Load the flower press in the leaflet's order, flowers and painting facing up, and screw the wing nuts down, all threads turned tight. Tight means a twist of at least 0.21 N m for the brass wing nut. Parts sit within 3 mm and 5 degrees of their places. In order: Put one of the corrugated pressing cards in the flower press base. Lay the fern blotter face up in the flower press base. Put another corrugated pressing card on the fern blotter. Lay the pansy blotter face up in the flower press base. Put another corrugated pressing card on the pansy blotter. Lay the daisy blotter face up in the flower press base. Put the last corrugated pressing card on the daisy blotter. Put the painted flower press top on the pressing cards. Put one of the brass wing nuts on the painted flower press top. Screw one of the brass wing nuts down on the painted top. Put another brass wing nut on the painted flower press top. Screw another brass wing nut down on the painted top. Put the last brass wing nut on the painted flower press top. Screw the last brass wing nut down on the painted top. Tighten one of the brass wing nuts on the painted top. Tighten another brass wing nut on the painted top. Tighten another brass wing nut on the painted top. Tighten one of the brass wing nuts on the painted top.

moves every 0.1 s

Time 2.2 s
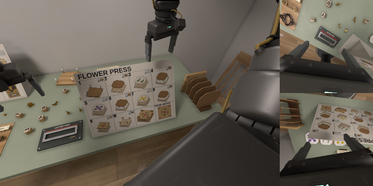C548 R521568359500600500418500443110e578490332 L399585313500600500582500557110e387507253 E465547

hold
R500498500 L500498500
R500492500e500492500 L500492500e500492500
R500484499e500483500 L500483500e500483500
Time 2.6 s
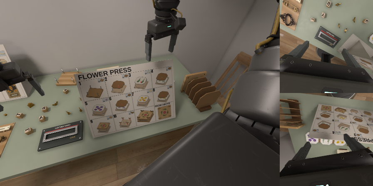C548 R522568359500600500418500443110e578491332 L399585313500600500582500557110e387508253 E465547

R500476499e500477500 L500476499e500476500
R500472499e500475498 L500472499e501475499
R500472500e499475498 L500473499e501475499
R500476500e500476499 L500476500e501477500
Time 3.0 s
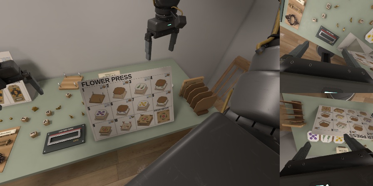C548 R521566359500600500418500443110e578491332 L399583313500600500582500557110e387508253 E465547

R500478500e500478500 L500479500e500478500
R500478500e500478500 L500478501e500478500
R500478500e500478500 L500478500e500478500
R500479500e500479501 L500479499e500479500
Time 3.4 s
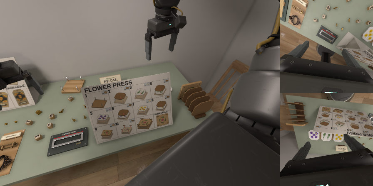C548 R521566359500600500418500443110e578489331 L399584313500600500582500557110e387506253 E465547

R500482500e500480502 L500482499e499480500
R500488500e501485503 L500487500e498485501
hold
hold
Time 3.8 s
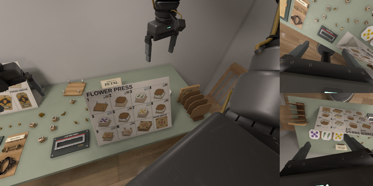C548 R521568359500600500418500443110e578490333 L399585313500600500582500557110e387507253 E465547

R500500500
hold
hold
hold
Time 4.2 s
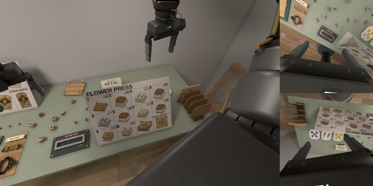C548 R522568359500600500418500443110e578490332 L399585313500600500582500557110e387507253 E465547

B500500505
B500500516
B500500531
R497499499 L497500498 B500500544
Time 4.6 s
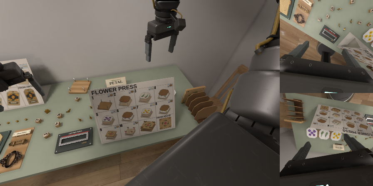C548 R521568359500600500418500443110e578490332 L399585313500600500582500557110e386507253 E465547

B500500555
B500500565
L499500499 B500500572
R500500500 L500500499 B500500576
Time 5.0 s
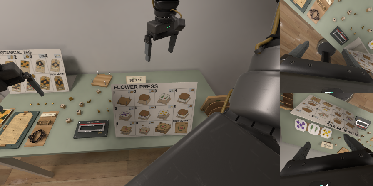C548 R521568359500600500418500443110e578490332 L399585313500600500582500557110e386507253 E465547

B500500577
R499499499 B500500575
B500500572
B500500567
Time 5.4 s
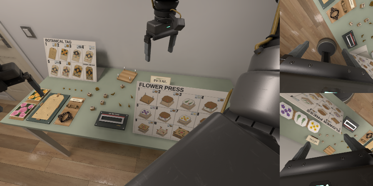C548 R521568359500600500418500443110e581490330 L399585313500600500582500557110e387507256 E465547

R501500500 B500500557
R502500500 B500500546
L502499501 B500500534
R503500500 B500500521
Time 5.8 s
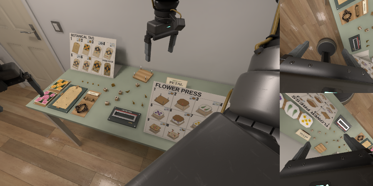C548 R521568359500600500418500443110e579490332 L399585313500600500582500557110e387507254 E465547

L502500501 B502500508
R503500500 L502500501 B509500501
B522500499
B536500499
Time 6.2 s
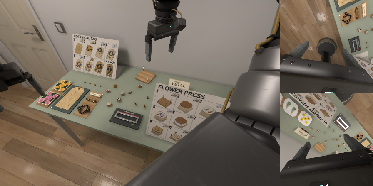C548 R521567359500600501418500443110e578490332 L399584313500600501582500557110e386508253 E465547

B548500500
B557500500
B562500500
B562500499
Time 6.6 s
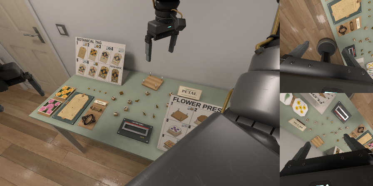C548 R522568359500600500418500443110e581490329 L399586313500600500582500557110e389507250 E465547

B561500499
L502498498 B556500500
B547500500
B537500500
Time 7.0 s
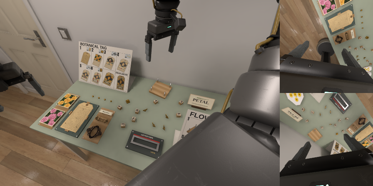C548 R522568359500600500418500443110e580490330 L399585313500600500582500557110e388507250 E465547

B523500500
B510500499
B501500491
B499500478
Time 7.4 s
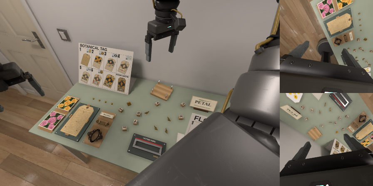C548 R522568359500600500418500443110e578490333 L399585313500600500582500557110e387507252 E465547

B499500462
L501501503 B500500448
R501502504 L501501505 B500500437
R503501501 L502500503 B500500430
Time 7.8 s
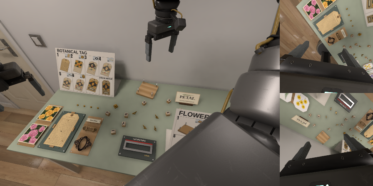C548 R522568359500600500418500443110e576490333 L399585313500600500582500557110e386507249 E465547

B500500426
B500500426
L501499498 B500500429
B500500435
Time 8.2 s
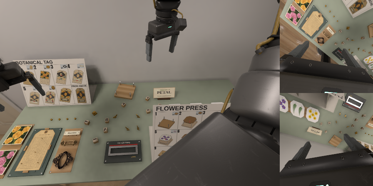C548 R522568359500600500418500443110e576490334 L399585313500600500582500557110e386507251 E465547

B500500446
R498500500 B500500457
L499500498 B500500472
R498499499 B500500488
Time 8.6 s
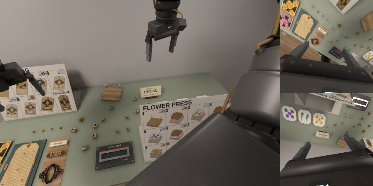C548 R522568359500600500418500443110e578490332 L399585313500600500582500557110e386507253 E465547

R497499499 L497500498
hold
hold
R500500500
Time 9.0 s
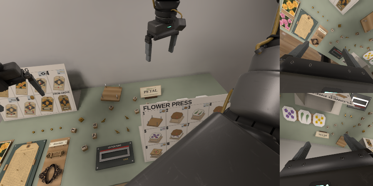C548 R522568359500600500418500443110e579490332 L399585313500600500582500557110e387507253 E465547

hold
hold
hold
L499500499
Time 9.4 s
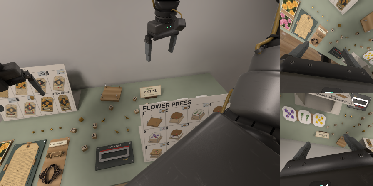C548 R521568359500600500418500443110e578490332 L399585313500600500582500557110e387507253 E465547

hold
hold
hold
R502500501
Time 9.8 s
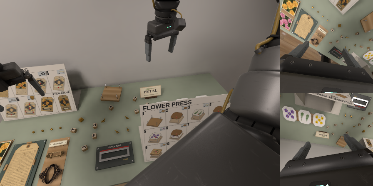C548 R521568359500600500418500443110e578490332 L399585313500600500582500557110e386507253 E465547

R505500503501499499500
R509500506502497499500e504497495
R514499508503496499500e506495492
R519499510503496498500e508494491
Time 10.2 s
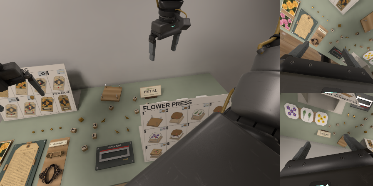C548 R526568362501600503420503440110e580489331 L399585313500600500582500557110e387507253 E465547

R524499512504495497500e509494490
R529499514504493497500e511494488
R534498515504492497500e514493485
R539498515505492496500e515493483 L500500500
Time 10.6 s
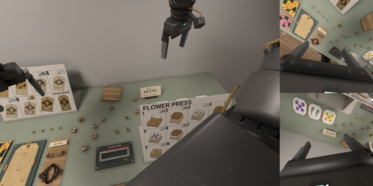C548 R538568368505600508426509433110e585487326 L399585313500600500582500557110e387508253 E465547

R544498514505492495500e516493482
R549498513505491494500e517494480
R554498512504490494500e519494478
R560499509504490494500e521495475
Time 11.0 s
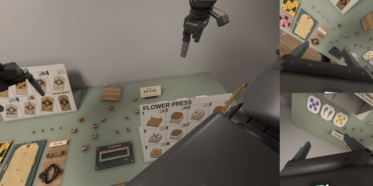C548 R559567373510598515437518424110e592485318 L399585313500600500582500557110e387508253 E465547

R564500506503490494500e522496474
R568502501502490493500e523498473
R569504497502490493500e524500473
R570507492501489493500e525502472
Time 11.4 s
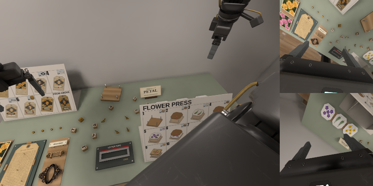C548 R586568373516597520451525417110e602484307 L399585313500600500582500557110e386508253 E465547

R570510486499489493500e525505471
R570514480498489493500e525507470
R568518475497489494500e525509470
R565522471496489495500e525511470
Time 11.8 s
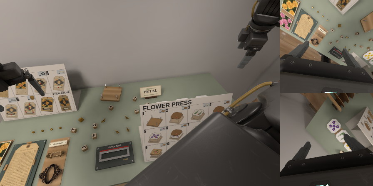C548 R615575364520596520467526409110e613487294 L399585313500600500582500557110e386507253 E465547

R561525467496489495500e524513471
R557529463495489496500
R550532460494489497500
R544535459494489498500
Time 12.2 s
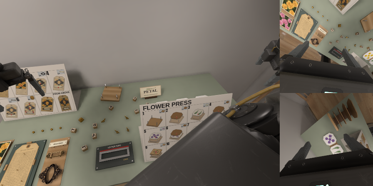C548 R635586351521596517481521404110e623494283 L399585313500600500582500557110e386508253 E465547

R538536458494490499500
R532537458493490499500e518521478
R526536460493490500500e517521480
R520536461493490501500e515520481
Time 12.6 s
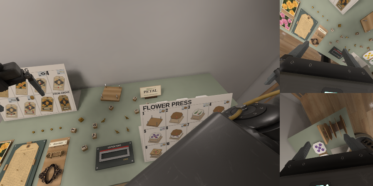C548 R650603333519598510498511401110e630502273 L399585313500600500582500557110e386508253 E465547

R515534463494490501500e512518483
R511532466495491501500e510518485
R507528470495492501500e509516487
R505525474496493502500
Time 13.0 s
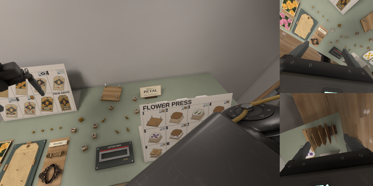C548 R654614320517598506509504401110e635509267 L399585313500600500582500557110e386507253 E465547

R503522478496494502500
R502517483497495501500
R500512487498496501500
R500508491e503506495
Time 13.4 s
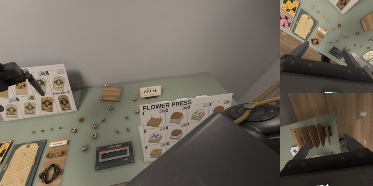C548 R654622313514599503517501401110e636513264 L399585313500600500582500557110e386507253 E465547

R500503496499499500500e502504497
hold
hold
hold
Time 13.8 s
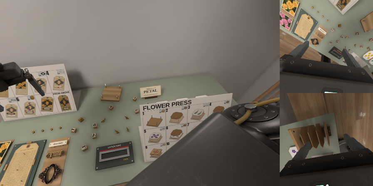C548 R655623312514599502518500402110e637514263 L399585313500600500582500557110e386507253 E465547

R500500500500500500460
R500500499500500500460
R500500499500500500460
R500500500500500500460
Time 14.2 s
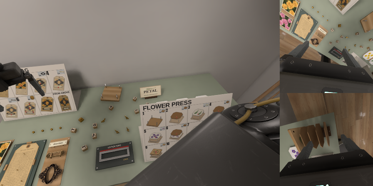C548 R655623312514599502518500402093e637514263 L399585313500600500582500557110e386507253 E465547

R500500500500500500460
R499500500500500500460
R499499500500500500460
R500499500500500500471
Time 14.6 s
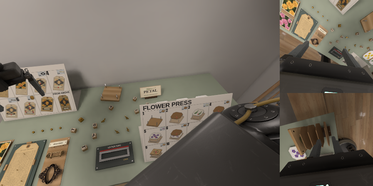C548 R654623312514599502518500402028e637514263 L399585313500600500582500557110e386507253 E465547

hold
hold
R500503500
R500515500499500500500
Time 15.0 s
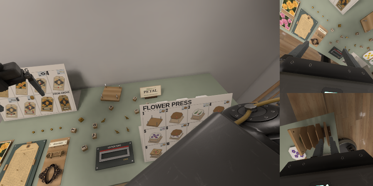C548 R655624312514599502518500402021e637514264 L399585313500600500582500557110e387507253 E465547

R499528501498500500500
R500534501498501499500
R500533501498501499500
R500526500
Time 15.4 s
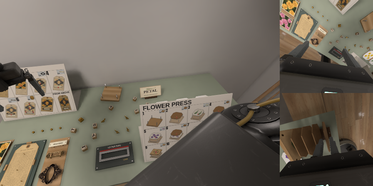C548 R654635312514599499517497402021e640522270 L399585313500600500582500557110e386507253 E465547

R499518500
R499509499
hold
R500500500
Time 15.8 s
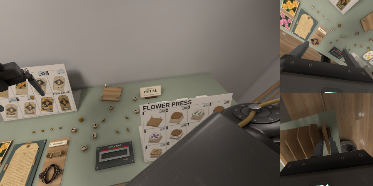C548 R654641312515599499517496402021e642525272 L399585313500600500582500557110e387507253 E465547

R500499501500500500479
hold
hold
R500500499
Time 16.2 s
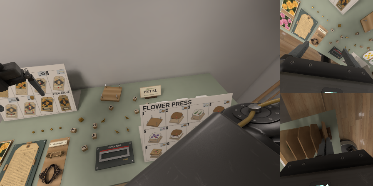C548 R654640312515599499517496402002e641525272 L399585313500600500582500557110e386507253 E465547

hold
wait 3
R500499500 L500499500
R500495500e501497498 L500495500e500495500
R500488500e501489498 L500488500e500488500
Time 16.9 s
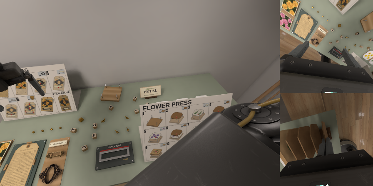C548 R654640312515599499517496402002e641525272 L399585313500600500582500557110e387507253 E465547

R500480500e500481499 L500480499e500480500
R500474499e499475498 L500474499e501476499
R500472499e499474498 L499472499e502475499
R500475499e499477499 L499476500e501477500
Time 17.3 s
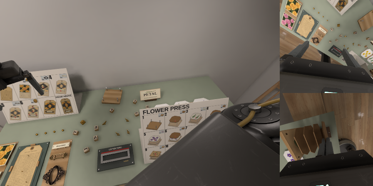C548 R654639312515599499517496402002e641523271 L399584313500600500582500557110e387505253 E465547

R500479500e500479500 L500479500e500479501
R500479501e500479501 L500480500e500479501
R500479501e500479501 L500479500e500479500
R500480500e500480500 L500480500e500480500
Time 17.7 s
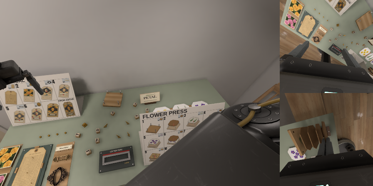C548 R654639312514599499517496402002e641524271 L399583313500600500582500557110e387506253 E465547

R499480499e500480500 L500479500e500480500
R499482500e501482501 L500482500e499481501
R500488500e502487502 L500489500e498486501
hold
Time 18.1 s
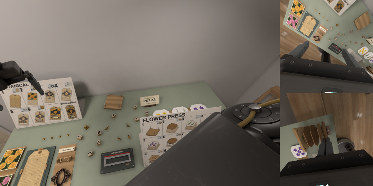C548 R654640312515599499517496402002e642525272 L399585313500600500582500557110e387507253 E465547

hold
hold
hold
hold
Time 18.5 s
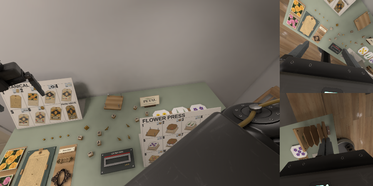C548 R654640312515599499517496402002e642526272 L399585313500600500582500557110e387507253 E465547

R497483506501496500500
R493469515503492500500
R487467525505488499500
R480477533507484499500 L498500499
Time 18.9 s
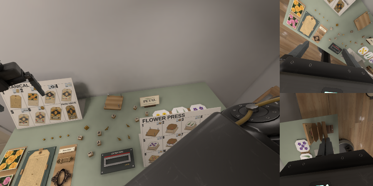C548 R652631318515599504527500404002e639520270 L399585313500600500582500557110e386507253 E465547

R475486539507482498500
R473493541507482497500
R469498543507482497500e502508518
R467502542507482497500e503512520
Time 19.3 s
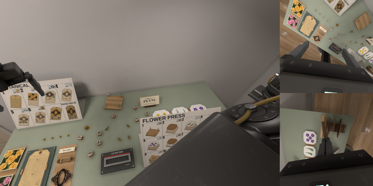C548 R639628336516597519553508416002e639520276 L399585313500600500582500557110e386507253 E465547

R463504541507482496500e502514525
R461505539507482495500e501516528
R459507538507482495500
R457508537507482495500
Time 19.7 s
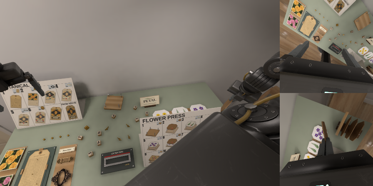C548 R623630353516593532573511433002e640527287 L399585313500600500582500557110e387507253 E465547

R455509535507482494500
R455509534507483494500
R453510532507483493500
R452509530507483493500
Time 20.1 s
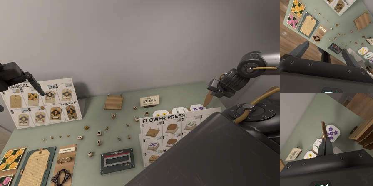C548 R607634365515589543587509451002e637536303 L399585313500600500582500557110e386507253 E465547

R451509529507483493500
R450509527506483493500
R449508526506483492500
R448508525506483492500
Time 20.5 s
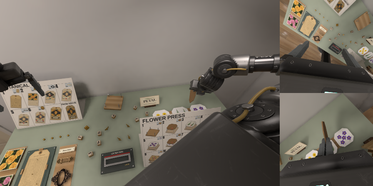C548 R584638378511583555597501478002e630549320 L399585313500600500582500557110e386507253 E465547

R448507523506483492500 L500500500
R446506521507483492500
R445506519507483491500
R445506517506484491500e463532533
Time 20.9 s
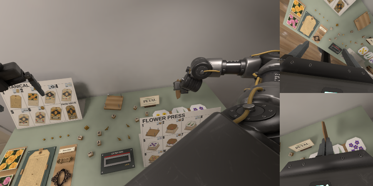C548 R562641386506577564600490501002e618564334 L399585313500600500582500557110e386507253 E465547

R445505515506484491500
R443504515506484491500
R443504512506484491500
R443503511506484491500
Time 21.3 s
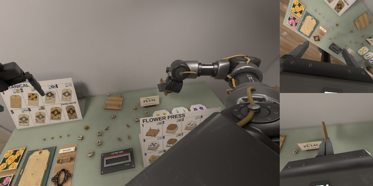C548 R539643392501571571595477522002e602576345 L399585313500600500582500557110e387507253 E465547

R443502509507484490500
R443503507507484490500
R442502505506484490500
R442502504506485490500
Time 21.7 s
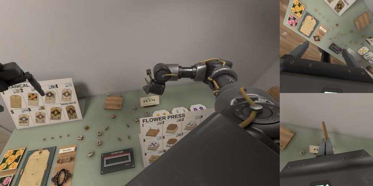C548 R515644395494565576583461540002e584584352 L399585313500600500582500557110e386507253 E465547

R442502502506485489500
R442503500506485489500
R442503498506485489500
R443504496506485488500
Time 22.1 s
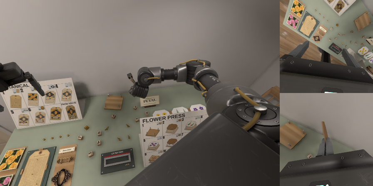C548 R492645396488559579565445552002e565586355 L399585313500600500582500557110e387507253 E465547

R444505495507486487500
R445507493506487487500
R446510491506488487500
R450513489506488486500
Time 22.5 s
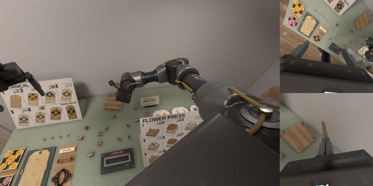C548 R469649393484555582543429556002e543586357 L399585313500600500582500557110e387507253 E465547

R454516488507489485500
R458520488507491484500
R463525488507493483500
R470529488506494483500
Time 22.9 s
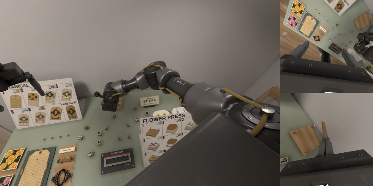C548 R454656389486551585522418553002e520587351 L399585313500600500582500557110e387507253 E465547

R481529492506496484500
R490526496505498486500
R497516499503499491500
hold
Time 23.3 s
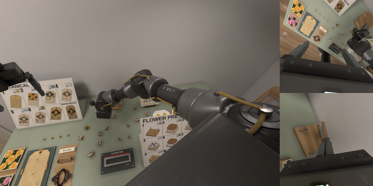C548 R449666387492547588502412547002e507592342 L399585313500600500582500557110e387507253 E465547

R502501500
hold
hold
R500510500
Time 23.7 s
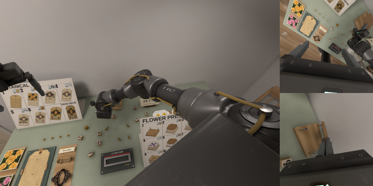C548 R449667387492547588503412547002e506592342 L399585313500600500582500557110e386507253 E465547

R500519500501501500500
R501525500501501501500
R501523501
R501518502
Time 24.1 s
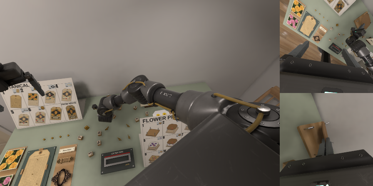C548 R449676388492546588504411546002e503596338 L399585313500600500582500557110e387507253 E465547

R500511503500500500540
R500504502500500500540
R500501500500500500540
R501500500500500500540
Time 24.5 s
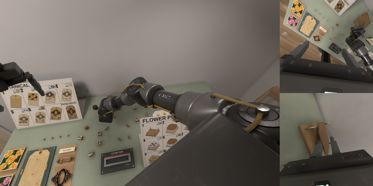C548 R449678389492546589504411546033e502597336 L399585313500600500582500557110e387507253 E465547

R501500500500500500540
R500500500499500500540
R500500499500500500534
hold
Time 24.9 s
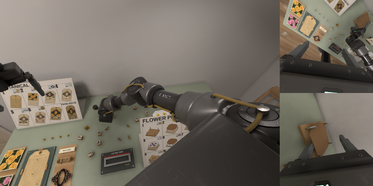C548 R449678388493546589504411546089e502597336 L399585313500600500582500557110e387507253 E465547

R500500499
hold
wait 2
R500500497
R500500493
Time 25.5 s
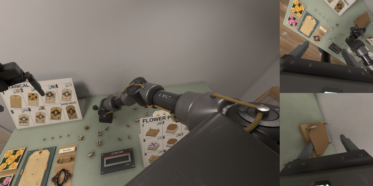C548 R449678388492546589504411546089e502598336 L399585313500600500582500557110e387507253 E465547

R499500488
R500498487499500501500
R503489490496500506500
R508478495492501511500
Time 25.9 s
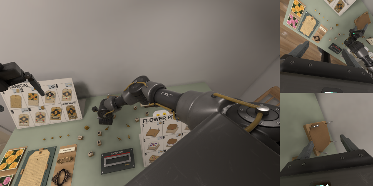C548 R449677383491548587506413548089e505597338 L399585313500600500582500557110e387507253 E465547

R517470500489503514500
R525467502487504515521
R533469503486505514500
R539472503486506512500
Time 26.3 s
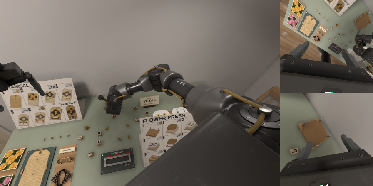C548 R460663383484561577528428563103e524590351 L399585313500600500582500557110e386507253 E465547

R545478501486507510500
R550484499485508510500
R554490497485509508500
R557494496485510507500
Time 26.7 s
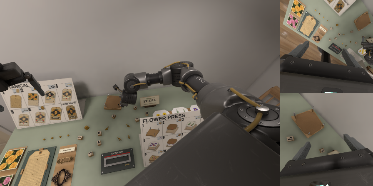C548 R480657382483574565544446572110e548589356 L399585313500600500582500557110e387507253 E465547

R558498494485511506500
R559500493486511505500
R559503491486511504500
R558504491486511503500
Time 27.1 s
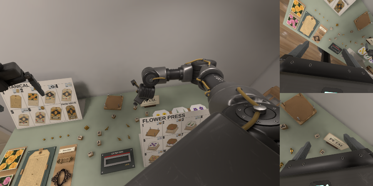C548 R504657379486584552558464573110e570585355 L399585313500600500582500557110e386507253 E465547

R558504491486512503500
R558505491487512502500e550482489
R557505490487512502500
R558506490487513501500
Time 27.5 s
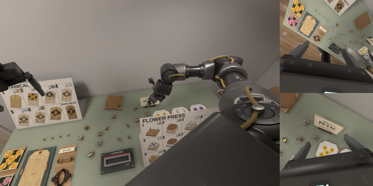C548 R527659375490592538571480567110e591579350 L399585313500600500582500557110e386507253 E465547

R556507491488514501500
R556509491488514501500
R556511492488514501500
R556513492489515501500
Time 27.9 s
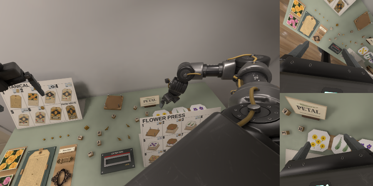C548 R550663372495597523584491554110e607573342 L399585313500600500582500557110e386507253 E465547

R554516492489515500500
R551519493489516500500
R548524494489516500500
R542529494490517500500
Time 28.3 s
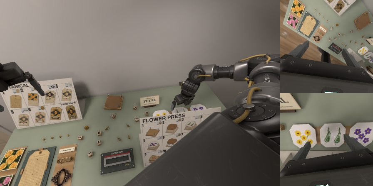C548 R568670369498599511593498537110e615569336 L399585313500600500582500557110e386507253 E465547

R533532495491516499500
R523531496492515499500
R511520498495509499500
R504508499498504499500
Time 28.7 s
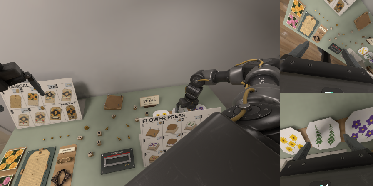C548 R579682367500600499598500518110e614573336 L399585313500600500582500557110e386507253 E465547

hold
hold
hold
hold
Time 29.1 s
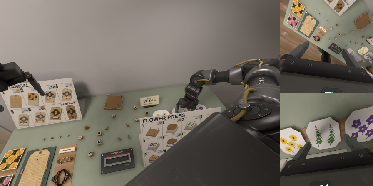C548 R579682367501600500598500517110e614574336 L399585313500600500582500557110e386507253 E465547

R501513501
R501525501501499501500
R500525500
R500516499
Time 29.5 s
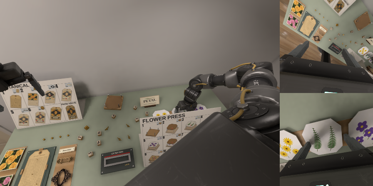C548 R579690368500600500598500518110e612578336 L399585313500600500582500557110e386507253 E465547

R499508499
R499504499
R498502500
R499501500
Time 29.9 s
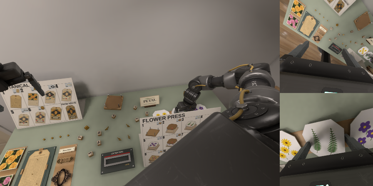C548 R579692368500600500598500518110e611579337 L399585313500600500582500557110e386507253 E465547

hold
R500500500500500500475
hold
hold
hold
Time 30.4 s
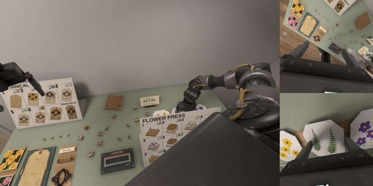C548 R579691368498600500598501518090e612578337 L399585313500600500582500557110e387507253 E465547

hold
hold
R500505499500500498486
R501503500500500499500
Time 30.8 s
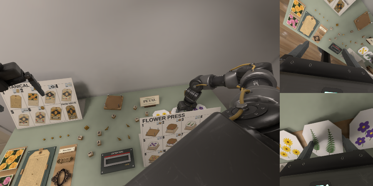C548 R579690368497600500598503518082e612578337 L399585313500600500582500557110e386508253 E465547

R502503500499500499481
R504502500499500499500
R505504500500500499480
R506503501500500499500
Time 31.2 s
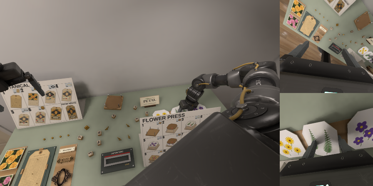C548 R580689368494600499598506518066e614576336 L399585313500600500582500557110e386508254 E465547

R506503500500499499477
R507503501500500499500
R508503501500500499475
R508502501500500500500
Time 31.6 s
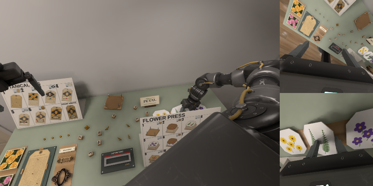C548 R581686369487599498597513518048e616574335 L399585313500600500582500557110e387508254 E465547

R508501501500500500471
R509499501499500501500
R508497501499500502468
R507495500499501505500
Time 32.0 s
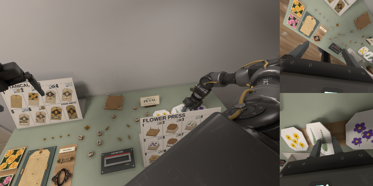C548 R582684369478597496596523518033e618572333 L399585313500600500582500557110e387507253 E465547

R504493499498501507490
R501490499498501510490
R498489499497500512490
R492486499497500515477
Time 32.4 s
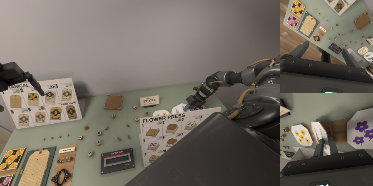C548 R582680368464593494592537517019e621569330 L399585313500600500582500557110e387507253 E465547

R489485498497500516500
R490487497497500515500
R492491498498500512500
R497497499499500506500
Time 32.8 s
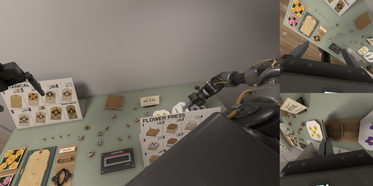C548 R577673367441580489579560515002e622569330 L399585313500600500582500557110e387507253 E465547

hold
R500500501500500500500
R499499500
R499499499
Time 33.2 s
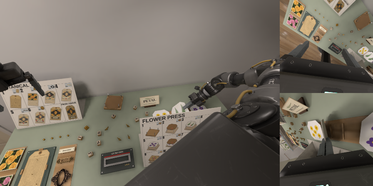C548 R576673367440579489578561514001e621569329 L399585313500600500582500557110e386507253 E465547

hold
R500497500
R498481501500502501500
R494463501500504502500
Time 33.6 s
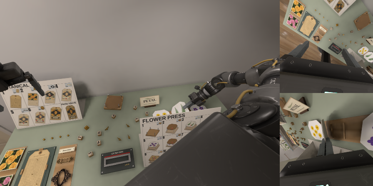C548 R576671367439579490578562514001e623567328 L399585313500600500582500557110e386507253 E465547

R485453500500510503500
R476452499499515505500
R469458498499517507500
R463464497498518508500
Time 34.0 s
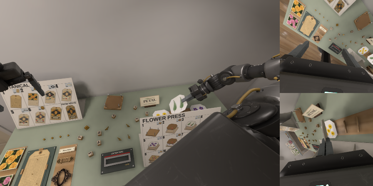C548 R569654367435576499576565502001e629553323 L399585313500600500582500557110e387507253 E465547

R458471496498518507500
R455475495497518506500e505495493
R452479494497518506500
R450482493497518506500
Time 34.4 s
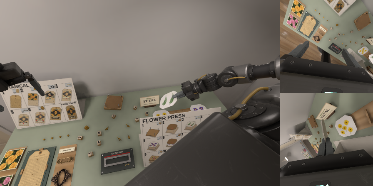C548 R552642366430570514568571481001e630550319 L399585313500600500582500557110e386507253 E465547

R447485492496518506500
R447487495496518505500
R447489497496518504500
R447491498496518503500
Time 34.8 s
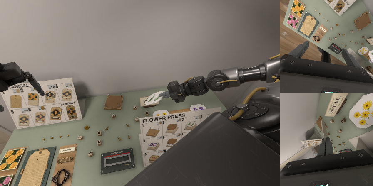C548 R528636363431566530553574459001e626557325 L399585313500600500582500557110e386507253 E465547

R446494500495518503500
R446496502495519502500
R446498505496519501500
R447500509496519501500e439534539
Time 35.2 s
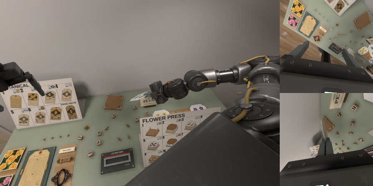C548 R506634364439566543537572442001e612573338 L399585313500600500582500557110e386507253 E465547

R448503512496519500500
R449505514497519499500
R450509517498519498500
R452512519499519497500
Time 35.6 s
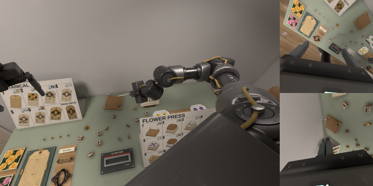C548 R487636369450568553522570432001e580582353 L399585313500600500582500557110e386507253 E465547

R454516521501519496500
R456520522502519495500
R459525521504518494500
R461529520506517494500e422514487
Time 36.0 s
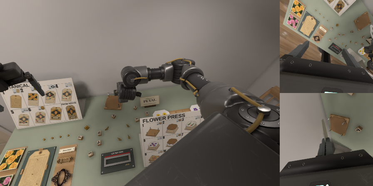C548 R466643378471569566506571430001e544587356 L399585313500600500582500557110e387507253 E465547

R465533518508517493500e428515481
R469535516510516493500e434515476
R476536512511514493500e442516472
R482536510513513494500e448515470
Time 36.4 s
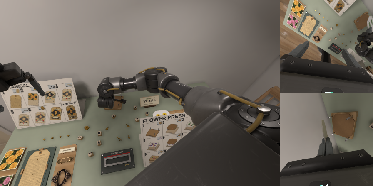C548 R452657385492561579499579439001e517592347 L399585313500600500582500557110e387507253 E465547

R490532509513511495500
R496526507512508496500
R501517504507505497500
hold
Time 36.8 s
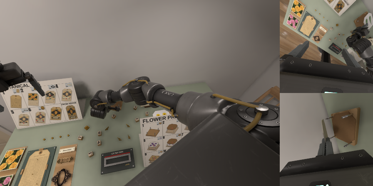C548 R449666388506547588497588453001e503597337 L399585313500600500582500557110e387508253 E465547

R503503501500500500500
R502502501
hold
hold
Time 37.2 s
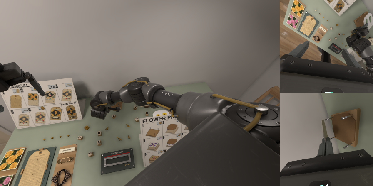C548 R449667388506547588497588453001e503597337 L399585313500600500582500557110e386508253 E465547

hold
R501509500
R501518500
R502523500
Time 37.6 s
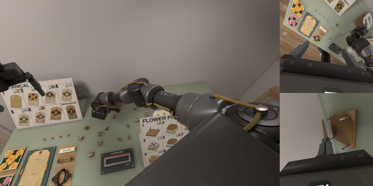C548 R449670388506547588497588453001e502598335 L399585313500600500582500557110e387508253 E465547

R501522500500500499500
R501517502
R500510502500500500540
R500504502500500500540
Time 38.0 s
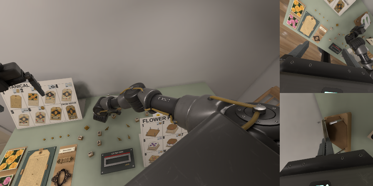C548 R450678389506547588497588453001e500601331 L399585313500600500582500557110e387508253 E465547

R500501501500500500540
R500500500500500500540
R500500499500500500540
R500500500500500500540
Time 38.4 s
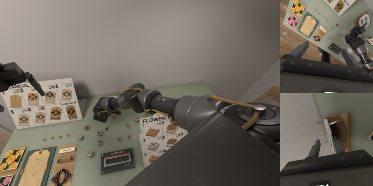C548 R450678389507547588497588453048e499602331 L399585313500600500582500557110e386508253 E465547

R500499500500500500537
hold
hold
hold
hold
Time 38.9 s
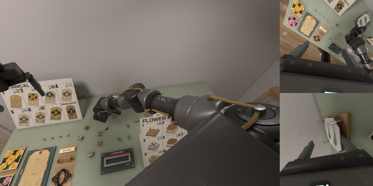C548 R450678389506547588497588453085e499602331 L399585313500600500582500557110e386508253 E465547

hold
R500500496
R500500491
R500500487
R500499485499499501500
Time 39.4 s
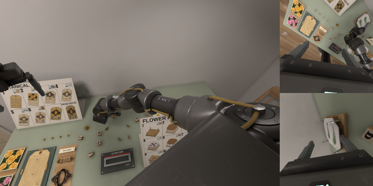C548 R450678386506547588497588453085e500602331 L399585313500600500582500557110e387508253 E465547

R502489488494497503500
R506477493488494505500e531483533
R515466500485492506500
R526463504483491506460
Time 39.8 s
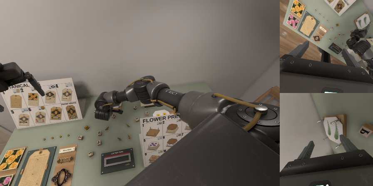C548 R452670383497559581496581441085e512597342 L399585313500600500582500557110e387508253 E465547

R537464506484492504460
R544467505486493502460
R550474503488493500460e562478523
R552480502489493500460
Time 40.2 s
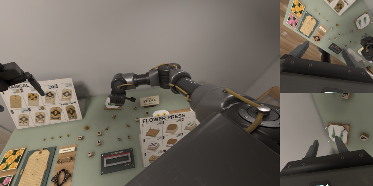C548 R469657384486573567501567426047e537589355 L399585313500600500582500557110e386508253 E465547

R554484501489494499500
R557488500490495498500
R558490499491496498500
R558492498491496498500
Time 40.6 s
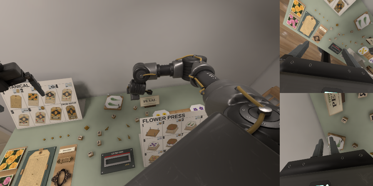C548 R491651384483582555508557418021e563581357 L399585313500600500582500557110e386508253 E465547

R559493496492496498500
R559494495492496497500
R559495495492496497500
R558496495493497497500
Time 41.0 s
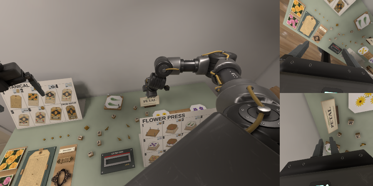C548 R512649383483587546513549414021e587575353 L399585313500600500582500557110e386508253 E465547

R559496494493498497500
R559496492493498497500
R558496491494498497500
R558495491494498496500
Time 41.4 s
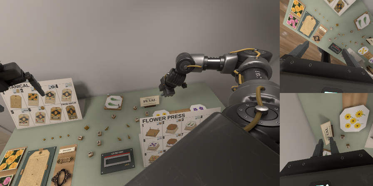C548 R536647380485592537518539410021e607567343 L399585313500600500582500557110e386508253 E465547

R558495490494498496500
R558495489494498496500
R557495488494499496500
R557495487494500496500
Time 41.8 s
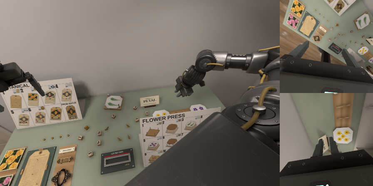C548 R563645375490595528523530407021e622559331 L399585313500600500582500557110e386508253 E465547

R557494486494500496500
R556493484495500496500e524482469
R556493482495500496500e521483468
R556493481495500496500e519484468
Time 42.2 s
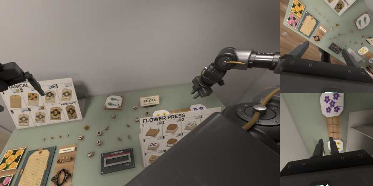C548 R583643370494597522524522406021e632550317 L399585313500600500582500557110e387507253 E465547

R555493480494500495500
R554493478495501495500
R553494475495501495500
R553494472495502496500
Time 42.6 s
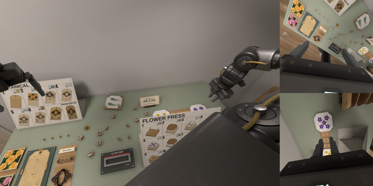C548 R609640359502599514525513404021e638543305 L399585313500600500582500557110e386508253 E465547

R551495470495502496500e510485469
R550497468495502496500
R548499465496502496500
R546503464496502496500
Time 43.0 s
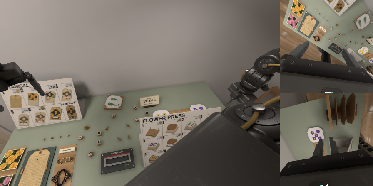C548 R629638346507600507522505403021e641537293 L399585313500600500582500557110e386507253 E465547

R543508461496502496500e504491476
R541513459496502496500e504495477
R536520460497502496500e504500480
R531527463497503497500e503504488
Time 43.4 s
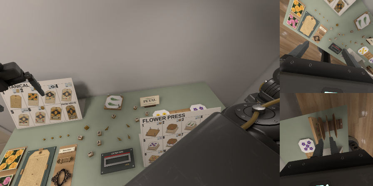C548 R646644330513599501520499402021e643534283 L399585313500600500582500557110e387507253 E465547

R522533471498502498500e503512496
R514534481e503516500
R506522491
R502508497
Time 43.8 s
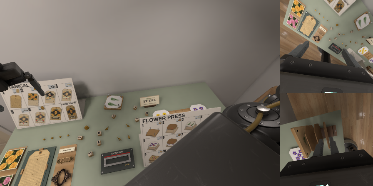C548 R653656321514599499518497402021e644539282 L399585313500600500582500557110e386507253 E465547

hold
hold
hold
hold
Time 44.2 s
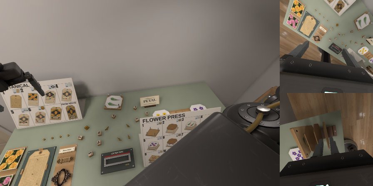C548 R653656321514599499518497402021e644539282 L399585313500600500582500557110e387507253 E465547

R500514501
R500526501499500500500
R500527501
R500519500
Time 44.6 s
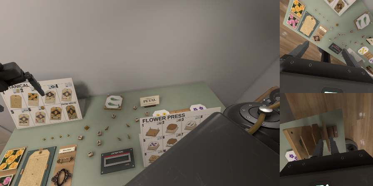C548 R653664321514599498518496402021e643544287 L399585313500600500582500557110e386507253 E465547

R500510499
hold
hold
R499499500500500500479
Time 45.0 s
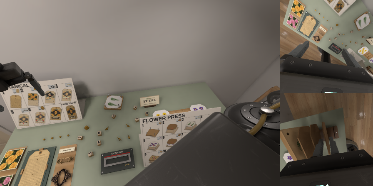C548 R653667321514599498518496402021e643546289 L399585313500600500582500557110e386507253 E465547

hold
hold
hold
hold
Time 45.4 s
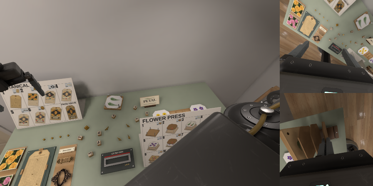C548 R653667321514599498518496402003e643546288 L399585313500600500582500557110e386507253 E465547

hold
hold
R500500500
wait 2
R500489500
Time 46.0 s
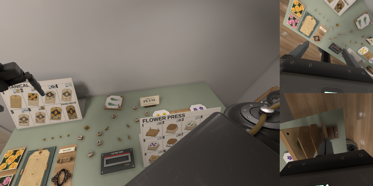C548 R653667321514599498518496402002e643546289 L399585313500600500582500557110e386507253 E465547

R500477501
R499463501e501478481
R498453501e500474478
R497446503501498500500e498470477
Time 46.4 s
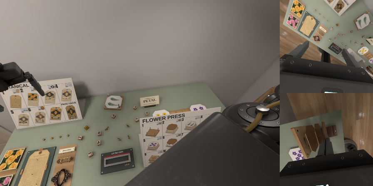C548 R653653322514599499518496402002e643538282 L399585313500600500582500557110e386507253 E465547

R496445507502496499500e496469479
R492448514505491499500e495471480
R487452520507486498500e494474482
R482461525508483497500e495481488
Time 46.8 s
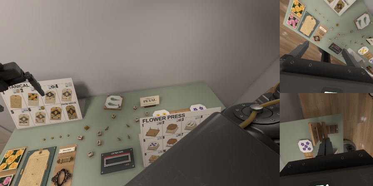C548 R650632327516598507530502404002e641526274 L399585313500600500582500557110e386507253 E465547

R478473528508483496500e497491496
R474485532508482496500
R470494533507482496500
R467500534507482495500
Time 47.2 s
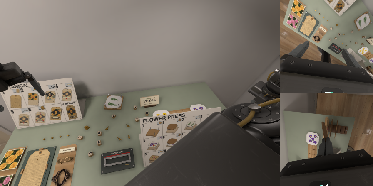C548 R639624340518596521553509415002e641524275 L399585313500600500582500557110e387507253 E465547

R465504534507482494500
R461507534508482494500
R459510532507483494500e500519531
R457511532507483493500e498522536
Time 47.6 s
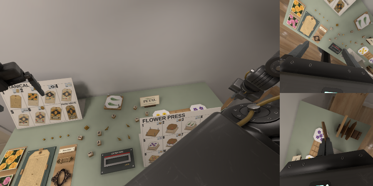C548 R624627353519592535573511432002e641529286 L399585313500600500582500557110e387507253 E465547

R456512532507482493500e495523539
R455513531506482493500e492524541
R453513529506483492500e489527543
R451512528506483492500
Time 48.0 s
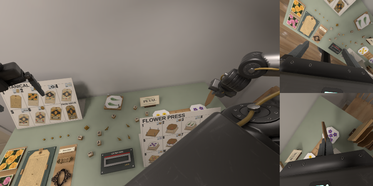C548 R606632366518586548588507454002e638539303 L399585313500600500582500557110e386507253 E465547

R449512527506483492500
R449511526506483492500
R448511525506483492500
R448510523505483491500
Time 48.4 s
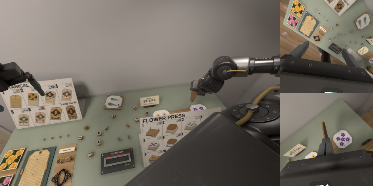C548 R585637377514580559597499477002e629552321 L399585313500600500582500557110e386507253 E465547

R447509521505484491500
R446507520506484491500
R445507519506484491500
R445506517506483491500
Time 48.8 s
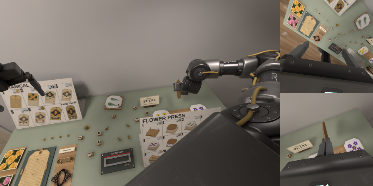C548 R563640386510573567599487500002e615566337 L399585313500600500582500557110e386507253 E465547

R444506516506483491500e461524526
R443505514506484491500
R442503512505484491500
R443503510505484490500
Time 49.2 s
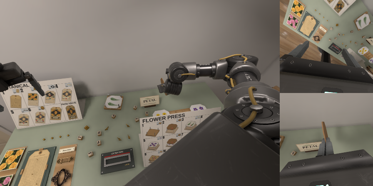C548 R539643392502567574594474521002e598576347 L399585313500600500582500557110e386507253 E465547

R442503509506484490500
R441502507506484490500
R442502505505484490500
R441502502505484489500
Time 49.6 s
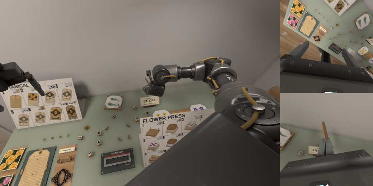C548 R515644396494562578582458539002e580582353 L399585313500600500582500557110e387507253 E465547

R441502500506484489500
R441503498506484489500
R442503497506485489500
R442505495506486488500
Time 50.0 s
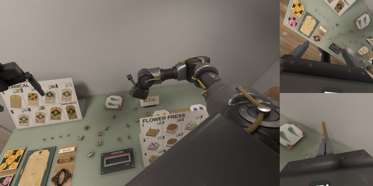C548 R491645396487557581564442551002e562583357 L399585313500600500582500557110e386507253 E465547

R444507493506486487500
R445510491506487486500
R448513490506488485500
R450518488506490484500
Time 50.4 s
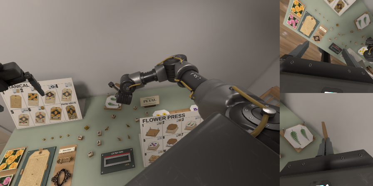C548 R469650392482553583541427555002e538582357 L399585313500600500582500557110e387507253 E465547

R455520488507491484500
R460526488506493483500
R468528490506495483500
R478529493506497483500
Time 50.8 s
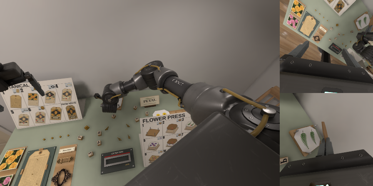C548 R454658389485549586519416551002e515587349 L399585313500600500582500557110e387507253 E465547

R488526496505498485500
R496517498502500491500
R500506499501500497500
hold
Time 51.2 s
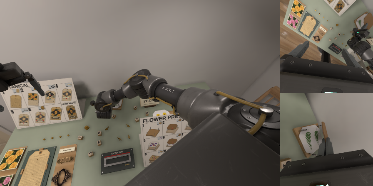C548 R449666388492546588503412546002e505591342 L399585313500600500582500557110e387507253 E465547

R501500500500500500500
hold
hold
R500509500
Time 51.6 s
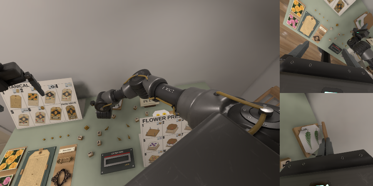C548 R449666388492546588503411546002e505591342 L399585313500600500582500557110e387507253 E465547

R500518500
R500523500
R500520501499501499500
R500515501
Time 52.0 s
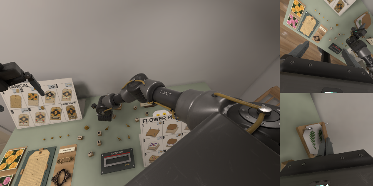C548 R448674388492546588503412547002e502595338 L399585313500600500582500557110e386507253 E465547

R501510502500500500540
R500505502500499501540
R500501501500500500540
R500500500500500500540
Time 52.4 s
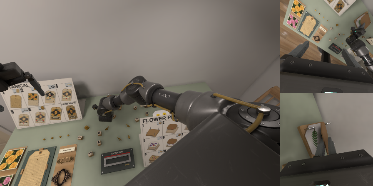C548 R449677389493547588503412547019e502596336 L399585313500600500582500557110e387507253 E465547

R500500500500500500540
R501500500500500500540
R500499500500500500540
R500499500500500500532
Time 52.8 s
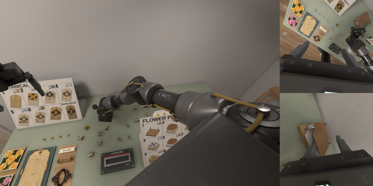C548 R449677389493547588503412547070e502596336 L399585313500600500582500557110e387507253 E465547

hold
R500500500
hold
hold
R500500496
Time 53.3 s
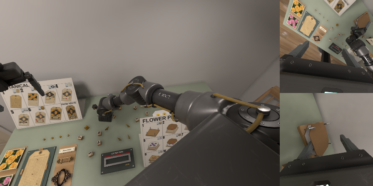C548 R449677389493546588503412547088e502596336 L399585313500600500582500557110e387507253 E465547

R500500492
R500500488
R500498487499500501500
R504489489496502506500
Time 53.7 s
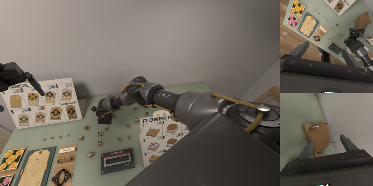C548 R449676384492547588504412548088e502597336 L399585313500600500582500557110e387507253 E465547

R510478493493503511500
R520470499491505514500
R528467503489506515522
R537469505488506514500
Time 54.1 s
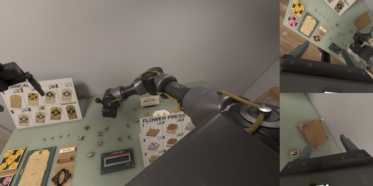C548 R456666383488556582522421557088e518592347 L399585313500600500582500557110e387507253 E465547

R543472506488506513500
R549477505488507511500
R552482504488508510500
R554488503488508509500
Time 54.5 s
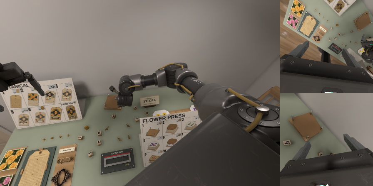C548 R477656385485568572541438567110e542590355 L399585313500600500582500557110e387507253 E465547

R556492502488508508500
R557495501487508507500
R557497500487509506500
R557499499488509505500
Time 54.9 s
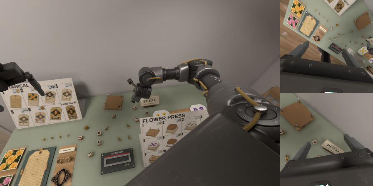C548 R496654385485577562553453571110e567586355 L399585313500600500582500557110e386507253 E465547

R556500498488509504500
R555501497488509503500
R556502496488510503500
R557503495489510503500
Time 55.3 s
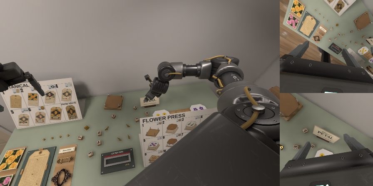C548 R522654383489586549566470569110e588580351 L399585313500600500582500557110e387507253 E465547

R557503495489510503500
R556503495489510502500
R556503495489511502500
R555504494489511502500
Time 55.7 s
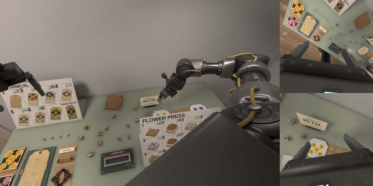C548 R545656381492593537577482562110e606572343 L399585313500600500582500557110e386507253 E465547

R555504494489511501500
R555505494489512501500
R556506494489512501500
R556508494490512501500
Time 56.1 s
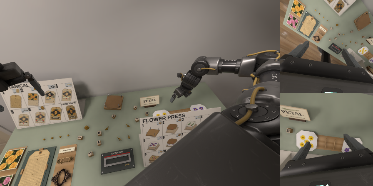C548 R568658379495597523586492550110e617565334 L399585313500600500582500557110e386507253 E465547

R555510495490512500500
R554512494490513500500
R553515494491513500500
R551518494492512500500
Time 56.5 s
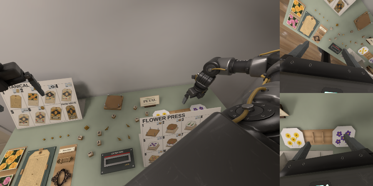C548 R590664376498599510594498534110e623561329 L399585313500600500582500557110e386507253 E465547

R551522495492511499500
R548527495493510499500
R543531496494510499500
R536533497496507499500
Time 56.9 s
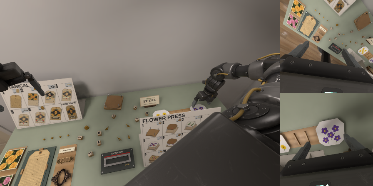C548 R609675374499600501598500520110e623563329 L399585313500600500582500557110e386507253 E465547

R526531498498504500500
R515520498
hold
R500500499
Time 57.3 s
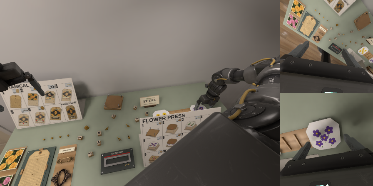C548 R614682374499600500598501518110e620568330 L399585313500600500582500557110e386507253 E465547

hold
hold
hold
R501513501500500499500
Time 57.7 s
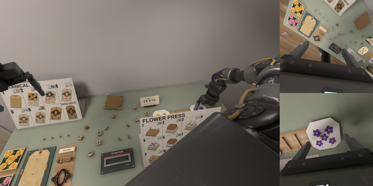C548 R615682374499600500598501518110e621568330 L399585313500600500582500557110e386507253 E465547

R501525500
R499525499500500499500e489516508
R499515500
R499507501
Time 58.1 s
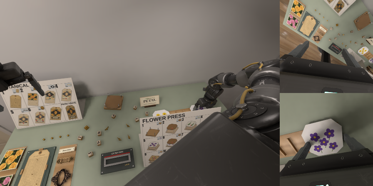C548 R614691374500600500598500518110e617574333 L399585313500600500582500557110e386507253 E465547

R499505499
hold
hold
R500501500500500500475
hold
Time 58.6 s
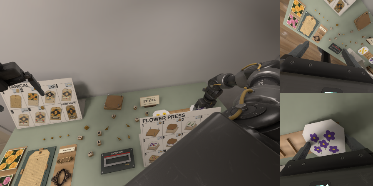C548 R614692374500600500598500518110e617575333 L399585313500600500582500557110e387507253 E465547

hold
hold
hold
hold
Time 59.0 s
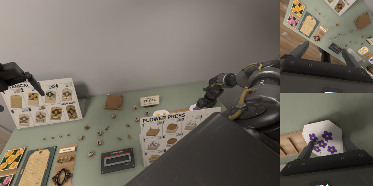C548 R615690375499600500598501518088e617574334 L399585313500600500582500557110e387507254 E465547

R500505500500500498486
R502503500500500498500
R503504500500500499481
R504503501
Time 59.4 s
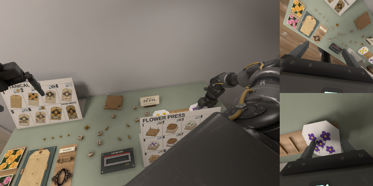C548 R615689375496600500598504517071e618573333 L399585313500600500582500557110e387507254 E465547

R505504501499499499481
R506504502499499499500
R507504502500500499478
R508503502500500499500
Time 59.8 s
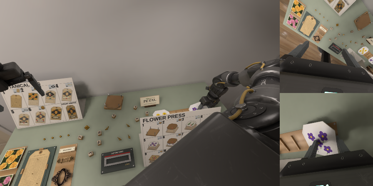C548 R616687375491600498598510518055e619573333 L399585313500600500582500557110e387507254 E465547

R508502502500500499474
R509502502500500499500
R509501502500500499471
R509499502499500501500
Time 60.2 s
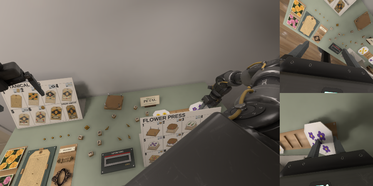C548 R617685375483599497597517518041e619572332 L399585313500600500582500557110e387507254 E465547

R508497501499501502468
R506495501499501505500
R504492500499500507490
R501490500498500510490
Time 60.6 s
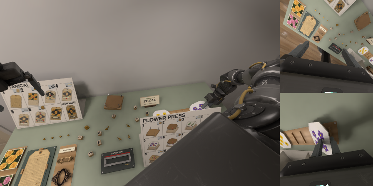C548 R618681375470595495594530517024e619572332 L399585313500600500582500557110e387507253 E465547

R498490499497500512490
R493489499497500514490
R489485499497500516482
R488486498497500515500
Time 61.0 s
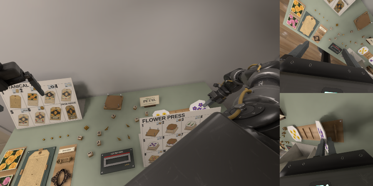C548 R614676374451587491585550516008e616575332 L399585313500600500582500557110e386507253 E465547

R490489498498500513500
R495496499499500507500
hold
R500501501
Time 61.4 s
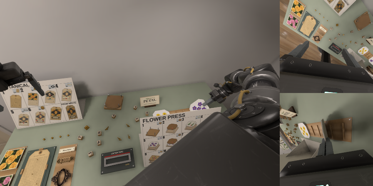C548 R612673373440579489578561514001e615579333 L399585313500600500582500557110e387507253 E465547

hold
hold
R497480501
R493461501
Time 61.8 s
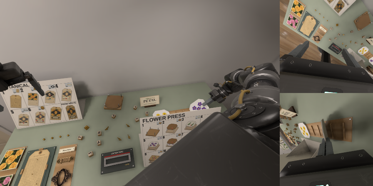C548 R611671374441580489578561514001e616576333 L399585313500600500582500557110e387507253 E465547

R485449501
R474450499500501501500
R463456499500504502500
R455464500500508503500
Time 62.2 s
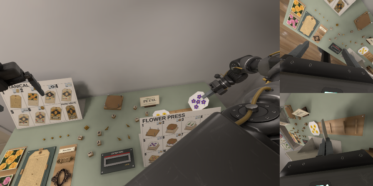C548 R604653374440580490578560514001e625559326 L399585313500600500582500557110e386507253 E465547

R447472501500512504500
R444478501501516506500
R442483500500518506500
R441487499500520507500
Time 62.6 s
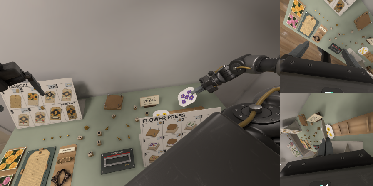C548 R580642374435576504576565497001e632551317 L399585313500600500582500557110e387507253 E465547

R441490499499520506500
R442493500499520506500
R442495501498520505500
R441497502498520504500
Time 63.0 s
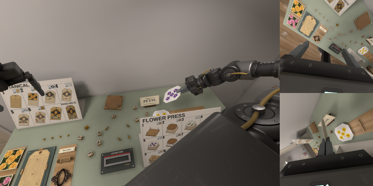C548 R559640374433572519569570479001e632552317 L399585313500600500582500557110e387507253 E465547

R443498502498520503500
R442498502498520503500
R443499503498519503500
R444500504498519502500
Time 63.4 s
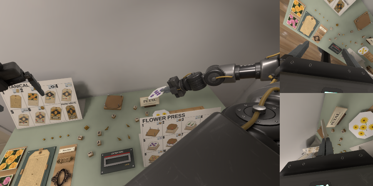C548 R532639376439570537555572456001e625559327 L399585313500600500582500557110e387507253 E465547

R445502505498519500500e458520541
R444502507498519500500
R444503508499518499500
R445507507500518499500
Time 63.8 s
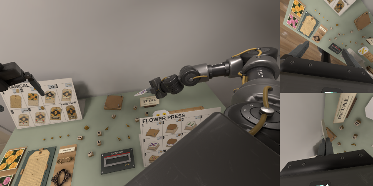C548 R510640378450571550541570441001e605567344 L399585313500600500582500557110e386507253 E465547

R444507508501518498500
R446509509502518498500
R446510510503518498500
R448513510504517498500
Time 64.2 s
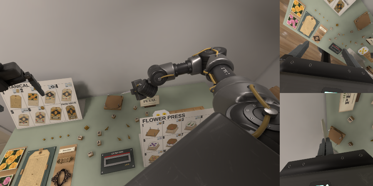C548 R487644382465570562527571435001e572574358 L399585313500600500582500557110e386507253 E465547

R448515510506517498500
R450519509507517498500e407525492
R451524507508518498500e410528482
R454528506509518498500e417530472
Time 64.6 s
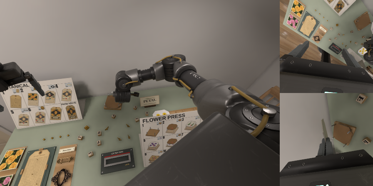C548 R466651386482564575513577437001e534583356 L399585313500600500582500557110e387507253 E465547

R459532505510517499500e427529466
R465534504511516500500e434525462
R475532503511514500500
R485525502510511500500
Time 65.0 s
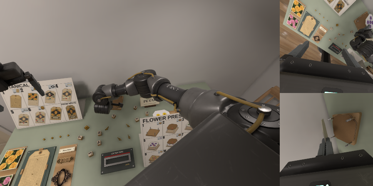C548 R451663388501552585500585448001e507593341 L399585313500600500582500557110e387507253 E465547

R495516502506506500500
R500507501
hold
hold
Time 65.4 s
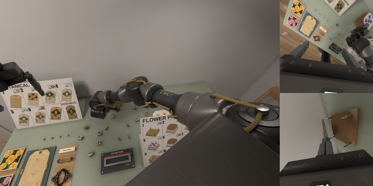C548 R449667388505547588497588453001e501596336 L399585313500600500582500557110e387507253 E465547

hold
hold
R500507500
R501515500500501500500
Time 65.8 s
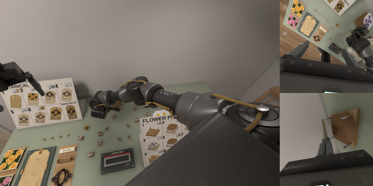C548 R449668388505547588497588453001e501596336 L399585313500600500582500557110e387507253 E465547

R502519500
R502518501
R501514501
R501509502501500500540
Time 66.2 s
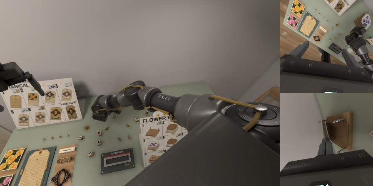C548 R450675388506547588497588453001e499600332 L399585313500600500582500557110e387507253 E465547

R500504502501500500540
R500501501500500500540
R500500500500500500540
R500500500500500500540
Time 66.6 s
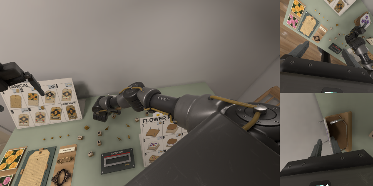C548 R450676389506547588497588453037e499600332 L399585313500600500582500557110e387507253 E465547

R500500500500500500540
R500499500500500500536
hold
hold
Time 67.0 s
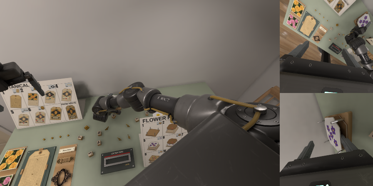C548 R450676389506547588497588453087e499600332 L399585313500600500582500557110e387507253 E465547

hold
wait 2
R500500496
R500500492
R500501487
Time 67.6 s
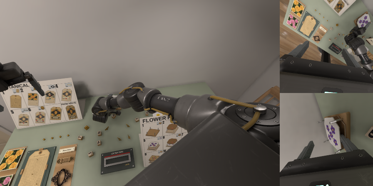C548 R449676387506547588497588453087e499601331 L399585313500600500582500557110e387507253 E465547

R500499485499499500500
R501489488494496503500
R505477494489493507500
R515467500486491508500e548473545
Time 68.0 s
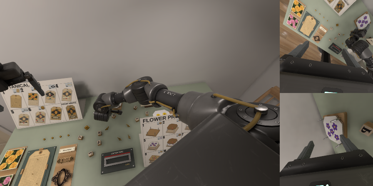C548 R451670383497556583495583444087e507598339 L399585313500600500582500557110e387507253 E465547

R526463503486490506460
R537463504486491504460
R543467503487492502460
R547473501489493500460e560477523
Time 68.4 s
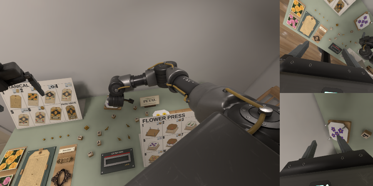C548 R465656384484569570499571430060e530588354 L399585313500600500582500557110e386507253 E465547

R550477500490494499460e558476517
R553481499490495499468
R554483498490496498500
R556485497491497498500
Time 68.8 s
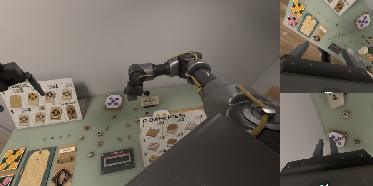C548 R487649383481578559505561421020e555579359 L399585313500600500582500557110e386508253 E465547

R556486497492497498500
R556488496492497497500
R557488495492497497500
R556489494492497497500
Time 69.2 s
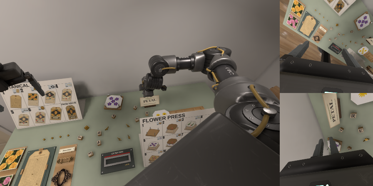C548 R510643381481585550510552415020e579572356 L399585313500600500582500557110e386507253 E465547

R557490494493498497500
R557491494493498497500
R557492493493498497500
R557492492493498497500
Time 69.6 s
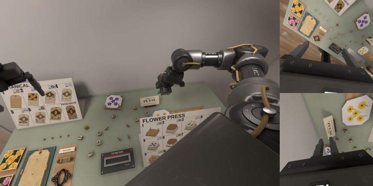C548 R533640378484590541515543411020e601565347 L399585313500600500582500557110e386508253 E465547

R556493491494499497500
R557493491494499496500
R556493491494499496500
R557494490494499496500
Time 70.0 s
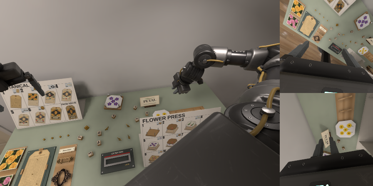C548 R556637375488593533518535408020e619559334 L399585313500600500582500557110e386508253 E465547

R556494489494500497500
R556495487494500496500
R556495487495500496500
R556496486495500496500e524488464
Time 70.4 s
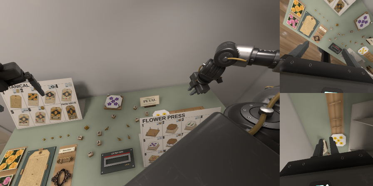C548 R576635370492596527520528406020e630552319 L399585313500600500582500557110e386508253 E465547

R555496485495500496500e520492466
R554497483495500496500
R555498481494500496500
R555500480494500496500
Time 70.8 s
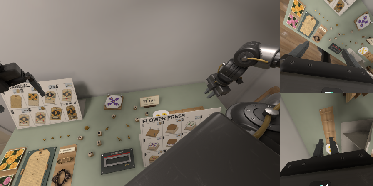C548 R602634362497598518522518404020e638548305 L399586313500600500582500557110e386508253 E465547

R554501479495501496500
R554502476495501495500
R552504474495501495500
R550506473495501496500e506494476
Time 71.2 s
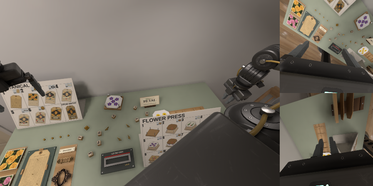C548 R624636352504599511521510403020e642543294 L399586313500600500582500557110e386508253 E465547

R549510470495501496500
R547514468495501495500
R544518467495502495500
R539524467496502495500e503501486
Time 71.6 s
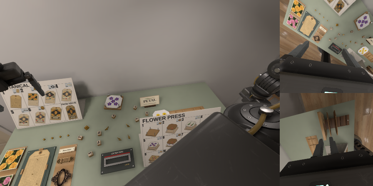C548 R642642339510599504520502402020e643541286 L399585313500600500582500557110e386507253 E465547

R533531468496502495500e503508490
R523535476497502496500
R514535485497501497500
R507523492
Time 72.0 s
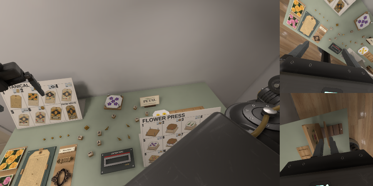C548 R651654331514599499518497402020e644545285 L399585313500600500582500557110e386507253 E465547

R502508498
hold
hold
hold
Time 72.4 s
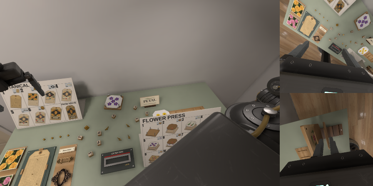C548 R651656330515599499518496402020e644545286 L399585313500600500582500557110e387507253 E465547

hold
R500514501
R499527501
R499528500
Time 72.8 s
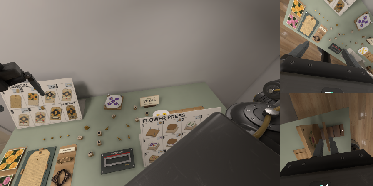C548 R651663330515599499518496402020e643548289 L399585313500600500582500557110e386507253 E465547

R499520500
R500510500
hold
hold
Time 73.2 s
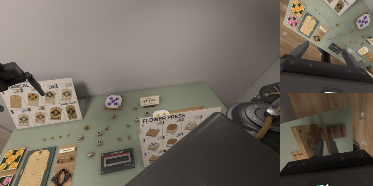C548 R651667330515599499518496402020e643550292 L399585313500600500582500557110e386507253 E465547

R499499499500500501479
hold
hold
hold
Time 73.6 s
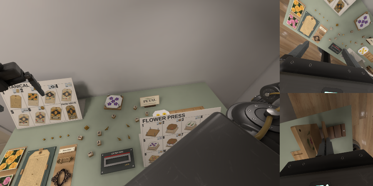C548 R651667330514599499518496402002e643550291 L399585313500600500582500557110e386507253 E465547

hold
hold
R500489501
R500477501e503491486
R499463501e503484482
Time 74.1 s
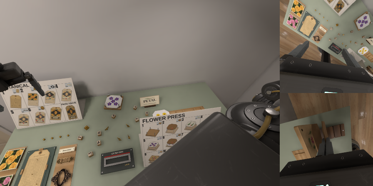C548 R651663330514599499518496402002e643548289 L399585313500600500582500557110e386507253 E465547

R498455500e503481478
R497447502502496499500
R495445505503491499500
R490448510504487498500
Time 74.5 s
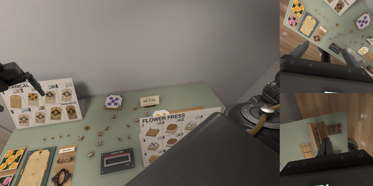C548 R650645331515599502522498402002e644539280 L399585313500600500582500557110e386508253 E465547

R485452515505485497500
R480464519506483497500
R476475522506482497500e499494496
R471486525507481496500e500502504
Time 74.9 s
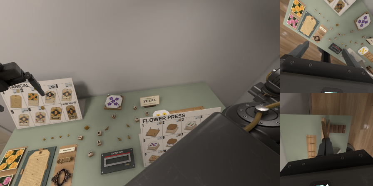C548 R643626339517597514545505411002e643532276 L399585313500600500582500557110e387507253 E465547

R468493526506482495500e500504511
R466500527506482495500
R464504529506482495500
R461507529506482495500
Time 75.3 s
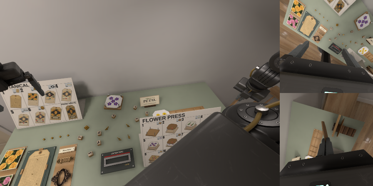C548 R629625350519594527567508426002e643534283 L399585313500600500582500557110e386507253 E465547

R459509529506482494500
R457511529506482494500
R456511528506483494500e492518537
R454512528506483494500e489521540
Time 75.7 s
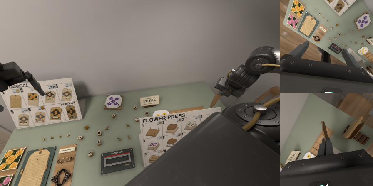C548 R614629360519591538582507444002e640540298 L399585313500600500582500557110e387507253 E465547

R453512528506483493500e485523543
R451512527506482493500
R450511526506482493500
R449510525506483493500
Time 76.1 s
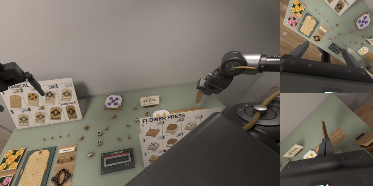C548 R592635373516585551595501469002e633549315 L399585313500600500582500557110e386507253 E465547

R448509524506483492500
R448509522506483492500
R447509521506483492500
R446508520506483492500
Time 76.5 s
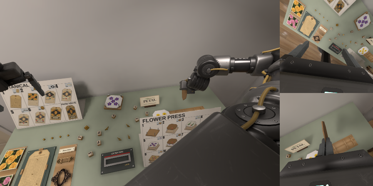C548 R574638382512579560599493489002e620560332 L399585313500600500582500557110e386507253 E465547

R445506519506483492500
R445505517506483492500e460519529
R445505515507484492500
R443504514507484491500
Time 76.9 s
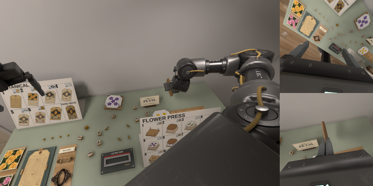C548 R548641390505572569597480515002e604569344 L399585313500600500582500557110e386507253 E465547

R443504512506484491500
R443503510506484491500
R444503508506484491500
R442502505507484491500
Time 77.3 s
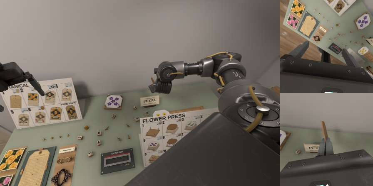C548 R528643394498567574589467531002e587576352 L399585313500600500582500557110e387507253 E465547

R442502503507485491500
R442502501507485490500
R442502500507485489500
R442503498506485489500
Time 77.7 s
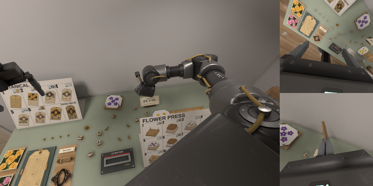C548 R501644396490559580572449547002e568581357 L399585313500600500582500557110e387507253 E465547

R444505495506486489500
R445506493507487488500
R444508491507487487500
R446510490507488486500
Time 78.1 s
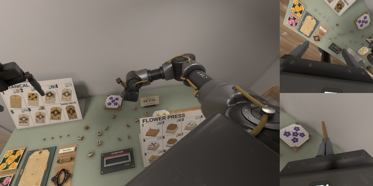C548 R478647394484554583552434553002e546581358 L399585313500600500582500557110e386507253 E465547

R449513489506489485500
R453517488506490485500
R457521488506492484500
R463526489506493483500
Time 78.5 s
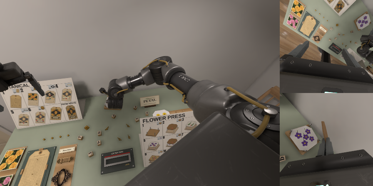C548 R458654390484550585529420552002e523584353 L399585313500600500582500557110e387507253 E465547

R470529491506495483500
R480529495505496484500
R489526498504498485500
R496516500502499491500
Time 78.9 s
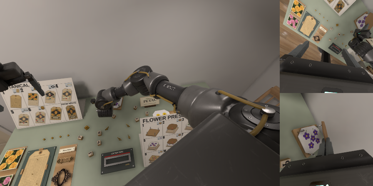C548 R449665388491546588506412547002e505589342 L399585313500600500582500557110e387507253 E465547

hold
hold
hold
hold
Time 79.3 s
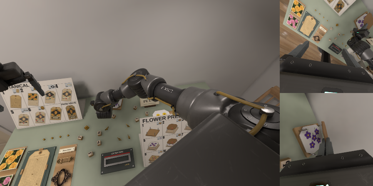C548 R449666388491546588503412547002e503590341 L399585313500600500582500557110e386507253 E465547

R500507500
R501515500500501499500
R502519500
R502517500
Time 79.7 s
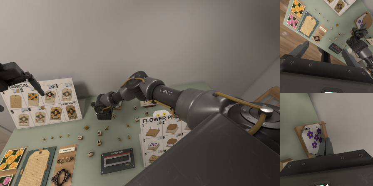C548 R449671388493546588503412547002e502593339 L399585313500600500582500557110e387507253 E465547

R502513502
R500509503500500500540
R500504502500500500540
R500502500500500500540
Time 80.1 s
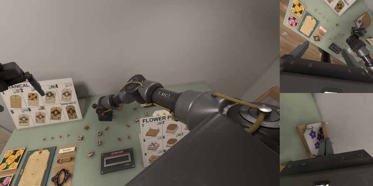C548 R449675389493546588503412547006e501595337 L399585313500600500582500557110e387507253 E465547

R501500500500500500540
R500500500500500500540
R500500500500500500540
R500500500500500500540
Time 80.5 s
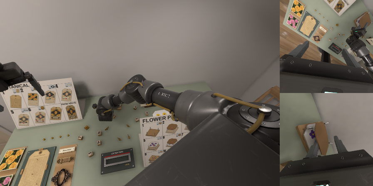C548 R449675389493546588503412547057e501595337 L399585313500600500582500557110e387507253 E465547

R500500500500500500530
hold
hold
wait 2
R500500496
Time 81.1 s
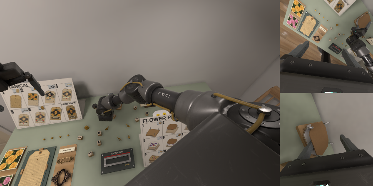C548 R449675389493546588503412547087e501595337 L399585313500600500582500557110e387507253 E465547

R500500492
R500500487
R501499486499500501500
R503493489496502506500
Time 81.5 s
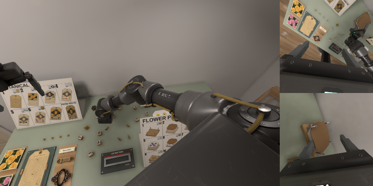C548 R449675384492547588503412547087e501595337 L399585313500600500582500557110e387507253 E465547

R506486495492505510500
R511480500489507513500
R517478503488507514523
R523476505488507514500
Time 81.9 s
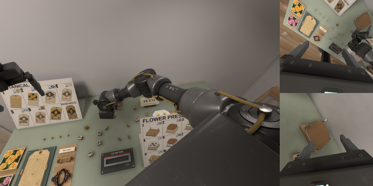C548 R453669383491557582522421557088e513592345 L399585313500600500582500557110e387507253 E465547

R528477506488508513500
R534480506487509512500
R539484505486509511500
R543489503486509510500
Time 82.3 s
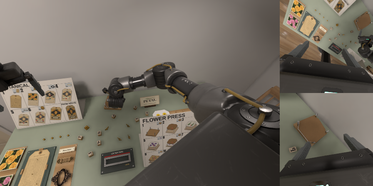C548 R466660385488569571541438567110e532588354 L399585313500600500582500557110e387507253 E465547

R547494501486510510500
R550499497486511509500
R552503494485511507500
R553506490485512506500
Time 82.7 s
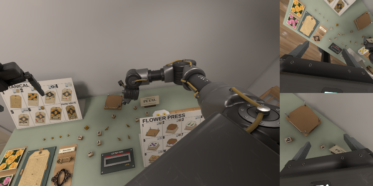C548 R483659385488579560556456570110e553587356 L399585313500600500582500557110e386507253 E465547

R555508487485513506500e550492498
R555509484485513505500
R554509482485513504500
R553510480486513503500
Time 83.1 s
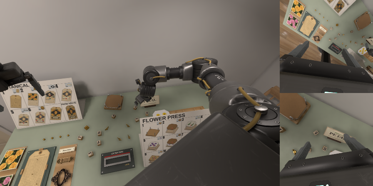C548 R508662378491590543573477564110e573584355 L399585313500600500582500557110e386507253 E465547

R551511479486514502500
R547511479486514502500
R544513480486515501500
R540515481487515501500
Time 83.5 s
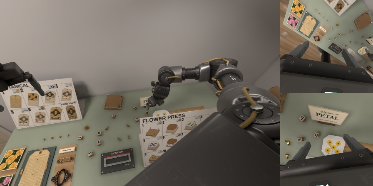C548 R528667370495596526585491551110e589581350 L399585313500600500582500557110e386507253 E465547

R535517482487515500500
R529520484488515500500
R524523487488516500500
R517525490489516499500
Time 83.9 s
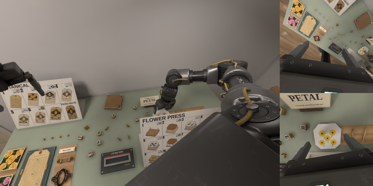C548 R540675363498600509595499532110e596582346 L399585313500600500582500557110e386507253 E465547

R510524493490515499500
R505516495493510499500
hold
hold
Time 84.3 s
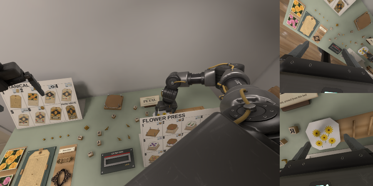C548 R543682361500600499598500518110e595585346 L399585313500600500582500557110e387507253 E465547

hold
hold
R500514500
R499526500
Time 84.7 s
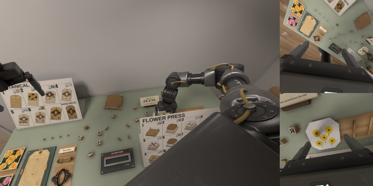C548 R543683361500600500598500518110e595586346 L399585313500600500582500557110e386507253 E465547

R500525500501500500500
R499515501
R499508500
R499504499
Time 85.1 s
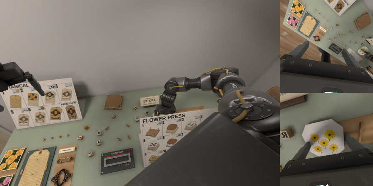C548 R543691361500600500598500518110e593590345 L399585313500600500582500557110e386507253 E465547

R499502499
hold
hold
R500500500500500500475
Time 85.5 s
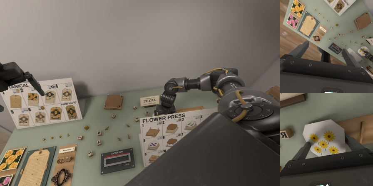C548 R543692361500600500598500518110e592590345 L399585313500600500582500557110e387507253 E465547

hold
hold
hold
hold
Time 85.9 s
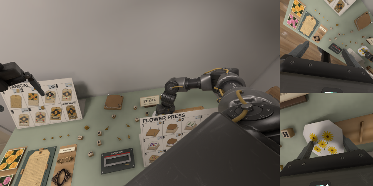C548 R543691361499600500598501518089e593590345 L399585313500600500582500557110e387507253 E465547

hold
R501503500500500499486
R503501500
R505502500500500499482
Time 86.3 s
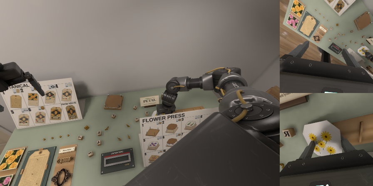C548 R543690362497600500598503518077e594589345 L399585313500600500582500557110e386508254 E465547

R506502500499500499500
R507504501500500499482
R508502501500499499500
R509503501500500498479
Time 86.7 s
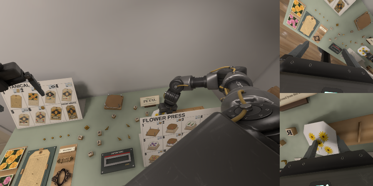C548 R544688362492600500598508518060e599587344 L399585313500600500582500557110e387508254 E465547

R510503501500500498500
R511503501500500498476
R512502501499500499500
R512501501499500499471
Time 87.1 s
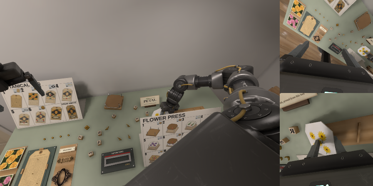C548 R545686362486599498597514519046e603584342 L399585313500600500582500557110e387507254 E465547

R511500501499501501500
R510498500499501502490
R508495500499501504490
R505493500498500506490
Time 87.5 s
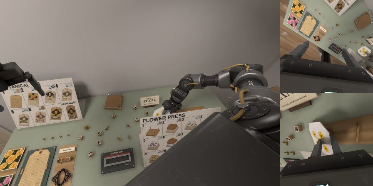C548 R546683362474597496595526518030e608581339 L399585313500600500582500557110e387507253 E465547

R501490500498500510490
R493485499497500514476
R491484497497500516500
R490486497497500516500
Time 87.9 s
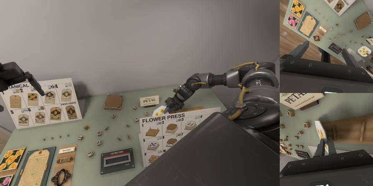C548 R544677361455589492588545516010e613577336 L399585313500600500582500557110e386507253 E465547

R491490498497500514500
R493493499498500512500
R497497500499500507500
hold
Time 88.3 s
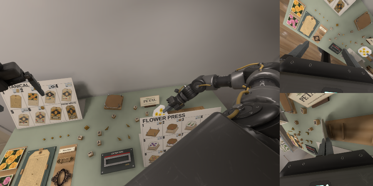C548 R541674361440579489578561515001e616576333 L399585313500600500582500557110e386507253 E465547

hold
hold
hold
hold
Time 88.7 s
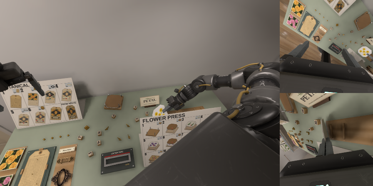C548 R541673361440579490578561515001e616576334 L399585313500600500582500557110e387507253 E465547

R498481501498507501500
R494463502497515502500
R488454502497519502500
R481455500496520502500
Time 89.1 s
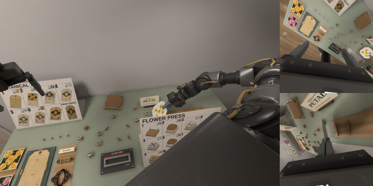C548 R538662361438578497578562500001e620569331 L399585313500600500582500557110e386507253 E465547

R475460500496519502500
R470465500497520503500
R465471499497520503500
R462474499497520503500
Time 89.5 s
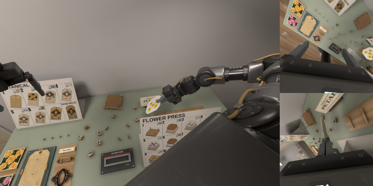C548 R528648361436576510573564478001e622565330 L399585313500600500582500557110e387507253 E465547

R458479498497519502500e483515515
R455481499498520502500e476520520
R453486501498520502500e466524525
R451490504498520502500
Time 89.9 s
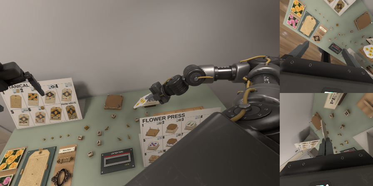C548 R508639361439575527560565454001e612573338 L399585313500600500582500557110e386507253 E465547

R450493508499520501500
R450495511499520501500
R450499515500521501500
R451502519501520500500
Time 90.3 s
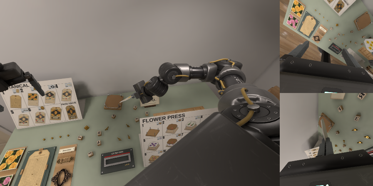C548 R491637364446574540546565440001e587583350 L399585313500600500582500557110e386507253 E465547

R452506522502520499500
R454509524503521499500
R457514524504521499500
R460517524505520499500
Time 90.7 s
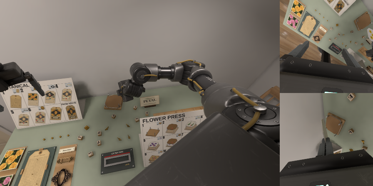C548 R471640374460573556527567431001e555588356 L399585313500600500582500557110e387507253 E465547

R464522522506520498500
R468525519507519498500e438512486
R472529515509518497500e442512483
R477531513511518497500e448512480
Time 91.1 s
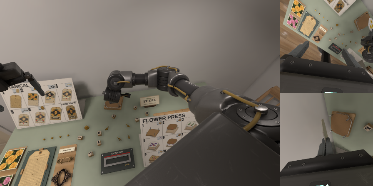C548 R455650383481566572508574434001e529593351 L399585313500600500582500557110e387507253 E465547

R483534510512517497500e452512478
R489536508513515497500
R496533507513513498500
R500528507512510498500
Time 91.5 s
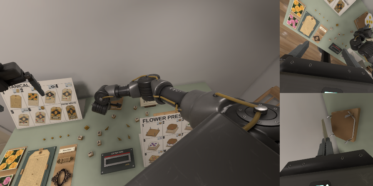C548 R449661387498555584499584445001e511598341 L399585313500600500582500557110e387507253 E465547

R502517505508506499500
hold
hold
hold
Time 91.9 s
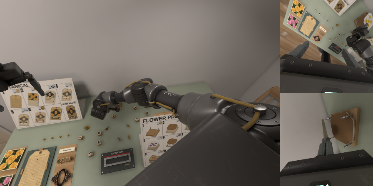C548 R449667388505546588496589454001e506599338 L399585313500600500582500557110e387507253 E465547

hold
hold
R501507500499500499500
R501514501
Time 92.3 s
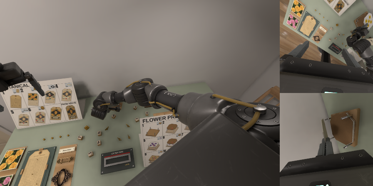C548 R449668388506547588497588453001e506600337 L399585313500600500582500557110e387507253 E465547

R501518501500500499500
R500516501500500499500
R500512501
R500508503500500500540
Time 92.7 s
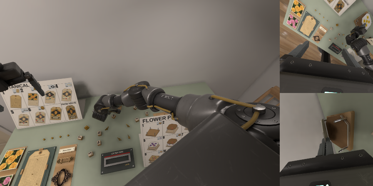C548 R450674389506547588498588453001e503601334 L399585313500600500582500557110e387507253 E465547

R500504502500500500540
R500501501500500500540
R500500500500500500540
R500500500500500500540
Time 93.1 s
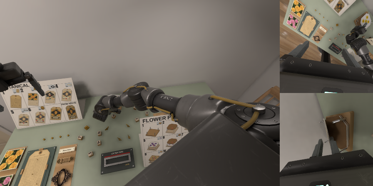C548 R450675390506547588498588453031e503602334 L399585313500600500582500557110e387507253 E465547

R500500500500500500540
R500500500500500500540
R500500500500500500528
hold
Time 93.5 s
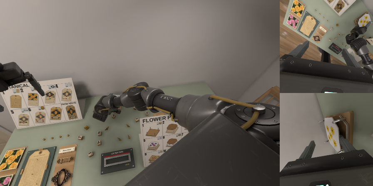C548 R450675390506547588498588453085e503602333 L399585313500600500582500557110e387507253 E465547

hold
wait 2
R500499496
R500499491
R500500486
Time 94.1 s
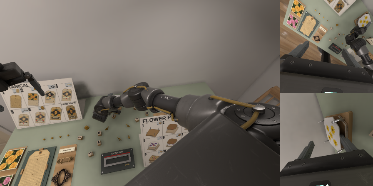C548 R450675389506547588498588453085e503602333 L399585313500600500582500557110e387507253 E465547

R500499485499499500500
R501494489494496504500
R503486495489493507500
R512476503486490508500e545479537
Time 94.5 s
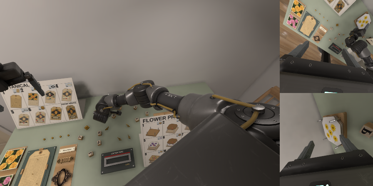C548 R450674384502552586496586448085e511601339 L399585313500600500582500557110e387507253 E465547

R520470507485489507460
R531466509485490505460
R539466508486491504460
R545468506488492502460e563476523
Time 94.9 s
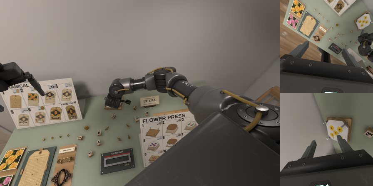C548 R461660386484569571499572430062e534592352 L399585313500600500582500557110e386507253 E465547

R550472505489493501460e561474517
R552477503489494500473
R555481501490495499500
R556484498491496498500
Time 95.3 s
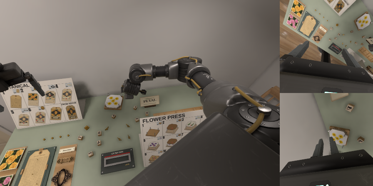C548 R479651387477577560504562422021e558583358 L399585313500600500582500557110e386508253 E465547

R557486496492496498500
R557488495493496498500
R558490494493497498500
R559492493493498497500
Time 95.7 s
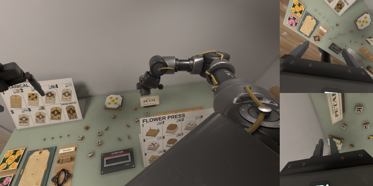C548 R504645385476584549510553416021e582576355 L399585313500600500582500557110e386508253 E465547

R559493492493498497500
R559494491494498497500
R558495490494498498500
R558495489495498498500
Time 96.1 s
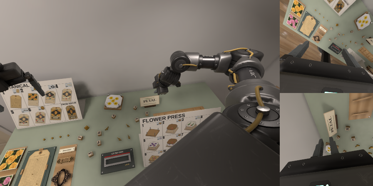C548 R528642381478589541515545412021e603569346 L399585313500600500582500557110e386508253 E465547

R558495489495498497500
R557496489495498497500
R557497489495499497500
R558496488495499497500
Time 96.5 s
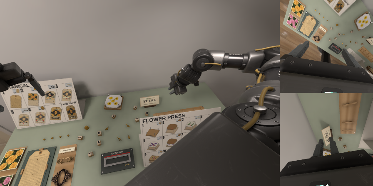C548 R552641377481592535518538409021e620560332 L399585313500600500582500557110e386508253 E465547

R557496487495499497500
R558496487495499497500
R558497487495500497500e524480465
R556497486495500496500e521484466
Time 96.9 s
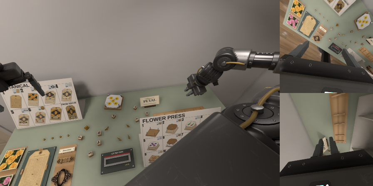C548 R576639372485595528521531407021e631550318 L399585313500600500582500557110e386508253 E465547

R556498485495500496500
R557499485495500496500
R557500484495500496500
R557502482495500496500
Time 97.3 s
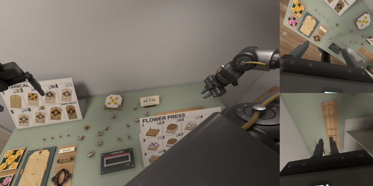C548 R599639365490597521522523405021e637543306 L399585313500600500582500557110e386507253 E465547

R555504480495500495500
R555507478495500495500
R553509477495501495500e505492483
R552513475495501494500e504494486
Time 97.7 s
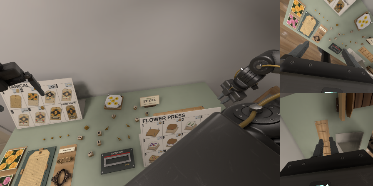C548 R622641356496599514523515404021e640538298 L399585313500600500582500557110e386507253 E465547

R550516474495501494500e502497492
R548521472494502493500e501500497
R546524471493503492500
R539526473493503491500
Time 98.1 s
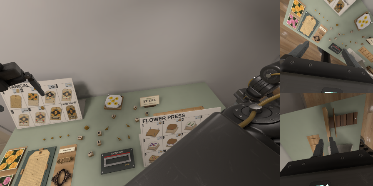C548 R641650345506600506522504403021e640538296 L399585313500600500582500557110e386508253 E465547

R531525477493504491500
R518516486495503493500
R507506494
R500500499
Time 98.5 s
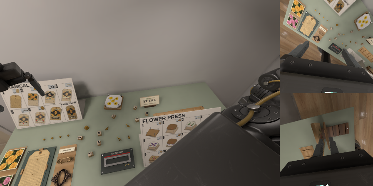C548 R650657339514599498518496402021e639540300 L399585313500600500582500557110e386508253 E465547

hold
hold
hold
R500513499
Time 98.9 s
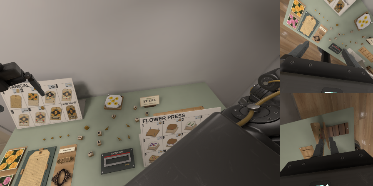C548 R650657339515599498518496402021e639540300 L399585313500600500582500557110e386508253 E465547

R500526497501500501500
R499527497
R499519499
R500510500
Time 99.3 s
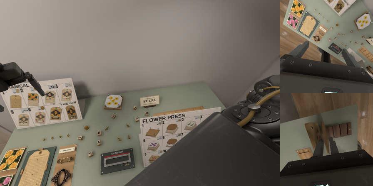C548 R650665338514599499518497402021e638545304 L399585313500600500582500557110e386508253 E465547

R500503499
hold
R500499499500500500479
R500500500
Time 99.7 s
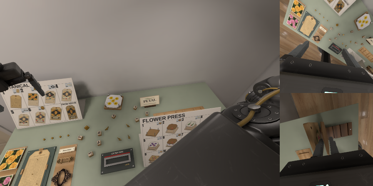C548 R650667338514599499518497402021e638545305 L399585313500600500582500557110e386508253 E465547

hold
hold
hold
hold
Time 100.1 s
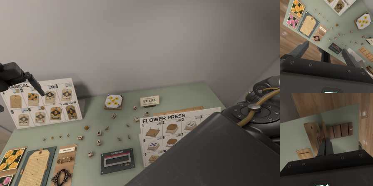C548 R650667338514599500518497402002e638545305 L399585313500600500582500557110e386508253 E465547

hold
hold
R500489499
R500477500
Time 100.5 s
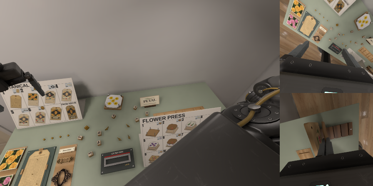C548 R650666338514599500518497402002e638545304 L399585313500600500582500557110e386508253 E465547

R500463500e506483479
R498453500
R497447501502496499500
R495445503504492499500
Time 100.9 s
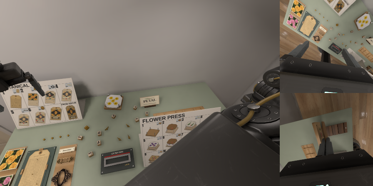C548 R649648338514599501520498402002e640535294 L399585313500600500582500557110e386508253 E465547

R490447507506488499500
R485452510508485498500e499476473
R481462514508483497500e499482478
R477474516508483497500e500490484
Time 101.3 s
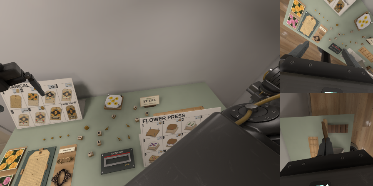C548 R645630341516598512536505407002e640525283 L399585313500600500582500557110e386508253 E465547

R473485519508482496500
R470492521508482495500
R466499522508482495500
R464503523508483495500
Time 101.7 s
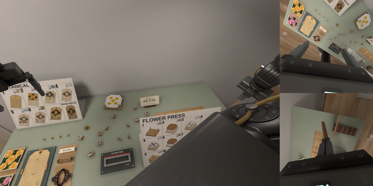C548 R632624350517594528561512422002e640524283 L399585313500600500582500557110e386507253 E465547

R462507524508483494500
R460509524507483494500
R458511524506483493500
R456512525506483493500
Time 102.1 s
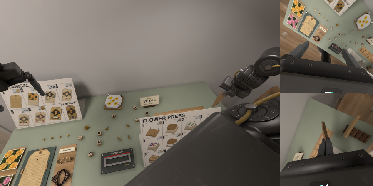C548 R618627359517590540577513438002e639530294 L399585313500600500582500557110e386507253 E465547

R454513526507483493500e493528537
R453513525507483492500
R453513524506483492500
R451512524506483492500
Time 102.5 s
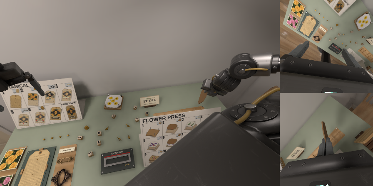C548 R597633370515583553592507462002e635542310 L399585313500600500582500557110e386507253 E465547

R450512524506484491500
R448511523506484491500
R448510522505484491500
R447509521505484491500
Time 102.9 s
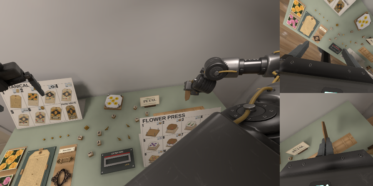C548 R576638380511577562599497485002e625557327 L399585313500600500582500557110e386507253 E465547

R446508520506484490500
R446508518506484490500
R445506517506483491500e461526528
R445505516505484491500e461522526
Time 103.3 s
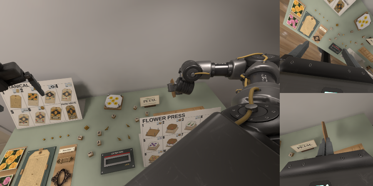C548 R557641387507572569599486505002e610571340 L399585313500600500582500557110e387507253 E465547

R445504515505484490500
R444505512505484490500
R444503511505484490500
R443502509505485490500
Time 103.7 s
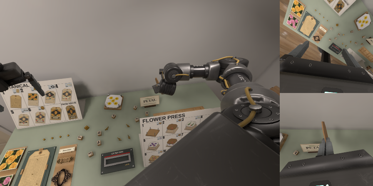C548 R534643393500566575592471525002e593580349 L399585313500600500582500557110e386507253 E465547

R443502507505485490500
R443502505505485490500
R443501504506484489500
R443502501506485489500
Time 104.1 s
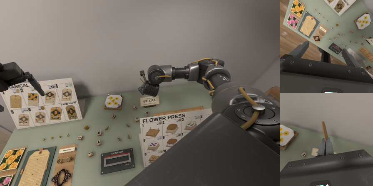C548 R508644397492561579577453543002e575584354 L399585313500600500582500557110e387507253 E465547

R443502499505485489500
R443503497505485488500
R444505494505486487500
R444507492506487487500
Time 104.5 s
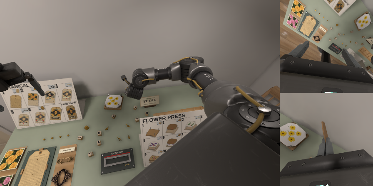C548 R487646396487557581560440552002e555584357 L399585313500600500582500557110e386507253 E465547

R446510490506487487500
R449513489506488486500
R453517487506490485500
R457522486506491484500
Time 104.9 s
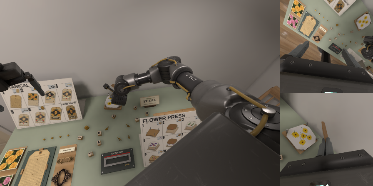C548 R463651392484553583534424555002e532584355 L399585313500600500582500557110e387507253 E465547

R462527487506492483500
R470529489506494483500
R479529492506496484500
R489525496506498486500
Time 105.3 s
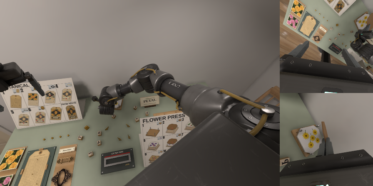C548 R450662388488548587510414550002e511589346 L399585313500600500582500557110e387507253 E465547

R496516499503499491500
R500506500501500496500
hold
hold
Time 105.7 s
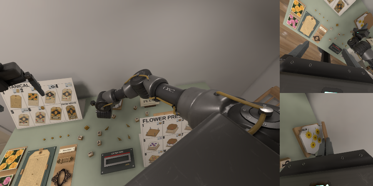C548 R449666388492547588502412547002e506592342 L399585313500600500582500557110e387507253 E465547

hold
R500506499
R501512500
R501516500
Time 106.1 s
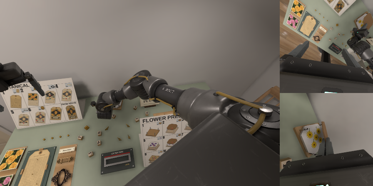C548 R449669388492547588503412547002e505593341 L399585313500600500582500557110e387507253 E465547

R501514500500501501500
R501511501
R500508503500500500540
R500504502500500500540
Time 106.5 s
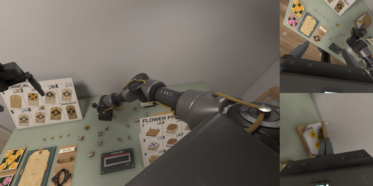C548 R449674389492546588503412547002e504595339 L399585313500600500582500557110e386507253 E465547

R500501500500500500540
R500500500500500500540
R500500500500500500540
R500500500500500500540
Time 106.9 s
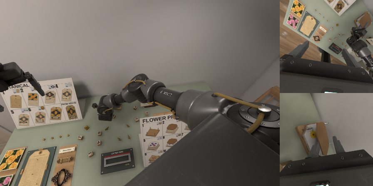C548 R449674389492546588503412547049e504595339 L399585313500600500582500557110e387507253 E465547

R500499500500500500539
hold
hold
hold
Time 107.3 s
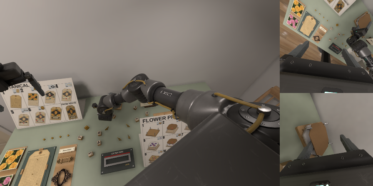C548 R449674389492546588503412547088e504595339 L399585313500600500582500557110e387507253 E465547

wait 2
R500500496
R500500492
R500501488
R500499487500500501500
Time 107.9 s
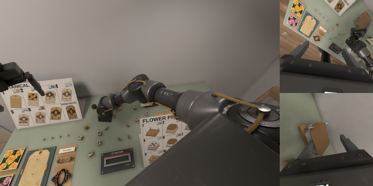C548 R449674386492547588503412547088e504596338 L399585313500600500582500557110e387507253 E465547

R502494489497502506500
R505488493495504512500
R511484500493506516500
R516482504492507517460
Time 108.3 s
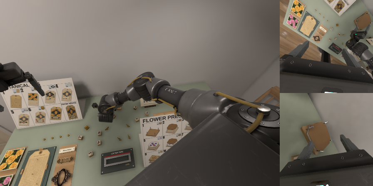C548 R451670383490551586518416552088e511595343 L399585313500600500582500557110e387508253 E465547

R522481507492508517460
R527481508492508516460
R532481509492509515460
R537481510492510515465
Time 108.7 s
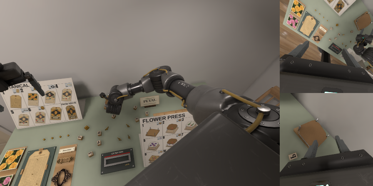C548 R462662386487558581542430557051e529592351 L399585313500600500582500557110e387507253 E465547

R541483510492511515500
R545484510492511514500
R549485509491512513500
R551488507491513513500
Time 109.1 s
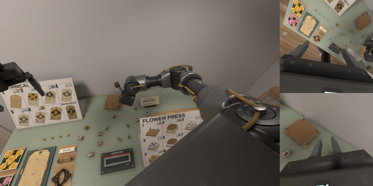C548 R479655390487564575564448556030e551593354 L399585313500600500582500557110e386507253 E465547

R554490505492514513500
R555492503492514512500
R556494502492515511500
R557495500492515510500
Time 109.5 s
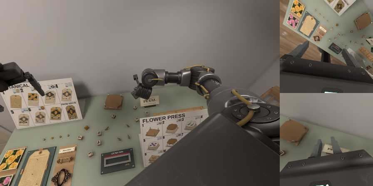C548 R502652391489571570582467546030e572592352 L399585313500600500582500557110e386508253 E465547

R558496498492515510500
R558497497493516509500
R558498495493516509500
R558498494493516509500
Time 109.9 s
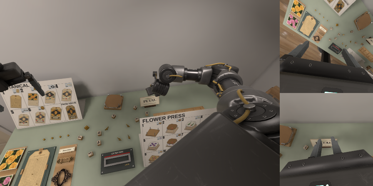C548 R523650390493576565593481531030e592586347 L399585313500600500582500557110e386507253 E465547

R558498493493516508500
R558498492493517508500
R558498491493517508500
R559496490494517508500
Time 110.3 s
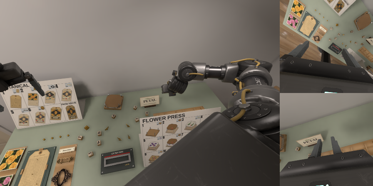C548 R550650386499582557600497506030e611575338 L399585313500600500582500557110e386507253 E465547

R557495489494517507500
R558495489494518507500
R556494488494518506500
R557494487494518506500
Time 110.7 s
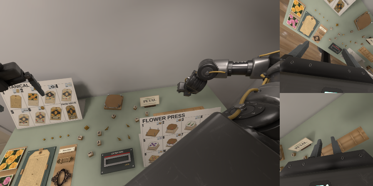C548 R570648383503586551599506485030e624559328 L399585313500600500582500557110e386508253 E465547

R557493486494518506500
R557493485494518506500e517462474
R555494484494518506500e514469475
R555495483494519505500
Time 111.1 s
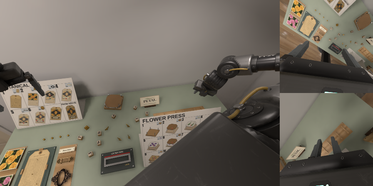C548 R596645376508591541589512456030e631544318 L399585313500600500582500557110e386507253 E465547

R554496480494519505500
R553497479495518504500
R551499478495518504500
R549501476494519504500
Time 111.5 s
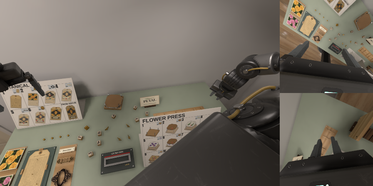C548 R618644367512594532573513433030e634534309 L399585313500600500582500557110e386508253 E465547

R546503475494519504500
R543505475494519503500
R540508474494519503500
R536511475494519503500
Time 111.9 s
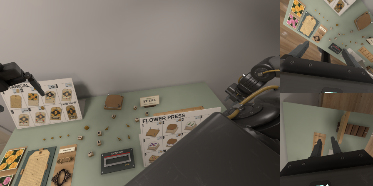C548 R636646357514597520551510415030e635530305 L399585313500600500582500557110e386508253 E465547

R530513477494519503500
R525515479494518502500
R518516483494518501500
R511516488494517501500
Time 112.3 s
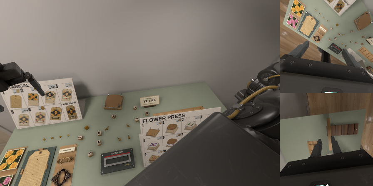C548 R647652348514599508527504404030e635533306 L399585313500600500582500557110e386508253 E465547

R505511494495511501500
hold
hold
hold
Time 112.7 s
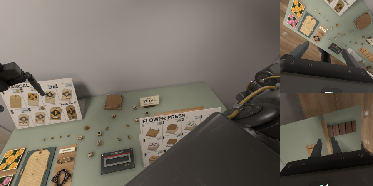C548 R648655347514599502518500402030e635535308 L399585313500600500582500557110e386508253 E465547

hold
hold
R500513500
R500526500
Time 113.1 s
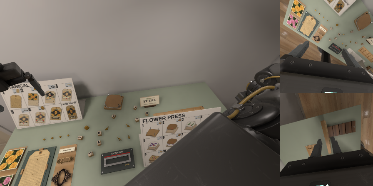C548 R649656347514599502518500402030e635536309 L399585313500600500582500557110e387508253 E465547

R499528500
R500520500501500500500
R500510500
hold
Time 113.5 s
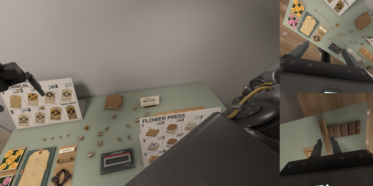C548 R648666347514599503518500402030e633542313 L399585313500600500582500557110e386507253 E465547

hold
R499499499500500500470
hold
hold
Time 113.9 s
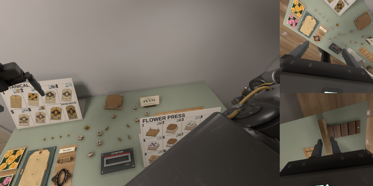C548 R648665347514599503518500402021e634542313 L399585313500600500582500557110e386508253 E465547

hold
hold
hold
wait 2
R500489500
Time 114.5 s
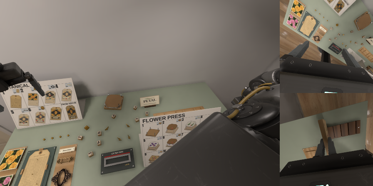C548 R648665347514599503518500402012e634542313 L399585313500600500582500557110e386508253 E465547

R500477500501499500500e505485486
R500463502505495499500
R497455504510491498500
R494452506513488496500
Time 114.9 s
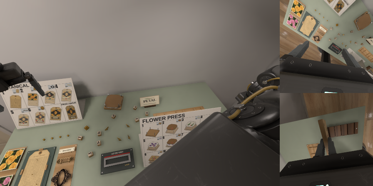C548 R648652348515598510524507403012e635532304 L399585313500600500582500557110e386508253 E465547

R489457509514487496500
R486463512514487495500
R483469514513486495500
R480476514513486495500
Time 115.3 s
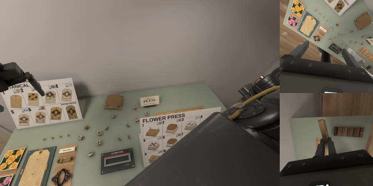C548 R643637352518593532543522412012e636521294 L399585313500600500582500557110e387508253 E465547

R477479515513486494500
R473483515513486493500
R469485516512486493500e504505491
R466488516511486492500
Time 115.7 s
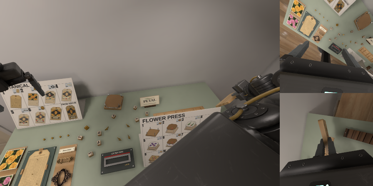C548 R634630358518585550560531426012e637520289 L399585313500600500582500557110e386508253 E465547

R463491517511485492500
R460494517511485492500
R457495517510485491500
R454497516509485490500
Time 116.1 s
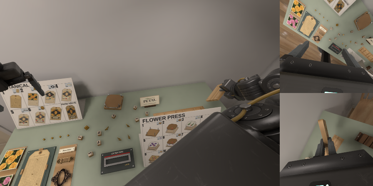C548 R618626365515574565577532445012e639526291 L399585313500600500582500557110e386507253 E465547

R452498516508485490500
R450498516507485490500
R448499515507484489500
R446500515506484489500
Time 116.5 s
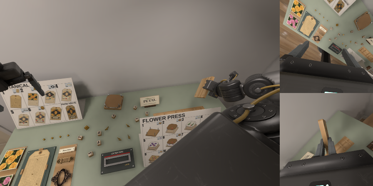C548 R599626372511565575591524466012e638537301 L399585313500600500582500557110e386507253 E465547

R444500515505484489500
R443500514504484489500
R442500513504484488500
R442499512504484488500
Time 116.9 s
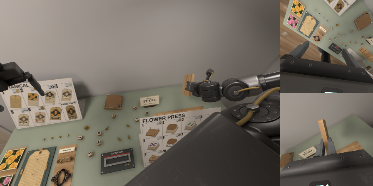C548 R573626378502558581599508492012e633551315 L399585313500600500582500557110e386507253 E465547

R443500511503484488500
R448500510502486490500
R456500508502488492500
R461500506501489493500e474508529 Le499500500
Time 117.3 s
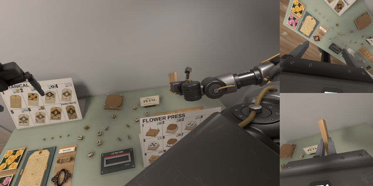C548 R552627382494555583599493512012e624561328 L399585313500600500582500557110e387507253 E465547

R462501504501489493500e465501536
R464499506502490492500e451492545
R466500507502491492500e439485549
R462500508501490491500e429484548
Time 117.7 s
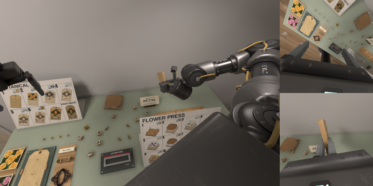C548 R538627384487555583596484525012e605558345 L399585313500600500582500557110e386507253 E465547

R455504508501488489500e426490541
R446505508502486488500e427495533
R443506507503486487500e434500524
R442506505504486487500e440502516
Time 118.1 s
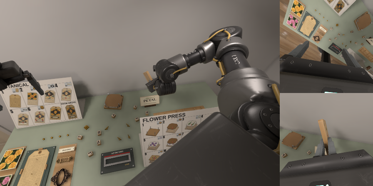C548 R516627387480555581584467543012e578555358 L399584313500600500582500557110e387507253 E465547

R441508503505486487500e441503512
R442512501505487487500
R443514501506487486500
R444516500507488486500
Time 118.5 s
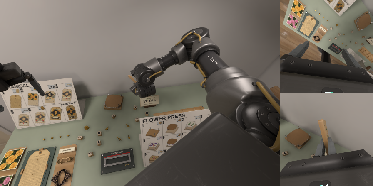C548 R495632389476554581570452553012e553558362 L399585313500600500582500557110e386508253 E465547

R447518499509490485500
R450521497510492485500
R454524496510493485500
R458527495511494484500
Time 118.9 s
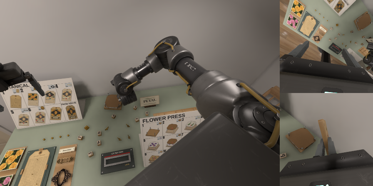C548 R471641389477548584547430553012e528566358 L399585313500600500582500557110e387508253 E465547

R462529495512496484500
R467530494512497484500
R470531494512498484500e457537468
R475532495512499484500e467540467
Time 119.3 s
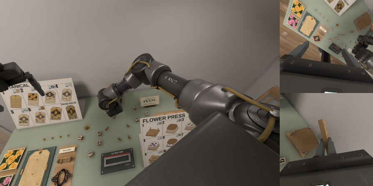C548 R456654387483539591526413542012e506579347 L399585313500600500582500557110e387508253 E465547

R480534496511500484500e468539462
R485533497511500484500e468535460
R490530499510500485500e475533461
R495521501508500490500e486525471
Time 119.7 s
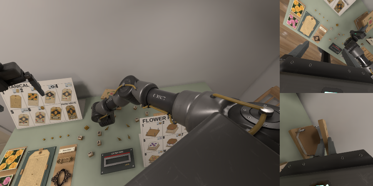C548 R449665386490529595508405529012e493594331 L399585313500600500582500557110e387507253 E465547

R499510501504500495500e495513486
hold
hold
hold
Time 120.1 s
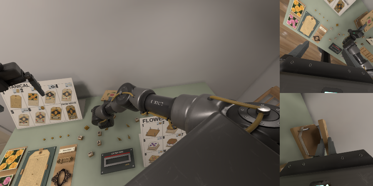C548 R449669386492525597501403525012e492597328 L399585313500600500582500557110e386508253 E465547

hold
hold
R501504500501501500500
R502509501e502509495
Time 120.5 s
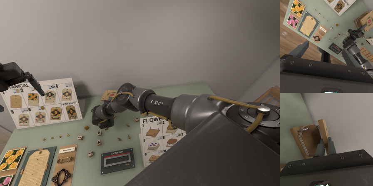C548 R449670386492524597502403525012e492598327 L399585313500600500582500557110e387508253 E465547

R501509500e503509496
R501506500501500500500e504506499
R500504500
R501504500
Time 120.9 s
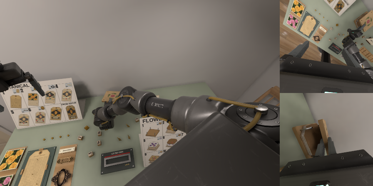C548 R449673386493523597502403524012e493601326 L399585313500600500582500557110e386508253 E465547

R500502499
R500501499
hold
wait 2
R500499500500500500513
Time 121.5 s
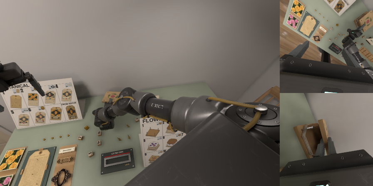C548 R449674386493524597501403524012e493601325 L399585313500600500582500557110e386508253 E465547

hold
hold
hold
hold
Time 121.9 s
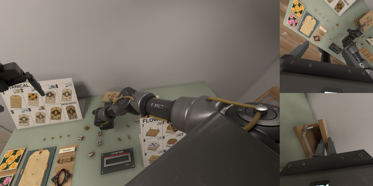C548 R449674386493524597501403524013e493601326 L399585313500600500582500557110e386508253 E465547

hold
hold
hold
R500500500500500500513
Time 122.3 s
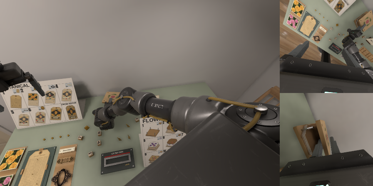C548 R449674386493524597501403524032e493601326 L399585313500600500582500557110e386508253 E465547

hold
hold
hold
R500500499500500500512
hold
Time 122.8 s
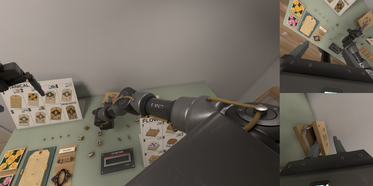C548 R449674386493524597501403524050e493601325 L399585313500600500582500557110e386508253 E465547

hold
R501499500
R501499500500500500512
hold
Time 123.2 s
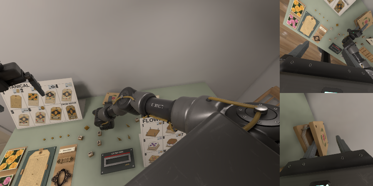C548 R449674386493524597501403524062e493601326 L399585313500600500582500557110e386508253 E465547

hold
hold
R500500500500500500513
hold
hold
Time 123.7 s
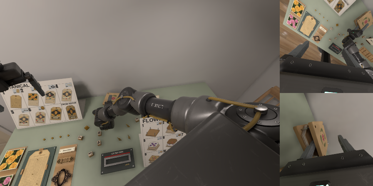C548 R449674386493524597501403524075e493601326 L399585313500600500582500557110e386508253 E465547

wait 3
R500500497
R499499493
R499499488
R499498485
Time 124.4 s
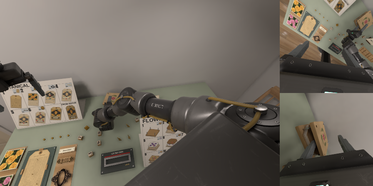C548 R449674384493524597501403524075e493601325 L399585313500600500582500557110e386508253 E465547

R500494487
R500486492
R500480499
R500478504
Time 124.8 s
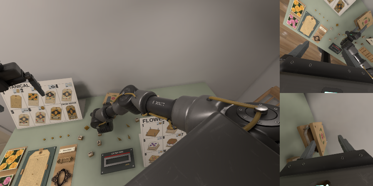C548 R449669380492524597501403524075e494600328 L399585313500600500582500557110e386508253 E465547

R501483508
R501490512
R501500511
R500508507
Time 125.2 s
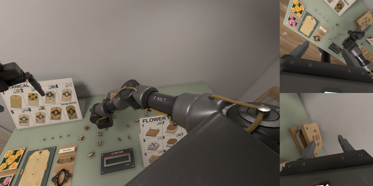C548 R449665384493524597501403524075e495596331 L399585313500600500582500557110e386508253 E465547

R500512502
R500512501
R500511500
R500510499
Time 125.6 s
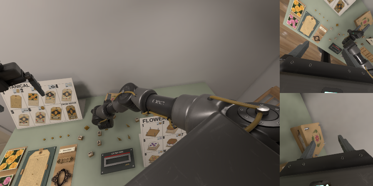C548 R449669385493524597501403524075e494599328 L399585313500600500582500557110e386508253 E465547

R501501499
R501486498
R500474494
R499470486e513496514
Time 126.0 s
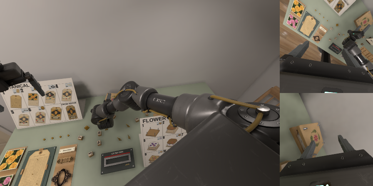C548 R449665384492524597501403524075e495597331 L399585313500600500582500557110e386508253 E465547

R499475486e514503511
R500486493
hold
hold
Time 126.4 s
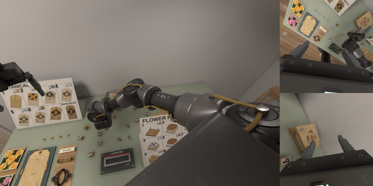C548 R449659380492524597501403524075e498597334 L399585313500600500582500557110e386508253 E465547

hold
R500487495493500501500e516501511
R499474491487500501500e532508518
R499467492484500502500e539518514
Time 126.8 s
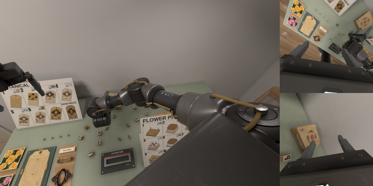C548 R449654378492533594502406533075e505599337 L399585313500600500582500557110e387508253 E465547

R500469493485500501500e535529501
R501476497490500501500e524524496
R502488500
hold
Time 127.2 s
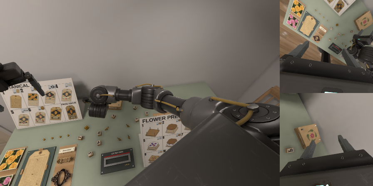C548 R448645376492547588503412547075e514607337 L399585313500600500582500557110e386508253 E465547

hold
hold
R501498500 L501498500
R501493500e500494499 L501493500e500493500
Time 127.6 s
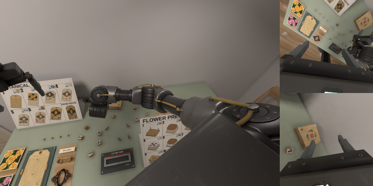C548 R449645376492546588503411546075e515607337 L399585313500600500582500557110e387508253 E465547

R500485500e499485500 L500485500e500484500
R499478499e499479499 L500478499e500478500
R500477499e500479499 L500477499e500478500
R501481499e500479500 L500481499e499481500
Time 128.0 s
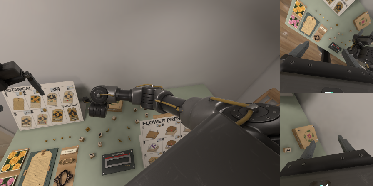C548 R448644376492546588503412546075e515608337 L399585313500600500582500557110e387507253 E465547

R500488500e500485501 L500489500e499488501
hold
R500501501
hold
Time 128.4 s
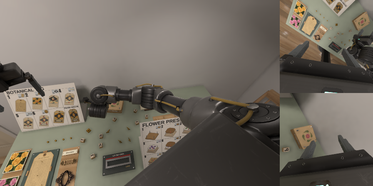C548 R448645376492546588503411546075e514607337 L399585313500600500582500557110e386508253 E465547

hold
hold
B500500499
B503500492
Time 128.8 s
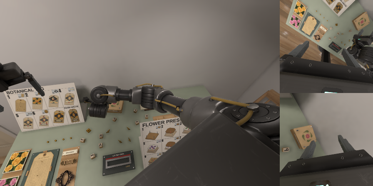C548 R448645377492546588503411546075e515607337 L399585313500600500582500557110e386508253 E465547

B507500480
L501500502 B512500468
R502502503 B516499457
L502501505 B519499446
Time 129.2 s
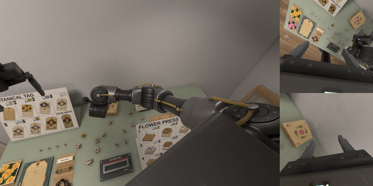C548 R449645377492546588503411546075e515607338 L399585313500600500582500557110e387508254 E465547

B522499438
R501499501 B525498431
B527498426
R501500501500501500500 B528498423
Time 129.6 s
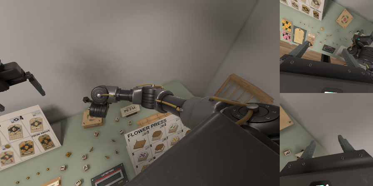C548 R449645377492546588503411546075e515607337 L399585313500600500582500557110e387508254 E465547

L501500501 B529498422
B528498422
B527498424
B525498429
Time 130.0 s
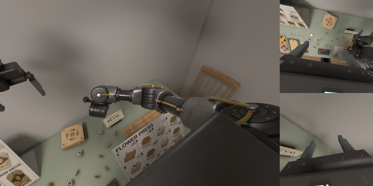C548 R449645377493546588504412547075e515608337 L400586313500600500582500557110e387508253 E465547

B523498437
B520499445
B516499455
R499499497 L499499497 B512499465
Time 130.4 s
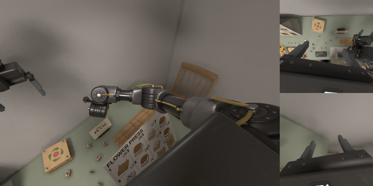C548 R449645377493546588504412547075e515607336 L400585313500600500582500557110e387508253 E465547

R499498497 B508499476
L500499497 B503499490
R499498498500499500500 L499499497
hold
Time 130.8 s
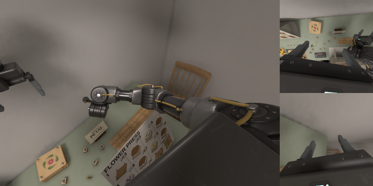C548 R449645376492546588503412547075e515607336 L399585313500600500582500557110e386508253 E465547

hold
L500500500
hold
hold
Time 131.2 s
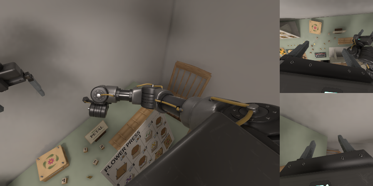C548 R449645376492546588503412547075e515607337 L399585313500600500582500557110e386508253 E465547

hold
hold
B500500500 E501500
E515503
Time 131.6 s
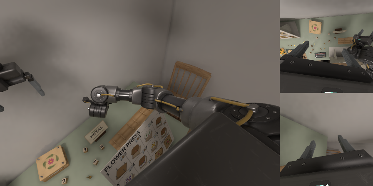C548 R449645377492546588503412547075e515607337 L399585313500600500582500557110e387508253 E465547

E542508
E576514
E608519
E630523
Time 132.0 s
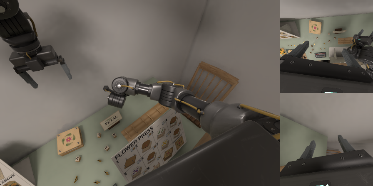C551 R488644385514546587515412544075e542606330 L424584336500600500594500534110e397506281 E480550

E638525
E631524
E610520
E576513
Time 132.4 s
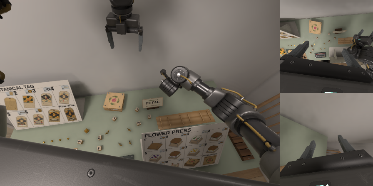C557 R574642369558546567536412530075e591604294 L494582361500600500598500479110e441504329 E512556

hold
hold
hold
hold
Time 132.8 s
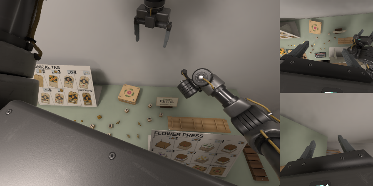C558 R593641357567546558540412524075e599603281 L513581361500600500594500465110e457504337 E520557

hold
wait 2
L493516495500501500460e492501502
L487533490500503500460e483509507
L481545487500504500460e479519513
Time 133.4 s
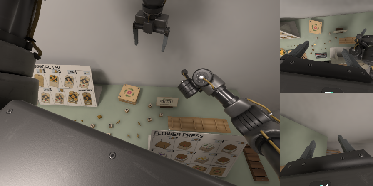C558 R593641358567546558540412524075e599604281 L510588360500600500593500464108e453505338 E520557

L480549486500504499460e478525515
L480549487500504499460e480529515
L480550486500505500465e481533515
L481549486500505500500
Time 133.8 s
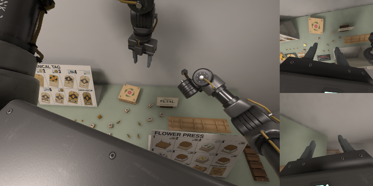C558 R593641357567546558540412524075e599604280 L504605355500600500591500459057e446517344 E520557

L482549485500505500500
L481549486500505500500
L481550486500505499500
L481550486500505499500e491532506
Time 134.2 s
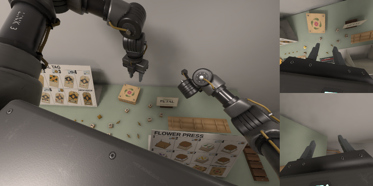C558 R593641357567546558540412524075e599603280 L495629348500600500587500451044e440531349 E520557

L481550486500505500500
L482549487500505500500
L482550487500505500500
L483550487500505500500e486547501
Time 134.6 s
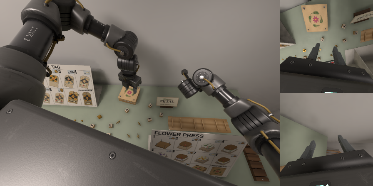C558 R593641357567546558540412524075e599604280 L487649343501600500584499445044e437545351 E520557

Re500498501 L483552487500505500500e485552498
L484552488500504500500
L485551490500504500500
L487552490501505500500
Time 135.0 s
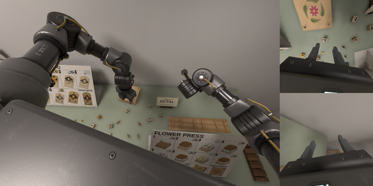C558 R593641357567546558540412524075e599603280 L481671338500600499580499440044e433565349 E520557

L490550492501505500500
L494542495500504500500
L497531498500503500500
L499517499
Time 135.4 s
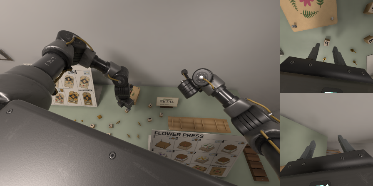C558 R593641357567546558540412524075e599603280 L478688336500600499576500435044e433578346 E520557

hold
hold
hold
hold
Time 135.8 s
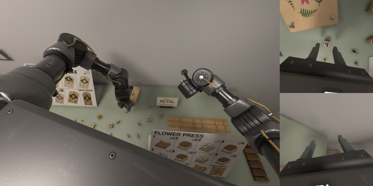C558 R593641357567546558540412524075e599603281 L478690336500600500576500435044e433579346 E520557

L500507500
L501514500
L501518499500499500500
L501517500
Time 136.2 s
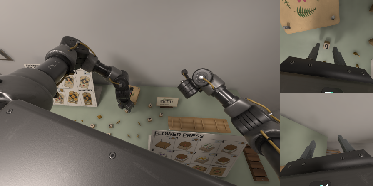C558 R593641357567546557540412524075e599603280 L478694336500600500576500435044e434582345 E520557

L500514500
L500511499
hold
L500502500
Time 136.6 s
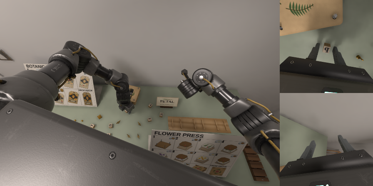C558 R593641357567546558540412524075e599603280 L478699336500600500577500436044e435586344 E520557

hold
L500500500501500500460
L500500499500500500460
L500500499500500500460
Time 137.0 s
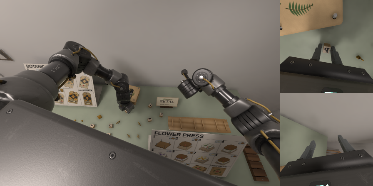C558 R593641357567546558540412524075e599603280 L478699336500600500576500436023e434586344 E520557

L500500500500500500470
hold
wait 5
L500497498
L500494494
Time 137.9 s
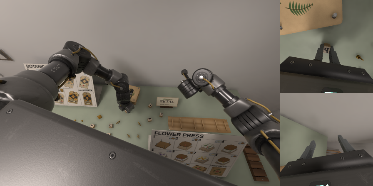C558 R593641357567546557540412524075e599603280 L478698335500600500577500436019e434586343 E520557

L499494486
L499497479
L499502478
L500504483
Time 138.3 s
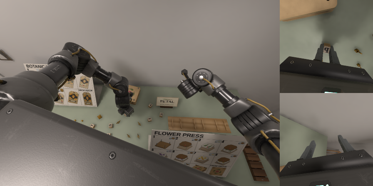C558 R593641357567546558540412524075e599603281 L477698328500600500577500436019e433587343 E520557

L500504491
L500503496500500500525
hold
hold
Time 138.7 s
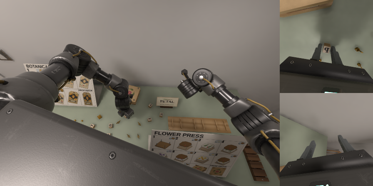C558 R593641357567546557540412524075e599603280 L477699326500600500577500436030e434588342 E520557

hold
hold
hold
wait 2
L500487500e499489505
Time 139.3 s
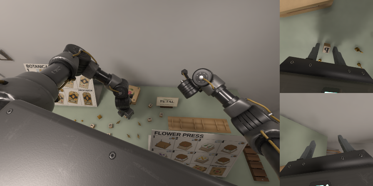C558 R593641357567546557540412524075e599603280 L477699326500600500577500436044e434588342 E520557

L500474501500500499540e497480508
L501465506500498499540
L500464512500496499540
L500465526499494499536
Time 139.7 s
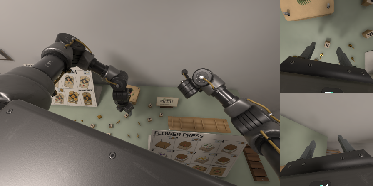C558 R593641357567546558540412524075e599604281 L478684330502600501579499438078e431579346 E520557

L501469537499492499500
L502479547499489500500e496477505
L502490551500487500500e502487503
L503502550500485500500e508497502
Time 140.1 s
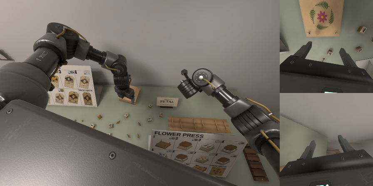C558 R593641357567546558540412524075e599603281 L479677349502600500588498452093e428570348 E520557

L503511543500484501500
L502515530500485501500
L501515517500487501500
L500511506
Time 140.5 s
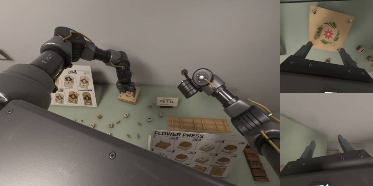C558 R593641357567546557540412524075e599604280 L479683360501600499596499470093e433574347 E520557

L500504502501497500500
L500500500
hold
hold
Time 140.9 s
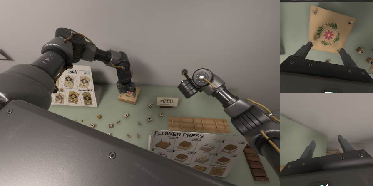C558 R593641357567546558540412524075e599604280 L479683360501600500596499472093e433575347 E520557

L500507499500501501500
L500514499
L500514499
L500510500
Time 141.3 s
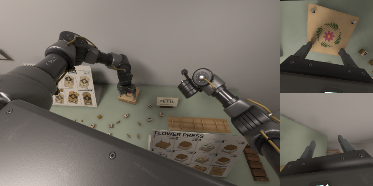C558 R593641357567546557540412524075e599604280 L479688360500600500596500471093e435577346 E520557

L499505498
L499502497
L499499496500499500500
L500499494
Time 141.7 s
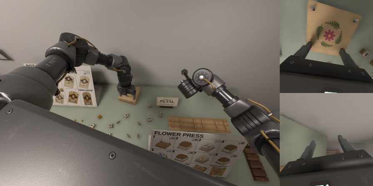C558 R593641357567546558540412524075e599604280 L479689359500600500596500471093e435579346 E520557

L500500491500498500500
L501500488500496500500
L500500485500495500500
L500500484500495500500
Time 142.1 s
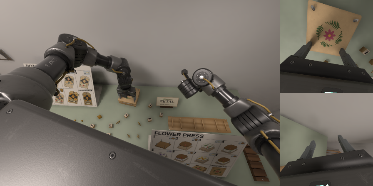C558 R593641357567546557540412524075e599604280 L479689354500600500597500477093e433579346 E520557

L500500484500495500500e497501499
L501500483500495500500e499502499
L501500483500495500500e499502499
L501500483499494500500
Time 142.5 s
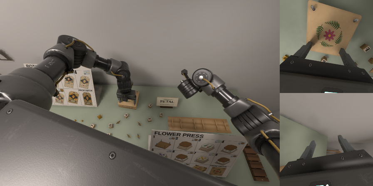C558 R593641357567546558540412524075e599603280 L479689348500600500599501483092e432580345 E520557

L501500485499495500500
L501500487500496500500
L500500489500497500500
L500500492500497500500
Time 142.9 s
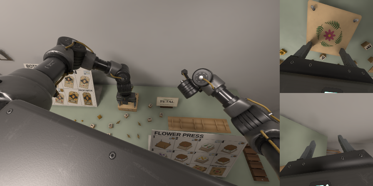C558 R593641357567546557540412524075e599603281 L479689342499600500599501490093e431582345 E520557

L500500495e496505498
hold
hold
hold
L500497501
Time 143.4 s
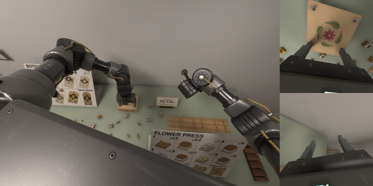C558 R593641357567546557540412524075e599604280 L480689342500600500600500491092e431583344 E520557

L500493502
L500486502
L501481500500501500460
L502476497500507500460
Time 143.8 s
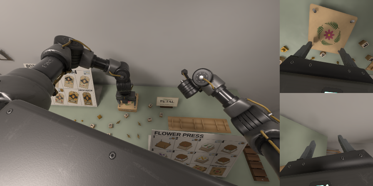C558 R593641357567546557540412524075e599603280 L480684342499600500600501490090e430580345 E520557

L505474494500513501460
L509476488500517501468
L514480482500517501500e516485506
L518486476500517501500
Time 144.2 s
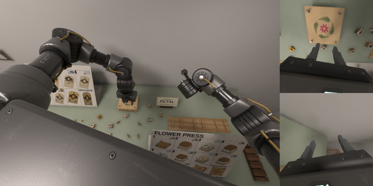C558 R593641357567546557540412524075e599603280 L483674338499600501595501470044e433573347 E520557

L520493472500518501500
L522501469499518500500
L522509467499518500500
L522516468500518500500
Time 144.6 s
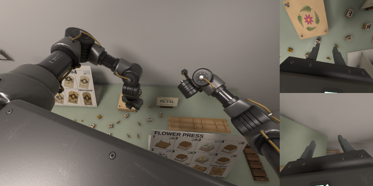C558 R593641357567546557540412524075e599604280 L491674326499600501585502447044e444575347 E520557

L520522469500518500500
L517526474500517500500
L513529478499517499500e521521489
L509528484499517499500
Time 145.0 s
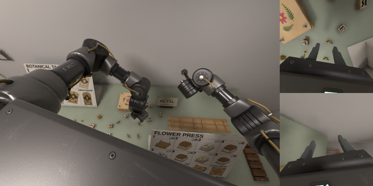C558 R593641357567546557540412524075e599603281 L498683316498600501571502430044e455584343 E520557

L505524491500515499500
L502514496500509499500
hold
L500500500500501500500
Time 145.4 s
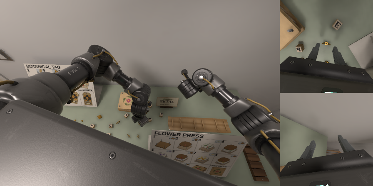C558 R593641357567546557540412524075e599603280 L500691312500600500558500418044e457588341 E520557

hold
hold
L500509500500498499500
L499517500500496499500
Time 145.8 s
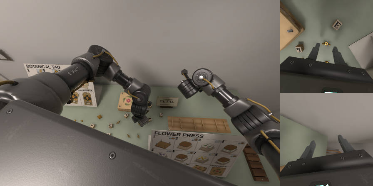C558 R593641357567546558540412524075e599603281 L500692312500600500558500419044e457589341 E520557

L499520500
L500516500
L500511500
L500507499
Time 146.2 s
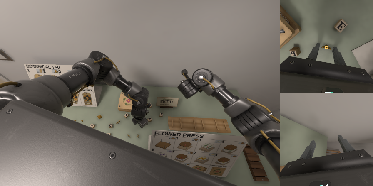C558 R593641357567546557540412524075e599603280 L500699312500600500560500420044e456594339 E520557

L500503500500499500500
hold
L500500500
L500500500500500500460
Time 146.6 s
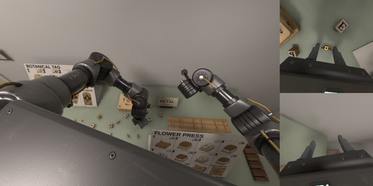C558 R593641357567546557540412524075e599603281 L500700312500600500561500421044e456595338 E520557

L500500500500500500460
L500500500500500500460
L500500500500500500460
hold
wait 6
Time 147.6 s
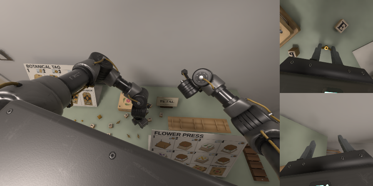C558 R593641357567546558540412524075e599603281 L500700312500600500561500421031e456595338 E520557

L499487502500498500500e500489506
L497473505500495500500
L493463515500490500500
L487461525500486500500
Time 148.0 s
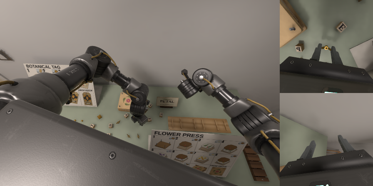C558 R593641357567546557540412524075e599603281 L498691315500600500566500425031e454588342 E520557

L482465534500485500500
L478471541500484500500
L475479544499484500500e465475509
L474485546500484500500e466478506
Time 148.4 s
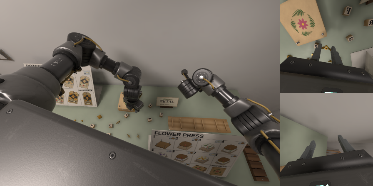C558 R593641357567546558540412524075e599604280 L492679328501600500580500440031e440577347 E520557

L473490547500485500500e468483503
L473494547500485500500e471489500
L471499547500484500500e473494498
L471503546501483500500e479496498
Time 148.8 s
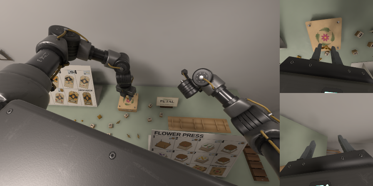C558 R593641357567546558540412524075e599603281 L479676350501600500592499461031e428572347 E520557

L474507540501484500500
L479509533500485500500
L485510522500487500500
L490510514500489501500
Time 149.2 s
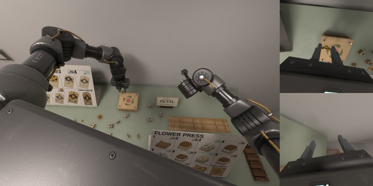C558 R593641357567546557540412524075e599604280 L470679364501600500598499482031e424573346 E520557

L495508507501492501500
L499506503501495500500
L500503501
L500501500500499500500
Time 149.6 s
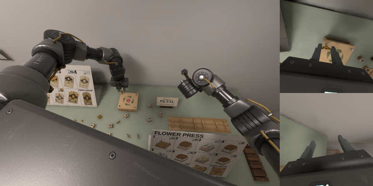C558 R593641357567546557540412524075e599604280 L469682366500600501600500490031e424575346 E520557

hold
hold
hold
L500505500499500499500
L500510500498500499500
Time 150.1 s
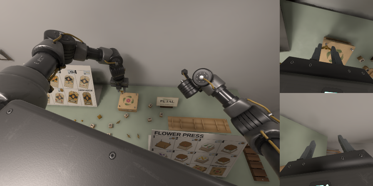C558 R593641357567546558540412524075e599604280 L469682366500600500600500490031e424576346 E520557

L500512500
L500509500
L500508500
L500507500500504500500
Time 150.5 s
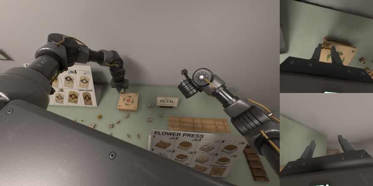C558 R593641357567546557540412524075e599604280 L469687366501600499600499490031e426579345 E520557

L500505499500522500500e507497502
L500502499500541500500e509490504
L500502499500552500500
L500502499500555500500
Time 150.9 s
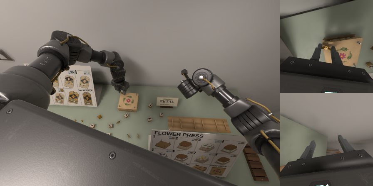C558 R593641358567546558540412524075e599603281 L469688366500600499584499446031e429576347 E520557

L500502499500555500500e506495502
L500502499500555500500e502501500
L500502499500555500500
L500502500500555500500e502501500
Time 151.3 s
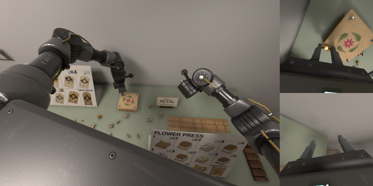C558 R593641357567546557540412524075e599603281 L469688366499600499521499402031e431574347 E520557

L500502500500555500500e499503499
L500502500500555500500
L500502500500555500500e501500500
L500502500500555500500e498503499
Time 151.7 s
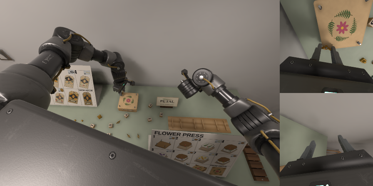C558 R593641358567546558540412524075e599604281 L469688366498600500447499415031e431574347 E520557

L500502500500554500500
L500502500500555500500e500501500
L500502500500555500500e498503499
L500502500500555500500e497503499
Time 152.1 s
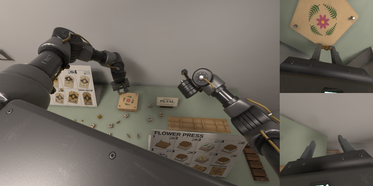C558 R593641358567546558540412524075e599604281 L469688366499600501406499467031e430574347 E520557

L500502500500556500500e498501499
L500502500500556500500e498501499
L500502500500555500500e498501499
L500502500500555500500e499501500
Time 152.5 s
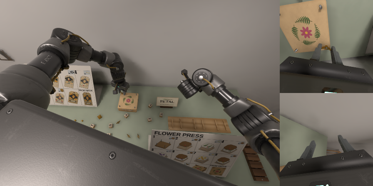C558 R593641358567546558540412524075e599603281 L469688366500600501410499543031e429575347 E520557

L500502500500555500500e499501500
L500502500500555500500e499500500
L500502500500555500500e498501499
L500502500500556500500e498503499
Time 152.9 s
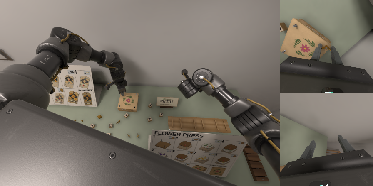C558 R593641357567546558540412524075e599604281 L469688366501600501466499594031e429574347 E520557

L500502500500554500500
L500502500500554500500e499501499
L500502500500555500500
L500502500500552500500
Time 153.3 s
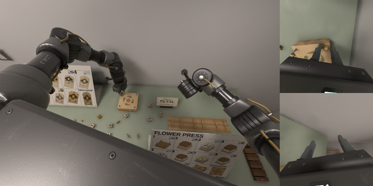C558 R593641358567546558540412524075e599603281 L469688366502600500541499591031e429574347 E520557

L500502500500534500500
hold
hold
hold
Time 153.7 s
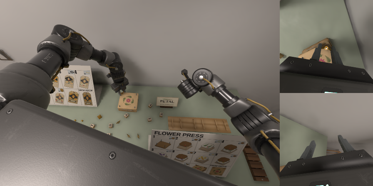C558 R593641358567546558540412524075e599603281 L469688366501600500573499568031e431572348 E520557

L500502500500497500513
L500502500500491500500
L500501500500475500500
L500501500500457500500
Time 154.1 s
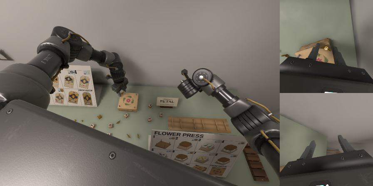C558 R593641357567546557540412524075e599603280 L469688366502600500555499583044e430574347 E520557

L500500500499448500500
L500500499499446500500
L500499500500446500500
L500499500500446501500
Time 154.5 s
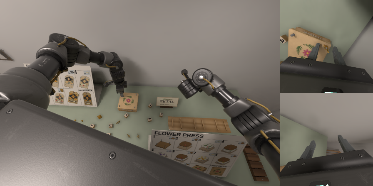C558 R593641357567546558540412524075e599603281 L469688366501600500492500600044e426578345 E520557

L500500500499446501500
L500500500499447500500
L500500500500447500500
L500500500500447500500
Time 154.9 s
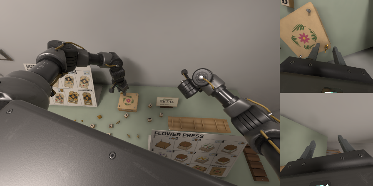C558 R593641357567546557540412524075e599603280 L469688366501600500419501559044e424583343 E520557

L500500500500447501500
L500500500500447501500
L501499500500447500500
L500500500500446500500
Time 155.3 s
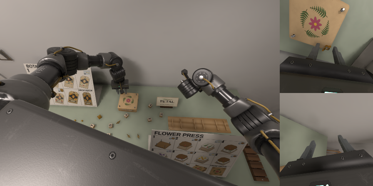C558 R593641357567546557540412524075e599603280 L469688366500600500401500487044e422588341 E520557

L499500499500446500500
L500500499500449500460e500507497
L500500500500465500460
L500500500500482500460
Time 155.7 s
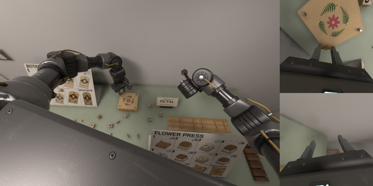C558 R593641357567546558540412524075e599603281 L469688366500600500426500433031e422591339 E520557

L500500500500494500500
L500500500500502500500
L500500500500522500500
L500500500500543501500
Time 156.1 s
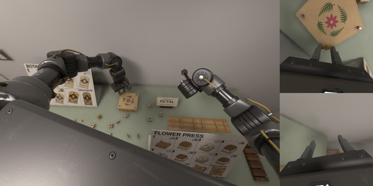C558 R593641357567546558540412524075e599603281 L469688366500600500420500440031e422591339 E520557

L500500500500554501500
L500500500500557500500
L500500500500558500500
L500500500500557501500
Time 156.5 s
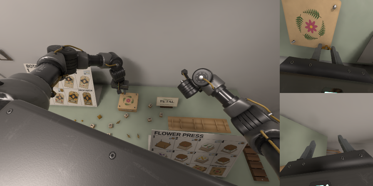C558 R593641357567546558540412524075e599603281 L469688366500600500403500525031e423587342 E520557

L500500500500557501500
L499500500500556500500
L499500500500556500500
L499500500500556500500
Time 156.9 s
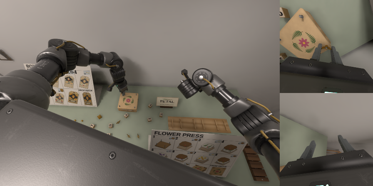C558 R593641357567546558540412524075e599603281 L469688366500600500451500587031e424582344 E520557

L500500500500557500500e509485507
L500500500500556500500
L500500500501558500500
L500500500501557500500
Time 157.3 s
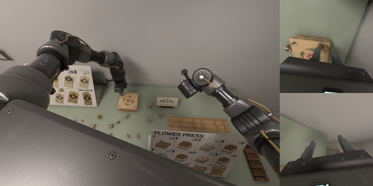C558 R593641357567546557540412524075e599604280 L469688366500600500529500596031e428576346 E520557

L500500500501557500500
L500500500501553500500
L500500501501534500500
L500500501500514500500
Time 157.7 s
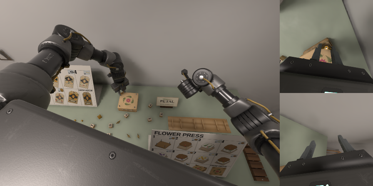C558 R593641357567546558540412524075e599604281 L469688366500600500578500563031e431572348 E520557

hold
hold
L500500500500497500513
L500500500500491500500
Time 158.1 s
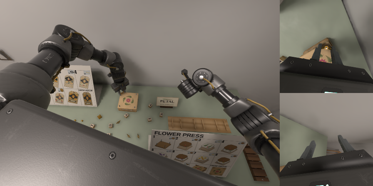C558 R593641357567546558540412524075e599604281 L469688366500600500576500564031e431572348 E520557

L500500500500474500500
L500500500500456500500
L500500500500447500500
L500500500500444500500
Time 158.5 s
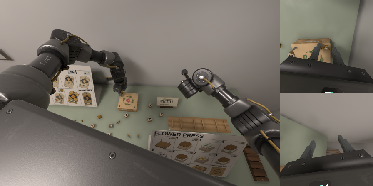C558 R593641357567546558540412524075e599604280 L469688366500600500536500593038e429576346 E520557

L499500500500444500500
L499500500500444500500
L500500500500445500500
L500500499500445500500
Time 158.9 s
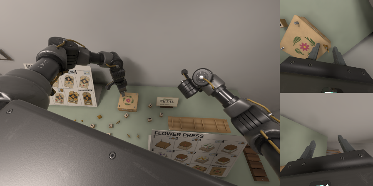C558 R593641357567546558540412524075e599604280 L469688366501600500450500586044e425581344 E520557

L500500500500444501500
L500500500500445500500
L501500500500446500500e498509496
L499500499500445500500
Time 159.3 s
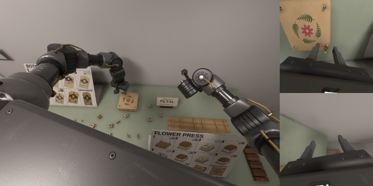C558 R593641357567546558540412524075e599604280 L468688366500600500406500535044e423586342 E520557

L501500500500445500500
L500501500500445500500
L500500500500444500500
L500500500500445500500
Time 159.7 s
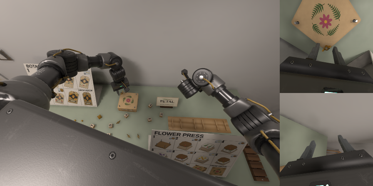C558 R593641357567546558540412524075e599603280 L469688366500600500409500458044e422590340 E520557

L500500500500445500500
L500500499500445500500
L500500500500445500500
L500500500500445500500
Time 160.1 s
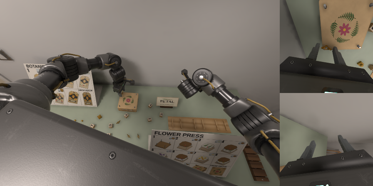C558 R593641357567546558540412524075e599604281 L468688366500600500474500403044e421595337 E520557

L500500500500445500500e501507496
L500500500500444500500
L500500499499445500500
L500500499499448500460e501503499
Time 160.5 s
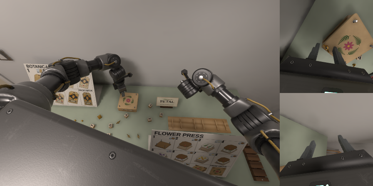C558 R593641357567546558540412524075e599603281 L469688366500600500542500409044e421599335 E520557

L500500500500464500460
L500499501500482500460
L500500500500494500500
L500500500500502500472
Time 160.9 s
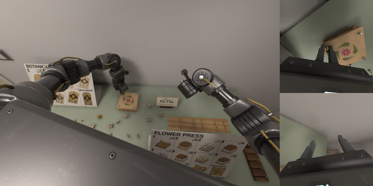C558 R593641357567546557540412524075e599603281 L469688366500600500570500429011e421599335 E520557

L500500499500522500500
L500500499500543500500
L500500499500554500500
L500500500500557500500
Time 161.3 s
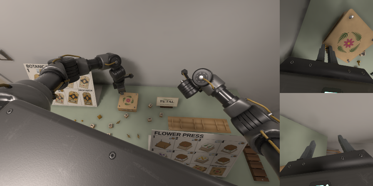C558 R593641357567546558540412524075e599603281 L469688366500600500518500402011e421596336 E520557

L500500500500557500500e501487507
L500500500500556500500
L500500500500557500500
L500500500500556500500
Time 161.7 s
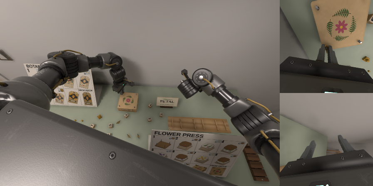C558 R593641357567546558540412524075e599603281 L469688366500600500442500419011e422592339 E520557

L500500500500556500500
L500500500500557500500
L500500500500557500500
L500500500500557500500e504485507
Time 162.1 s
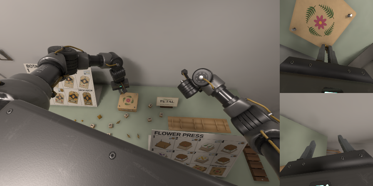C558 R593641357567546558540412524075e599603281 L469688366500600500401500485011e423587341 E520557

L500500500500556500500
L500500500500557500500
L500500500500557500500
L500500500500557500500
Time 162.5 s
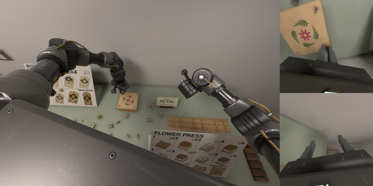C558 R593641357567546558540412524075e599603281 L468688366500600500421500562011e425582344 E520557

L500500500500557500500
L500500500500556500500
L501500500500557500500
L501500500500557500500
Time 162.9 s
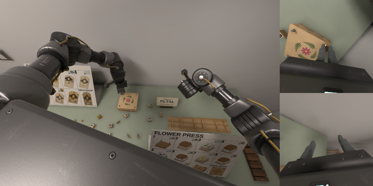C558 R593641357567546558540412524075e599603281 L468688366500600500489500599011e428577346 E520557

L501500500500557500500
L500500500500557500500e505493503
L500500500500556500500
L500500500500553500500
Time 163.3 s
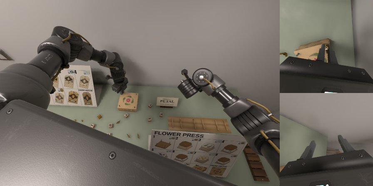C558 R593641357567546557540412524075e599604280 L468688366500600500556500583011e430573347 E520557

L500500500500534500500
L500500500500514500500
hold
hold
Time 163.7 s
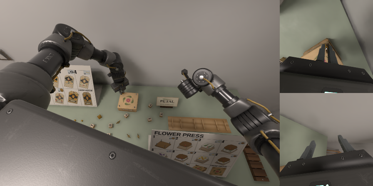C558 R593641357567546558540412524075e599604280 L468688366500600500579500561011e432572348 E520557

L500500500500497500533
L500500500500490500500
L500500500500472500500
L500500499500454500500
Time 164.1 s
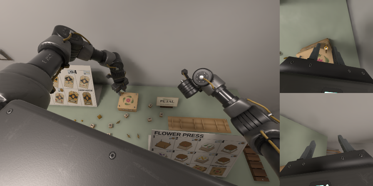C558 R593641357567546558540412524075e599604280 L469688366500600500560500580044e431573347 E520557

L500500499500444500500
L500500500500441500500
L500500500500442500500
L499500500500441500500
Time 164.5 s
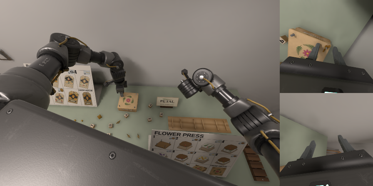C558 R593641357567546558540412524075e599604280 L469688366500600500483500599044e427578345 E520557

L500500500500441500500
L500500500500441500500
L500500500500441500500
L500500500500442500500
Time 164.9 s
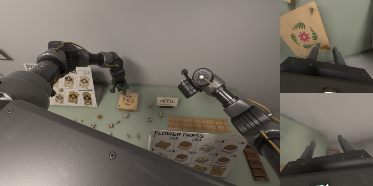C558 R593641357567546558540412524075e599604280 L468688366500600500421500561044e424584343 E520557

L500500500500442500500
L500500500500442500500e497509495
L500500500500441500500
L501500500500442500500
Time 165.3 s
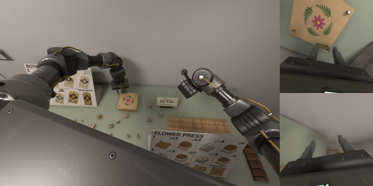C558 R593641357567546558540412524075e599603281 L468688366500600500404500473044e422588341 E520557

L500500499500442500500
L500500499500441500500
L500500500500441500500
L500500500500442501500
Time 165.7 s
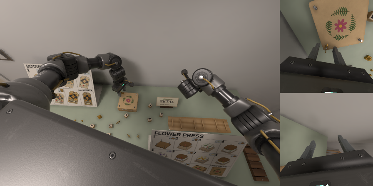C558 R593641357567546558540412524075e599603281 L469688366500600500446500416044e421593338 E520557

L500500500500442501500
L501500500500442500500
L500500499500441500500e499508495
L500500499500443500500
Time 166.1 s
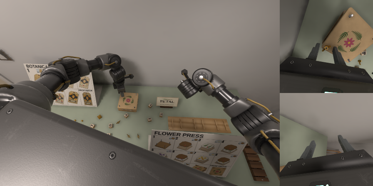C558 R593641357567546557540412524075e599603281 L468688366500600500535500406044e421598336 E520557

L500500500500443500500e500503498
L500500500500445500460
L500499500500462500460e499500500
L500500499500480500460
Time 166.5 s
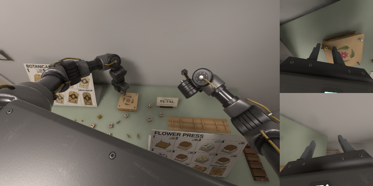C558 R593641357567546557540412524075e599603281 L469688366500600500583500444040e422599335 E520557

L500499501500493500460
L500500500500502500500e500496502
L500500500500522500500e500490505
L500500500500542500500
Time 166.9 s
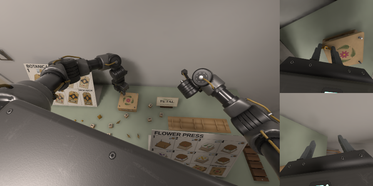C558 R593641358567546558540412524075e599604281 L469688366500600500574500433031e422597336 E520557

L500500500500553500500
L500500500500554500500
L500500500500555500500
L500500500500556500500
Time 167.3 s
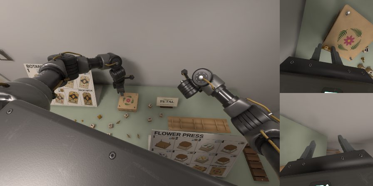C558 R593641357567546558540412524075e599603281 L468688366500600500516500401031e422594338 E520557

L500500500500555500500e502487507
L500500500500555500500
L500500500500555500500
L500500500500556500500
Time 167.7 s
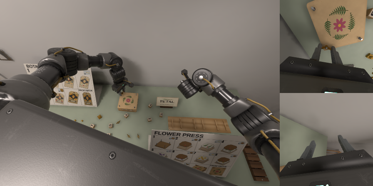C558 R593641357567546558540412524075e599603281 L468688366500600500434500425031e422589341 E520557

L500500500500555500500
L500500500500555500500
L500500500500555500500
L500500500500555500500
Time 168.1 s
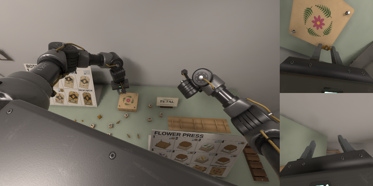C558 R593641357567546558540412524075e599603281 L469689366500600500401500484031e424585343 E520557

L500500500500555500500
L500500500500555500500
L500500500500556500500
L500500500500555500500
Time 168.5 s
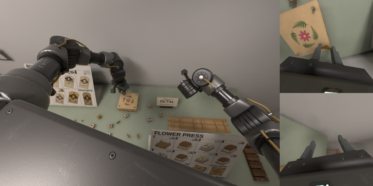C558 R593641357567546558540412524075e599603281 L469689366500600500425500566031e426580345 E520557

L500500500500555500500
L500500500500555500500
L500500500500555500500
L499500500500555500500
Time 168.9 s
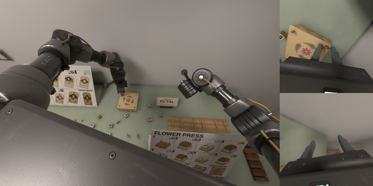C558 R593641357567546558540412524075e599603281 L469689366500600500493500600031e429576347 E520557

L499500500500555500500e501496501
L500500500500555500500
L500500500500555500500
L500500500500551500500
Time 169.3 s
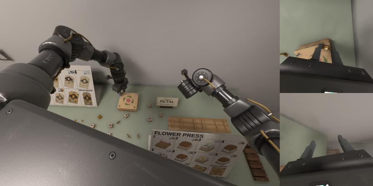C558 R593641357567546558540412524075e599603281 L469688366500600500565500576031e432573348 E520557

L500500500500533500500
L500500500500514500500
hold
hold
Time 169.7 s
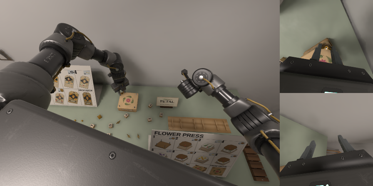C558 R593641357567546558540412524075e599603281 L469688366500600500579500561031e433571348 E520557

hold
L500500500500500500513
hold
hold
hold
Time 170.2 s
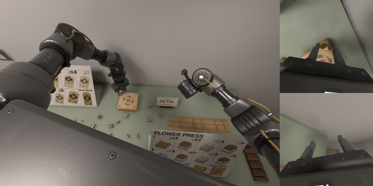C558 R593641357567546558540412524075e599603281 L469689366500600500579500561044e433571348 E520557

L500495500
L500488500
L500478498500490500500
L499470495500473500500
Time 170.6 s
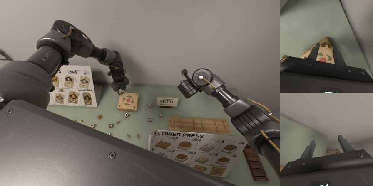C558 R593641357567546557540412524075e599603280 L469684366500600500576500565044e431568348 E520557

L499466490500459499500
L498469484500453499500
L498473477500451500500
L498478470499450500500
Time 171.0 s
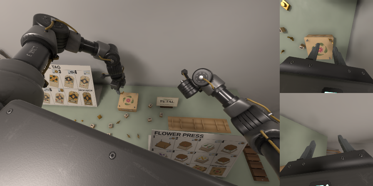C558 R593641357567546558540412524075e599603281 L468672361501600500532499595044e421563348 E520557

L498484465499449500500e482498496
L496490461499449500500e486502496
L496496459499450500500e489506496
L497502457499450500500
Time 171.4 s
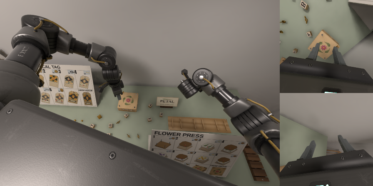C558 R593641357567546557540412524075e599603280 L467666347501600501462500593044e414563346 E520557

L497509457499449500500
L497515458500449500500
L497520461499450500500
L498525463499450500500e505528494
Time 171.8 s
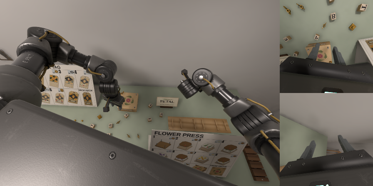C558 R593641357567546558540412524075e599603281 L465671330501600501411500545044e414573344 E520557

L499530469499450500500e506531492
L499533474500450500500e506531491
L499534480500451500500e502531489
L499531488500456500500
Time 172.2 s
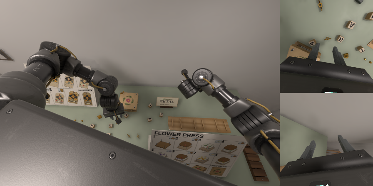C558 R593641357567546557540412524075e599604281 L465685317500600501405501468044e415585340 E520557

L499523494499468500500
L500511498500484500500
hold
hold
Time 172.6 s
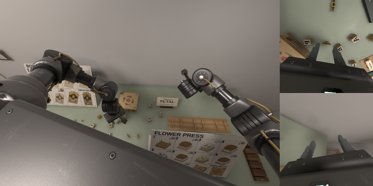C558 R593641357567546557540412524075e599604280 L465691315500600500419500442044e415591338 E520557

hold
L500509499499497500500
L500518499499493500500
L500520499
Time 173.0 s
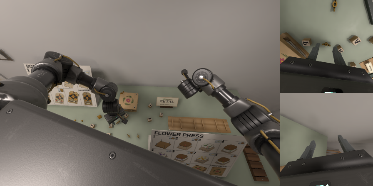C558 R593641357567546558540412524075e599604281 L465693315500600500420500440044e415593337 E520557

L500515500500498500500
L500511500
L500508499
hold
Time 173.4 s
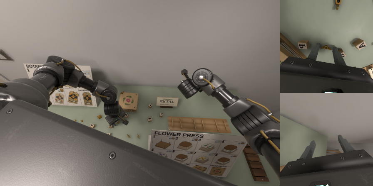C558 R593641357567546558540412524075e599604280 L465699315500600499422499437044e415596335 E520557

hold
hold
L500500501500500500460
L500500500500500500460
L500500500500500500460
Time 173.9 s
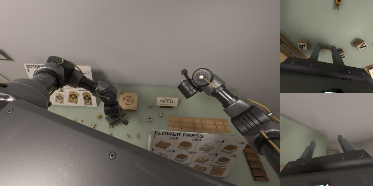C558 R593641357567546558540412524075e599604281 L465700315500600499422500437032e416596335 E520557

L500500500500500500468
hold
hold
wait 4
L500487501501482500500
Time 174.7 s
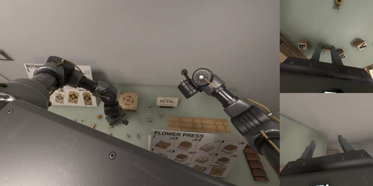C558 R593641357567546558540412524075e599604281 L465700315500600499422500437031e415596335 E520557

L501474503501464500500e494490504
L502467508501454499500e493485506
L502468513500452499500e495484506
L501471518500452500500e494484506
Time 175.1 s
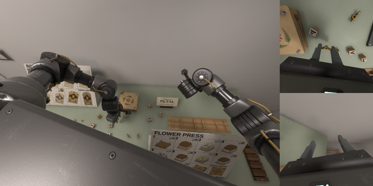C558 R593641357567546558540412524075e599604281 L465688318501600501469501405031e412591337 E520557

L502474524500451500500e496484506
L501480529500451500500e496486505
L501485531500451499500e495488504
L501492531499451499500
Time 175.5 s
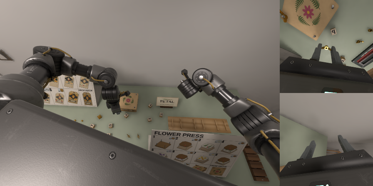C558 R593641357567546557540412524075e599604280 L466679329501600501537501407031e410585339 E520557

L501498529499451499500
L500504524499455500500
L500507517500460500500
L500508510500468500500
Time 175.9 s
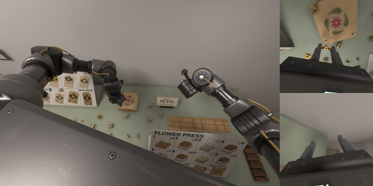C558 R593641357567546557540412524075e599604280 L466680339500600500585500448031e410586338 E520557

L500507504500477500500
L500504501500488500500
hold
hold
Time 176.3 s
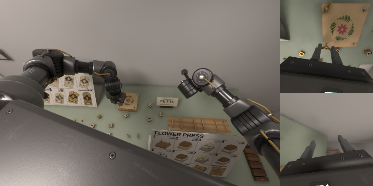C558 R593641357567546558540412524075e599604280 L466682340500600500595500468031e410588337 E520557

hold
L501504500499500500500
L501509500
L501511499499500500500
L500509499
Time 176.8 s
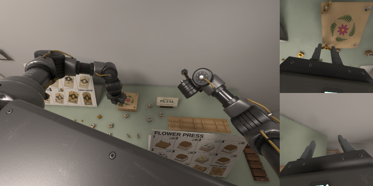C558 R593641357567546558540412524075e599604280 L466685340500600499595500468031e411589337 E520557

L500508500
L500508500500504500500e503501500
L500505500500521500500e504496503
L500501500500541500500e505493505
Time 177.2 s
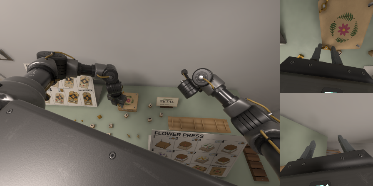C558 R593641357567546558540412524075e599603281 L466688340500600499590500457031e412590337 E520557

L500501500500552500500
L500501500500554500500
L500500500500553500500e506491506
L500500500500554500500
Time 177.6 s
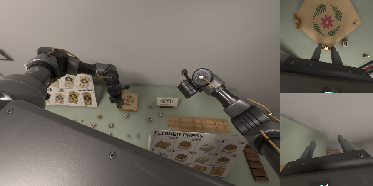C558 R593641357567546558540412524075e599604281 L466688340500600499538500407031e414587339 E520557

L500501500500554500500
L500501500500554500500
L500500500500554500500e508490506
L500500500500553500500
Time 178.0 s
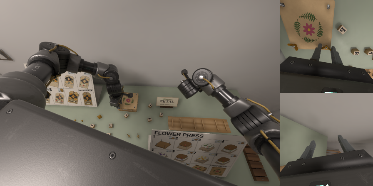C558 R593641357567546558540412524075e599603281 L466688340499600500472500404031e416583341 E520557

L500500500500554500500
L500500500500554501500
L500501501500554501500e508490506
L500501501500554500500
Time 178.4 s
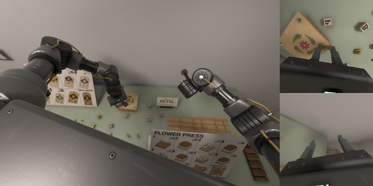C558 R593641358567546558540412524075e599604281 L466688340499600501409500459031e419579344 E520557

L500501501500554500500
L500500501500553500500
L500500501500554500500e504496502
L500501501500554500500
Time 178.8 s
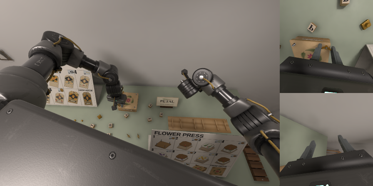C558 R593641357567546558540412524075e599604281 L466688341500600501403500524031e421576345 E520557

L500501500500554500500e500499500
L500501500500554500500e499499500
L501501500500554500500e497502499
L501500500500554500500e498502499
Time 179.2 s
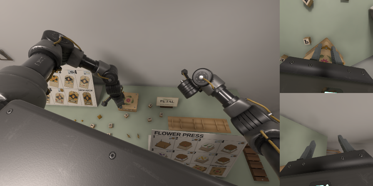C558 R593641357567546558540412524075e599604281 L466688341501600501455500589031e421576345 E520557

L501501500500554500500
L501501499500554500500e500500500
L501500499500555500500
L500500500500555500500e498502499
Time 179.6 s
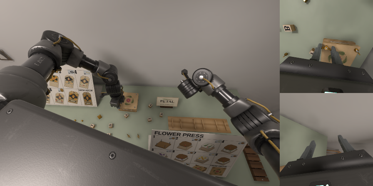C558 R593641357567546558540412524075e599604281 L466688340501600500530500595031e421576345 E520557

L500500500500554500500
L500501500500550500500
L500500500500532500500
L500500500500513500500
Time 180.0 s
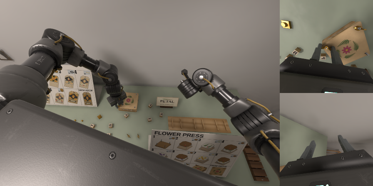C558 R593641357567546558540412524075e599604281 L466688341501600499582500557031e422574346 E520557

hold
hold
hold
L500500500500497500513
L500500500500491500500
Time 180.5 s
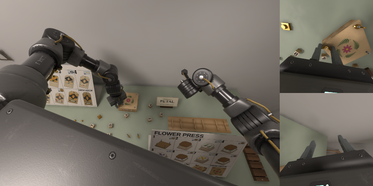C558 R593641357567546558540412524075e599604281 L466688340501600499582500557031e422574346 E520557

L500500500500475500500
L500500499500458500500
L500500500500448500500
L500500500500447500500
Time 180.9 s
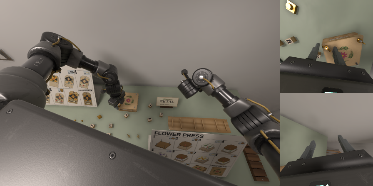C558 R593641357567546558540412524075e599604280 L466688340501600500553500585044e419577344 E520557

L500500500500446500500
L500500499500447501500
L500500500500446501500
L500500500500446500500e496507496
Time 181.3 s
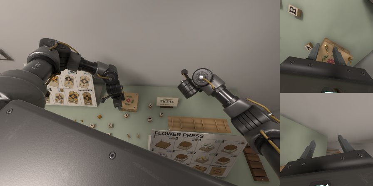C558 R593641357567546558540412524075e599604280 L466688340500600500470500595044e417582342 E520557

L500500500500446500500
L500499501500446500500
L500500500500446500500
L500500500500446500500
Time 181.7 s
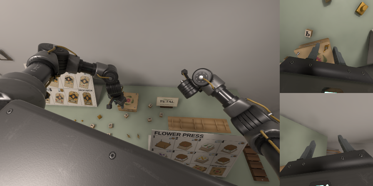C558 R593641357567546558540412524075e599603281 L466688341500600500412500548044e414585340 E520557

L500500499500446500500
L500499500500446500500e498507496
L500500500500447500500
L501500500500450500460
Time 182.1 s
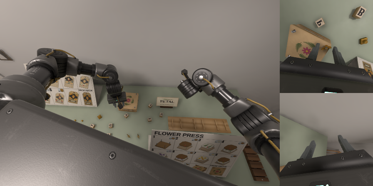C558 R593641357567546558540412524075e599603281 L466688341500600500403500474044e413588338 E520557

L500500499500464501460
L500499500500482501460
L500500500500493500463
L500500500500502500500
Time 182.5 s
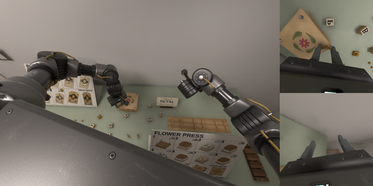C558 R593641357567546557540412524075e599603281 L466688340500600500418500443031e412590337 E520557

L500500500500523500500
L500500500500544500500
L500500500500555500500e505489507
L500500500500557500500
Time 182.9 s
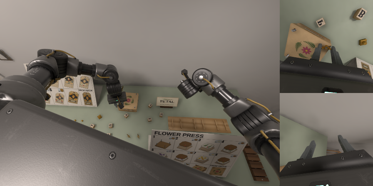C558 R593641357567546558540412524075e599603281 L466688341500600500401500490031e413588339 E520557

L500500500500557500500
L500500500500557500500
L500500500500557500500
L500500500500557500500
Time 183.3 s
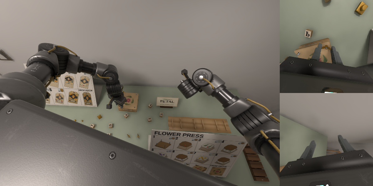C558 R593641357567546558540412524075e599604281 L466688341500600501424500565031e415584341 E520557

L500500500500558500500e507489506
L500500500500558500500
L500500500500557500500
L500500500500557500500
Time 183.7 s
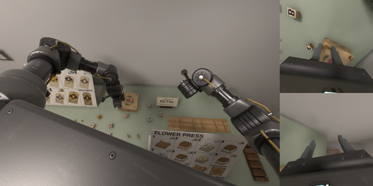C558 R593641357567546558540412524075e599603281 L466688341500600500485500599031e417580343 E520557

L500500500500557500500
L500500500500558500500
L500500500500558500500e512487507
L500500500500554500500
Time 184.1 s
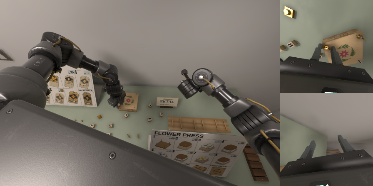C558 R593641357567546557540412524075e599603281 L466688340501600500570500572031e421576345 E520557

L500500500500534500500
L500500500500513500500
hold
hold
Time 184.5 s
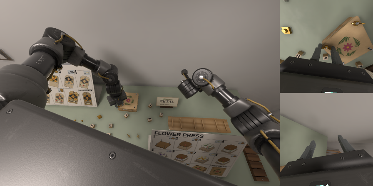C558 R593641357567546557540412524075e599604280 L466688340501600500588500548031e423574346 E520557

hold
L500500501500497500513
L500500501500491500500
L500500500500474500500
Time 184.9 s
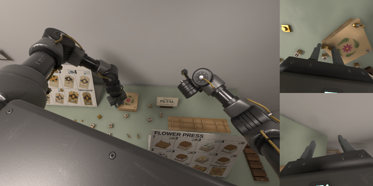C558 R593641357567546558540412524075e599604281 L466688341501600500583500556043e422574346 E520557

L500500500500457500500
L500500500500447500500
L500500500500446500500
L500500499500445500500
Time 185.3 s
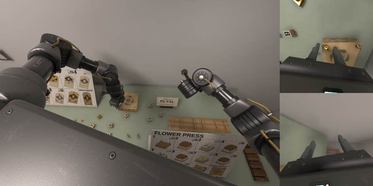C558 R593641357567546558540412524075e599604281 L466688341501600500525500597044e419578344 E520557

L500500499500445501500
L500500500500445501500
L500500500500445500500e496508496
L500500500501445500500
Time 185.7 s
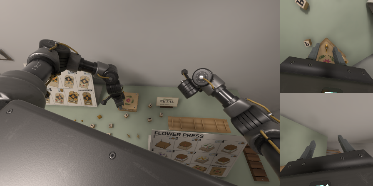C558 R593641357567546557540412524075e599604280 L466688340500600500458500591044e416582342 E520557

L500500500501446500500
L500500500500446500500
L499500500500445500500
L500500500500445500500
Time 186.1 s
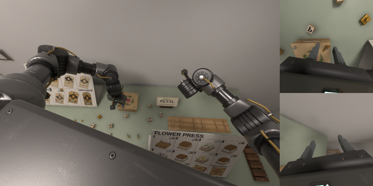C558 R593641357567546558540412524075e599604280 L466688341500600500403500526044e414586340 E520557

L500500500500445500500e497507496
L500500500500445500500
L501500500500445500500
L500500499500445500500
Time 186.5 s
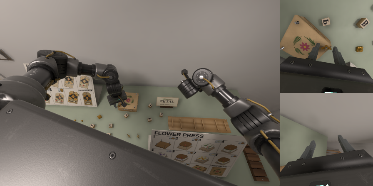C558 R593641357567546558540412524075e599604280 L466688341500600500413500450044e413589337 E520557

L500500500500446500500
L500500500500445500500
L500500500500445500500e499506496
L500500499500445500500
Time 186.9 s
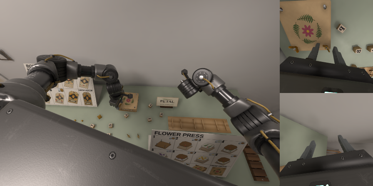C558 R593641357567546558540412524075e599604280 L466688341500600500472500404044e411593335 E520557

L500500500500445500500
L500500500500445500500
L500500500500448500460
L500500499500463500460
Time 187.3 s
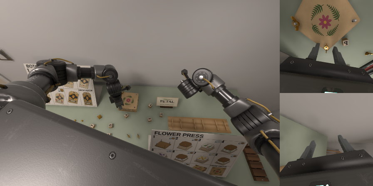C558 R593641357567546558540412524075e599603281 L466688341500600500545500411038e410596333 E520557

L500500500500482500460
L500500500500494500469
L500500500500502500500
L500500500500522500500
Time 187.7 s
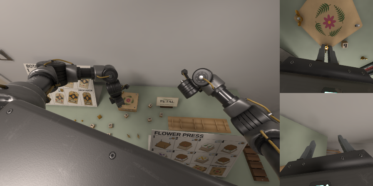C558 R593641357567546558540412524075e599603281 L466688341500600500552500415011e410597332 E520557

L500500500500543500500e503491507
L500500500500555500500
L500500500500556500500
L500500500500556500500
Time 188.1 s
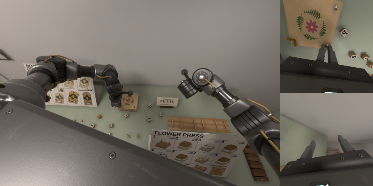C558 R593641357567546557540412524075e599604280 L466688341500600500477500403011e411593335 E520557

L500500500500556500500
L500500500500556500500
L500500500500557500500e505489507
L500500500500556500500
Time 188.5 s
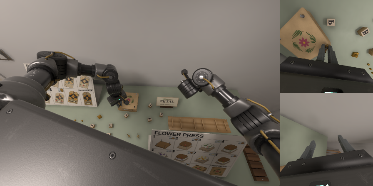C558 R593641357567546558540412524075e599604281 L466688341500600500414500449011e412590337 E520557

L500500500500556500500
L500500500500556500500
L500500500500557500500
L500500500501556500500
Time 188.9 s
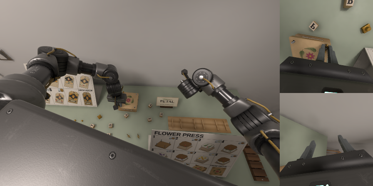C558 R593641357567546558540412524075e599604281 L466688341500600500403500525011e414587339 E520557

L500500500501557500500
L501500500500557500500e507489507
L500500500500556501500
L500500500500555500500
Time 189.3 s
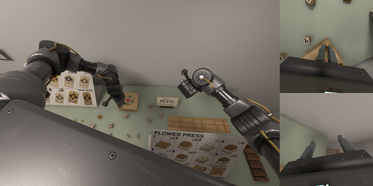C558 R593641357567546557540412524075e599604280 L466688341500600500451500587011e416583341 E520557

L500500500500556500500
L500500500500557500500
L500500500500557500500e509489506
L500500500500556500500
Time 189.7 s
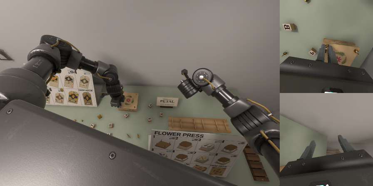C558 R593641357567546558540412524075e599604281 L466688341501600500528500596011e418579343 E520557

L500500500500557500500
L500500500500557500500
L500500500501552500500
L500500500501534500500
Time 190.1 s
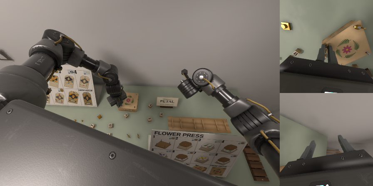C558 R593641357567546558540412524075e599604281 L466688341500600500582500557011e422575345 E520557

L500500500500514500500
hold
hold
L500500500500497500533
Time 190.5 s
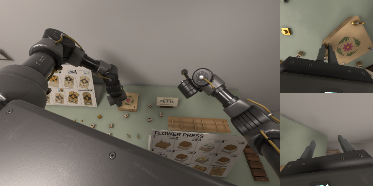C558 R593641357567546558540412524075e599604281 L466688341500600500589500546011e422575346 E520557

L500500500500491500500
L500500500500474500500
L500500500500457500500e495506497
L500500500500447500500
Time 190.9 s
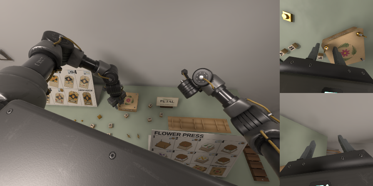C558 R593641357567546558540412524075e599604280 L466688341500600500568500573044e421576345 E520557

L500500500500445500500
L500500500500445500500
L500500500500446500500
L500500500500445500500
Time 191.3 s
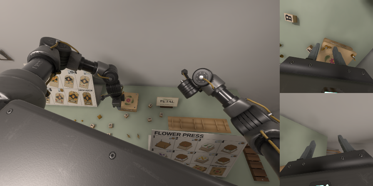C558 R593641357567546558540412524075e599604281 L466688341500600500488500599044e417580343 E520557

L500500499500446500500
L500500500500446500500e497507496
L500500500500445501500
L500500500500445501500
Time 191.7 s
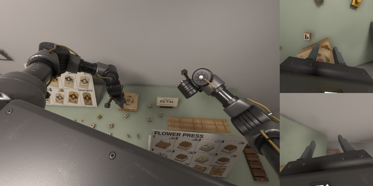C558 R593641357567546558540412524075e599603281 L466688341500600500428500569044e416584341 E520557

L500500499500445500500
L500499500501445500500
L500500500500446500500
L500500500500445500500e497507496
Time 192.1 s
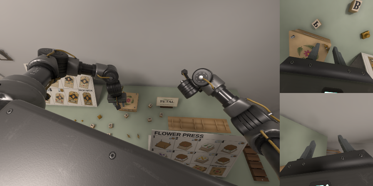C558 R593641357567546557540412524075e599603281 L466688341500600500401500490044e413588338 E520557

L500500500500445500500
L501500500500445500500
L500500499500445500500
L499500499500445500500
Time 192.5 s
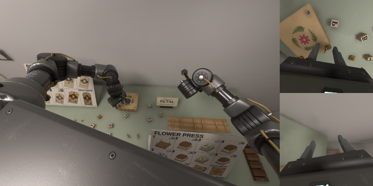C558 R593641357567546557540412524075e599603281 L466688341500600500430500429044e412591336 E520557

L499500500500446500500
L500500500500445500500e499506497
L500500500500445500500
L501500500500446500500
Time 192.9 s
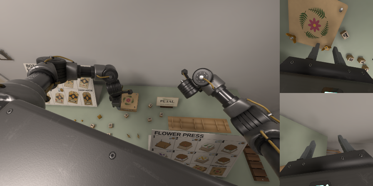C558 R593641357567546557540412524075e599604280 L466688341500600500509500400044e411594334 E520557

L500500500500448500460
L500500499500464500460
L499500500500482500460
L500500500500494500466
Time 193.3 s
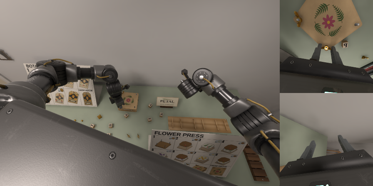C558 R593641357567546558540412524075e599604280 L466688341500600500551500414031e410597333 E520557

L500500500500502500500
L500500500500522500500
L500500500500542500500
L500500500500554500500e504490507
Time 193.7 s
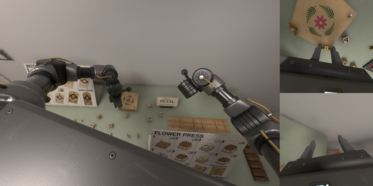C558 R593641357567546558540412524075e599604281 L466688341500600500523500403031e410596333 E520557

L500500500500555500500
L500500500500555501500
L500500500500556501500
L500500500500557500500
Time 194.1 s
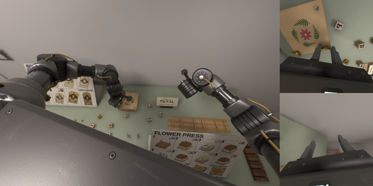C558 R593641357567546558540412524075e599604281 L466688341500600500440500420031e412592336 E520557

L500500500500556500500
L500500500500556500500e504490506
L500500500500556500500
L500500500500556500500
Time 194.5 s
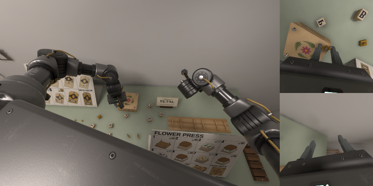C558 R593641357567546558540412524075e599603281 L466688341500600500403500478031e413589338 E520557

L500500500500555500500
L500500500500556500500
L500500500500556500500e507489507
L500500500500556500500
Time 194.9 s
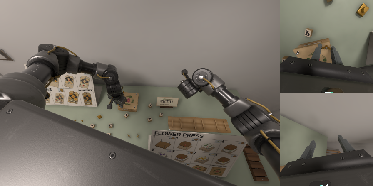C558 R593641357567546557540412524075e599603281 L466688341500600500421500562031e415585340 E520557

L500500500500556500500
L500500500500556500500
L500500500500555500500
L500500500500556500500
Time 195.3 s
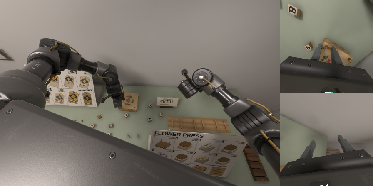C558 R593641357567546557540412524075e599604281 L466688341500600500479500598031e417581342 E520557

L500500500500556500500e509489506
L501500500500555500500
L501500500500556500500
L501500500500556500500
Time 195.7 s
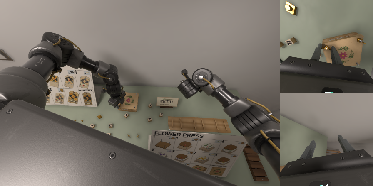C558 R593641357567546558540412524075e599603281 L466688341500600500562500578031e420577344 E520557

L500500500500552500500
L500500500500534500500
hold
L500500500500503500500
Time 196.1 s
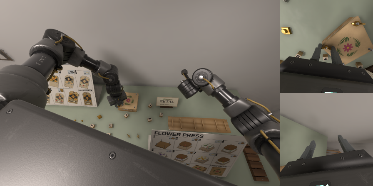C558 R593641357567546558540412524075e599603281 L466688341500600500588500548031e422575346 E520557

hold
hold
L500500500500499500513
hold
hold
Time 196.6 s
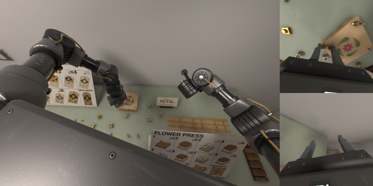C558 R593641357567546558540412524075e599603281 L466688341500600500588500548041e422575346 E520557

hold
L500495500
L500488500
L501478497501495500500
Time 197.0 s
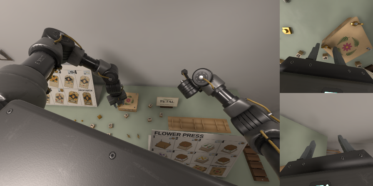C558 R593641357567546557540412524075e599603281 L466687341500600500588500548044e422573346 E520557

L502470493501485500500
L506466484500473500500e497483503
L510467472500462500500e503486504
L514475461500456500500e512495504
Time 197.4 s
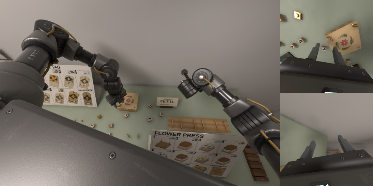C558 R594641357567546557540412524075e599604280 L468675336500600500572499569044e421567347 E520557

L517484455500454500500e523506503
L518495449500454500500e533515503
L518504449500456500500e541522501
L518513449500457500500e546530497
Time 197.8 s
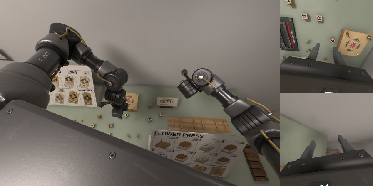C558 R593641357567546557540412524075e599603281 L475670315500600501509499600044e433572348 E520557

L517520453500458500500e545535492
L516528457499458500500e538539487
L513535463499458500500e528542483
L509536473500463500500
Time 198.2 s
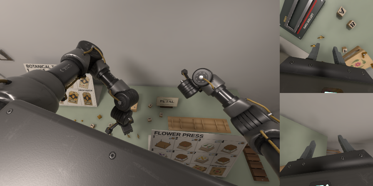C558 R593641357567546558540412524075e599604281 L481681297500600500451499587044e448588343 E520557

L505532484500472500500
L502522493500483499500
hold
L500502500500498500500
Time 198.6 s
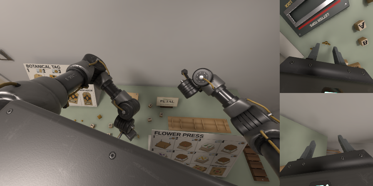C558 R593641357567546558540412524075e599604280 L483690293500600500429500571044e448597338 E520557

hold
hold
L500509499500502500500
L500518499
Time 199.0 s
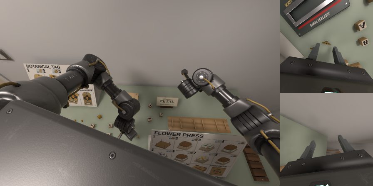C558 R593641357567546558540412524075e599604281 L483691293500600500429499570044e448597338 E520557

L499520499499502499500
L500516500
L500511500
L501507500
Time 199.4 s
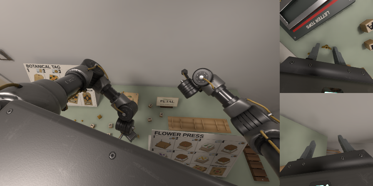C558 R593641357567546558540412524075e599604280 L483699292500600499431501572044e446602335 E520557

hold
L500501499
hold
L500500500500500500460
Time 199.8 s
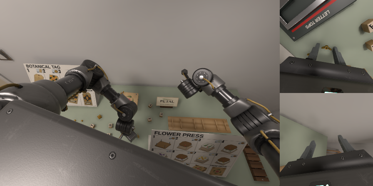C558 R593641357567546558540412524075e599604280 L483699292500600500431501572044e445602335 E520557

L500500500500500500460
L500500500500500500460
hold
hold
hold
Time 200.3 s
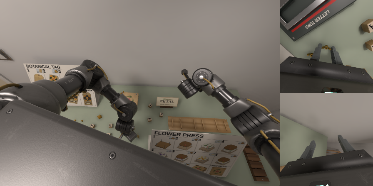C558 R593641357567546558540412524075e599604280 L483699293500600500431501572031e445602335 E520557

L501488501500483500500
L501476503500465500500e498491506
L502470508500454499500e497486508
L502472512500452499500
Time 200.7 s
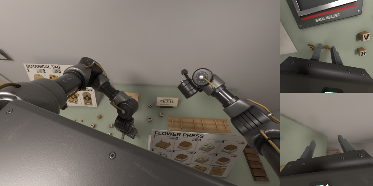C558 R593641357567546558540412524075e599604280 L483693293501600500412501547031e444599337 E520557

L503474516500451500500
L504477521499450500500
L505480525499451500500
L506482530499450500500
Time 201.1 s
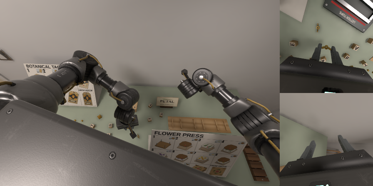C558 R593641357567546558540412524075e599604281 L485682302502600500404502471031e441593341 E520557

L506485534499451500500e489482508
L507488539499451499500e488482507
L507491542499452499500
L508492545499451500500
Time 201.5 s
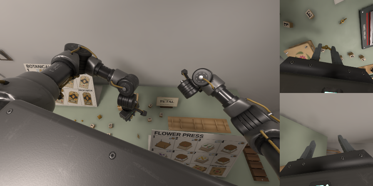C558 R593641357567546558540412524075e599603281 L488677315502600500438502421031e436586343 E520557

L507495547499451500500
L508497549499451500500
L508499550499451500500
L508501549500451500500
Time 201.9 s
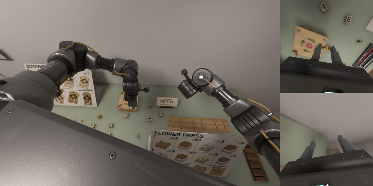C558 R593641357567546558540412524075e599603281 L491676335502600500504500400031e434584344 E520557

L507504546500451500500e508500501
L506505543500451500500
L506506538500452500500
L504507533500452501500
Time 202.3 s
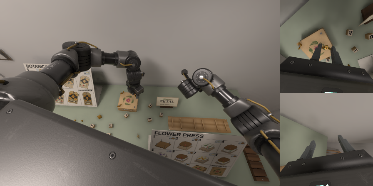C558 R593641357567546557540412524075e599604280 L494677353501600500567499426031e438585344 E520557

L503508524500454501500
L502508516500458501500
L502508509500465500500
L500507505500473500500
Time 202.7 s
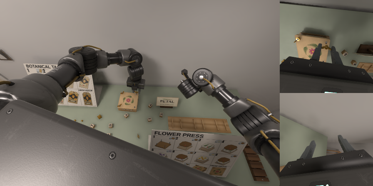C558 R593641357567546557540412524075e599604280 L495681363500600499599500486031e443589342 E520557

L500504502501486500500
L500501500501495500500
hold
hold
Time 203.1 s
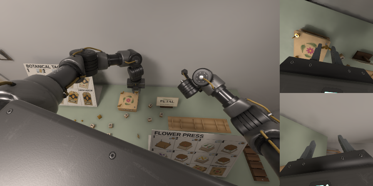C558 R593641357567546558540412524075e599604280 L495682364500600500600500499031e443591342 E520557

L500500500
L500503500499500501500
L500508500498500501500
L500511499498500500500
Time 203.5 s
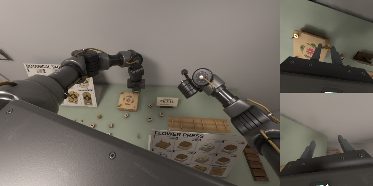C558 R593641357567546558540412524075e599604281 L495683364499600499600501499031e445591341 E520557

L499510500499500500500
L499508500
L500508500
L500506500500512500500e504498501
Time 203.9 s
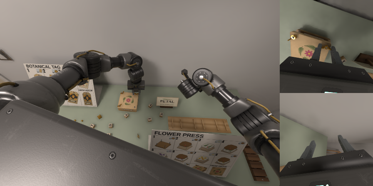C558 R593641357567546558540412524075e599604280 L495687364499600498600501499031e446593340 E520557

L500503500500532500500e505491504
L500502500500548500500
L500502500500554500500
L500502500500554500500
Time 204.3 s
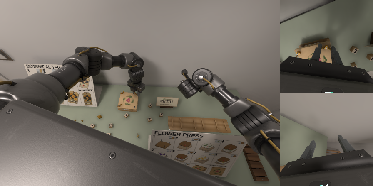C558 R593641358567546558540412524075e599603281 L495688364498600499577501437031e448589342 E520557

L500502500500555500500
L500502500500555500500e506487505
L500502500500555500500
L500502501500555500500
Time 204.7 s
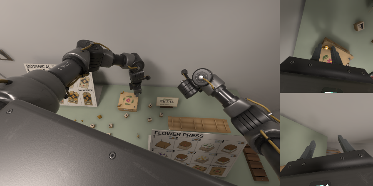C558 R593641358567546558540412524075e599603281 L495688364498600500520500402031e450584344 E520557

L500502501500555500500
L500502501500555500500
L500502501500555500500e508486504
L500502501500555500500
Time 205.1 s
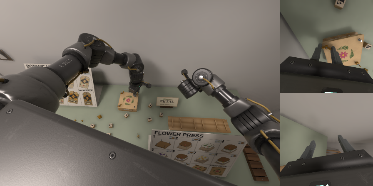C558 R593641358567546558540412524075e599603281 L495688364499600501438500422031e452579346 E520557

L500502501501555500500e505492503
L501502500501554500500e501499501
L501502500501554500500e499500500
L501502500500555500500e499500500
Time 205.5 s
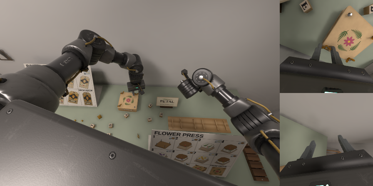C558 R593641358567546558540412524075e599604281 L495688364500600502401501487031e452576347 E520557

L501502500500555500500e499502500
L501502500500555500500e499502500
L501502500500555500500e500501500
L501502500500555500500e501501500
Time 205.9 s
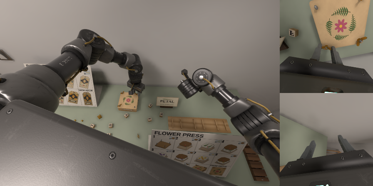C558 R593641358567546558540412524075e599604281 L495688364502600501421501561031e452576347 E520557

L501502500500555500500e499503499
L501502500500554500500
L501502500500554500500e505497500
L501502500500555500500e504497500
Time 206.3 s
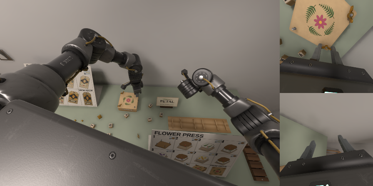C558 R593641358567546558540412524075e599603281 L495688364502600500486501599031e453575347 E520557

L501502500500555500500e502500499
L500502500500555500500e502502499
L500502500500555500500
L500502500500543500500
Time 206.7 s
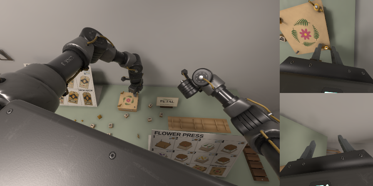C558 R593641358567546558540412524075e599603281 L495688364501600498559501581031e454574347 E520557

L501502500500522500500
hold
hold
L501502500500497500513
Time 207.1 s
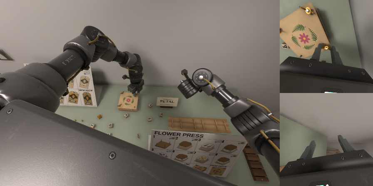C558 R593641358567546558540412524075e599603281 L495688364501600498567501574031e456573347 E520557

L501502500500491500500
L501501500500474500500
L500501500500457501500
L499500500500447501500
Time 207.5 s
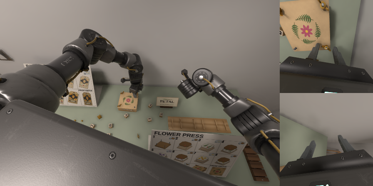C558 R593641357567546557540412524075e599603280 L495688363501600498531501595044e453576346 E520557

L499500500500446501500
L500499500500447500500
L500499500500447500500
L500500500500447500500
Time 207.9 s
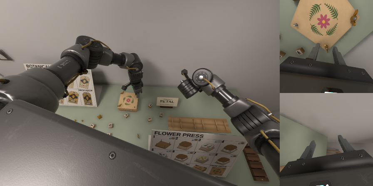C558 R593641357567546558540412524075e599603281 L495688364502600499457501590044e449581345 E520557

L500500500500446501500
L499500500500447501500
L500500500500447500500
L500500500500447500500
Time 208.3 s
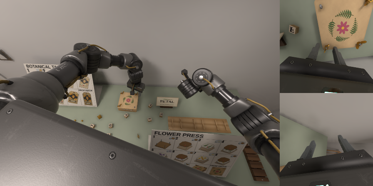C558 R593641357567546558540412524075e599603281 L495688364501600500410501544044e446586343 E520557

L500500500500447500500
L499500500500447501500
L500500500500447500500
L500500500500447500500
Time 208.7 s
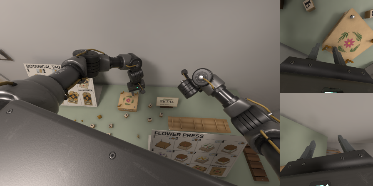C558 R593641357567546557540412524075e599603281 L495688364501600501408501462044e445592341 E520557

L499500500500449500460
L500500500500465500460
L500500499500482500460
L500500500500494500468
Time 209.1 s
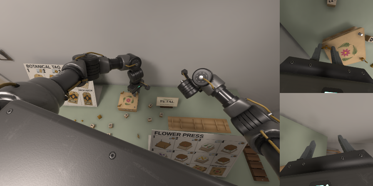C558 R593641357567546557540412524075e599603281 L495688364500600501432501426031e444595339 E520557

L500500500500502500500
L500500500500522500500
L500500500500541500500
L500500500500552500500
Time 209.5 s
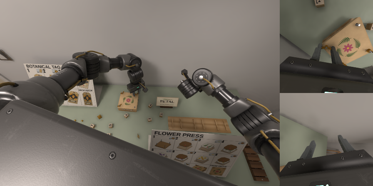C558 R593641357567546558540412524075e599603281 L495688364501600501410501457031e445593340 E520557

L500500500500555500500
L500500500500554500500
L500500500500554500500
L500500499500554500500
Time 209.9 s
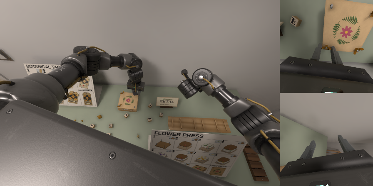C558 R593641357567546558540412524075e599603281 L495688364501600500405501532031e446589343 E520557

L500500499500554500500e506485506
L500500500501554500500
L499500500501554500500
L499500500500554500500
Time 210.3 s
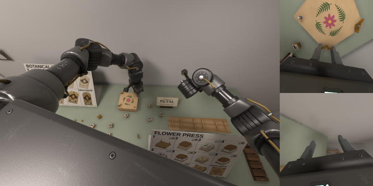C558 R593641357567546557540412524075e599604281 L495688364501600500446501584031e448583345 E520557

L499500500500554501500
L499500500500554500500
L500500500500553500500
L500500500500554500500
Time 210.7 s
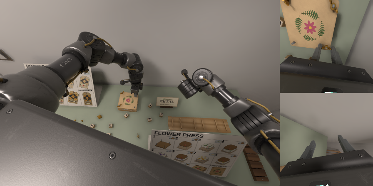C558 R593641357567546558540412524075e599604281 L495688364500600499528501596031e452578346 E520557

L500500500500554500500
L500500500500554500500
L500500501501550500500
L500500501501533500500
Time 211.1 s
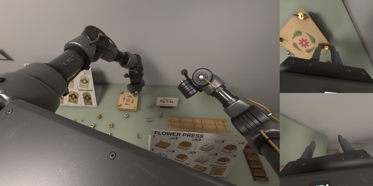C558 R593641357567546558540412524075e599604281 L495688364500600499581501559031e456573347 E520557

hold
L500500501500502500500
hold
hold
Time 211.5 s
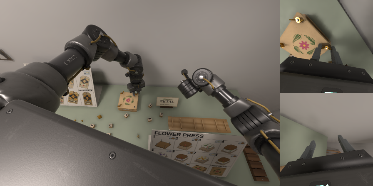C558 R593641357567546558540412524075e599604281 L495688364500600499587501549031e457572347 E520557

L500500500500497500513
L500500500500491500500
L500500500500474500500
L500500500500456500500
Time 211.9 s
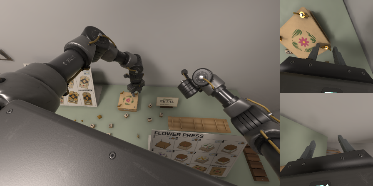C558 R593641357567546558540412524075e599604281 L495688364500600499572501569044e456573347 E520557

L500500500500447500500
L500500499500445500500
L500500500500444500500
L500500500500444500500
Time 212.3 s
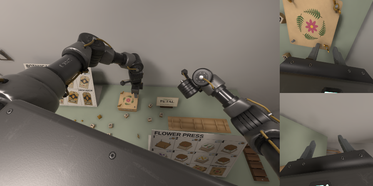C558 R593641357567546558540412524075e599604281 L495688364501600499503501600044e451579346 E520557

L499500500500445500500
L500500500500446500500
L500500500500445500500
L500500500500445500500
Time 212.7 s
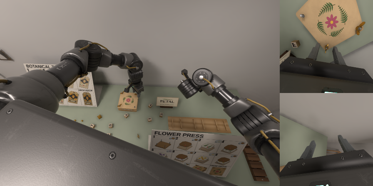C558 R593641357567546558540412524075e599604281 L495688364501600500432501573044e448584344 E520557

L500500500500444501500e497509496
L500500500500444501500
L501499500500445500500
L500500499500445500500
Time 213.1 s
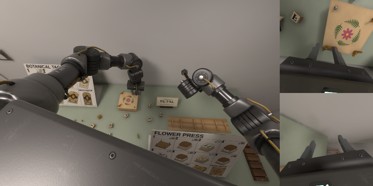C558 R593641357567546558540412524075e599603281 L495688364501600500400501503044e446589342 E520557

L500500500500445500500
L499501500500445500500
L499500500500446500500
L500500500500445500500
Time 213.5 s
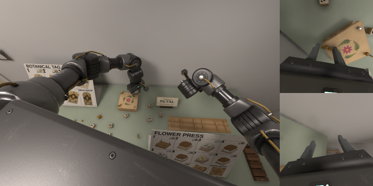C558 R593641357567546558540412524075e599603281 L494688364500600500427501432044e445594340 E520557

L500500500500444501500
L500500500500445501500
L501500499500445500500
L500500499500446500500
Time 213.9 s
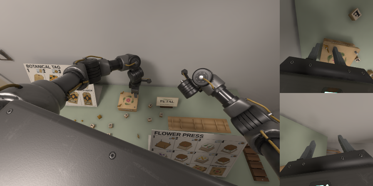C558 R593641357567546557540412524075e599603281 L494688364499600500487500401044e445599337 E520557

L500500500500445500500
L500500500500447500460
L500500500500463500460e500503498
L500500500500482500460
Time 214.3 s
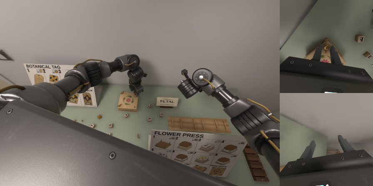C558 R593641357567546557540412524075e599603281 L494688364499600500555500417020e445602335 E520557

hold
L500500499500502500500e500496502
L500500499500522500500e499491506
L500500500500543500500
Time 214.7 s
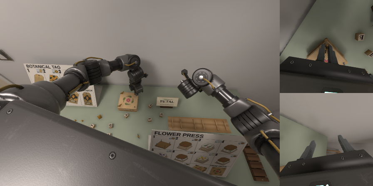C558 R593641357567546557540412524075e599603281 L495688364500600500540500408011e445600337 E520557

L500500500500555500500
L500500500500557500500
L500500500500558500500
L500500500500557500500
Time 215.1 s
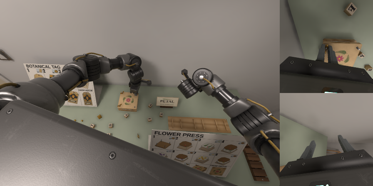C558 R593641357567546558540412524075e599604281 L495688364500600500461500408011e445596339 E520557

L500500500500557500500
L500500500501556500500
L500500500501558500500
L500500500500558500500
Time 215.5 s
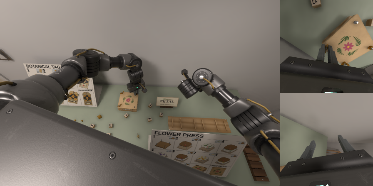C558 R593641357567546558540412524075e599604281 L495688364500600501407501464011e445591341 E520557

L500500500500557500500
L500500500500557500500
L500500500500557500500
L500500500500558500500
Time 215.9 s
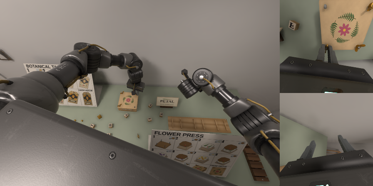C558 R593641357567546558540412524075e599604281 L494688364501600500406501534011e447586344 E520557

L501500500500557500500
L501500500500557500500
L501500500500556500500
L500500500500557500500
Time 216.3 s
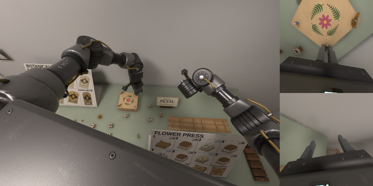C558 R593641357567546558540412524075e599604281 L495688364501600499459501591011e450581345 E520557

L500500500500557500500
L500500500500558500500
L500500500500558500500
L500500500500556500500
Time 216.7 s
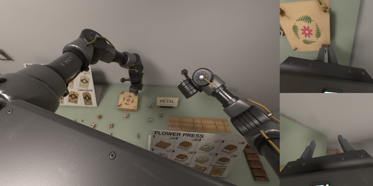C558 R593641357567546558540412524075e599604281 L494688364500600499538501593011e454576347 E520557

L500500500500557500500
L500500500500554500500
L500500500500534500500
L500500499500513500500
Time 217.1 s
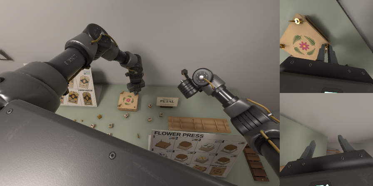C558 R593641357567546557540412524075e599604280 L494688364500600499589501546011e458571347 E520557

hold
hold
L500500500500497500533
L500500500500491500500
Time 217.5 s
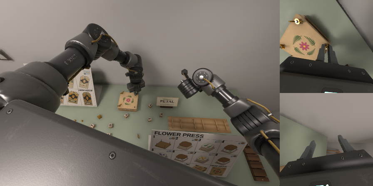C558 R593641357567546558540412524075e599604280 L494688364500600499588501548014e458571347 E520557

L500500500500474500500
L500500500500457500500
L499500500500447500500
L500500500500446500500
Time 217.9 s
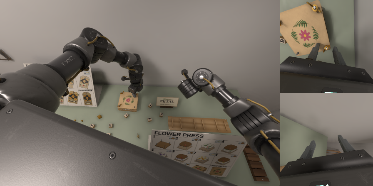C558 R593641357567546558540412524075e599604280 L495688364500600499545501589044e454575347 E520557

L500500500500446500500
L500500500500446500500
L500500500500446500500
L500500500500446500500
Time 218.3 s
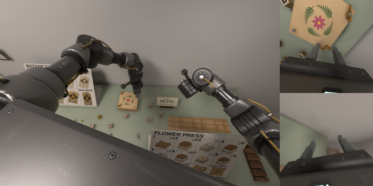C558 R593641357567546558540412524075e599604280 L494688364501600499470501596044e450580346 E520557

L500500500500446500500
L500500500500446501500
L500500500500446501500
L500500500500446500500
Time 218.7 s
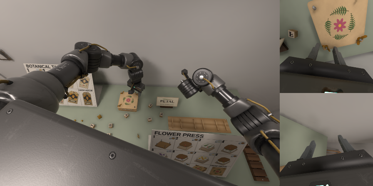C558 R593641357567546558540412524075e599604280 L495688364500600500412500548044e447586344 E520557

L500500500500446500500
L500500500500446500500
L500500499500446500500
L500500499500445500500
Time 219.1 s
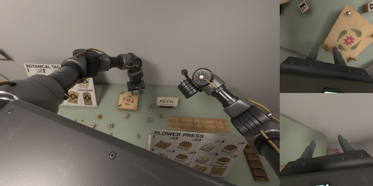C558 R593641357567546557540412524075e599604280 L495688364501600500404501472044e445591341 E520557

L500500500500446500500
L500500500500446500500
L500500500500446501500
L500500500500446501500
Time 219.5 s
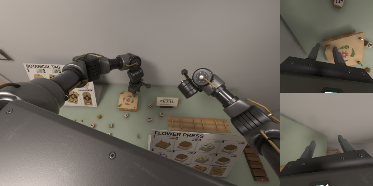C558 R593641357567546558540412524075e599604280 L495688364500600500450500413044e445596339 E520557

L500501499500446500500e501508495
L500500500500445500500
L500500500500446500500
L500500499500449500460
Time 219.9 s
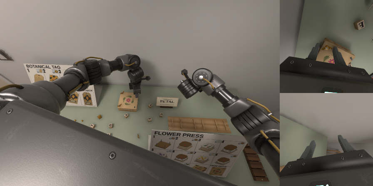C558 R593641357567546558540412524075e599603281 L495688364499600500524500403044e445600337 E520557

L500500499500464500460
L500500500500482500460
L500500500500494500460
L500500500500502500490
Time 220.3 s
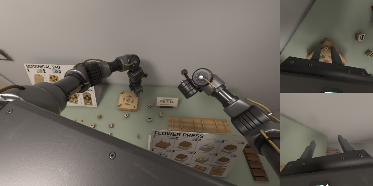C558 R593641357567546558540412524075e599603281 L494688364499600500548500412031e445602336 E520557

L500500500500522500490
L500500500500542500490
L500500500500552500500
L500500500500554500500
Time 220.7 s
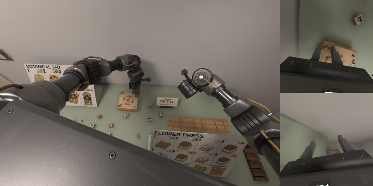C558 R593641357567546558540412524075e599603281 L495688364500600500492500400031e445599337 E520557

L500500500500555500500
L500500500500556500500
L500500500500555500500
L500500500500554500500
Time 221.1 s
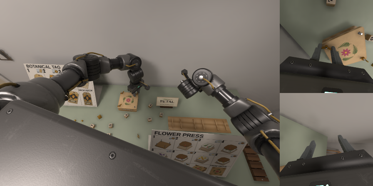C558 R593641357567546558540412524075e599603281 L495688364500600500424500435031e445595339 E520557

L500500500500554500500e502486507
L500500500500555500500
L500500500501555500500
L500500500501556500500
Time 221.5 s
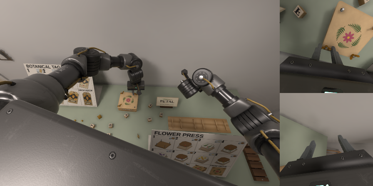C558 R593641357567546558540412524075e599603281 L494688364500600500400500497031e446590342 E520557

L500500500500555500500
L500500500500555500500
L500500500500555500500
L500500500500555500500
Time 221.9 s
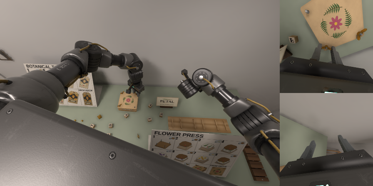C558 R593641357567546558540412524075e599604281 L495688364501600500435500576031e448585344 E520557

L500500500500555500500
L500500500500555500500
L500500500500555500500
L500500500500555500500
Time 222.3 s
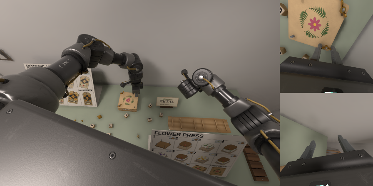C558 R593641357567546558540412524075e599604281 L495688364501600500506500600031e450580346 E520557

L500500500500555500500
L500500500500555500500
L500500500500555500500e514483502
L500500500500551500500
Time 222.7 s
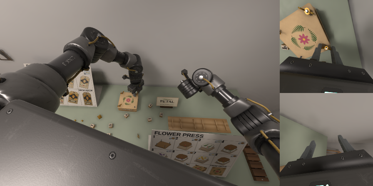C558 R593641357567546558540412524075e599604281 L495689364501600499575500566031e455574347 E520557

L500500500500533501500
L500500500501514501500
hold
L500500500500500500500
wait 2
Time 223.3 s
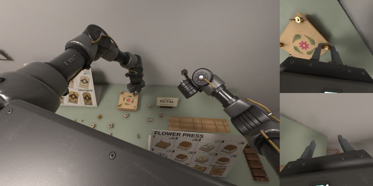C558 R593641357567546558540412524075e599603281 L495689364500600499587500550031e458572347 E520557

L500500500500500500513
hold
hold
hold
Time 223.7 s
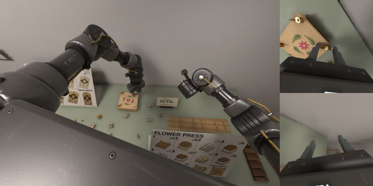C558 R593641357567546557540412524075e599603281 L495689364500600499587500550044e458572347 E520557

L500495500
L500488500
L500479499500490499500
L500472496500474498500
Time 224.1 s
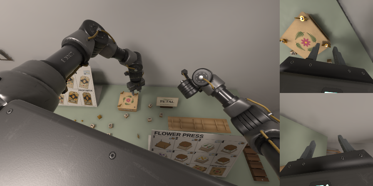C558 R593641357567546557540412524075e599603281 L495684364500600500584500553044e456568348 E520557

L501469492499460497500
L502470488499453496500e468497504
L502474483498451496500e466504501
L502478478497451496500e472504500
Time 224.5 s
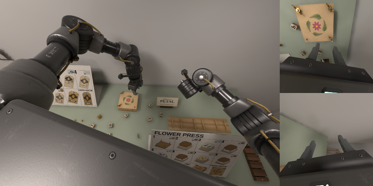C558 R593641357567546558540412524075e599604280 L495671358506600500529498596044e443566349 E520557

L503481474497451496500
L503485469496451497500
L503488466496451497500
L502492463495450497500
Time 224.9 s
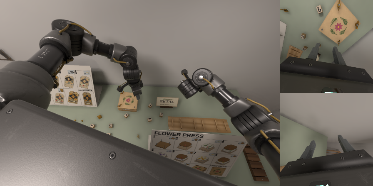C558 R593641357567546558540412524075e599603281 L497665346511599502461503592044e435568349 E520557

L501495460495450496500
L501498458494450496500e496512497
L501500458494451497500e502511498
L500503457493451497500e506511498
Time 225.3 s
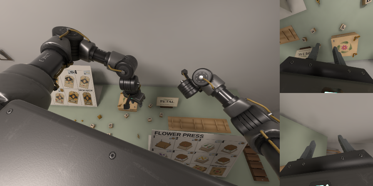C558 R593641357567546557540412524075e599603281 L497664329515599503411512545044e434573348 E520557

L500506456493451497500
L499509457492450497500
L499511459492450496500
L498514461492451496500
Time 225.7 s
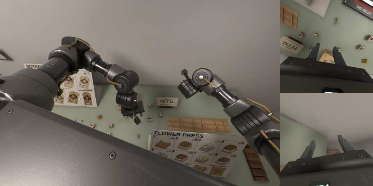C558 R593641357567546557540412524075e599603281 L496667313517598503403518484044e437581345 E520557

L498516464492451497500
L498518467492452497500e513526489
L499521470491452497500e509527487
L499523474491451496500e504529484
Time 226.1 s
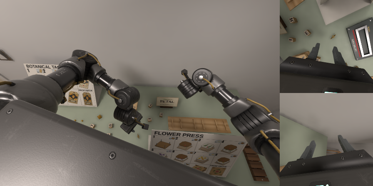C558 R593641357567546558540412524075e599603281 L496676298519598505443515419044e441593341 E520557

L499525479491451496500
L500527483491451496500
L502528489491454497500
L504527494492459497500e481529478
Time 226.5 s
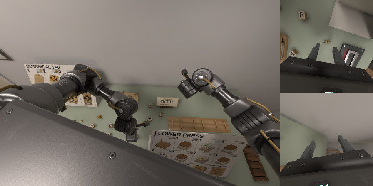C558 R593641357567546558540412524075e599604281 L496687292520598506507505400044e439606333 E520557

L503521498494470497500
L501511500497485498500
hold
L500499500500500500500
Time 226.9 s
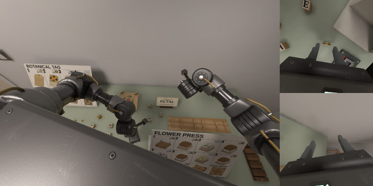C558 R593641357567546558540412524075e599603281 L497691292521598506527500404044e434611328 E520557

hold
hold
L503508500500500500500
L505517500500499499500
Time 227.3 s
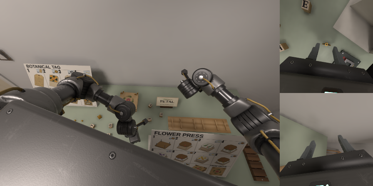C558 R593641357567546558540412524075e599603281 L497692292521598506527500404044e433612328 E520557

L505519500
L503515501
L503510501
L502507500
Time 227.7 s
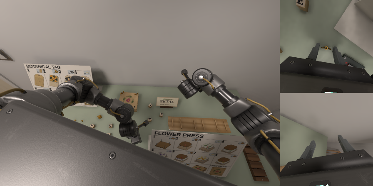C558 R593641357567546558540412524075e599603281 L499699292522597506528500404044e432615325 E520557

L501503500
hold
hold
L500500500500500500460
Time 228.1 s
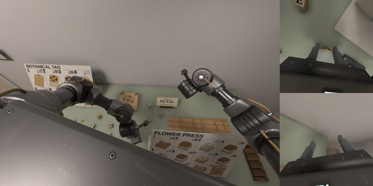C558 R593641357567546558540412524075e599603281 L499700292522597506528500404044e432615324 E520557

L500500500500500500460
L500500500500500500460
L500500500500500500469
hold
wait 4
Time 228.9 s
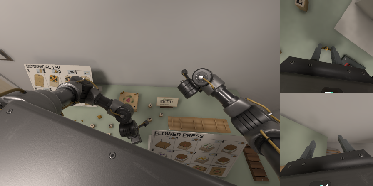C558 R593641357567546558540412524075e599603281 L499700292522597506528500404031e432615324 E520557

L498487501500496500500
L496474504499492500500e505490510
L495463514499487500500e507482517
L496461525498484500500e508476520
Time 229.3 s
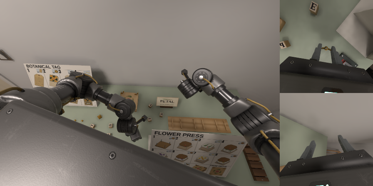C558 R593641357567546558540412524075e599604281 L498689296522597508540499408031e433611328 E520557

L497465536498482501500e505471523
L497472543499481501500e504463527
L497479549499481501500e498464523
L496485551499481500500e490470516
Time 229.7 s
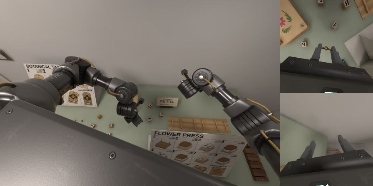C558 R593641357567546557540412524075e599603281 L496678314518598511563497422031e433598337 E520557

L494493549500481500500
L494498547501481500500
L493503541501482501500
L494506535501482501500
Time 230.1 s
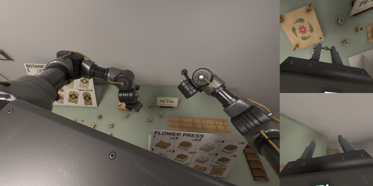C558 R593641357567546558540412524075e599604281 L494678332514598516581498441031e429592340 E520557

L495509525502484501500
L496509517502487501500
L497508509502490500500e501509495
L498506504501493500500
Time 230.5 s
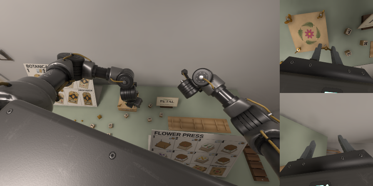C558 R593641357567546557540412524075e599604280 L492681338510597520590500457031e428594339 E520557

L499504500500496500500
hold
hold
L500500500
hold
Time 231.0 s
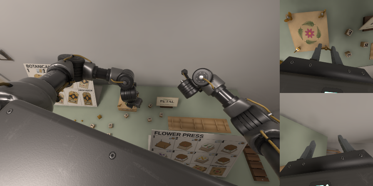C558 R593641357567546557540412524075e599604280 L492682338509597520591500459031e429595338 E520557

L500503500
L500507501499500501500
L500510501
L500510501
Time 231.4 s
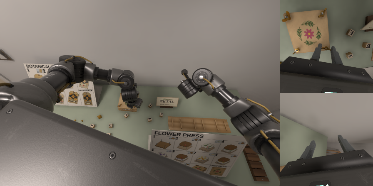C558 R593641357567546557540412524075e599604281 L492685339508598519591500459031e429596338 E520557

L500510499
L500508500
L500506500
hold
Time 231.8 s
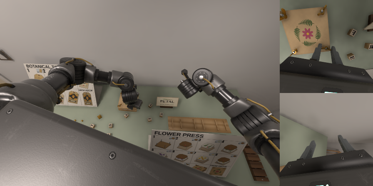C558 R593641357567546558540412524075e599604281 L492688339509598519591500459031e429598337 E520557

hold
hold
L500501500500500500513
hold
hold
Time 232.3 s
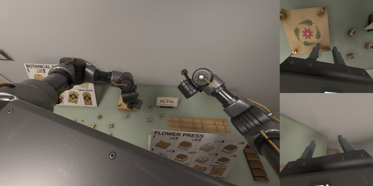C558 R593641357567546558540412524075e599604281 L492688339509598519591500459044e429598337 E520557

hold
L500500499499500501500
L500500499495500503500
L500500499490500504500
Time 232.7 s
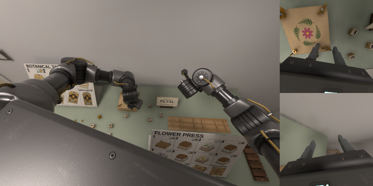C558 R593641357567546558540412524075e599604281 L492688339506599515591501458044e430598337 E520557

L500499500487500506500
L499499499487500506500
L500499499492501504500
hold
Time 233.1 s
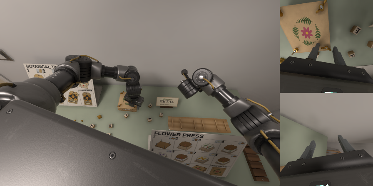C558 R593641357567546557540412524075e599604280 L492688338500600501591501458044e436596338 E520557

L500499500499500500500
L499499500500499500460
L500500500500500500460
L500500500500500500462
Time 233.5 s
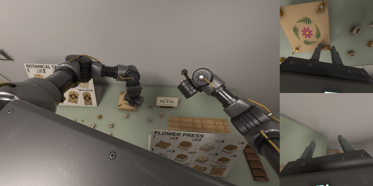C558 R593641357567546558540412524075e599604281 L492688339500600500591500458031e436596339 E520557

hold
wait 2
L500500500500504500500
L500500500500523500500
L500500500500544500500e504489506
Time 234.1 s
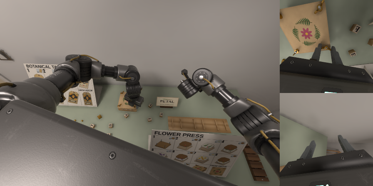C558 R593641357567546558540412524075e599604281 L492688339500600500585500448031e436596339 E520557

L500500500500555500500
L500500500500558500500
L500500500500558500500
L500500500500557500500e506487506
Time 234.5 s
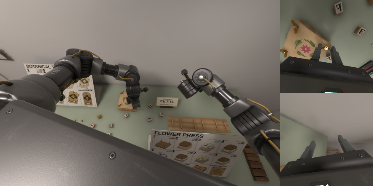C558 R593641357567546558540412524075e599604281 L492688339500600500522500402031e438591342 E520557

L500500500500557500500
L500500500500558500500
L500500500500558500500e508487506
L500500500500558500500
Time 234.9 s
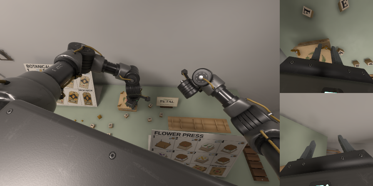C558 R593641357567546558540412524075e599603281 L492688338501600500444500417031e440585344 E520557

L500500501500558500500
L500500501500558500500e511486505
L500500501500558500500
L500500500501558500500
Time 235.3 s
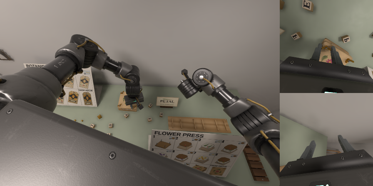C558 R593641357567546558540412524075e599604281 L492688338501600499403500474031e444580346 E520557

L500500500501558500500
L500500500500558500500e508492502
L501500500500558500500e505495501
L500500500500558500500e502499500
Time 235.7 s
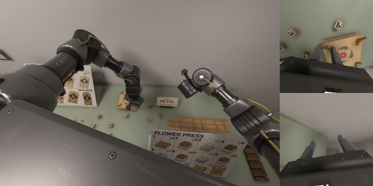C558 R593641357567546558540412524075e599604280 L492688338500600499415500553031e447576347 E520557

L501500500500557500500e500502499
L501500500500557500500
L500500500500558500500e501501500
L500500500500558500500e500501500
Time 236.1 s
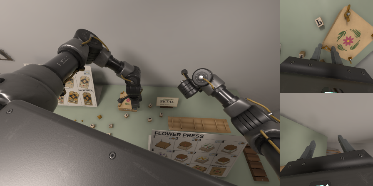C558 R594641357567546557540412524075e599603281 L492688339500600500492500600031e448576347 E520557

L500500500500558500500e499501500
L500500499500558500500e500502499
L500500499500558500500
L500500499500554500500
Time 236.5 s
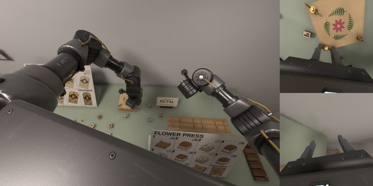C558 R593641357567546558540412524075e599603281 L492688338499600500559500581031e448576347 E520557

L500500500500536500500
hold
hold
L500500500500500500500
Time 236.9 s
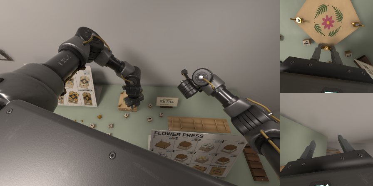C558 R593641357567546558540412524075e599603281 L492688338499600500587500550031e450574347 E520557

hold
L500500500500498500513
L500500500500495500500
L500500500500484500500
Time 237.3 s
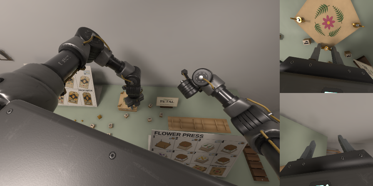C558 R593641357567546558540412524075e599603281 L492688338499600500586500551035e450574347 E520557

L500500500500466500500
L499500500500452500500
L499500500500447500500
L500500499500447500500
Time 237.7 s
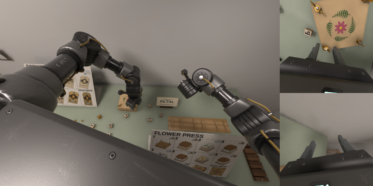C558 R593641357567546558540412524075e599603281 L492688338499600500550501587044e446579346 E520557

L500500500500447500500
L500500500500447500500
L500501500500447500500
L500500500500446500500
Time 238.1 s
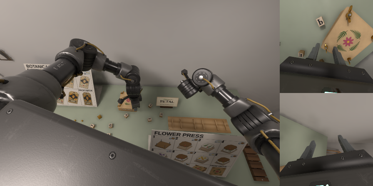C558 R593641357567546558540412524075e599603281 L492688338500600499468501595044e442584344 E520557

L500500500500446500500
L500500499500447500500
L500500499500447500500
L500500500500447501500
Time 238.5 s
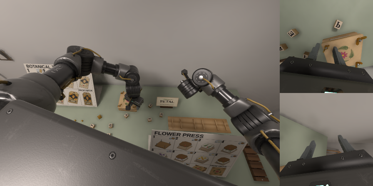C558 R593641357567546558540412524075e599603281 L492688338501600499412501547044e438590342 E520557

L500500500500446501500
L501500500500447500500
L500500499500446500500e496510495
L500500500500457500460
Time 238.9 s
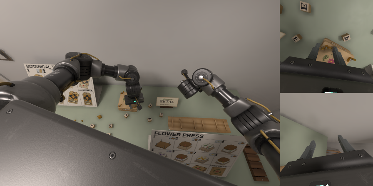C558 R593641357567546557540412524075e599603281 L492688338501600499404500473044e436594340 E520557

L500500500500474500460
L500500500500489500460
L500500500500496500468
L500500500500511500500
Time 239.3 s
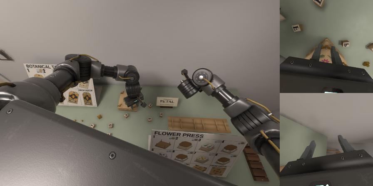C558 R593641357567546558540412524075e599603281 L492688338501600500414501450031e436595339 E520557

L500500499500532500500
L500500499501547500500
L500500499501552500500
L500500500500553500500
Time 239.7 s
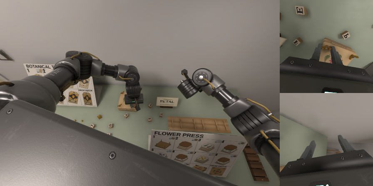C558 R593641357567546557540412524075e599603280 L492688338501600500400501504031e437592341 E520557

L500500500500553500500e508486507
L500500500500553500500
L499500500500553500500
L499500500500553500500
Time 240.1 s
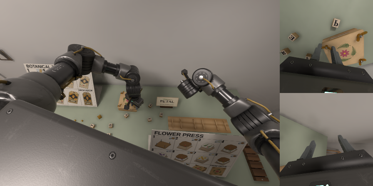C558 R593641357567546558540412524075e599603281 L492688338500600499430501571031e440587343 E520557

L499500500500552500500
L499500500500552500500
L500500500500553500500
L500500501500554500500
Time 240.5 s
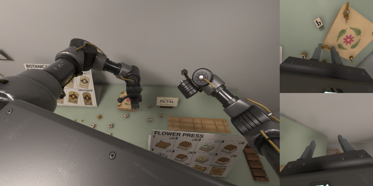C558 R593641357567546558540412524075e599603281 L492688338500600499496501600031e443583345 E520557

L500500501500554500500
L500500501500553500500e512486504
L500500501500552500500
L500500501500552500500
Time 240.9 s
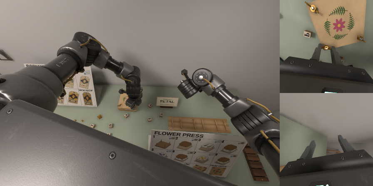C558 R593641358567546558540412524075e599603281 L492688338500600500559501581031e447578347 E520557

L500500501500553500500
L500500501500542500500
L500500501501522500500
hold
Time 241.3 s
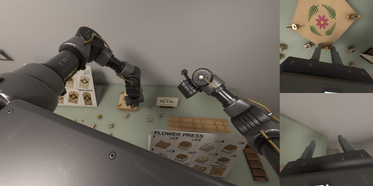C558 R593641357567546558540412524075e599603281 L492688338499600500596501528031e451574347 E520557

hold
L500500500500497500513
L500500500500491500500
L500500500500474500500
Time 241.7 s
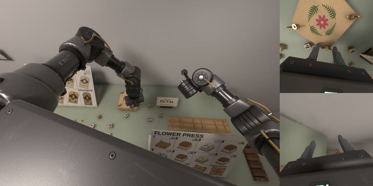C558 R593641357567546558540412524075e599603281 L492688338499600500595501530042e450574347 E520557

L500500500500457500500
L500500500500447500500
L500500500500445500500
L500500500500445500500e490511497
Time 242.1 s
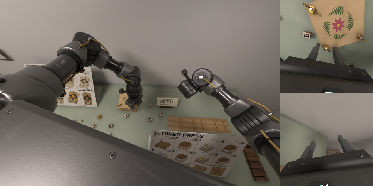C558 R593641357567546558540412524075e599603281 L492688338499600499553501585044e446579346 E520557

L500500500501445500500
L500500500501445500500
L500500499500446500500
L500500500500445500500
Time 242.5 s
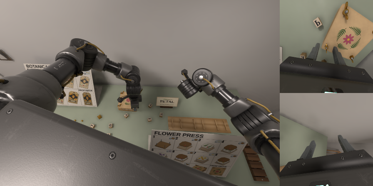C558 R593641357567546558540412524075e599603281 L492688338500600499479500598044e442584345 E520557

L500500500500445500500
L500500500500445500500
L500500500500445500500e494510496
L500500500500444500500
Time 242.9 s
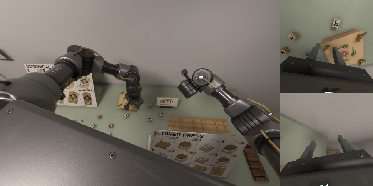C558 R593641357567546558540412524075e599604281 L492688338500600499422501563044e439589342 E520557

L500500500500445500500
L500500500500445500500
L500500500500445500500
L500500500500446500500
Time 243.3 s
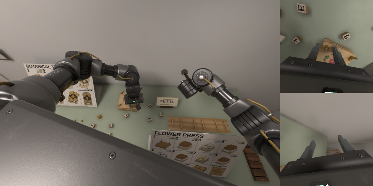C558 R593641357567546558540412524075e599604280 L492688339501600499402501480044e436594340 E520557

L500500499500446501500
L500500500500446501500e500507496
L501500500500445500500e501500500
L500500500500445500500e500499500
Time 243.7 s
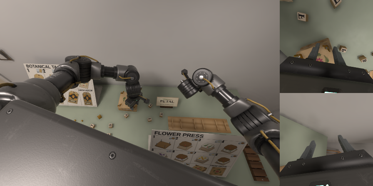C558 R593641357567546558540412524075e599604281 L492688339501600500444500417044e435597338 E520557

L500500500500445500500e501498501
L500500500500445500500e501500500
L500500500500448500460e502498502
L500500500500464500460
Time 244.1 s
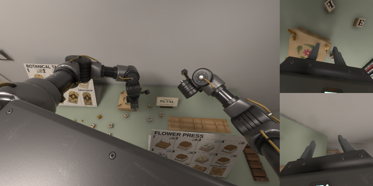C558 R593641357567546557540412524075e599604281 L492688339500600500508500400044e436596339 E520557

L500500500500481500460
L500500499500493500472
L500499500500502500500
L500499500500522500500
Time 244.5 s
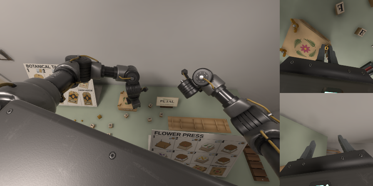C558 R593641357567546557540412524075e599604280 L492688339500600500532500405011e436596339 E520557

L500499500500543500500
L500499500500555500500e505486507
L500499500500557500500
L500499500500556500500
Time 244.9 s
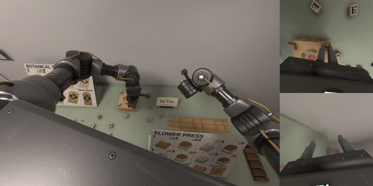C558 R593641357567546558540412524075e599603281 L492688339501600500466500406011e437592341 E520557

L500500500501556500500
L500499500501557500500
L500499500500557500500e508485507
L500499500500556500500
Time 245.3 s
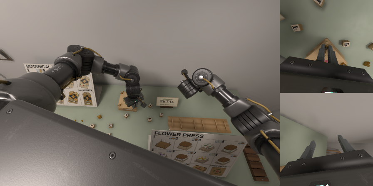C558 R593641357567546557540412524075e599603281 L492688339501600500409500459011e440587343 E520557

L500499499500556500500
L500499499500556500500
L500499499500557500500
L500499500500556500500e512485505
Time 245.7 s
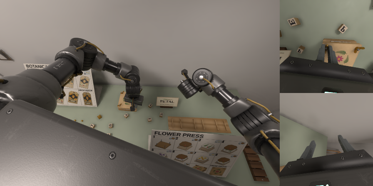C558 R593641357567546557540412524075e599604280 L492688338500600499407500537011e443582345 E520557

L500499500500556500500
L500499500500556500500
L500499500500556500500e508492502
L500499500500557500500
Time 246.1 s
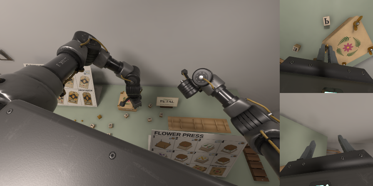C558 R593641357567546558540412524075e599603281 L492688339500600499462501592011e447577347 E520557

L500499500500555500500e501499500
L500499500500556500500e499501500
L500500500500556500500e498501500
L500499500500556500500e501497501
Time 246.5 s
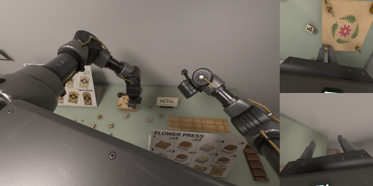C558 R593641357567546557540412524075e599604280 L492688339499600500530501596011e448577347 E520557

L500499500500556500500e500499500
L500500500500557500500
L500500500500553500500
L500499500500534500500
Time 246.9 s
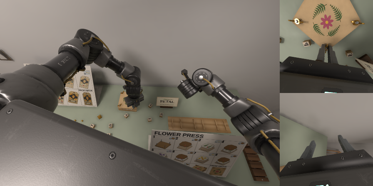C558 R593641357567546558540412524075e599603281 L492689339499600500593501538011e450575347 E520557

L500499500500513500500
hold
hold
hold
hold
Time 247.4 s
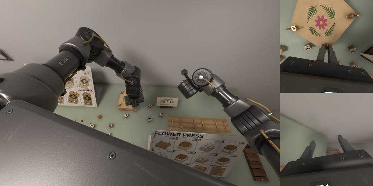C558 R593641357567546557540412524075e599603281 L492688339500600500596500527011e450574347 E520557

hold
hold
L499499499
hold
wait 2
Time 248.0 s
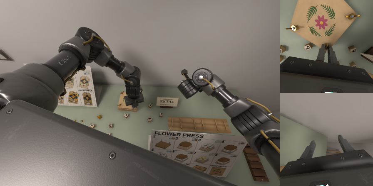C558 R593641357567546557540412524075e599603281 L492688338500600500596500527011e450574347 E520557

L500499500500497500533
L500499500500491500500
L500499500500474500500
L500499500500457500500
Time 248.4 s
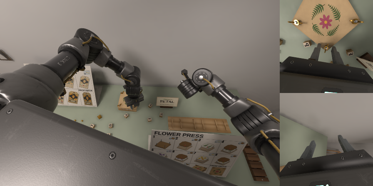C558 R593641357567546558540412524075e599603281 L492688339500600500587500550043e449575347 E520557

L500500500500448500500
L500500500500446500500
L500500500500446500500
L500500500500445500500
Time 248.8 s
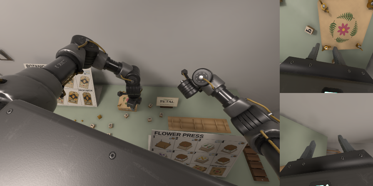C558 R593641357567546558540412524075e599603281 L492688339500600499538501593044e444581346 E520557

L500500499500445500500
L500500499500445500500
L499500500500446500500e493510496
L500500500500446500500
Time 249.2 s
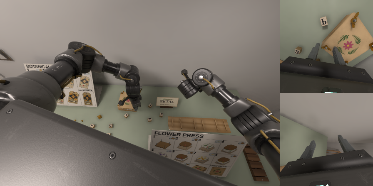C558 R593641357567546558540412524075e599603281 L492688339500600499462501592044e440586344 E520557

L501500500500446500500
L500500500500446501500
L500500500500446501500
L500500499500445500500
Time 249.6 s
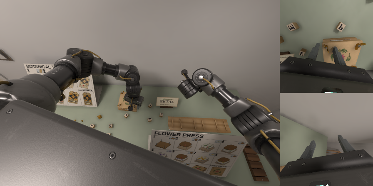C558 R593641357567546558540412524075e599603281 L492688339500600499405500530044e438591342 E520557

L500500500501446500500
L499500500500446500500
L500500500500446500500e497509495
L500500500500446500500
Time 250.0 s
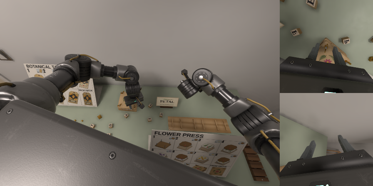C558 R593641357567546558540412524075e599603281 L492688339501600500411501455044e435595339 E520557

L500500500500446500500e500504498
L500500500500446500500e500501500
L500500500500445500500e502499501
L500500499500445500500e501500500
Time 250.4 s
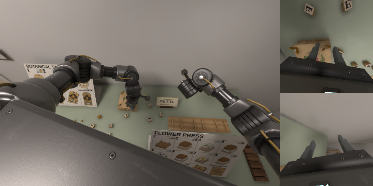C558 R593641357567546557540412524075e599604281 L492688339501600500467500406044e435596338 E520557

L500499500500446500500
L500500500500449500460e501499501
L500500500500464500460
L500500500500481500460
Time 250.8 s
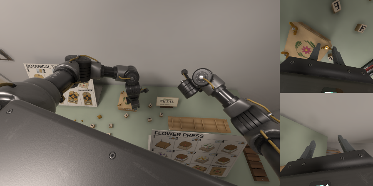C558 R593641357567546557540412524075e599604280 L492688339500600501527501404033e435596339 E520557

L500500500500494500461
L500500500500502500500
L500500500500522500500
L500500500500542500500
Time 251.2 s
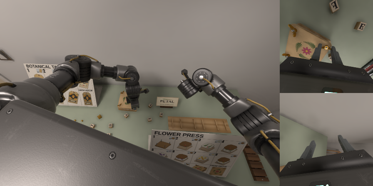C558 R593641357567546558540412524075e599604281 L492688339500600501519501402031e435596339 E520557

L500500500500554500500e505487507
L500500500500556500500
L500500500500556500500
L500500499500556501500
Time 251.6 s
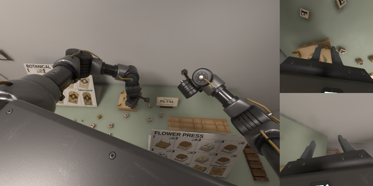C558 R593641357567546558540412524075e599603281 L492688339501600500437501422031e437591341 E520557

L500500499500555501500
L500500499500556500500
L500500499500555500500e508486506
L500500499500556500500
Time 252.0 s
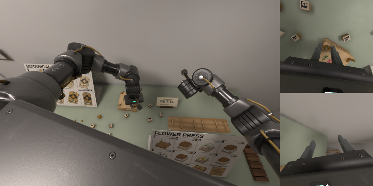C558 R593641357567546558540412524075e599604281 L492688339501600500401501489031e440587343 E520557

L500500499500556500500
L500500499500556500500
L499500500500555500500
L499500500500555500500e512486505
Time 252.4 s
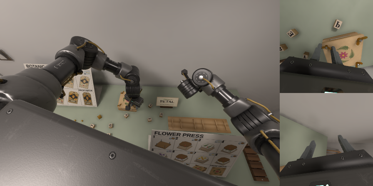C558 R593641357567546557540412524075e599603281 L492688338500600499423501563031e443582345 E520557

L499500500500556500500
L500500500500555500500
L500500500500555500500e506494501
L500500500500555500500e504498500
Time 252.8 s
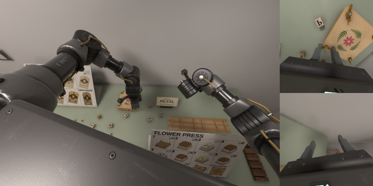C558 R593641357567546558540412524075e599604281 L492688338500600499481501598031e447577347 E520557

L499500501500555500500e501500500
L499500501500556500500e500501500
L500500501500555500500e500500500
L500500500500556500500
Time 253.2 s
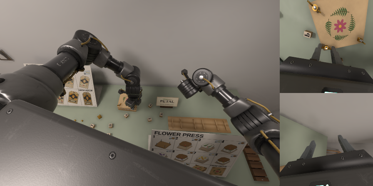C558 R593641357567546558540412524075e599604281 L492688339499600500564501577031e448577347 E520557

L500500500500555500500
L500500500500552500500
L501500501500534500500
hold
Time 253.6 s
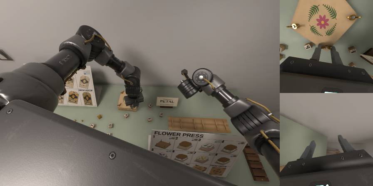C558 R593641357567546558540412524075e599603281 L492688339499600500596501528031e451573348 E520557

hold
L499500500500500500500
hold
L499500500500499500513
L500500500500496500500
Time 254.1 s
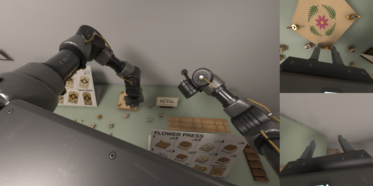C558 R593641357567546558540412524075e599603281 L492688339499600500596501529042e451573347 E520557

L500500500500483500500
L500500500500464500500
L500499500500450500500
L500499499500445500500
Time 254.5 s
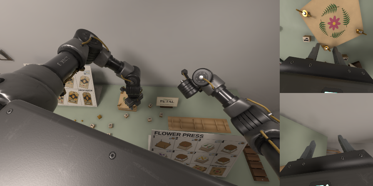C558 R593641357567546558540412524075e599603281 L492688339499600499575501566044e448576347 E520557

L500499500501445500500
L500500499500445500500
L500500500500444500500
L500500500500444500500e491512496
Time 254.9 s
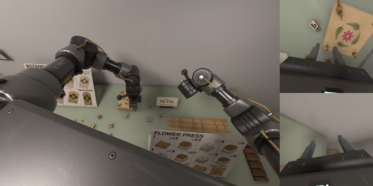C558 R593641357567546558540412524075e599603281 L492688339500600499506501600044e443581345 E520557

L500500500500445500500
L500499500500445500500
L499500499500444500500
L500499500500445500500
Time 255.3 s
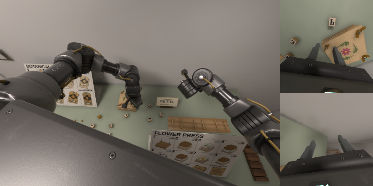C558 R593641357567546558540412524075e599603281 L492688338500600499427501568044e439586344 E520557

L500499500500445500500e495509496
L500500500500445501500
L500500500500445501500
L500500500500444500500
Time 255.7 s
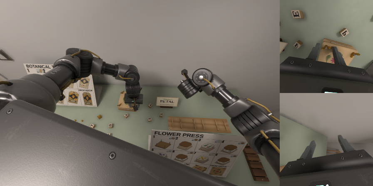C558 R593641357567546557540412524075e599603281 L492687339500600499400500496044e437591342 E520557

L501499500501444500500
L500500499500446500500
L500500499500445500500
L500499501500444500500e499502499
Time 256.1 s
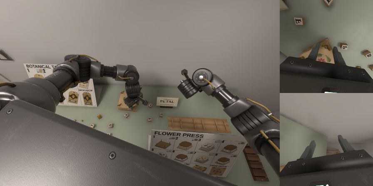C558 R593641357567546558540412524075e599603281 L492687338501600500432500427044e435596339 E520557

L500499500500444500500
L500499501500444500500e501499501
L499500499500445500500e501499501
L500499500500445500500e502497502
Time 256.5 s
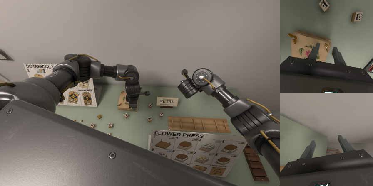C558 R593641357567546557540412524075e599604280 L492687339500600501494501400044e435595339 E520557

L500499500500457500500e502496502
L500500500500477500500
hold
hold
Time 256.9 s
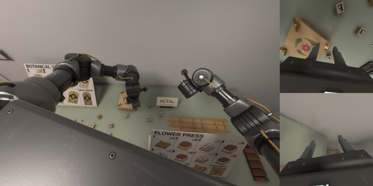C558 R593641357567546558540412524075e599604281 L492687339500600501533501406044e435595339 E520557

hold
L501500499499500500476
L501500499499501500460
L501500500499501500460
L500500500500500500460
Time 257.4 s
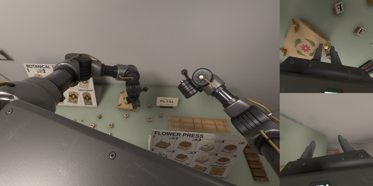C558 R593641357567546558540412524075e599604281 L492687339500600500533499405018e436595339 E520557

L500500500500500500500
hold
L500500500
L500500500500501500500
L500503500500508500500
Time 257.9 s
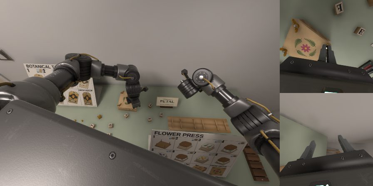C558 R593641357567546558540412524075e599604281 L492687339500600500532500405005e436595340 E520557

L500505500500515500500
L499508501500519500500
L499510501500520500500
L499513501500520500500
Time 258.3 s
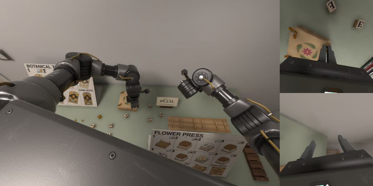C558 R593641358567546558540412524075e599604282 L492688340500600500509500400005e436594341 E520557

L499514501500521501500
L499515501500531501500e506497502
L499515501500540500500
L499515501499546500500
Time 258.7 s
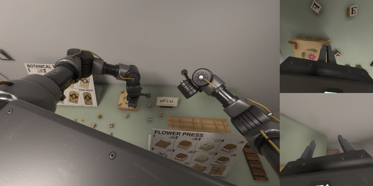C558 R593641358567546558540412524075e599604282 L492688340500600500476500403005e439591343 E520557

L499515502499547500500
L499515502500547500500
L499515502500547500500
L499515502500547500500e509495502
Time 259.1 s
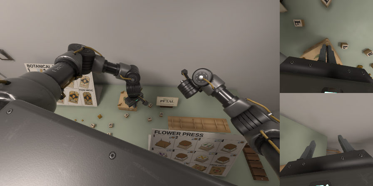C558 R593641358567546558540412524075e599604282 L492688340500600500417500444005e440587345 E520557

L499515502500547500500e509495502
L499515502500547500500e510495502
L499515502500547500500
L499515502500548500500
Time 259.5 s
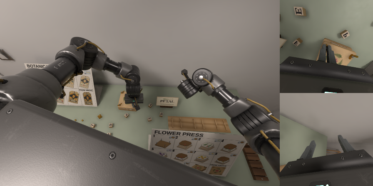C558 R593641358567546558540412524075e599604282 L492688340500600500400500505005e444582347 E520557

L500515502500547500500
L500515502500548500500
L500514502500545500500
L500514502500530500500
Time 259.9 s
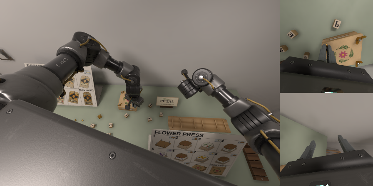C558 R594641358567546558540412524075e599604282 L492688340500600500423500563006e447578348 E520557

hold
hold
hold
L500508502500497500500
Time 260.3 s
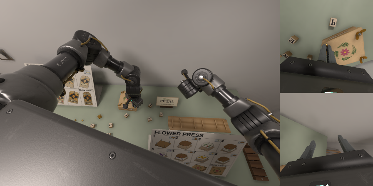C558 R593641358567546558540412524075e599604282 L492688340500600500430499571005e447577348 E520557

L500503502500493500510
L500501502500493500500
hold
hold
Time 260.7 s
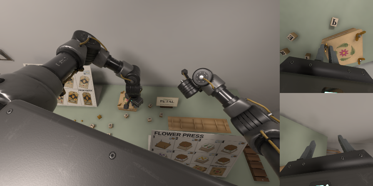C558 R593641357567546557540412524075e599604280 L492687339499600500424499566015e446577346 E520557

L500500499500500499529
L500491499e500492502
L500481500500497500500
L498478501500481500500
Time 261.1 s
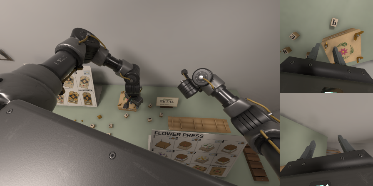C558 R593641357567546558540412524075e599603281 L492684339500600500424500565044e446574347 E520557

L495481500500463500500
L491485501500453500500
L487488501500450500500e481499500
L483491502500450500500
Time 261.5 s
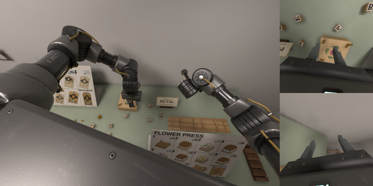C558 R593641357567546558540412524075e599603281 L488677339500600500401500511044e439573348 E520557

L481493503500450500500
L478496503500450500500
L477498502500450500500
L476501502500449500500e475505495
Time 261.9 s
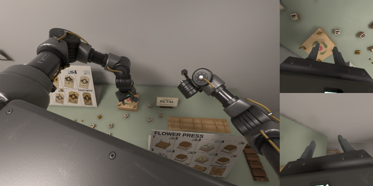C558 R593641357567546558540412524075e599603281 L481675340500600501413500450044e428575346 E520557

L477503502500450500500e476504495
L478506502499450500500e477507493
L480508502499449500500e478509492
L482511502500449500500
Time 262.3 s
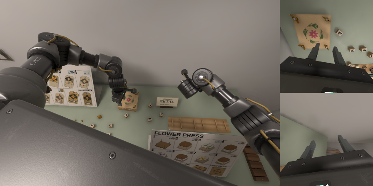C558 R593641357567546558540412524075e599603281 L471677342500600500476500403044e418577344 E520557

L485513501500450500500
L490515501500452500500
L494516500500455500500
L498511500500471500500
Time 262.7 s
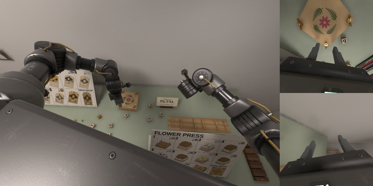C558 R593641357567546558540412524075e599604281 L466683342500600500543500410044e413583340 E520557

hold
hold
hold
hold
L500506499500500500476
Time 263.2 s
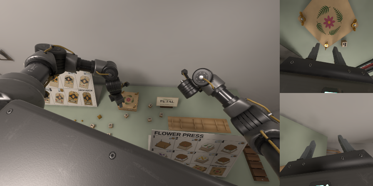C558 R593641357567546558540412524075e599604281 L466684342500600500551500414044e413584340 E520557

L500512499500499500460
L500511499500499500460e503504499
L500504500501499500465
hold
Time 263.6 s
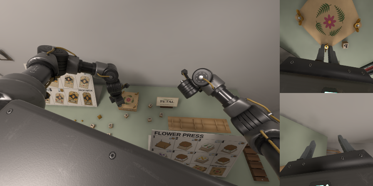C558 R593641357567546558540412524075e599603281 L466687342500600500552500415006e414586339 E520557

L500500500500500500500
hold
L500500500500502500500
L501502500500508500500
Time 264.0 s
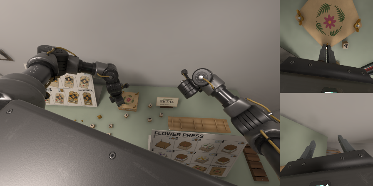C558 R593641357567546558540412524075e599603281 L466687342500600500552500415005e414586339 E520557

L501505500500515500500
L501507500500519500500
L501510500500520500500
L501512500500520500500
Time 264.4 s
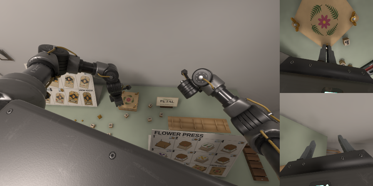C558 R593641358567546558540412524075e599603281 L466688343500600500531500405005e415585341 E520557

L501514500500522500500
L501515500499530500500e507501502
L501515500499539500500e508499503
L501515500499544500500e508499503
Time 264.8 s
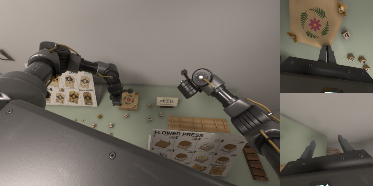C558 R593641358567546558540412524075e599603282 L466688344500600500491500400005e417583343 E520557

L501515500499545500500e508500503
L501515500499545499500e508499503
L501515500499546499500
L501515500499546500500
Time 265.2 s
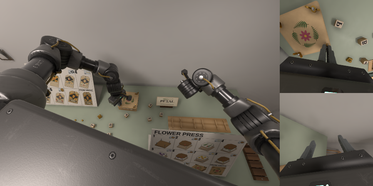C558 R593641358567546558540412524075e599604282 L466688343500600500434500425005e419579345 E520557

L501515500500546500500
L501515500500546500500
L501515500499546500500
L501514500499546500500
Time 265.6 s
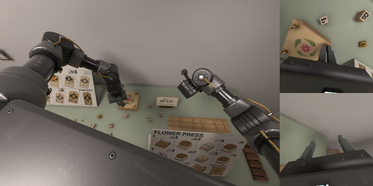C558 R593641358567546558540412524075e599604282 L466688343499600501402499478005e421577346 E520557

L501514500499545499500e505506499
L501514500499546499500e502508498
L501514500499546500500e501510497
L501514500499547500500e504507499
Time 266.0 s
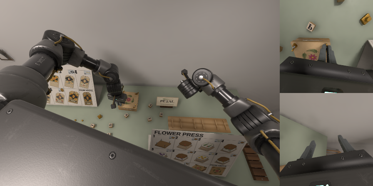C558 R593641358567546558540412524075e599604282 L466688343500600501408499539005e422576346 E520557

L501514500499546500500e503509498
L501514500499547500500e503509498
L501514500499544500500e503509498
L501514500499530500500e503509498
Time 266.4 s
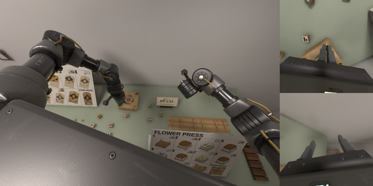C558 R593641358567546558540412524075e599604282 L466688343500600501447499585006e422576346 E520557

Le503509498
hold
hold
L501508500499497499500
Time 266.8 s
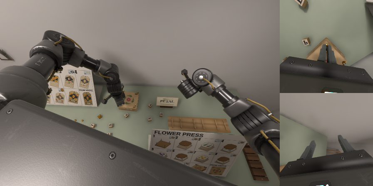C558 R593641358567546558540412524075e599604282 L466688343499600501456499590006e422576346 E520557

L501503500499493499510
L501501500
L501501500500498500500
hold
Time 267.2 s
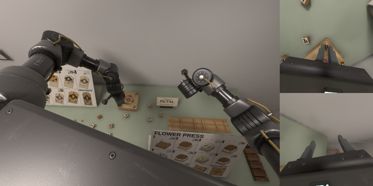C558 R593641357567546557540412524075e599604280 L467687342500600500450500587016e421576345 E520557

L500499499500500500529
L500490500
L500481501500497500500
L501478502500482500500
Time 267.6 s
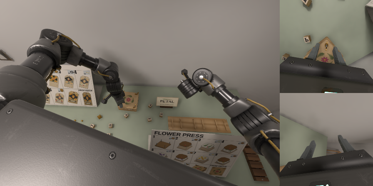C558 R593641357567546558540412524075e599604281 L467684342500600500449500586045e420574345 E520557

L501481503500466500500
L502485506500456500500e495495500
L503488509500454500500e498497500
L504490511500453500500e500499500
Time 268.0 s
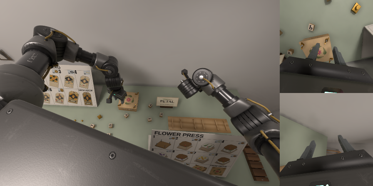C558 R593641357567546558540412524075e599604281 L467677345500600500411500546045e418571345 E520557

L503492513500453500500e500500500
L503494515500453500500
L503496516500454500500
L502498517500453500500
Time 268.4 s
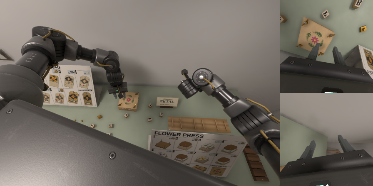C558 R593641357567546557540412524075e599604280 L469674350500600500402500481045e417572345 E520557

L502500518500454500500
L502502518500454500500
L502504517500454500500
L501506516500453500500
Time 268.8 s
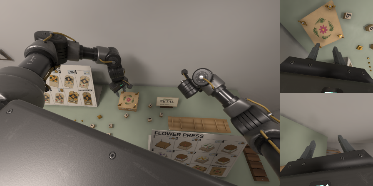C558 R593641357567546558540412524075e599604280 L469675358500600500434500425045e418575344 E520557

L501506517500453500500e506508499
L500508515500453500500e507509499
L500509514501454500500e506511498
L499511511500454500500e505514497
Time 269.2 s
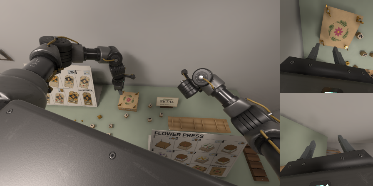C558 R593641357567546558540412524075e599603281 L469678364500600500495500400045e420580344 E520557

L500511510500454500500e505514496
L500513507500454500500e505514496
L499512505500457500500
L499508502500472500500
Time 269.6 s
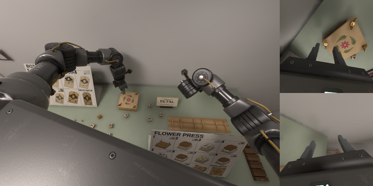C558 R593641357567546557540412524075e599604281 L469683367500600500556500417045e422585342 E520557

L500503501500489500500
hold
hold
hold
L500506500501500500476
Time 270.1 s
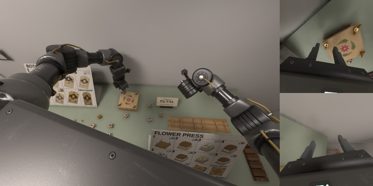C558 R593641357567546557540412524075e599604281 L469684368500600500564500423045e423586342 E520557

L501512500501500500460
L501510500501500500461
L500504500
hold
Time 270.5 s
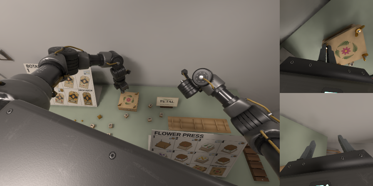C558 R593641357567546557540412524075e599603280 L470687368500600501564501423005e423588341 E520557

hold
hold
L500501499499502500500
L500503499499508500500
L500506499500515500500
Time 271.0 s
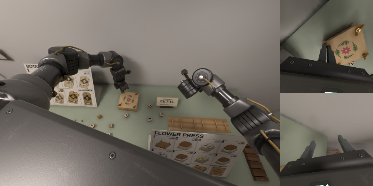C558 R593641357567546558540412524075e599604281 L470687368500600500561500421005e424588341 E520557

L500508499500519500500
L500511498500520500500
L500513498499520500500
L501514498499522500500
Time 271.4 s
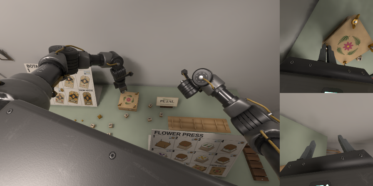C558 R593641358567546558540412524075e599604281 L470688369501600501538501407005e424587343 E520557

L501515498499530500500
L500515498499539500500
L500515498499544500500
L500515498499545501500e509496503
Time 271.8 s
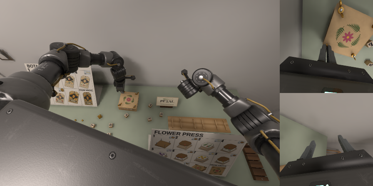C558 R593641358567546558540412524075e599604282 L470688369501600501498501400005e425585344 E520557

L500515498499545501500e511494504
L500514498499545500500
L501514498499545500500
L501514498499545500500
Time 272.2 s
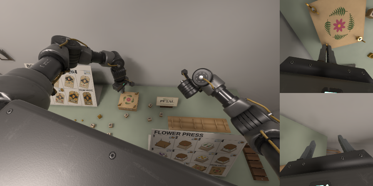C558 R593641358567546558540412524075e599604282 L470688369500600501434501425005e428580346 E520557

L501514498499546500500
L501514499499546500500
L501514499499546500500
L501514499499546500500
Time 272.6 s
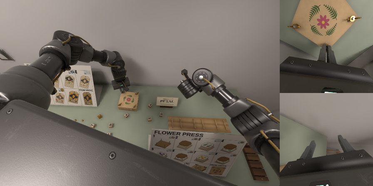C558 R593641358567546558540412524075e599604282 L470688369500600500403500477005e430576348 E520557

L501514499499546500500e508502500
L501514499499543500500e504509498
L501514499499529499500e501511497
L501514499499513499500e503510498
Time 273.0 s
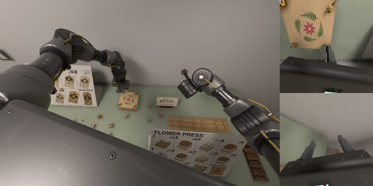C558 R593641358567546558540412524075e599603282 L469688369499600501404499527006e431575348 E520557

Le503509498
hold
hold
L501508499499497500500
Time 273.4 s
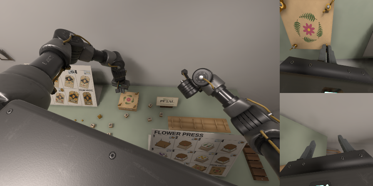C558 R593641358567546558540412524075e599604282 L470688369500600501405500531005e431576348 E520557

L501502499499493500510
L501501499499494499500
hold
hold
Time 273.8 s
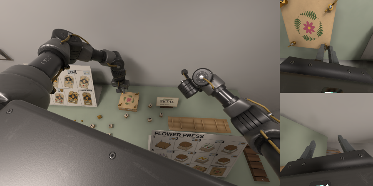C558 R593641357567546557540412524075e599604280 L469687367500600500403500524015e430575346 E520557

L502499498500500500529
L501491499
L501480501500497500500
L504476499503482499500
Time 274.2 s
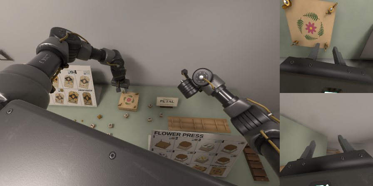C558 R593641357567546558540412524075e599604281 L470685367500600500403500524044e428573347 E520557

L509477497507465499500
L514480495507455498500
L520483494506452496500
L524488494505452495500e508505500
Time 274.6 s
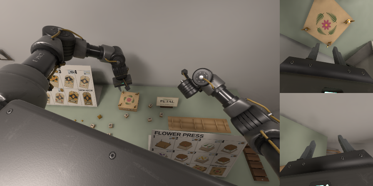C558 R593641358567546558540412524075e599604281 L475675366501600509406504467044e425572347 E520557

L526492494503451495500e516506501
L526497495501452495500
L526502496499451494500
L524507499498451494500
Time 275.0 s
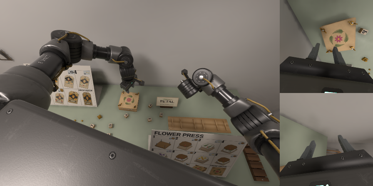C558 R593641357567546557540412524075e599604281 L486673364501599512449511415044e432576347 E520557

L521511500497452495500
L519514501496452496500
L516517502494452496500
L511519501494455497500e519516494
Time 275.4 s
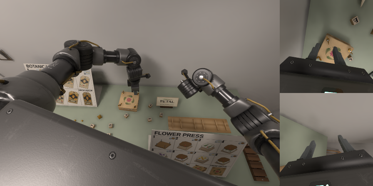C558 R593641357567546557540412524075e599604281 L494679364500600507515506401044e441585344 E520557

L506518500494460499500
L503511500496475500500
L500504500498490500500
hold
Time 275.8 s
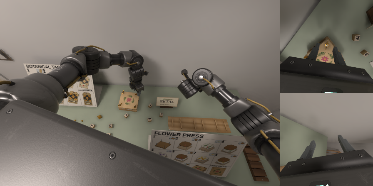C558 R593641357567546557540412524075e599603281 L495684364500600500551500414044e446588343 E520557

hold
hold
L502507500500501499476
L503513500500501499460
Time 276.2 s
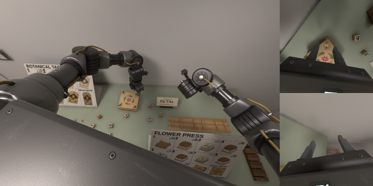C558 R593641357567546558540412524075e599603281 L496684364500600500551500414044e446589342 E520557

L502511499500501500460
L501504500500501500463
L500500500
hold
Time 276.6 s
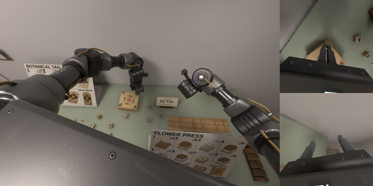C558 R593641357567546557540412524075e599603281 L496687364500600500550500413005e447590342 E520557

hold
L500500500500501500500
L500502500500507500500
L499505499500515500500
L499507499500519500500
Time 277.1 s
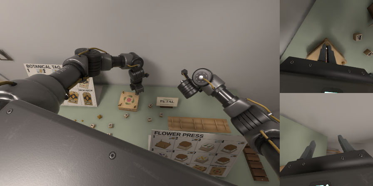C558 R593641358567546558540412524075e599603281 L496688365500600500542500409005e447590342 E520557

L499510499500520500500
L499512499500520500500
L498515499500522500500
L498515499499530500500
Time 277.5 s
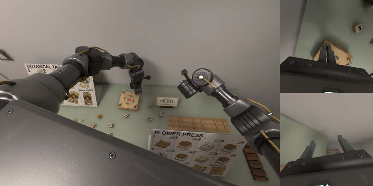C558 R593641358567546558540412524075e599603282 L496688366501600501514501401005e448589344 E520557

L498515499499540501500
L498515499499545501500
L498515499500545501500e509494502
L498515499500546500500
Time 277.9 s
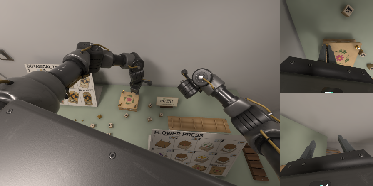C558 R593641358567546558540412524075e599604282 L496688366501600500458500409005e450585345 E520557

L498515499499546500500
L498515499499546501500
L498515499500546501500
L499515499500546500500
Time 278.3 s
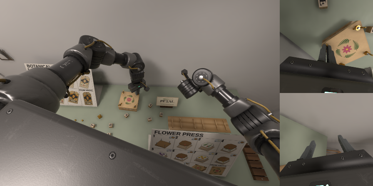C558 R593641358567546558540412524075e599604282 L496688365500600500413500451005e452580347 E520557

L499515499499547500500
L499515499499547501500
L499515499499547501500
L499515499499547500500e506504498
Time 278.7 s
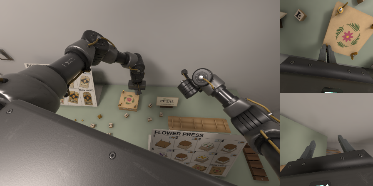C558 R593641358567546558540412524075e599604282 L496688365500600500401500513005e456576347 E520557

L499515499499547500500e503508497
L499515499499547500500e501510496
L499515499499544500500e502510496
L499515498499530500500e502510497
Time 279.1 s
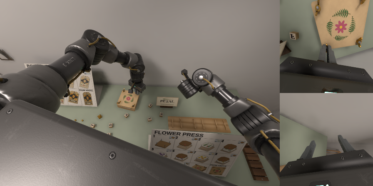C558 R593641358567546558540412524075e599604282 L496688366500600500427500568006e456576347 E520557

L500515497499514500500e502510497
hold
hold
hold
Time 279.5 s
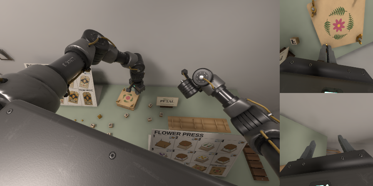C558 R593640358567546558540412524075e599604282 L496687366499600500434499575005e456576347 E520557

L500508497499497500500
L500503497499493500510
L500502497499494500500
hold
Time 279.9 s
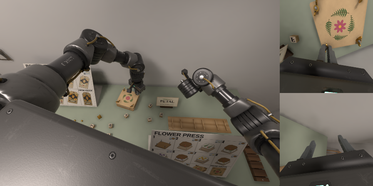C558 R593641357567546557540412524075e599604280 L496687364499600500429499570015e454576346 E520557

hold
L500500497500500500529
L500491499
L499480499
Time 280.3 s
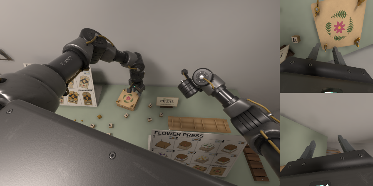C558 R593641357567546558540412524075e599604280 L496685364499600500429499570044e454575347 E520557

L497471492500501500500
L494469481500502500500
L489475467500503500500
L485487456500503500500
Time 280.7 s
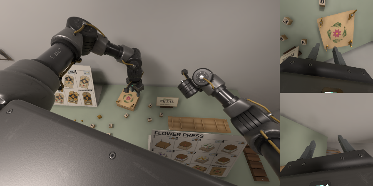C558 R593641357567546558540412524075e599604281 L492674354499600501431499572044e446566349 E520557

L484506455
L487521462499502500500
L491527474
L496523486499502500500
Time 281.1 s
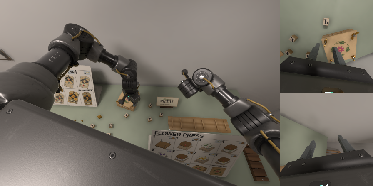C558 R593641357567546558540412524075e599604280 L488681341500600500433500574044e442572348 E520557

L498513495
hold
hold
L500500499
hold
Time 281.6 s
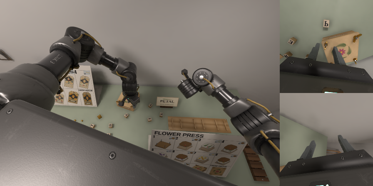C558 R593641357567546558540412524075e599604280 L487683340500600500433500575044e442574348 E520557

L500504499500500500476
L501511498500499500500e504506498
L500512498500499500460e504507498
L500507499500499500467e502504499
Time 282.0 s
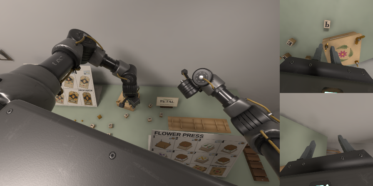C558 R593641357567546558540412524075e599603281 L488687339500600500433500574019e443576347 E520557

hold
hold
hold
hold
L500502499500504500500
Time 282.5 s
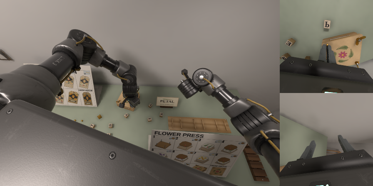C558 R593641357567546557540412524075e599604280 L487687339500600500433500574005e443576347 E520557

L500504500500512500500
L500507500500518500500
L500509500500520500500e499509497
L499512501500520500500
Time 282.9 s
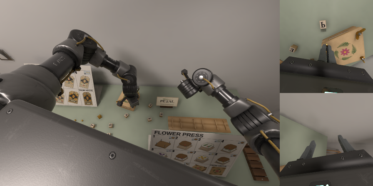C558 R593641358567546558540412524075e599604281 L488688340500600500451499587005e443577348 E520557

L499514501499521500500
L499516501499522500500
L499516501500524500500e501511497
L499516501500526500500e499513496
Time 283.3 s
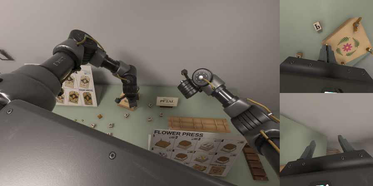C558 R593641358567546558540412524075e599603282 L488688341500600501479499598005e443577349 E520557

L499516501499528500500
L499516501499522500500
L499516501499513500500
hold
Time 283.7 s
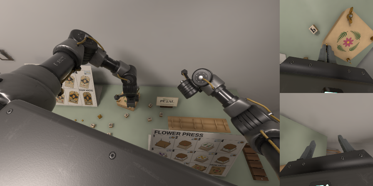C558 R593641358567546558540412524075e599603282 L488688341500600500502500600005e443577349 E520557

hold
hold
L499516501500512500500e499514496
L499516501500522500500e499514496
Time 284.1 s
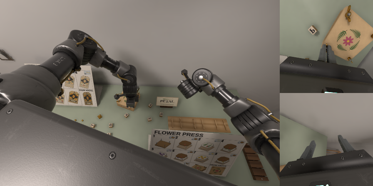C558 R593641358567546558540412524075e599603282 L488688341500600500511500599005e443577348 E520557

L499516501500519500500e501511497
Le502510497
hold
hold
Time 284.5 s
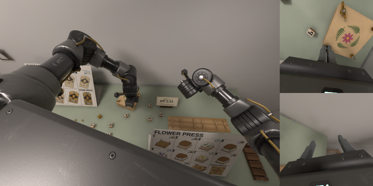C558 R593641358567546558540412524075e599604282 L488688341500600501522499598005e443577348 E520557

L499509501499497500500
L499504501499493500510
L499502501499494500500
L499502501500497500500
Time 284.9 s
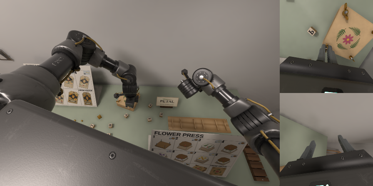C558 R593641357567546557540412524075e599604280 L487687339500600499515501599015e442577347 E520557

hold
L500500499500500500529
L500489500
L500480500500497500500
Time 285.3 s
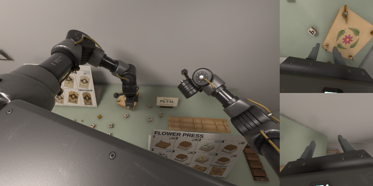C558 R593641357567546558540412524075e599604280 L487685340500600500515500599044e441577347 E520557

L500480500501481499500
L499485499501464498500
L498488500501453498500
L498489500501451498500
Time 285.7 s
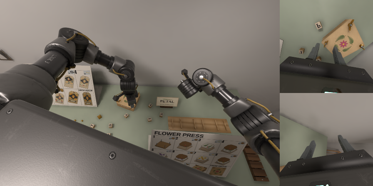C558 R593641357567546558540412524075e599604281 L487679340502600502464499593044e436575347 E520557

L497490499500451498500e488501499
L497491500500451497500
L496491501500450497500
L494492500499451497500
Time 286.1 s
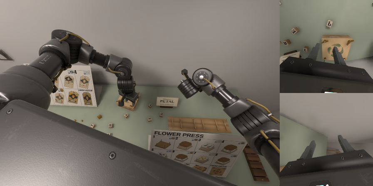C558 R593641357567546558540412524075e599604280 L485674340504600504413502549044e430575347 E520557

L493492501499451497500
L493494503498451498500
L493494505498451498500e489500498
L493495507498450497500e489499498
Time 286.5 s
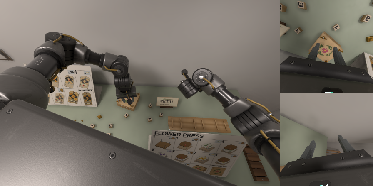C558 R593641357567546558540412524075e599604280 L482672341505600505402506481044e425577345 E520557

L492497509498451497500
L492498510498452498500
L491499513497452498500
L492501516497451498500
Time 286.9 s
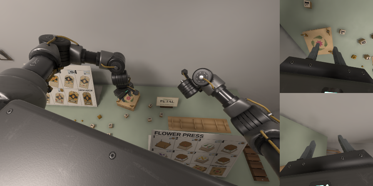C558 R593641357567546558540412524075e599604281 L479671346505600505437507423044e420578344 E520557

L492503519497451498500
L492504521497451499500
L492506524497451499500e499504498
L493509526497450499500e502505499
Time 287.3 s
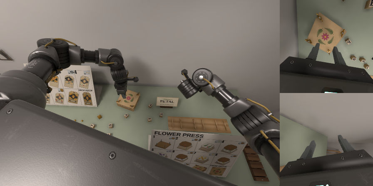C558 R593641357567546558540412524075e599604281 L476673355504600503502503400044e418580343 E520557

L494511529498451500500
L494513531498451500500
L495514531498451500500
L497516528498452501500
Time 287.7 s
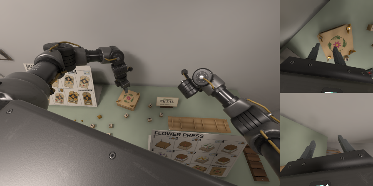C558 R593641357567546558540412524075e599604280 L474678366502600502559500419044e422584342 E520557

L498517522498456501500
L499516515499463501500
L499510508500478501500
hold
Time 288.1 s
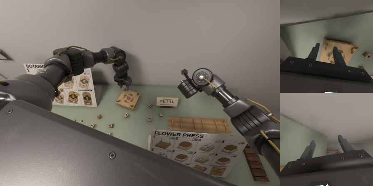C558 R593641357567546557540412524075e599604280 L473684373500600500592500460044e428589341 E520557

L500500500500499500500
hold
hold
L501506501500498500476
L501511502500496500460
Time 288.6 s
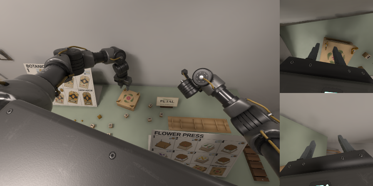C558 R593641357567546558540412524075e599604280 L473685373500600500592500461044e429590341 E520557

L501509501500496500460
L500503500500498500464
hold
L499500499
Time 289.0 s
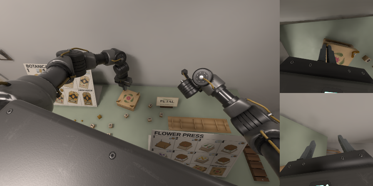C558 R593641357567546557540412524075e599604280 L473687374500600500593500465005e430591341 E520557

hold
L500501499500502500500
L500503499500508500500
L500505499500515500500
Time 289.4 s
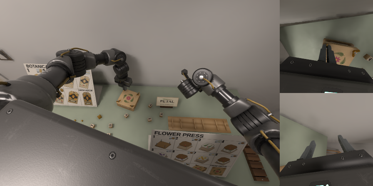C558 R593641358567546558540412524075e599604281 L473687374500600500591500458005e430591341 E520557

L500508499500519500500
L500511498500520500500e505498502
L500513498500521500500e506499502
L500515498499522500500e506502500
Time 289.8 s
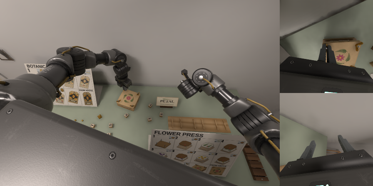C558 R593641358567546558540412524075e599604282 L473688375501600501579500439005e431589343 E520557

L500515498499526501500
L500515498499528501500
L500515498499520501500
hold
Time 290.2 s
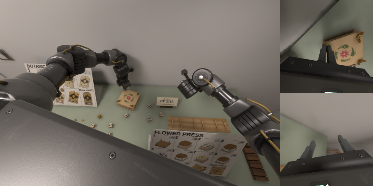C558 R593641358567546558540412524075e599604282 L474688375500600501557501418006e431588344 E520557

L500515498499504500500
hold
hold
L500508498499497500500
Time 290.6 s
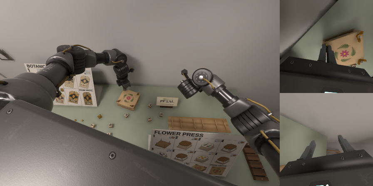C558 R593641358567546558540412524075e599604282 L473688375500600501556501417005e431587344 E520557

L500503498499493500510
L500501498499494500500
hold
hold
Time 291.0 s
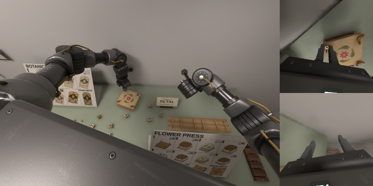C558 R593641357567546557540412524075e599604280 L473687373500600501562500421015e430587342 E520557

L501499498499500500529
L500490500
L501481502501500500500
L502480502506499498500
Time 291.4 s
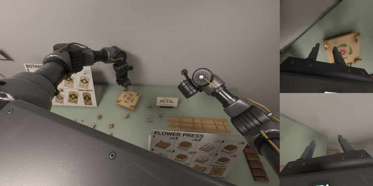C558 R593641357567546557540412524075e599604280 L474683373500600501562501421044e429586343 E520557

L507485500511498495500
L515487496514496494500
L525489491513494494500
L536494486507494497500e513504501
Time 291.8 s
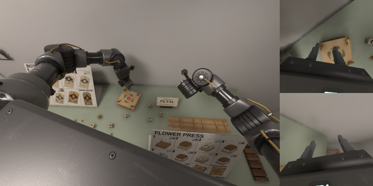C558 R594641358568546558540412524075e599604281 L481678371507598519567509426044e422586342 E520557

L541500484500494499500
L540506484493495502500
L532512485488495504500
L521514489487496504500
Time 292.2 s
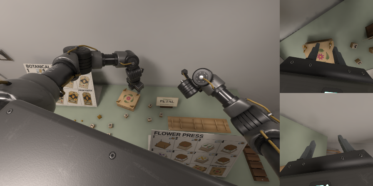C558 R593641357567546557540412524075e598604280 L495681365503600509572504431044e437588343 E520557

L511514493488497504500
L503509496493498502500
hold
hold
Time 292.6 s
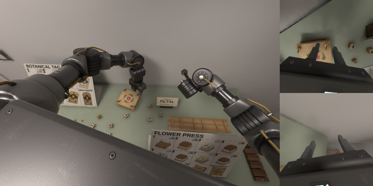C558 R593641357567546558540412524075e599604280 L497684364500600500574500432044e446590342 E520557

hold
L501506499500498500476
L502512499500496501460
L501511499500496501460
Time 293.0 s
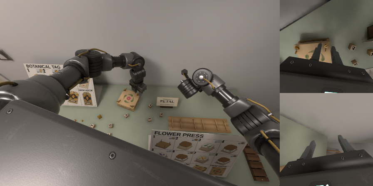C558 R593641357567546558540412524075e599604281 L498687363500600500576500435024e448591341 E520557

L500504500500498500469
hold
hold
hold
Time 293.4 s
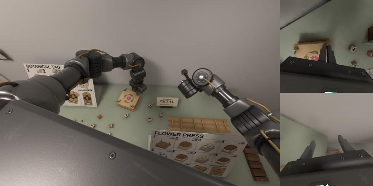C558 R593641357567546557540412524075e599604280 L498687363500600500577500436005e448592341 E520557

L500500500500501500500
L500502500500508500500
L499505500500515500500
L499507499500519500500
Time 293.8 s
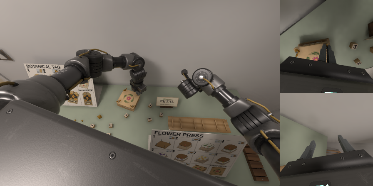C558 R593641358567546558540412524075e599604281 L498687364500600500568500426005e448591342 E520557

L499510499500520500500
L498512499500521501500
L498514499500521501500
L498515499499516501500
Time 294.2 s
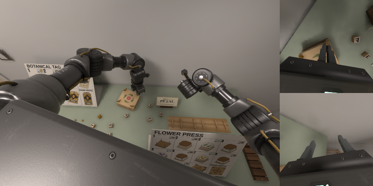C558 R593641358567546558540412524075e599604282 L498688365500600501546501411005e449590343 E520557

L498515499499511501500
hold
hold
hold
hold
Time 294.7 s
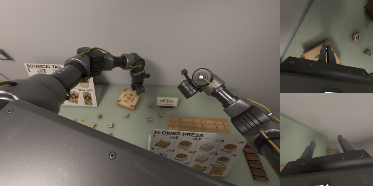C558 R593641358567546558540412524075e599604282 L498688365500600501541501409005e449590343 E520557

L498508499499497500500e500501500
L498502499499493500510
L498501499499494501500
hold
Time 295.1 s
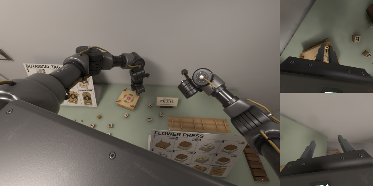C558 R593641357567546557540412524075e599604280 L497687363500600500547500412015e448589342 E520557

L499501498500499500500
L500499498500500500529
L500490500
L499479501501501500540
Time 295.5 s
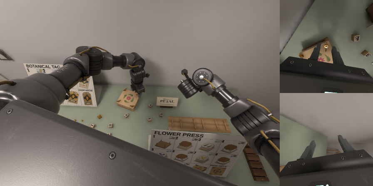C558 R593641358567546558540412524075e599604281 L497686363500600500547500412044e448588343 E520557

L492472502505504501540
L483470501510509503540
L469470500510510504528
L457471499508508503500e458474506
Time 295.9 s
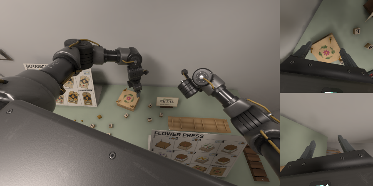C558 R593641357567546557540412524075e599604280 L493676364498600509540510409094e438582345 E520557

L452476498501501500500e453472504
L453480496495495498500e454476500
L466482495490491497500e467480499
L481482496489490497500e481480500
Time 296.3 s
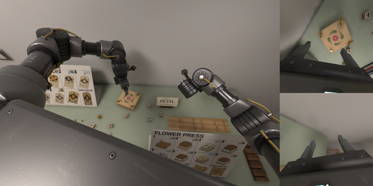C558 R594641357567546558540412524075e599604280 L473665362498600508542508410100e421571346 E520557

L493488497492493498500e493487501
Le499495501
hold
hold
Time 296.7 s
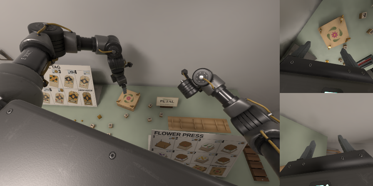C558 R593641357567546557540412524075e599604281 L471662362500600501548501412100e418568346 E520557

hold
L500500500
hold
L501501500
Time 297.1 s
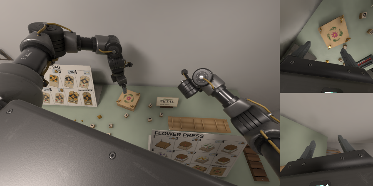C558 R593641357567546557540412524075e599604280 L471662362500600501548501412100e419568346 E520557

hold
hold
hold
hold
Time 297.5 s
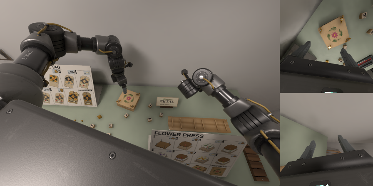C558 R593641357567546557540412524075e599604280 L471662362500600500548501412100e419568346 E520557

hold
L500500500
hold
hold
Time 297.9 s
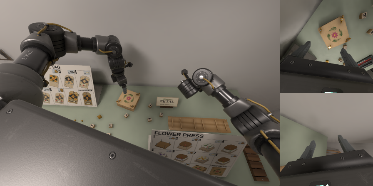C558 R593641357567546558540412524075e599604281 L471662362500600501548501412100e419568346 E520557

done
